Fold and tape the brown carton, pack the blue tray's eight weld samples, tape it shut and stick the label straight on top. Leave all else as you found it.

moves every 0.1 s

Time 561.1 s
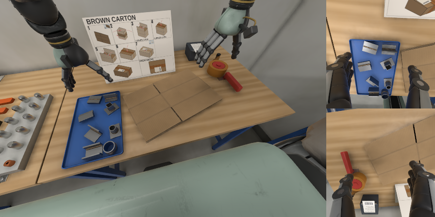C556 R553558348500600500402500479126t500425645i523574647m500574647r477574647e594479283 L426576337500600500597500522126t500576645i523426647m500426647r477426647e389499273 E487556

R500499499 L500499499
R500496499t500503500i500496500m500496500r500496500 L500496499t500496500i500504500m500504500r500504500
R500492499t500505500i500495500m500495500r500495500e498500502 L500492499t500493500i500508500m500508500r500508500e505493498
R500491498e499501503 L500491499t500490500i500510500m500510500r500510500
Rt500504500i500496500m500496500r500496500 Lt500489500i500510500m500510500r500510500
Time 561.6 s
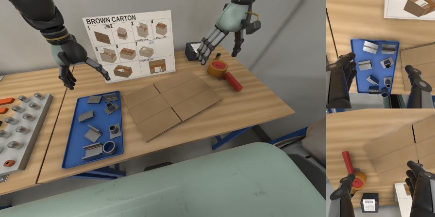C556 R553555348500600500402500479121t500430645i523568647m500568647r477568647e594479283 L426573337500600500597499522114t500567645i523436647m500436647r477436647e391497272 E487556

Rt500503500i500496500m500496500r500496500 Lt500491500i500510500m500510500r500510500
Rt500503500i500496500m500496500r500496500 Lt500493500i500510500m500510500r500510500
Rt500503500i500496500m500496500r500496500 Lt500494500i500511500m500511500r500511500
Rt500503500i500496500m500496500r500496500 Lt500494500i500511500m500511500r500511500
Rt500503499i500496499m500496499r500496499 L500499498t500493500i500511500m500511500r500511500
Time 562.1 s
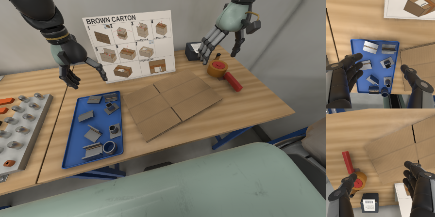C556 R553555348500600500402500479110t500434646i523562647m500562647r477562647e594479283 L426573337500600500597500522087t500557646i523452647m500452647r477452647e391497272 E487556

R500498498t500503499i500496499m500496499r500496499 L500499497t500492499i500511500m500511500r500511500
Rt500503500i500496500m500496500r500496500 Lt500491499i500511500m500511500r500511500
Rt500504500i500495500m500495500r500495500 Lt500491500i500512500m500512500r500512500
Rt500504500i500494500m500494500r500494500 Lt500490500i500512500m500512500r500512500
Rt500504500i500495500m500495500r500495500 L500499499t500490500i500512500m500512500r500512500
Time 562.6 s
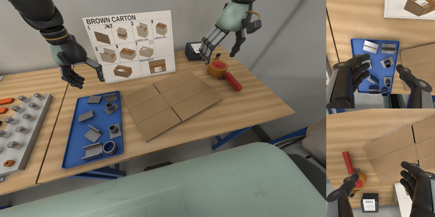C556 R553555347500600500402500479097t500439645i523554646m500554646r477554646e594479283 L426573337500600500597500522059t500545645i523469647m500469647r477469647e391497272 E487556

Rt500504500i500495500m500495500r500495500 Lt500490500i500512500m500512500r500512500
Rt500504500i500495500m500495500r500495500 L500498499t500490500i500512500m500512500r500512500
R500496499t500504500i500495500m500495500r500495500e498496502 L500495499t500489500i500511500m500511500r500511500e501496501
R500490499t500505500i500495500m500495500r500495500e498491502 L500491499t500488500i500506500m500506500r500506500e501491501
R500485498t500505500i500495500m500495500r500495500e499486502 L500486498t500488500i500504500m500504500r500504500e501487501
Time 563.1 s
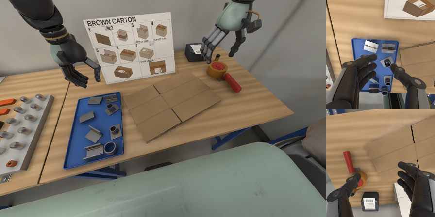C556 R553555347500600500402500479085t500445645i523547646m500547646r477547646e594479283 L426573337500600500597500522029t500530645i523483647m500483647r477483647e391497271 E487556

R500482498t500505500i500495500m500495500r500495500e499483502 L500482498t500487500e501483502
R500478499t500505500i500495500m500495500r500495500e498480502 L500478499e501480501
R500474499t500505500i500495500m500495500r500495500e496478501 L500475499t500494498i500504499m500504499r500504499e502478501
R500475499t500505500i500495500m500495500r500495500e496478500 L500475499t500498500i500501500m500501500r500501500e502478501
R500477499t500505500i500495500m500495500r500495500e497479501 L500477499t500496500e502480502
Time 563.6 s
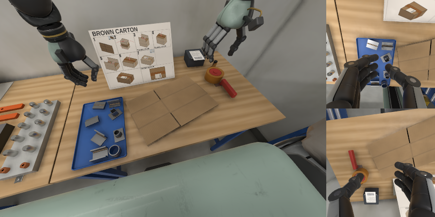C556 R553553347500600500402500479071t500451645i523540646m500540646r477540646e593479282 L426571337500600500597500522016t500520645i523486647m500486647r477486647e391497271 E487556

R500478499t500505500i500495500m500495500r500495500e498479502 L500478499t500493498i500502499m500502499r500502499e501480502
R500479499t500505500i500495500m500495500r500495500e499479502 L500479499t500486494i500506497m500506497r500506497e501479502
R500479498t500505500i500495500m500495500r500495500e499479502 L500479499t500499500i500499500m500499500r500499500e501480502
R500478498t500505500i500495500m500495500r500495500e498479502 L500478498t500503502e501479501
R500479499t500505500i500495500m500495500r500495500e498480502 L500479498e501480501
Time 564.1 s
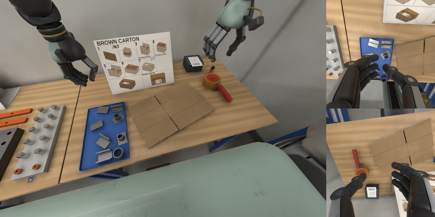C556 R553553347500600500402500479057t500458645i523533646m500533646r477533646e593479282 L426571336500600500597500522010t500514644i523486646m500486646r477486646e391497271 E487556

R500480499t500505500i500495500m500495500r500495500e498481503 L500480499e501481502
R500481499t500505500i500495500m500495500r500495500e499481503 L500481499e501482502
R500479499t500505500i500495500m500495500r500495500e498479502 L500479499e501480502
R500478498t500505500i500495500m500495500r500495500e498479502 L500478499e501480502
R500479498t500505500i500495500m500495500r500495500e499480502 L500479498e501480502
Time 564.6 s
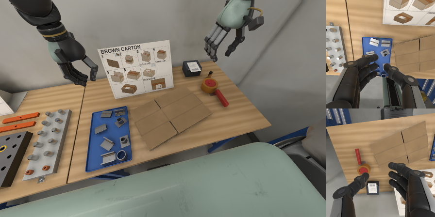C556 R553553347500600500402500479044t500464645i523526646m500526646r477526646e593479282 L426571337500600500597500522013t500516645i523486647m500486647r477486647e391497271 E487556

R500479499t500505500i500495500m500495500r500495500e498480502 L500480498e501480502
R500479499t500505500i500495500m500495500r500495500e498480502 L500480499e501481502
R499479499t500506500i500495500m500495500r500495500e498480502 L500479499e501480502
R500480498t500506500i500495500m500495500r500495500e499480502 L500479499e501480502
R500479498t500506500i500495500m500495500r500495500e499480502 L500479498e501480502
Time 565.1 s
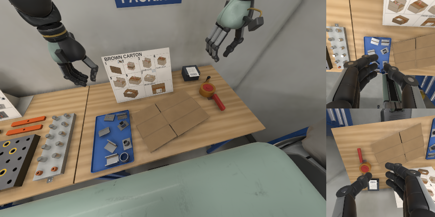C556 R553553347500600500402500479029t500471645i523518647m500518647r477518647e593479282 L426571337500600500597500522013t500516645i523486647m500486647r477486647e391497271 E487556

R500478499t500506500i500495500m500495500r500495500e498479503 L500479498e501480502
R500478499t500506500i500495500m500495500r500495500e498479502 L500478499e501479502
R500479499t500506500i500495500m500495500r500495500e498480502 L500479499e501480502
R500481498t500506500i500495500m500495500r500495500e499481503 L500481499e501481502
R500484498t500506500i500496500m500496500r500496500e500482504 L500484498e500482502
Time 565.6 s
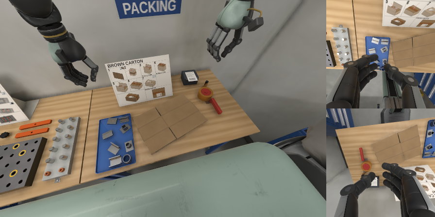C556 R553554347500600500402500479014t500480645i523511647m500511647r477511647e593479282 L426572337500600500597500522013t500516645i523486647m500486647r477486647e391497271 E487556

R500488499t500506500e501485504 L500488498e499486503
R500492499t500506500e499491503 L500493499
Rt500506500 L500497499
Rt500502499i500499500m500499500r500499500
Rt500506497i500496499m500496499r500496499
Rt500503500i500500501m500500501r500500501
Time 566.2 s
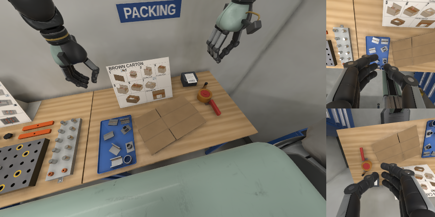C556 R553555347500600500402500479004t500487644i523509646m500509646r477509646e594479283 L426573336500600500597500522013t500516645i523486647m500486647r477486647e391497271 E487556

Rt500504498i500499499m500499499r500499499
Rt500500501i500502500m500502500r500502500 B499499500
B496493503
B492483506
B488473509
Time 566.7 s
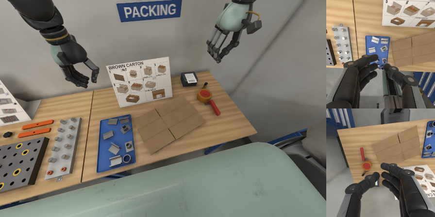C556 R553555347501600500402501479003t500489645i523509646m500509646r477509646e596479282 L427573336501600500597499522013t500516645i523486647m500486647r477486647e392497271 E487556

B483465512
B479457515
B476450517
B474445519
B473442520
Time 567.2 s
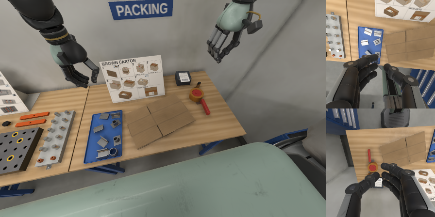C556 R553555347500600500402500479003t500489645i523510646m500510646r477510646e595479282 L426573336500600500597499522013t500516645i523485647m500485647r477485647e391497271 E487556

R500500500 B473440521
B472440521
B473443520
B475446519
B477450518
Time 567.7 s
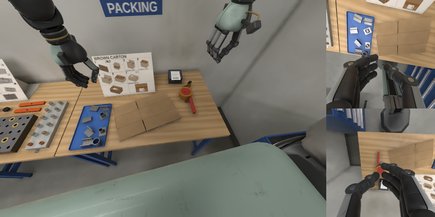C556 R553555347500600500402500479003t500489645i523510646m500510646r477510646e593479283 L426573337500600500597500522013t500516645i523485647m500485647r477485647e390497272 E487556

B480458515
B483465512
B487474509
B491483506
B496493502
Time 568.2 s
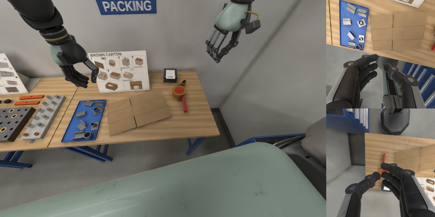C556 R552555348500600500402500479003t500489645i523510646m500510646r477510646e592479283 L425573337500600500597500522013t500516645i523485647m500485647r477485647e389497272 E487556

hold
hold
hold
hold
hold
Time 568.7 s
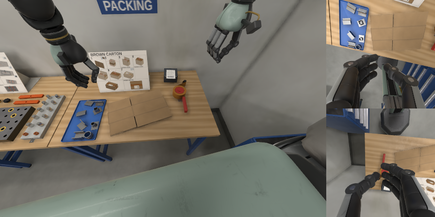C556 R553555347501600500402500479003t500489645i523510646m500510646r477510646e595479282 L426573336501600500597499522013t500516645i523485647m500485647r477485647e391497271 E487556

hold
hold
hold
hold
E501500
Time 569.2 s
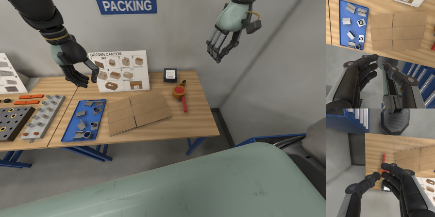C556 R553555347500600500402500479003t500489645i523510646m500510646r477510646e594479283 L426573337500600500597500522013t500516645i523485647m500485647r477485647e391497271 E487556

E515497
E537492
E553488
E551489
hold
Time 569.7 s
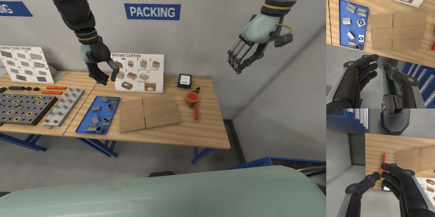C554 R573556335500600500400500497003t500489645i523510646m500510646r477510646e601479264 L446574347500600500600500505013t500516645i523485647m500485647r477485647e399498290 E497553

hold
hold
hold
hold
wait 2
B503498502
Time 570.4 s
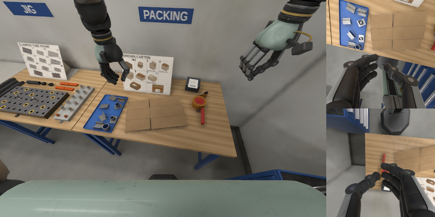C553 R578556331500600500400500503003t500489645i523510646m500510646r477510646e603480259 L452574350500600500600500499013t500516645i523485647m500485647r477485647e403498295 E500553

B511492510
B520486519
B522485520
B515490513
hold
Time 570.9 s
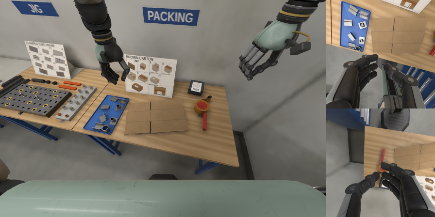C553 R578557331500600499400500503003t500489645i523510646m500510646r477510646e602479258 L452575350500600500600500499013t500516645i523485647m500485647r477485647e402498293 E500553

hold
hold
hold
hold
hold
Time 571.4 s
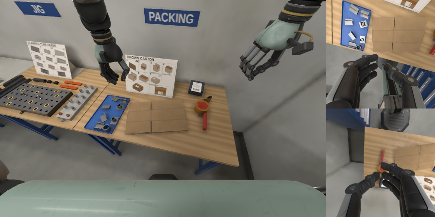C553 R578555331500600500400500503003t500489645i523510646m500510646r477510646e604480260 L452573350501600501600499499013t500516645i523485647m500485647r477485647e403498297 E500553

hold
hold
hold
L498498495
R499499498
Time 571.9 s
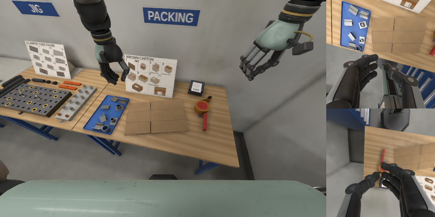C553 R578556331500600500400500503003t500489645i523510646m500510646r477510646e603480258 L452574350500600500600500499013t500516645i523485647m500485647r477485647e402498295 E500553

R502500501
R505500502500500501500
R508499501501500502500
R511497499502500503500
R514496498503499504500
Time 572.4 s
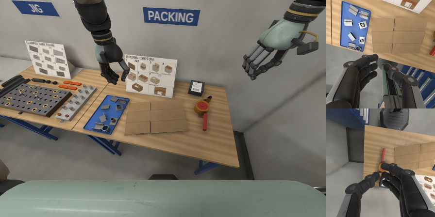C553 R581556331497600501400497503003t500489645i523510646m500510646r477510646e606481257 L452574350500600500600500499013t500516645i523485647m500485647r477485647e403498294 E500553

R517496498504499504500
R519497499504499505500
R522498500504499506500
R524500500505499506500
R526502499505498506500e523518490
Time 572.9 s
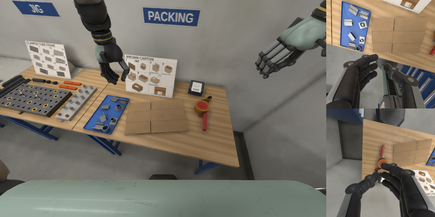C553 R592555332487599509401487500003t500489645i523510646m500510646r477510646e615486250 L452574350500600500600500499013t500516645i523485647m500485647r477485647e403498295 E500553

R527503498506498507500 L500499498
R528505497506498508500
R529509497506497508500
R528513497507496508500
R525517497508496509500
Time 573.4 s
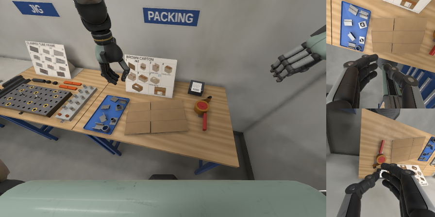C553 R607559332471594519404472492003t500489645i523510646m500510646r477510646e629500242 L452574350500600500600500499013t500516645i523485647m500485647r477485647e402498295 E500553

R523521498508495509500e525539490
R521525499508494509500e522541494
R516529499508494509500e520543495
R511533501508493509500e517544498
R505537502509492509500e515549501
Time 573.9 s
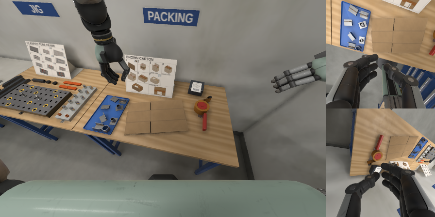C553 R617574332452583529413458475003t500489645i523510646m500510646r477510646e641524237 L452574350500600500600500499013t500516645i523485647m500485647r477485647e402498295 E500553

R498539505509491509500e512551504
R490541507510490510500e507550508
R483543510510489509500e504552511
R475542512510488508500e499553517
R469545513509489508500e496551519
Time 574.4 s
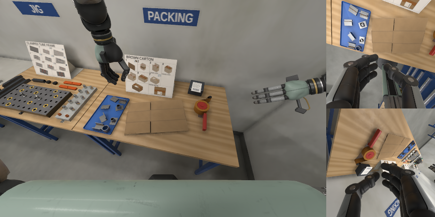C553 R611596338432567531428450451003t500489645i523510646m500510646r477510646e644552242 L452574350500600500600500499013t500516645i523485647m500485647r477485647e402498295 E500553

R461545517509489507500e492551525
R455548518507489506500
R450545521507490504500
R444547523506490502500
R443548525504492498500
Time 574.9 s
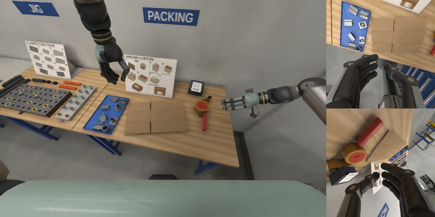C553 R586621350420555524446452431003t500489645i523510646m500510646r477510646e637578258 L452574350500600500600500499013t500516645i523485647m500485647r477485647e402498295 E500553

R441550527502493494500
R441548527502493491500e467523544
R438545525503492489500e464516545
R439539522504491488500e462511544
R440534520504490486500e459507542
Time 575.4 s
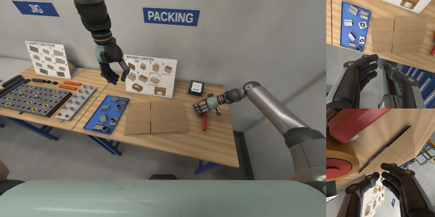C553 R554648365427566514452464420003t500489645i523510646m500510646r477510646e619590282 L452574350500600500600500499013t500516645i523485647m500485647r477485647e402498294 E500553

R443528518505490484500e458503542
R446523517507489483500e457498539
R450518516508489483500e457493536
R456513516509489483500e457490533
R463509516510489483500e458488529
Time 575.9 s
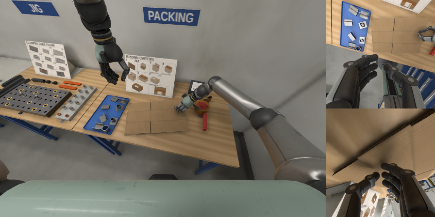C553 R527661375447584510463488408003t500489645i523510646m500510646r477510646e597588302 L452574350500600500600500499013t500516645i523485647m500485647r477485647e403498294 E500553

R467505516511490482500e459486526
R471501516511490482500e460484522
R475499517511491484500e461484520
R480495518511492485500
R483492518511492485500i500501501
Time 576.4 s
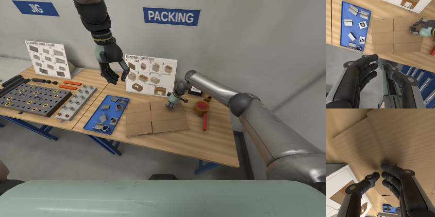C553 R512661386473594521481516403003t500489645i523509646m500510646r477510646e577580314 L452574350500600500600500499013t500516645i523485647m500485647r477485647e403498294 E500553

R486489516511493486500i500501501
R488487515511494488500
R490487513510495489500
R492487512508496490500i500499500e477487505
R493489510507496492500e480487505
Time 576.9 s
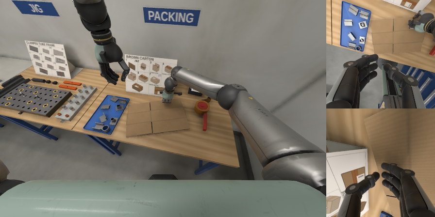C553 R506656394492593536498536407003t500489645i523510647m500510646r477510646e564573318 L452574350500600500600500499013t500516645i523485647m500485647r477485647e403498294 E500553

R495490509506497494500
R497491506505498495500
R498493503503499497500
hold
R501499499501500499500
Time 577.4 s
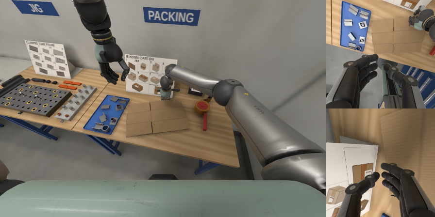C553 R504652398498591542504542409003t500489645i523509647m500510646r477510646e560570319 L452574350501600500600499499013t500516645i523485647m500485647r477485647e403498294 E500553

R501499499
R500499499500500500500
hold
L501507503501495499500t500497500i500503500m500503500r500503500e502502504
R502499498 L503528515504484497500t500498500i500501500m500501500r500501500e496514510
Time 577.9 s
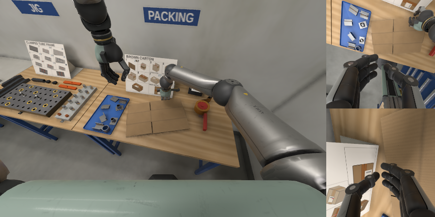C553 R504652398498591542504542409003t500489645i523509647m500510646r477510646e559570319 L452575350501600501600499502012t500516645i523486647m500486647r477486647e403498294 E500553

L505545525506474495500t500491496i500505498m500505498r500505498
L505551528507470493500t500498500i500502500m500502500r500502500
L505551529507470493500t500496499i500502500m500502500r500502500
L505551528507470493500t500489495i500506498m500506498r500506498
L506550528508470494500t500500501i500501500m500501500r500501500
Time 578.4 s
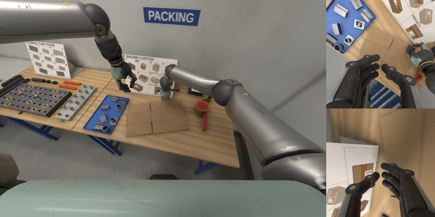C553 R505652398498591542504542409003t500489645i523509647m500510646r477510646e560570318 L455602366508599514584486552001t500509643i523490646m500490646r477490646e399515303 E500553

L506550528508470494500t500498500i500502500m500502500r500502500
L507551528508470494500t500505503i500497501m500498501r500497501e508535518
R502499499 L506551528508470494500t500500501i500500501m500501500r500500501e512535518
L506552529508469493500t500503502i500499501m500500501r500499501e515539518
L507552529508469493500t500502501e519539517
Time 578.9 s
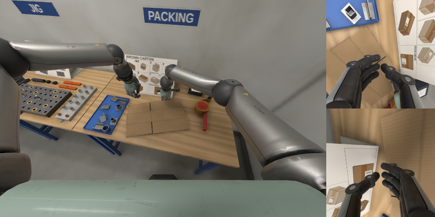C553 R505652398498591542504542409003t500489645i523509647m500510646r477510646e560570319 L458630383507595531542469586001t500509644i523490647m500491646r477490647e403534313 E500553

L507551529508470494500
L507549528508471494500
R501499498500500501500 L506540522506475495500
L503523512504485497500
L502507504
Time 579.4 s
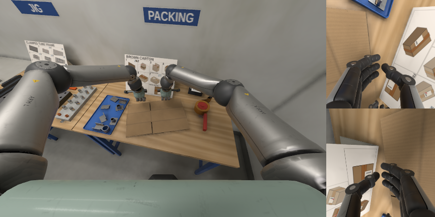C553 R505653398498591542504542409003t500489645i523509647m500510646r477510646e560570318 L460653396498591542497458591002t500511645i523490647m500491647r477490647e414552318 E500553

hold
hold
hold
hold
hold
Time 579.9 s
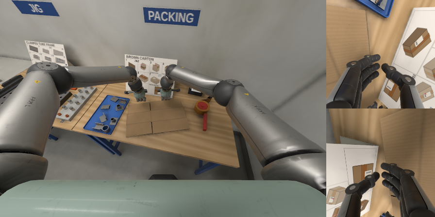C553 R505652398498591542504542409003t500489645i523509647m500510646r477510646e560570319 L460653396498591542496458590002t500511645i523490647m500491647r477490647e415553319 E500553

hold
L501499499
R502498499
R502499499 L501498499
hold
L501499499
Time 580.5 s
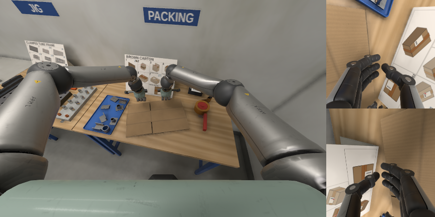C553 R505652398498591542504542409003t500489645i523509647m500510646r477510646e561570318 L460653396498591542496458590002t500511645i523490647m500491647r477490647e415553319 E500553

L500500499500499500500
R496506505500497500500 L496509502500497500500
R490515513500494499500 L491519506500494500500
R490518513500494499500 L491523506500494500500
R493516508501496500500 L495520504501496500500
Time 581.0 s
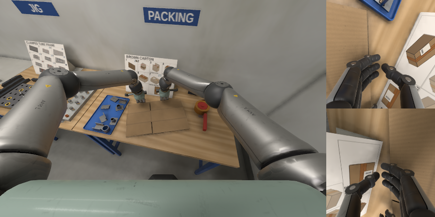C553 R502659403496591541511542410003t500489645i523509647m500510646r477510646e552572318 L457661399495591542489458590002t500511645i523490647m500491647r477490647e418558319 E500553

R498515502 L498516501
R501513498 L500513498
R502508491 L502507493500501500500
R503503483500501500500 L502502486
R505500475500503500500 L503501479500502500500m500499500
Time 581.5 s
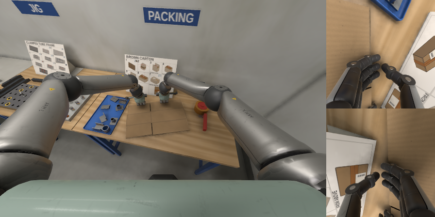C553 R501664400496591542510542410003t500489645i523509647m500509646r477509646e552575317 L457666396495590542489457590001t500511645i523491647m500492647r477492646e417561319 E500553

R505500469500504500500 L504501474500504501500
R505500467500504500500r500501501 L504501473500505501500r500497501
R505499467500504500500 L503500473500504500500m500498500
R505500467499504500500i500501500 L503500472500504500500r500496501e488496496
R505501466499504500500 L504501472500504500500e491495497
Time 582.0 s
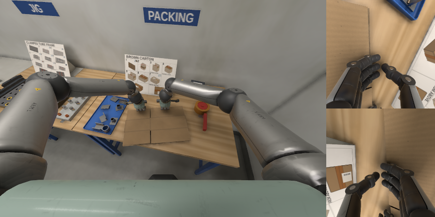C553 R504664383499591543503543410002t500489645i523509646m500509646r477508646e567578316 L459666382499590543496457590002t500511645i523491647m500491646r477492646e409559317 E500553

R505501466499504500500m500501501r500502501 L504501472499505500500
R505500467500504500500 L505501472499505500500r500496502
R505500467500505500500 L504501472500504501500r500495502
R504500466500505500500r500503501 L504501471500504501500m500498501
R504500467499504500500 L504501471500504500500
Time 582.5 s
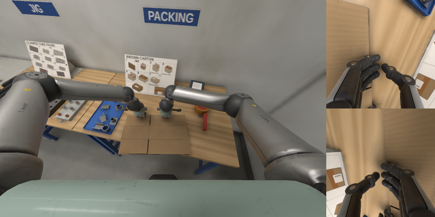C553 R506664365502590543496543410002t500489645i523509646m500509647r477509647e574582314 L461666368502590543504457590002t500511645i523490647m500491646r477492646e403557314 E500553

R504500467499504499500e503502499 L505501472500505500500r500494502
R504500471500504499500e500493503 L504501475500504500500
R503498477500503500500e498488505 L503500480500503500500t500501500i500499500m500497501r500494502
R502485487e497475509 L502491488t500505500i500496500m500493500r500490501
R502467497499502501500e497458513 L500480496t500506500i500495500m500491500r500488501
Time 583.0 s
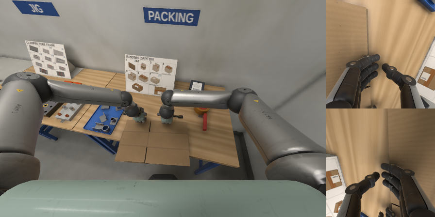C553 R507660353504591542491543410003t500489645i523509646m500509647r477511647e575577315 L463664359505590543508457590009t500513645i523489647m500487647r477485648e400557312 E500553

R510468492494509507500r500500499e512455509 L496474497499500501500m500496500r500493500
R520482480487518514500r500499499e532466500 L490476491497500501500r500500499
R526493473484523519500e548485489 L484484484494500501500t500501500m500502500r500504499
R527497470482525521500r500499500 L477493478492500501500
R527499469482525521500 L473499475491500501500m500501500
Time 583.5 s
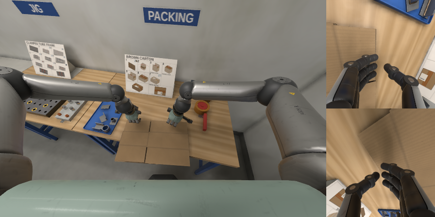C553 R518653341487597520449511414003t500489645i523509646m500510647r477510646e593563313 L454656352503594534509466594014t500517645i523485647m500485647r477484647e392549308 E500553

R527500470483526520500 L471501474491500501500
R527500470483526520500 L470501474491500501500
R527500469483525521500 L471500474491500501500
R528500469483525521500 L471500474491500501500e483495484
R528500469483525521500 L472500474491500501500e484496484
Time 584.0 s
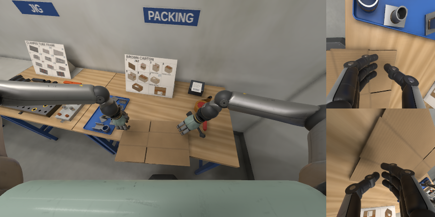C553 R532653324456590504421463451003t500489645i523509646m500510647r477509647e623569289 L438656338502598518509482598014t500517645i523485647m500485647r477485647e380547299 E500553

R528501469483525521500 L471501474491500501500e485497484
R527501469484525521500 L471501474491500501500
R526501469484524520500 L472501475491500501500e484506481
R525501470485523519500 L472500476491500501500e484509480
R517501480490516513500 L481500484494500500500e491504488
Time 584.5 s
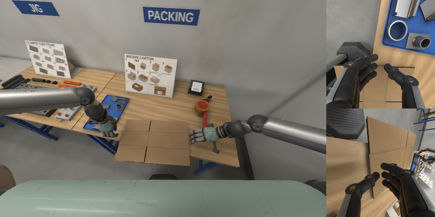C553 R545652308428569507431428502003t500489645i523509646m500510647r477509646e641566256 L422656325500600502509498600014t500517645i523485647m500485647r477485647e370548288 E500553

R508500490495507506500 L491500493e499501497
hold
hold
hold
hold
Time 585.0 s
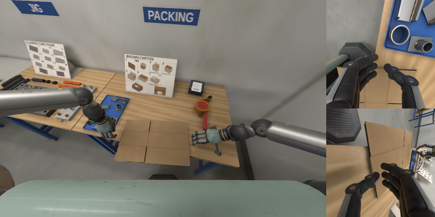C553 R546652307426567507433426507003t500489645i523509646m500510647r477509646e642564252 L421656324500600500509500600014t500517645i523485647m500485647r477485647e369548286 E500553

L500499498500500500500
hold
R499500499
R499500500
R499500500
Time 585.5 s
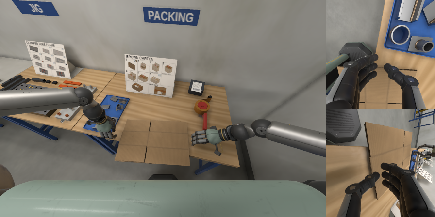C553 R545652307426567507433426506003t500489645i523509646m500510647r477509646e642565253 L421656324500600500509500600014t500517645i523485647m500485647r477485647e369548287 E500553

hold
hold
R497514498 L502516496
R495527498 L505530494
R496527499 L504529496
R498520500 L502520499
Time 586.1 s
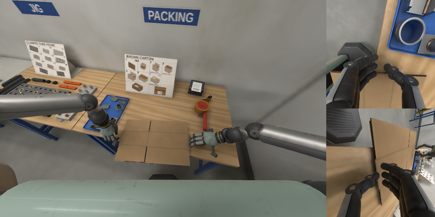C553 R544661307426567507433426506003t500489645i523509646m500510647r477509646e640569256 L423666323500600500509500600014t500517645i523485647m500485647r477485647e371553289 E500553

R498514498 L502513498
R496508499 L503510497
R492504500 L504510497i500499500
R488501501500499500500 L505510498
R489500501 Lt500501501i500498501r500499501
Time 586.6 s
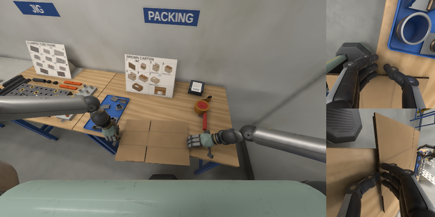C553 R541666308426567507433426506002t500490644i523509646m500510647r477509646e639573260 L423668324499600501509499600012t500516644i523486646m500486646r477486646e372554292 E500553

R491500501500500500500 Lt500502501m500498501
R492500501t500498501
Li500498501
Rt500498502 Lt500503502r500499502
hold
R493499501 Lm500498502r500498502
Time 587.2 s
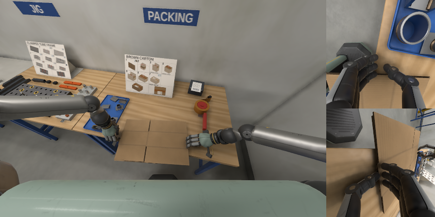C553 R540666308427568507433426506002t500489644i523509646m500510647r477509646e638574261 L423668324499600501510499600012t500515644i523486646m500486646r477486646e372554292 E500553

R492496501500500502500 Li500497502
R491492501500500503500 Lt500504502r500498502
R490487501501500504500 Lm500497502
R489482501501499505500t500504500 Lt500505503
R489478500501499506500t500507499 L504510497500499499500
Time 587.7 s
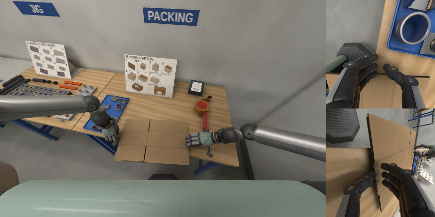C553 R539661308425565507435424506011t500481647i523509646m500510647r477509646e639572259 L423668324499600501510500600012t500515644i523486646m500486646r477486646e372554292 E500553

R488474500501500506500t500510498 L505509497
R487470501501500507500t500512497 L506509497r500497502
R488466501501499507500t500514496 L510508496t500506502
R493464500500499503500t500514496 L521508496i500496501
R499463499499499499500t500512496 L533507495499500498500t500507502m500496501
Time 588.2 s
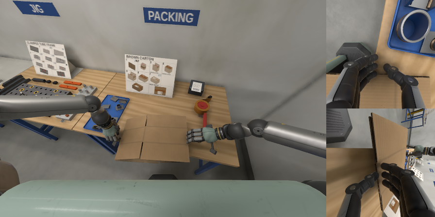C553 R538645308421560508440420506002t500489645i523509646m500510647r477509646e642566254 L425668324499600501509499600012t500516645i523485647m500486647r477486646e374554293 E500553

R500463499500499498500 L540505494499500492500
R498466500500500498500t500503499 L541502494498500486500e502504502
R494469499499500497500t500501500 L540500494498499483500
R490474499499499496500t500499501m500498499 L537499495498499481500t500503501m500501500
R488479500500500496500t500498501i500498500 L535498496499500480500
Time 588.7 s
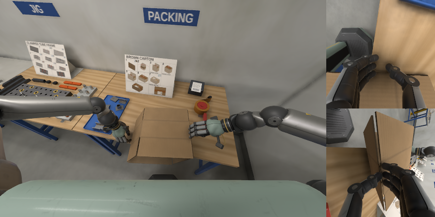C553 R538628308425565507435424506000t500495643i523511647m500511647r477511647e643559251 L443667321520598498509500600021t500521647i523487645m500482648r477483648e374557293 E500553

R487483500500500496500t500496502 L533498497499500480500t500497499m500502499r500501499
R486489499499500495500t500495502i500497499m500497499r500498499 L531498496498500481500t500496498i500494503m500502499
R483493500499500494500t500495502m500499500r500499500 L528499496498500481500t500496498i500493504
R476498501499500493500t500494502i500499500e487507537 L517499497499499481500t500497499r500501499
R469503501499499491500i500501500 L506500498499499482500i500493504r500501499
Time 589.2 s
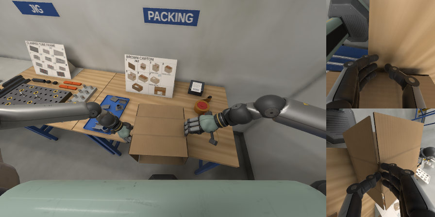C553 R529623309432573506427432507000t500491644i523509646m500510647r477509647e640561263 L458666320550587495509500600015t500518645i523486646m500485647r477484647e370562287 E500553

R468506501500500491500t500495502i500501500 L498501499499500484500i500493504r500502499
R471508501500500492500 L492501499500500486500t500502500i500490503m500498500r500499499
R480506501500500494500t500499500 L475492500500500487500t500505500i500486503m500495500r500495500
R487503500500500496500 L457480501499500486500t500509500i500482501m500491500r500490500
R487504498500500496500 L453469503499500485500t500511500i500488499m500489500r500489500
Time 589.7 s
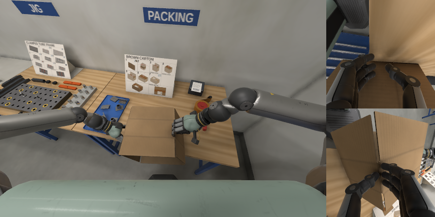C553 R517626309442581505419442507004t500488645i523510646m500510647r477509647e629566282 L448661320571571494509500600023t500521645i523474649m500480647r477480646e363562274 E500553

R484506498500500496500 L455466502499500485500i500497498
R483509500499500495500 L463462502499500485500i500502498
R483510501499500495500t500501500 L471459503499500486500
R483511501500500495500 L476458503498500486500
R485511500t500499500i500502501m500502500r500502500 L480460502498500487500
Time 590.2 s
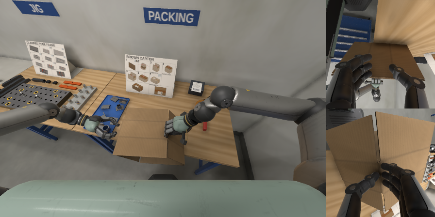C553 R508631310450586505414449508004t500488645i523510646m500510647r477510647e617569296 L429640322587549493508500600039t500529645i523472646m500472647r477472646e358557262 E500553

R491506499501500513500i500502500r500502499 L489475500499501492500
R498501498502500530500r500502500e547521441 L498491499500501497500
R510501498503501538500
R518505499504501539500
R523510499504501530500t500496500i500504500m500503500r500503500
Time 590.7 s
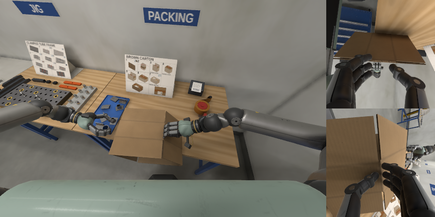C553 R506633310415553506448415506007t500487645i523511646m500512647r477512647e632578271 L426633323590543492509500600039t500529645i523472646m500472647r477472646e356556260 E500553

R526515499504501518500t500491500i500507500m500507500r500507500
R525513498514494506500t500487499i500510500m500510499r500510499 L500501500500500499500
R523508495530487497500t500483499i500511500m500511500r500511500 L503501499500500498500
R522501494540484497500t500482499i500511500m500511500r500511500 L506500498500499497500
R522497494542483502500t500485499 L509501497500499496500
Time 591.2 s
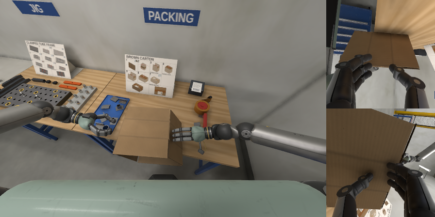C553 R519637308408539509460415464035t500471644i523524646m500524647r477524647e639575258 L428634322591540492509500600039t500529645i523472646m500472647r477472646e357557260 E500553

R523496496543484506500t500491499i500504500r500504500 L516503497500499493500e502505504
R524496498543486507500t500501500 L523505497500498489500e503508505
R524498499543488510500t500506501 L529507497499497486500
R523500499542490513500 L533508496499497484500
R523502504539497513500t500505501 L537509495500496482500
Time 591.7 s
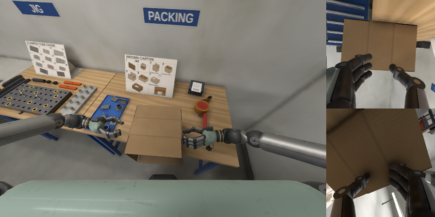C553 R531636308402517509486467407043t500468644i523528647m500528647r477528647e641572252 L441637322598520495505500600039t500529645i523472646m500472647r477472646e359563264 E500553

R523503510535504512500 L541510494500496480500
R516503508524505508500 L529506495499497485500
R507501503 L512503497
R501499500502501501500
hold
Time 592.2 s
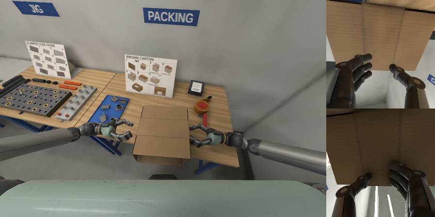C553 R538636311401500517483501401040t500471645i523528647m500528647r477528647e640576250 L452639320600500498502500600039t500529645i523472646m500472647r477472646e362575266 E500553

L500499499
hold
R498500499 L504499499
R491500498e498502506 L516498497
R487500498 L524497496
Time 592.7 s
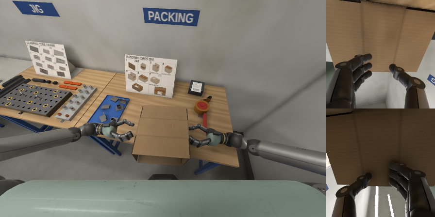C553 R537636311401500517483500401040t500471645i523528647m500528647r477528646e640576251 L456639320600500499501500600039t500529645i523472646m500472647r477472646e363575267 E500553

R490499499 L519498497
R494494500499500500500 L510494499499500500500
R494477501495500501500r500502501 L508477500495500500500i500499501r500499501
R492464504489501502500 L505464505489500501500m500497501
R488465511478503503500i500502501m500503501r500504502 L501464514479502502500i500497502r500497502
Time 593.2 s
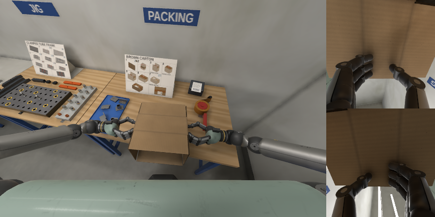C553 R535629312401501517483491402037t500471645i523526646m500526646r477525645e641572250 L459631321600501498502509600037t500529645i523474646m500475645r477475645e361572265 E500553

R484472518470504504500r500505502 L497471524470503503500m500496502r500496502
R482476523467504504500i500503502m500504502 L496476530466503504500i500496502m500495502
R482480524466504504500r500506502 L496481531466502504500r500495502
R482485523465504505500i500504502m500505502 L497486530466502505500i500496502m500495502
R482492522465504505500r500506502 L497493529465503505500r500495502
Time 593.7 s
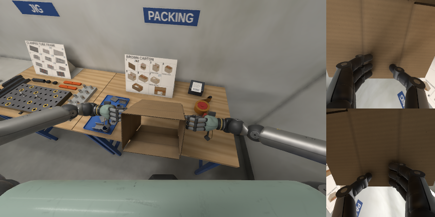C553 R529618324402505521481435426038t500471645i523527646m500527646r477526646e641572253 L454620336599506491504564576038t500529645i523473646m500473646r477473646e363569272 E500553

R482504522465504506500r500506502 L498504530465503506500i500496502m500495502
R482515523465504506500i500504501r500506502e486521523 L498515530465503507500i500496501m500495501
R482520523465504506500m500505502r500506502e484522524 L498521531465503507500i500496501r500496501
R482520522467503506500 L499522529467502507500
R484521516473503504500m500504501 L501522522473502507500
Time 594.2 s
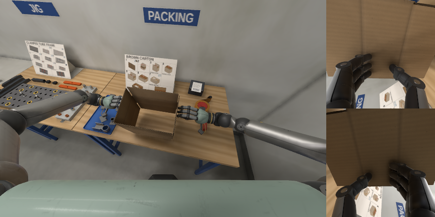C553 R524626337403506522489402481040t500471645i523528647m500528647r477528647e634582262 L449627353598507481498598522040t500529645i523472647m500471647r477471647e378573292 E500553

R487521510480502503500i500503501r500505501 L503522514480502505500
R490521503488501501500r500505501 L506521505488501504500
R494517499494500500500t500498500i500505501m500505501r500507501 L506518500t500503500i500495501m500494501r500496501
R499508497t500494500i500509501m500509501r500511501 L501510499499501502500t500506500i500490500m500490500r500492500
R506502497t500491500i500513500m500513500r500515500 L495503500t500509500i500487500m500487500r500487500
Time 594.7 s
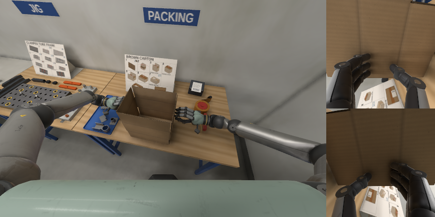C553 R522635339403507522494400502046t500469645i523533647m500532647r477532647e630588265 L447637358597507477493600502046t500531645i523467647m500467647r477467647e390578301 E500553

R514499496t500489500i500513499m500516499r500518499 L487500502t500511500i500485499m500484499r500485499
R517499495t500488500m500510499r500511499 L483499503t500512500i500490499m500490499r500490499
R510499496t500489500r500504499 L490499501t500510500i500495500m500496500
Rt500493500m500501500r500499500 L497499499i500499500r500499500
Lm500501500
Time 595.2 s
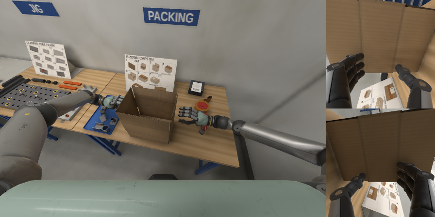C553 R527635338403508522492400502073t500455645i523545647m500546647r477547647e632586263 L442638359597508477492600502073t500545645i523454647m500454647r477454646e391578302 E500553

Li500501500
Rm500499500r500499500
L500498498
R500490492499500495500 L498489492501499505500
R499477482497501488500 L494477483503500512500
R498469475497501484500 L492469476504500516500
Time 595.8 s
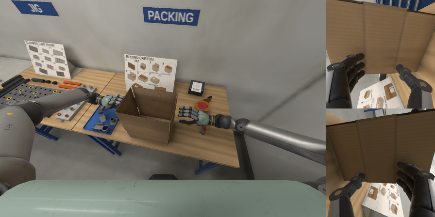C553 R527631334404516523484401504074t500453645i523545647m500545647r477546647e636580259 L441633356596517478484599504074t500547645i523454647m500455647r477454647e383570297 E500553

R491472477497500484500 L500472474504500516500e470463477
R482478485497500486500 L511478478503501515500e481473482
R477486496495499483500 L519486486503501518500e488477487
R476492504494499477500 L523492492505501524500e494477494
R476499505493499473500m500501500e477497553 L524499494506501528500e500478502
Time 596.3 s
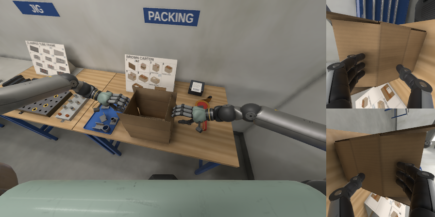C553 R519622329415549520452413512072t500453645i523545646m500543646r477544646e637572266 L446624348585550481452587511073t500547645i523457646m500456646r477456646e371554289 E500553

R478506503493499471500m500503500e467496563 L522506494507501530500i500497500
R484510501493499470500r500502500e457493567 L515511495507500530500i500496501
R491511500493500469500m500503501e451485566 L508512496507500530500i500497501
R496510499493500469500 L503511497507500530500
R499508499493499470500e441466557 L500509499506500530500
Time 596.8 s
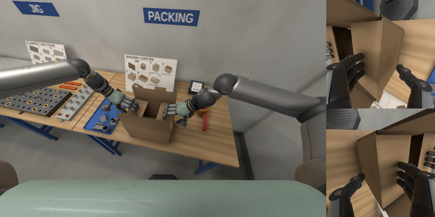C553 R513627330453587512415451520076t500453645i523546646m500547647r477546646e617566297 L452629346547588490415548520075t500547645i523453647m500454646r477454646e376544294 E500553

R503508497492499469500m500499500e437453551 L496508499506500531500
R508508497493500469500e433446542 L492508501507500531500i500501500e537475529
R512507496493500469500m500498500e430445531 L488507501507500531500
R515504495493500470500i500498501r500499501e431451521 L486505502507500530500i500502500r500502500e545480528
R515501496496500479500i500497501m500497500r500498501e454467510 L486502502505500521500m500502501e533486519
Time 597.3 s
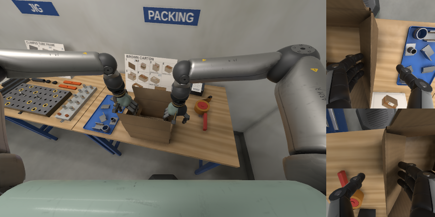C553 R519631328506600498403506523077t500453645i523549646m500549647r477548647e583539317 L446633347495600502403495523076t500547645i523453647m500453646r477453646e395532308 E500553

R513500497499500492500i500495501m500496500e485482501 L489501501502500509500i500502500e513494507
R501498499502501507500i500493500m500495500r500496500e514487494 L501498498498500493500i500503500m500503501r500504501
R486493502505500520500i500493500m500494500r500496500e537493488 L515493495495500480500
R482483502506500528500i500494500r500496500e554504481 L518484494493500474500m500504500
R486474501506500530500i500495500r500498500e565510473 L514475495493500472500r500503500
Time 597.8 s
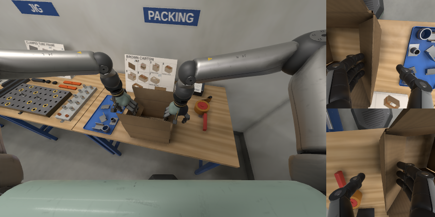C553 R517628329490599503403489523073t500453645i523544647m500544647r477545647e593533312 L449630346511599497403512523074t500547645i523455647m500454647r477455647e388533303 E500553

R492467503506500530500i500498500m500499500r500500499 L510467495494500471500m500502500
R495461505506500528500i500502500m500502500r500501500 L506462493494500472500i500499500m500499500r500500499
R499456514505500519500 L501457486496500482500i500499500r500499500
R503454523502500507500i500503500r500501500 L497455477r500498500
R504454528499500498500e490474502 L496455471500500502500e489480479
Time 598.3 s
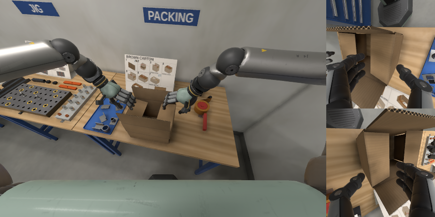C553 R514607336454588511414453520074t500453645i523544647m500545647r477545647e615534298 L451609340546588490414547521074t500547645i523455647m500455647r477455647e372534288 E500553

R503455530498500495500e481469507 L495456469501500506500e493475481
R502470520499500496500 L496471478e498484489
R502488507 L499489490499500502500
L501498498
hold
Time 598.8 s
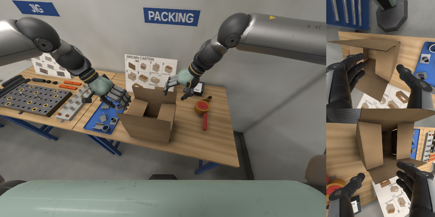C553 R516594344459591510412458521074t500453645i523545647m500545647r477545647e610525300 L449597331541591491412542521074t500547645i523455647m500455647r477455647e370527282 E500553

hold
hold
R500499497
hold
hold
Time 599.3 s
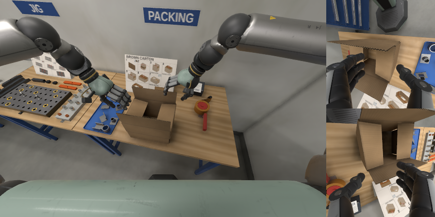C553 R516595344459591510412458521074t500453645i523545647m500545647r477545647e610525300 L449597331541591490412542521074t500547645i523455647m500455647r477455647e370527282 E500553

R501500499
hold
hold
R500502522500498501500 L504502473500499499500
R499506546501497501500 L508506448500497498500
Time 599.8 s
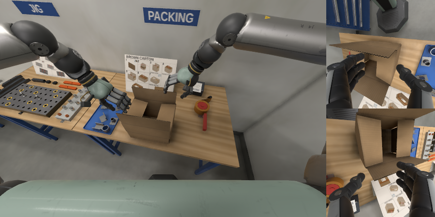C553 R516596351458590509412457520074t500453645i523545647m500545647r477545647e609526301 L450598324542590491412543520074t500547645i523455647m500455647r477455647e368529280 E500553

R494511552501498501500 L511511443
R486516546e466506522 L514516451
R476527530e465509522 L524526469e502504505
R470533511500500498500 L531532488500500501500
R477524494 L526523505500500502500
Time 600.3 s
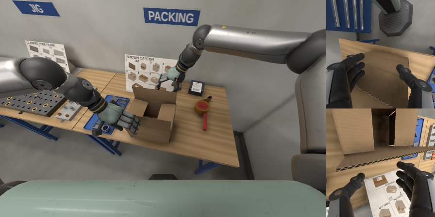C553 R505608368459591507411458518074t500453645i523545647m500545647r477545647e592531312 L462610307541591492411542519074t500547645i523455647m500455647r477455647e366533277 E500553

R488510481501501498500 L516510517500500502500
R495501474501501497500 L509502521501500503500
R496498472499500495500 L506499521502500506500
R495501472498499491500 L505500523503500510500
R495504473497499486500 L504503526504499514500
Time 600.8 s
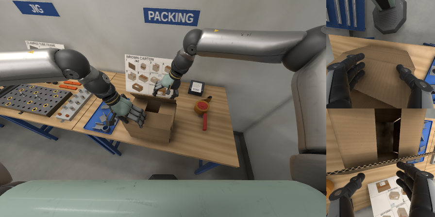C553 R502610356469595508407468520074t500453645i523545647m500545647r477545647e589530314 L465612319530595494407531521074t500547645i523455647m500455647r477454647e376529291 E500553

R496508474495499480500i500501499 L503507526504499519500
R496512475494498477500e440477507 L503510525505498523500e558476540
R498516480496499481500i500499500e448481503 L501515519505498519500r500503500
R501518485498499487500e465493502 L500518513503499513500r500505500
R502513491i500496501 L499513506501499507500r500507501
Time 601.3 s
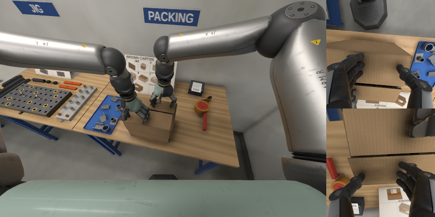C553 R501617346499600501402498521074t500453645i523549646m500545647r477545647e567521316 L466619329502600500402502522074t500547645i523455647m500455647r477451646e399522307 E500553

R502502496499499497500 L499502502r500508501
R502477498i500494501e495483494 L499481500e505479494
R502453497500499500500t500501500i500496500m500498500r500498500e499464485 L498461500r500506500e502467486
R508445488501500503500t500505500i500495500m500495500r500495500e517463481 L493451499500499499500r500505500e493470479
R517449478501500506500t500508500i500494500m500492500r500492500e538474481 L486451498499499496500e483473471
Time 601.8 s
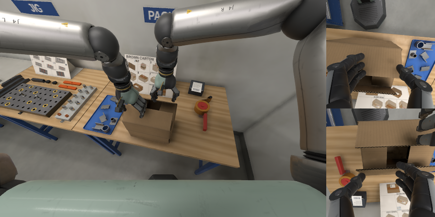C553 R504599343497600501402496521069t500455645i523544646m500542647r477542647e569510310 L464603329503600500402503521074t500547645i523455647m500455647r477458647e399511301 E500553

R527464468502500511500t500511500i500491500m500490500r500489500e562490480 L474461501498499491500r500499500e466487464
R535476460502500515500t500504500i500495500m500495500r500495500e580503474 L462471505497500486500r500497500e452506460
R539484456502500516500t500505500i500495500m500495500r500495500e585513467 L455479506496500484500
R539485456502500516500t500500499i500499500m500499500r500499500e583520458 L452482506496500483500
R538485455502500516500t500507499i500496500m500496500r500496500e579527449 L451484505497500483500
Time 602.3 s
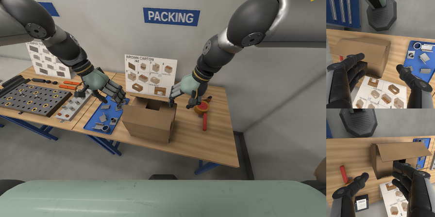C553 R522587321470595507407469519054t500463645i523537647m500535647r477534647e610511293 L441589332531595494407531520074t500547645i523455647m500455647r477456647e374514280 E500553

R536486457502500515500t500501500i500499500m500498500r500499500e569530443 L454485503497500484500r500499500
R523491473501500510500t500501500i500499500r500499500 L473490501498500491500
R508497491t500500501i500498500
hold
R499501502i500498500
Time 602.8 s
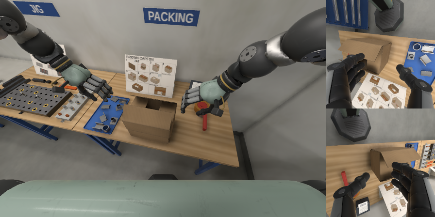C553 R529584312458591509411458519050t500465645i523534647m500533647r477533647e628520277 L432586334541591492411542519074t500547645i523455647m500455647r477455647e367520273 E500553

L500500500500500500500
hold
R501498496
R501498497
hold
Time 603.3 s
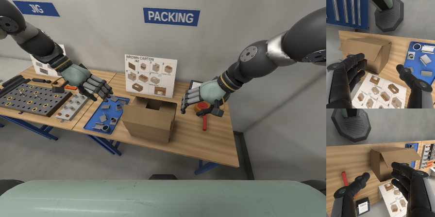C553 R529584312459591509411458519050t500465645i523534647m500533647r477533647e628520277 L432586334542591492411542519074t500547645i523455647m500455647r477455647e367520273 E500553

hold
hold
hold
R514515510500500496500t500501500
R527531522499500493500t500506499i500497500m500497500r500497500
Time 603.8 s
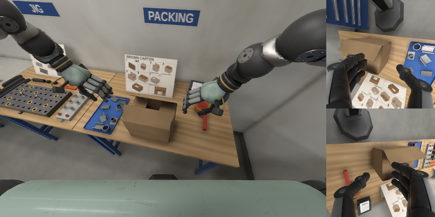C553 R533589315462592508410461519049t500466645i523533647m500533647r477533647e629521277 L432586334542591492411542519074t500547645i523455647m500455647r477455647e367520273 E500553

R532538527498501492500t500502500i500498500m500498500r500498500
R532538528498501492500t500504499i500498500m500498500
R531538527499501492500t500499500r500499500e494508512
R531538526499501491500t500499500i500499500
R532536526499501491500t500499500
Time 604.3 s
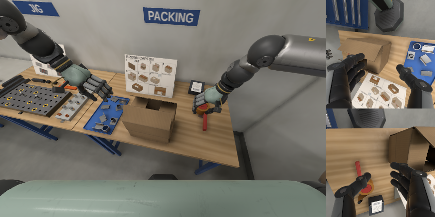C553 R550610330476597504405476522045t500468645i523531647m500531647r477531647e627527283 L432586334541591492411542519074t500547645i523455647m500455647r477455647e367520272 E500553

R531536526499501491500
R531537526499501492500
R531537527499501492500
R531537527500501491500e485508519
R529536526500501491500e483508520
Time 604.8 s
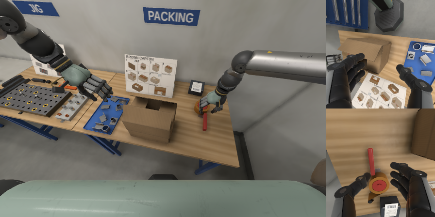C553 R567630345491600501403491524045t500468645i523531647m500531647r477531647e621532292 L432586333541591492411542519074t500547645i523455647m500455647r477455647e367520272 E500553

R529534526499501492500e482511521
R527532523499501493500e483512519
R517520515500501495500
R507508505
R502500500501500499500
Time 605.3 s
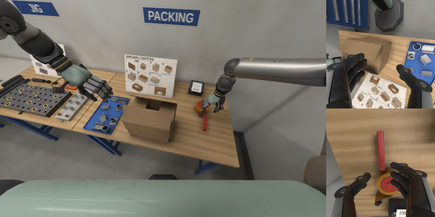C553 R577642354500600499403500525045t500468645i523531647m500531647r477531647e615537299 L432587333541591492411542519074t500547645i523455647m500455647r477455647e367520272 E500553

hold
hold
hold
hold
hold
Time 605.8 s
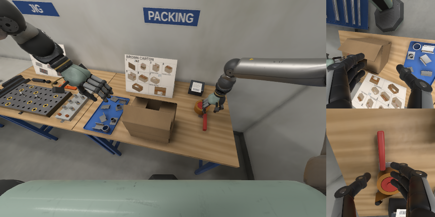C553 R577642354500600500403500525045t500468645i523531647m500531647r477531647e615537299 L432586333542591492411542519074t500547645i523455647m500455647r477455647e367520272 E500553

R500499500
R500499500
hold
R500500499
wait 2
R498520498
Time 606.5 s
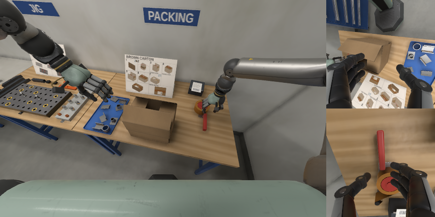C553 R577642354500600500403500525045t500468645i523531647m500531647r477531647e614537299 L432586333541591492411542519074t500547645i523455647m500455647r477455647e367520272 E500553

R495540497
R496543497
R498533499
R500526499
R500521498t500502500i500498500m500498500r500498500
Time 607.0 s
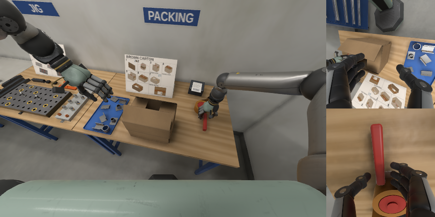C553 R575661354500600499403500525045t500468645i523531647m500531647r477531647e611548303 L432586333541591492411542519074t500547645i523455647m500455647r477455647e367520272 E500553

R500512498t500505500i500495500m500494500r500495500
Ri500495500r500495500
Rt500505500i500495500m500494500r500495500
Rt500505500i500495500m500494500r500495500
Rt500505500i500495500m500494500r500495500
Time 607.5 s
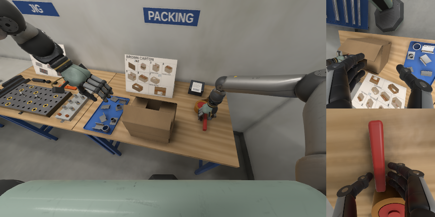C553 R575664354500600500403500525032t500473645i523525647m500523647r477524647e611550304 L432586333542591492411542519074t500547645i523455647m500455647r477455647e367520272 E500553

Rt500505500i500495500m500494500r500495500
Rt500505500i500495500m500494500r500495500
Rt500505500i500495500m500494500r500495500
Rt500505500i500495500m500494500r500495500
Rt500502500i500495500m500499499r500495500
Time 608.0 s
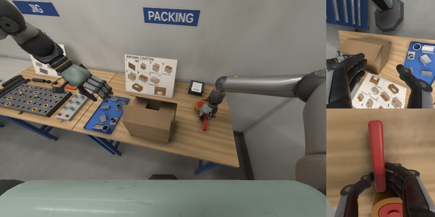C553 R575664354500600500403500525019t500479645i523518647m500516647r477517647e611550304 L432586333542591492411542519074t500547645i523455647m500455647r477455647e367520272 E500553

Rt500499500i500494500r500494500
Rt500506498i500497499m500495498r500497499
Rt500517494i500493497m500489497r500493497
Rt500526488i500489495m500485495r500489495
Rt500528486i500487494m500484494r500487494
R501499499501500502500i500487494r500486494e501498499
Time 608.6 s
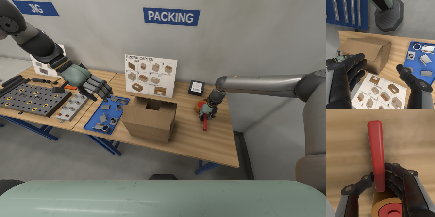C553 R575664354500600500403500525016t500481645i523515646m500515647r477515646e611550304 L432586333541591492411542519074t500547645i523455647m500455647r477455647e367520272 E500553

R503497498502500507500
R506495498503500513500
R509492497505500521500t500526487
R512490496507501527500
R514491495508501530500t500525488i500485494m500482492
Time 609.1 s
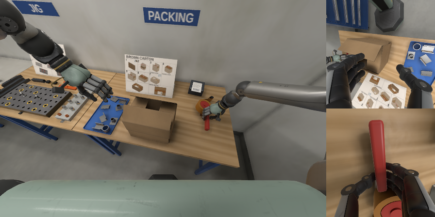C553 R578661353466594509410465524015t500482644i523516646m500516647r477516647e625552290 L432586333542591492411542519074t500547645i523455647m500455647r477455647e367520272 E500553

R515492495508500531500
R516493495509500532500
R516492496509500532500
R515490496508500530500
R513486496508500528500
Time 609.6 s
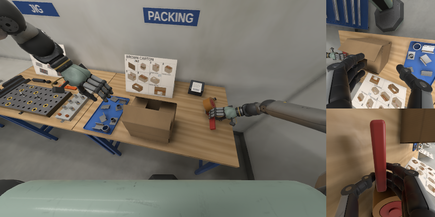C553 R585657352421558520444419516015t500482644i523516646m500515647r477515647e635562273 L432586334541591492411542519074t500547645i523455647m500455647r477455647e367520272 E500553

R511476495507500524500
R509465496506500519500
R505453498504500511500
R501451498
R498467499
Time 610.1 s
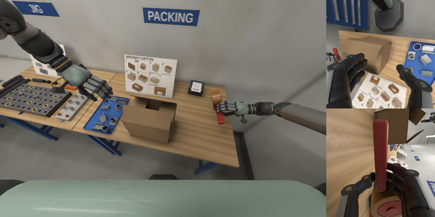C553 R589636351410537523464407510016t500482644i523517646m500515647r477514646e639563264 L432586333541591492411542519074t500547645i523455647m500455647r477455647e367520272 E500553

R498488499
R499498500501500500500
hold
R500498499e499497502
R500492498e500492502 L499494497e501495502
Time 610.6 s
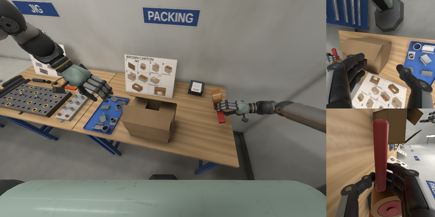C553 R588635350410537523464407511016t500482644i523517646m500515647r477514646e639561263 L432587333541591492411542519074t500547645i523455647m500455647r477455647e367520272 E500553

R499484498e500486501 L499486497e501487502
R499478498e500481500 L499479498e501481502
R499476498502500500500e500480500 L499476499e502478503
R499478499e499481501 L499479499e501479503
R499485499e498485503 L499486499e501483503
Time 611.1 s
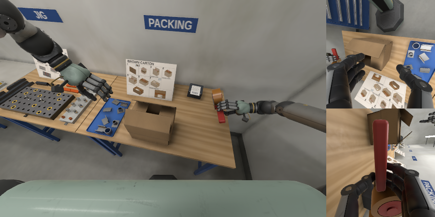C553 R588635351410537523464407510016t500482644i523517646m500515647r477514646e640562263 L431586334541591492411542519074t500547645i523455647m500455647r477455647e367521272 E500553

R500493499
Rt500525489m500481492r500488495
hold
hold
hold
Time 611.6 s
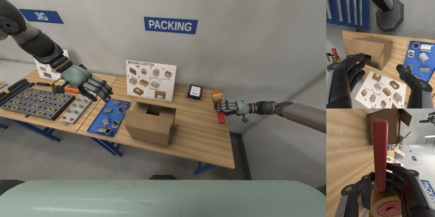C553 R589635350410537523464407510016t500481645i523516646m500515647r477514646e639561263 L431587333541591492411542519074t500547645i523455647m500455647r477455647e367520272 E500553

hold
R499498499 B498504497
B496511493
B493517489
B490523485
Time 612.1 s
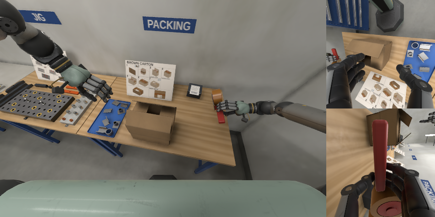C553 R588636350410537523464407510016t500481645i523516646m500514647r477513646e639561264 L431587333541591492411542519074t500547645i523455647m500455647r477455647e366520271 E500553

B487530481
L498499497 B484536477
B482540473
B481546470
B480550468
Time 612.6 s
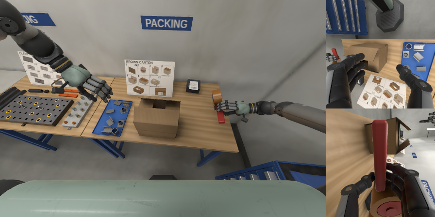C553 R588635351410537523464407510016t500481645i523516646m500514647r477513646e641561266 L431586333541591492411542519074t500547645i523455647m500455647r477455647e368521272 E500553

B477555465
B476558462
B475562459
B474564458
B473565458
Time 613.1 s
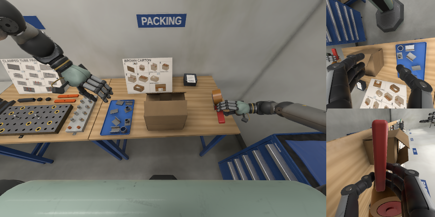C553 R588635351410537523464407510016t500481645i523516646m500514647r477513646e642561267 L431586333541591492411542519074t500547645i523455647m500455647r477455647e369521272 E500553

B473567457
B473566457
B473565457
B473565458
B474564459
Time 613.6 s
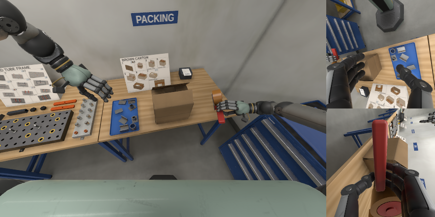C553 R588636351410537523464407510016t500481645i523516646m500514647r477513646e642561267 L431587334541591492411542519074t500547645i523455647m500455647r477455647e369520272 E500553

B475562460
B477557463
B478554465
B479550467
B481546470
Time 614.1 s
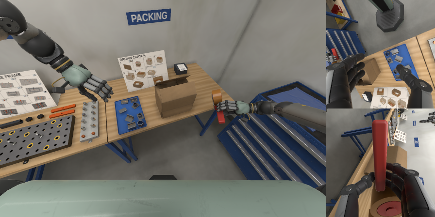C553 R589635351410537523464407510016t500481645i523516646m500514647r477513646e642561266 L432587334542591492411542519074t500547645i523455647m500455647r477455647e369520272 E500553

B483540474
B485535477
Rt500526488i500486495m500481491r500490496 B487529480
B490524484
B492517489
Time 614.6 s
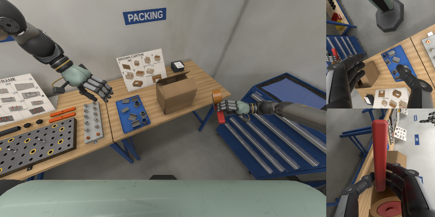C553 R589635351410537523464407510016t500481645i523516646m500514647r477513646e641561265 L432587334542591492411542519074t500547645i523455647m500455647r477455647e368520273 E500553

B495511493
hold
hold
hold
R500493507501507509500 L512501508503503500500
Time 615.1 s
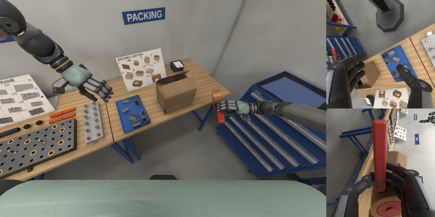C553 R588635351410536524466407510016t500481645i523516646m500514647r477513646e639561263 L432587334541591492411542519074t500547645i523455647m500455647r477455647e366520272 E500553

R497485515501513518500 L521504517505506499500
R498483518500516521500 L526506521505508499500
R498482519501516522500 L526505522506508499500
R498482519501517522500 L527505523507508499500
R497482519501517523500 L527505522507507499500
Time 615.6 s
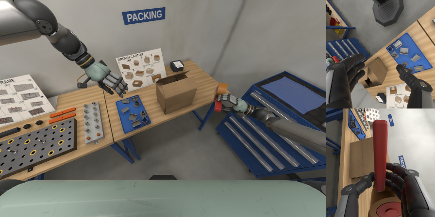C553 R588626363414501550508402516016t500481645i523516646m500514647r477513646e638576258 L447590346541591495416540536074t500547645i523455647m500455647r477455647e375518284 E500553

R496481519501517523500e488532498 L526505522506507499500e520495523
R495481519501517523500 L526505522506508498500e522496523
R495480521501518523500 L526505522507508498500e522498522
R495482520501517523500 L526505522507507499500
R496481520501517522500 L526505522506507499500
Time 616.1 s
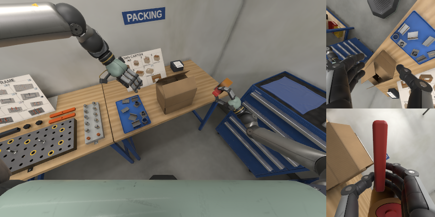C553 R587616375440469574552415507016t500481645i523516647m500514646r477513646e631591256 L462593359543590499423537552074t500547645i523455647m500455647r477455647e386516295 E500553

R495481520500517523500i500485495m500481491r500492498 L527505523507508499500
R494479521500518523500 L527506523507508499500
R494480521500517522500 L526505522506507498500
R494480521500517522500 L526505522506507498500
R493478522500517522500e473523516 L526505522507508499500
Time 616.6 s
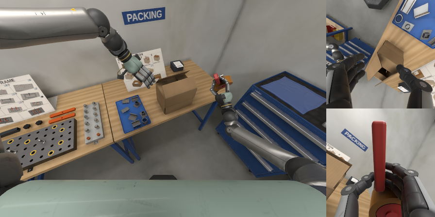C553 R586606387483454587582445487016t500481645i523516647m500514646r477513646e621605258 L478596373545589503433532567074t500547645i523455647m500455647r477455647e400518306 E500553

R492476526497515523500 L526505522507508499500
R492473531494512523500 L526505522506507499500
R491471536489506522500 L527505523507507499500
R491469539485498520500 L527505522507508499500
R492469539483490516500e510476521 L526505522507508499500
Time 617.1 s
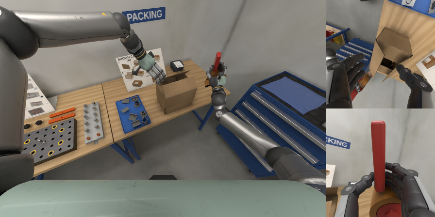C553 R583593406508471595597478485016t500481645i523516647m500514646r477513646e612609269 L493599386547588506445524580074t500547645i523455647m500455647r477455647e417521314 E500553

R493471536483485513500e518467520 L527505522506507499500
R494473534483482510500 L528504522506507499500
R494475533483480508500 L527505521507508499500
R495476532483480507500 L525505522507507498500
R494478529483481507500 L523505520506506498500
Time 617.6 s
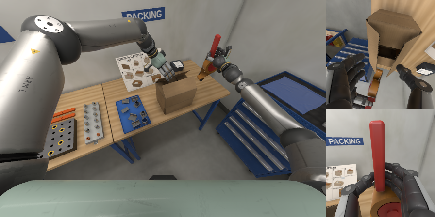C553 R579582426477501597597497523016t500481645i523515647m500514646r477514647e618592280 L508603399550586509457516589074t500547645i523455647m500455647r477455647e436527319 E500553

R494483519488486505500r500490496 L515503514504505499500
R496490507494493502500 L506500505
L500498498
R498494497500499500500 L499497496501500500500
R498496497 L498498497
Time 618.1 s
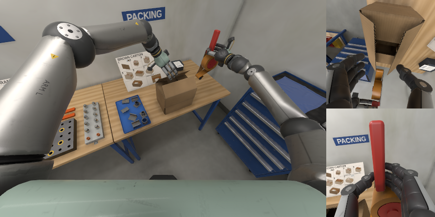C553 R578579429468508594595503532016t500481645i523515647m500514646r477514647e617585286 L512603401550586509460513591074t500547645i523455647m500455647r477455647e443530320 E500553

R499497498499500500500
hold
hold
hold
hold
L497498496
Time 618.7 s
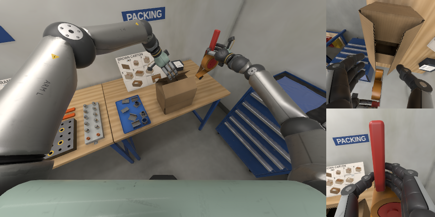C553 R578579429468509594595503532016t500481645i523515647m500514646r477514647e617585286 L512603402550586509460513591074t500547645i523455647m500455647r477455647e444530320 E500553

R497497497 L496498496
R497496496 L496499496
L497499496
hold
hold
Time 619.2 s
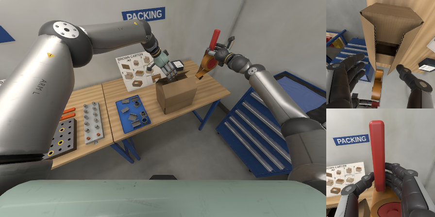C553 R578578429468509594595503532016t500481645i523515647m500514646r477514647e618585286 L511603401550586509460513591074t500547645i523455647m500455647r477455647e442529320 E500553

hold
R490513496502498497500 L497521499
R480529494505496494500 L495541499500499499500
R476537494505495494500e490516499 L496542499
R477530494505496495500e491513500 L497530499
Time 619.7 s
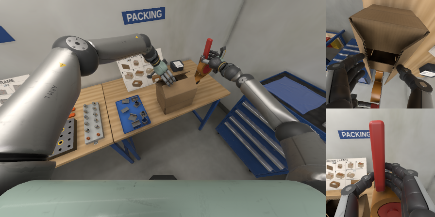C553 R571591427463506593593495537016t500481645i523515647m500514646r477514647e616590285 L510618401551586509460514590075t500547645i523454647m500455647r477455647e442537321 E500553

R480520492504498496500e493510500 L499525497501500500500
R485510491502499497500 L499524496
R487503491 L499525496
R486503492500500500500 L499526497i500502500
R488503491496500510500 L498520498i500503500
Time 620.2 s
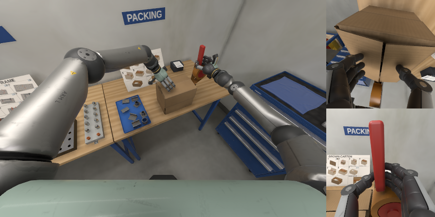C553 R563596424462504592592493538016t500481645i523515647m500514646r477515647e614594285 L510629402551586511460513591073t500545645i523453646m500455647r477455647e443545323 E500553

R492500489491500519500 Lt500502500i500503501
R496499490491500518500i500489496m500480490r500486495 Lt500503500
R497498493494500513500i500493497r500482493 Lt500504500i500503501
R496496496497499508500i500495498r500479492
R494494497 Lt500505500i500503501
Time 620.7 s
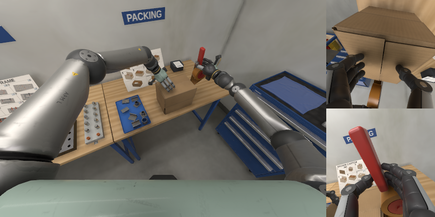C553 R562596421461505592591517538017t500481645i523510645m500515646r477521648e614597281 L510629402550586510460513591073t500545645i523454646m500455647r477455647e443546323 E500553

R493489497i500496498r500476491
R493484497499499502500
R493481497500499501500 Lt500505501
R493482498500500501500i500497499e501493505
R493483498500500501500 Lt500505501
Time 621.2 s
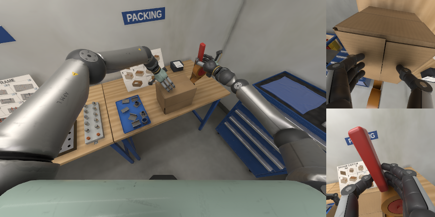C553 R561589420462505592592514538017t500481645i523510645m500515646r477521648e615595282 L510629402550586510460513591074t500546645i523455646m500455647r477455647e443546323 E500553

R493482498500499500500 Lt500505500
R494486502503499494500 Lt500505500i500501501
R496488506506499488500
R500484509506499487500 Lt500505500i500500501
R504477510505500489500i500494498r500481492
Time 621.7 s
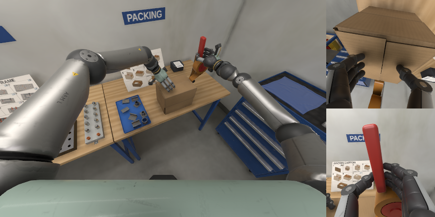C553 R561581423461504592592494539016t500481645i523514646m500514646r477515647e616591285 L510629402551586510460513591074t500547645i523456647m500455647r477455647e444546323 E500553

R498480503502500496500i500491497r500485494
R491484497499500502500
R491491496 Lt500506500i500499501
hold
hold
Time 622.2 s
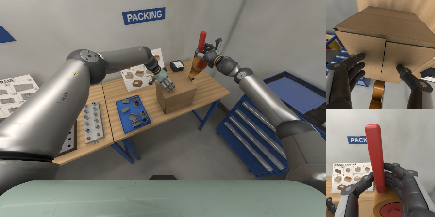C553 R559576423462505592592494539016t500481645i523514646m500514646r477515647e616589287 L510629402551586510460513591074t500547645i523456647m500455647r477455647e444546323 E500553

Li500498500
hold
hold
R498499500 Li500497500
R499500501
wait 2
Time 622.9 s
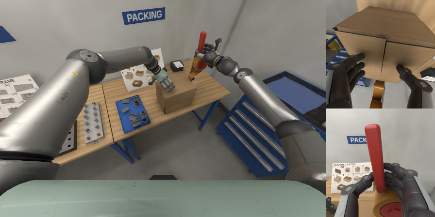C553 R559577423462505592592494539016t500481645i523514646m500514646r477515647e616589287 L510629402550586511460512591074t500547645i523455646m500455647r477455647e444546323 E500553

R498498499 Li500497501
R494499496499499499500 Lt500507500
R491501494498499498500 Li500496501
R492509495499500497500e500499501
R494515497501500496500
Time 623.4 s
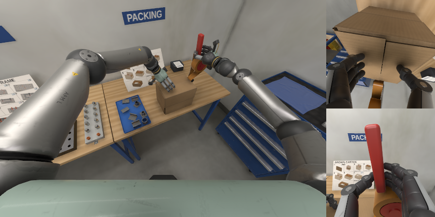C553 R556580422461507592592492539016t500481645i523514646m500514646r477515647e616588287 L510629402551586511460512591075t500547645i523455647m500455647r477455647e444546323 E500553

R491511496502499495500
R484505493501500495500 Lt500504500i500499500
R475504488501500495500 Lt500496500i500504499m500502499r500502500
R469504486501500495500 Lt500489500i500506500m500505500r500505500
R478504491 Lt500486500i500509500m500506500r500507500
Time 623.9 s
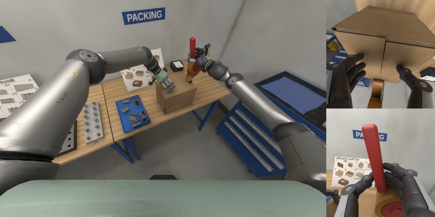C553 R546581417461507592590483539016t500481645i523513646m500514646r477516647e615591287 L510630403550586511460512591070t500545645i523453647m500458647r477458647e443546323 E500553

R491504497500500499500 Lt500489500i500507500m500504500r500504500
R498504499 Lt500495500i500505500m500501500r500500499
Lt500500499i500504500m500498500r500497500
R497504498 L498501496t500503500i500503500m500497500r500496500
R485505493500500498500 L490480493t500503500i500502500m500497500
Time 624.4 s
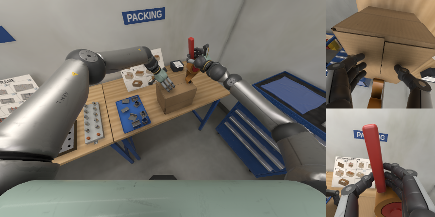C553 R545581416462506592591482539016t500481645i523513646m500514646r477516647e614592286 L509629401550586510460513591066t500542645i523456647m500458647r477458646e443546323 E500553

R473505488500500497500e493505503 L481454490498498498500t500503500m500497500r500498500e473465496
R465505483500500496500i500492497m500480491r500483493e491505504 L472438487495494493500i500501500m500499500r500499500
R464504482501500496500e489507505 L466440483490490488500t500504500i500498500m500497500r500498500
R466504483501500496500 L463446483486486483500m500498500r500498500
R467505485501499496500 L462450483484483480500
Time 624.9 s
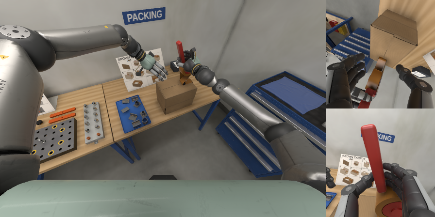C553 R528581409462506592589474538016t500481645i523513646m500514646r477517647e610594288 L494599395565576508449536578073t500546645i523455647m500455647r477455646e418531318 E500553

R467505485501499496500 L462453483483482479500
R466505484501500496500 L463454482483482479500
R461506481502500494500e480509508 L462453481483481479500
R456508478503500492500e477508510 L463454481483482479500
R454508477504500491500e474509511 L463454481484482479500
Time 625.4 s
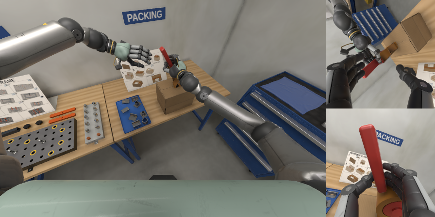C553 R507584399463506593585461537016t500481645i523513646m500514646r477517647e602599292 L474574385586549516449576541074t500546645i523454647m500455647r477455646e385538302 E500553

R454510478504500490500e471509511 L463454482484482479500
R455511478504500490500e469508511 L465454482484483479500
R456511478504500490500e467507511 L466454481483482479500
R457512478504500490500e466506511 L466454481483482479500
R457513478504500491500e464505511 L468456482485483480500
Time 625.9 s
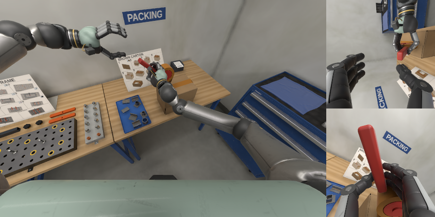C553 R483589389464506593574442532016t500481645i523512646m500514646r477517647e586602298 L454548376591522536477597500074t500546645i523454647m500455647r477455646e365547279 E500553

R459513478504500491500e463504509 L481473488491490487500
R461513480504500491500i500494498r500481492e462503507 L496491495497497495500
R462516481504500491500e461503505
R465514483504500492500e463502503 L507502503500500501500
R474507486503500494500e473501502 L523512510498500506500
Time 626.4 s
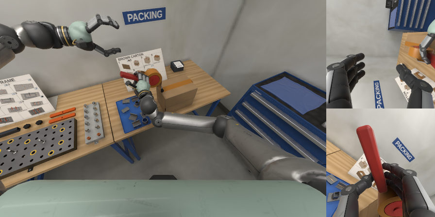C553 R462597380465504594562426527016t500481645i523512646m500514646r477518647e566604303 L453545376590519541483598492074t500546645i523454647m500455647r477455646e362548272 E500553

R485500490503500495500e483498503 L542522517495500512500
R493495494505500489500i500490496m500481492r500486495e490493506 L554526521494500514500e529486548
R495490496508500483500i500482493r500494498e491486510 L556526523494500515500e535483548
R493488495507500486500 L554527522494500515500e541483548
R490487493504500492500 L552527521494499514500e545484545
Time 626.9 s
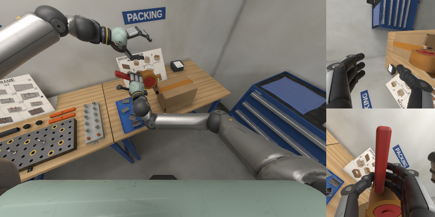C553 R457594377466503594545413519016t500480645i523518647m500514646r477511645e558599306 L480560388582545536458589482074t500546645i523454647m500455647r477455646e378541295 E500553

R488492492 L551527520494499514500
R488498491501499498500 L552528521494499515500
R493504494 L553527522494499515500
R497508496 L554527522494500514500
R500510497 L552528521494500514500
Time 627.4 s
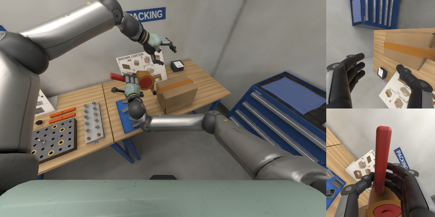C553 R452596374465503594543412519016t500480645i523518647m500514646r477511645e554599305 L509577400566569529437572472074t500546645i523454647m500455647r477455646e412533316 E500553

R502509498 L548528520495499514500
R503508499 L542534516497498514500
R503507499 L537544512500498516500
L525553505504498517500
R502500498 L513559499508498516500e533521499
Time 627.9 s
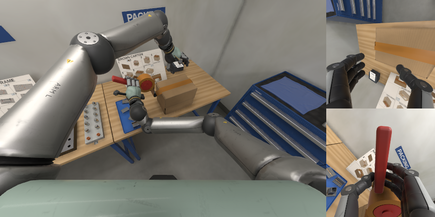C553 R452600375465502594544412519016t500480645i523518647m500514646r477511645e553602304 L526601408543585530420551470074t500546645i523454647m500455647r477455646e455535320 E500553

L502560496509498515500
L499556494508499513500
R503498501 L499549495506499508500
R511498504r500494498e510497503 L500536497
R510498503e509497503 L500521498
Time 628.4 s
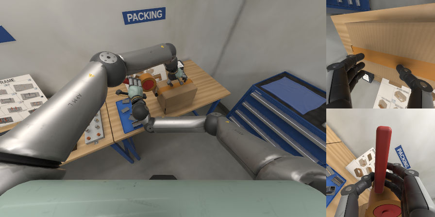C553 R456601376466503594544412518016t500480645i523518647m500514646r477511645e556601304 L527627407529587539413541473073t500546644i523454647m500455647r477455646e461546320 E500553

Re504498502 L500507497
hold
L500504498t500502501
R501499500 Lt500503501
Lt500504501
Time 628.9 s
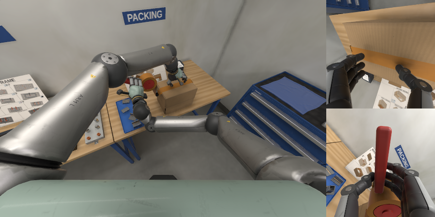C553 R456601377465503594544412519016t500480645i523518647m500514646r477511645e557601305 L527627407528588539413540473072t500545645i523454647m500455647r477455646e461547321 E500553

R508498503501501498500
R517496507502500497500 Lt500505501
R516496506503500493500
R508497503505500489500
R503499501505500488500t500527487i500481492m500482492r500496499e502491506 Lt500506500
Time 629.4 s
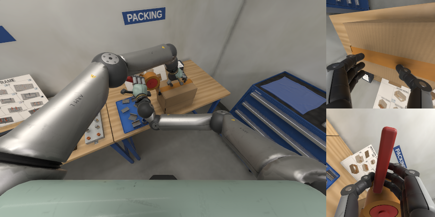C553 R461600379466502594535407514016t500480645i523520648m500514646r477509645e562599306 L527626407528588539413540473073t500545645i523454647m500455647r477455646e461547321 E500553

R503501501505500489500i500479492r500498500
R503506501504500491500
R504512501i500477491r500501500 Lt500507500
R504517500 Lt500509500
R503518500e499504498 Lt500510500
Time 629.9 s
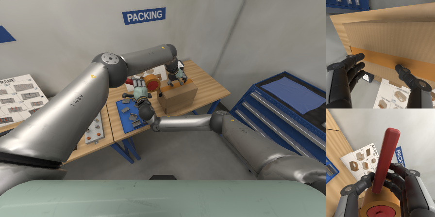C553 R461605379465501594529405512017t500479645i523521648m500514646r477509645e562600306 L527627407528587539413541473071t500544645i523454647m500455647r477455646e462547321 E500553

R503518501i500478491m500483493r500492496e498503498
R503516501e499504497 Lt500511500
R503511501e499502498
R503505500501500497500i500477491r500495498 Lt500511500
R498500498498501505500 Lt500512500
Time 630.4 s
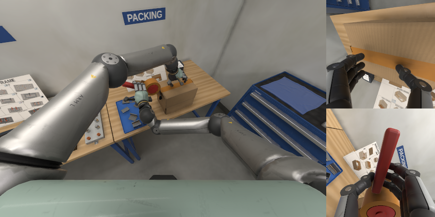C553 R461612379466501594530406513017t500479645i523521648m500514646r477507644e561602304 L527627407528587540413541473072t500545645i523454647m500455647r477455646e461547321 E500553

R491498495494501513500e491508495 L498503497
R483488491494500513500e487504498 L498486497t500512500
R480476490497500507500i500481493r500493497e485497502 L497464497t500512499
R488468493498500504500e492492505 L493445497501501497500t500501500
R498465497498500504500e502491506 L490442492501502495500t500494500
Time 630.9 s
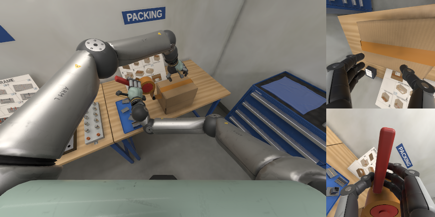C553 R454601375466503594548415521016t500479645i523518647m500513646r477509645e555603303 L525610406531586540414543474082t500555645i523454647m500455647r477455646e457538320 E500553

R506466501498500504500e508491507 L486441491501502492500t500492500
R508467503498500505500e510492506 L484442490501502491500
R509471503499500505500e510493505 L482444491502502490500e458477494
R509472503499500504500e509494504 L482443491502502490500t500498500e460479492
R510474503498500504500e510495503 L482442490502502490500e464482490
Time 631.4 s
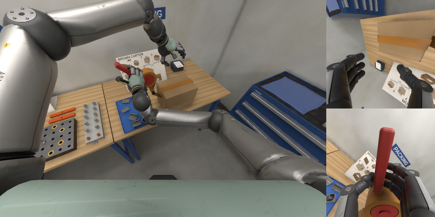C553 R459585378465504594556421524016t500479645i523518647m500513646r477509645e560599306 L516578402547578541422558479075t500548645i523454647m500455647r477455646e433524318 E500553

R510475502498500504500i500481492m500485494e509496502 L483443489502503490500
R511475503499500504500e509497502 L483442490502503490500
R511475503499500504500e509497502 L483443491502502490500
R508483502e506499501 L483443491502502490500
Re502500500 L484445490502503491500
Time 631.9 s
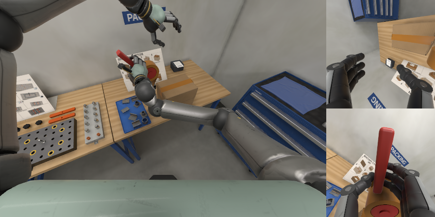C553 R463575380465504594562426527016t500479645i523518647m500513646r477509645e564597307 L507547398562566542433573485075t500547645i523454647m500455647r477455646e415516311 E500553

R501498498 L489462493501502494500
R500498498500500500500 L496485496
hold
hold
hold
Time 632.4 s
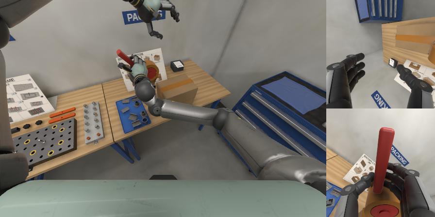C553 R463575380465505594562427527016t500479645i523518647m500513646r477509645e564597307 L505540397565563541436575486075t500547645i523454647m500455647r477455646e412514309 E500553

R501498497
R501498496 L501500498
R502498496 L503500498
R502498497
hold
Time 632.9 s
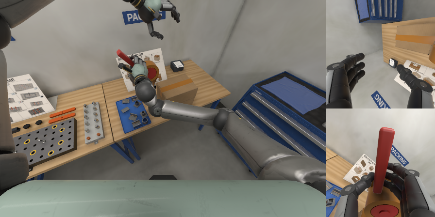C553 R464575379465505593562427527016t500479645i523518647m500513646r477509645e564597307 L506541397565563541436575486075t500547645i523454647m500455647r477455646e412514310 E500553

hold
hold
L501499498
B502498501
B505492505
B510484511
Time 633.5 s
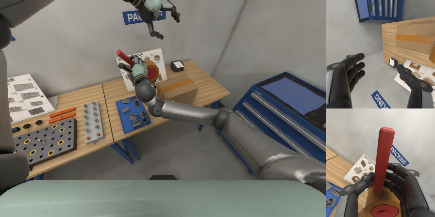C553 R464574379465505594562426527016t500479645i523518647m500513646r477509645e565597308 L506540397565563541436575486075t500547645i523454647m500455647r477455646e413514310 E500553

B516476516
B520470519
R504499500 B524463523
B528458527
B531454530
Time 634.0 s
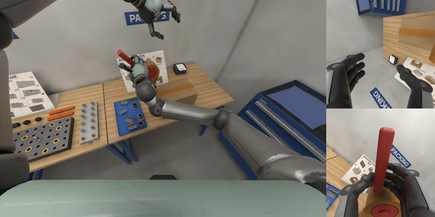C553 R464575380465505594562427527016t500479645i523518647m500513646r477509645e564597307 L506541397565564541436575486075t500547645i523454647m500455647r477455646e413514310 E500553

B535450533
Ri500481492m500486495 B536447535
B538445537
B539443538
B539443537
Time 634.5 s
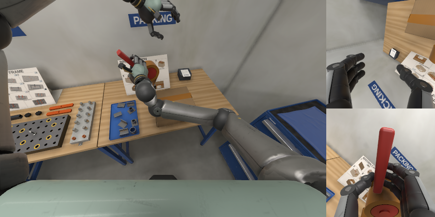C553 R464575379465505594562427527017t500479645i523518647m500513646r477509645e564597307 L506541397565564541436575486075t500547645i523454647m500455647r477455646e413514310 E500553

B539443537
B538445536
B537447535
B533451532
B531454530
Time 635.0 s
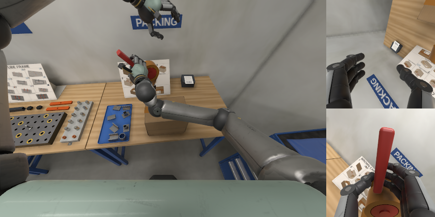C553 R464575379465505593562427527017t500479645i523518647m500513646r477509645e564597307 L506541397565564541436575486075t500547645i523454647m500455647r477455646e412514309 E500553

B527460527
B524464524
B520470519
B515478514
B510485510
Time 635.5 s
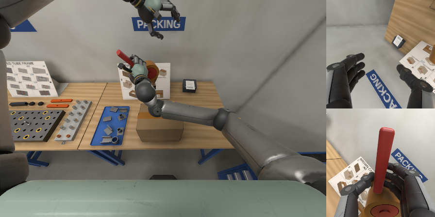C553 R463575379465505593562427527017t500479645i523518647m500513646r477509645e563597306 L505541397565564541436575486075t500547645i523454647m500455647r477455646e411514309 E500553

B505492506
hold
hold
hold
hold
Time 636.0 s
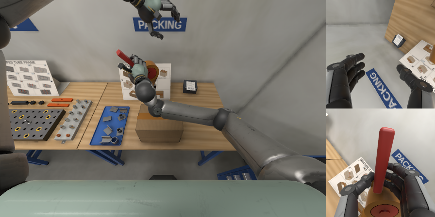C553 R464574379465504593562426527017t500479645i523518647m500513646r477509645e564597307 L506540397565563542436575486075t500547645i523454647m500455647r477455646e413514310 E500553

hold
hold
hold
hold
hold
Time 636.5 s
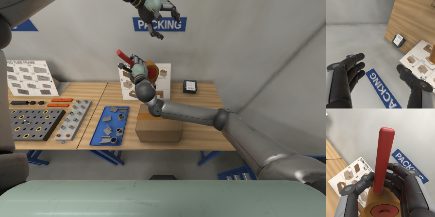C553 R464575379465505593562427527017t500479645i523518647m500513646r477509645e564597307 L506541397565564541436575486075t500547645i523454647m500455647r477455646e412514309 E500553

hold
R523509490502495496500
R545520482504490493500e569513478
R556524478505488492500e582505472
R555522478505487492500e580493469
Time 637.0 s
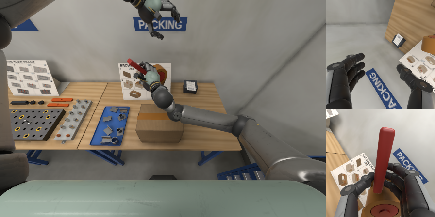C553 R479582373455504589553421530016t500479645i523518647m500513646r477509645e588600299 L506541397565563541436575486075t500547645i523454647m500455647r477455646e413514309 E500553

R552523478505487492500e575485466
R551524478505488491500e571477463
R549524478505488491500e563472462
R550524478505487492500e556469459
R551524479505487492500e548467459
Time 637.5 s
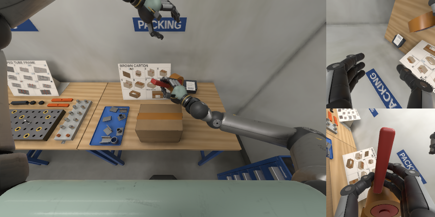C553 R505595362436505577533412533017t500479645i523518647m500513646r477509645e623589278 L506541397565564541436575486075t500547645i523454647m500455647r477455646e412514310 E500553

R553523479505488491500e540466459
R551522479505488491500e531469462
R551523479506487492500t500529486m500487495r500492496e524472465
R550523479506488492500e519473469
R550523479505488491500
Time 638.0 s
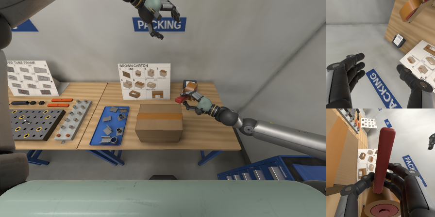C553 R532609350421509561513406531017t500479645i523518647m500513646r477509645e639572257 L506541397565564541436575486075t500547645i523454647m500455647r477455646e412514310 E500553

R550521480505488491500
R550522480506488492500
R550522480506488492500
R551523479506487491500
R551523479506487491500
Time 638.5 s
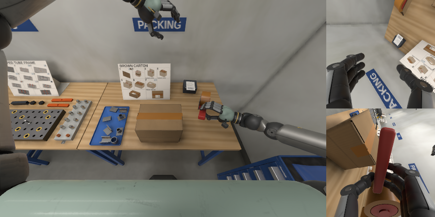C553 R559623339411518543492403523017t500479645i523518647m500513646r477509644e643562246 L505541397565564541436575486075t500547645i523454647m500455647r477455646e412514310 E500553

R550523479505487491500
R549522479505488492500
R549522479506488492500
R550523479506488491500
R549523480506487491500
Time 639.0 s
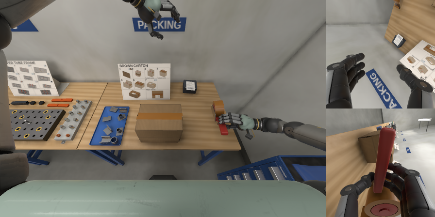C553 R586636327407528524474404512017t500479645i523518647m500513646r477509644e643560244 L505541397565564541436575486075t500547645i523454647m500455647r477455646e412514310 E500553

R549523479506487492500
R545524481505488493500
R528533488504493495500
R507542496502497496500
R495545497501499491500e493516515
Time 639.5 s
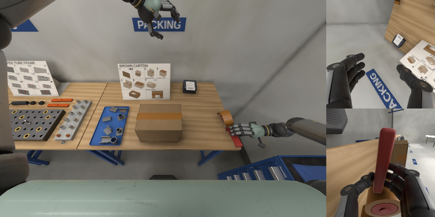C553 R604655320408537511463407501017t500479645i523518647m500514646r477509645e640568257 L505541397565564541436575486075t500547645i523454647m500455647r477455646e411514310 E500553

R491537499501500484500e499504504
R489525499501500477500e504491495
R487516498500500473500e507485492
R485509499499500470500i500484493r500487495
R484505499499500469500 L499500499
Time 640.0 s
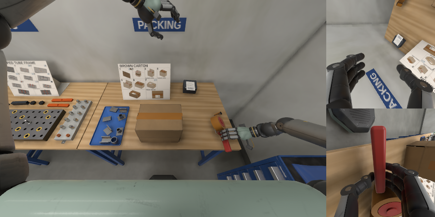C553 R598670320431572511428431501016t500480645i523515646m500514646r477513645e641563254 L505541397565564541436575486075t500547645i523454647m500455647r477455646e411514310 E500553

R485504499499501468500
R486506499499501468500
R487506500499500469500t500527487r500485493
R488506500499500470500
R491506500499500475500
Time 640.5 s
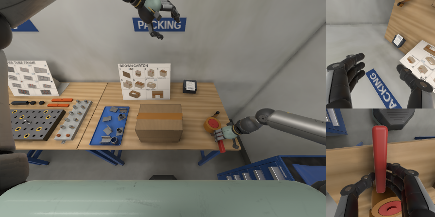C553 R593674320483598510402483502016t500481644i523515646m500514647r477513646e640563260 L505541397565564541436575486075t500547645i523454647m500455647r477455646e412514310 E500553

R493505500499500483500t500521491i500488495m500489496r500488495
R496502500499501492500t500507498i500496499m500496499r500496499
R499500499500501497500t500500499i500499500m500501500r500501501e495501510
R500500499500500499500t500500499i500501500r500502501e498498506
Rm500501500r500502500
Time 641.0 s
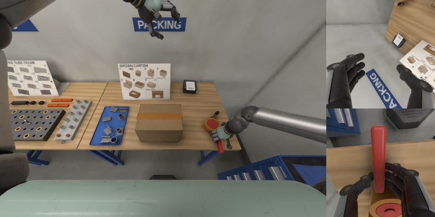C553 R591675320499600510400499502020t500478645i523517646m500515647r477514646e637565268 L506541397565564541436575486075t500547645i523454647m500455647r477455646e412514310 E500553

Rt500500499i500501500m500501500r500502500
Rt500498500i500503500m500503500r500503500
Rt500494500i500508500m500510500r500509501
Rt500489500i500511500m500513500r500512501
Ri500510500m500512500r500512500
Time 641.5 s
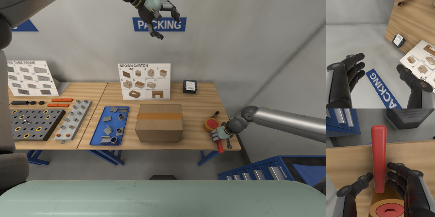C553 R592675320499600509400499502037t500471645i523526647m500526647r477524647e637565268 L506541397565564541436575486075t500547645i523454647m500455647r477455646e412514310 E500553

Rt500494500
Rt500498500r500505500
hold
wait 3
R498499500
hold
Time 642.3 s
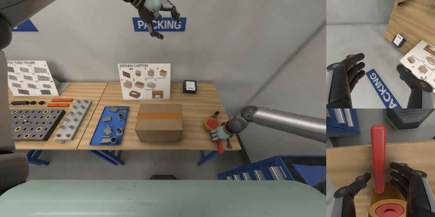C553 R591676320499600509400499502046t500467645i523530647m500531647r477530647e637565268 L506541397565564541436575486075t500547645i523454647m500455647r477455646e412514310 E500553

R498499500
hold
hold
R499481500 L488505494509508502500i500501500m500501500r500501500
R499463500 L478512489517516504500t500496500i500505500m500504500r500505500
R498455499 L471515487520519505500t500493500i500508500m500508500r500508500
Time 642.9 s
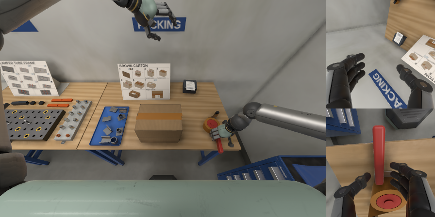C553 R591668321499600509400499502046t500467645i523530647m500531647r477530647e637562266 L501543395568561542432574503073t500547645i523456647m500456647r477456646e403517308 E500553

R496458499501499500500 L472514487521520505500t500490500i500510500m500510500r500511500
R491471501509491500500 L474514488521520505500t500488500i500511500m500511500r500511500
R486487502517482499500 L476515489520519505500t500490500i500505500m500505500r500505500
R483494502521479499500 L476514489520519505500t500495500i500505500m500505500r500504500
R482494503522478499500 L476513489520520505500i500502500m500502500e480509487
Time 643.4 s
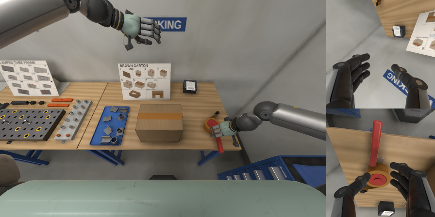C553 R586655322496595530402502481046t500467645i523530647m500531647r477530647e642558256 L488551390577552537436556553049t500534645i523467647m500467647r477468647e387525301 E500553

R482494502523478499500 L475514489521520505500t500491498i500506499m500506499r500506499e482508487
R482494502523478499500 L474514489520519505500t500498500i500501500m500501500r500501500e484508488
R482494503523478499500 L474514489520519505500e486508489
R483493504523478499500 L475514489521520505500e489507491
R484494504523477499500 L476517488521519505500e490506491
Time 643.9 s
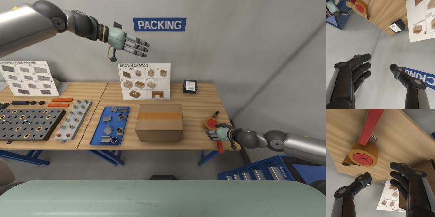C553 R575651326479576561418520447046t500467645i523530647m500531647r477530647e645557241 L474559385584547527460521589044t500531645i523470647m500470647r477470646e378529294 E500553

R484494504524477499500 L478518487521518504500e490507491
R484494504524478499500 L479522485523517503500e488510489
R484494504523478499500 L481526484524516502500e487512488
R483495505523478499500 L483531481524515501500e487514487
R482495505523478499500 L485534479525514499500e486516485
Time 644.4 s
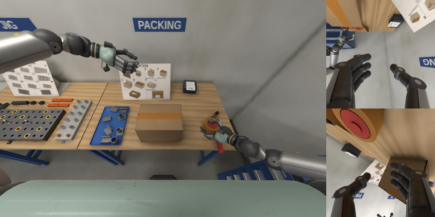C553 R566647329452548573445548432046t500467645i523530647m500531647r477530647e644561242 L464573377589542519489478597044t500532645i523469647m500470647r477470646e371535287 E500553

R482494505523478499500 L488539477526512497500
R482494506523477499500 L490542475527511496500
R482494506522478499500 L492545474527510495500
R482494506522478499500 L493546474526509494500
R483494506522478499500e490514528 L494546474526509494500
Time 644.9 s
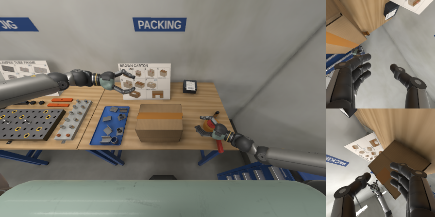C553 R556644332424520562474577442046t500467645i523530647m500531647r477530647e642569252 L459596364595525518504434575044t500532645i523469647m500470647r477470646e365548279 E500553

R483493507522478499500e489513529 L494546475527510494500
R482493508522478499500 L493547475527510494500
R482493507522478499500 L493546475526509495500
R481492507522478499500 L494546474526509494500
R481492507522478499500 L494546474527509494500
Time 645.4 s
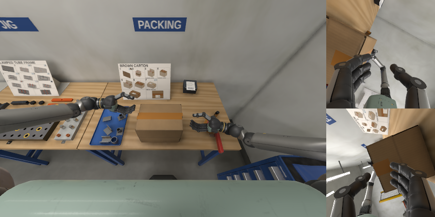C553 R546640336405502530494596473046t500467645i523530647m500531647r477530647e635575267 L455622350599508508505406533044t500532645i523469647m500470647r477470646e367563282 E500553

R482493507521479499500 L494544476526509494500
R483493507519481499500 L495540478523508495500
R489496504512488499500 L498525485514505497500
R496497500505495499500 L500510492506502499500
R500498498
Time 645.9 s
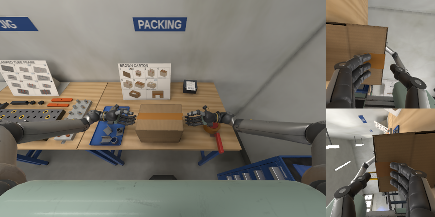C553 R539637338400500503500600500046t500467645i523530647m500531647r477530647e628577279 L453639341600500498500400500044t500532645i523469647m500470647r477470646e373578283 E500553

L501499498500500500500
R500499499500500500500
hold
hold
hold
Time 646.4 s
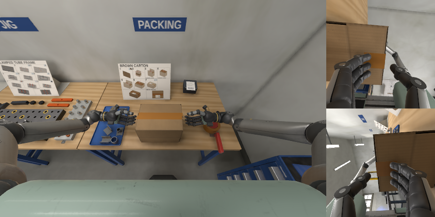C553 R539637338400500503500600500046t500467645i523530647m500531647r477530647e628577280 L453639341600500498500400500044t500532645i523469647m500470647r477470646e373579284 E500553

R501500498 L500499499
L499498500
hold
L500499500
hold
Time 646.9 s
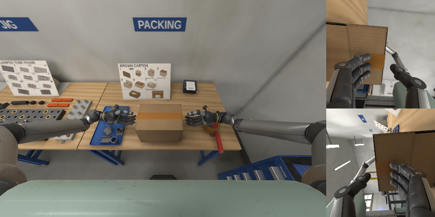C553 R539637338400500503500600500046t500467645i523530647m500531647r477530647e628577280 L452639342600500498500400500044t500532645i523469647m500470647r477470646e373579284 E500553

R500499499
R499506499500500503500 L503506499500500497500
R496518499501499507500 L507519499500500493500
R493522499500499508500 L509524498500500492500
R491513499 L509515498
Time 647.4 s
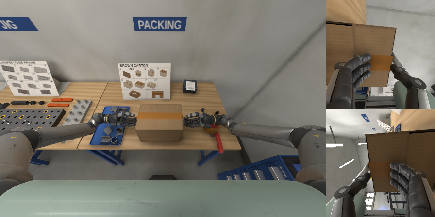C553 R538644339400492502492600500046t500467645i523530647m500531647r477530647e622588280 L455645342600492497492400500044t500532645i523469647m500470647r477470646e379591283 E500553

R490504498 L510504498
R490500498 L510500498
R492496498 L508497498
R495490499 L505490499
R495486500493500501500 L505485500493500499500
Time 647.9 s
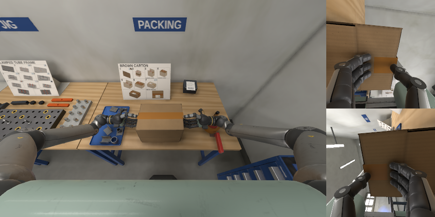C553 R535644339400492502492600500045t500467645i523529646m500530646r477530647e622588280 L458645341600492498492400500043t500532645i523470647m500470646r477471646e380591284 E500553

R495483501479500502500i500502501 L505483501479500499500r500498501
R496483501468500502500 L505483501469500499500
R495483501466499502500 L505483501466500500500
R495484502465499502500i500503501 L505484502465500500500m500498501r500497501
R495485502465500501500 L505485502465500499500
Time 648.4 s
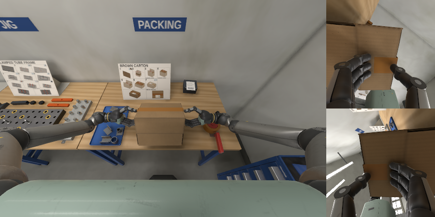C553 R535636340400493506491586450045t500467645i523529646m500530646r477530646e627584277 L458638343600493502493414551043t500532645i523470646m500470646r477471646e374584281 E500553

R495487502465500501500 L505487502465500499500
R496488502465500502500i500504501r500501501 L505488502465500500500m500497501
R496490502464500502500m500502501 L505490502465499500500r500496502e495492497
R495492502465500502500 L505492502466499500500
R495493502465500501500i500504501 L505494502465500500500
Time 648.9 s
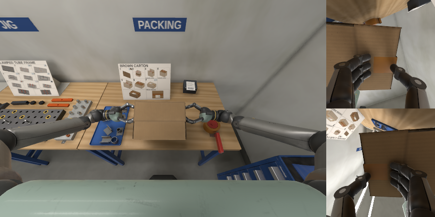C553 R535631342400497509490537407045t500467645i523530646m500530646r477530647e630581273 L458633345600497506493463593044t500532645i523469647m500469647r477470646e370580278 E500553

R495495502466500501500r500501500e500498501 L505496502465500500500r500496501
R495496503466501501500e499499502 L505497502465499500500
R495497503465501501500r500502500 L505498502465499501500
R495499502465501501500 L505500502465500501500r500496501
R495501503465501501500 L505502502465500501500
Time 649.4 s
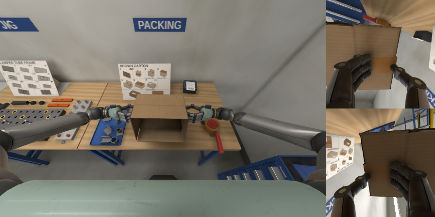C553 R535631344400502509490473404045t500467645i523530646m500531647r477531646e630580273 L458633347600502506494527596045t500532645i523469647m500469647r477470647e369579277 E500553

R495504503465500501500 L505504502466500501500
R495505503465500501500r500500501 L505506503466500501500
R495506503465501500500 L505507503465500501500
R495506503465501500500 L505507502465500501500
R495506503465501500500 L505507502466500501500m500499500
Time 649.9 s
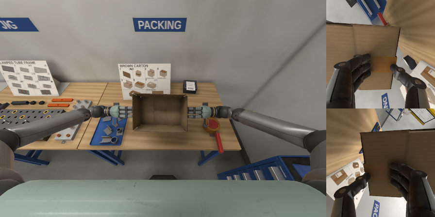C553 R535635347400506506491420441045t500467645i523530646m500530647r477531647e628584274 L458637349600506503493580560045t500532645i523469647m500469647r477470647e371582278 E500553

R495506503465500500500 L505507502466500502500
R495506503466500500500i500504502 L506506502465500502500
R495507504465500499500r500501500 L506507503465501501500
R496514502472501494500 L504514502473500506500m500500501r500495501
R498525501486501484500i500504501e496489514 L503525500486500516500
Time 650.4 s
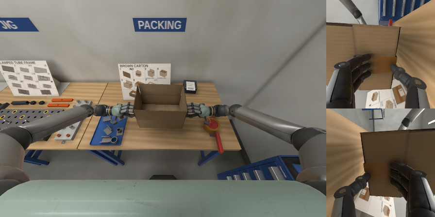C553 R535641349401511501489401497045t500467645i523530647m500530647r477531647e624587278 L458642351599511500489599503045t500532645i523470646m500469646r477470646e375585282 E500553

R500532499497501477500 L502533497497501523500e502481516
R500534499500500475500i500505501 L501535497500501525500
R500536498500500476500r500501500 L501536497500501524500m500498501
R500537498500500478500i500506501 L501537498501501522500
R499532499500500483500i500507501 L502532498501501517500m500497501r500493502
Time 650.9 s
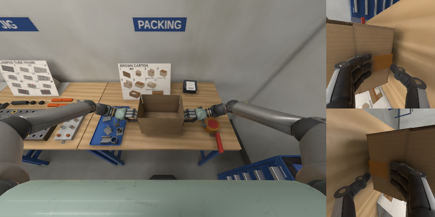C553 R537661349413549501451413501044t500467645i523529647m500529647r477530646e622580285 L456663351587549499451587500043t500532645i523471646m500471646r477471646e377578289 E500553

R498522499500500490500m500503501 L502522499500501510500
R501512499r500502500 L499513498500501505500m500496501
R507503498i500507501 L493503498r500492502
R515491499i500506501m500503500r500501500 L486492497m500498500r500493501
R521478499i500501500m500500499 L480479498m500501499r500500499
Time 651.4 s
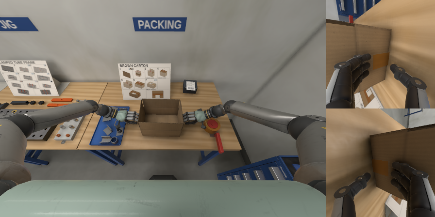C553 R541666349417556501444417501047t500467645i523535648m500532647r477531646e622580286 L452668351582557499443582501046t500532645i523470647m500468647r477464648e377577289 E500553

R516477499i500496499m500499499r500499500 L484478499r500504498
R508488499 L492488499r500505499
Ri500496499m500499500
Lr500502500
hold
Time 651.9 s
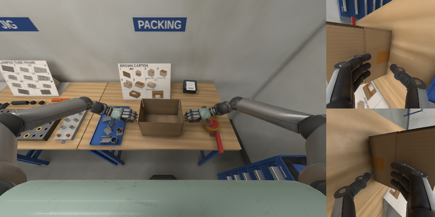C553 R545661349418557501443418501046t500467645i523531646m500531646r477530646e625576284 L448662351582557499443582501045t500532645i523469647m500469647r477469647e375574288 E500553

hold
hold
R500499497 L500499498
L500499498
hold
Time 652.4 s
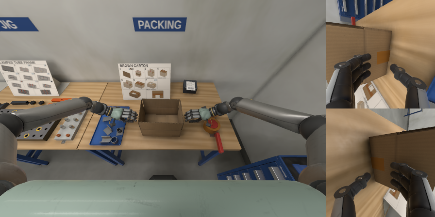C553 R545661349418557501443418501045t500467645i523531646m500531647r477530646e625576284 L448662351582557499443582501045t500532645i523469647m500469647r477469647e375574288 E500553

hold
R510475499 L488480499500500503500
R521451498500500501500e517474489 L475460498500500505500
R527441497501500502500e520468485 L470451497501500506500
R525443496500500502500 L471454496500500506500
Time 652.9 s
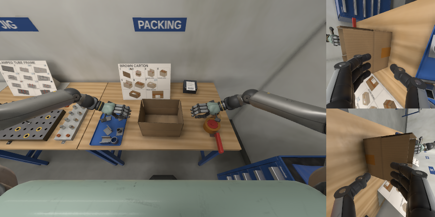C553 R554641348417556502444417500045t500467645i523531646m500531647r477530646e631567278 L437647351578563500437578501045t500532645i523469647m500469647r477469647e369564283 E500553

R525443498500500502500 L471454498500501506500e491471491
R525443499500500502500 L471453500500501506500
R525443499499499502500 L471453500499500506500
R523447498499499502500 L471454499499500506500
R513466498 L472453498500501506500
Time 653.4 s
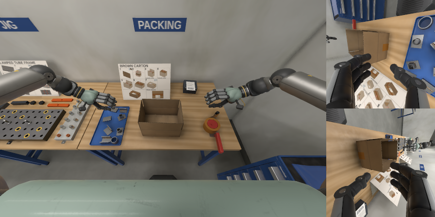C553 R567613347415553502447415501045t500467645i523531646m500531647r477530646e638555269 L421622350570571500429570501045t500532645i523469647m500469647r477469647e363551276 E500553

R504488498 L473456498500501506500
L484473499
hold
L500499500
hold
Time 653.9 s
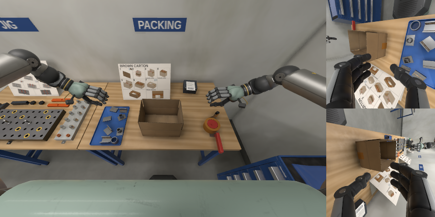C553 R567612347415553501447415501045t500467645i523531646m500531647r477530646e638555269 L415613350567574499426567501045t500532645i523469647m500469647r477469647e363546275 E500553

hold
hold
R500501498 L500500498
R500505499e499506502 L500505499e502503503
R500512499e499513502 L501512499e502510503
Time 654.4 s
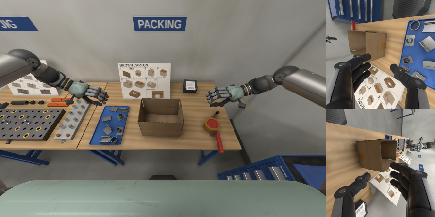C553 R567612347415553501447415501045t500467645i523531646m500531647r477530646e638553269 L415613350567574499426567501045t500532645i523469647m500469647r477469647e363544276 E500553

R500517499e499520502 L501518499e502518503
R500522499e499522502 L500522499e502522503
R500527499e499525503 L500527499e502525503
R500525499e499524502 L500526499e501524503
R500523499e499523502 L500523499e501523503
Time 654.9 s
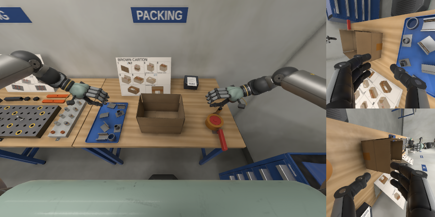C553 R567613347415553501447415501045t500467645i523531646m500531647r477530646e638553269 L416615350567574499426567501045t500532645i523469647m500469647r477469647e363544276 E500553

R500523499e499523502 L500522499e501523503
R500522499e499523502 L500521498e501523503
R500520499e499523502 L500521499e501522503
R500521498e499524501 L500522499e501523503
R500521499e499523501 L500520499e501522503
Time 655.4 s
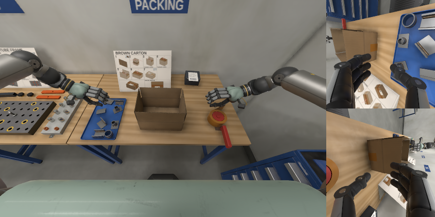C553 R567613347415553501447415501045t500467645i523531646m500531647r477530646e638553269 L415615350567574499426567501045t500532645i523469647m500469647r477469647e363544276 E500553

R500522499e499523502 L500521498e501522503
R500522499e499523502 L500522499e501523503
R500519499e499522501 L501519499e501522503
R500514499e500520501 L501514499e501519502
R500508499e499513502 L500508499e500512503
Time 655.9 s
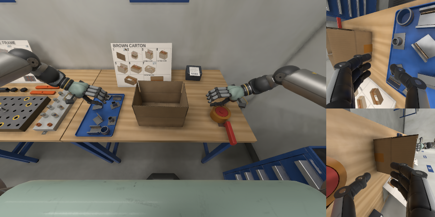C553 R567611347415553501447415501045t500467645i523531646m500531647r477530646e638553269 L416613350567574499426567501045t500532645i523469647m500469647r477469647e363544276 E500553

hold
L500500498
hold
hold
hold
E514500
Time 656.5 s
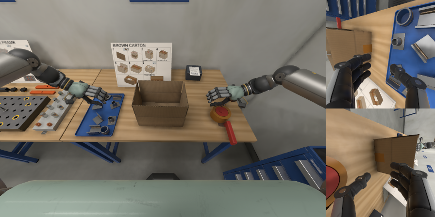C553 R567612347415553501447415501045t500467645i523531646m500531647r477530646e638555269 L416613351567574499426567502045t500532645i523469647m500469647r477469647e363545276 E500553

E539500
E566500
E578500
E569500
hold
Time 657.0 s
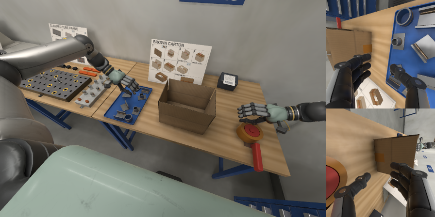C553 R601612319420553528450415518045t500467645i523531646m500531647r477530646e643555223 L458613371564574477431567525045t500532645i523469647m500469647r477469647e385545317 E519553

hold
hold
hold
hold
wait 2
L497501499506512499500t500497500i500503500m500503500r500503500
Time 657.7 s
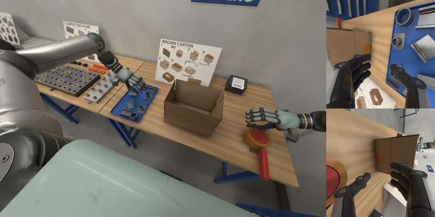C553 R604612315421553531451415520045t500467645i523531646m500531647r477530646e642555217 L464613373562574474432567530045t500532645i523469647m500469647r477469647e388545322 E521553

L494503499511525497500t500495500i500506500m500506500r500505500
L493503499513530495500t500495500i500505500m500509500r500506500e525483518
L493503498513530495500t500495500i500505500m500505500r500505500e525480516
L492502498513529496500t500495500i500505500m500505500r500505500
L492502498513529496500t500499500i500501500m500501500r500501500
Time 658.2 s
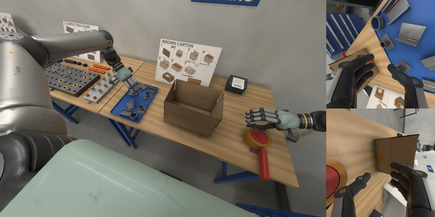C553 R604612315421553531451415520045t500467645i523531646m500531647r477530646e642554217 L460615372550577461468558574029t500525645i523477647m500478647r477477647e399537329 E521553

L493503498513530495500t500492498i500504499m500504499r500504499
L493503498513530495500t500499500i500501500m500501500r500502500
L493503497514530496500t500495499i500502500m500502500r500503500
L493503497514530496500t500489497i500506499m500506499r500506499
L493503497513530496500t500500501i500501500m500500501r500501500
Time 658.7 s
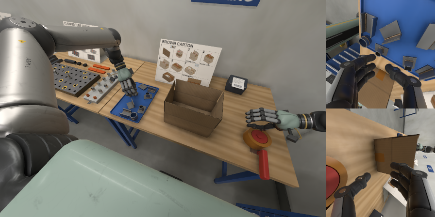C553 R604612315421553531451415520045t500467645i523531646m500531647r477530646e642555217 L456617371534584457521537590017t500517643i523481646m500482646r477481646e408530333 E521553

L492503497513530495500t500503501m500499500
L493503497513529495500
L493503497513529496500m500499500
L493503497513529496500r500499500
L493502497513530495500
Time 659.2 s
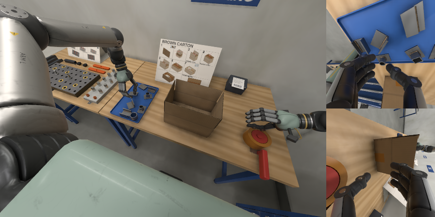C553 R604612315421553531451415520045t500467645i523531646m500531647r477530646e642555217 L452620370519591464570513570024t500522645i523480646m500480646r477480646e409524332 E521553

L493502497513529495500e490501495
L493503497512526496500e487504494
L495502497507516498500e493503497
L497500498503507499500e500500500
L499500499
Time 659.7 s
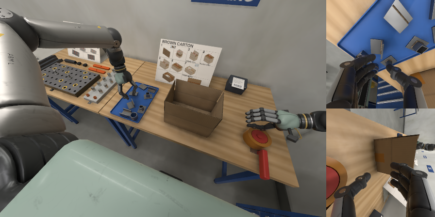C553 R604612315421553531451415520045t500467645i523531646m500531647r477530646e642554217 L449621370513595472589500545024t500522645i523480646m500480646r477480646e404524329 E521553

hold
hold
hold
L501514499
L502528500500501500500e504520509
L501528501e504522509
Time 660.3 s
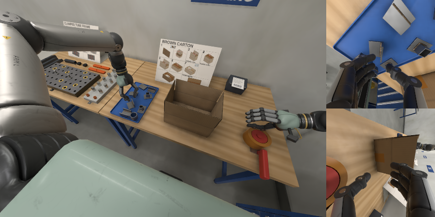C553 R604612315421553532451415520045t500467645i523531646m500531647r477530646e642554217 L450627370513595472590500544024t500522645i523480646m500480646r477480646e405528331 E521553

L499522500e502518506
L499517499e500516504
L499515498
R499499498 L500509499
hold
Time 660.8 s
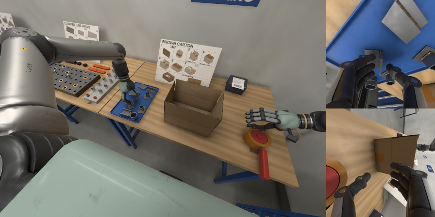C553 R604612315421553531451415520045t500467645i523531646m500531647r477530646e642555217 L450637370513595472590501544024t500522645i523480646m500480646r477480646e405536333 E521553

L500500499
Lt500499500i500501500m500501500r500501500
Lt500496500i500504500m500505500r500505500
hold
Lt500496500i500504500m500505500r500505500
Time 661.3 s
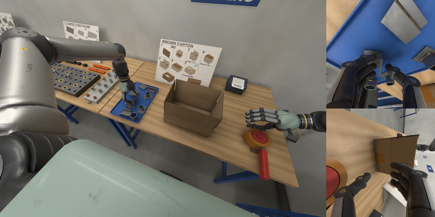C553 R604612315421553531451415520045t500467645i523531646m500531647r477530646e642555217 L450637370513595472590501544017t500519645i523483646m500484646r477484647e405536332 E521553

Lt500496500i500504500m500505500r500505500
Lt500496500i500504500m500505500r500505500
Lt500496500i500504500m500505500r500505500
Lt500496500i500504500m500505500r500505500
Lt500496500i500504500m500505500r500505500
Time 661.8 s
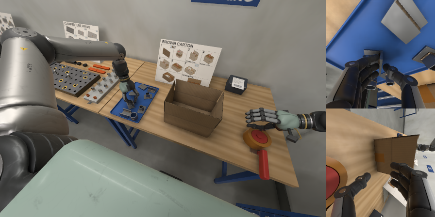C553 R604612315421553531451415520045t500467645i523531646m500531647r477530646e642555217 L450637370513595472590501544006t500514645i523489646m500490647r477490647e405536332 E521553

Lt500496500i500504500m500505500r500505500
Lt500496500i500504500m500499500r500505500
Lt500501500i500505500r500501499
Lt500499500i500501500m500502499r500502499
Lt500490496i500504498m500508498r500507497
Lt500479489i500509495m500513495r500512495
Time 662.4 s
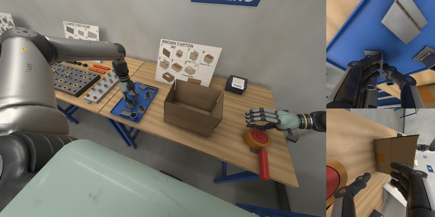C553 R604612315421553531451415520045t500467645i523531646m500531647r477530646e642555217 L450637370513595472590501544002t500512645i523492647m500493647r477493647e405536332 E521553

Lt500474484i500513493m500515493r500515493
L500497499t500475485
L499489499
L499479499t500476486
L500466499
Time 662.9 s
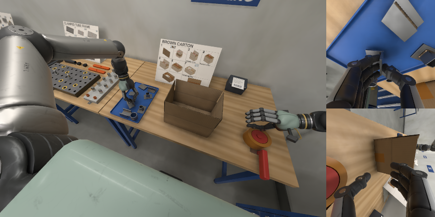C553 R604612315421553531451415520045t500467645i523531646m500531647r477530646e642555216 L450633370513595472590500544000t500510644i523493646m500493646r477494646e404534331 E521553

L500459499
L500472499
hold
L500499499
hold
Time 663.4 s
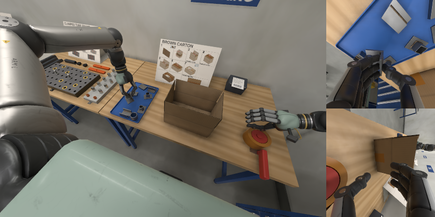C553 R604612315421553531451415520045t500467645i523531646m500531647r477530646e642555217 L450622370513595472590500544000t500510644i523493646m500493646r477494646e403529330 E521553

L503496497500501500500
L519481491500507500500
L538466484500513500500e524475505
L547459480500515500500e532466504
L548458479500515501500e536464502
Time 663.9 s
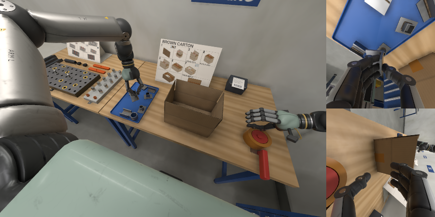C553 R604612315421553531451415520045t500467645i523531646m500531647r477530646e642554216 L464610365509595471595500530000t500510644i523493646m500493646r477494646e411520331 E521553

L547458479500516500500e540463500
L546460479499516500500e544463497
L546462479499515500500e546466494
L549464479500516500500e548471493
L552471478500518499500e553473490
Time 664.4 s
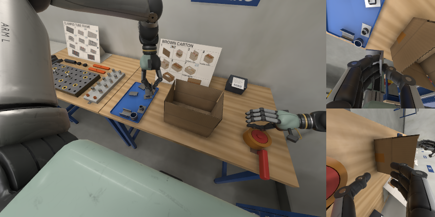C553 R604612315421553531451415520045t500467645i523531646m500531647r477530646e642554216 L490589353499595470600501500000t500510644i523493646m500493646r477494646e433501328 E521553

L555479476499519499500e557477488
L556488475499519500500
L557496475500519500500t500477487i500513494m500515493
L547512479500516500500
L534527485499513499500
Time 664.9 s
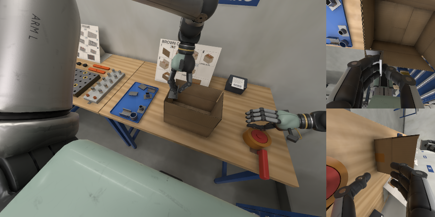C553 R604612315421553532451415520045t500467645i523531646m500531647r477530646e641554217 L519585341488595472594502465000t500510644i523493646m500493646r477494646e463495323 E521553

L514542494499507499500
L497552500500502499500
L489556503
L489554503
L492548500
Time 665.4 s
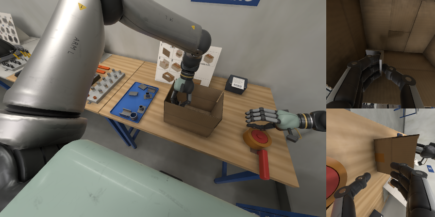C553 R604612315421553531451415520045t500467645i523531646m500531647r477530646e642554216 L521613340486595471591501459000t500510644i523493646m500493646r477494646e467510332 E521553

L494542499
L494537499
L494533499
L495527499e500525509
L498520499t500482491i500510496m500512494r500511495e499524508
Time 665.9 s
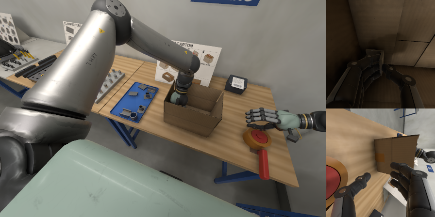C553 R604612315421553532451415520045t500467645i523531646m500531647r477530646e642554216 L519633340487595472591501459000t500510644i523493646m500493646r477494646e467524338 E521553

L499510499t500494498i500503499m500504499r500504499e500513504
Lt500501500i500499500m500499500r500499500e502505501
hold
Li500499500m500499500r500499500
Lt500500499m500499500r500499500
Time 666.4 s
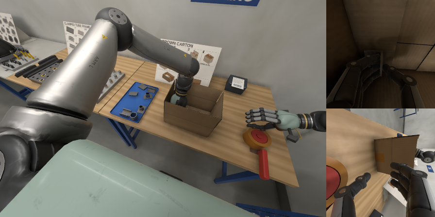C553 R604612315421553532451415520045t500467645i523531646m500531647r477530646e642554217 L519636340487595472591501459003t500512644i523491646m500492647r477493647e467527339 E521553

Lt500502500i500497500m500497500r500497500
L498499499t500504499i500495499m500496499r500495499
Lt500505500i500496500m500497500r500496500
Lt500503500m500497500r500497500
Lm500497500r500496500
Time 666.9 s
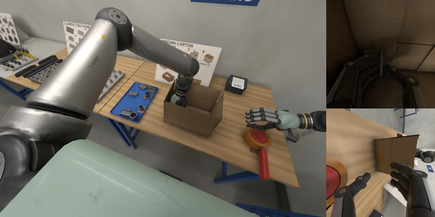C553 R604612315421553531451415520045t500467645i523531646m500531647r477530646e642554217 L519636340487595472591501459011t500516644i523486646m500488647r477488646e466527339 E521553

Li500499500m500497500r500497500
Lt500500501
Li500499500
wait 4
L498500500
hold
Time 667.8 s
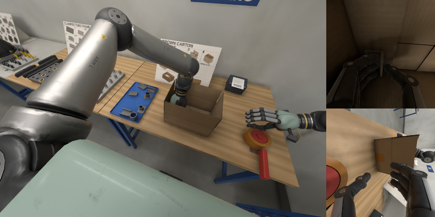C553 R604612315421553532451415520045t500467645i523531646m500531647r477530646e642554217 L519636340487595472591501459014t500517645i523485646m500485647r477485646e466527339 E521553

hold
hold
L499483500
L500465500
L503450500
L507441499
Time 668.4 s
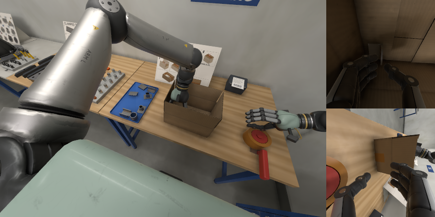C553 R604612315421553531451415520045t500467645i523531646m500531647r477530646e642554216 L519623340487595472591501459014t500517645i523485646m500485647r477485646e465519336 E521553

L509436498
L508436496
L505436496e509460473
L500440498t500502500i500498500m500498500r500498500e508460470
L477458506500498500500t500505500i500494500m500495500r500494500
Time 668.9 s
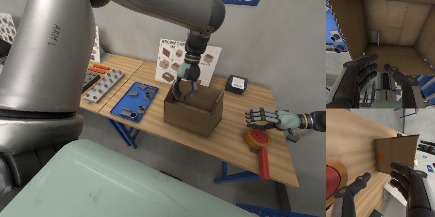C553 R604612315421553531451415520045t500467645i523531646m500531647r477530646e642554217 L523588339487595472591500459014t500517645i523485646m500485647r477485646e466498324 E521553

L453479514501496500500t500509500i500491500m500492500r500491500
L440496520500496500500t500511500i500489500m500489500r500489500
L438506521500497500500t500511500i500490500m500489500r500490500
L443516518501497500500r500493500
L450526515501497500500i500496500
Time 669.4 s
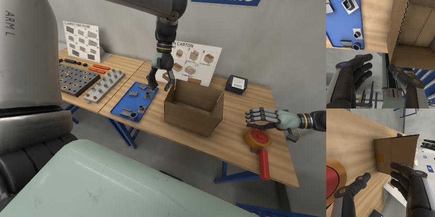C553 R604611315421553531451415520045t500467645i523531646m500531647r477530646e642554216 L495586349490596473594500466040t500529645i523472646m500472647r477472647e443495324 E521553

L456535513501497500500
L461541511501498500500
L465544510501498500500e478527514
L466545510501498500500e479530514
L467545510501498500500e478535514
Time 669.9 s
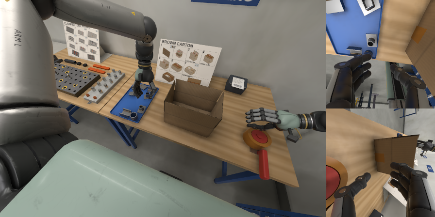C553 R604612315421553532451415520045t500467645i523531646m500531647r477530646e642554217 L474609356491596473595500470043t500531645i523470646m500470647r477470647e427508331 E521553

L470541509501498500500e480533511
L481525505e489520506
L492509501
L499501499
hold
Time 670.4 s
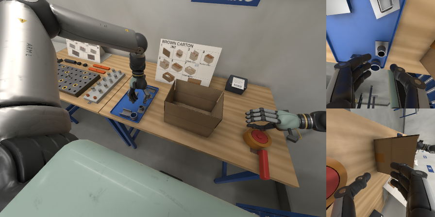C553 R604612315421553532451415520045t500467645i523531646m500531647r477530646e642554216 L466621359492596473596501472044t500531645i523470646m500470647r477470647e421517334 E521553

hold
hold
L499514499500499500500
L500527499e500524509
L500527500500499499500
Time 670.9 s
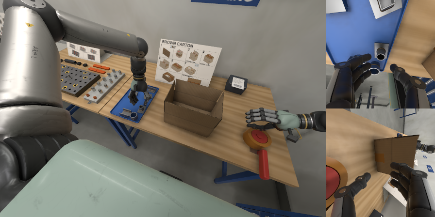C553 R604612315421553532451415520045t500467645i523531646m500531647r477530646e642555217 L466627359491596473596501473044t500531645i523470646m500470647r477470647e422522336 E521553

L499521500
L499517499
L500515498501500500500e503513505
L500509499e500510503
hold
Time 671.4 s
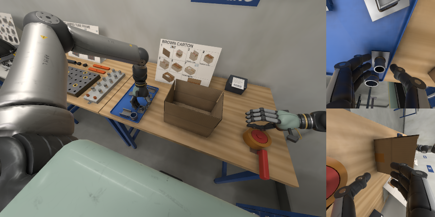C553 R604612315421553532451415520045t500467645i523531646m500531647r477530646e642554216 L466637359492596474596501473044t500531645i523470646m500470647r477470647e421529338 E521553

hold
Lt500498500i500501500m500502500r500502500
Lt500495500i500504500m500505500r500505500
L499499499t500495500
Lt500494500i500504500m500505500r500505500
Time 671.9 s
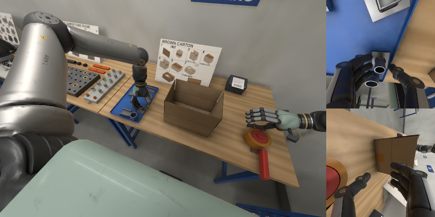C553 R604612315421553531451415520045t500467645i523531646m500531647r477530646e642554216 L466636359492596474596501473035t500528645i523473646m500474647r477474647e421529338 E521553

Lt500494500i500504500m500505500r500505500
Lt500495500i500504500m500505500r500505500
Lt500495500i500504500m500505500r500505500
Lt500495500i500504500m500505500r500505500
Lt500495500i500504500m500500499r500505500
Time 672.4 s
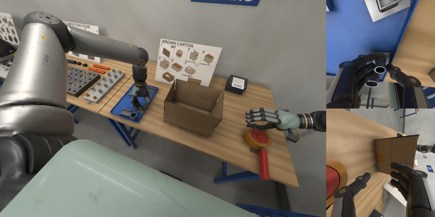C553 R604612315421553531451415520045t500467645i523531646m500531647r477530646e642554216 L466636359492596474596501473024t500521645i523479646m500479647r477482647e421529338 E521553

Lt500499500i500504500m500499500r500505500
Li500504501r500505500
Li500504500r500505500
Li500505500r500505500
Li500505500r500505500
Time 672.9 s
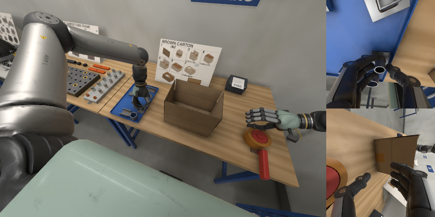C553 R604612315421553531451415520045t500467645i523531646m500531647r477530646e642554216 L466636359492596474596501473025t500521645i523485647m500478647r477489647e421529338 E521553

Li500505500r500505500
Li500505500r500505500
Li500505500r500505500
Li500505500
Li500505500
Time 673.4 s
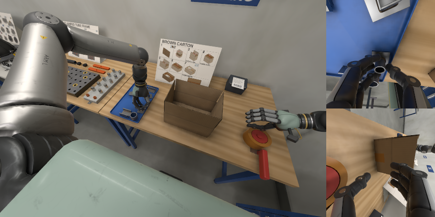C553 R604612315421553531451415520045t500467645i523531646m500531647r477530646e642554216 L466636359492596474596501473025t500521645i523492647m500478647r477495647e421529338 E521553

Lt500496499i500501499m500502499r500501499
Lt500492498i500501499m500504499r500503499
Lt500489496i500502498m500506498r500504498
L499498499t500492497m500505499r500503499
L499490499m500507498
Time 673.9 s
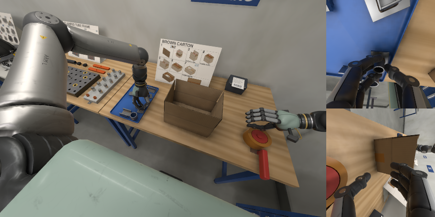C553 R604612315421553531451415520045t500467645i523531646m500531647r477530646e642554216 L466636359492596474596501473022t500517644i523495645m500477647r477498645e421529338 E521553

L499479499m500509498
L500466499i500501500
L499460499t500493498r500501499
L499473499t500492497i500502500m500510497r500502499
L499490499
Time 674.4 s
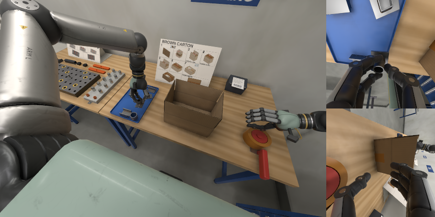C553 R604611315421553532451415520045t500467645i523531646m500531647r477530646e642554217 L466621359492596474596500473021t500517644i523497645m500477647r477499645e419522335 E521553

Lt500492497m500511497
hold
hold
hold
L506489498500485500500
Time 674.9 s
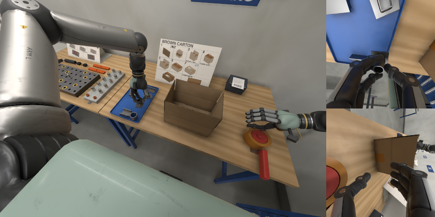C553 R604612315421553531451415520045t500467645i523531646m500531647r477530646e642554216 L466621359493596473597501476021t500516644i523497645m500477647r477500645e419521335 E521553

L513479498500470500500
L516475498500464500500
L516475498500464500500
L515475498501464500500e488496493
L515475497500464500500e489490491
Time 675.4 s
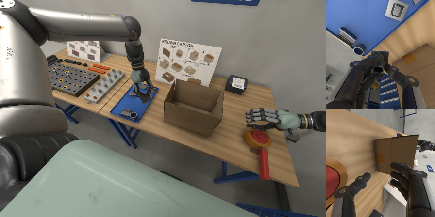C553 R604612315421553531451415520045t500467645i523531646m500531647r477530646e642554216 L476608358511596476591500542021t500516644i523497645m500477647r477500645e411521331 E521553

L516475497500464500500e489492491
L516476497500465500500e489498493
L516475497500464500500e489500494
L516475497500463500500m500512496e491499495
L516475497500464500500e493497495
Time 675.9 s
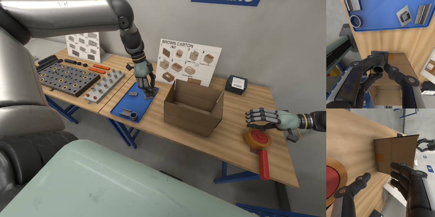C553 R604612315421553531451415520045t500467645i523531646m500531647r477530646e642555217 L485595357524596488544500590021t500516644i523497645m500477647r477500645e405519327 E521553

L516476496500465500500
L517477496500465500500r500500501
L517479497501464500500e507485497
L518483497501464500500e511481497
L519487496500464500500e516485501
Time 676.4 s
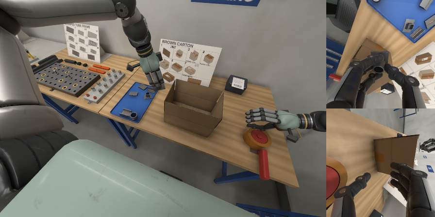C553 R604612315421553531451415520045t500467645i523531646m500531647r477530646e642554217 L495584356526596506478499598021t500516644i523497645m500478647r477499646e406513325 E521553

L519492496500464500500e519489505
L519495497500464499500e525484504
L520497497500464499500e531479502
L520498496501464500500e537480503
L521499496501464500500e542478500
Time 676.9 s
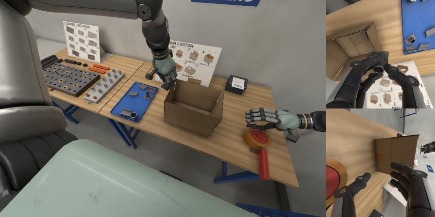C553 R604612315421553531451415520045t500467645i523531646m500531647r477530646e642555217 L507583355516596522422499562021t500516644i523497645m500478647r477499646e421504327 E521553

L521499497500464500500e545479498
L520499497500464500500e548478495
L520499497501464499500e549482494
L520499498501464499500e550484491
L520499498501464500500t500492498i500501500m500512496r500501499e552490490
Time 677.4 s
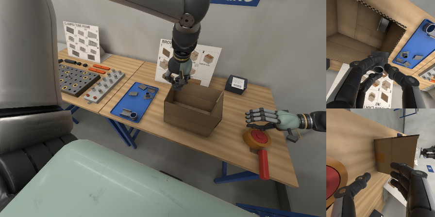C553 R604612315421553531451415520045t500467645i523531646m500531647r477530646e642555217 L518583354499596528400499499021t500516644i523497645m500478647r477499646e446493323 E521553

L520499498501464500500e552492488
L520501497500464499500e551494486
L518509499501467499500e546502490
L513521501501472499500e539515501
L504538503500483500500e524524513
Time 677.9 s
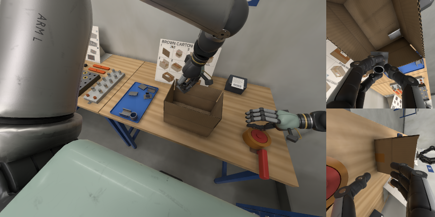C553 R604612315421553532451415520045t500467645i523531646m500531647r477530646e641555217 L527589354484596523418500443021t500516645i523498645m500478647r477500645e470493318 E521553

L495552505m500513496r500501500
L492558506
L492557505
L493551504
L495543503
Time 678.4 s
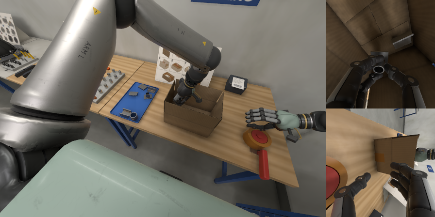C553 R604612315421553531451415520045t500467645i523531646m500531647r477530646e642554216 L525620357483596522419499441021t500516645i523498645m500478647r477500646e474510329 E521553

L496538504501500499500e502533515
L497535504e501533514
L497528502
L498520500t500493498m500510497
L499510499t500498499m500504499
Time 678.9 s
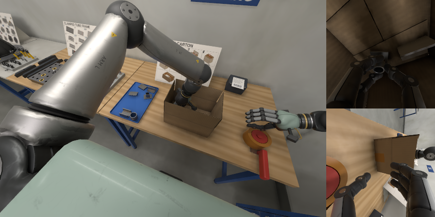C553 R604612315421553531451415520045t500467645i523531646m500531647r477530646e642554216 L524636359483596523419500441021t500517645i523498645m500478647r477500646e476523334 E521553

Lt500501500m500499500r500499500
Li500499500
Lt500501500i500498500m500499500r500498500
Lm500499500r500498500
Lt500503500i500496500m500497500r500496500
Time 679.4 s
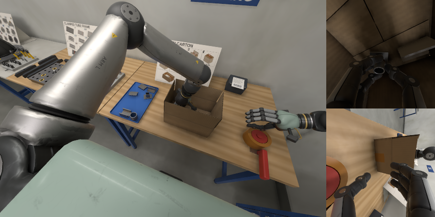C553 R604612315421553531451415520045t500467645i523531646m500531647r477530646e642554216 L524636359483596523419500441025t500519645i523497645m500476647r477498645e476524335 E521553

L499499499t500507500i500490501m500494500r500489501
Lt500510499i500483501m500491499r500482500
Lt500509500i500482502m500492500r500480501
Lt500505500i500487501m500496500r500485501
Lt500501500i500492501m500499500
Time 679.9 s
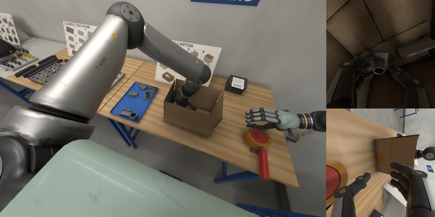C553 R604612315421553532451415520045t500467645i523531646m500531647r477530646e642554217 L524636359483596523419500441044t500528645i523477646m500467647r477477647e476524335 E521553

Lt500499500m500502500
Lm500503500
Lm500503500
Lm500503500
Lm500503500
L499496500m500503500
L499482499m500503500
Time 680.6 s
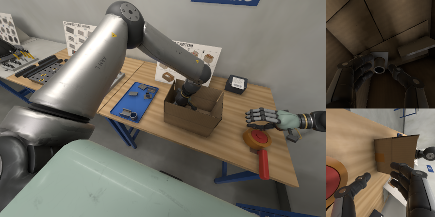C553 R604612315421553531451415520045t500467645i523531646m500531647r477530646e642554216 L524635359483596523419500441038t500527645i523475647m500472647r477475647e476524335 E521553

L499465498m500503500
L501448495e494469489
L504439491e496463484
L505435490e497464482
L505433491t500501500i500498500m500499500r500498500e500458474
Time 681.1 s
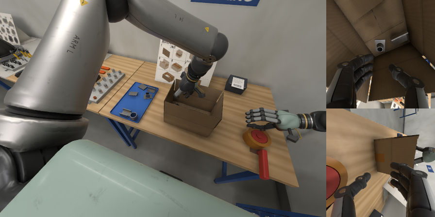C553 R604612315421553532451415520045t500467645i523531646m500531647r477530646e642555217 L526604355484596523419500442035t500527645i523475647m500474647r477474647e471507328 E521553

L504435493499502501500t500503500i500496500m500497500r500496500e501459470
L502438495500507501500r500497500e498463469
L495460500500518500500e486474481
L486483506499529500500e473485494
L482496509499535500500t500501500e466492502
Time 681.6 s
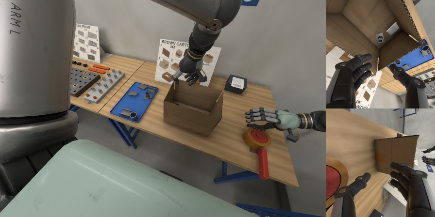C553 R604612315421553532451415520045t500467645i523531646m500531647r477530646e641554217 L524582356492596527404500471041t500530645i523471647m500471647r477471647e463489317 E521553

L482500510500536500500e464495503
L482499509500536500500e463497503
L483499508500536500500e461503506
L484499508500536499500e458512511
L482500509500536499500e459517512
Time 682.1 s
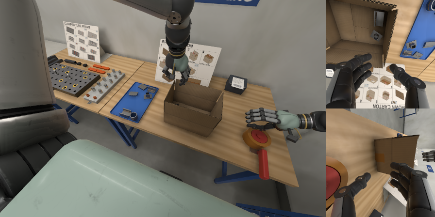C553 R604612315421553532451415520045t500467645i523531646m500531647r477530646e642554217 L516582361511596526408500539041t500530645i523471647m500471647r477471647e441489320 E521553

L482500510500536500500e462519511
L483500510500536500500e467519509
L483501510500537500500e469521509
L482503510500536500500e474521509
L481508511500536500500e478522509
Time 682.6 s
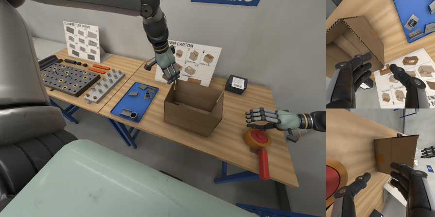C553 R604612315421553532451415520045t500467645i523531646m500531647r477530646e642555217 L507584367525596514454500589041t500530645i523471647m500471647r477471647e423500325 E521553

L479513512500536500500e483523510
L478517513500536499500e488525511
L478520514499537499500e495521510
L477523514500536500500e502519511
L477524515500536500500e507519513
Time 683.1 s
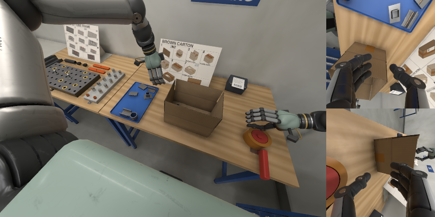C553 R604612315421553532451415520045t500467645i523531646m500531647r477530646e642555217 L496595374529596494519500598041t500530645i523471647m500471647r477471647e417512330 E521553

L477526515500537499500e515518515
L477526514500537499500e521516515
L477526514500536500500e527511513
L477526514500537500500e534511514
L478525514500536500500e538511513
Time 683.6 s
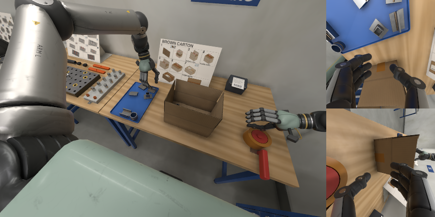C553 R604612315421553532451415520045t500467645i523531646m500531647r477530646e642554216 L483610382518595476578501563041t500530645i523471647m500471647r477471647e428519337 E521553

L478526514500536499500e541512512
L478525513500536499500e542514510
L480523512500533500500e541516508
L487514507500521500500
L494505502501509500500
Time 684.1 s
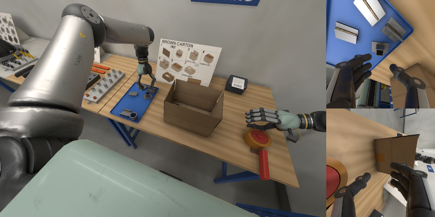C553 R604612314421553531451415520045t500467645i523531646m500531647r477530646e642554216 L474621388504595469599501516041t500530645i523471647m500471647r477471647e446526340 E521553

hold
hold
hold
hold
hold
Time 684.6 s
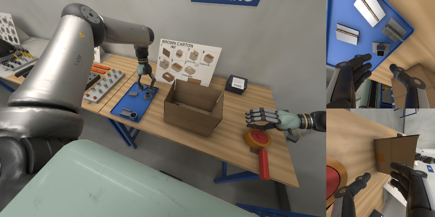C553 R604612315421553531451415520045t500467645i523531646m500531647r477530646e642554216 L474621389504595470599501515041t500530645i523471647m500471647r477471647e446525341 E521553

hold
L498514499
L497528499e503527507
L497530499
L498522500
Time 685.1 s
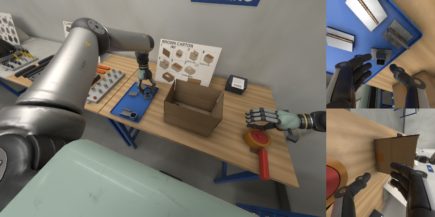C553 R604612315421553531451415520045t500467645i523531646m500531647r477530646e642554216 L473631389504595469599501515041t500530645i523471647m500471647r477471647e446533342 E521553

L499517499
L499515498
L499509498
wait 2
Lt500498500i500502500m500502500r500502500
Lt500494500i500506500m500505500r500506500
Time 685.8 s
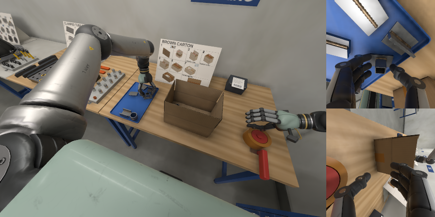C553 R604612315421553531451415520045t500467645i523531646m500531647r477530646e642555216 L473637389504595470599501515041t500530645i523471647m500472647r477472647e446537343 E521553

L499500499t500491500i500509500m500509500r500509500
Lt500489500i500511500m500511500r500511500
Lt500494500i500504500m500504500r500501500
Lt500492498i500504499m500504499r500505499
Lt500484494i500508497m500508497r500509497
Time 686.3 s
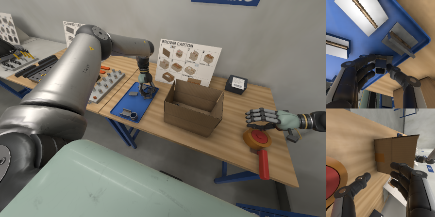C553 R604612315421553531451415520045t500467645i523531646m500531647r477530646e642555216 L473637389504595470599501515022t500521645i523481647m500480647r477480647e446537343 E521553

Lt500476488i500513495m500514495r500514495
L499497498t500477488i500512496m500516494r500512495
L499489498t500478489i500509497m500521493r500510497
L499479499t500486494i500502500r500502500
L499467499t500493498i500498501m500523492r500499501
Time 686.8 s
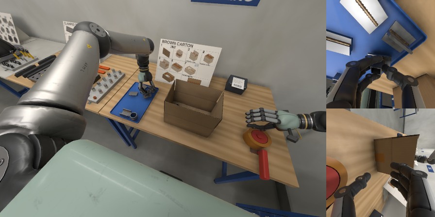C553 R604612314421553531451415520045t500467645i523531646m500531647r477530646e642554216 L473633389504595470599501515018t500511641i523495642m500475648r477494643e445534343 E521553

L499460499t500493498m500524492r500499501e506482496
L499473498t500491497m500525491r500501500e507491498
L500490498t500487495i500502500m500526491r500503499
Lt500486494
Lt500487495i500502500m500521493r500501500
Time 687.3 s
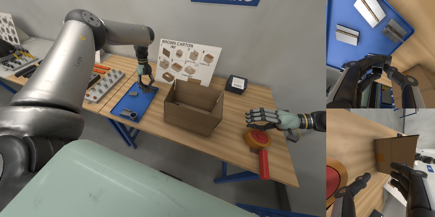C553 R604612315421553531451415520045t500467645i523531646m500531647r477530646e642554216 L473621389504595470599501515019t500513643i523494643m500477648r477496642e445528341 E521553

Lt500489496i500500501m500518495r500499501
Lt500491497i500498501m500517495r500498501
Lt500493498i500497501m500517495r500498501
L498499497t500496498i500496501m500516495r500497501
Lt500497499i500496501m500514495r500496501
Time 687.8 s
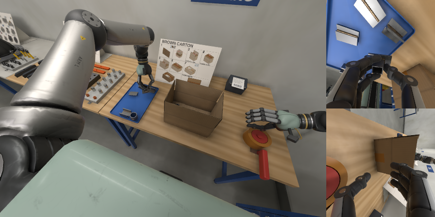C553 R604612314421553532451415520045t500467645i523531646m500531647r477530646e642554216 L473621389504595470599501515020t500514644i523492644m500477648r477495643e445528341 E521553

Lt500498499m500513496r500495502
Li500498501
Lt500495499m500517495r500498501
L507487494500497500500t500493498i500501500m500517494r500501499
L521465485500491500500r500502499
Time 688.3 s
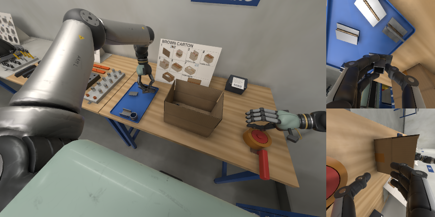C553 R604612314421553531451415520045t500467645i523531646m500531647r477530646e642554216 L474620387504595470599501517020t500517645i523489645m500479648r477492644e444527341 E521553

L530449478500488500500m500513496e493469489
L531445475500487500500t500492497m500512496e496463486
L534448474500486500500t500493497r500499500e499467486
L537452473500485500500t500494498i500499501m500511497e501472486
L541461471499483500500i500499500e500482490
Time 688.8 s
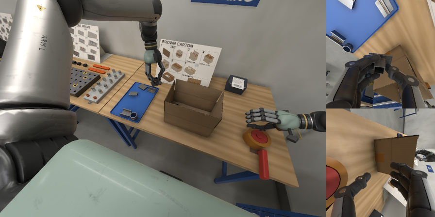C553 R604612315421553531451415520045t500467645i523531646m500531647r477530646e642555216 L493592375512595473591500541020t500517645i523490645m500479648r477493644e440509334 E521553

L547469468499482500500m500514496e501486492
L551479465500482500500e502493496
L553489462500482500500e505503502
L553496462500481499500e510509506
L554499462500481499500t500493498m500512496e516510507
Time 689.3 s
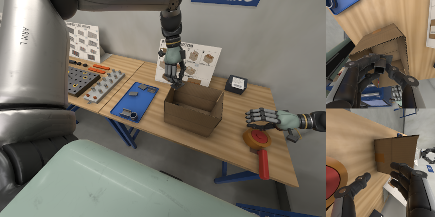C553 R604612315421553531451415520045t500467645i523531646m500531647r477530646e642555217 L521583356520596479572500569020t500518645i523489645m500480648r477493643e441507333 E521553

L554500462500481499500e523509506
L554500462500481499500e530507504
L552505463500482499500e534509503
L547513466500484499500m500511496e536512503
L535528473499489499500r500499501e531518505
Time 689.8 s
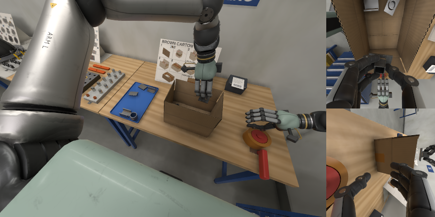C553 R604612315421553531451415520045t500467645i523531646m500531647r477530646e642554217 L551586336526596487545500589020t500518646i523489645m500480648r477493643e457511335 E521553

L519545484500495499500
L507556492500498499500t500494498
L503559495m500510497
L502556494
L502548494
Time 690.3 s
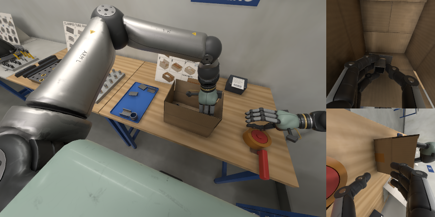C553 R604612315421553531451415520045t500467645i523531646m500531647r477530646e642554216 L558615330527595487541500591020t500518646i523489645m500479648r477492644e465528339 E521553

L501542494
L500538494e509521502
L499533495i500499500r500499500
L499524498i500499501
L499516499t500497499m500505499
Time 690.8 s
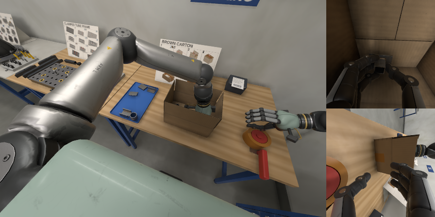C553 R604612315421553532451415520045t500467645i523531646m500531647r477530646e642555216 L558635328527595488541500591020t500518646i523489645m500479648r477492644e469539340 E521553

Lt500501500i500501500m500501500r500500501
Li500500499m500499500r500499500
Lt500501500r500499500
Lt500501500i500498500m500499500r500498500
L498500500t500501500i500498500m500499500r500498500
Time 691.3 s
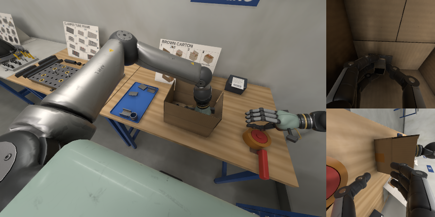C553 R604612315421553531451415520045t500467645i523531646m500531647r477530646e642555217 L559637328528595488541500591024t500519646i523488645m500477648r477491644e469540341 E521553

Lt500505500i500494501m500495500r500493501
Lt500507500i500490501m500493499r500485502
Lt500506499i500490501m500496499r500482502
Li500491501m500500499r500489501
Li500493501m500502499r500497501
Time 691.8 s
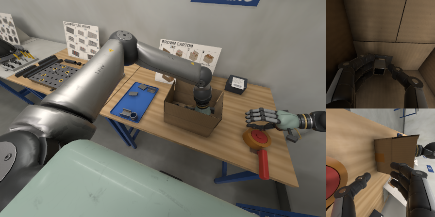C553 R604612315421553531451415520045t500467645i523531646m500531647r477530646e642555217 L558637328528595488541500591035t500526645i523477646m500473647r477474646e469540341 E521553

Li500494501m500503500
Lm500502500
Li500496501
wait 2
L499483499i500498501
L499466500
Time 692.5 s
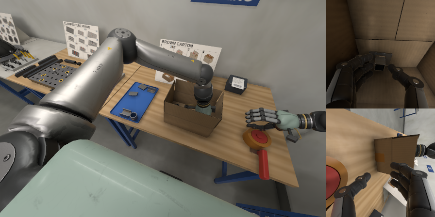C553 R604612315421553531451415520045t500467645i523531646m500531647r477530646e642555216 L559631328528595488541500591033t500526645i523473647m500475647r477476647e468539340 E521553

L497451504i500502500
L494442507
L493438508e490463492
L492436507
L492436506i500501500
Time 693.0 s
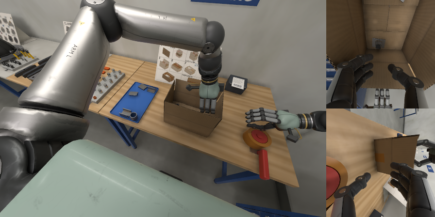C553 R604612315421553531451415520045t500467645i523531646m500531647r477530646e642554217 L556599332528595488541500591033t500526645i523475647m500475647r477476647e462520338 E521553

L490441508t500498500i500503500m500502500r500502500
L477456520i500502500m500501500r500501500
L463474532t500493498i500504499m500504499r500504499
L454489541t500499500i500502500m500502500r500502500
L452497543t500498500i500502500m500502500e470497500
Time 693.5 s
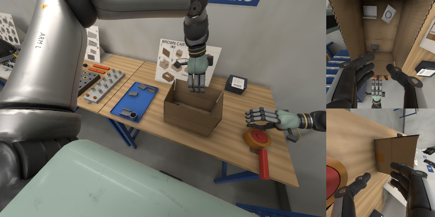C553 R604612315421553531451415520045t500467645i523531646m500531647r477530646e642555217 L539583348528595488541500591027t500523644i523478647m500478647r477478646e449511335 E521553

L452500543t500490497i500506498m500506498r500506498
L453499541t500500501i500501500m500501500r500501500
L453499541t500497500i500503500m500502500r500502500
L453500542500499501500t500504502i500498501m500499501r500498501
L452505542
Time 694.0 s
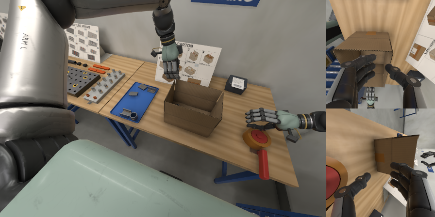C553 R604612315421553532451415520045t500467645i523531646m500531647r477530646e642555217 L514584372528595487540500592022t500520645i523481646m500480646r477480646e435512335 E521553

L453511540m500499500
L458519537
L462527533e499511504
L467534529
L470539526
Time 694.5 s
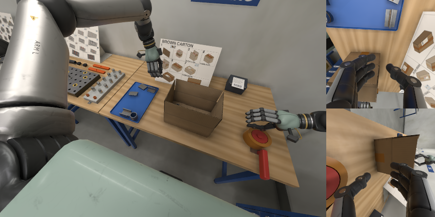C553 R604612315421553532451415520045t500467645i523531646m500531647r477530646e642554216 L494597391528595487540501592024t500522645i523480647m500480646r477480646e431517336 E521553

L472542524
L472543523
L473543523
L476538520501499499500e510532510
L485524512e507521506
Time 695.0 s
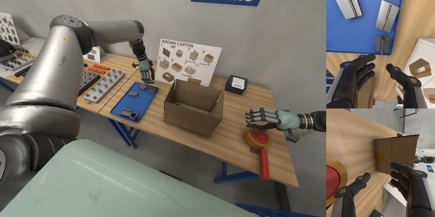C553 R604612315421553532451415520045t500467645i523531646m500531647r477530646e642554216 L480620403528595487540501592025t500522645i523480647m500480646r477480646e434531341 E521553

L493510504e505510503
Le504502501
L499499498
hold
hold
hold
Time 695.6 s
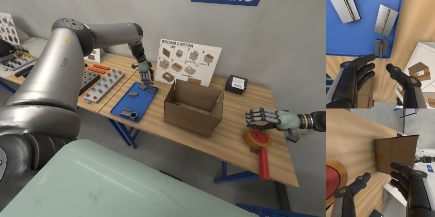C553 R604612315421553532451415520045t500467645i523531646m500531647r477530646e642554216 L479621404528595488539500592025t500522645i523480647m500480646r477480646e433533342 E521553

hold
L497514498
L496527499500501500500
L497528499
L499520499
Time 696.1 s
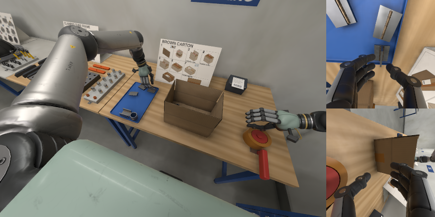C553 R604612315421553531451415520045t500467645i523531646m500531647r477530646e642554216 L479630404528595487540500591025t500522645i523480647m500480646r477480646e434538342 E521553

L499517499
L499515499
L499509498
hold
L499499499
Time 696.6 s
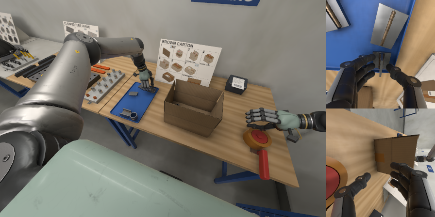C553 R604612314421553532451415520045t500467645i523531646m500531647r477530646e642554216 L478637404528595488540500592025t500522645i523480647m500480646r477480646e434542343 E521553

Lt500498500i500502500m500501500r500501500
Lt500494500i500505500m500504500r500505500
hold
Lt500494500i500505500m500505500r500505500
Lt500494500i500505500m500505500r500505500
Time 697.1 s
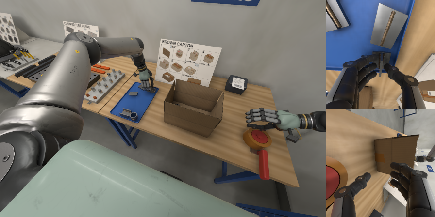C553 R604612315421553531451415520045t500467645i523531646m500531647r477530646e642554216 L478637404528595488540500592014t500516645i523485647m500484646r477485646e434542343 E521553

Lt500494500i500505500m500505500r500505500
Lt500494500i500505500m500505500r500505500
Lt500494500i500505500m500505500r500505500
Lt500499500i500505500m500505500r500505500
Li500503500m500505500r500505500
Lt500497499i500502500m500501500r500501500
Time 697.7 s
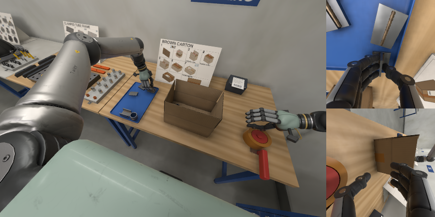C553 R604612315421553531451415520045t500467645i523531646m500531647r477530646e642554216 L478637404528595488540500592002t500512646i523491647m500491647r477492647e434542343 E521553

Lt500486494i500505497m500504498r500504498
Lt500477488i500510495m500508495r500509495
Lt500472483i500514493m500513493r500514493
L499497498t500474484
L499489498i500515493
L499479499t500475485
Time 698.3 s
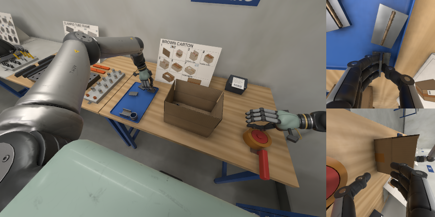C553 R604612314421553531451415520045t500467645i523531646m500531647r477530646e642554216 L478635404528595488540500592000t500508644i523491647m500492646r477492646e434541343 E521553

L500466499e504489499
L500459499
L500472499
L499489498
hold
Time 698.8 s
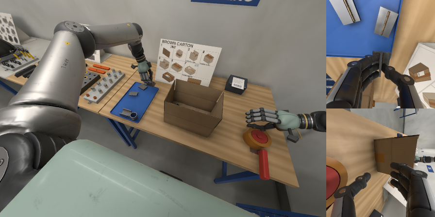C553 R604612315421553532451415520045t500467645i523531646m500531647r477530646e642554216 L478621404528595488540500592000t500508644i523492647m500492646r477492646e433535342 E521553

hold
hold
hold
L513476488500491500500
L526454479500482500500
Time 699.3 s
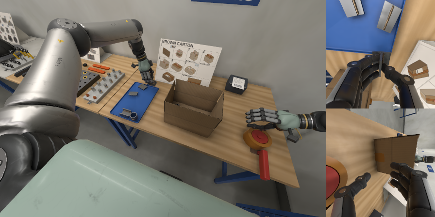C553 R604612314421553531451415520045t500467645i523531646m500531647r477530646e642554215 L483615401529595490531500595000t500508644i523492647m500492646r477492646e431533340 E521553

L531444476501479500500
L531446475500478500500e490474490
L534449474500477500500e497474491
L539453472500475500500e503475492
L543465468500474500500e510479495
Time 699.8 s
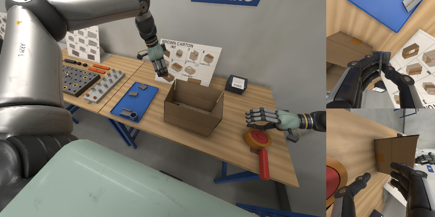C553 R604612315421553531451415520045t500467645i523531646m500531647r477530646e642555216 L502588387530595505487499599000t500508644i523492647m500492646r477492646e423520335 E521553

L547474465500472500500e518484498
L550485463500471500500e528484499
L553493461499471499500e537483500
L553497461499471499500e546484499
L553499461500470499500e556482495
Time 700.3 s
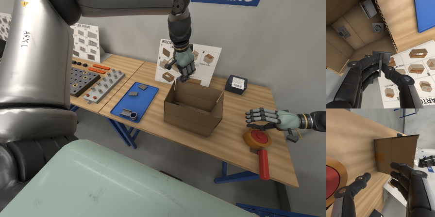C553 R604612315421553531451415520045t500467645i523531646m500531647r477530646e642554216 L531583367523595519438500578000t500508644i523492647m500492646r477492646e440510334 E521553

L552499461500470500500e563478487
L552501461500471500500e568481482
L547511465501474499500e565490480
L539523471501479499500e558503484
L524539483500488499500e541518497
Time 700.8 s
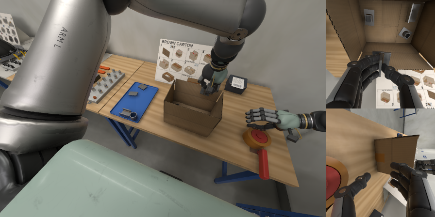C553 R604612315421553532451415520045t500467645i523531646m500531647r477530646e641554217 L556590349512595529409499542000t500508644i523492647m500492646r477492646e473503325 E521553

L510551493e523527508
L504557497t500476486r500515493
L504556497
L505549497
L504542498
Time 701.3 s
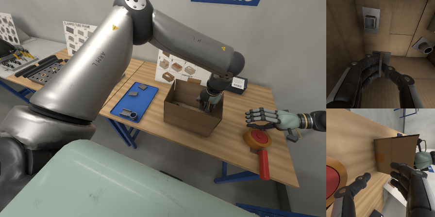C553 R604612315421553531451415520045t500467645i523531646m500531647r477530646e642554216 L560620347512595528409499541000t500508644i523492647m500492646r477492646e483519329 E521553

L503538499
L502535500
L500528500
L499519499t500481490i500512495m500510496r500511495
L499510499t500493497i500504498m500503498r500504498
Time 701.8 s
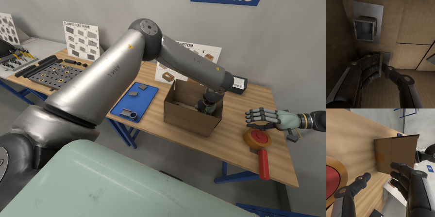C553 R604612315421553531451415520045t500467645i523531646m500531647r477530646e642554216 L561636348512595528409500541000t500509645i523492646m500492646r477492646e487531331 E521553

Lt500501500i500499500m500499500r500499500
L498501499
Li500499500m500499500r500499500
Lt500500499i500499500m500499500r500499500
Lt500502499i500496500m500497500r500497500
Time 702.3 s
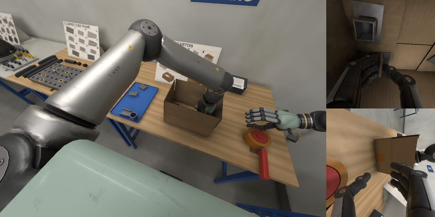C553 R604612315421553531451415520045t500467645i523531646m500531647r477530646e642554217 L561636348513595528409500541004t500511645i523490646m500490646r477490647e487531331 E521553

Lt500506499i500493500m500495500r500495500
Lt500507500i500492501
Lt500504500i500493501
Li500494502
Li500494502m500500501
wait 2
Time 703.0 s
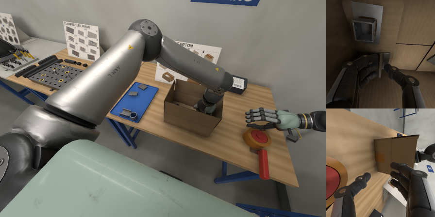C553 R604612315421553532451415520045t500467645i523531646m500531647r477530646e642554217 L561636348512595528409500541014t500517644i523485646m500485647r477485647e487531331 E521553

L499483500i500495502
L498464500
L494447499i500501500
L490438499i500504499e486463493
L489433501e484461491
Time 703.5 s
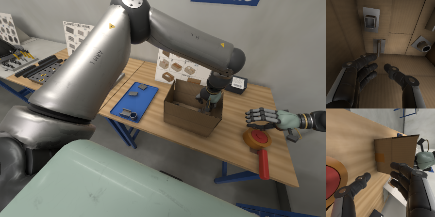C553 R604611315421553531451415520045t500467645i523531646m500531647r477530646e642554217 L559612348513595528409500542013t500517644i523483647m500485647r477485647e481519330 E521553

L490432503500499501500t500502501i500500499m500497500r500497500e486464489
L488434505t500506501i500496500m500494500r500494500e485463485
L483440509499500501500t500509500i500492500m500491499r500491500e482461482
L467461520498502501500t500511500i500490500m500489500r500489500e471475494
L451482531496503502500t500512500i500488500m500488500r500488500e459491507
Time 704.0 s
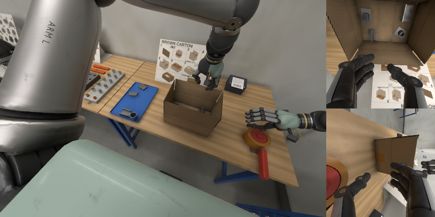C553 R604612315421553532451415520045t500467645i523531646m500531647r477530646e641555217 L547583355512596527410499543032t500526645i523475647m500475647r477475647e468500325 E521553

L442495538495504502500t500513500i500488500m500488500r500488500e456501511
L442498539495504502500t500513500i500488500m500488500r500488500e459503509
L443500536496504503500t500513500i500488500m500488500r500489500e464504507
L444500535496504503500t500511500i500490500m500490500r500490500e468505505
L444504535496504503500i500493500e473507504
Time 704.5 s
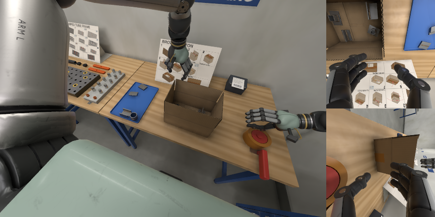C553 R604612315421553532451415520045t500467645i523531646m500531647r477530646e642554217 L517583375509598517413499550066t500543645i523459647m500458647r477459647e446501329 E521553

L445510536496503502500e477513507
L447518534496503502500
L452525530496503503500
L457530527497503503500
L460534525497503502500
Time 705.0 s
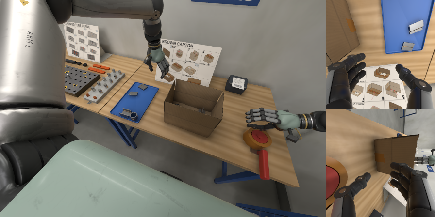C553 R604612315421553532451415520045t500467645i523531646m500531647r477530646e642554216 L491596393505599509417500555070t500545645i523456647m500457647r477457647e435509333 E521553

L460537525497503502500
L461538525497503503500e501532514
L461538525497502503500
L460538525497502502500
L463535524498503502500e512534512
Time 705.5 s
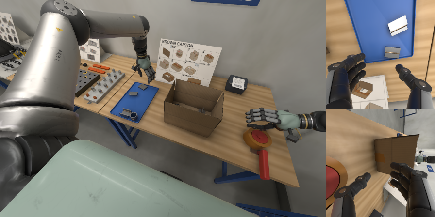C553 R604612315421553532451415520045t500467645i523531646m500531647r477530646e642554216 L469617407501600502420500560070t500545645i523456647m500457647r477457647e436524339 E521553

L466534521498503502500e517538512
L479521513e515528508
L491508505
hold
L499499497500500500500
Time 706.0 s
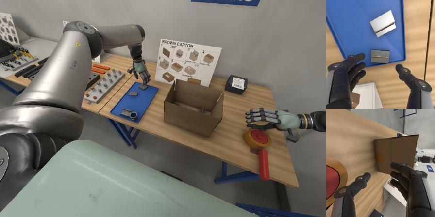C553 R604612314421553532451415520045t500467645i523531646m500531647r477530646e642554216 L461626413500600500421500561070t500545645i523456647m500457647r477457647e439535343 E521553

hold
hold
hold
hold
L499514497
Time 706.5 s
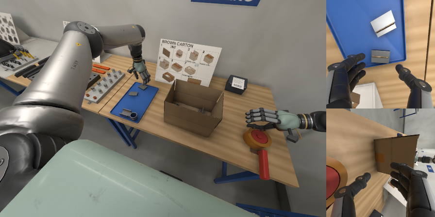C553 R604612315421553531451415520045t500467645i523531646m500531647r477530646e642555216 L462626413500600500421500561070t500545645i523456647m500457647r477457647e439535343 E521553

L498527497
L498529497
L499521499
L500517499e506516502
L499514498e505517502
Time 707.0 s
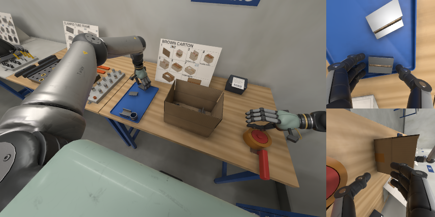C553 R604612314421553531451415520045t500467645i523531646m500531647r477530646e642554216 L461639412500600500421500561070t500545645i523456647m500457647r477457647e440543344 E521553

L499509498e505512501
hold
hold
Lt500497500i500503500m500503500r500503500
Lt500493500i500507500m500507500r500507500
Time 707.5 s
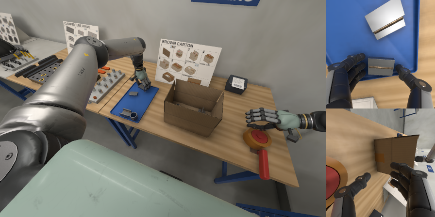C553 R604612315421553532451415520045t500467645i523531646m500531647r477530646e642554217 L461640412500600500421500561069t500544645i523457647m500457646r477457646e440545344 E521553

Lt500490500i500510500m500510500r500510500
Lt500495500i500502500m500503500r500503500
Lt500484497i500508499m500508499r500508499
Lt500474493i500512498m500512498r500512498
L498497498t500472492i500514498m500514498r500514498
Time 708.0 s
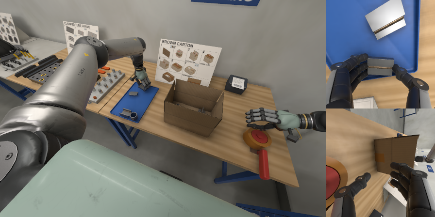C553 R604612315421553532451415520045t500467645i523531646m500531647r477530646e642554217 L462640412500600500421500561054t500536644i523463646m500463646r477464646e440545344 E521553

L498488498t500472492i500517497m500518497r500517497
L499473499
L500459499
L500462498
L499480497
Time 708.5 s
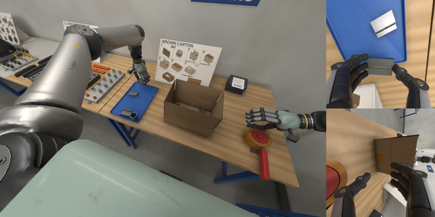C553 R604611315421553532451415520045t500467645i523531646m500531647r477530646e642554216 L461626412500600501421500561054t500536644i523464646m500464646r477464646e438537343 E521553

hold
hold
L500499499
L508488491500504500500
L522470478500511500500
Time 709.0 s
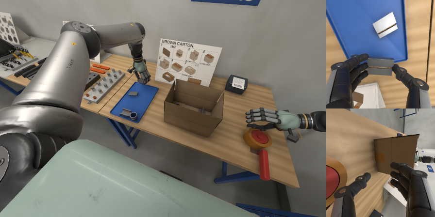C553 R604612314421553531451415520045t500467645i523531646m500531647r477530646e642554216 L464623409500600500424500565054t500536644i523464646m500464646r477464646e437535342 E521553

L531456469500516500500
L534453466500517500500e500465491
L534454467500517500500e507462489
L534455468499518500500e513460486
L535457467499518500500e516464486
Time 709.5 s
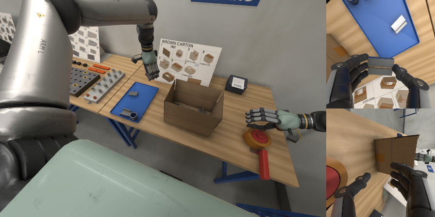C553 R604612314421553531451415520045t500467645i523531646m500531647r477530646e642554216 L483598392500600500449499586054t500536644i523464646m500464646r477464646e435515336 E521553

L537458465500519500500e518466485
L538465463499520500500e520470485
L541471460499522500500e522474486
L543480458499523500500
L545489458499523500500
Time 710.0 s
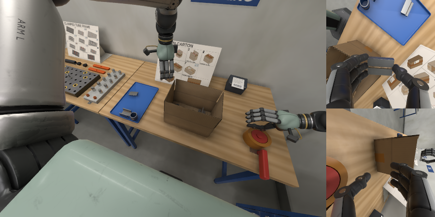C553 R604612315421553532451415520045t500467645i523531646m500531647r477530646e642554217 L506583371499600500488500599054t500536644i523464646m500464646r477464646e444500328 E521553

L546494457500524500500
L545498457500524500500
L545499456499523499500e531494492
L546500456499524499500e535494491
L537511463499520500500e531502496
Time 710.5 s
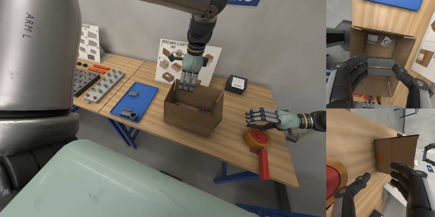C553 R604612315421553532451415520045t500467645i523531646m500531647r477530646e642555217 L531583348499600501532500595054t500536644i523464646m500464646r477464646e459496324 E521553

L523532475499513500500e522515506
L509549488500507499500e512528517
L500555497
L495556500
L495556499
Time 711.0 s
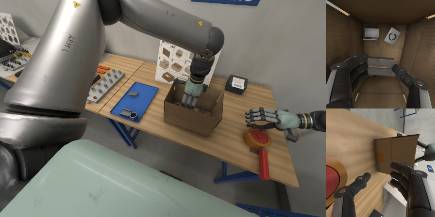C553 R604612315421553531451415520045t500467645i523531646m500531647r477530646e642554216 L535611343499600500541500591054t500536644i523464646m500464646r477464646e466509331 E521553

L495551498
L495544498
L494537498
L493535498
L494531498e505518505
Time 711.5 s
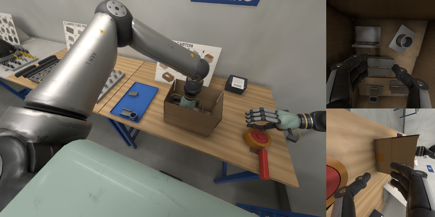C553 R604612315421553532451415520045t500467645i523531646m500531647r477530646e642554216 L533635342499600500541500591054t500536644i523464646m500464646r477464646e469523337 E521553

L496524499e505514503
L499514499t500486497i500508499m500508499r500508499e505509501
Lt500499500i500501500m500501500r500501500
L499503499t500501500i500499501m500499500r500499500
hold
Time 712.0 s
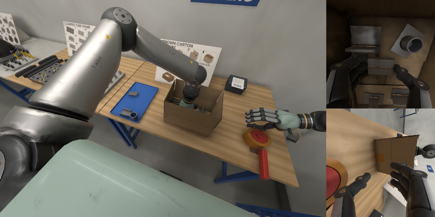C553 R604612315421553532451415520045t500467645i523531646m500531647r477530646e642555217 L532640343499600500541500591057t500538645i523464645m500463646r477463646e471527338 E521553

Lt500499500i500498501m500499500r500499500
Lt500500499i500497501m500499500r500499500
Lt500504500i500493501m500495500r500495500
Lt500507500i500491501m500494500r500494500
Li500490501m500496500r500496500
Lt500503500i500489502
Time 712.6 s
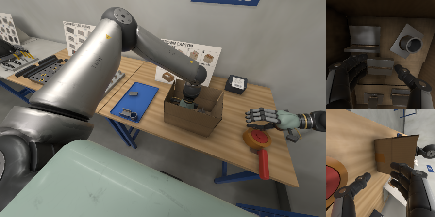C553 R604612315421553531451415520045t500467645i523531646m500531647r477530646e642554217 L533640343499600500541500591068t500543644i523462645m500458646r477458646e471527337 E521553

Li500488502
Li500488502
Li500488502
Li500487502
hold
Li500487501
Lt500500501i500487501
L498495497500500499500i500487501
L498479497i500486500
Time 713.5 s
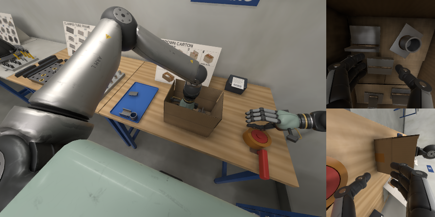C553 R604612315421553531451415520045t500467645i523531646m500531647r477530646e642554217 L532639343498600500541501591069t500544645i523451648m500457646r477458646e470526337 E521553

L501459499i500501499
L504444501i500509499
L506437501i500510500
L505435501e498465484
L503435500i500503500e498464481
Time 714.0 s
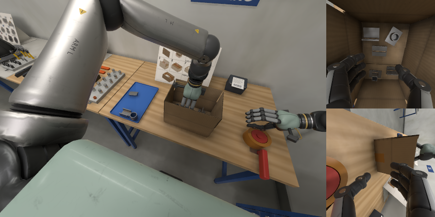C553 R604612315421553532451415520045t500467645i523531646m500531647r477530646e642554217 L535610343500600500541500591069t500544645i523456647m500457646r477458646e466510332 E521553

L502435499e499466480
L492444504500495500500t500502500i500499500m500499501r500498501
L476456512500486500500i500499500
L460473521500477500500m500499500r500499500e472484493
L447488527500470500500e464491497
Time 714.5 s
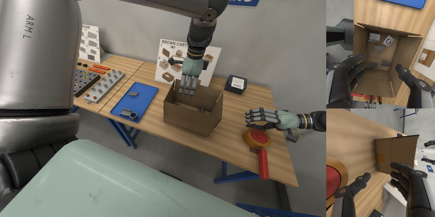C553 R604612315421553532451415520045t500467645i523531646m500531647r477530646e641555217 L527584348500600501522499597071t500545645i523456647m500456647r477456647e455496325 E521553

L442499528500467501500e460503504
L442506529500466500500e460511508
L444511528500467500500e462513508
L447516526500470501500
L451521524501472501500
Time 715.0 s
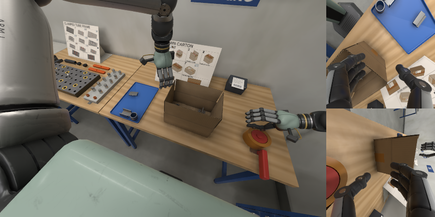C553 R604612315421553532451415520045t500467645i523531646m500531647r477530646e642555217 L497588364500600500462500593072t500546645i523456647m500456646r477456647e433501328 E521553

L453527523501473500500
L455530522500474500500
L456531521500475500500e478521504
L456532521501475501500
L457532521501475501500
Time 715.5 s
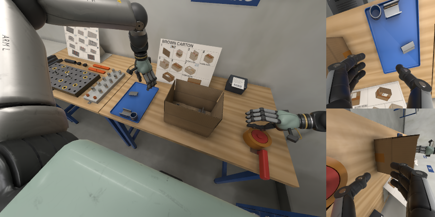C553 R604612315421553531451415520045t500467645i523531646m500531647r477530646e642554216 L473604377499600500422500563072t500546645i523456647m500456646r477456647e418512331 E521553

L458531521501476500500
L457532521501476500500
L458531520501476500500
L459530520501476500500
L468523516501482500500
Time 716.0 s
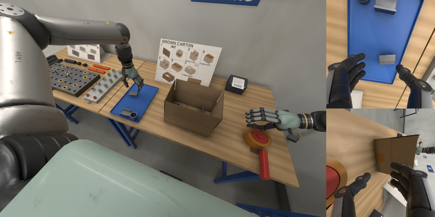C553 R604611315421553532451415520045t500467645i523531646m500531647r477530646e642554216 L450621389499600500402499521072t500546645i523456647m500456646r477456647e409525332 E521553

L484511507501491500500
L496502501
L500499499
L500499499500500500500
hold
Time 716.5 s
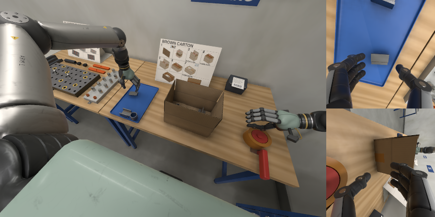C553 R604611315421553532451415520045t500467645i523531646m500531647r477530646e642554217 L446625391500600500401499513072t500546645i523456647m500456646r477456647e408528332 E521553

hold
hold
hold
L501499499
hold
hold
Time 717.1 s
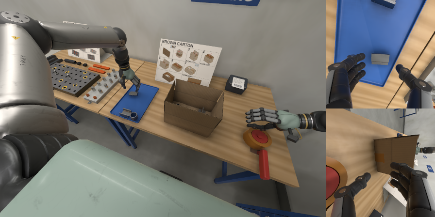C553 R604611315421553531451415520045t500467645i523531646m500531647r477530646e642554216 L446625391500600500401500513072t500546645i523456647m500456646r477456647e408528332 E521553

hold
L500514498500499500500e501512504
L501528498e503520507
L500529498500499500500e503519506
L500521500e501517504
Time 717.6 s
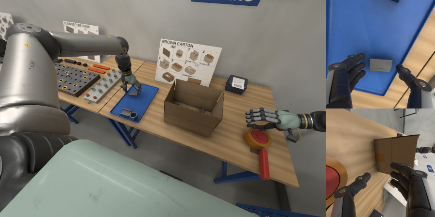C553 R604612315421553531451415520045t500467645i523531646m500531647r477530646e642554216 L447635391499600500401499511072t500546645i523456647m500456646r477456647e409534334 E521553

L500517499e500516503
L499515498
L499508499
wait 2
Lt500499500i500502500m500502500r500502500
Lt500495500i500505500m500505500r500505500
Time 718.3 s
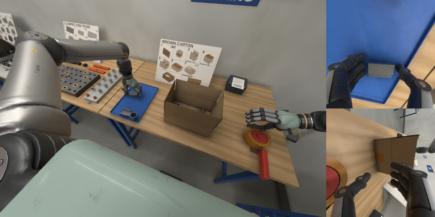C553 R604612315421553532451415520045t500467645i523531646m500531647r477530646e642555217 L447640391500600500401500511071t500546645i523456647m500456646r477456646e408539335 E521553

Lt500492500i500509500m500509500r500509500
Lt500489500i500511500m500510500r500510500
Lt500495500i500505500m500505500r500505500
Lt500502499i500505500m500505500r500505500
Lt500490498m500505500r500505500
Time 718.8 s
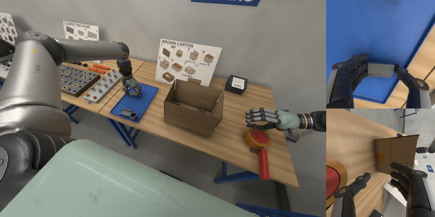C553 R604612315421553531451415520045t500467645i523531646m500531647r477530646e642555217 L447640391500600500401500511058t500540645i523465647m500464647r477464646e408539335 E521553

Lt500478495i500508499m500510499r500510499
L499499499t500469491i500512497m500514497r500514497
L499491499t500472492i500511497m500515497
L500480499i500509499m500519497r500517497
L500466499t500479495i500503500r500516497
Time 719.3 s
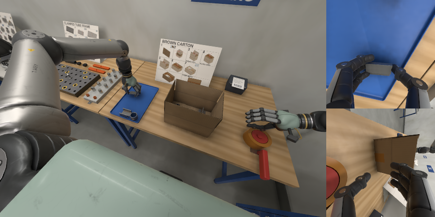C553 R604612315421553531451415520045t500467645i523531646m500531647r477530646e642554216 L447636391500600500401500511054t500532644i523478644m500460647r477467646e408537334 E521553

L500459498t500486497i500498501m500517497r500511498
L501470498t500490499i500495501m500515498r500508499
L500488499t500493499i500494501m500513498r500507499
Lt500494499i500495501m500512498r500505499
Lt500495500i500496501
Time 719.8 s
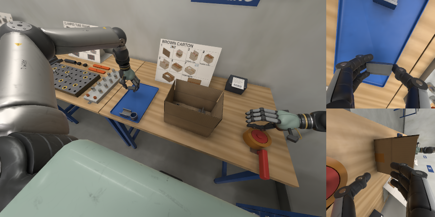C553 R604612315421553532451415520045t500467645i523531646m500531647r477530646e642554216 L447625391499600500401499511055t500534645i523474645m500461647r477467646e407533333 E521553

Lt500495499m500513498r500504500
Lt500492499m500514498
L510488493500505500500t500490498
L528471484500515500500
L541458478500523500500r500503499e516470499
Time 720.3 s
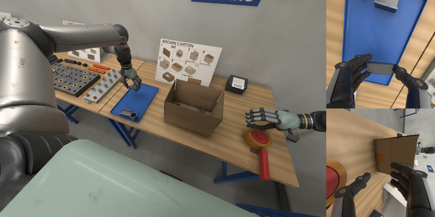C553 R604612314421553531451415520045t500467645i523531646m500531647r477530646e643554216 L452620388499600500402500522055t500535645i523472646m500463647r477468647e408530332 E521553

L544454476500525500500t500491498e521464498
L544454476500525500500e525462497
L543455476500525500500e528463496
L544456476499525500500e532461493
L546459475499526500500e535463491
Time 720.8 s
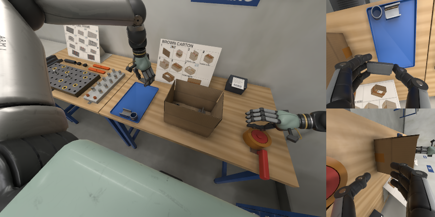C553 R604612315421553531451415520045t500467645i523531646m500531647r477530646e642554216 L476596375499600500423499564055t500535645i523472646m500463647r477468646e420509330 E521553

L549464473499528500500e536470492
L551472472500529500500t500490499i500501500e537479495
L555480471500531499500e540483497
L556489470499532499500e543488498
L556495470499533500500e545491497
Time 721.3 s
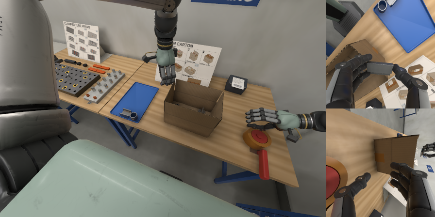C553 R604612315421553532451415520045t500467645i523531646m500531647r477530646e642555217 L505583360499600500470499595055t500535645i523472646m500463647r477468646e440497326 E521553

L558498469499534500500e548494495
L557499469499533499500t500491499i500499500m500511499e548495493
L557499469500533499500t500492499m500510499r500502500e549497490
L550509472500528499500e545506495
L536527479500520499500i500499500m500512498
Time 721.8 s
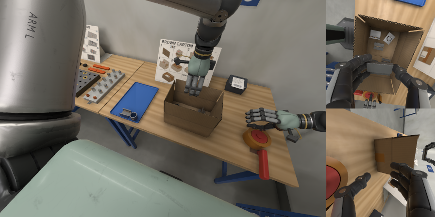C553 R604612315421553532451415520045t500467645i523531646m500531647r477530646e641554217 L536584344499600501530500595055t500535645i523472646m500462647r477468647e465495322 E521553

L523543487499512499500t500493499
L510552494499505499500
L503557496500501499500
L502557496
L502553495
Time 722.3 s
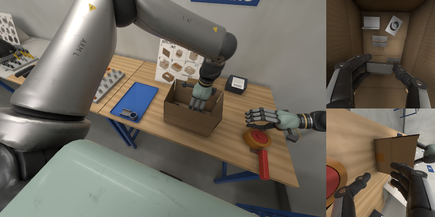C553 R604612315421553531451415520045t500467645i523531646m500531647r477530646e642554216 L544613339499600500541501591055t500536645i523471646m500463647r477468647e476511329 E521553

L502546495e514528508
L501541495e513524505
L500537495
L499531495
L499523497
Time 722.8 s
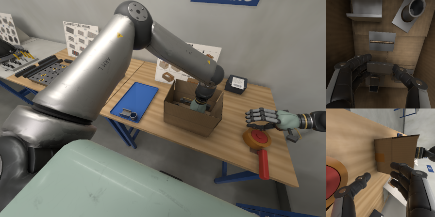C553 R604612315421553532451415520045t500467645i523531646m500531647r477530646e642554216 L545636337499600500541500591055t500536645i523471646m500463647r477468647e482524332 E521553

L499515499t500496499m500506499r500501500
Lt500499500m500499500r500500501
Lt500499500i500499500r500499502
L499507500t500499500m500498500
Lt500501500i500498500r500498502
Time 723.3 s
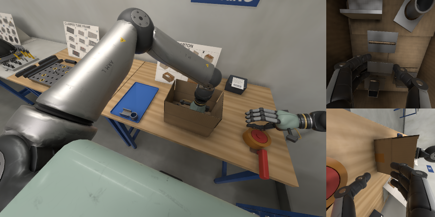C553 R604612315421553532451415520045t500467645i523531646m500531647r477530646e642555217 L546638337500600499541501591058t500537646i523471646m500461647r477468645e482526333 E521553

Li500498500m500498500r500497502
Lt500505499i500494500m500495500r500493502
Lt500508500i500488501m500493500r500487503
Lt500506500m500495500r500485503
Lt500503500i500493500m500498500r500484503
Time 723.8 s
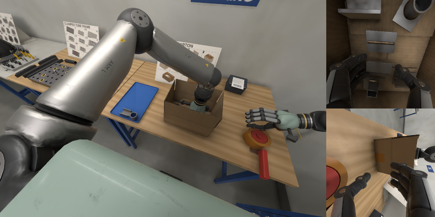C553 R604612315421553531451415520045t500467645i523531646m500531647r477530646e642555217 L546638338500600499541501591071t500544645i523459647m500455647r477465644e482526333 E521553

Lm500501500r500483504
Lm500502500r500482503
L498502498r500496501
Lr500498500
Lm500501500r500499500
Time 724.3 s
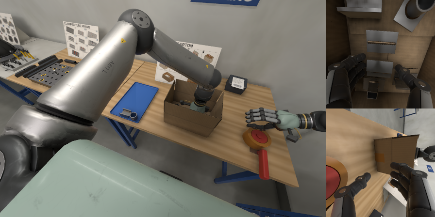C553 R604612315421553532451415520045t500467645i523531646m500531647r477530646e642554217 L546639337500600499541501591069t500544645i523458646m500457647r477455647e482527333 E521553

Lr500499500
hold
L498493499r500499501
L498477499r500500501
L498457502r500502500
L495442506r500503500
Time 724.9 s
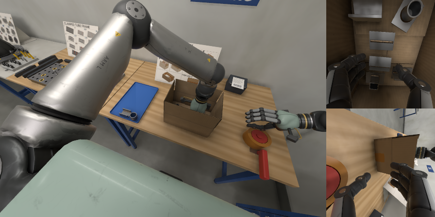C553 R604612315421553531451415520045t500467645i523531646m500531647r477530646e641554216 L545630337499600500541500591069t500544645i523458646m500457647r477455647e480521332 E521553

L494435506e487461487
L493433505r500502500e488460484
L493433504
L494433503
L486445503500493501500t500497500i500504500m500503500r500503500
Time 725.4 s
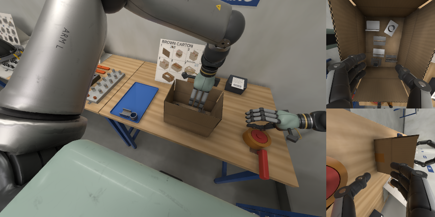C553 R604612315421553531451415520045t500467645i523531646m500531647r477530646e642555217 L543594340500600500541500591069t500544645i523458646m500457647r477457647e471500324 E521553

L473459504500481500500t500496500i500505500m500505500r500505500
L462478503500471500500t500496500
L456491504500466500500i500501500m500501500r500501500e464494503
L455498504500465501500t500488498i500506499m500506499r500506499e464494500
L457499502500465501500t500499500i500501500m500501500r500501500e464499502
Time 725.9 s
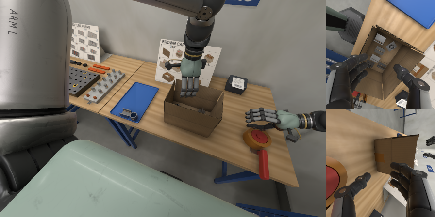C553 R604612315421553531451415520045t500467645i523531646m500531647r477530646e642554217 L524583343500600500490500599059t500539645i523463646m500462647r477462647e452494324 E521553

L458499502500465500500t500492499i500505500m500505500r500506500e463503503
L456499503500464500500t500503500i500498500m500499500r500499500e463499497
L455500503500464500500i500498500e464499495
L456500502500464501500e465505497
L457502502500464501500e465508497
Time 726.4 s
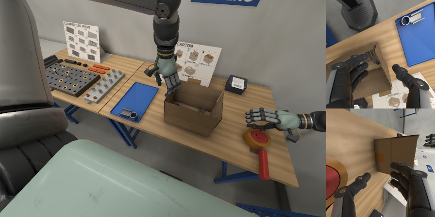C553 R604612315421553532451415520045t500467645i523531646m500531647r477530646e642555217 L500583345500600500429500571056t500537645i523463646m500463647r477463647e430495323 E521553

L459506503501465500500e468503492
L459510503501465500500e469505493
L460514502500464500500e469513497
L462520502500464500500e471519500
L462525502500464501500
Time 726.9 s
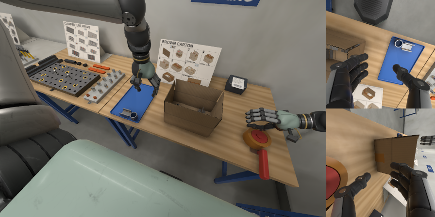C553 R604612315421553532451415520045t500467645i523531646m500531647r477530646e642555217 L479590347500600500401500511057t500538645i523463646m500463646r477463647e411501320 E521553

L463528502500465501500
L464529502501465500500
L464530502501464500500e473524496
L465529502501465500500e475525495
L465529501500465500500e474531495
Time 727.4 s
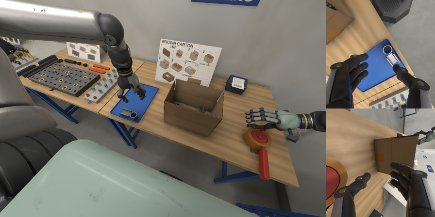C553 R604612315421553531451415520045t500467645i523531646m500531647r477530646e642554217 L460606349500600500416500446057t500538645i523463646m500463646r477463647e395515319 E521553

L464530501500464500500e474531493
L464529503501465500500
L466528502501467501500
L474521501501474501500
L487510500501486500500
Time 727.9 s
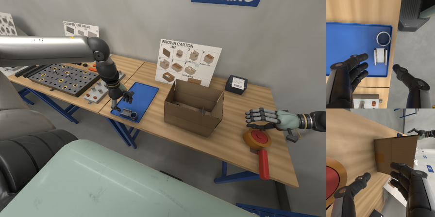C553 R604612315421553531451415520045t500467645i523531646m500531647r477530646e643555217 L442621350499600500463500407057t500538645i523463646m500463646r477463647e383531314 E521553

L496502499
hold
hold
hold
L500499500500500500500
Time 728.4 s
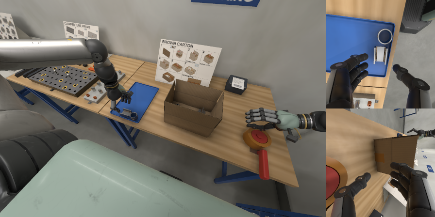C553 R604612315421553531451415520045t500467645i523531646m500531647r477530646e642555217 L441622350500600500466500406057t500538645i523463646m500463646r477463647e382532313 E521553

hold
hold
L501514499
L502528499500499500500
L501527499e504512508
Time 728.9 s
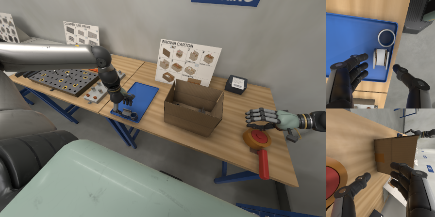C553 R604612315421553532451415520045t500467645i523531646m500531647r477530646e642555217 L442630350499600500467500405057t500538645i523463646m500463646r477463647e383533315 E521553

L500520499e501514505
L499517499e501513504
L499515498
L499509498
hold
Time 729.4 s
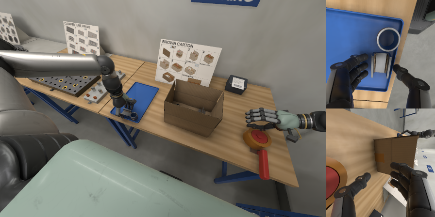C553 R604612315421553532451415520045t500467645i523531646m500531647r477530646e642555217 L442637350499600500467500405057t500538645i523463646m500463646r477463647e383539317 E521553

hold
L500499499t500498500i500501500m500502500r500502500
Lt500495500i500505500m500505500r500505500
Lt500492500i500508500m500508500r500509500
Lt500489500i500511500m500511500r500511500
Lt500497500i500501500m500501500r500501500
Lt500488498i500505499m500506499r500505499
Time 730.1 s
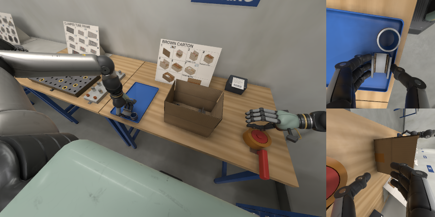C553 R604612315421553531451415520045t500467645i523531646m500531647r477530646e642555217 L442637350499600500467500405042t500531645i523471646m500471647r477471647e383539317 E521553

Lt500479493i500509498m500510497r500510497
Lt500473490i500514497m500514496r500515496
L500498499m500514496
L500489499t500474490i500515496m500516496r500516496
L500478499
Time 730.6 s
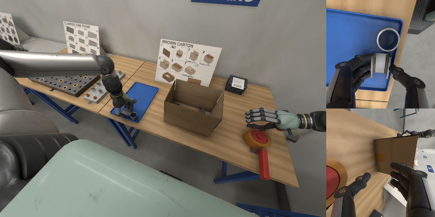C553 R604612315421553531451415520045t500467645i523531646m500531647r477530646e642555217 L442636350499600500467500405038t500528644i523472646m500472646r477472646e383538316 E521553

L500466500
L500460499
L499473499
L499491499
hold
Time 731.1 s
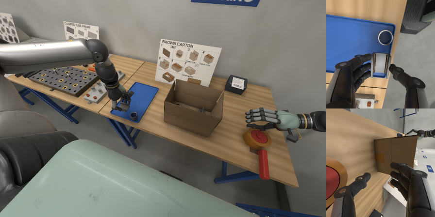C553 R604612315421553532451415520045t500467645i523531646m500531647r477530646e642555217 L442622350500600500467500405038t500528644i523472646m500472646r477472646e381536314 E521553

hold
hold
hold
L514485498500515500500e511486508
L528472497500530500500e522475515
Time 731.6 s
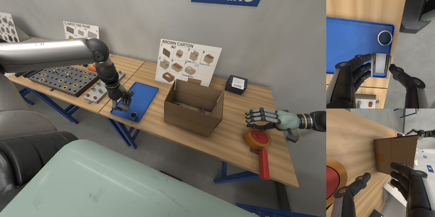C553 R604612315421553531451415520045t500467645i523531646m500531647r477530646e643555217 L444620350500600500459500409038t500528644i523472646m500472646r477472646e383534315 E521553

L534467497500536500500e525472516
L533469497499535500500e526469513
L533468497499535500500e528464510
L531468497500535500500e528468508
L531469497500535500500e529468505
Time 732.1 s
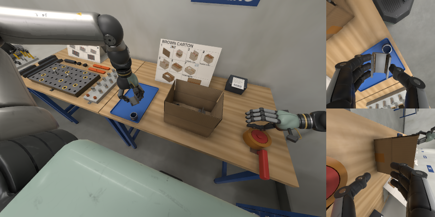C553 R604612315421553531451415520045t500467645i523531646m500531647r477530646e642555217 L462603349499600500411499454038t500528644i523472646m500472646r477472646e397517321 E521553

L532469497499535500500e531465502
L533469497499535500500e531469501
L533470497500535500500e530474501
L533474497500536499500e531478501
L533479497499535499500e531481502
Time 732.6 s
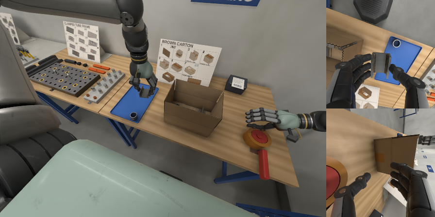C553 R604612315421553531451415520045t500467645i523531646m500531647r477530646e642554217 L480588347499600501402499520038t500528644i523472646m500472646r477472646e413501321 E521553

L535483497499536500500e535484503
L537488497500535500500e536487503
L538494497500535500500e536489503
L538497497499535499500e537491503
L538498496499535499500
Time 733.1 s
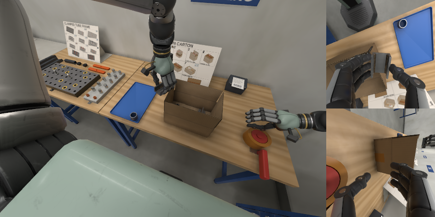C553 R604612315421553532451415520045t500467645i523531646m500531647r477530646e642554217 L501582346499600500436499577038t500528644i523472646m500472646r477472646e432493322 E521553

L538499496500535500500
L538499496500535500500
L539499497500536499500
L538499497500536499500
L537500496499535499500
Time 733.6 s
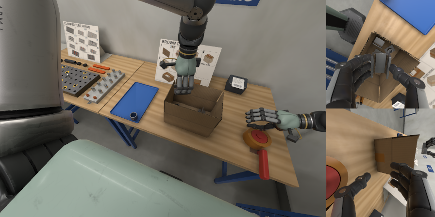C553 R604612315421553531451415520045t500467645i523531646m500531647r477530646e642554217 L523582344499600500498500600038t500528644i523472646m500472646r477472646e453491321 E521553

L536506497499534500500
L532515497500531500500
L519533498500519499500
L504550499500507499500
L496557500
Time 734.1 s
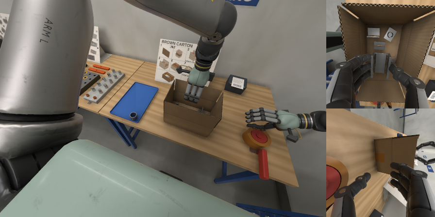C553 R604612315421553532451415520045t500467645i523531646m500531647r477530646e641554217 L537597343498600500541501591038t500528644i523472646m500472646r477472646e468497323 E521553

L494556500e508529518
L495550498e508526515
L495542496501500499500e507525513
L494537496e505523511
L493535497e503526512
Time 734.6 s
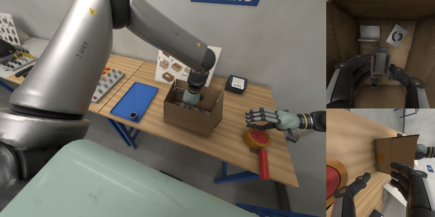C553 R604612315421553532451415520045t500467645i523531646m500531647r477530646e642554217 L535624342499600500541500591038t500528644i523472646m500472646r477472646e471512331 E521553

L495527499e501526512
L497519500t500480493i500512497m500512497r500512497e502520508
L498510499t500493498i500504499m500504499r500504499
L499502498t500501500i500499500m500499500r500499500
hold
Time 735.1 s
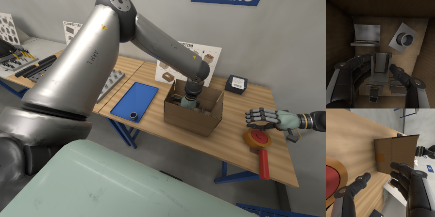C553 R604612315421553532451415520045t500467645i523531646m500531647r477530646e642554217 L534634342499600501541500591040t500529644i523471646m500471646r477471646e472519334 E521553

Li500499500m500499500r500499500
Lt500500499i500499500m500499500r500499500
Lt500502500i500497500m500497500r500497500
Lt500506500i500495500m500495500r500495500
Lt500507500r500496500
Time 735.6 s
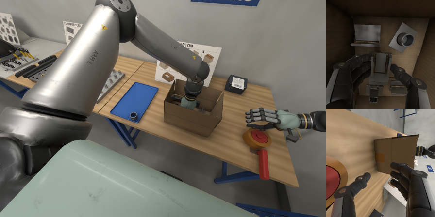C553 R604612315421553531451415520045t500467645i523531646m500531647r477530646e642554217 L534634342499600500541500591046t500532644i523468646m500468646r477468646e472519334 E521553

Lt500505500
Lt500502500
hold
Lt500500501i500500501
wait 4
L498499500
hold
hold
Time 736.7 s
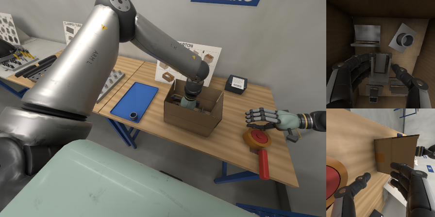C553 R604612315421553532451415520045t500467645i523531646m500531647r477530646e642554217 L534634342499600500541500591053t500536645i523466647m500466646r477466646e472519335 E521553

hold
L499483499
L500464500
L503447501
L506439502
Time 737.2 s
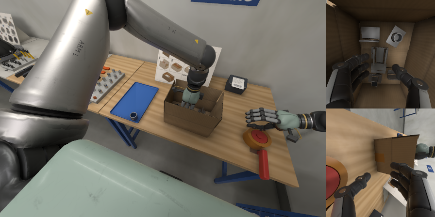C553 R604612315421553531451415520045t500467645i523531646m500531647r477530646e642554216 L535617343500600501541499591053t500536645i523466647m500466646r477466646e469512332 E521553

L505435501e498466481
L502433501t500501500i500498500m500498501r500498501e496465478
L495437500499502500500r500498501e491469479
L485444500499505499500m500499500r500499500
L462463500498510498500t500501500
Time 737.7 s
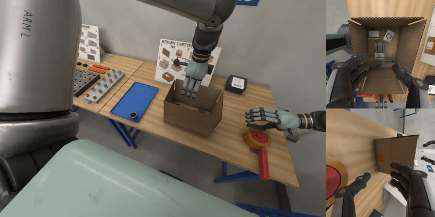C553 R604612315421553531451415520045t500467645i523531646m500531647r477530646e641554217 L532584343501600500546500589055t500537645i523464647m500464647r477464647e461493322 E521553

L441486500497516498500
L432498501496518497500
L431500501496519496500
L433501500496519497500e437510497
L436504500497519497500
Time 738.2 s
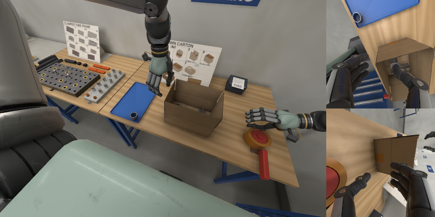C553 R604612315421553532451415520045t500467645i523531646m500531647r477530646e642555217 L497583344506600492574501568055t500537645i523464647m500464646r477464647e427493320 E521553

L437514500496519497500
L442524500495517497500e455528499
L449534501495515498500e464532503
L457541501495514498500
L464545501496513498500e480533507
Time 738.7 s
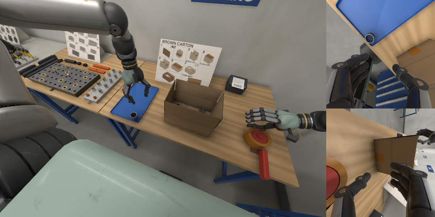C553 R604612315421553531451415520045t500467645i523531646m500531647r477530646e642554217 L469600345508598481590501543055t500537645i523464647m500464646r477464647e402508320 E521553

L467547500496512498500e483534508
L468548499496511498500e487535508
L472543500496510499500e489531507
L482527500498506499500e495518504
L492510499e500506502
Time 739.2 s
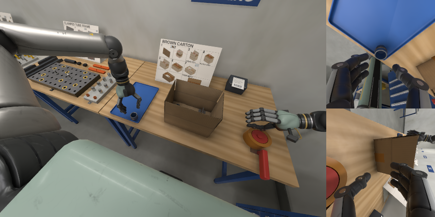C553 R604612315421553531451415520045t500467645i523531646m500531647r477530646e642555216 L455621345507596474596500527055t500537645i523464647m500464646r477464647e395525322 E521553

L498501499
L500499499500500500500
L500499499
hold
L499502499
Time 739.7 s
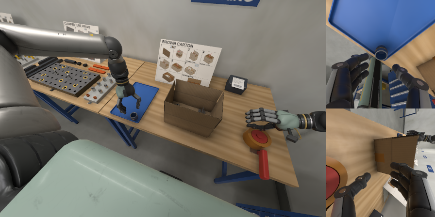C553 R604612315421553531451415520045t500467645i523531646m500531647r477530646e642555217 L455622345507596474596500527055t500537645i523464647m500464646r477464647e394525323 E521553

L500514500e503511506
L500526501e504518509
L499526501e505514508
L499521500e503514506
L499516499e502516505
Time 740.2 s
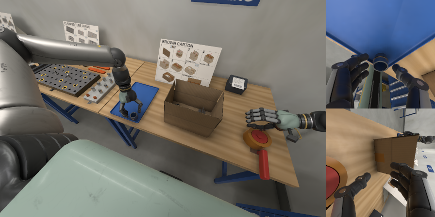C553 R604612315421553531451415520045t500467645i523531646m500531647r477530646e642554217 L455633346507596473596501527055t500537645i523464647m500464646r477464647e395532325 E521553

L499515499
L500509499
hold
hold
Lt500498500i500502500m500502500r500502500
Lt500495500i500506500m500505500r500505500
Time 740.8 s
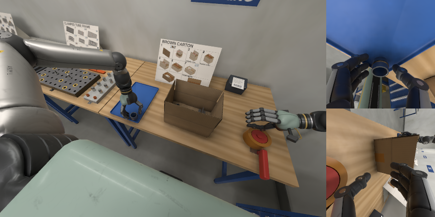C553 R604612315421553532451415520045t500467645i523531646m500531647r477530646e642555217 L455637346507596474596500527054t500537645i523465647m500465646r477465647e395535326 E521553

Lt500491500i500509500m500508500r500509500
Lt500489500i500511500m500511500r500511500
Lt500488500i500511500m500512500r500512500
Lt500497500i500501500m500501500r500501500
Lt500493498i500503499m500502499r500503499
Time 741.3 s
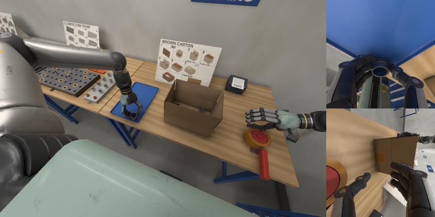C553 R604612315421553531451415520045t500467645i523531646m500531647r477530646e642555217 L455636346507596474596500527035t500527646i523476647m500474647r477475647e395535326 E521553

L499500499t500484494i500506497m500507497r500507497
Lt500476490i500512496m500513496r500513496
Lt500478491r500513496
L499497499t500478491i500508498m500516496r500516495
L500489499r500518495
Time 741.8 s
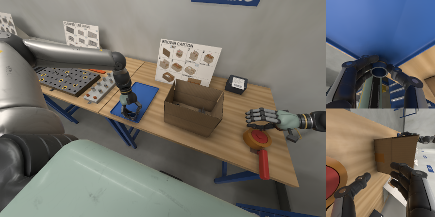C553 R604612315421553531451415520045t500467645i523531646m500531647r477530646e642554217 L455636346507596474596500527031t500523644i523488643m500474646r477475647e395535326 E521553

L500479499t500478491m500517495
L499467499i500502500m500518495
L500460499t500477491r500519494
L500474499
L500491499
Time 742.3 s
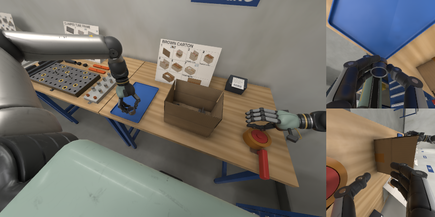C553 R604612315421553532451415520045t500467645i523531646m500531647r477530646e642555217 L455622346507596474596500527031t500522644i523490643m500474646r477475647e393530323 E521553

hold
hold
hold
L499499499
L509489500500492500500
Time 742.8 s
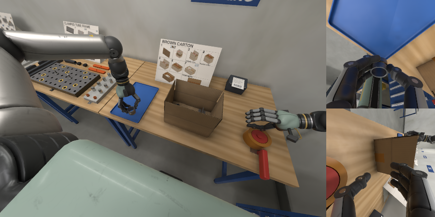C553 R604612315421553531451415520045t500467645i523531646m500531647r477530646e642554217 L456621346508596474596500529031t500522644i523491643m500474646r477475647e393530323 E521553

L528471502500477500500
L540458504501467501500e511484503
L545453504500464501500e513482504
L545454503500464500500e513484504
L544456503500464499500e517477502
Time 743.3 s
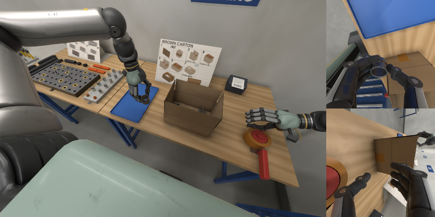C553 R604612315421553531451415520045t500467645i523531646m500531647r477530646e642554217 L478598348521596483561501579031t500522644i523491643m500474646r477475647e397523324 E521553

L543460503500464499500e519474501
L543465503501464500500e523479505
L544473503501463500500e527484509
L545480503500463499500e531486510
L544487504500463499500e537487511
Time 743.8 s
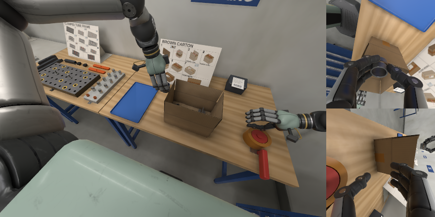C553 R604612315421553531451415520045t500467645i523531646m500531647r477530646e642554217 L503583350527596501497500600031t500522644i523491643m500474646r477475647e411511327 E521553

L544493504500464500500e542489512
L545497503501463499500e548490512
L545499503501463499500e553491510
L544499503501464499500e557486503
L544500503501464500500e562483496
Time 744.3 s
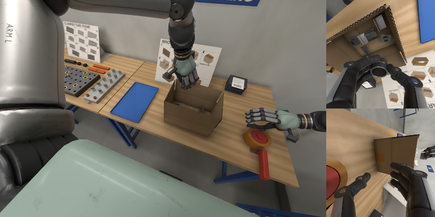C553 R604612315421553531451415520045t500467645i523531646m500531647r477530646e642554216 L528583353520596518434499575031t500522644i523491643m500474646r477475647e438505331 E521553

L542504503501465500500e563490494
L539513503501467499500e561496492
L528528503501475499500e548506497
L511545502t500478492e526520508
L499557501500497499500e512529515
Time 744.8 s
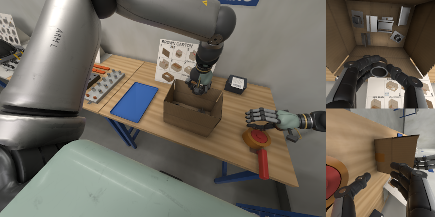C553 R604612315421553532451415520045t500467645i523531646m500531647r477530646e641554217 L543598355510596525409499541031t500522644i523491643m500474646r477475647e464505330 E521553

L495560501e507536518
L496556500e507537516
L497549500
L498542502
L497538503
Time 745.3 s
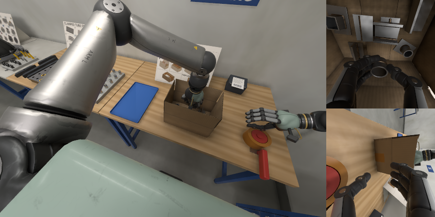C553 R604612315421553532451415520045t500467645i523531646m500531647r477530646e642554216 L542626356510596525409499541031t500522644i523491643m500474646r477475647e468522337 E521553

L496534503
L497525502
L498516500t500489497m500510498r500510498
Lt500499500m500501500r500501500
Lt500501500i500499500m500499500r500499500
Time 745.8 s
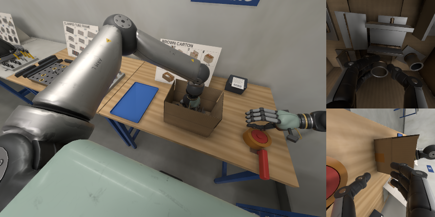C553 R604612315421553531451415520045t500467645i523531646m500531647r477530646e642554216 L542636356511596525409499541033t500524645i523491643m500473647r477474647e470530339 E521553

L498499499
Lt500500499i500498500m500499500r500499500
Lt500500499i500498500
Lt500505500i500494501m500495500r500495500
Lt500510500i500484503m500491500r500491499
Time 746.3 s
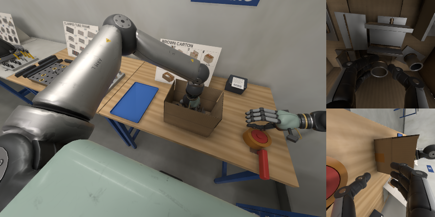C553 R604612315421553531451415520045t500467645i523531646m500531647r477530646e642554217 L542636356511596525409499541039t500527644i523486643m500470647r477470647e470530339 E521553

Lt500510500i500481503
Lt500507500i500484502m500496499r500497499
Li500491501m500500499r500501500
Li500495501m500502500
hold
hold
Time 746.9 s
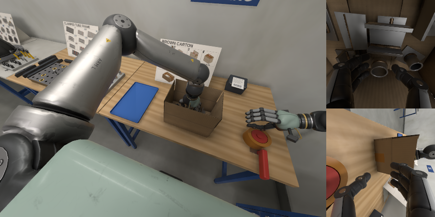C553 R604612315421553531451415520045t500467645i523531646m500531647r477530646e642554217 L542636357511596525409499541052t500535644i523467647m500465646r477466646e470530339 E521553

Rt500496500i500504500m500504500r500504500 L499482500m500501500e500488497
Rt500493500i500508500m500508500r500508500 L499462499t500502500i500497500m500499500r500498500e496475494
Rt500490500i500510500m500511500r500511500 L501446495t500506500i500494500m500495500r500495500e494469492
Rt500488500i500511500m500511500r500512500 L502437492t500509500i500491500m500492500r500491500e494466489
Rt500488500i500512500m500511500r500512500 L501433494t500511500i500489500m500489500r500489500e494464486
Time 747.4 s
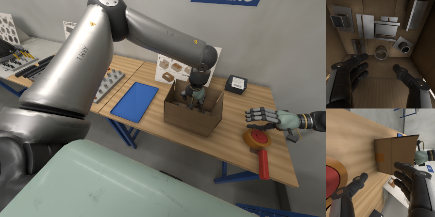C553 R604612315421553531451415520064t500459645i523540646m500541647r477541647e642554216 L543615355511596526409500541060t500539645i523462647m500462647r477462647e467517335 E521553

Rt500487500i500512500m500512500r500512500 L500431497t500512500i500489500m500489500r500488500e494465484
Rt500490500i500509500 L499432499t500512500i500488500m500488500r500488500e495466482
Rr500505500 L499436499t500513500i500488500m500488500r500489500e498462476
L499461499t500513500i500488500m500488500r500489500e502474482
L499486499t500512501i500489500m500489500r500489500
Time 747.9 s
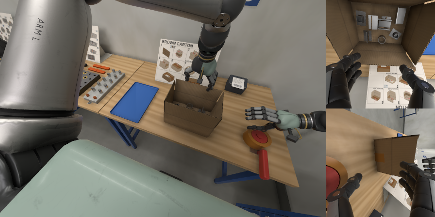C553 R604612315421553532451415520088t500446645i523552647m500552647r477552647e642554217 L543582354511596526409500541094t500556645i523444647m500444647r477444647e463498325 E521553

Rm500501500 Lt500511501i500489500m500489500r500488500
Lt500509500i500492500m500491500
Lt500507500
Lm500498500
hold
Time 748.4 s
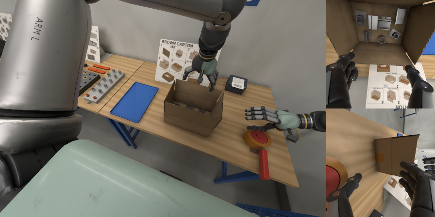C553 R604612315421553531451415520089t500446645i523552647m500553647r477553647e642554217 L543583354511596525409500541120t500569645i523432647m500432647r477432647e463498325 E521553

R498498500
hold
R498499500
hold
hold
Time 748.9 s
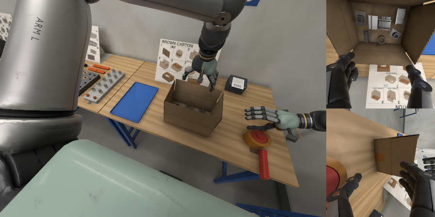C553 R604612315421553531451415520089t500446645i523552647m500553647r477553647e642554217 L543583354511596525409500541121t500570645i523432647m500432647r477432647e463498325 E521553

R499497499 L499497499
R499490499e500491501 L499490499e503492500
R498482499e500482501 L498482499e503483500
R498476499e500479502 L498476499e502479500
R498473499500500500500e500479502 L498473499e502479499
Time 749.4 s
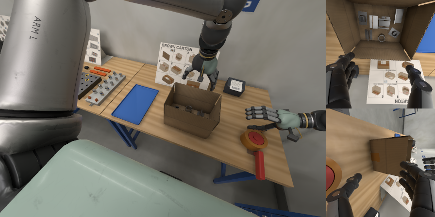C553 R604610315421553532451415520089t500446645i523552647m500553647r477553647e642555216 L543581354511596525409499541121t500570645i523432647m500432647r477432647e463499325 E521553

R499476499e500480502 L498477499e503481499
R499480500e500481503 L499481499e503482500
R499483500e500482503 L499483499e503483501
R498486499e500483503 L499486500e503485502
Re500490503 L498493499e503491503
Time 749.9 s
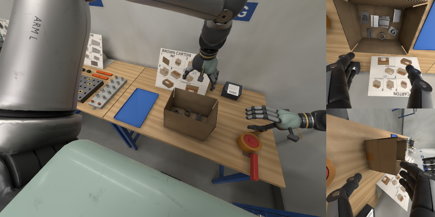C553 R604611315421553532451415520089t500446645i523552647m500553647r477553647e642555216 L543582354511596525409500541121t500570645i523432647m500432647r477432647e463498325 E521553

hold
hold
R499498500
hold
B500501499
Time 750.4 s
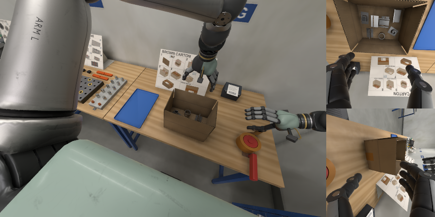C553 R604612315421553532451415520089t500446645i523552647m500553647r477553647e642554217 L543583354511596525409500541121t500570645i523432647m500432647r477432647e463498325 E521553

B500507489
B501518472
L497499500 B502530456
B503537447
B503536447
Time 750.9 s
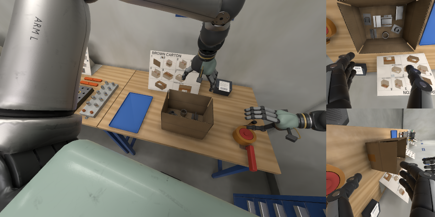C553 R603611315421553532451415520089t500446645i523552647m500553647r477553647e643554219 L543583355511596525409500541121t500570645i523432647m500432647r477432647e462498324 E521553

B503531454
B501520470
B500507488
hold
hold
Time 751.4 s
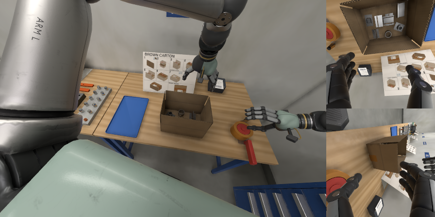C553 R604612315421553532451415520089t500446645i523552647m500553647r477553647e641554217 L543583354511596525409499541121t500570645i523432647m500432647r477432647e463498325 E521553

hold
hold
hold
hold
hold
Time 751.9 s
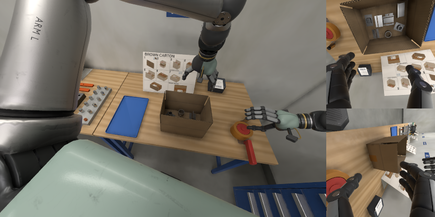C553 R604612315421553532451415520089t500446645i523552647m500553647r477553647e642554216 L543583354511596525409500541121t500570645i523432647m500432647r477432647e463498325 E521553

hold
R499499499 L499499499 E496500
E477500
E449500
E426500
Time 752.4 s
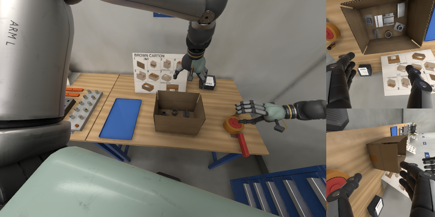C553 R592612327418553522449415514089t500446645i523552647m500553647r477553647e642554234 L527583359508596526404500529121t500570645i523432647m500432647r477432647e452498320 E514553

E423500
E442500
hold
hold
hold
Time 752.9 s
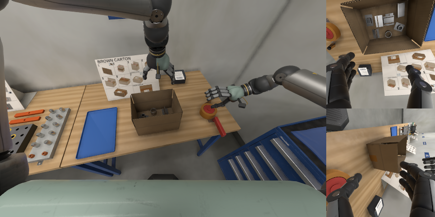C553 R566612347415553501447415501089t500446645i523552647m500553647r477553647e637554269 L496583362501596527400499505121t500570645i523432647m500432647r477432647e432498305 E500553

hold
hold
hold
R483504499501497495500 L476511495494497491500
R467508499501494491500 L454522492488494483500
R457509500501492489500 L441527492485493479500
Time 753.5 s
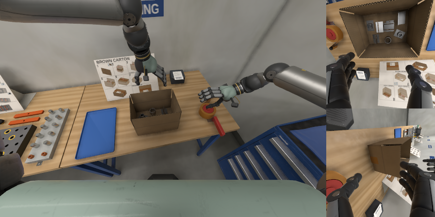C553 R557614347420560496441420497089t500446645i523552647m500553647r477553647e634554274 L483589360515597517401515498121t500570645i523432647m500432647r477432647e415504306 E500553

R458509499501492489500 L441528492485492479500e427539487
R463510498501493489500 L447527491486492480500e437538482
R470509498501494490500 L457523490487494482500e450535481
R481505498501496494500 L472514493492496488500
R492502498500498498500 L488505497497498495500
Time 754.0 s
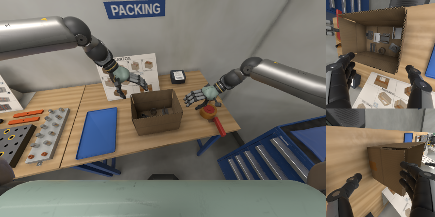C553 R543619347431572489429430489089t500446645i523552647m500553647r477553647e628553287 L462600356543590500411542482121t500570645i523432647m500432647r477432647e386522297 E500553

L499500498
hold
hold
hold
hold
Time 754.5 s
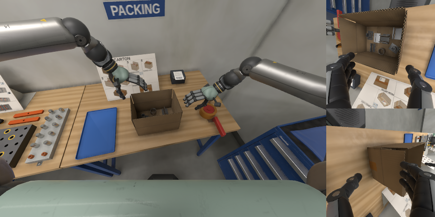C553 R542619347431572489429430488089t500446645i523552647m500553647r477553647e627553288 L462601356543590500411542482121t500570645i523432647m500432647r477432647e384523297 E500553

R499499499
hold
R500500500
hold
hold
hold
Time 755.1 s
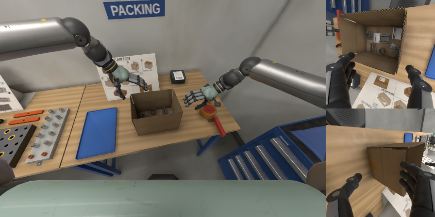C553 R542620347431572489429430489089t500446645i523552647m500553647r477553647e627553288 L462601356543590500411542482121t500570645i523432647m500432647r477432647e384523297 E500553

R496510498 L501513498499500500500
R494521498501499499500 L503527498
R493527498 L504532499
R491523498 L505528500
R484511496500500498500 L514516501500500500500
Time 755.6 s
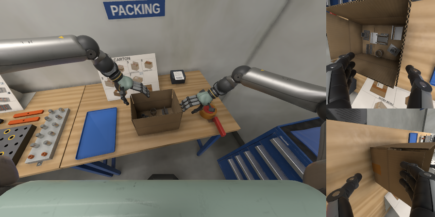C553 R538631347432572488429431488089t500446645i523552647m500553647r477553647e625558290 L464614356543590498411541481121t500570645i523432647m500432647r477432647e386529300 E500553

R476499494501500497500 L525503502500500502500e521497516
R471498493502500494500e487498515 L530502503500500504500
R468504493502500492500i500502500e482497518 L533508504499501505500t500498500
R469512493501500492500i500504500e479500520 L532516504499501507500
R474518494501500492500i500506500m500504500 L528523503498501509500t500492502
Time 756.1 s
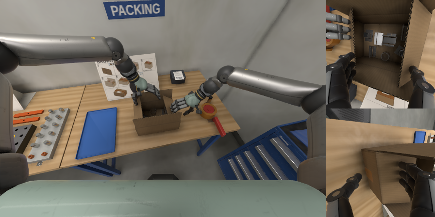C553 R524634344441580489421440486089t500446645i523549646m500552647r477553647e618558297 L479620359532595496407531482126t500576643i523432647m500432647r477432647e401528310 E500553

R482522495i500507500m500502500 L524531501497501515500t500490503
R489524496i500506500 L521538500497502520500t500489503
R496519497501501499500 L516539499497502518500t500489503
R502510499i500501500m500499500 L510535498498501514500t500489503
R519498502501500497500i500498500 L502522498499500508500t500489503
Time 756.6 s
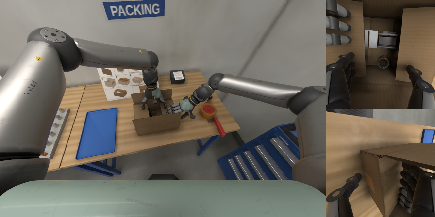C553 R521643344444582490419443486090t500446645i523556646m500554647r477553647e613562300 L487638360502600491401500483120t500569645i523432647m500432647r477432647e432532321 E500553

R537486505501500495500i500497500 L498509498500500502500
R547479506501500495500 Lt500493502
R546479503501500495500 L498502498t500495502
R538481491500500496500 Lt500497501
R527483474e522487479 Lt500498501r500503501
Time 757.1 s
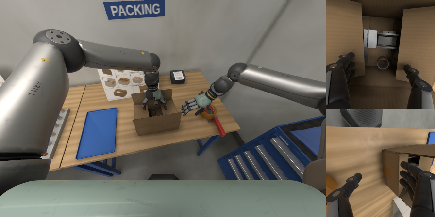C553 R544633343450586492415449485090t500446645i523554646m500553647r477553647e623555292 L487638360501600491401500483116t500565646i523432647m500432647r477431646e435533321 E500553

R517483461500500499500 Lt500500501
R509484454500500499500 Lt500501500r500503501
R499487454
R489488461 Lt500502500
R473492474 Lt500502499
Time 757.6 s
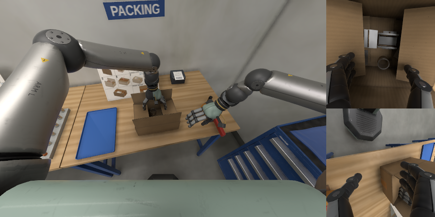C553 R544626321451587492414451485090t500446645i523554646m500553647r477553647e634552277 L487638360501600492401500483116t500566646i523432647m500432647r477432647e434534322 E500553

R459496488 Lt500503499
R453499495e479500533 Lt500503499
R454499498 Lt500504499r500502501
R469496511 Lt500504499
R485495524 Lt500505499
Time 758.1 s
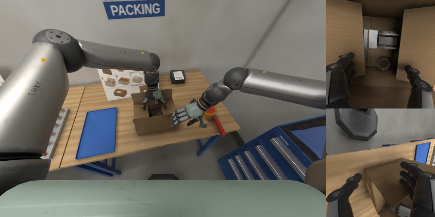C553 R524625322451587492414451485090t500446645i523554646m500553647r477553647e624552291 L487638360502600491401500484118t500568646i523432647m500432647r477431647e435533321 E500553

R494500530 Lt500505498
R495507530
R494514530 L497502498r500503500
R494521529
R495529524
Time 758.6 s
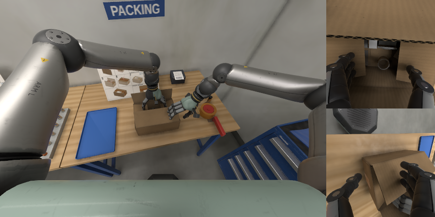C553 R522631338451586491415450484090t500446645i523554646m500553647r477556646e616554299 L487638360502600492401500484121t500571644i523432647m500432647r477433646e435534322 E500553

R497533518e487512510
R498522509r500496501 Lr500502501
R499509503r500494501
Rr500493501 Lt500501500r500502501
Rr500493501
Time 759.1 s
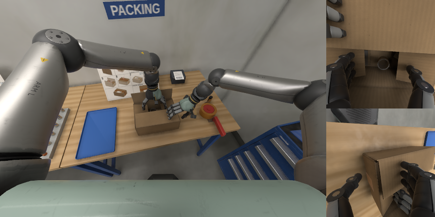C553 R521638341450586492415449485090t500446645i523553646m500554646r477557646e613557302 L487638360502600491401500484121t500571644i523432647m500432647r477432646e435533322 E500553

Rr500492501 L497498499t500501500r500502501
Rr500491501 L497480500t500501500e501485497
R501501499m500498500r500491501 L497460500t500501500
R501500499r500491501 L498450500t500499500
Rr500491501 L498448501r500499500
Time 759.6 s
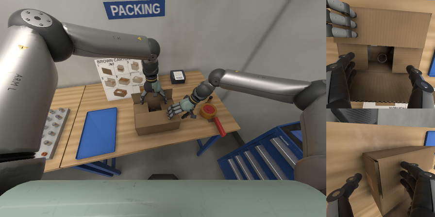C553 R521638341450586492415449485090t500446645i523553646m500553646r477555646e613557301 L487621360502600491401500484121t500571644i523432647m500432647r477434647e434524319 E500553

Rr500490501 L496453507
L492460516
Rr500490501 L486476530
Rm500500501 L481492541e529504503
Rr500490501 L481505542
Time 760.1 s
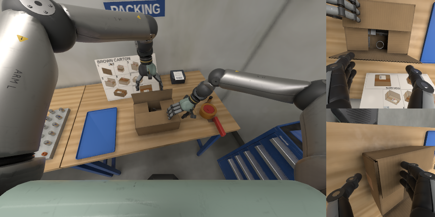C553 R521638341450586492415450485090t500445645i523553646m500553647r477554646e613557301 L480608375502600490401500483121t500570645i523432647m500432647r477433647e440518317 E500553

L485513534
Rr500490501 L490527518
Rm500499499 L497534499
Rr500489501 L501523483
L503504472
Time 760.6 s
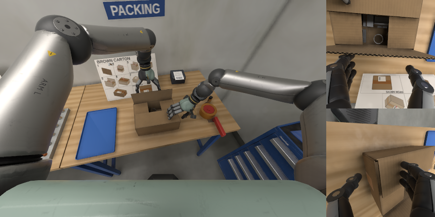C553 R521638341450586492415449485089t500445645i523553646m500553646r477553647e613557301 L478620377501600491401500483121t500570645i523432647m500432647r477433647e443527319 E500553

L504499467
L505505466
Rm500501500 L506514466i500500499
L506521467e487506500
Rr500491500 L505529473
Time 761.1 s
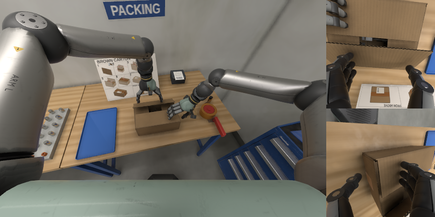C553 R521638341450586492415449485090t500445645i523553646m500553646r477552647e614557301 L480626362502600492402500482121t500570645i523430646m500432647r477433647e430525319 E500553

L503531480
L502522488i500503501r500499499
R502500498r500492500 L500508496
R505488491 L499492505i500502501m500501500
R509475484t500502500i500498500m500497500r500496500 L497480512t500499501i500500501
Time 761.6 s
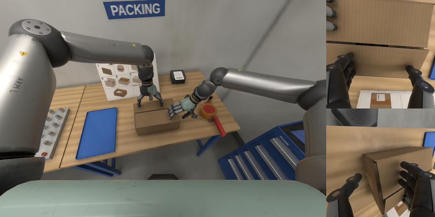C553 R522634339450586492415450485090t500445645i523553646m500553646r477549647e615556300 L481629361502600491401501483121t500570644i523431646m500432647r477432646e429528319 E500553

R513469482t500505500i500494500m500494500r500501500 L494471515i500501501
R517467484t500509500i500491500m500491500 L490469512t500498501i500504501m500501500r500503501
R525465491t500511500i500489500m500489500 L481467505t500494500i500508500m500505500r500506500
R533466498t500509500i500489500m500489500r500502500 L473466497t500491500i500510500m500508500r500509500
R538467503t500507500i500489500m500488500 L468466491t500490500i500510500m500510500r500511500e477477486
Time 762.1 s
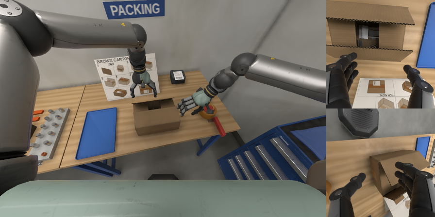C553 R536617334451587492414450485065t500456645i523540646m500539646r477551647e625548290 L471612364502600491401500483107t500563645i523440647m500439647r477440647e425519316 E500553

R541468505t500506500i500489500m500490500 L465468487t500492500i500510500m500510500r500511500e474477484
R541470506t500506500i500495500m500495500 L465470485t500494500i500511500m500511500r500511500
R538472506t500508500i500495500m500496500 L467471486t500494500i500510500m500511500r500505500
R523482504t500505500 L479482491t500494499i500505500m500504500r500505500
Rt500505500 Lt500492499i500504500m500504500r500505500
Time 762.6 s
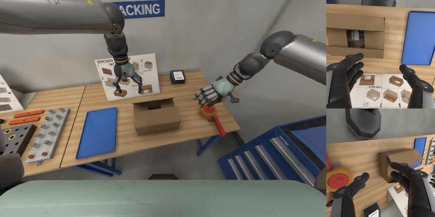C553 R554604337451587492415450485049t500464645i523531646m500531646r477551647e631542281 L457599359502600491401500484084t500554645i523453647m500452647r477451646e411510308 E500553

R500500500r500498500 Lt500499500i500501500m500501500r500501500
Rt500511498i500494499m500494499r500492500 Lt500496500i500506500m500506500r500505500
Rt500502500i500499500m500499500r500497500 Lt500501500i500501500m500501500r500501500
Ri500501500m500501500r500496500 Lt500497500m500501500r500501500
Rr500494500 L499499497t500494500i500501500m500502500r500502500
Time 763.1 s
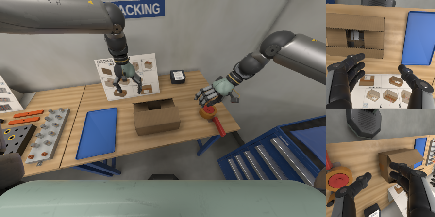C553 R554604337451587492414450485043t500469645i523529646m500529646r477546647e631542281 L457599359501600491401500484078t500551645i523455647m500455647r477455646e411510307 E500553

R499499498r500491500 L498499497t500485500i500506500m500507500r500507500
Rr500489500 Lt500497500i500499500m500499500r500499500
Rr500489500 Lt500501500m500498500r500498500
Rt500508499i500496500m500496500r500498500
Rt500499500i500500501m500500501r500499500
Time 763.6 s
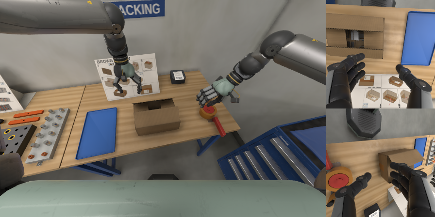C553 R554604337451587492414450485040t500471645i523529646m500529646r477534647e631542281 L457599359501600491401500483073t500546645i523455647m500455647r477455647e411509307 E500553

Rt500499500i500501500r500498500 Lm500499500 B500496501
Ri500502500r500496500 B501486503
Rm500501500 B501476505
B501475506
B501485503
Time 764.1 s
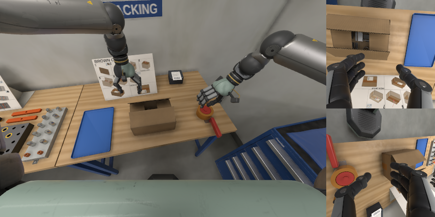C553 R554604337451587492414450485044t500469645i523530647m500530647r477531647e629542281 L456599359501600491401500484074t500547645i523455647m500455647r477455646e409510307 E500553

hold
hold
R490497498
hold
hold
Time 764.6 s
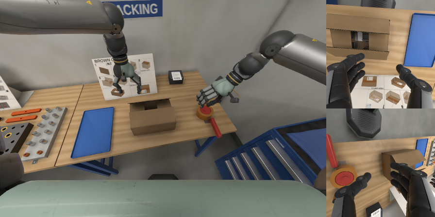C553 R554604337452587492414451485044t500469645i523531647m500530647r477531647e632542281 L457599359502600491401500483074t500547645i523455647m500455647r477455646e412510307 E500553

hold
L503499499
hold
hold
R514517500502500490500e497490503
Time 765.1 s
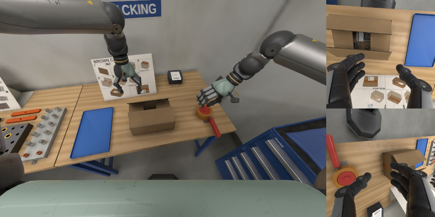C553 R555605337452588492414452485044t500469645i523531647m500530647r477531647e631542281 L457599359501600491401500483074t500547645i523455647m500455647r477455646e411510307 E500553

R533535501503501481500e495483504
R541542501504502477500e493484506
R540542501504502477500e491491510
R538540502504501478500e490496513
R534536502504501480500e489497514
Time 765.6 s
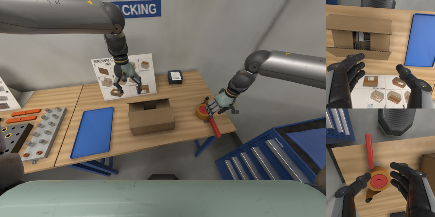C553 R577629339491600498401491486044t500468645i523531647m500531647r477531647e628536284 L457599359501600491401500484074t500547645i523455647m500455647r477455646e411510307 E500553

R521522500503501486500e491498511
R508508499
hold
R500500499500500499500
hold
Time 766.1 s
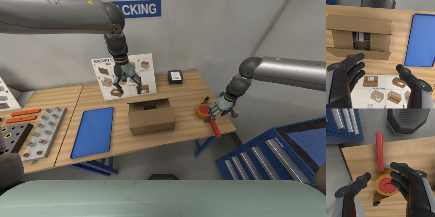C553 R581633339500600500401500486044t500468645i523531647m500531647r477531647e626536287 L457599359501600491401500484074t500547645i523455647m500455647r477455646e411509307 E500553

R499499499
hold
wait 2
R500498500
hold
R499499499
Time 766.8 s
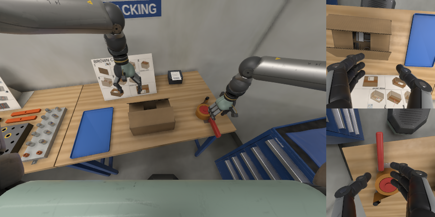C553 R581633339500600500401500487044t500468645i523531647m500531647r477531647e626536287 L457599359501600491401500484074t500547645i523455647m500455647r477455646e411509307 E500553

hold
hold
R500521499
R500541499
R500542499
R499532499501501501500e496513507
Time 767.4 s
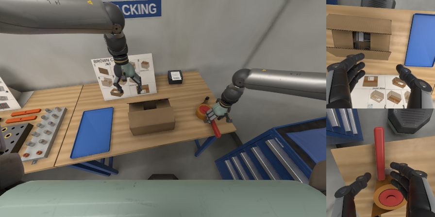C553 R581648339500600500401500487044t500468645i523531647m500531647r477531647e625542289 L457599359501600491401500483074t500547645i523455647m500455647r477455646e411510307 E500553

R499526498
R499521498501500500500t500501500i500498500m500498500r500498500
R499512498t500505500i500495500m500495500r500495500
Rm500495500r500495500
Rt500505500i500495500m500495500r500495500
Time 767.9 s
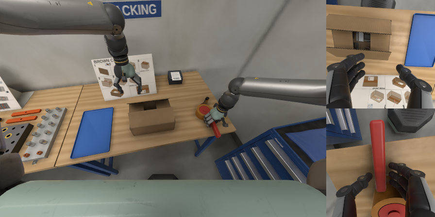C553 R581656339500600500401500487036t500472645i523526646m500526647r477527647e624546291 L457600359501600491401500484074t500547645i523455647m500455647r477455646e411510307 E500553

Rt500505500i500495500m500495500r500495500
Rt500505500i500495500m500495500r500495500
Rt500505500i500495500m500495500r500495500
Rt500505500i500495500m500495500r500495500
Rt500505500i500495500m500495500r500495500
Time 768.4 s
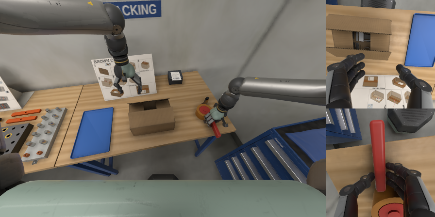C553 R581656339500600500401500487022t500479645i523519646m500519647r477520647e624546291 L457600359501600491401500483074t500547645i523455647m500455647r477455646e411510307 E500553

Rt500504500i500495500m500494500r500495500
Rt500504500i500495500m500494500r500495500
R500499499t500499500i500501500m500499500r500495500
Rt500505498i500497499m500496498r500498499
Rt500516494i500492497m500491497r500493497
Rt500525489i500487495m500486495r500488495
Rt500527487i500486495m500485494r500486495
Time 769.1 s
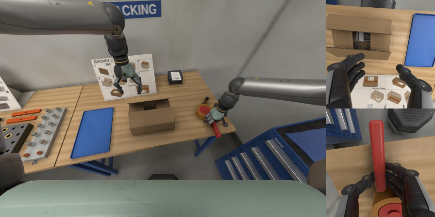C553 R581656339500600500401500487016t500482645i523516646m500516647r477516646e624546291 L457600359501600491401500484074t500547645i523455647m500455647r477455646e411510307 E500553

R500499499500500501500i500485495m500484494
R502497499499500506500
R504494499498500513500
R508492500497500521500r500485494
R511490501496500528500
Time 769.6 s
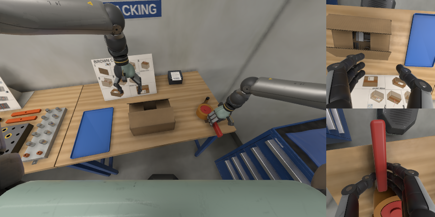C553 R583654339476597496404476488016t500483644i523517647m500517647r477516647e629548284 L457600359502600491401500484074t500547645i523455647m500455647r477455646e411510307 E500553

R514490501496500531500
R515491501496500532500
R515493502496500533500
R514493502496500532500
R514491501497501530500
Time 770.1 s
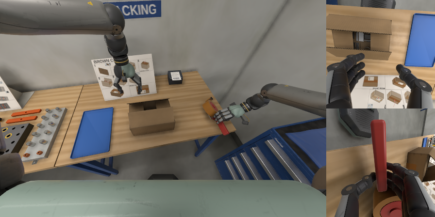C553 R590649340426566490434425492016t500483644i523517647m500516647r477516647e631555280 L457600359501600491401500483074t500547645i523455647m500455647r477455646e411510307 E500553

R513485500497501528500e485517519
R510474500497500524500e487509518 L499499498
R507463500498500519500t500524488i500483493
R503452499500500512500
R500450498
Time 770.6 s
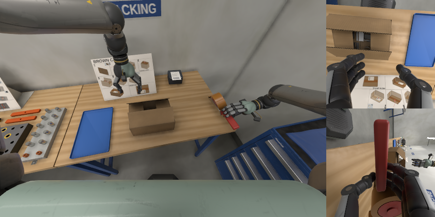C553 R595631340408538488463407496016t500482644i523517647m500516647r477514647e628556284 L457599358501600491401500484074t500547645i523455647m500455647r477455646e411509307 E500553

R498466498
hold
hold
hold
hold
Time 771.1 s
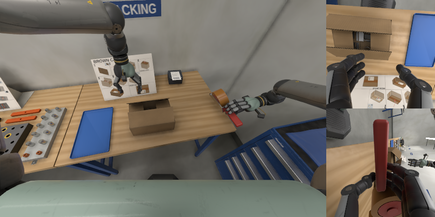C553 R595626341408537488463407496016t500482644i523517647m500516647r477514647e630551283 L457599359501600491401500483074t500547645i523455647m500455647r477455646e411509307 E500553

hold
B499502499
B495507496
B489514492
R497496497502500500500 B483522487
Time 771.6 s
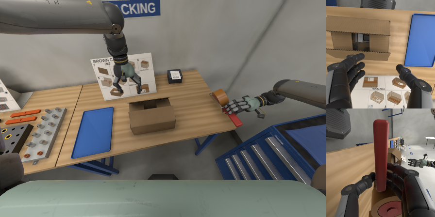C553 R594626340408537488463407496016t500482644i523517647m500516647r477514647e630551283 L456599358501600490401500484074t500547645i523455647m500455647r477455646e410509306 E500553

B477530483
B473537480
B469543477
B466547474
R499499500 B462551472
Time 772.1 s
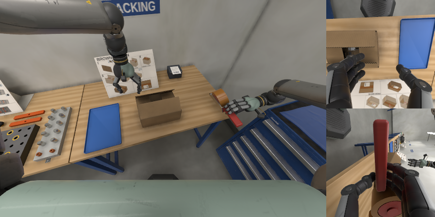C553 R594626340408538488463407495016t500482644i523517647m500516647r477514647e632551286 L456599358501600491401500484074t500547645i523455647m500455647r477455646e412509308 E500553

B461553471
B460556470
B461555470
B460555470
B462552471
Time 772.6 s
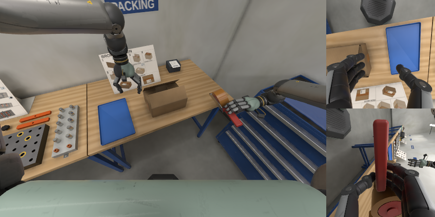C553 R595626341408537488463407495016t500482644i523517647m500516647r477514647e632551287 L457599359502600491401500483074t500547645i523455647m500455647r477455646e413510309 E500553

B464549473
B467545475
B471540478
B475535481
B480527485
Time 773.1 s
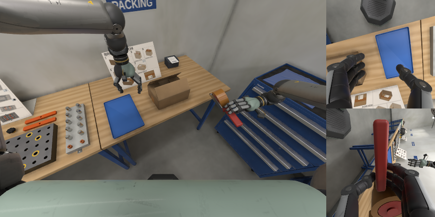C553 R595626341408538488463407495016t500482644i523517647m500516647r477514647e632551286 L457599359502600491401500483074t500547645i523455647m500455647r477455646e413510309 E500553

Rt500524489m500484492r500487494 B485520489
B490513493
hold
hold
hold
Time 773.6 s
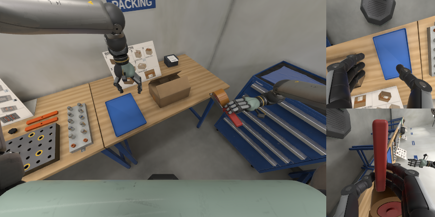C553 R595626341408537488463407495016t500481644i523517646m500515647r477514646e630551283 L457599359501600491401500484074t500547645i523455647m500455647r477455646e411510307 E500553

hold
hold
hold
hold
hold
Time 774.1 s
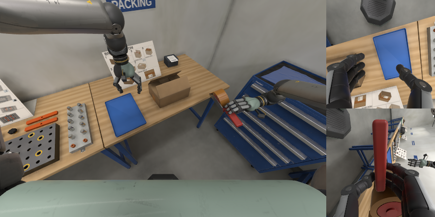C553 R595626341408537488463407495016t500481644i523516646m500515647r477514646e630551283 L457599359502600491401500483074t500547645i523455647m500455647r477455646e411509307 E500553

hold
R492484512495509503500 L506500506503506498500
R485470524489517506500 L511501512505511496500
R486467524488518507500 L512501512505511496500
R488472521490516506500 L511501511505510496500
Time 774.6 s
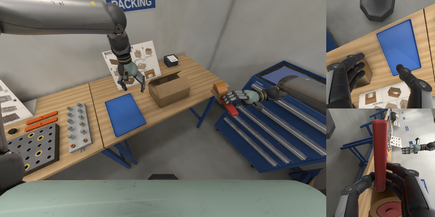C553 R590615350405530503471406517016t500481645i523516646m500515646r477513646e633556278 L462600364505600496400505498074t500547645i523455647m500455647r477455646e412510308 E500553

R488473520491515505500 L510500511505510496500
R488473520490515505500m500485494r500489495 L510500511505510496500
R488473521491516506500 L510501510505510496500
R488472521491516506500e507517480 L510501510505510496500
R486467525489518506500e505513481 L512501513505511496500
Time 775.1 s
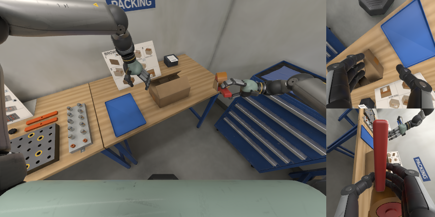C553 R584601363406523525489410542016t500481645i523516646m500515646r477513646e637566267 L468601371512599503402512518074t500547645i523455647m500455647r477455646e413512309 E500553

R483463529487521507500 L513501515506513495500
R482462531486522508500 L514502516506514495500
R482461533486523509500 L515502517507514495500
R482465534486522510500 L515502516507514495500
R482471535487521512500 L515501516507514494500
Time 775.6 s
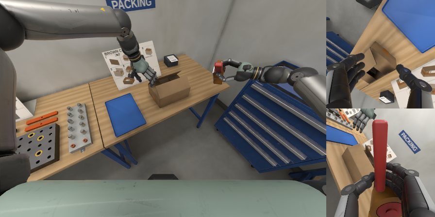C553 R576583382418520554524427564016t500481645i523516646m500515646r477513646e637572263 L477602381523597510412516544074t500547645i523455647m500455647r477455646e417514312 E500553

R483477537488520513500 L515501517507514494500
R484483539488520514500 L515502516506514495500
R484489541488519516500 L515502517506514495500
R485494541489518518500e478518527 L514501517507513494500
R485498543490517519500 L514501516507514494500
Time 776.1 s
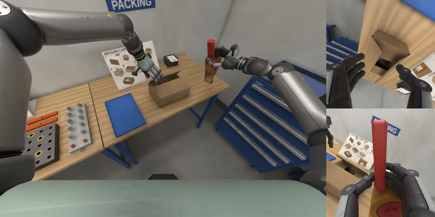C553 R569577405436514575565456563016t500481645i523516646m500515646r477513646e628581274 L486603390536592513429518568074t500547645i523455647m500455647r477455646e421519315 E500553

R485502543491517519500 L515501516507514495500
R486504543491517519500 L515501516507514495500
R487504543492517519500 L515501516507514495500
R486504542492516518500 L514501516506513495500
R486504538492515517500 L513501514506512495500
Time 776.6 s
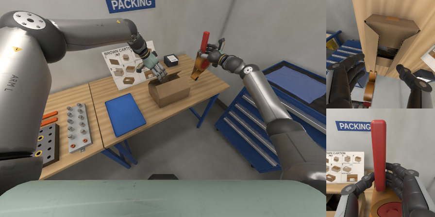C553 R564580429457508590590495544016t500481645i523516646m500515646r477514646e611592289 L495604400547587513451514586074t500547645i523455647m500455647r477455646e428525318 E500553

R490500524495510511500 L508500508504508496500
R494498508498505504500 L502499502
R497496499500502501500
hold
hold
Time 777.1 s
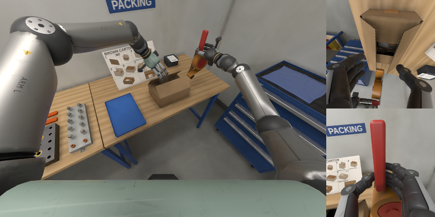C553 R563580434462508592593503538016t500481644i523516646m500515646r477514646e604593294 L497604402550586512455513588074t500547645i523455647m500455647r477455646e431527319 E500553

R498498500
hold
R498497498500500499500
Rt500526488i500485494r500489496
R495505496501499498500e499500501 L499510497
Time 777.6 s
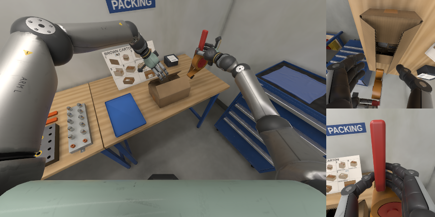C553 R563580434462508592593502538016t500481644i523516646m500515647r477514646e604593294 L497605402550586513455513588074t500547645i523455647m500455647r477455646e431527319 E500553

R488521493503498496500e497507497 L500532498
R482532491504497494500e494513494 L500543500
R479533490505496493500e493514494 L499536500
R481524490504497495500e493511496 L498527499
R484513490503499497500e494508498 L499525497501500500500
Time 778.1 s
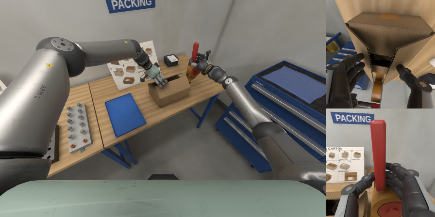C553 R554596430458506591590491542016t500481644i523516646m500515647r477514646e603599290 L497623402550586512455513588074t500547645i523454646m500455647r477455646e432538321 E500553

R486504491502500498500 L499525497
R486503492 L498527497
R489503491497500504500 L498524498i500502500
R492501489492500515500 L498517498t500501500i500503501
R495500489490500519500 Lt500503500
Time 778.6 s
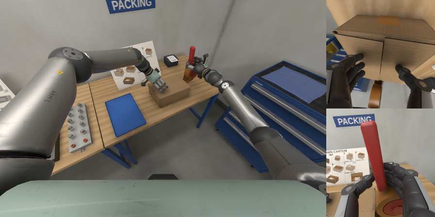C553 R549598426458506590591505542016t500482644i523513645m500516647r477519647e601604288 L497631403550586513455512588071t500544645i523453646m500455647r477455646e434544323 E500553

R497499492492500515500i500489496r500482493 Lt500504500
R497498495495500510500t500525488i500492497r500478492 Lt500505500i500503501
R496495497497500506500m500483493r500476491
R495491497 Lt500505500
R494486497499499502500 Lt500506500i500503501
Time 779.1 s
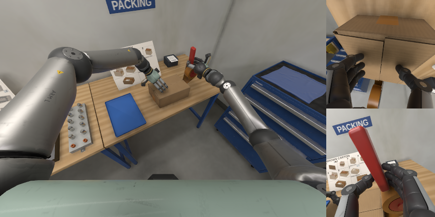C553 R549596424457507590590516541017t500482644i523511645m500516647r477523648e601605286 L497631403550586513455512589072t500545645i523454646m500455647r477455646e433544323 E500553

R493484497500499501500i500494498r500474490
R493482498500499501500 Lt500507500
R493483498499500501500
R494482497499500501500e502494505
R494485499502499497500e502492506 Lt500507501
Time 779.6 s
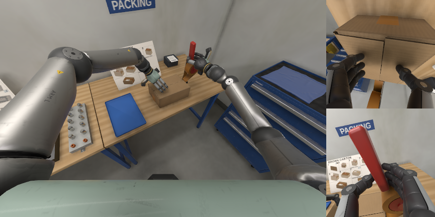C553 R547588423457507590590512542017t500482644i523511645m500516647r477522648e602603288 L497631403550586513455512589073t500545644i523454647m500455647r477455646e433544323 E500553

R495488505505499490500i500495498r500473489e500490509 Lt500508501
R498486509507500487500e500488511 Li500503500
R503481511506500488500i500493498r500477491 Lt500508500
R501478507504500493500i500491497r500480492 Lt500508500
R494481500501500499500i500488495r500484493
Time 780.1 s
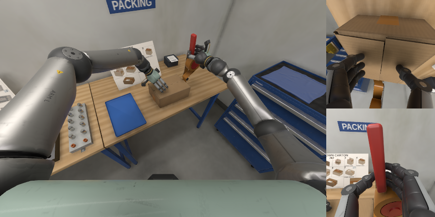C553 R547580427458506591590490542016t500482644i523515646m500516647r477516646e603597293 L498631403550586514455512589073t500546645i523455646m500455647r477455646e433544323 E500553

R490488496499500502500 Lt500509500
R493494497 Li500502501
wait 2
Lt500509500
hold
Lt500510500
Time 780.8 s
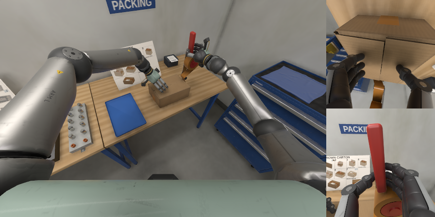C553 R545578426458506591590493542016t500482644i523515646m500515647r477516646e603597293 L498631403550586513455512589073t500546645i523455647m500455647r477455646e434544323 E500553

R499500501 Lt500510499
Li500501500
hold
hold
R493499497498500499500
R489501494497501498500 Li500501501
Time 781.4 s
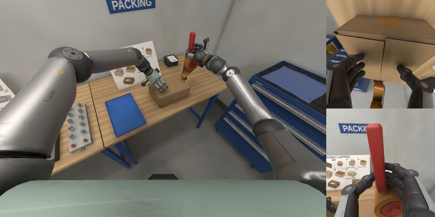C553 R544578426458507590590493542016t500482644i523515646m500516647r477516646e602597293 L498631403550586513455512589075t500548644i523455646m500455647r477455646e433544323 E500553

R491508495499501496500 Lt500508500
R494516496501500495500
R492512495502500496500
R486504492503500496500
R476503488502500496500e496504499 Lt500507501
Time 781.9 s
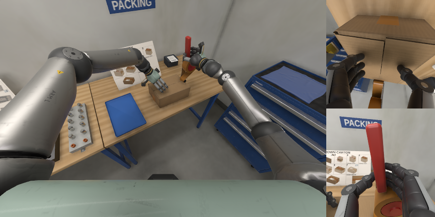C553 R539582423459508591590487541016t500482644i523515646m500516647r477516646e601600292 L498631403550586513455512589076t500549644i523455647m500455647r477455646e434544323 E500553

R470502485501500495500 Lt500506501
R478502490501500497500
R491502497 Lt500504500
Ri500489497r500482493 Lt500497500i500502500m500502500r500502500
Lt500492500i500505500m500504500r500504500
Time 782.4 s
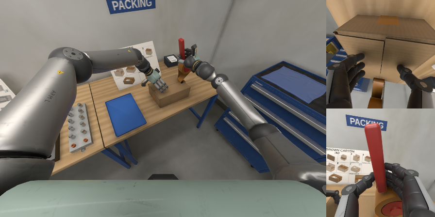C553 R531583420460508591590482541016t500482644i523515646m500516647r477517646e600601292 L498631404550586514455512589075t500548645i523454647m500455647r477455646e434544323 E500553

R497502499 L497503497t500490500m500505500r500505500
R486503493500500498500 L491481493498499499500t500492500i500506500m500503500r500503500
R474503486501500496500 L482456489498498498500t500495500i500504500m500500499r500499500e476468493
R468503481501500496500 L473439486495494493500t500503500i500499500m500498500e460464487
R467502480501499496500 L468440481491490488500t500507500i500496500m500495500r500496500e451476483
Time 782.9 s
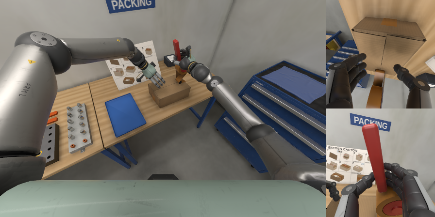C553 R523583414461508592589478540016t500482644i523514646m500516647r477517647e597603291 L491616399553584513452517586064t500541645i523458647m500458646r477458646e422533319 E500553

R473502485501499497500 L472454484490489487500m500496500e457491485
R486502493 L485479493494494492500r500497500e480499493
L497496499
hold
L503499499
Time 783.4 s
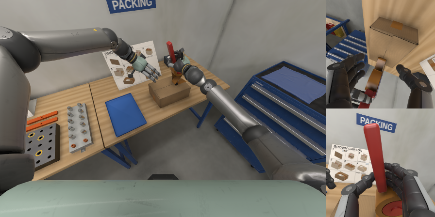C553 R516583411460508591588475541016t500482644i523514646m500516647r477517647e596604291 L484605396561578511446531579074t500547645i523455647m500455646r477455647e410530315 E500553

hold
hold
R499498499500500500500
hold
hold
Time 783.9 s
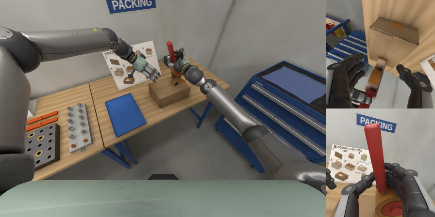C553 R516583411460508591588475541016t500482644i523515646m500516647r477517647e596604291 L484605396561578511446531579074t500547645i523455647m500454646r477455647e410530315 E500553

hold
hold
R482502488502500497500 L477470487490488486500
R463505478503500495500 L455441475481476473500
R450506472503500493500e478509503 L445435472480474471500
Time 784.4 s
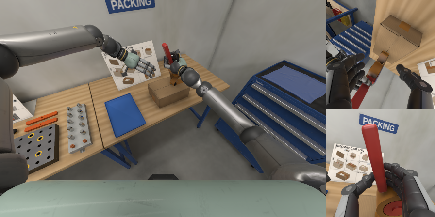C553 R508584407460507592587471540016t500482644i523514646m500516647r477518647e591607290 L475592391573567513442551563074t500547645i523455647m500454646r477455647e392532306 E500553

R449506473504500491500e477507506 L453446475482479474500
R455508476505500491500e475506507 L462452479483481476500
R460509478505500491500e474505507 L468455481484482478500
R460509477505500491500e472503507 L469454481485482478500
R458509475505500490500i500492496r500480491e470502507 L466453479485482478500
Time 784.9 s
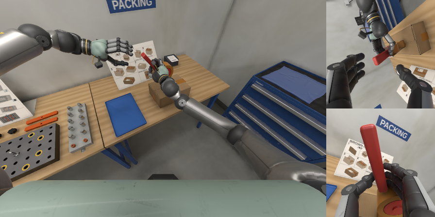C553 R485587395462505592580452536016t500482644i523513646m500516647r477518647e580609295 L455565380589537528457588520075t500547645i523455647m500454646r477455647e368542283 E500553

R457510474505500490500e468502507 L464453478485482478500
R458511475505500491500e467501506 L465454478485482478500
R460512477505500491500e466500504 L478468485489487484500
R462512478505500491500e464500503 L494486494
R464514480504500492500e464501501 L502498500
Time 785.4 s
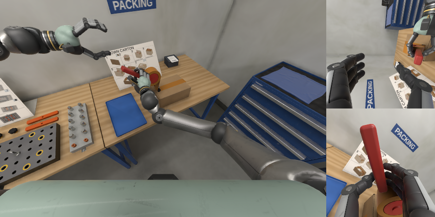C553 R462594383463503593568433530016t500482644i523514646m500516647r477518647e563610299 L440546373587517546485599492075t500547645i523455647m500454646r477455647e359547264 E500553

R464515480504500492500e464501499 L504500502
R472509483504500493500e471499499 L517508507498500504500
R483501488503500495500i500493498r500478491e482498500 L536519516495500510500
R492496494504500492500i500490497r500481492e490494504 L550526523493500513500
R495491496508500485500i500482494r500491496e492488509 L554527526493500514500e528484550
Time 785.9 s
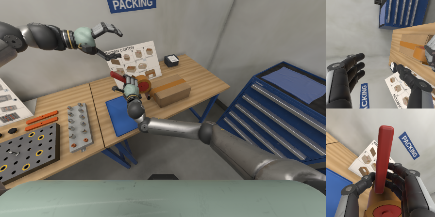C553 R449598376463502593557421524016t500481645i523519647m500515647r477511644e551608299 L454553380585530543474595486075t500547645i523455647m500454646r477455646e365544276 E500553

R494489495508499484500 L553528525493500514500e533482550
R491487493506499489500 L551527524493500514500
R489490491503500495500 L549527523493499514500
R488497491 L549526524494499514500
R491503493 L551527525494500514500
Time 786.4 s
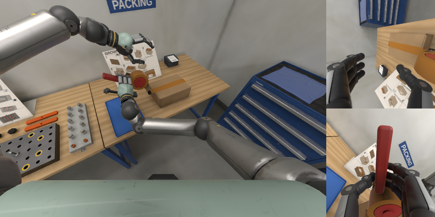C553 R443595373463500593543411517016t500481645i523519647m500515647r477512645e545604301 L481569394574556537450583474075t500547645i523455647m500454646r477455647e387535302 E500553

R496507495 L552528525493500514500
R500509497501500499500 L552528524493499514500e576485536
R501510498 L551528523494499514500
R502508499 L544532520496499515500
R503507499 L538543516498499516500
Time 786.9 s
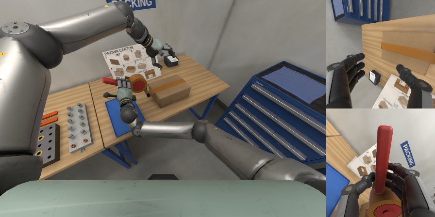C553 R441600372463500593543411517016t500481645i523519647m500515647r477512645e543607298 L507587407556578529430563465075t500547645i523455647m500454646r477455647e428529319 E500553

R502504499 L527551509502498517500
R501501499 L515558501506498517500
Rr500491497 L505560497508498516500
L500560495508498514500e516523502
R504498500 L500551495506499509500
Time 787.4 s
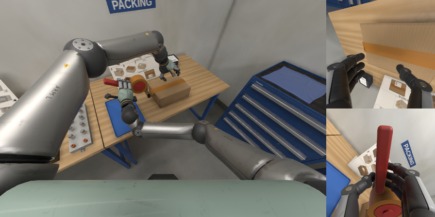C553 R442602372463500593543411517016t500481645i523519647m500515647r477512645e543607298 L514618409530588538416543467075t500547645i523455647m500454646r477455646e449539322 E500553

R510498504 L500539496503500504500
R511499504 L500524498
Ri500482493e506497504 L500510498
hold
hold
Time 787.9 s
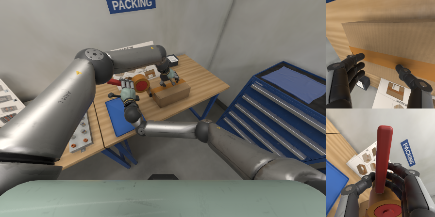C553 R445602374463500593543411517016t500481645i523518647m500515647r477512645e547607300 L514628409526588540414540468072t500545645i523455647m500454646r477455647e451545323 E500553

Lt500504500
R501498500
Lt500505501
R503497499 Lt500506501
hold
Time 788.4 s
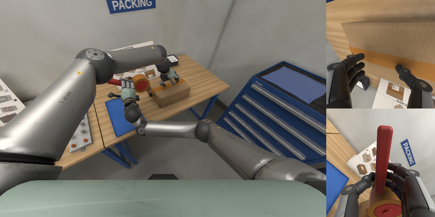C553 R445602374463500593543411517016t500481645i523518647m500515647r477512645e547607300 L514628409525588540414540468072t500545645i523455647m500454646r477455646e451545322 E500553

R502498500r500492497 Lt500506501
Lt500507501
hold
hold
R506499502501500498500 Lt500507500
R512499506502500497500
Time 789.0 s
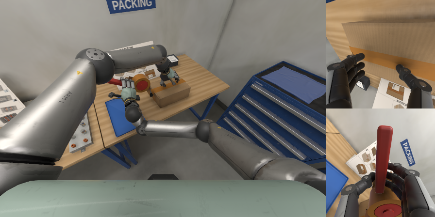C553 R446602375463500593543411517016t500481645i523518647m500515647r477512645e548607300 L514628409526588540414540468073t500546645i523455647m500454646r477455647e452545322 E500553

R512498506503500494500 Lt500508500
R507498502505500490500
R504499501506500489500i500480492m500485494r500493498 Lt500508500
R503500502506500489500
R503506502505500491500i500477491r500496499 Lt500509500
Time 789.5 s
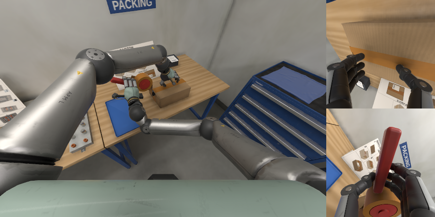C553 R449602376463498593531405511017t500481645i523522648m500515647r477510645e552605302 L514628410526588540414540468073t500546645i523455647m500454646r477455647e452545323 E500553

R504512502e501499501
R504516502t500527487i500475490r500498499e500502499
R504517501e499503497
R503518501e499504496 Lt500510500
R503517502e498503497
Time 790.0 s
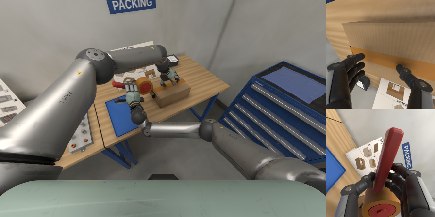C553 R449610376462498593529405510017t500481645i523522648m500515647r477510645e551607300 L514628410526588540414540468074t500546645i523455647m500454646r477455647e452545323 E500553

R504512502e499502499
R504505501 Lt500510500
R499501499498501503500 Lt500511500
R493498496493501512500i500474490r500499500 L500506498
R488488493493500513500 L500490498
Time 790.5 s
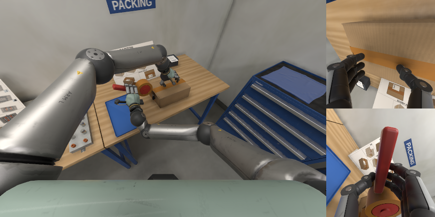C553 R448613376463500593539409515017t500481645i523519647m500515647r477511645e549610297 L514628410526588540414540468075t500547645i523455647m500454646r477455647e451545322 E500553

R485475491496500507500i500479492r500496499e487496501 L499468498500500498500
R491466494498500504500e492491507 L495447497501500496500t500501500
R499464497499500504500e500491508 L491440493502501495500t500494500
R505466500498500504500e505492508 L487441490502502493500t500492500
R508466503498500505500e507492508 L485441490502502491500
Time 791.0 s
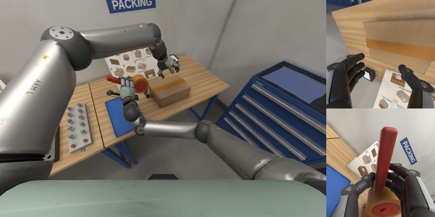C553 R445597374463501593550416521017t500481645i523519647m500515647r477511646e547607299 L511603407532585542417546470078t500551645i523455647m500454646r477455646e439531321 E500553

R509469504498500505500e507493507 L483442490502502490500
R509473504498500504500e507494506 L483443490503503490500
R509474504498500504500e507494506 L483444490503503490500
R511474504499500504500e507495505 L484443489502502490500
R512474504499500504500e507496504 L484442489502502490500
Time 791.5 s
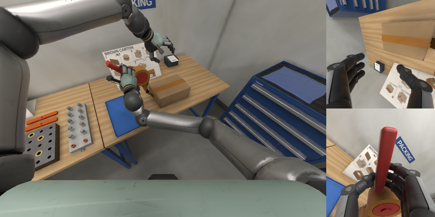C553 R450583376463502593558422525017t500481645i523519647m500515647r477511646e551604302 L501572402550575544426563476075t500548645i523455647m500454646r477455647e416520313 E500553

R511475503498500504500e506496504 L484444489503502491500
R508482502499500503500e504497503 L484443490503503491500
Re502498502 L484443490502503491500
L489461492501502493500
L497483496
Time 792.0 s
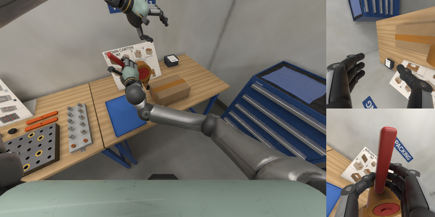C553 R453576378463502593561426526016t500481645i523519647m500515647r477512646e553603304 L493543398563564545437575482075t500548645i523455647m500454646r477455646e404514306 E500553

R502498499
hold
Ri500478491
hold
R500498497500500499500
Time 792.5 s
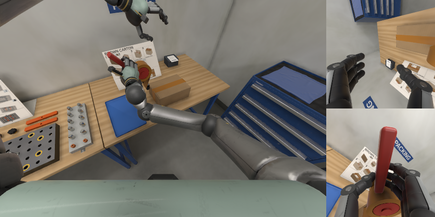C553 R453576378463502593562426526016t500481645i523519647m500515647r477512646e552603303 L493543398563563545437575482075t500548645i523455647m500454646r477455646e403514306 E500553

R500498496 L502499498
hold
hold
hold
hold
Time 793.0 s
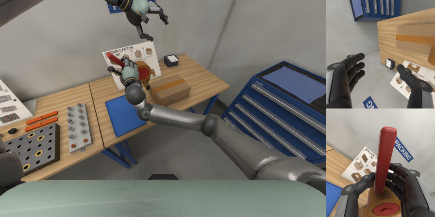C553 R453576377463503593561426527016t500481645i523519647m500515647r477512646e552602303 L493543398563563545437575482075t500548645i523455647m500454646r477455646e404514306 E500553

hold
B502497502
B505491506
B510483512
R504499500 B514476516
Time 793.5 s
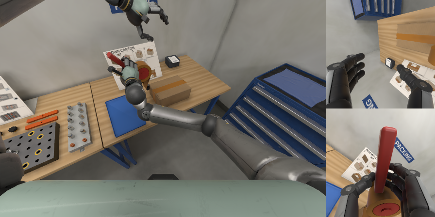C553 R453576378463503593561426527016t500481645i523519647m500515647r477512646e553603303 L494543398563563545437576482075t500548645i523455647m500454646r477455646e405514307 E500553

B518470520
B522464525
B525459529
B529453533
Rr500497499 B531450535
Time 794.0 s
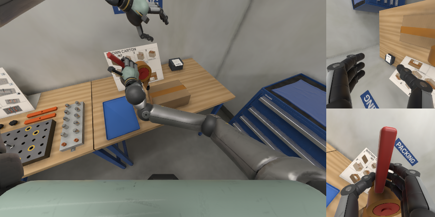C553 R453576378463503593561426527016t500481645i523519647m500515647r477512646e551603301 L494543398563563545437576482075t500548645i523455647m500454646r477455646e403514306 E500553

B534446538
B535444540
B536442541
B538440542
B537442541
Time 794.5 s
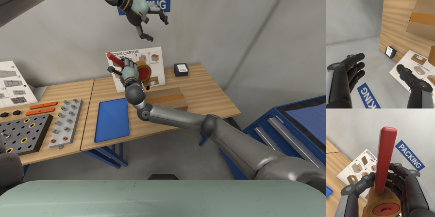C553 R453576378463503593561426527016t500481645i523519647m500515647r477512646e550603301 L493543398563563545437575482075t500548645i523455647m500454646r477455646e402514306 E500553

B537442541
B536443540
B534445538
B532449537
B529453534
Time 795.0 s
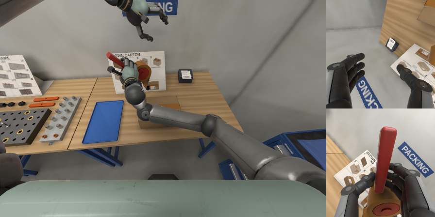C553 R452576377463503593561426527016t500481645i523519647m500515647r477512646e550602301 L493543398563564545437575482075t500548645i523455647m500454646r477455646e401514305 E500553

B526457530
B522463526
B520468523
B515475517
B511481512
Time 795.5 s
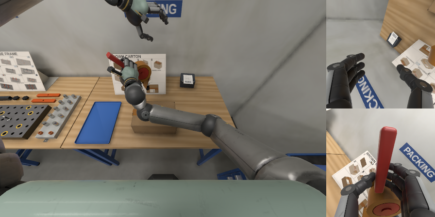C553 R452576377463503593561426527016t500481645i523519647m500515647r477512646e551602302 L493543398563564544437575482075t500548645i523455647m500454646r477455647e402514305 E500553

B507488508
Ri500477490r500498500
hold
hold
hold
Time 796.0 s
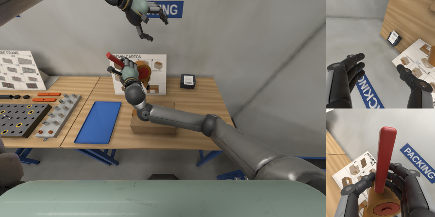C553 R453576377463503593561426527016t500481645i523519647m500515647r477512646e553602304 L493542398563563545437576482075t500548645i523455647m500454646r477455646e404514306 E500553

hold
hold
hold
hold
hold
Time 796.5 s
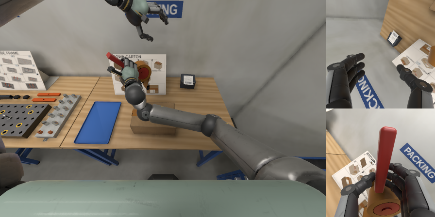C553 R453576377463503593561426527016t500481645i523519647m500515647r477512646e552603303 L493543398563563545437575482075t500548645i523455647m500454646r477455647e404514306 E500553

hold
R525507497503494496500
R550516496505489492500e576513488
R564521495506487491500e592505482
R562518493506486491500e588493479
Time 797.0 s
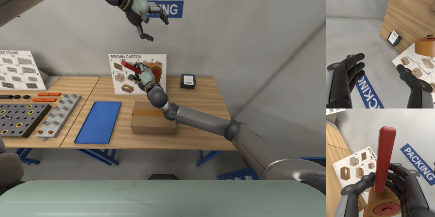C553 R471583375449501586549418530016t500481645i523519647m500515647r477512647e577606298 L494543398563563545437575482075t500548645i523455647m500454646r477455646e404514306 E500553

R559519493506486490500e583483477
R555519493506486490500e575476475
R556520494507486490500e569471472
R557519495507486491500e559468471
R559518495506486491500e551467471
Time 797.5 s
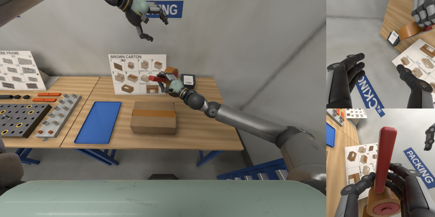C553 R501594372430503571527409530016t500481645i523519647m500515647r477512647e616594283 L493543398563563545437575482075t500548645i523455647m500454646r477455646e403514306 E500553

R558517495506487491500e541469472
R559519495506487490500e533471474
R558518495507486490500e526474477
R557518495507486490500e520477481
R557518495507487490500e515479486
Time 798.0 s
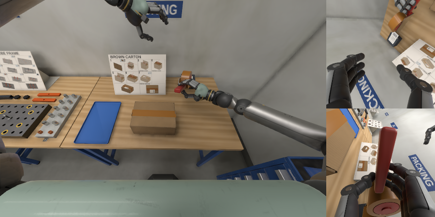C553 R531606369415510552503403525016t500481645i523519647m500515647r477512647e632579269 L493543398563563545437575482075t500548645i523455647m500454646r477455646e403514306 E500553

R557518495507487491500m500486495r500497499
R557518495507486491500
R556517495507486490500
R556517495507487490500
R554517495507487491500
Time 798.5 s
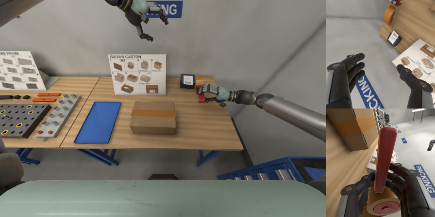C553 R560617365407521531483402513016t500481645i523519647m500515647r477512647e636571266 L493543398563564545437575482075t500548645i523455647m500454646r477455646e403514306 E500553

R556518495507486490500
R554517495507486490500
R551519495507488491500
R532530497505492494500
R511542498503497496500
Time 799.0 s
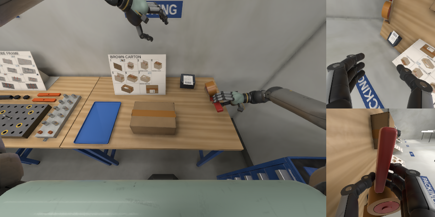C553 R584632363406531515469405500016t500481645i523519647m500515647r477512647e631566278 L493543398563564545437575482075t500548645i523455647m500454646r477455646e403514306 E500553

R497543498501499491500
R492537499501500484500
R488523500501500478500e500484507
R486515499500500474500i500480491r500493497e502475507
R485507500499501470500
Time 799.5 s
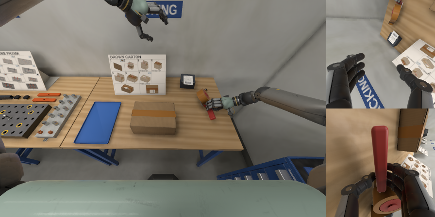C553 R579648364423562514437422500016t500482644i523516646m500515647r477515647e629563282 L493543398563563545437575482075t500548645i523455647m500454646r477455646e403514306 E500553

R484505499498501468500i500482492m500485494r500490496
R484503499498500467500
R485504499498500468500
R486505500498500469500
R487506500499500471500e468486535
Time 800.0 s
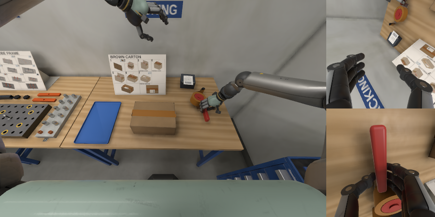C553 R572652364472595512404472502016t500482644i523515646m500515647r477516647e624552292 L493543398563564545437575482075t500548645i523455647m500454646r477455646e403514306 E500553

R490505499499500476500e468489532
R493504499498501483500t500520492i500487495m500488496r500491497e472495526
R496502499499501491500t500507498i500495498m500496499r500497499e482497516
Rt500500499i500501500m500501500r500501500e491498507
Rt500500499
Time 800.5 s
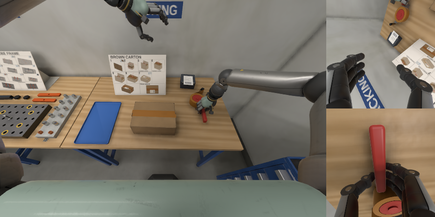C553 R571655364493599512400493503019t500480645i523517646m500517647r477516647e613548301 L493543398563563545437575482075t500548645i523455647m500454646r477455646e403514306 E500553

R500499499499500500500t500500499m500501500r500502500
Ri500501500m500501500
R499499499t500498500i500503500m500503500r500503500
Rt500493500i500507500m500508499r500508500
Rt500488500i500510500m500511499r500511500
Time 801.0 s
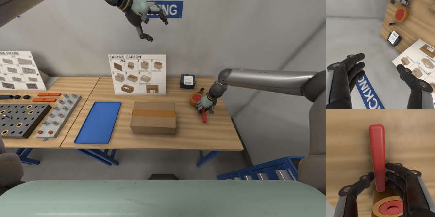C553 R570655364493599511400493503028t500476645i523522646m500522647r477522647e613548302 L493543398563563545437575482075t500548645i523455647m500454646r477455647e403514306 E500553

Rt500488500i500510500m500511499r500511499
Rt500493500
Rt500498500r500503500
Rm500501500r500501500
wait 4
R499499500
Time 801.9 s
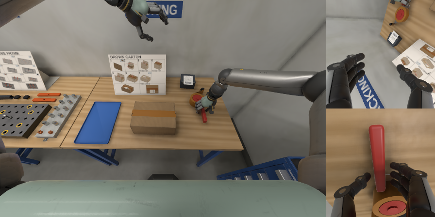C553 R570655364493599511400493503045t500468645i523530646m500531646r477530647e613548302 L493543398563563545437575482075t500548645i523455647m500454646r477455646e403514306 E500553

hold
hold
hold
R500481499
R499463499
R499455499
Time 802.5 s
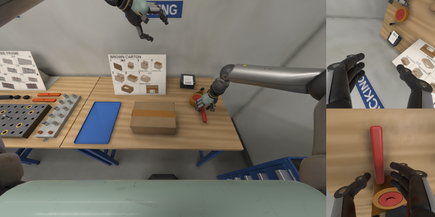C553 R570647364493599511400493503045t500468645i523530646m500531646r477530647e614545300 L493543398563564545437575482075t500548645i523455647m500454646r477455646e403514306 E500553

R499458496501499502500
R497470482506497510500
R494481467512495519500
R494485460516494523500
R494486462515494522500
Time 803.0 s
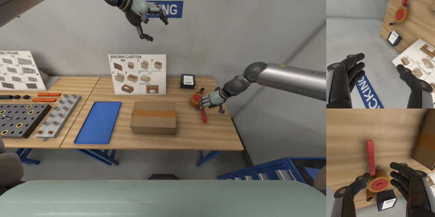C553 R567632353471592525404471493045t500468645i523530646m500531646r477530647e633544278 L493543398563563544437575482075t500548645i523455647m500454646r477455646e403514306 E500553

R495491475510496514500
hold
hold
hold
R500500499500500501500
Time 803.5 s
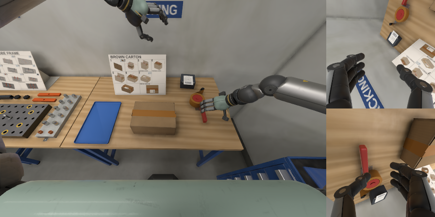C553 R566630348459585532409461487045t500468645i523530646m500531646r477530647e639548266 L493543398563564544437575482075t500548645i523455647m500454646r477455647e403514306 E500553

hold
B500504495
B499515481
B498530463
B497540451
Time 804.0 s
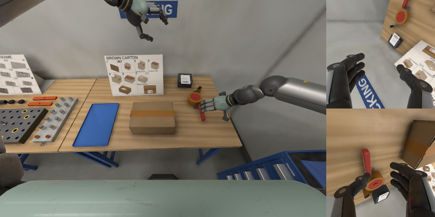C553 R565630347458585532409460487045t500468645i523530646m500531646r477530647e637548266 L492543398563564545436575482075t500548645i523455647m500454646r477455646e401514306 E500553

B497543448
B498536456
B499522472
hold
hold
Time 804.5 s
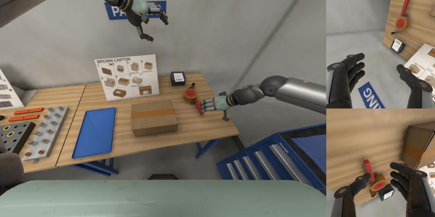C553 R567630348459585532409461487045t500468645i523530646m500531646r477530647e641548267 L494543399563563545437576482075t500548645i523455647m500454646r477455646e406514307 E500553

hold
R500498497
hold
hold
hold
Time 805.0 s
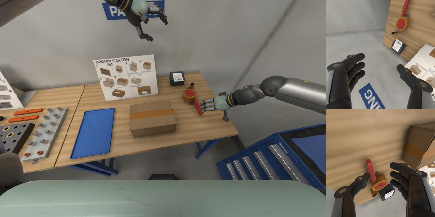C553 R566630347458585532409460487045t500468645i523530646m500531646r477530647e639548266 L493543398563563545437575482075t500548645i523455647m500454646r477455646e403514306 E500553

hold
hold
hold
R492499513503508505500t500502500i500498500m500498500r500497500 L488514483498502504500t500499500i500503500m500503500r500503500
R485498527506516511500t500504500i500496500m500495500r500495500 L476530469496503507500t500495500i500506500m500507500r500506500
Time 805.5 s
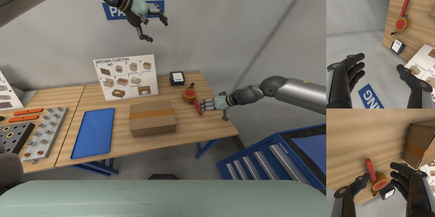C553 R565630350457583535410458490045t500468645i523530646m500530646r477530647e638549266 L491545396562566543435574482075t500547645i523455647m500455646r477455647e401515305 E500553

R482498532507519513500t500504500i500496500r500495500 L471536464495503508500t500492500i500509500m500510500r500510500
R482499532507519513500t500504500i500496500m500495500r500495500 L473536464494504509500t500490500i500511500m500511500r500511500
R483499532507520513500t500504500i500496500m500496500 L474536464494505509500t500489500i500512500m500511500r500512500
R483499533508520513500t500501500i500501500m500500501r500499500 L475536464494504509500t500489500i500512500m500511500r500512500e483504488
R483499532508519513500t500507498i500497499m500497499r500496499e489512520 L475536465494504509500t500488500i500510500m500510500r500510500e485503489
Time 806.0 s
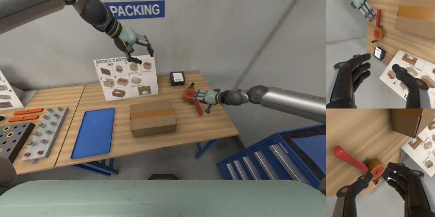C553 R556629369456566561424437514034t500473645i523525646m500524647r477524646e636555272 L477566377553579532423560480048t500535645i523470647m500470647r477470647e388519298 E500553

R482499532508520514500t500501500i500499500m500499500r500499500 L474536464494504509500t500489500i500505500m500505500r500505500e486505490
R482499532507520513500t500502500i500499500m500498500r500499500 L474535465494504509500t500494500i500504500m500504500r500503500
R481500533507519513500t500509498i500496500m500494499r500495499 L474536465494504509500t500497499m500501500
R481499534508519513500t500500501i500499501m500500501r500501501 L474536464494504510500t500491497i500506499m500506499r500506499
R482499533508520513500t500505499i500497500m500497500r500498500 L475536465494504509500t500498500i500501500m500501500r500501500
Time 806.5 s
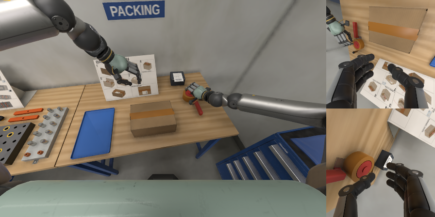C553 R547629388468548582450418528024t500479644i523522646m500520646r477520646e627564285 L463587357540589520412543481030t500525644i523478647m500477646r477477646e379523292 E500553

R482499532508520513500t500496501i500501500m500503500r500503500e469523529 L476535465494504509500i500499500
R481499532508520513500t500497501i500501500m500502500r500502500e464524530 L475536464494504509500e492506493
R480499533508520513500e460525528 L475536464495504509500
R481499532507519513500e456525527 L476536465495504509500
R481498532507519513500 L476535466494504509500
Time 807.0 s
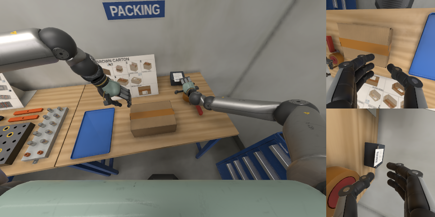C553 R538628407491531595482406529029t500476645i523523646m500523647r477523646e609577300 L449607339525596509405527485029t500524645i523477647m500477646r477477646e373528287 E500553

R483498529507518512500 L478532468494504508500
R489499518505512508500 L486520479497502506500
R495499506 L495507491499501503500
L501500496
hold
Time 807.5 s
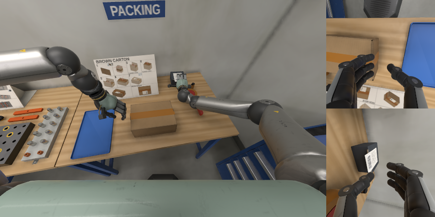C553 R534628416505524597498403524029t500476645i523523646m500523647r477523646e596583306 L442617329517598503402517487029t500524645i523477647m500477646r477477646e372531285 E500553

R501499499
hold
hold
hold
L501499500
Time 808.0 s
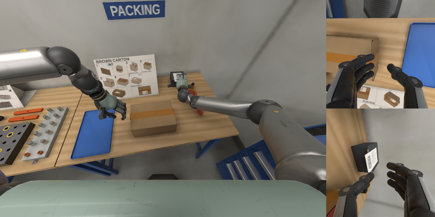C553 R534628416505524597498403524029t500476645i523523646m500523647r477523646e596583306 L442617329517598502402517487029t500524645i523477647m500477646r477477646e372531286 E500553

hold
hold
hold
R501514506
R501529514
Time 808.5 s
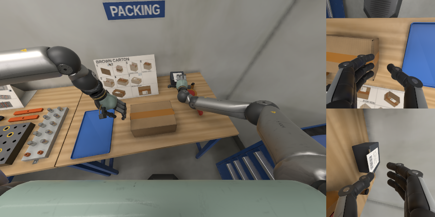C553 R534632419505524597498403524029t500476645i523523646m500523647r477523646e594584306 L442617330517598503402517487029t500524645i523477647m500477646r477477646e372531286 E500553

R500534517e472516504
R500529518e472513504
R500517517
R501506515
R502499515
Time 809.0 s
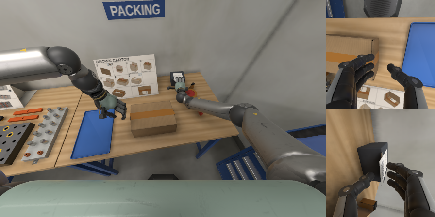C553 R534643429505524597498403524029t500476645i523523646m500523647r477523646e582590308 L442617330517598502402517487029t500524645i523477647m500477646r477477646e372531286 E500553

R502499514
R501499509
hold
hold
Rt500502500i500499500m500498500r500499500
R501498499t500505500i500496500m500495500r500495500
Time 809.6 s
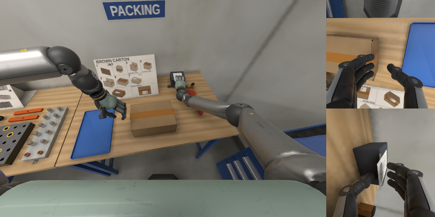C553 R534643432505524597498403524028t500476645i523522646m500522647r477522646e578591309 L442617330517598502402517487029t500524645i523477647m500477646r477477646e372531286 E500553

hold
Rt500505500i500496500m500495500r500495500
Rt500505500i500496500m500495500r500495500
Rt500505500i500496500m500495500r500495500
Rt500505500i500496500m500495500r500495500
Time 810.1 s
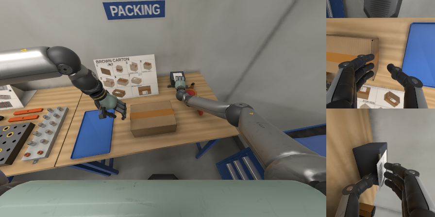C553 R534643432505524597498403524013t500484645i523516646m500514647r477515647e578591309 L442617330517598502402517487029t500524645i523477647m500477646r477477646e372531286 E500553

Rt500505500i500496500m500495500r500495500
Rt500505500i500496500m500495500r500495500
Rt500505500i500496500m500495500r500495500
Rt500505500i500495500m500495500r500495500
Rt500505500i500495500m500495500r500495500
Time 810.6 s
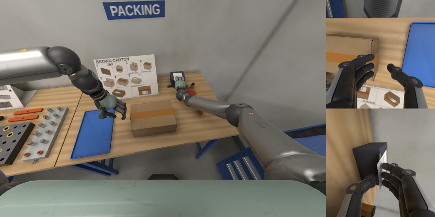C553 R534643432505524597498403524000t500490645i523510646m500508647r477508647e578591309 L442617330517598502402517487029t500524645i523477647m500477646r477477646e372531286 E500553

R501497499t500505500i500495500m500496500r500496500
R501486499i500495500m500499499r500499500
R501475499t500502499i500499500m500497499r500498499
R501470499t500506497i500499499m500496498r500497498e512485504
R501469499t500508496i500498498m500494498r500496498e511485504
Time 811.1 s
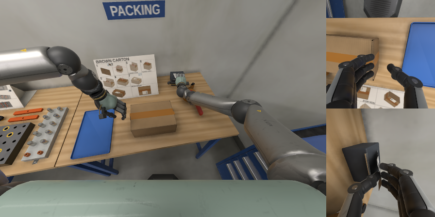C553 R534633432505524597498403524000t500492645i523506646m500507647r477505646e583587309 L442617330517598502402517487029t500524645i523477647m500477646r477477646e372531286 E500553

R501468499t500508496e510487503
R500470499i500498499m500493497r500497499e509488502
R501470499e508488503
R501470499m500492497
R501470499 L500499499
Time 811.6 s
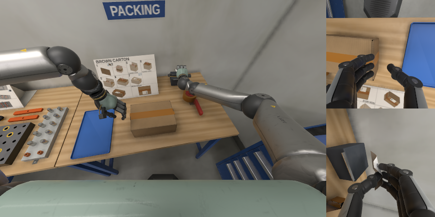C553 R534616432505524597498403524000t500493644i523504645m500507647r477502645e589579310 L442617330517598502402517487029t500524645i523477647m500477646r477477646e372531286 E500553

R501471499
R501482499
R501494499500500501500
R500499499
hold
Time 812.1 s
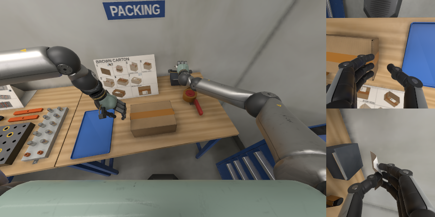C553 R534610432504524597499403524000t500493644i523504645m500507647r477502645e592577310 L442617330517598502402517487029t500524645i523477647m500477646r477477646e372531286 E500553

hold
hold
R493498483499492498500
R485496467498485497500e527491490
R484495460497482497500e531489488
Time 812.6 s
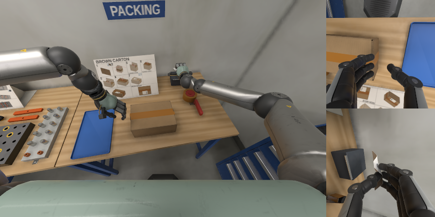C553 R529610423491526596492404526000t500493644i523504645m500507647r477501645e598576307 L442617330517598502402517487029t500524645i523477647m500477646r477477646e372531285 E500553

R483494461497482497500e527490488
R482495463497482497500e523492488
R481495463497481497500t500506498m500491496e521492488 L500499499
R481495462497481496500e519491489
R482495462497481496500e517490490
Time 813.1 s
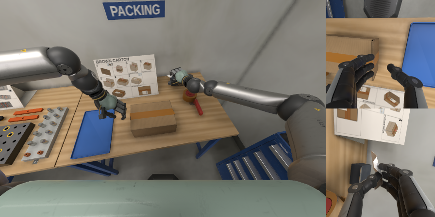C553 R518608403462533586477406526000t500493645i523504645m500507647r477501645e611570300 L442617330517598502402517487029t500524645i523477647m500477646r477477646e372531286 E500553

R482495462497481497500e514488492
R481495462497482497500e512488493
R481494462497482497500e510489494
R481494463497482497500e507490496
R481495463497481497500e506489497 L501499498
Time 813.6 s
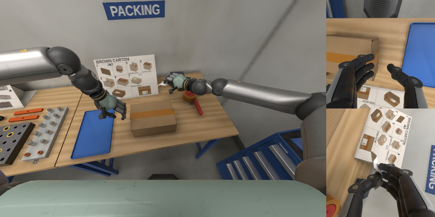C553 R507606382438540567463409520000t500494645i523504645m500507647r477501645e618564296 L442617330517598502402517487029t500524645i523477647m500477646r477477646e372531286 E500553

R481495463497481497500
R481495463497481496500
R481495463497482496500
R480494463497482497500
R480494463497481497500e494489507 L500499499500499500500
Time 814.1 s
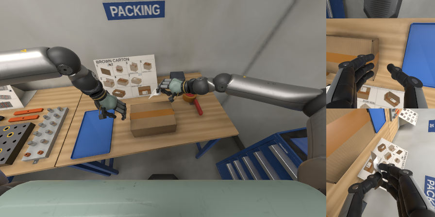C553 R496604362422548541452413510000t500494645i523504645m500507647r477501645e619560296 L442617330517598502402517487029t500524645i523477647m500477646r477477646e372531286 E500553

R480495463497481497500i500499500m500490496r500499500e492487509
R480495463497482496500e490490510
R480495463497482496500e488492511
R480495463497482497500e486490513
R481497465497483497500e484492514 L500499498
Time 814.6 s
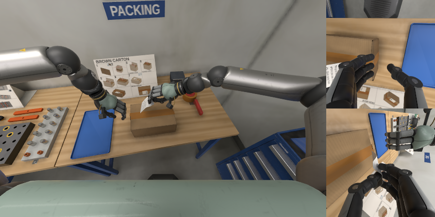C553 R485602341417555510445417497000t500493645i523503645m500507647r477501645e614553301 L442616330517598502402517486029t500524645i523477647m500477646r477477646e372530286 E500553

R482500467498484497500e483497514
R489509480499490498500e487502510
R497518492499496499500e493507505
R501520498
R504520499
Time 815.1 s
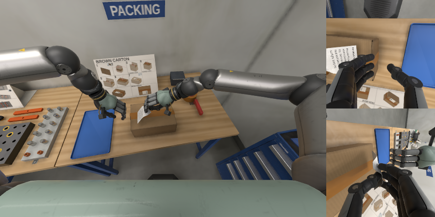C553 R481609334418557498443418491000t500493645i523503645m500507647r477501645e609555305 L442616329517598503402517486029t500524645i523477647m500477646r477477646e372531285 E500553

R510520500m500489495
R516521501 L502500499
R520522502 L511502500500500503500
R520522502 L520505501499500507500
R520521503 L525506503499500508500e532487533
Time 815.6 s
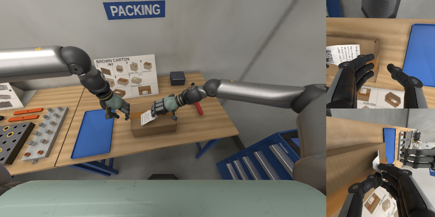C553 R490621336418557498443418491000t500493645i523503645m500507647r477501645e614561301 L448618330511599502402511486029t500524645i523477647m500477646r477477646e377529292 E500553

R517520502 L524506503499500507500e535485530
R510512500 L514503501499500505500
hold
hold
hold
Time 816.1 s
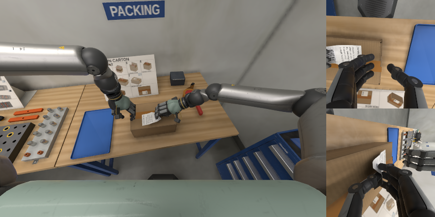C553 R493626336418557498443418492000t500493645i523503645m500507647r477501645e615563299 L452620331505600500401505486029t500524645i523477647m500477646r477477646e387525300 E500553

hold
hold
R501500500
hold
R500499499 L500499499
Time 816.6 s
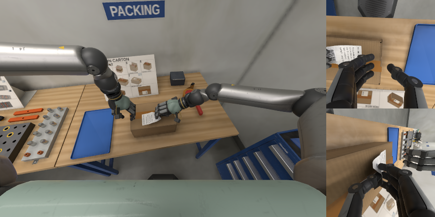C553 R493626336418557498443418492000t500493645i523503645m500507647r477501645e615563299 L452620331505600500401505486029t500524645i523477647m500477646r477477646e386525299 E500553

R500499499
hold
hold
L516505502500500505500e529492519
L532510504499500511500e561485536
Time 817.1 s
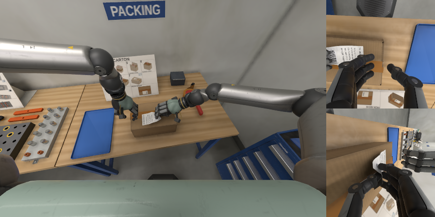C553 R493626337418557498443418492000t500493645i523503645m500507647r477501645e616563299 L458621332500600500401500486029t500524645i523477647m500477646r477477646e392524303 E500553

L540513506498500514500e575488539
L538513505498500513500e571492529
L525515501499500508500e551494517
L509515499e525501508
L501516499
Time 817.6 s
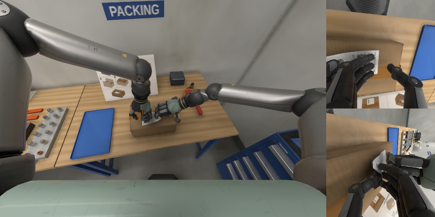C553 R493626336418557498444418492000t500493645i523503645m500507647r477501645e614563299 L470630333484599498402484486029t500524645i523477647m500477646r477477646e420519315 E500553

L500516499
L501510499
hold
hold
Lm500498501r500498501
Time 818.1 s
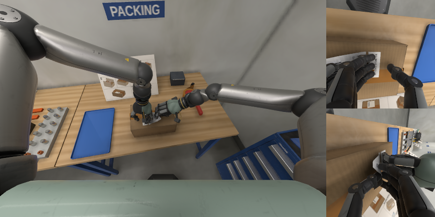C553 R493626336418557498443418492000t500493645i523503645m500507647r477501645e615563299 L471633334485599498402485486027t500524645i523479646m500479646r477479646e422522316 E500553

Rt500504498m500491496 Li500497501m500497501r500497501
Rt500501499m500497499
Rt500499500m500501500 L499502499m500496502r500496502
Ri500501500r500501500 Li500496502
Rt500499500i500502500m500501500r500502500 Lr500495502
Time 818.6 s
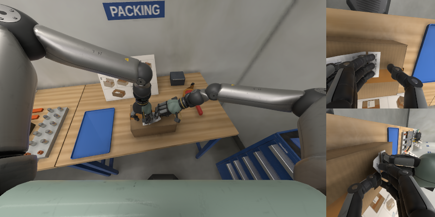C553 R493626337418557498443418492000t500492645i523504645m500508647r477501645e615563299 L471632334485599498402485486028t500524645i523478646m500479646r477479646e422522317 E500553

Rt500499500m500501500 Lm500495502
Rt500497500i500504500m500503500r500504500 Li500496501r500495501
Rt500492500i500508501m500506500r500509501 Li500495501m500495501r500494501
Rt500488499i500512501m500509499r500513501 L499503499500500501500m500494501
Rt500484499i500514502m500510500r500514502
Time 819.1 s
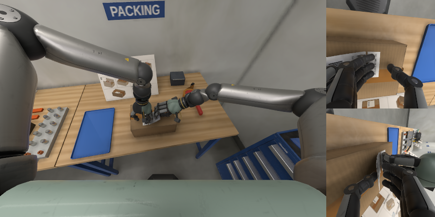C553 R493626337418557498443418492013t500483645i523514646m500515647r477512646e615563299 L470632334485599498402485486028t500524645i523478646m500478646r477478646e422522317 E500553

Rt500485499i500509501r500511501
Rt500489499m500504500 L500503499i500495502r500494502
R502499500 Lm500494502
R509499501t500498499 L500504499
R518499502t500499499i500503500m500503500r500503500
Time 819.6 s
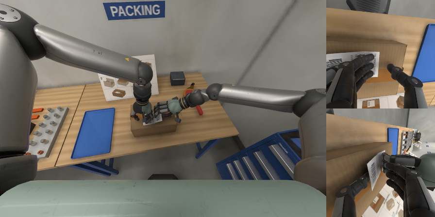C553 R495626337418557498444418491032t500470644i523520647m500520647r477520646e616563299 L471632334486599498402485486031t500524645i523476647m500476647r477475647e423522317 E500553

R527496504t500500499
R534491506t500502500e517488486 Li500498501r500498501
R541481506t500504501e521482482 Li500499501m500499500r500499500
R546472506t500504501e524481476 Lr500499500
R548467507t500504501e523480475 Li500499501m500499501r500499500
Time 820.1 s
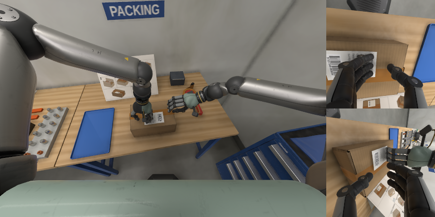C553 R516617340418557499444418492031t500474645i523523647m500523647r477523646e626556289 L471632334486599498402485486031t500524645i523476647m500475647r477475647e421522316 E500553

R548466507t500499500i500503500m500504500r500504500 L498505498m500499501
R548464507t500496500i500505500m500505500r500505500 L505505499r500500501
R546463507t500496500 L514505500r500500501
R545460508 L520505501i500497501m500497501r500498501
R540461506 L522504502i500494501r500496501
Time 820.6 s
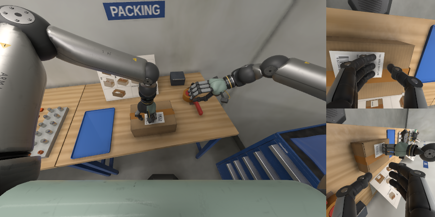C553 R542597344418557499443418491039t500471645i523528647m500528647r477527646e635547275 L477633335485599498402485486026t500524645i523481646m500480646r477481646e427523318 E500553

R524474503 L522504502m500494501r500494501
R507491501 L521504502i500492502m500493502
L521504502i500491502m500491502r500492502
L521504502i500490503m500490503r500491503
L521503501i500490503m500490503r500491503e522503502
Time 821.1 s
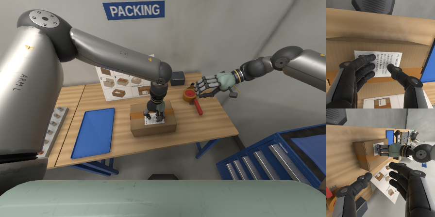C553 R546593344418557499443418492039t500471645i523528647m500528647r477528646e636545273 L488633336484599498402484486027t500524645i523480646m500480646r477480646e437525319 E500553

L520501501i500490503m500490503e521502501
L510489500i500490502r500491502e510494498
L498475498500500499500t500501500i500490502m500491502r500491502
L482467496501500496500t500505500i500496499m500496499r500496499
L467468494501500492500i500501499m500500499r500500499
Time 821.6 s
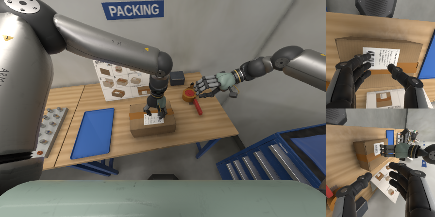C553 R545593344418557498443418492039t500471645i523528647m500528647r477528646e635545272 L487622336488599499402488486039t500527645i523469648m500470648r477470648e434519317 E500553

L456473493501500489500m500502499
L450476492502500487500i500502499m500502499r500502499e422491473
L448478491502500487500
L449478491501500487500
L450479491501500487500
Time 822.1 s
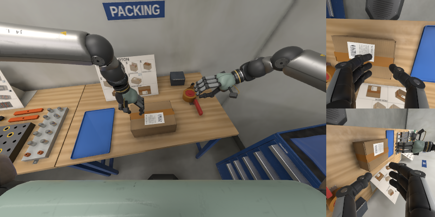C553 R546593344418557498443418492039t500471645i523528647m500528647r477528646e636545272 L462609332513599502402513486039t500529645i523472646m500472647r477472646e393516301 E500553

L449479492502500486500
L448478492502500486500e442520440
L448479491502500487500e453523440
L449479491501500487500e462529444
L454481492501500488500e472529452
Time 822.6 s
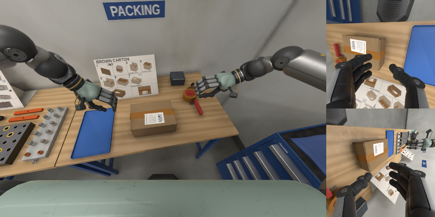C553 R546593344418557499443418492039t500471645i523528647m500528647r477528646e637545273 L435598329538592506409539488039t500529645i523472646m500472647r477472646e363529269 E500553

L471488495501500492500
L491496498
hold
hold
hold
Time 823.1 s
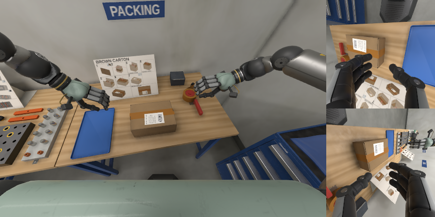C553 R546593344418557498443418492039t500471645i523528647m500528647r477528646e636545272 L430596328542590506410543488039t500529645i523472646m500472647r477472646e358533261 E500553

hold
R499498497 L498499498
R499499497 L498499498
L499499498
hold
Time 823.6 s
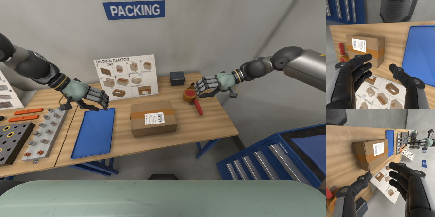C553 R546593344418557499443418492039t500471645i523528647m500528647r477528646e637545272 L429596328542590506410543488039t500529645i523472646m500472647r477472646e359534261 E500553

R500499499
hold
hold
hold
hold
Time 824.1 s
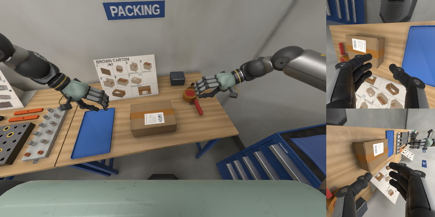C553 R545592344418557498443418492039t500471645i523528647m500528647r477528646e637545272 L429596328542590506410543488039t500529645i523472646m500472647r477472646e359534261 E500553

done
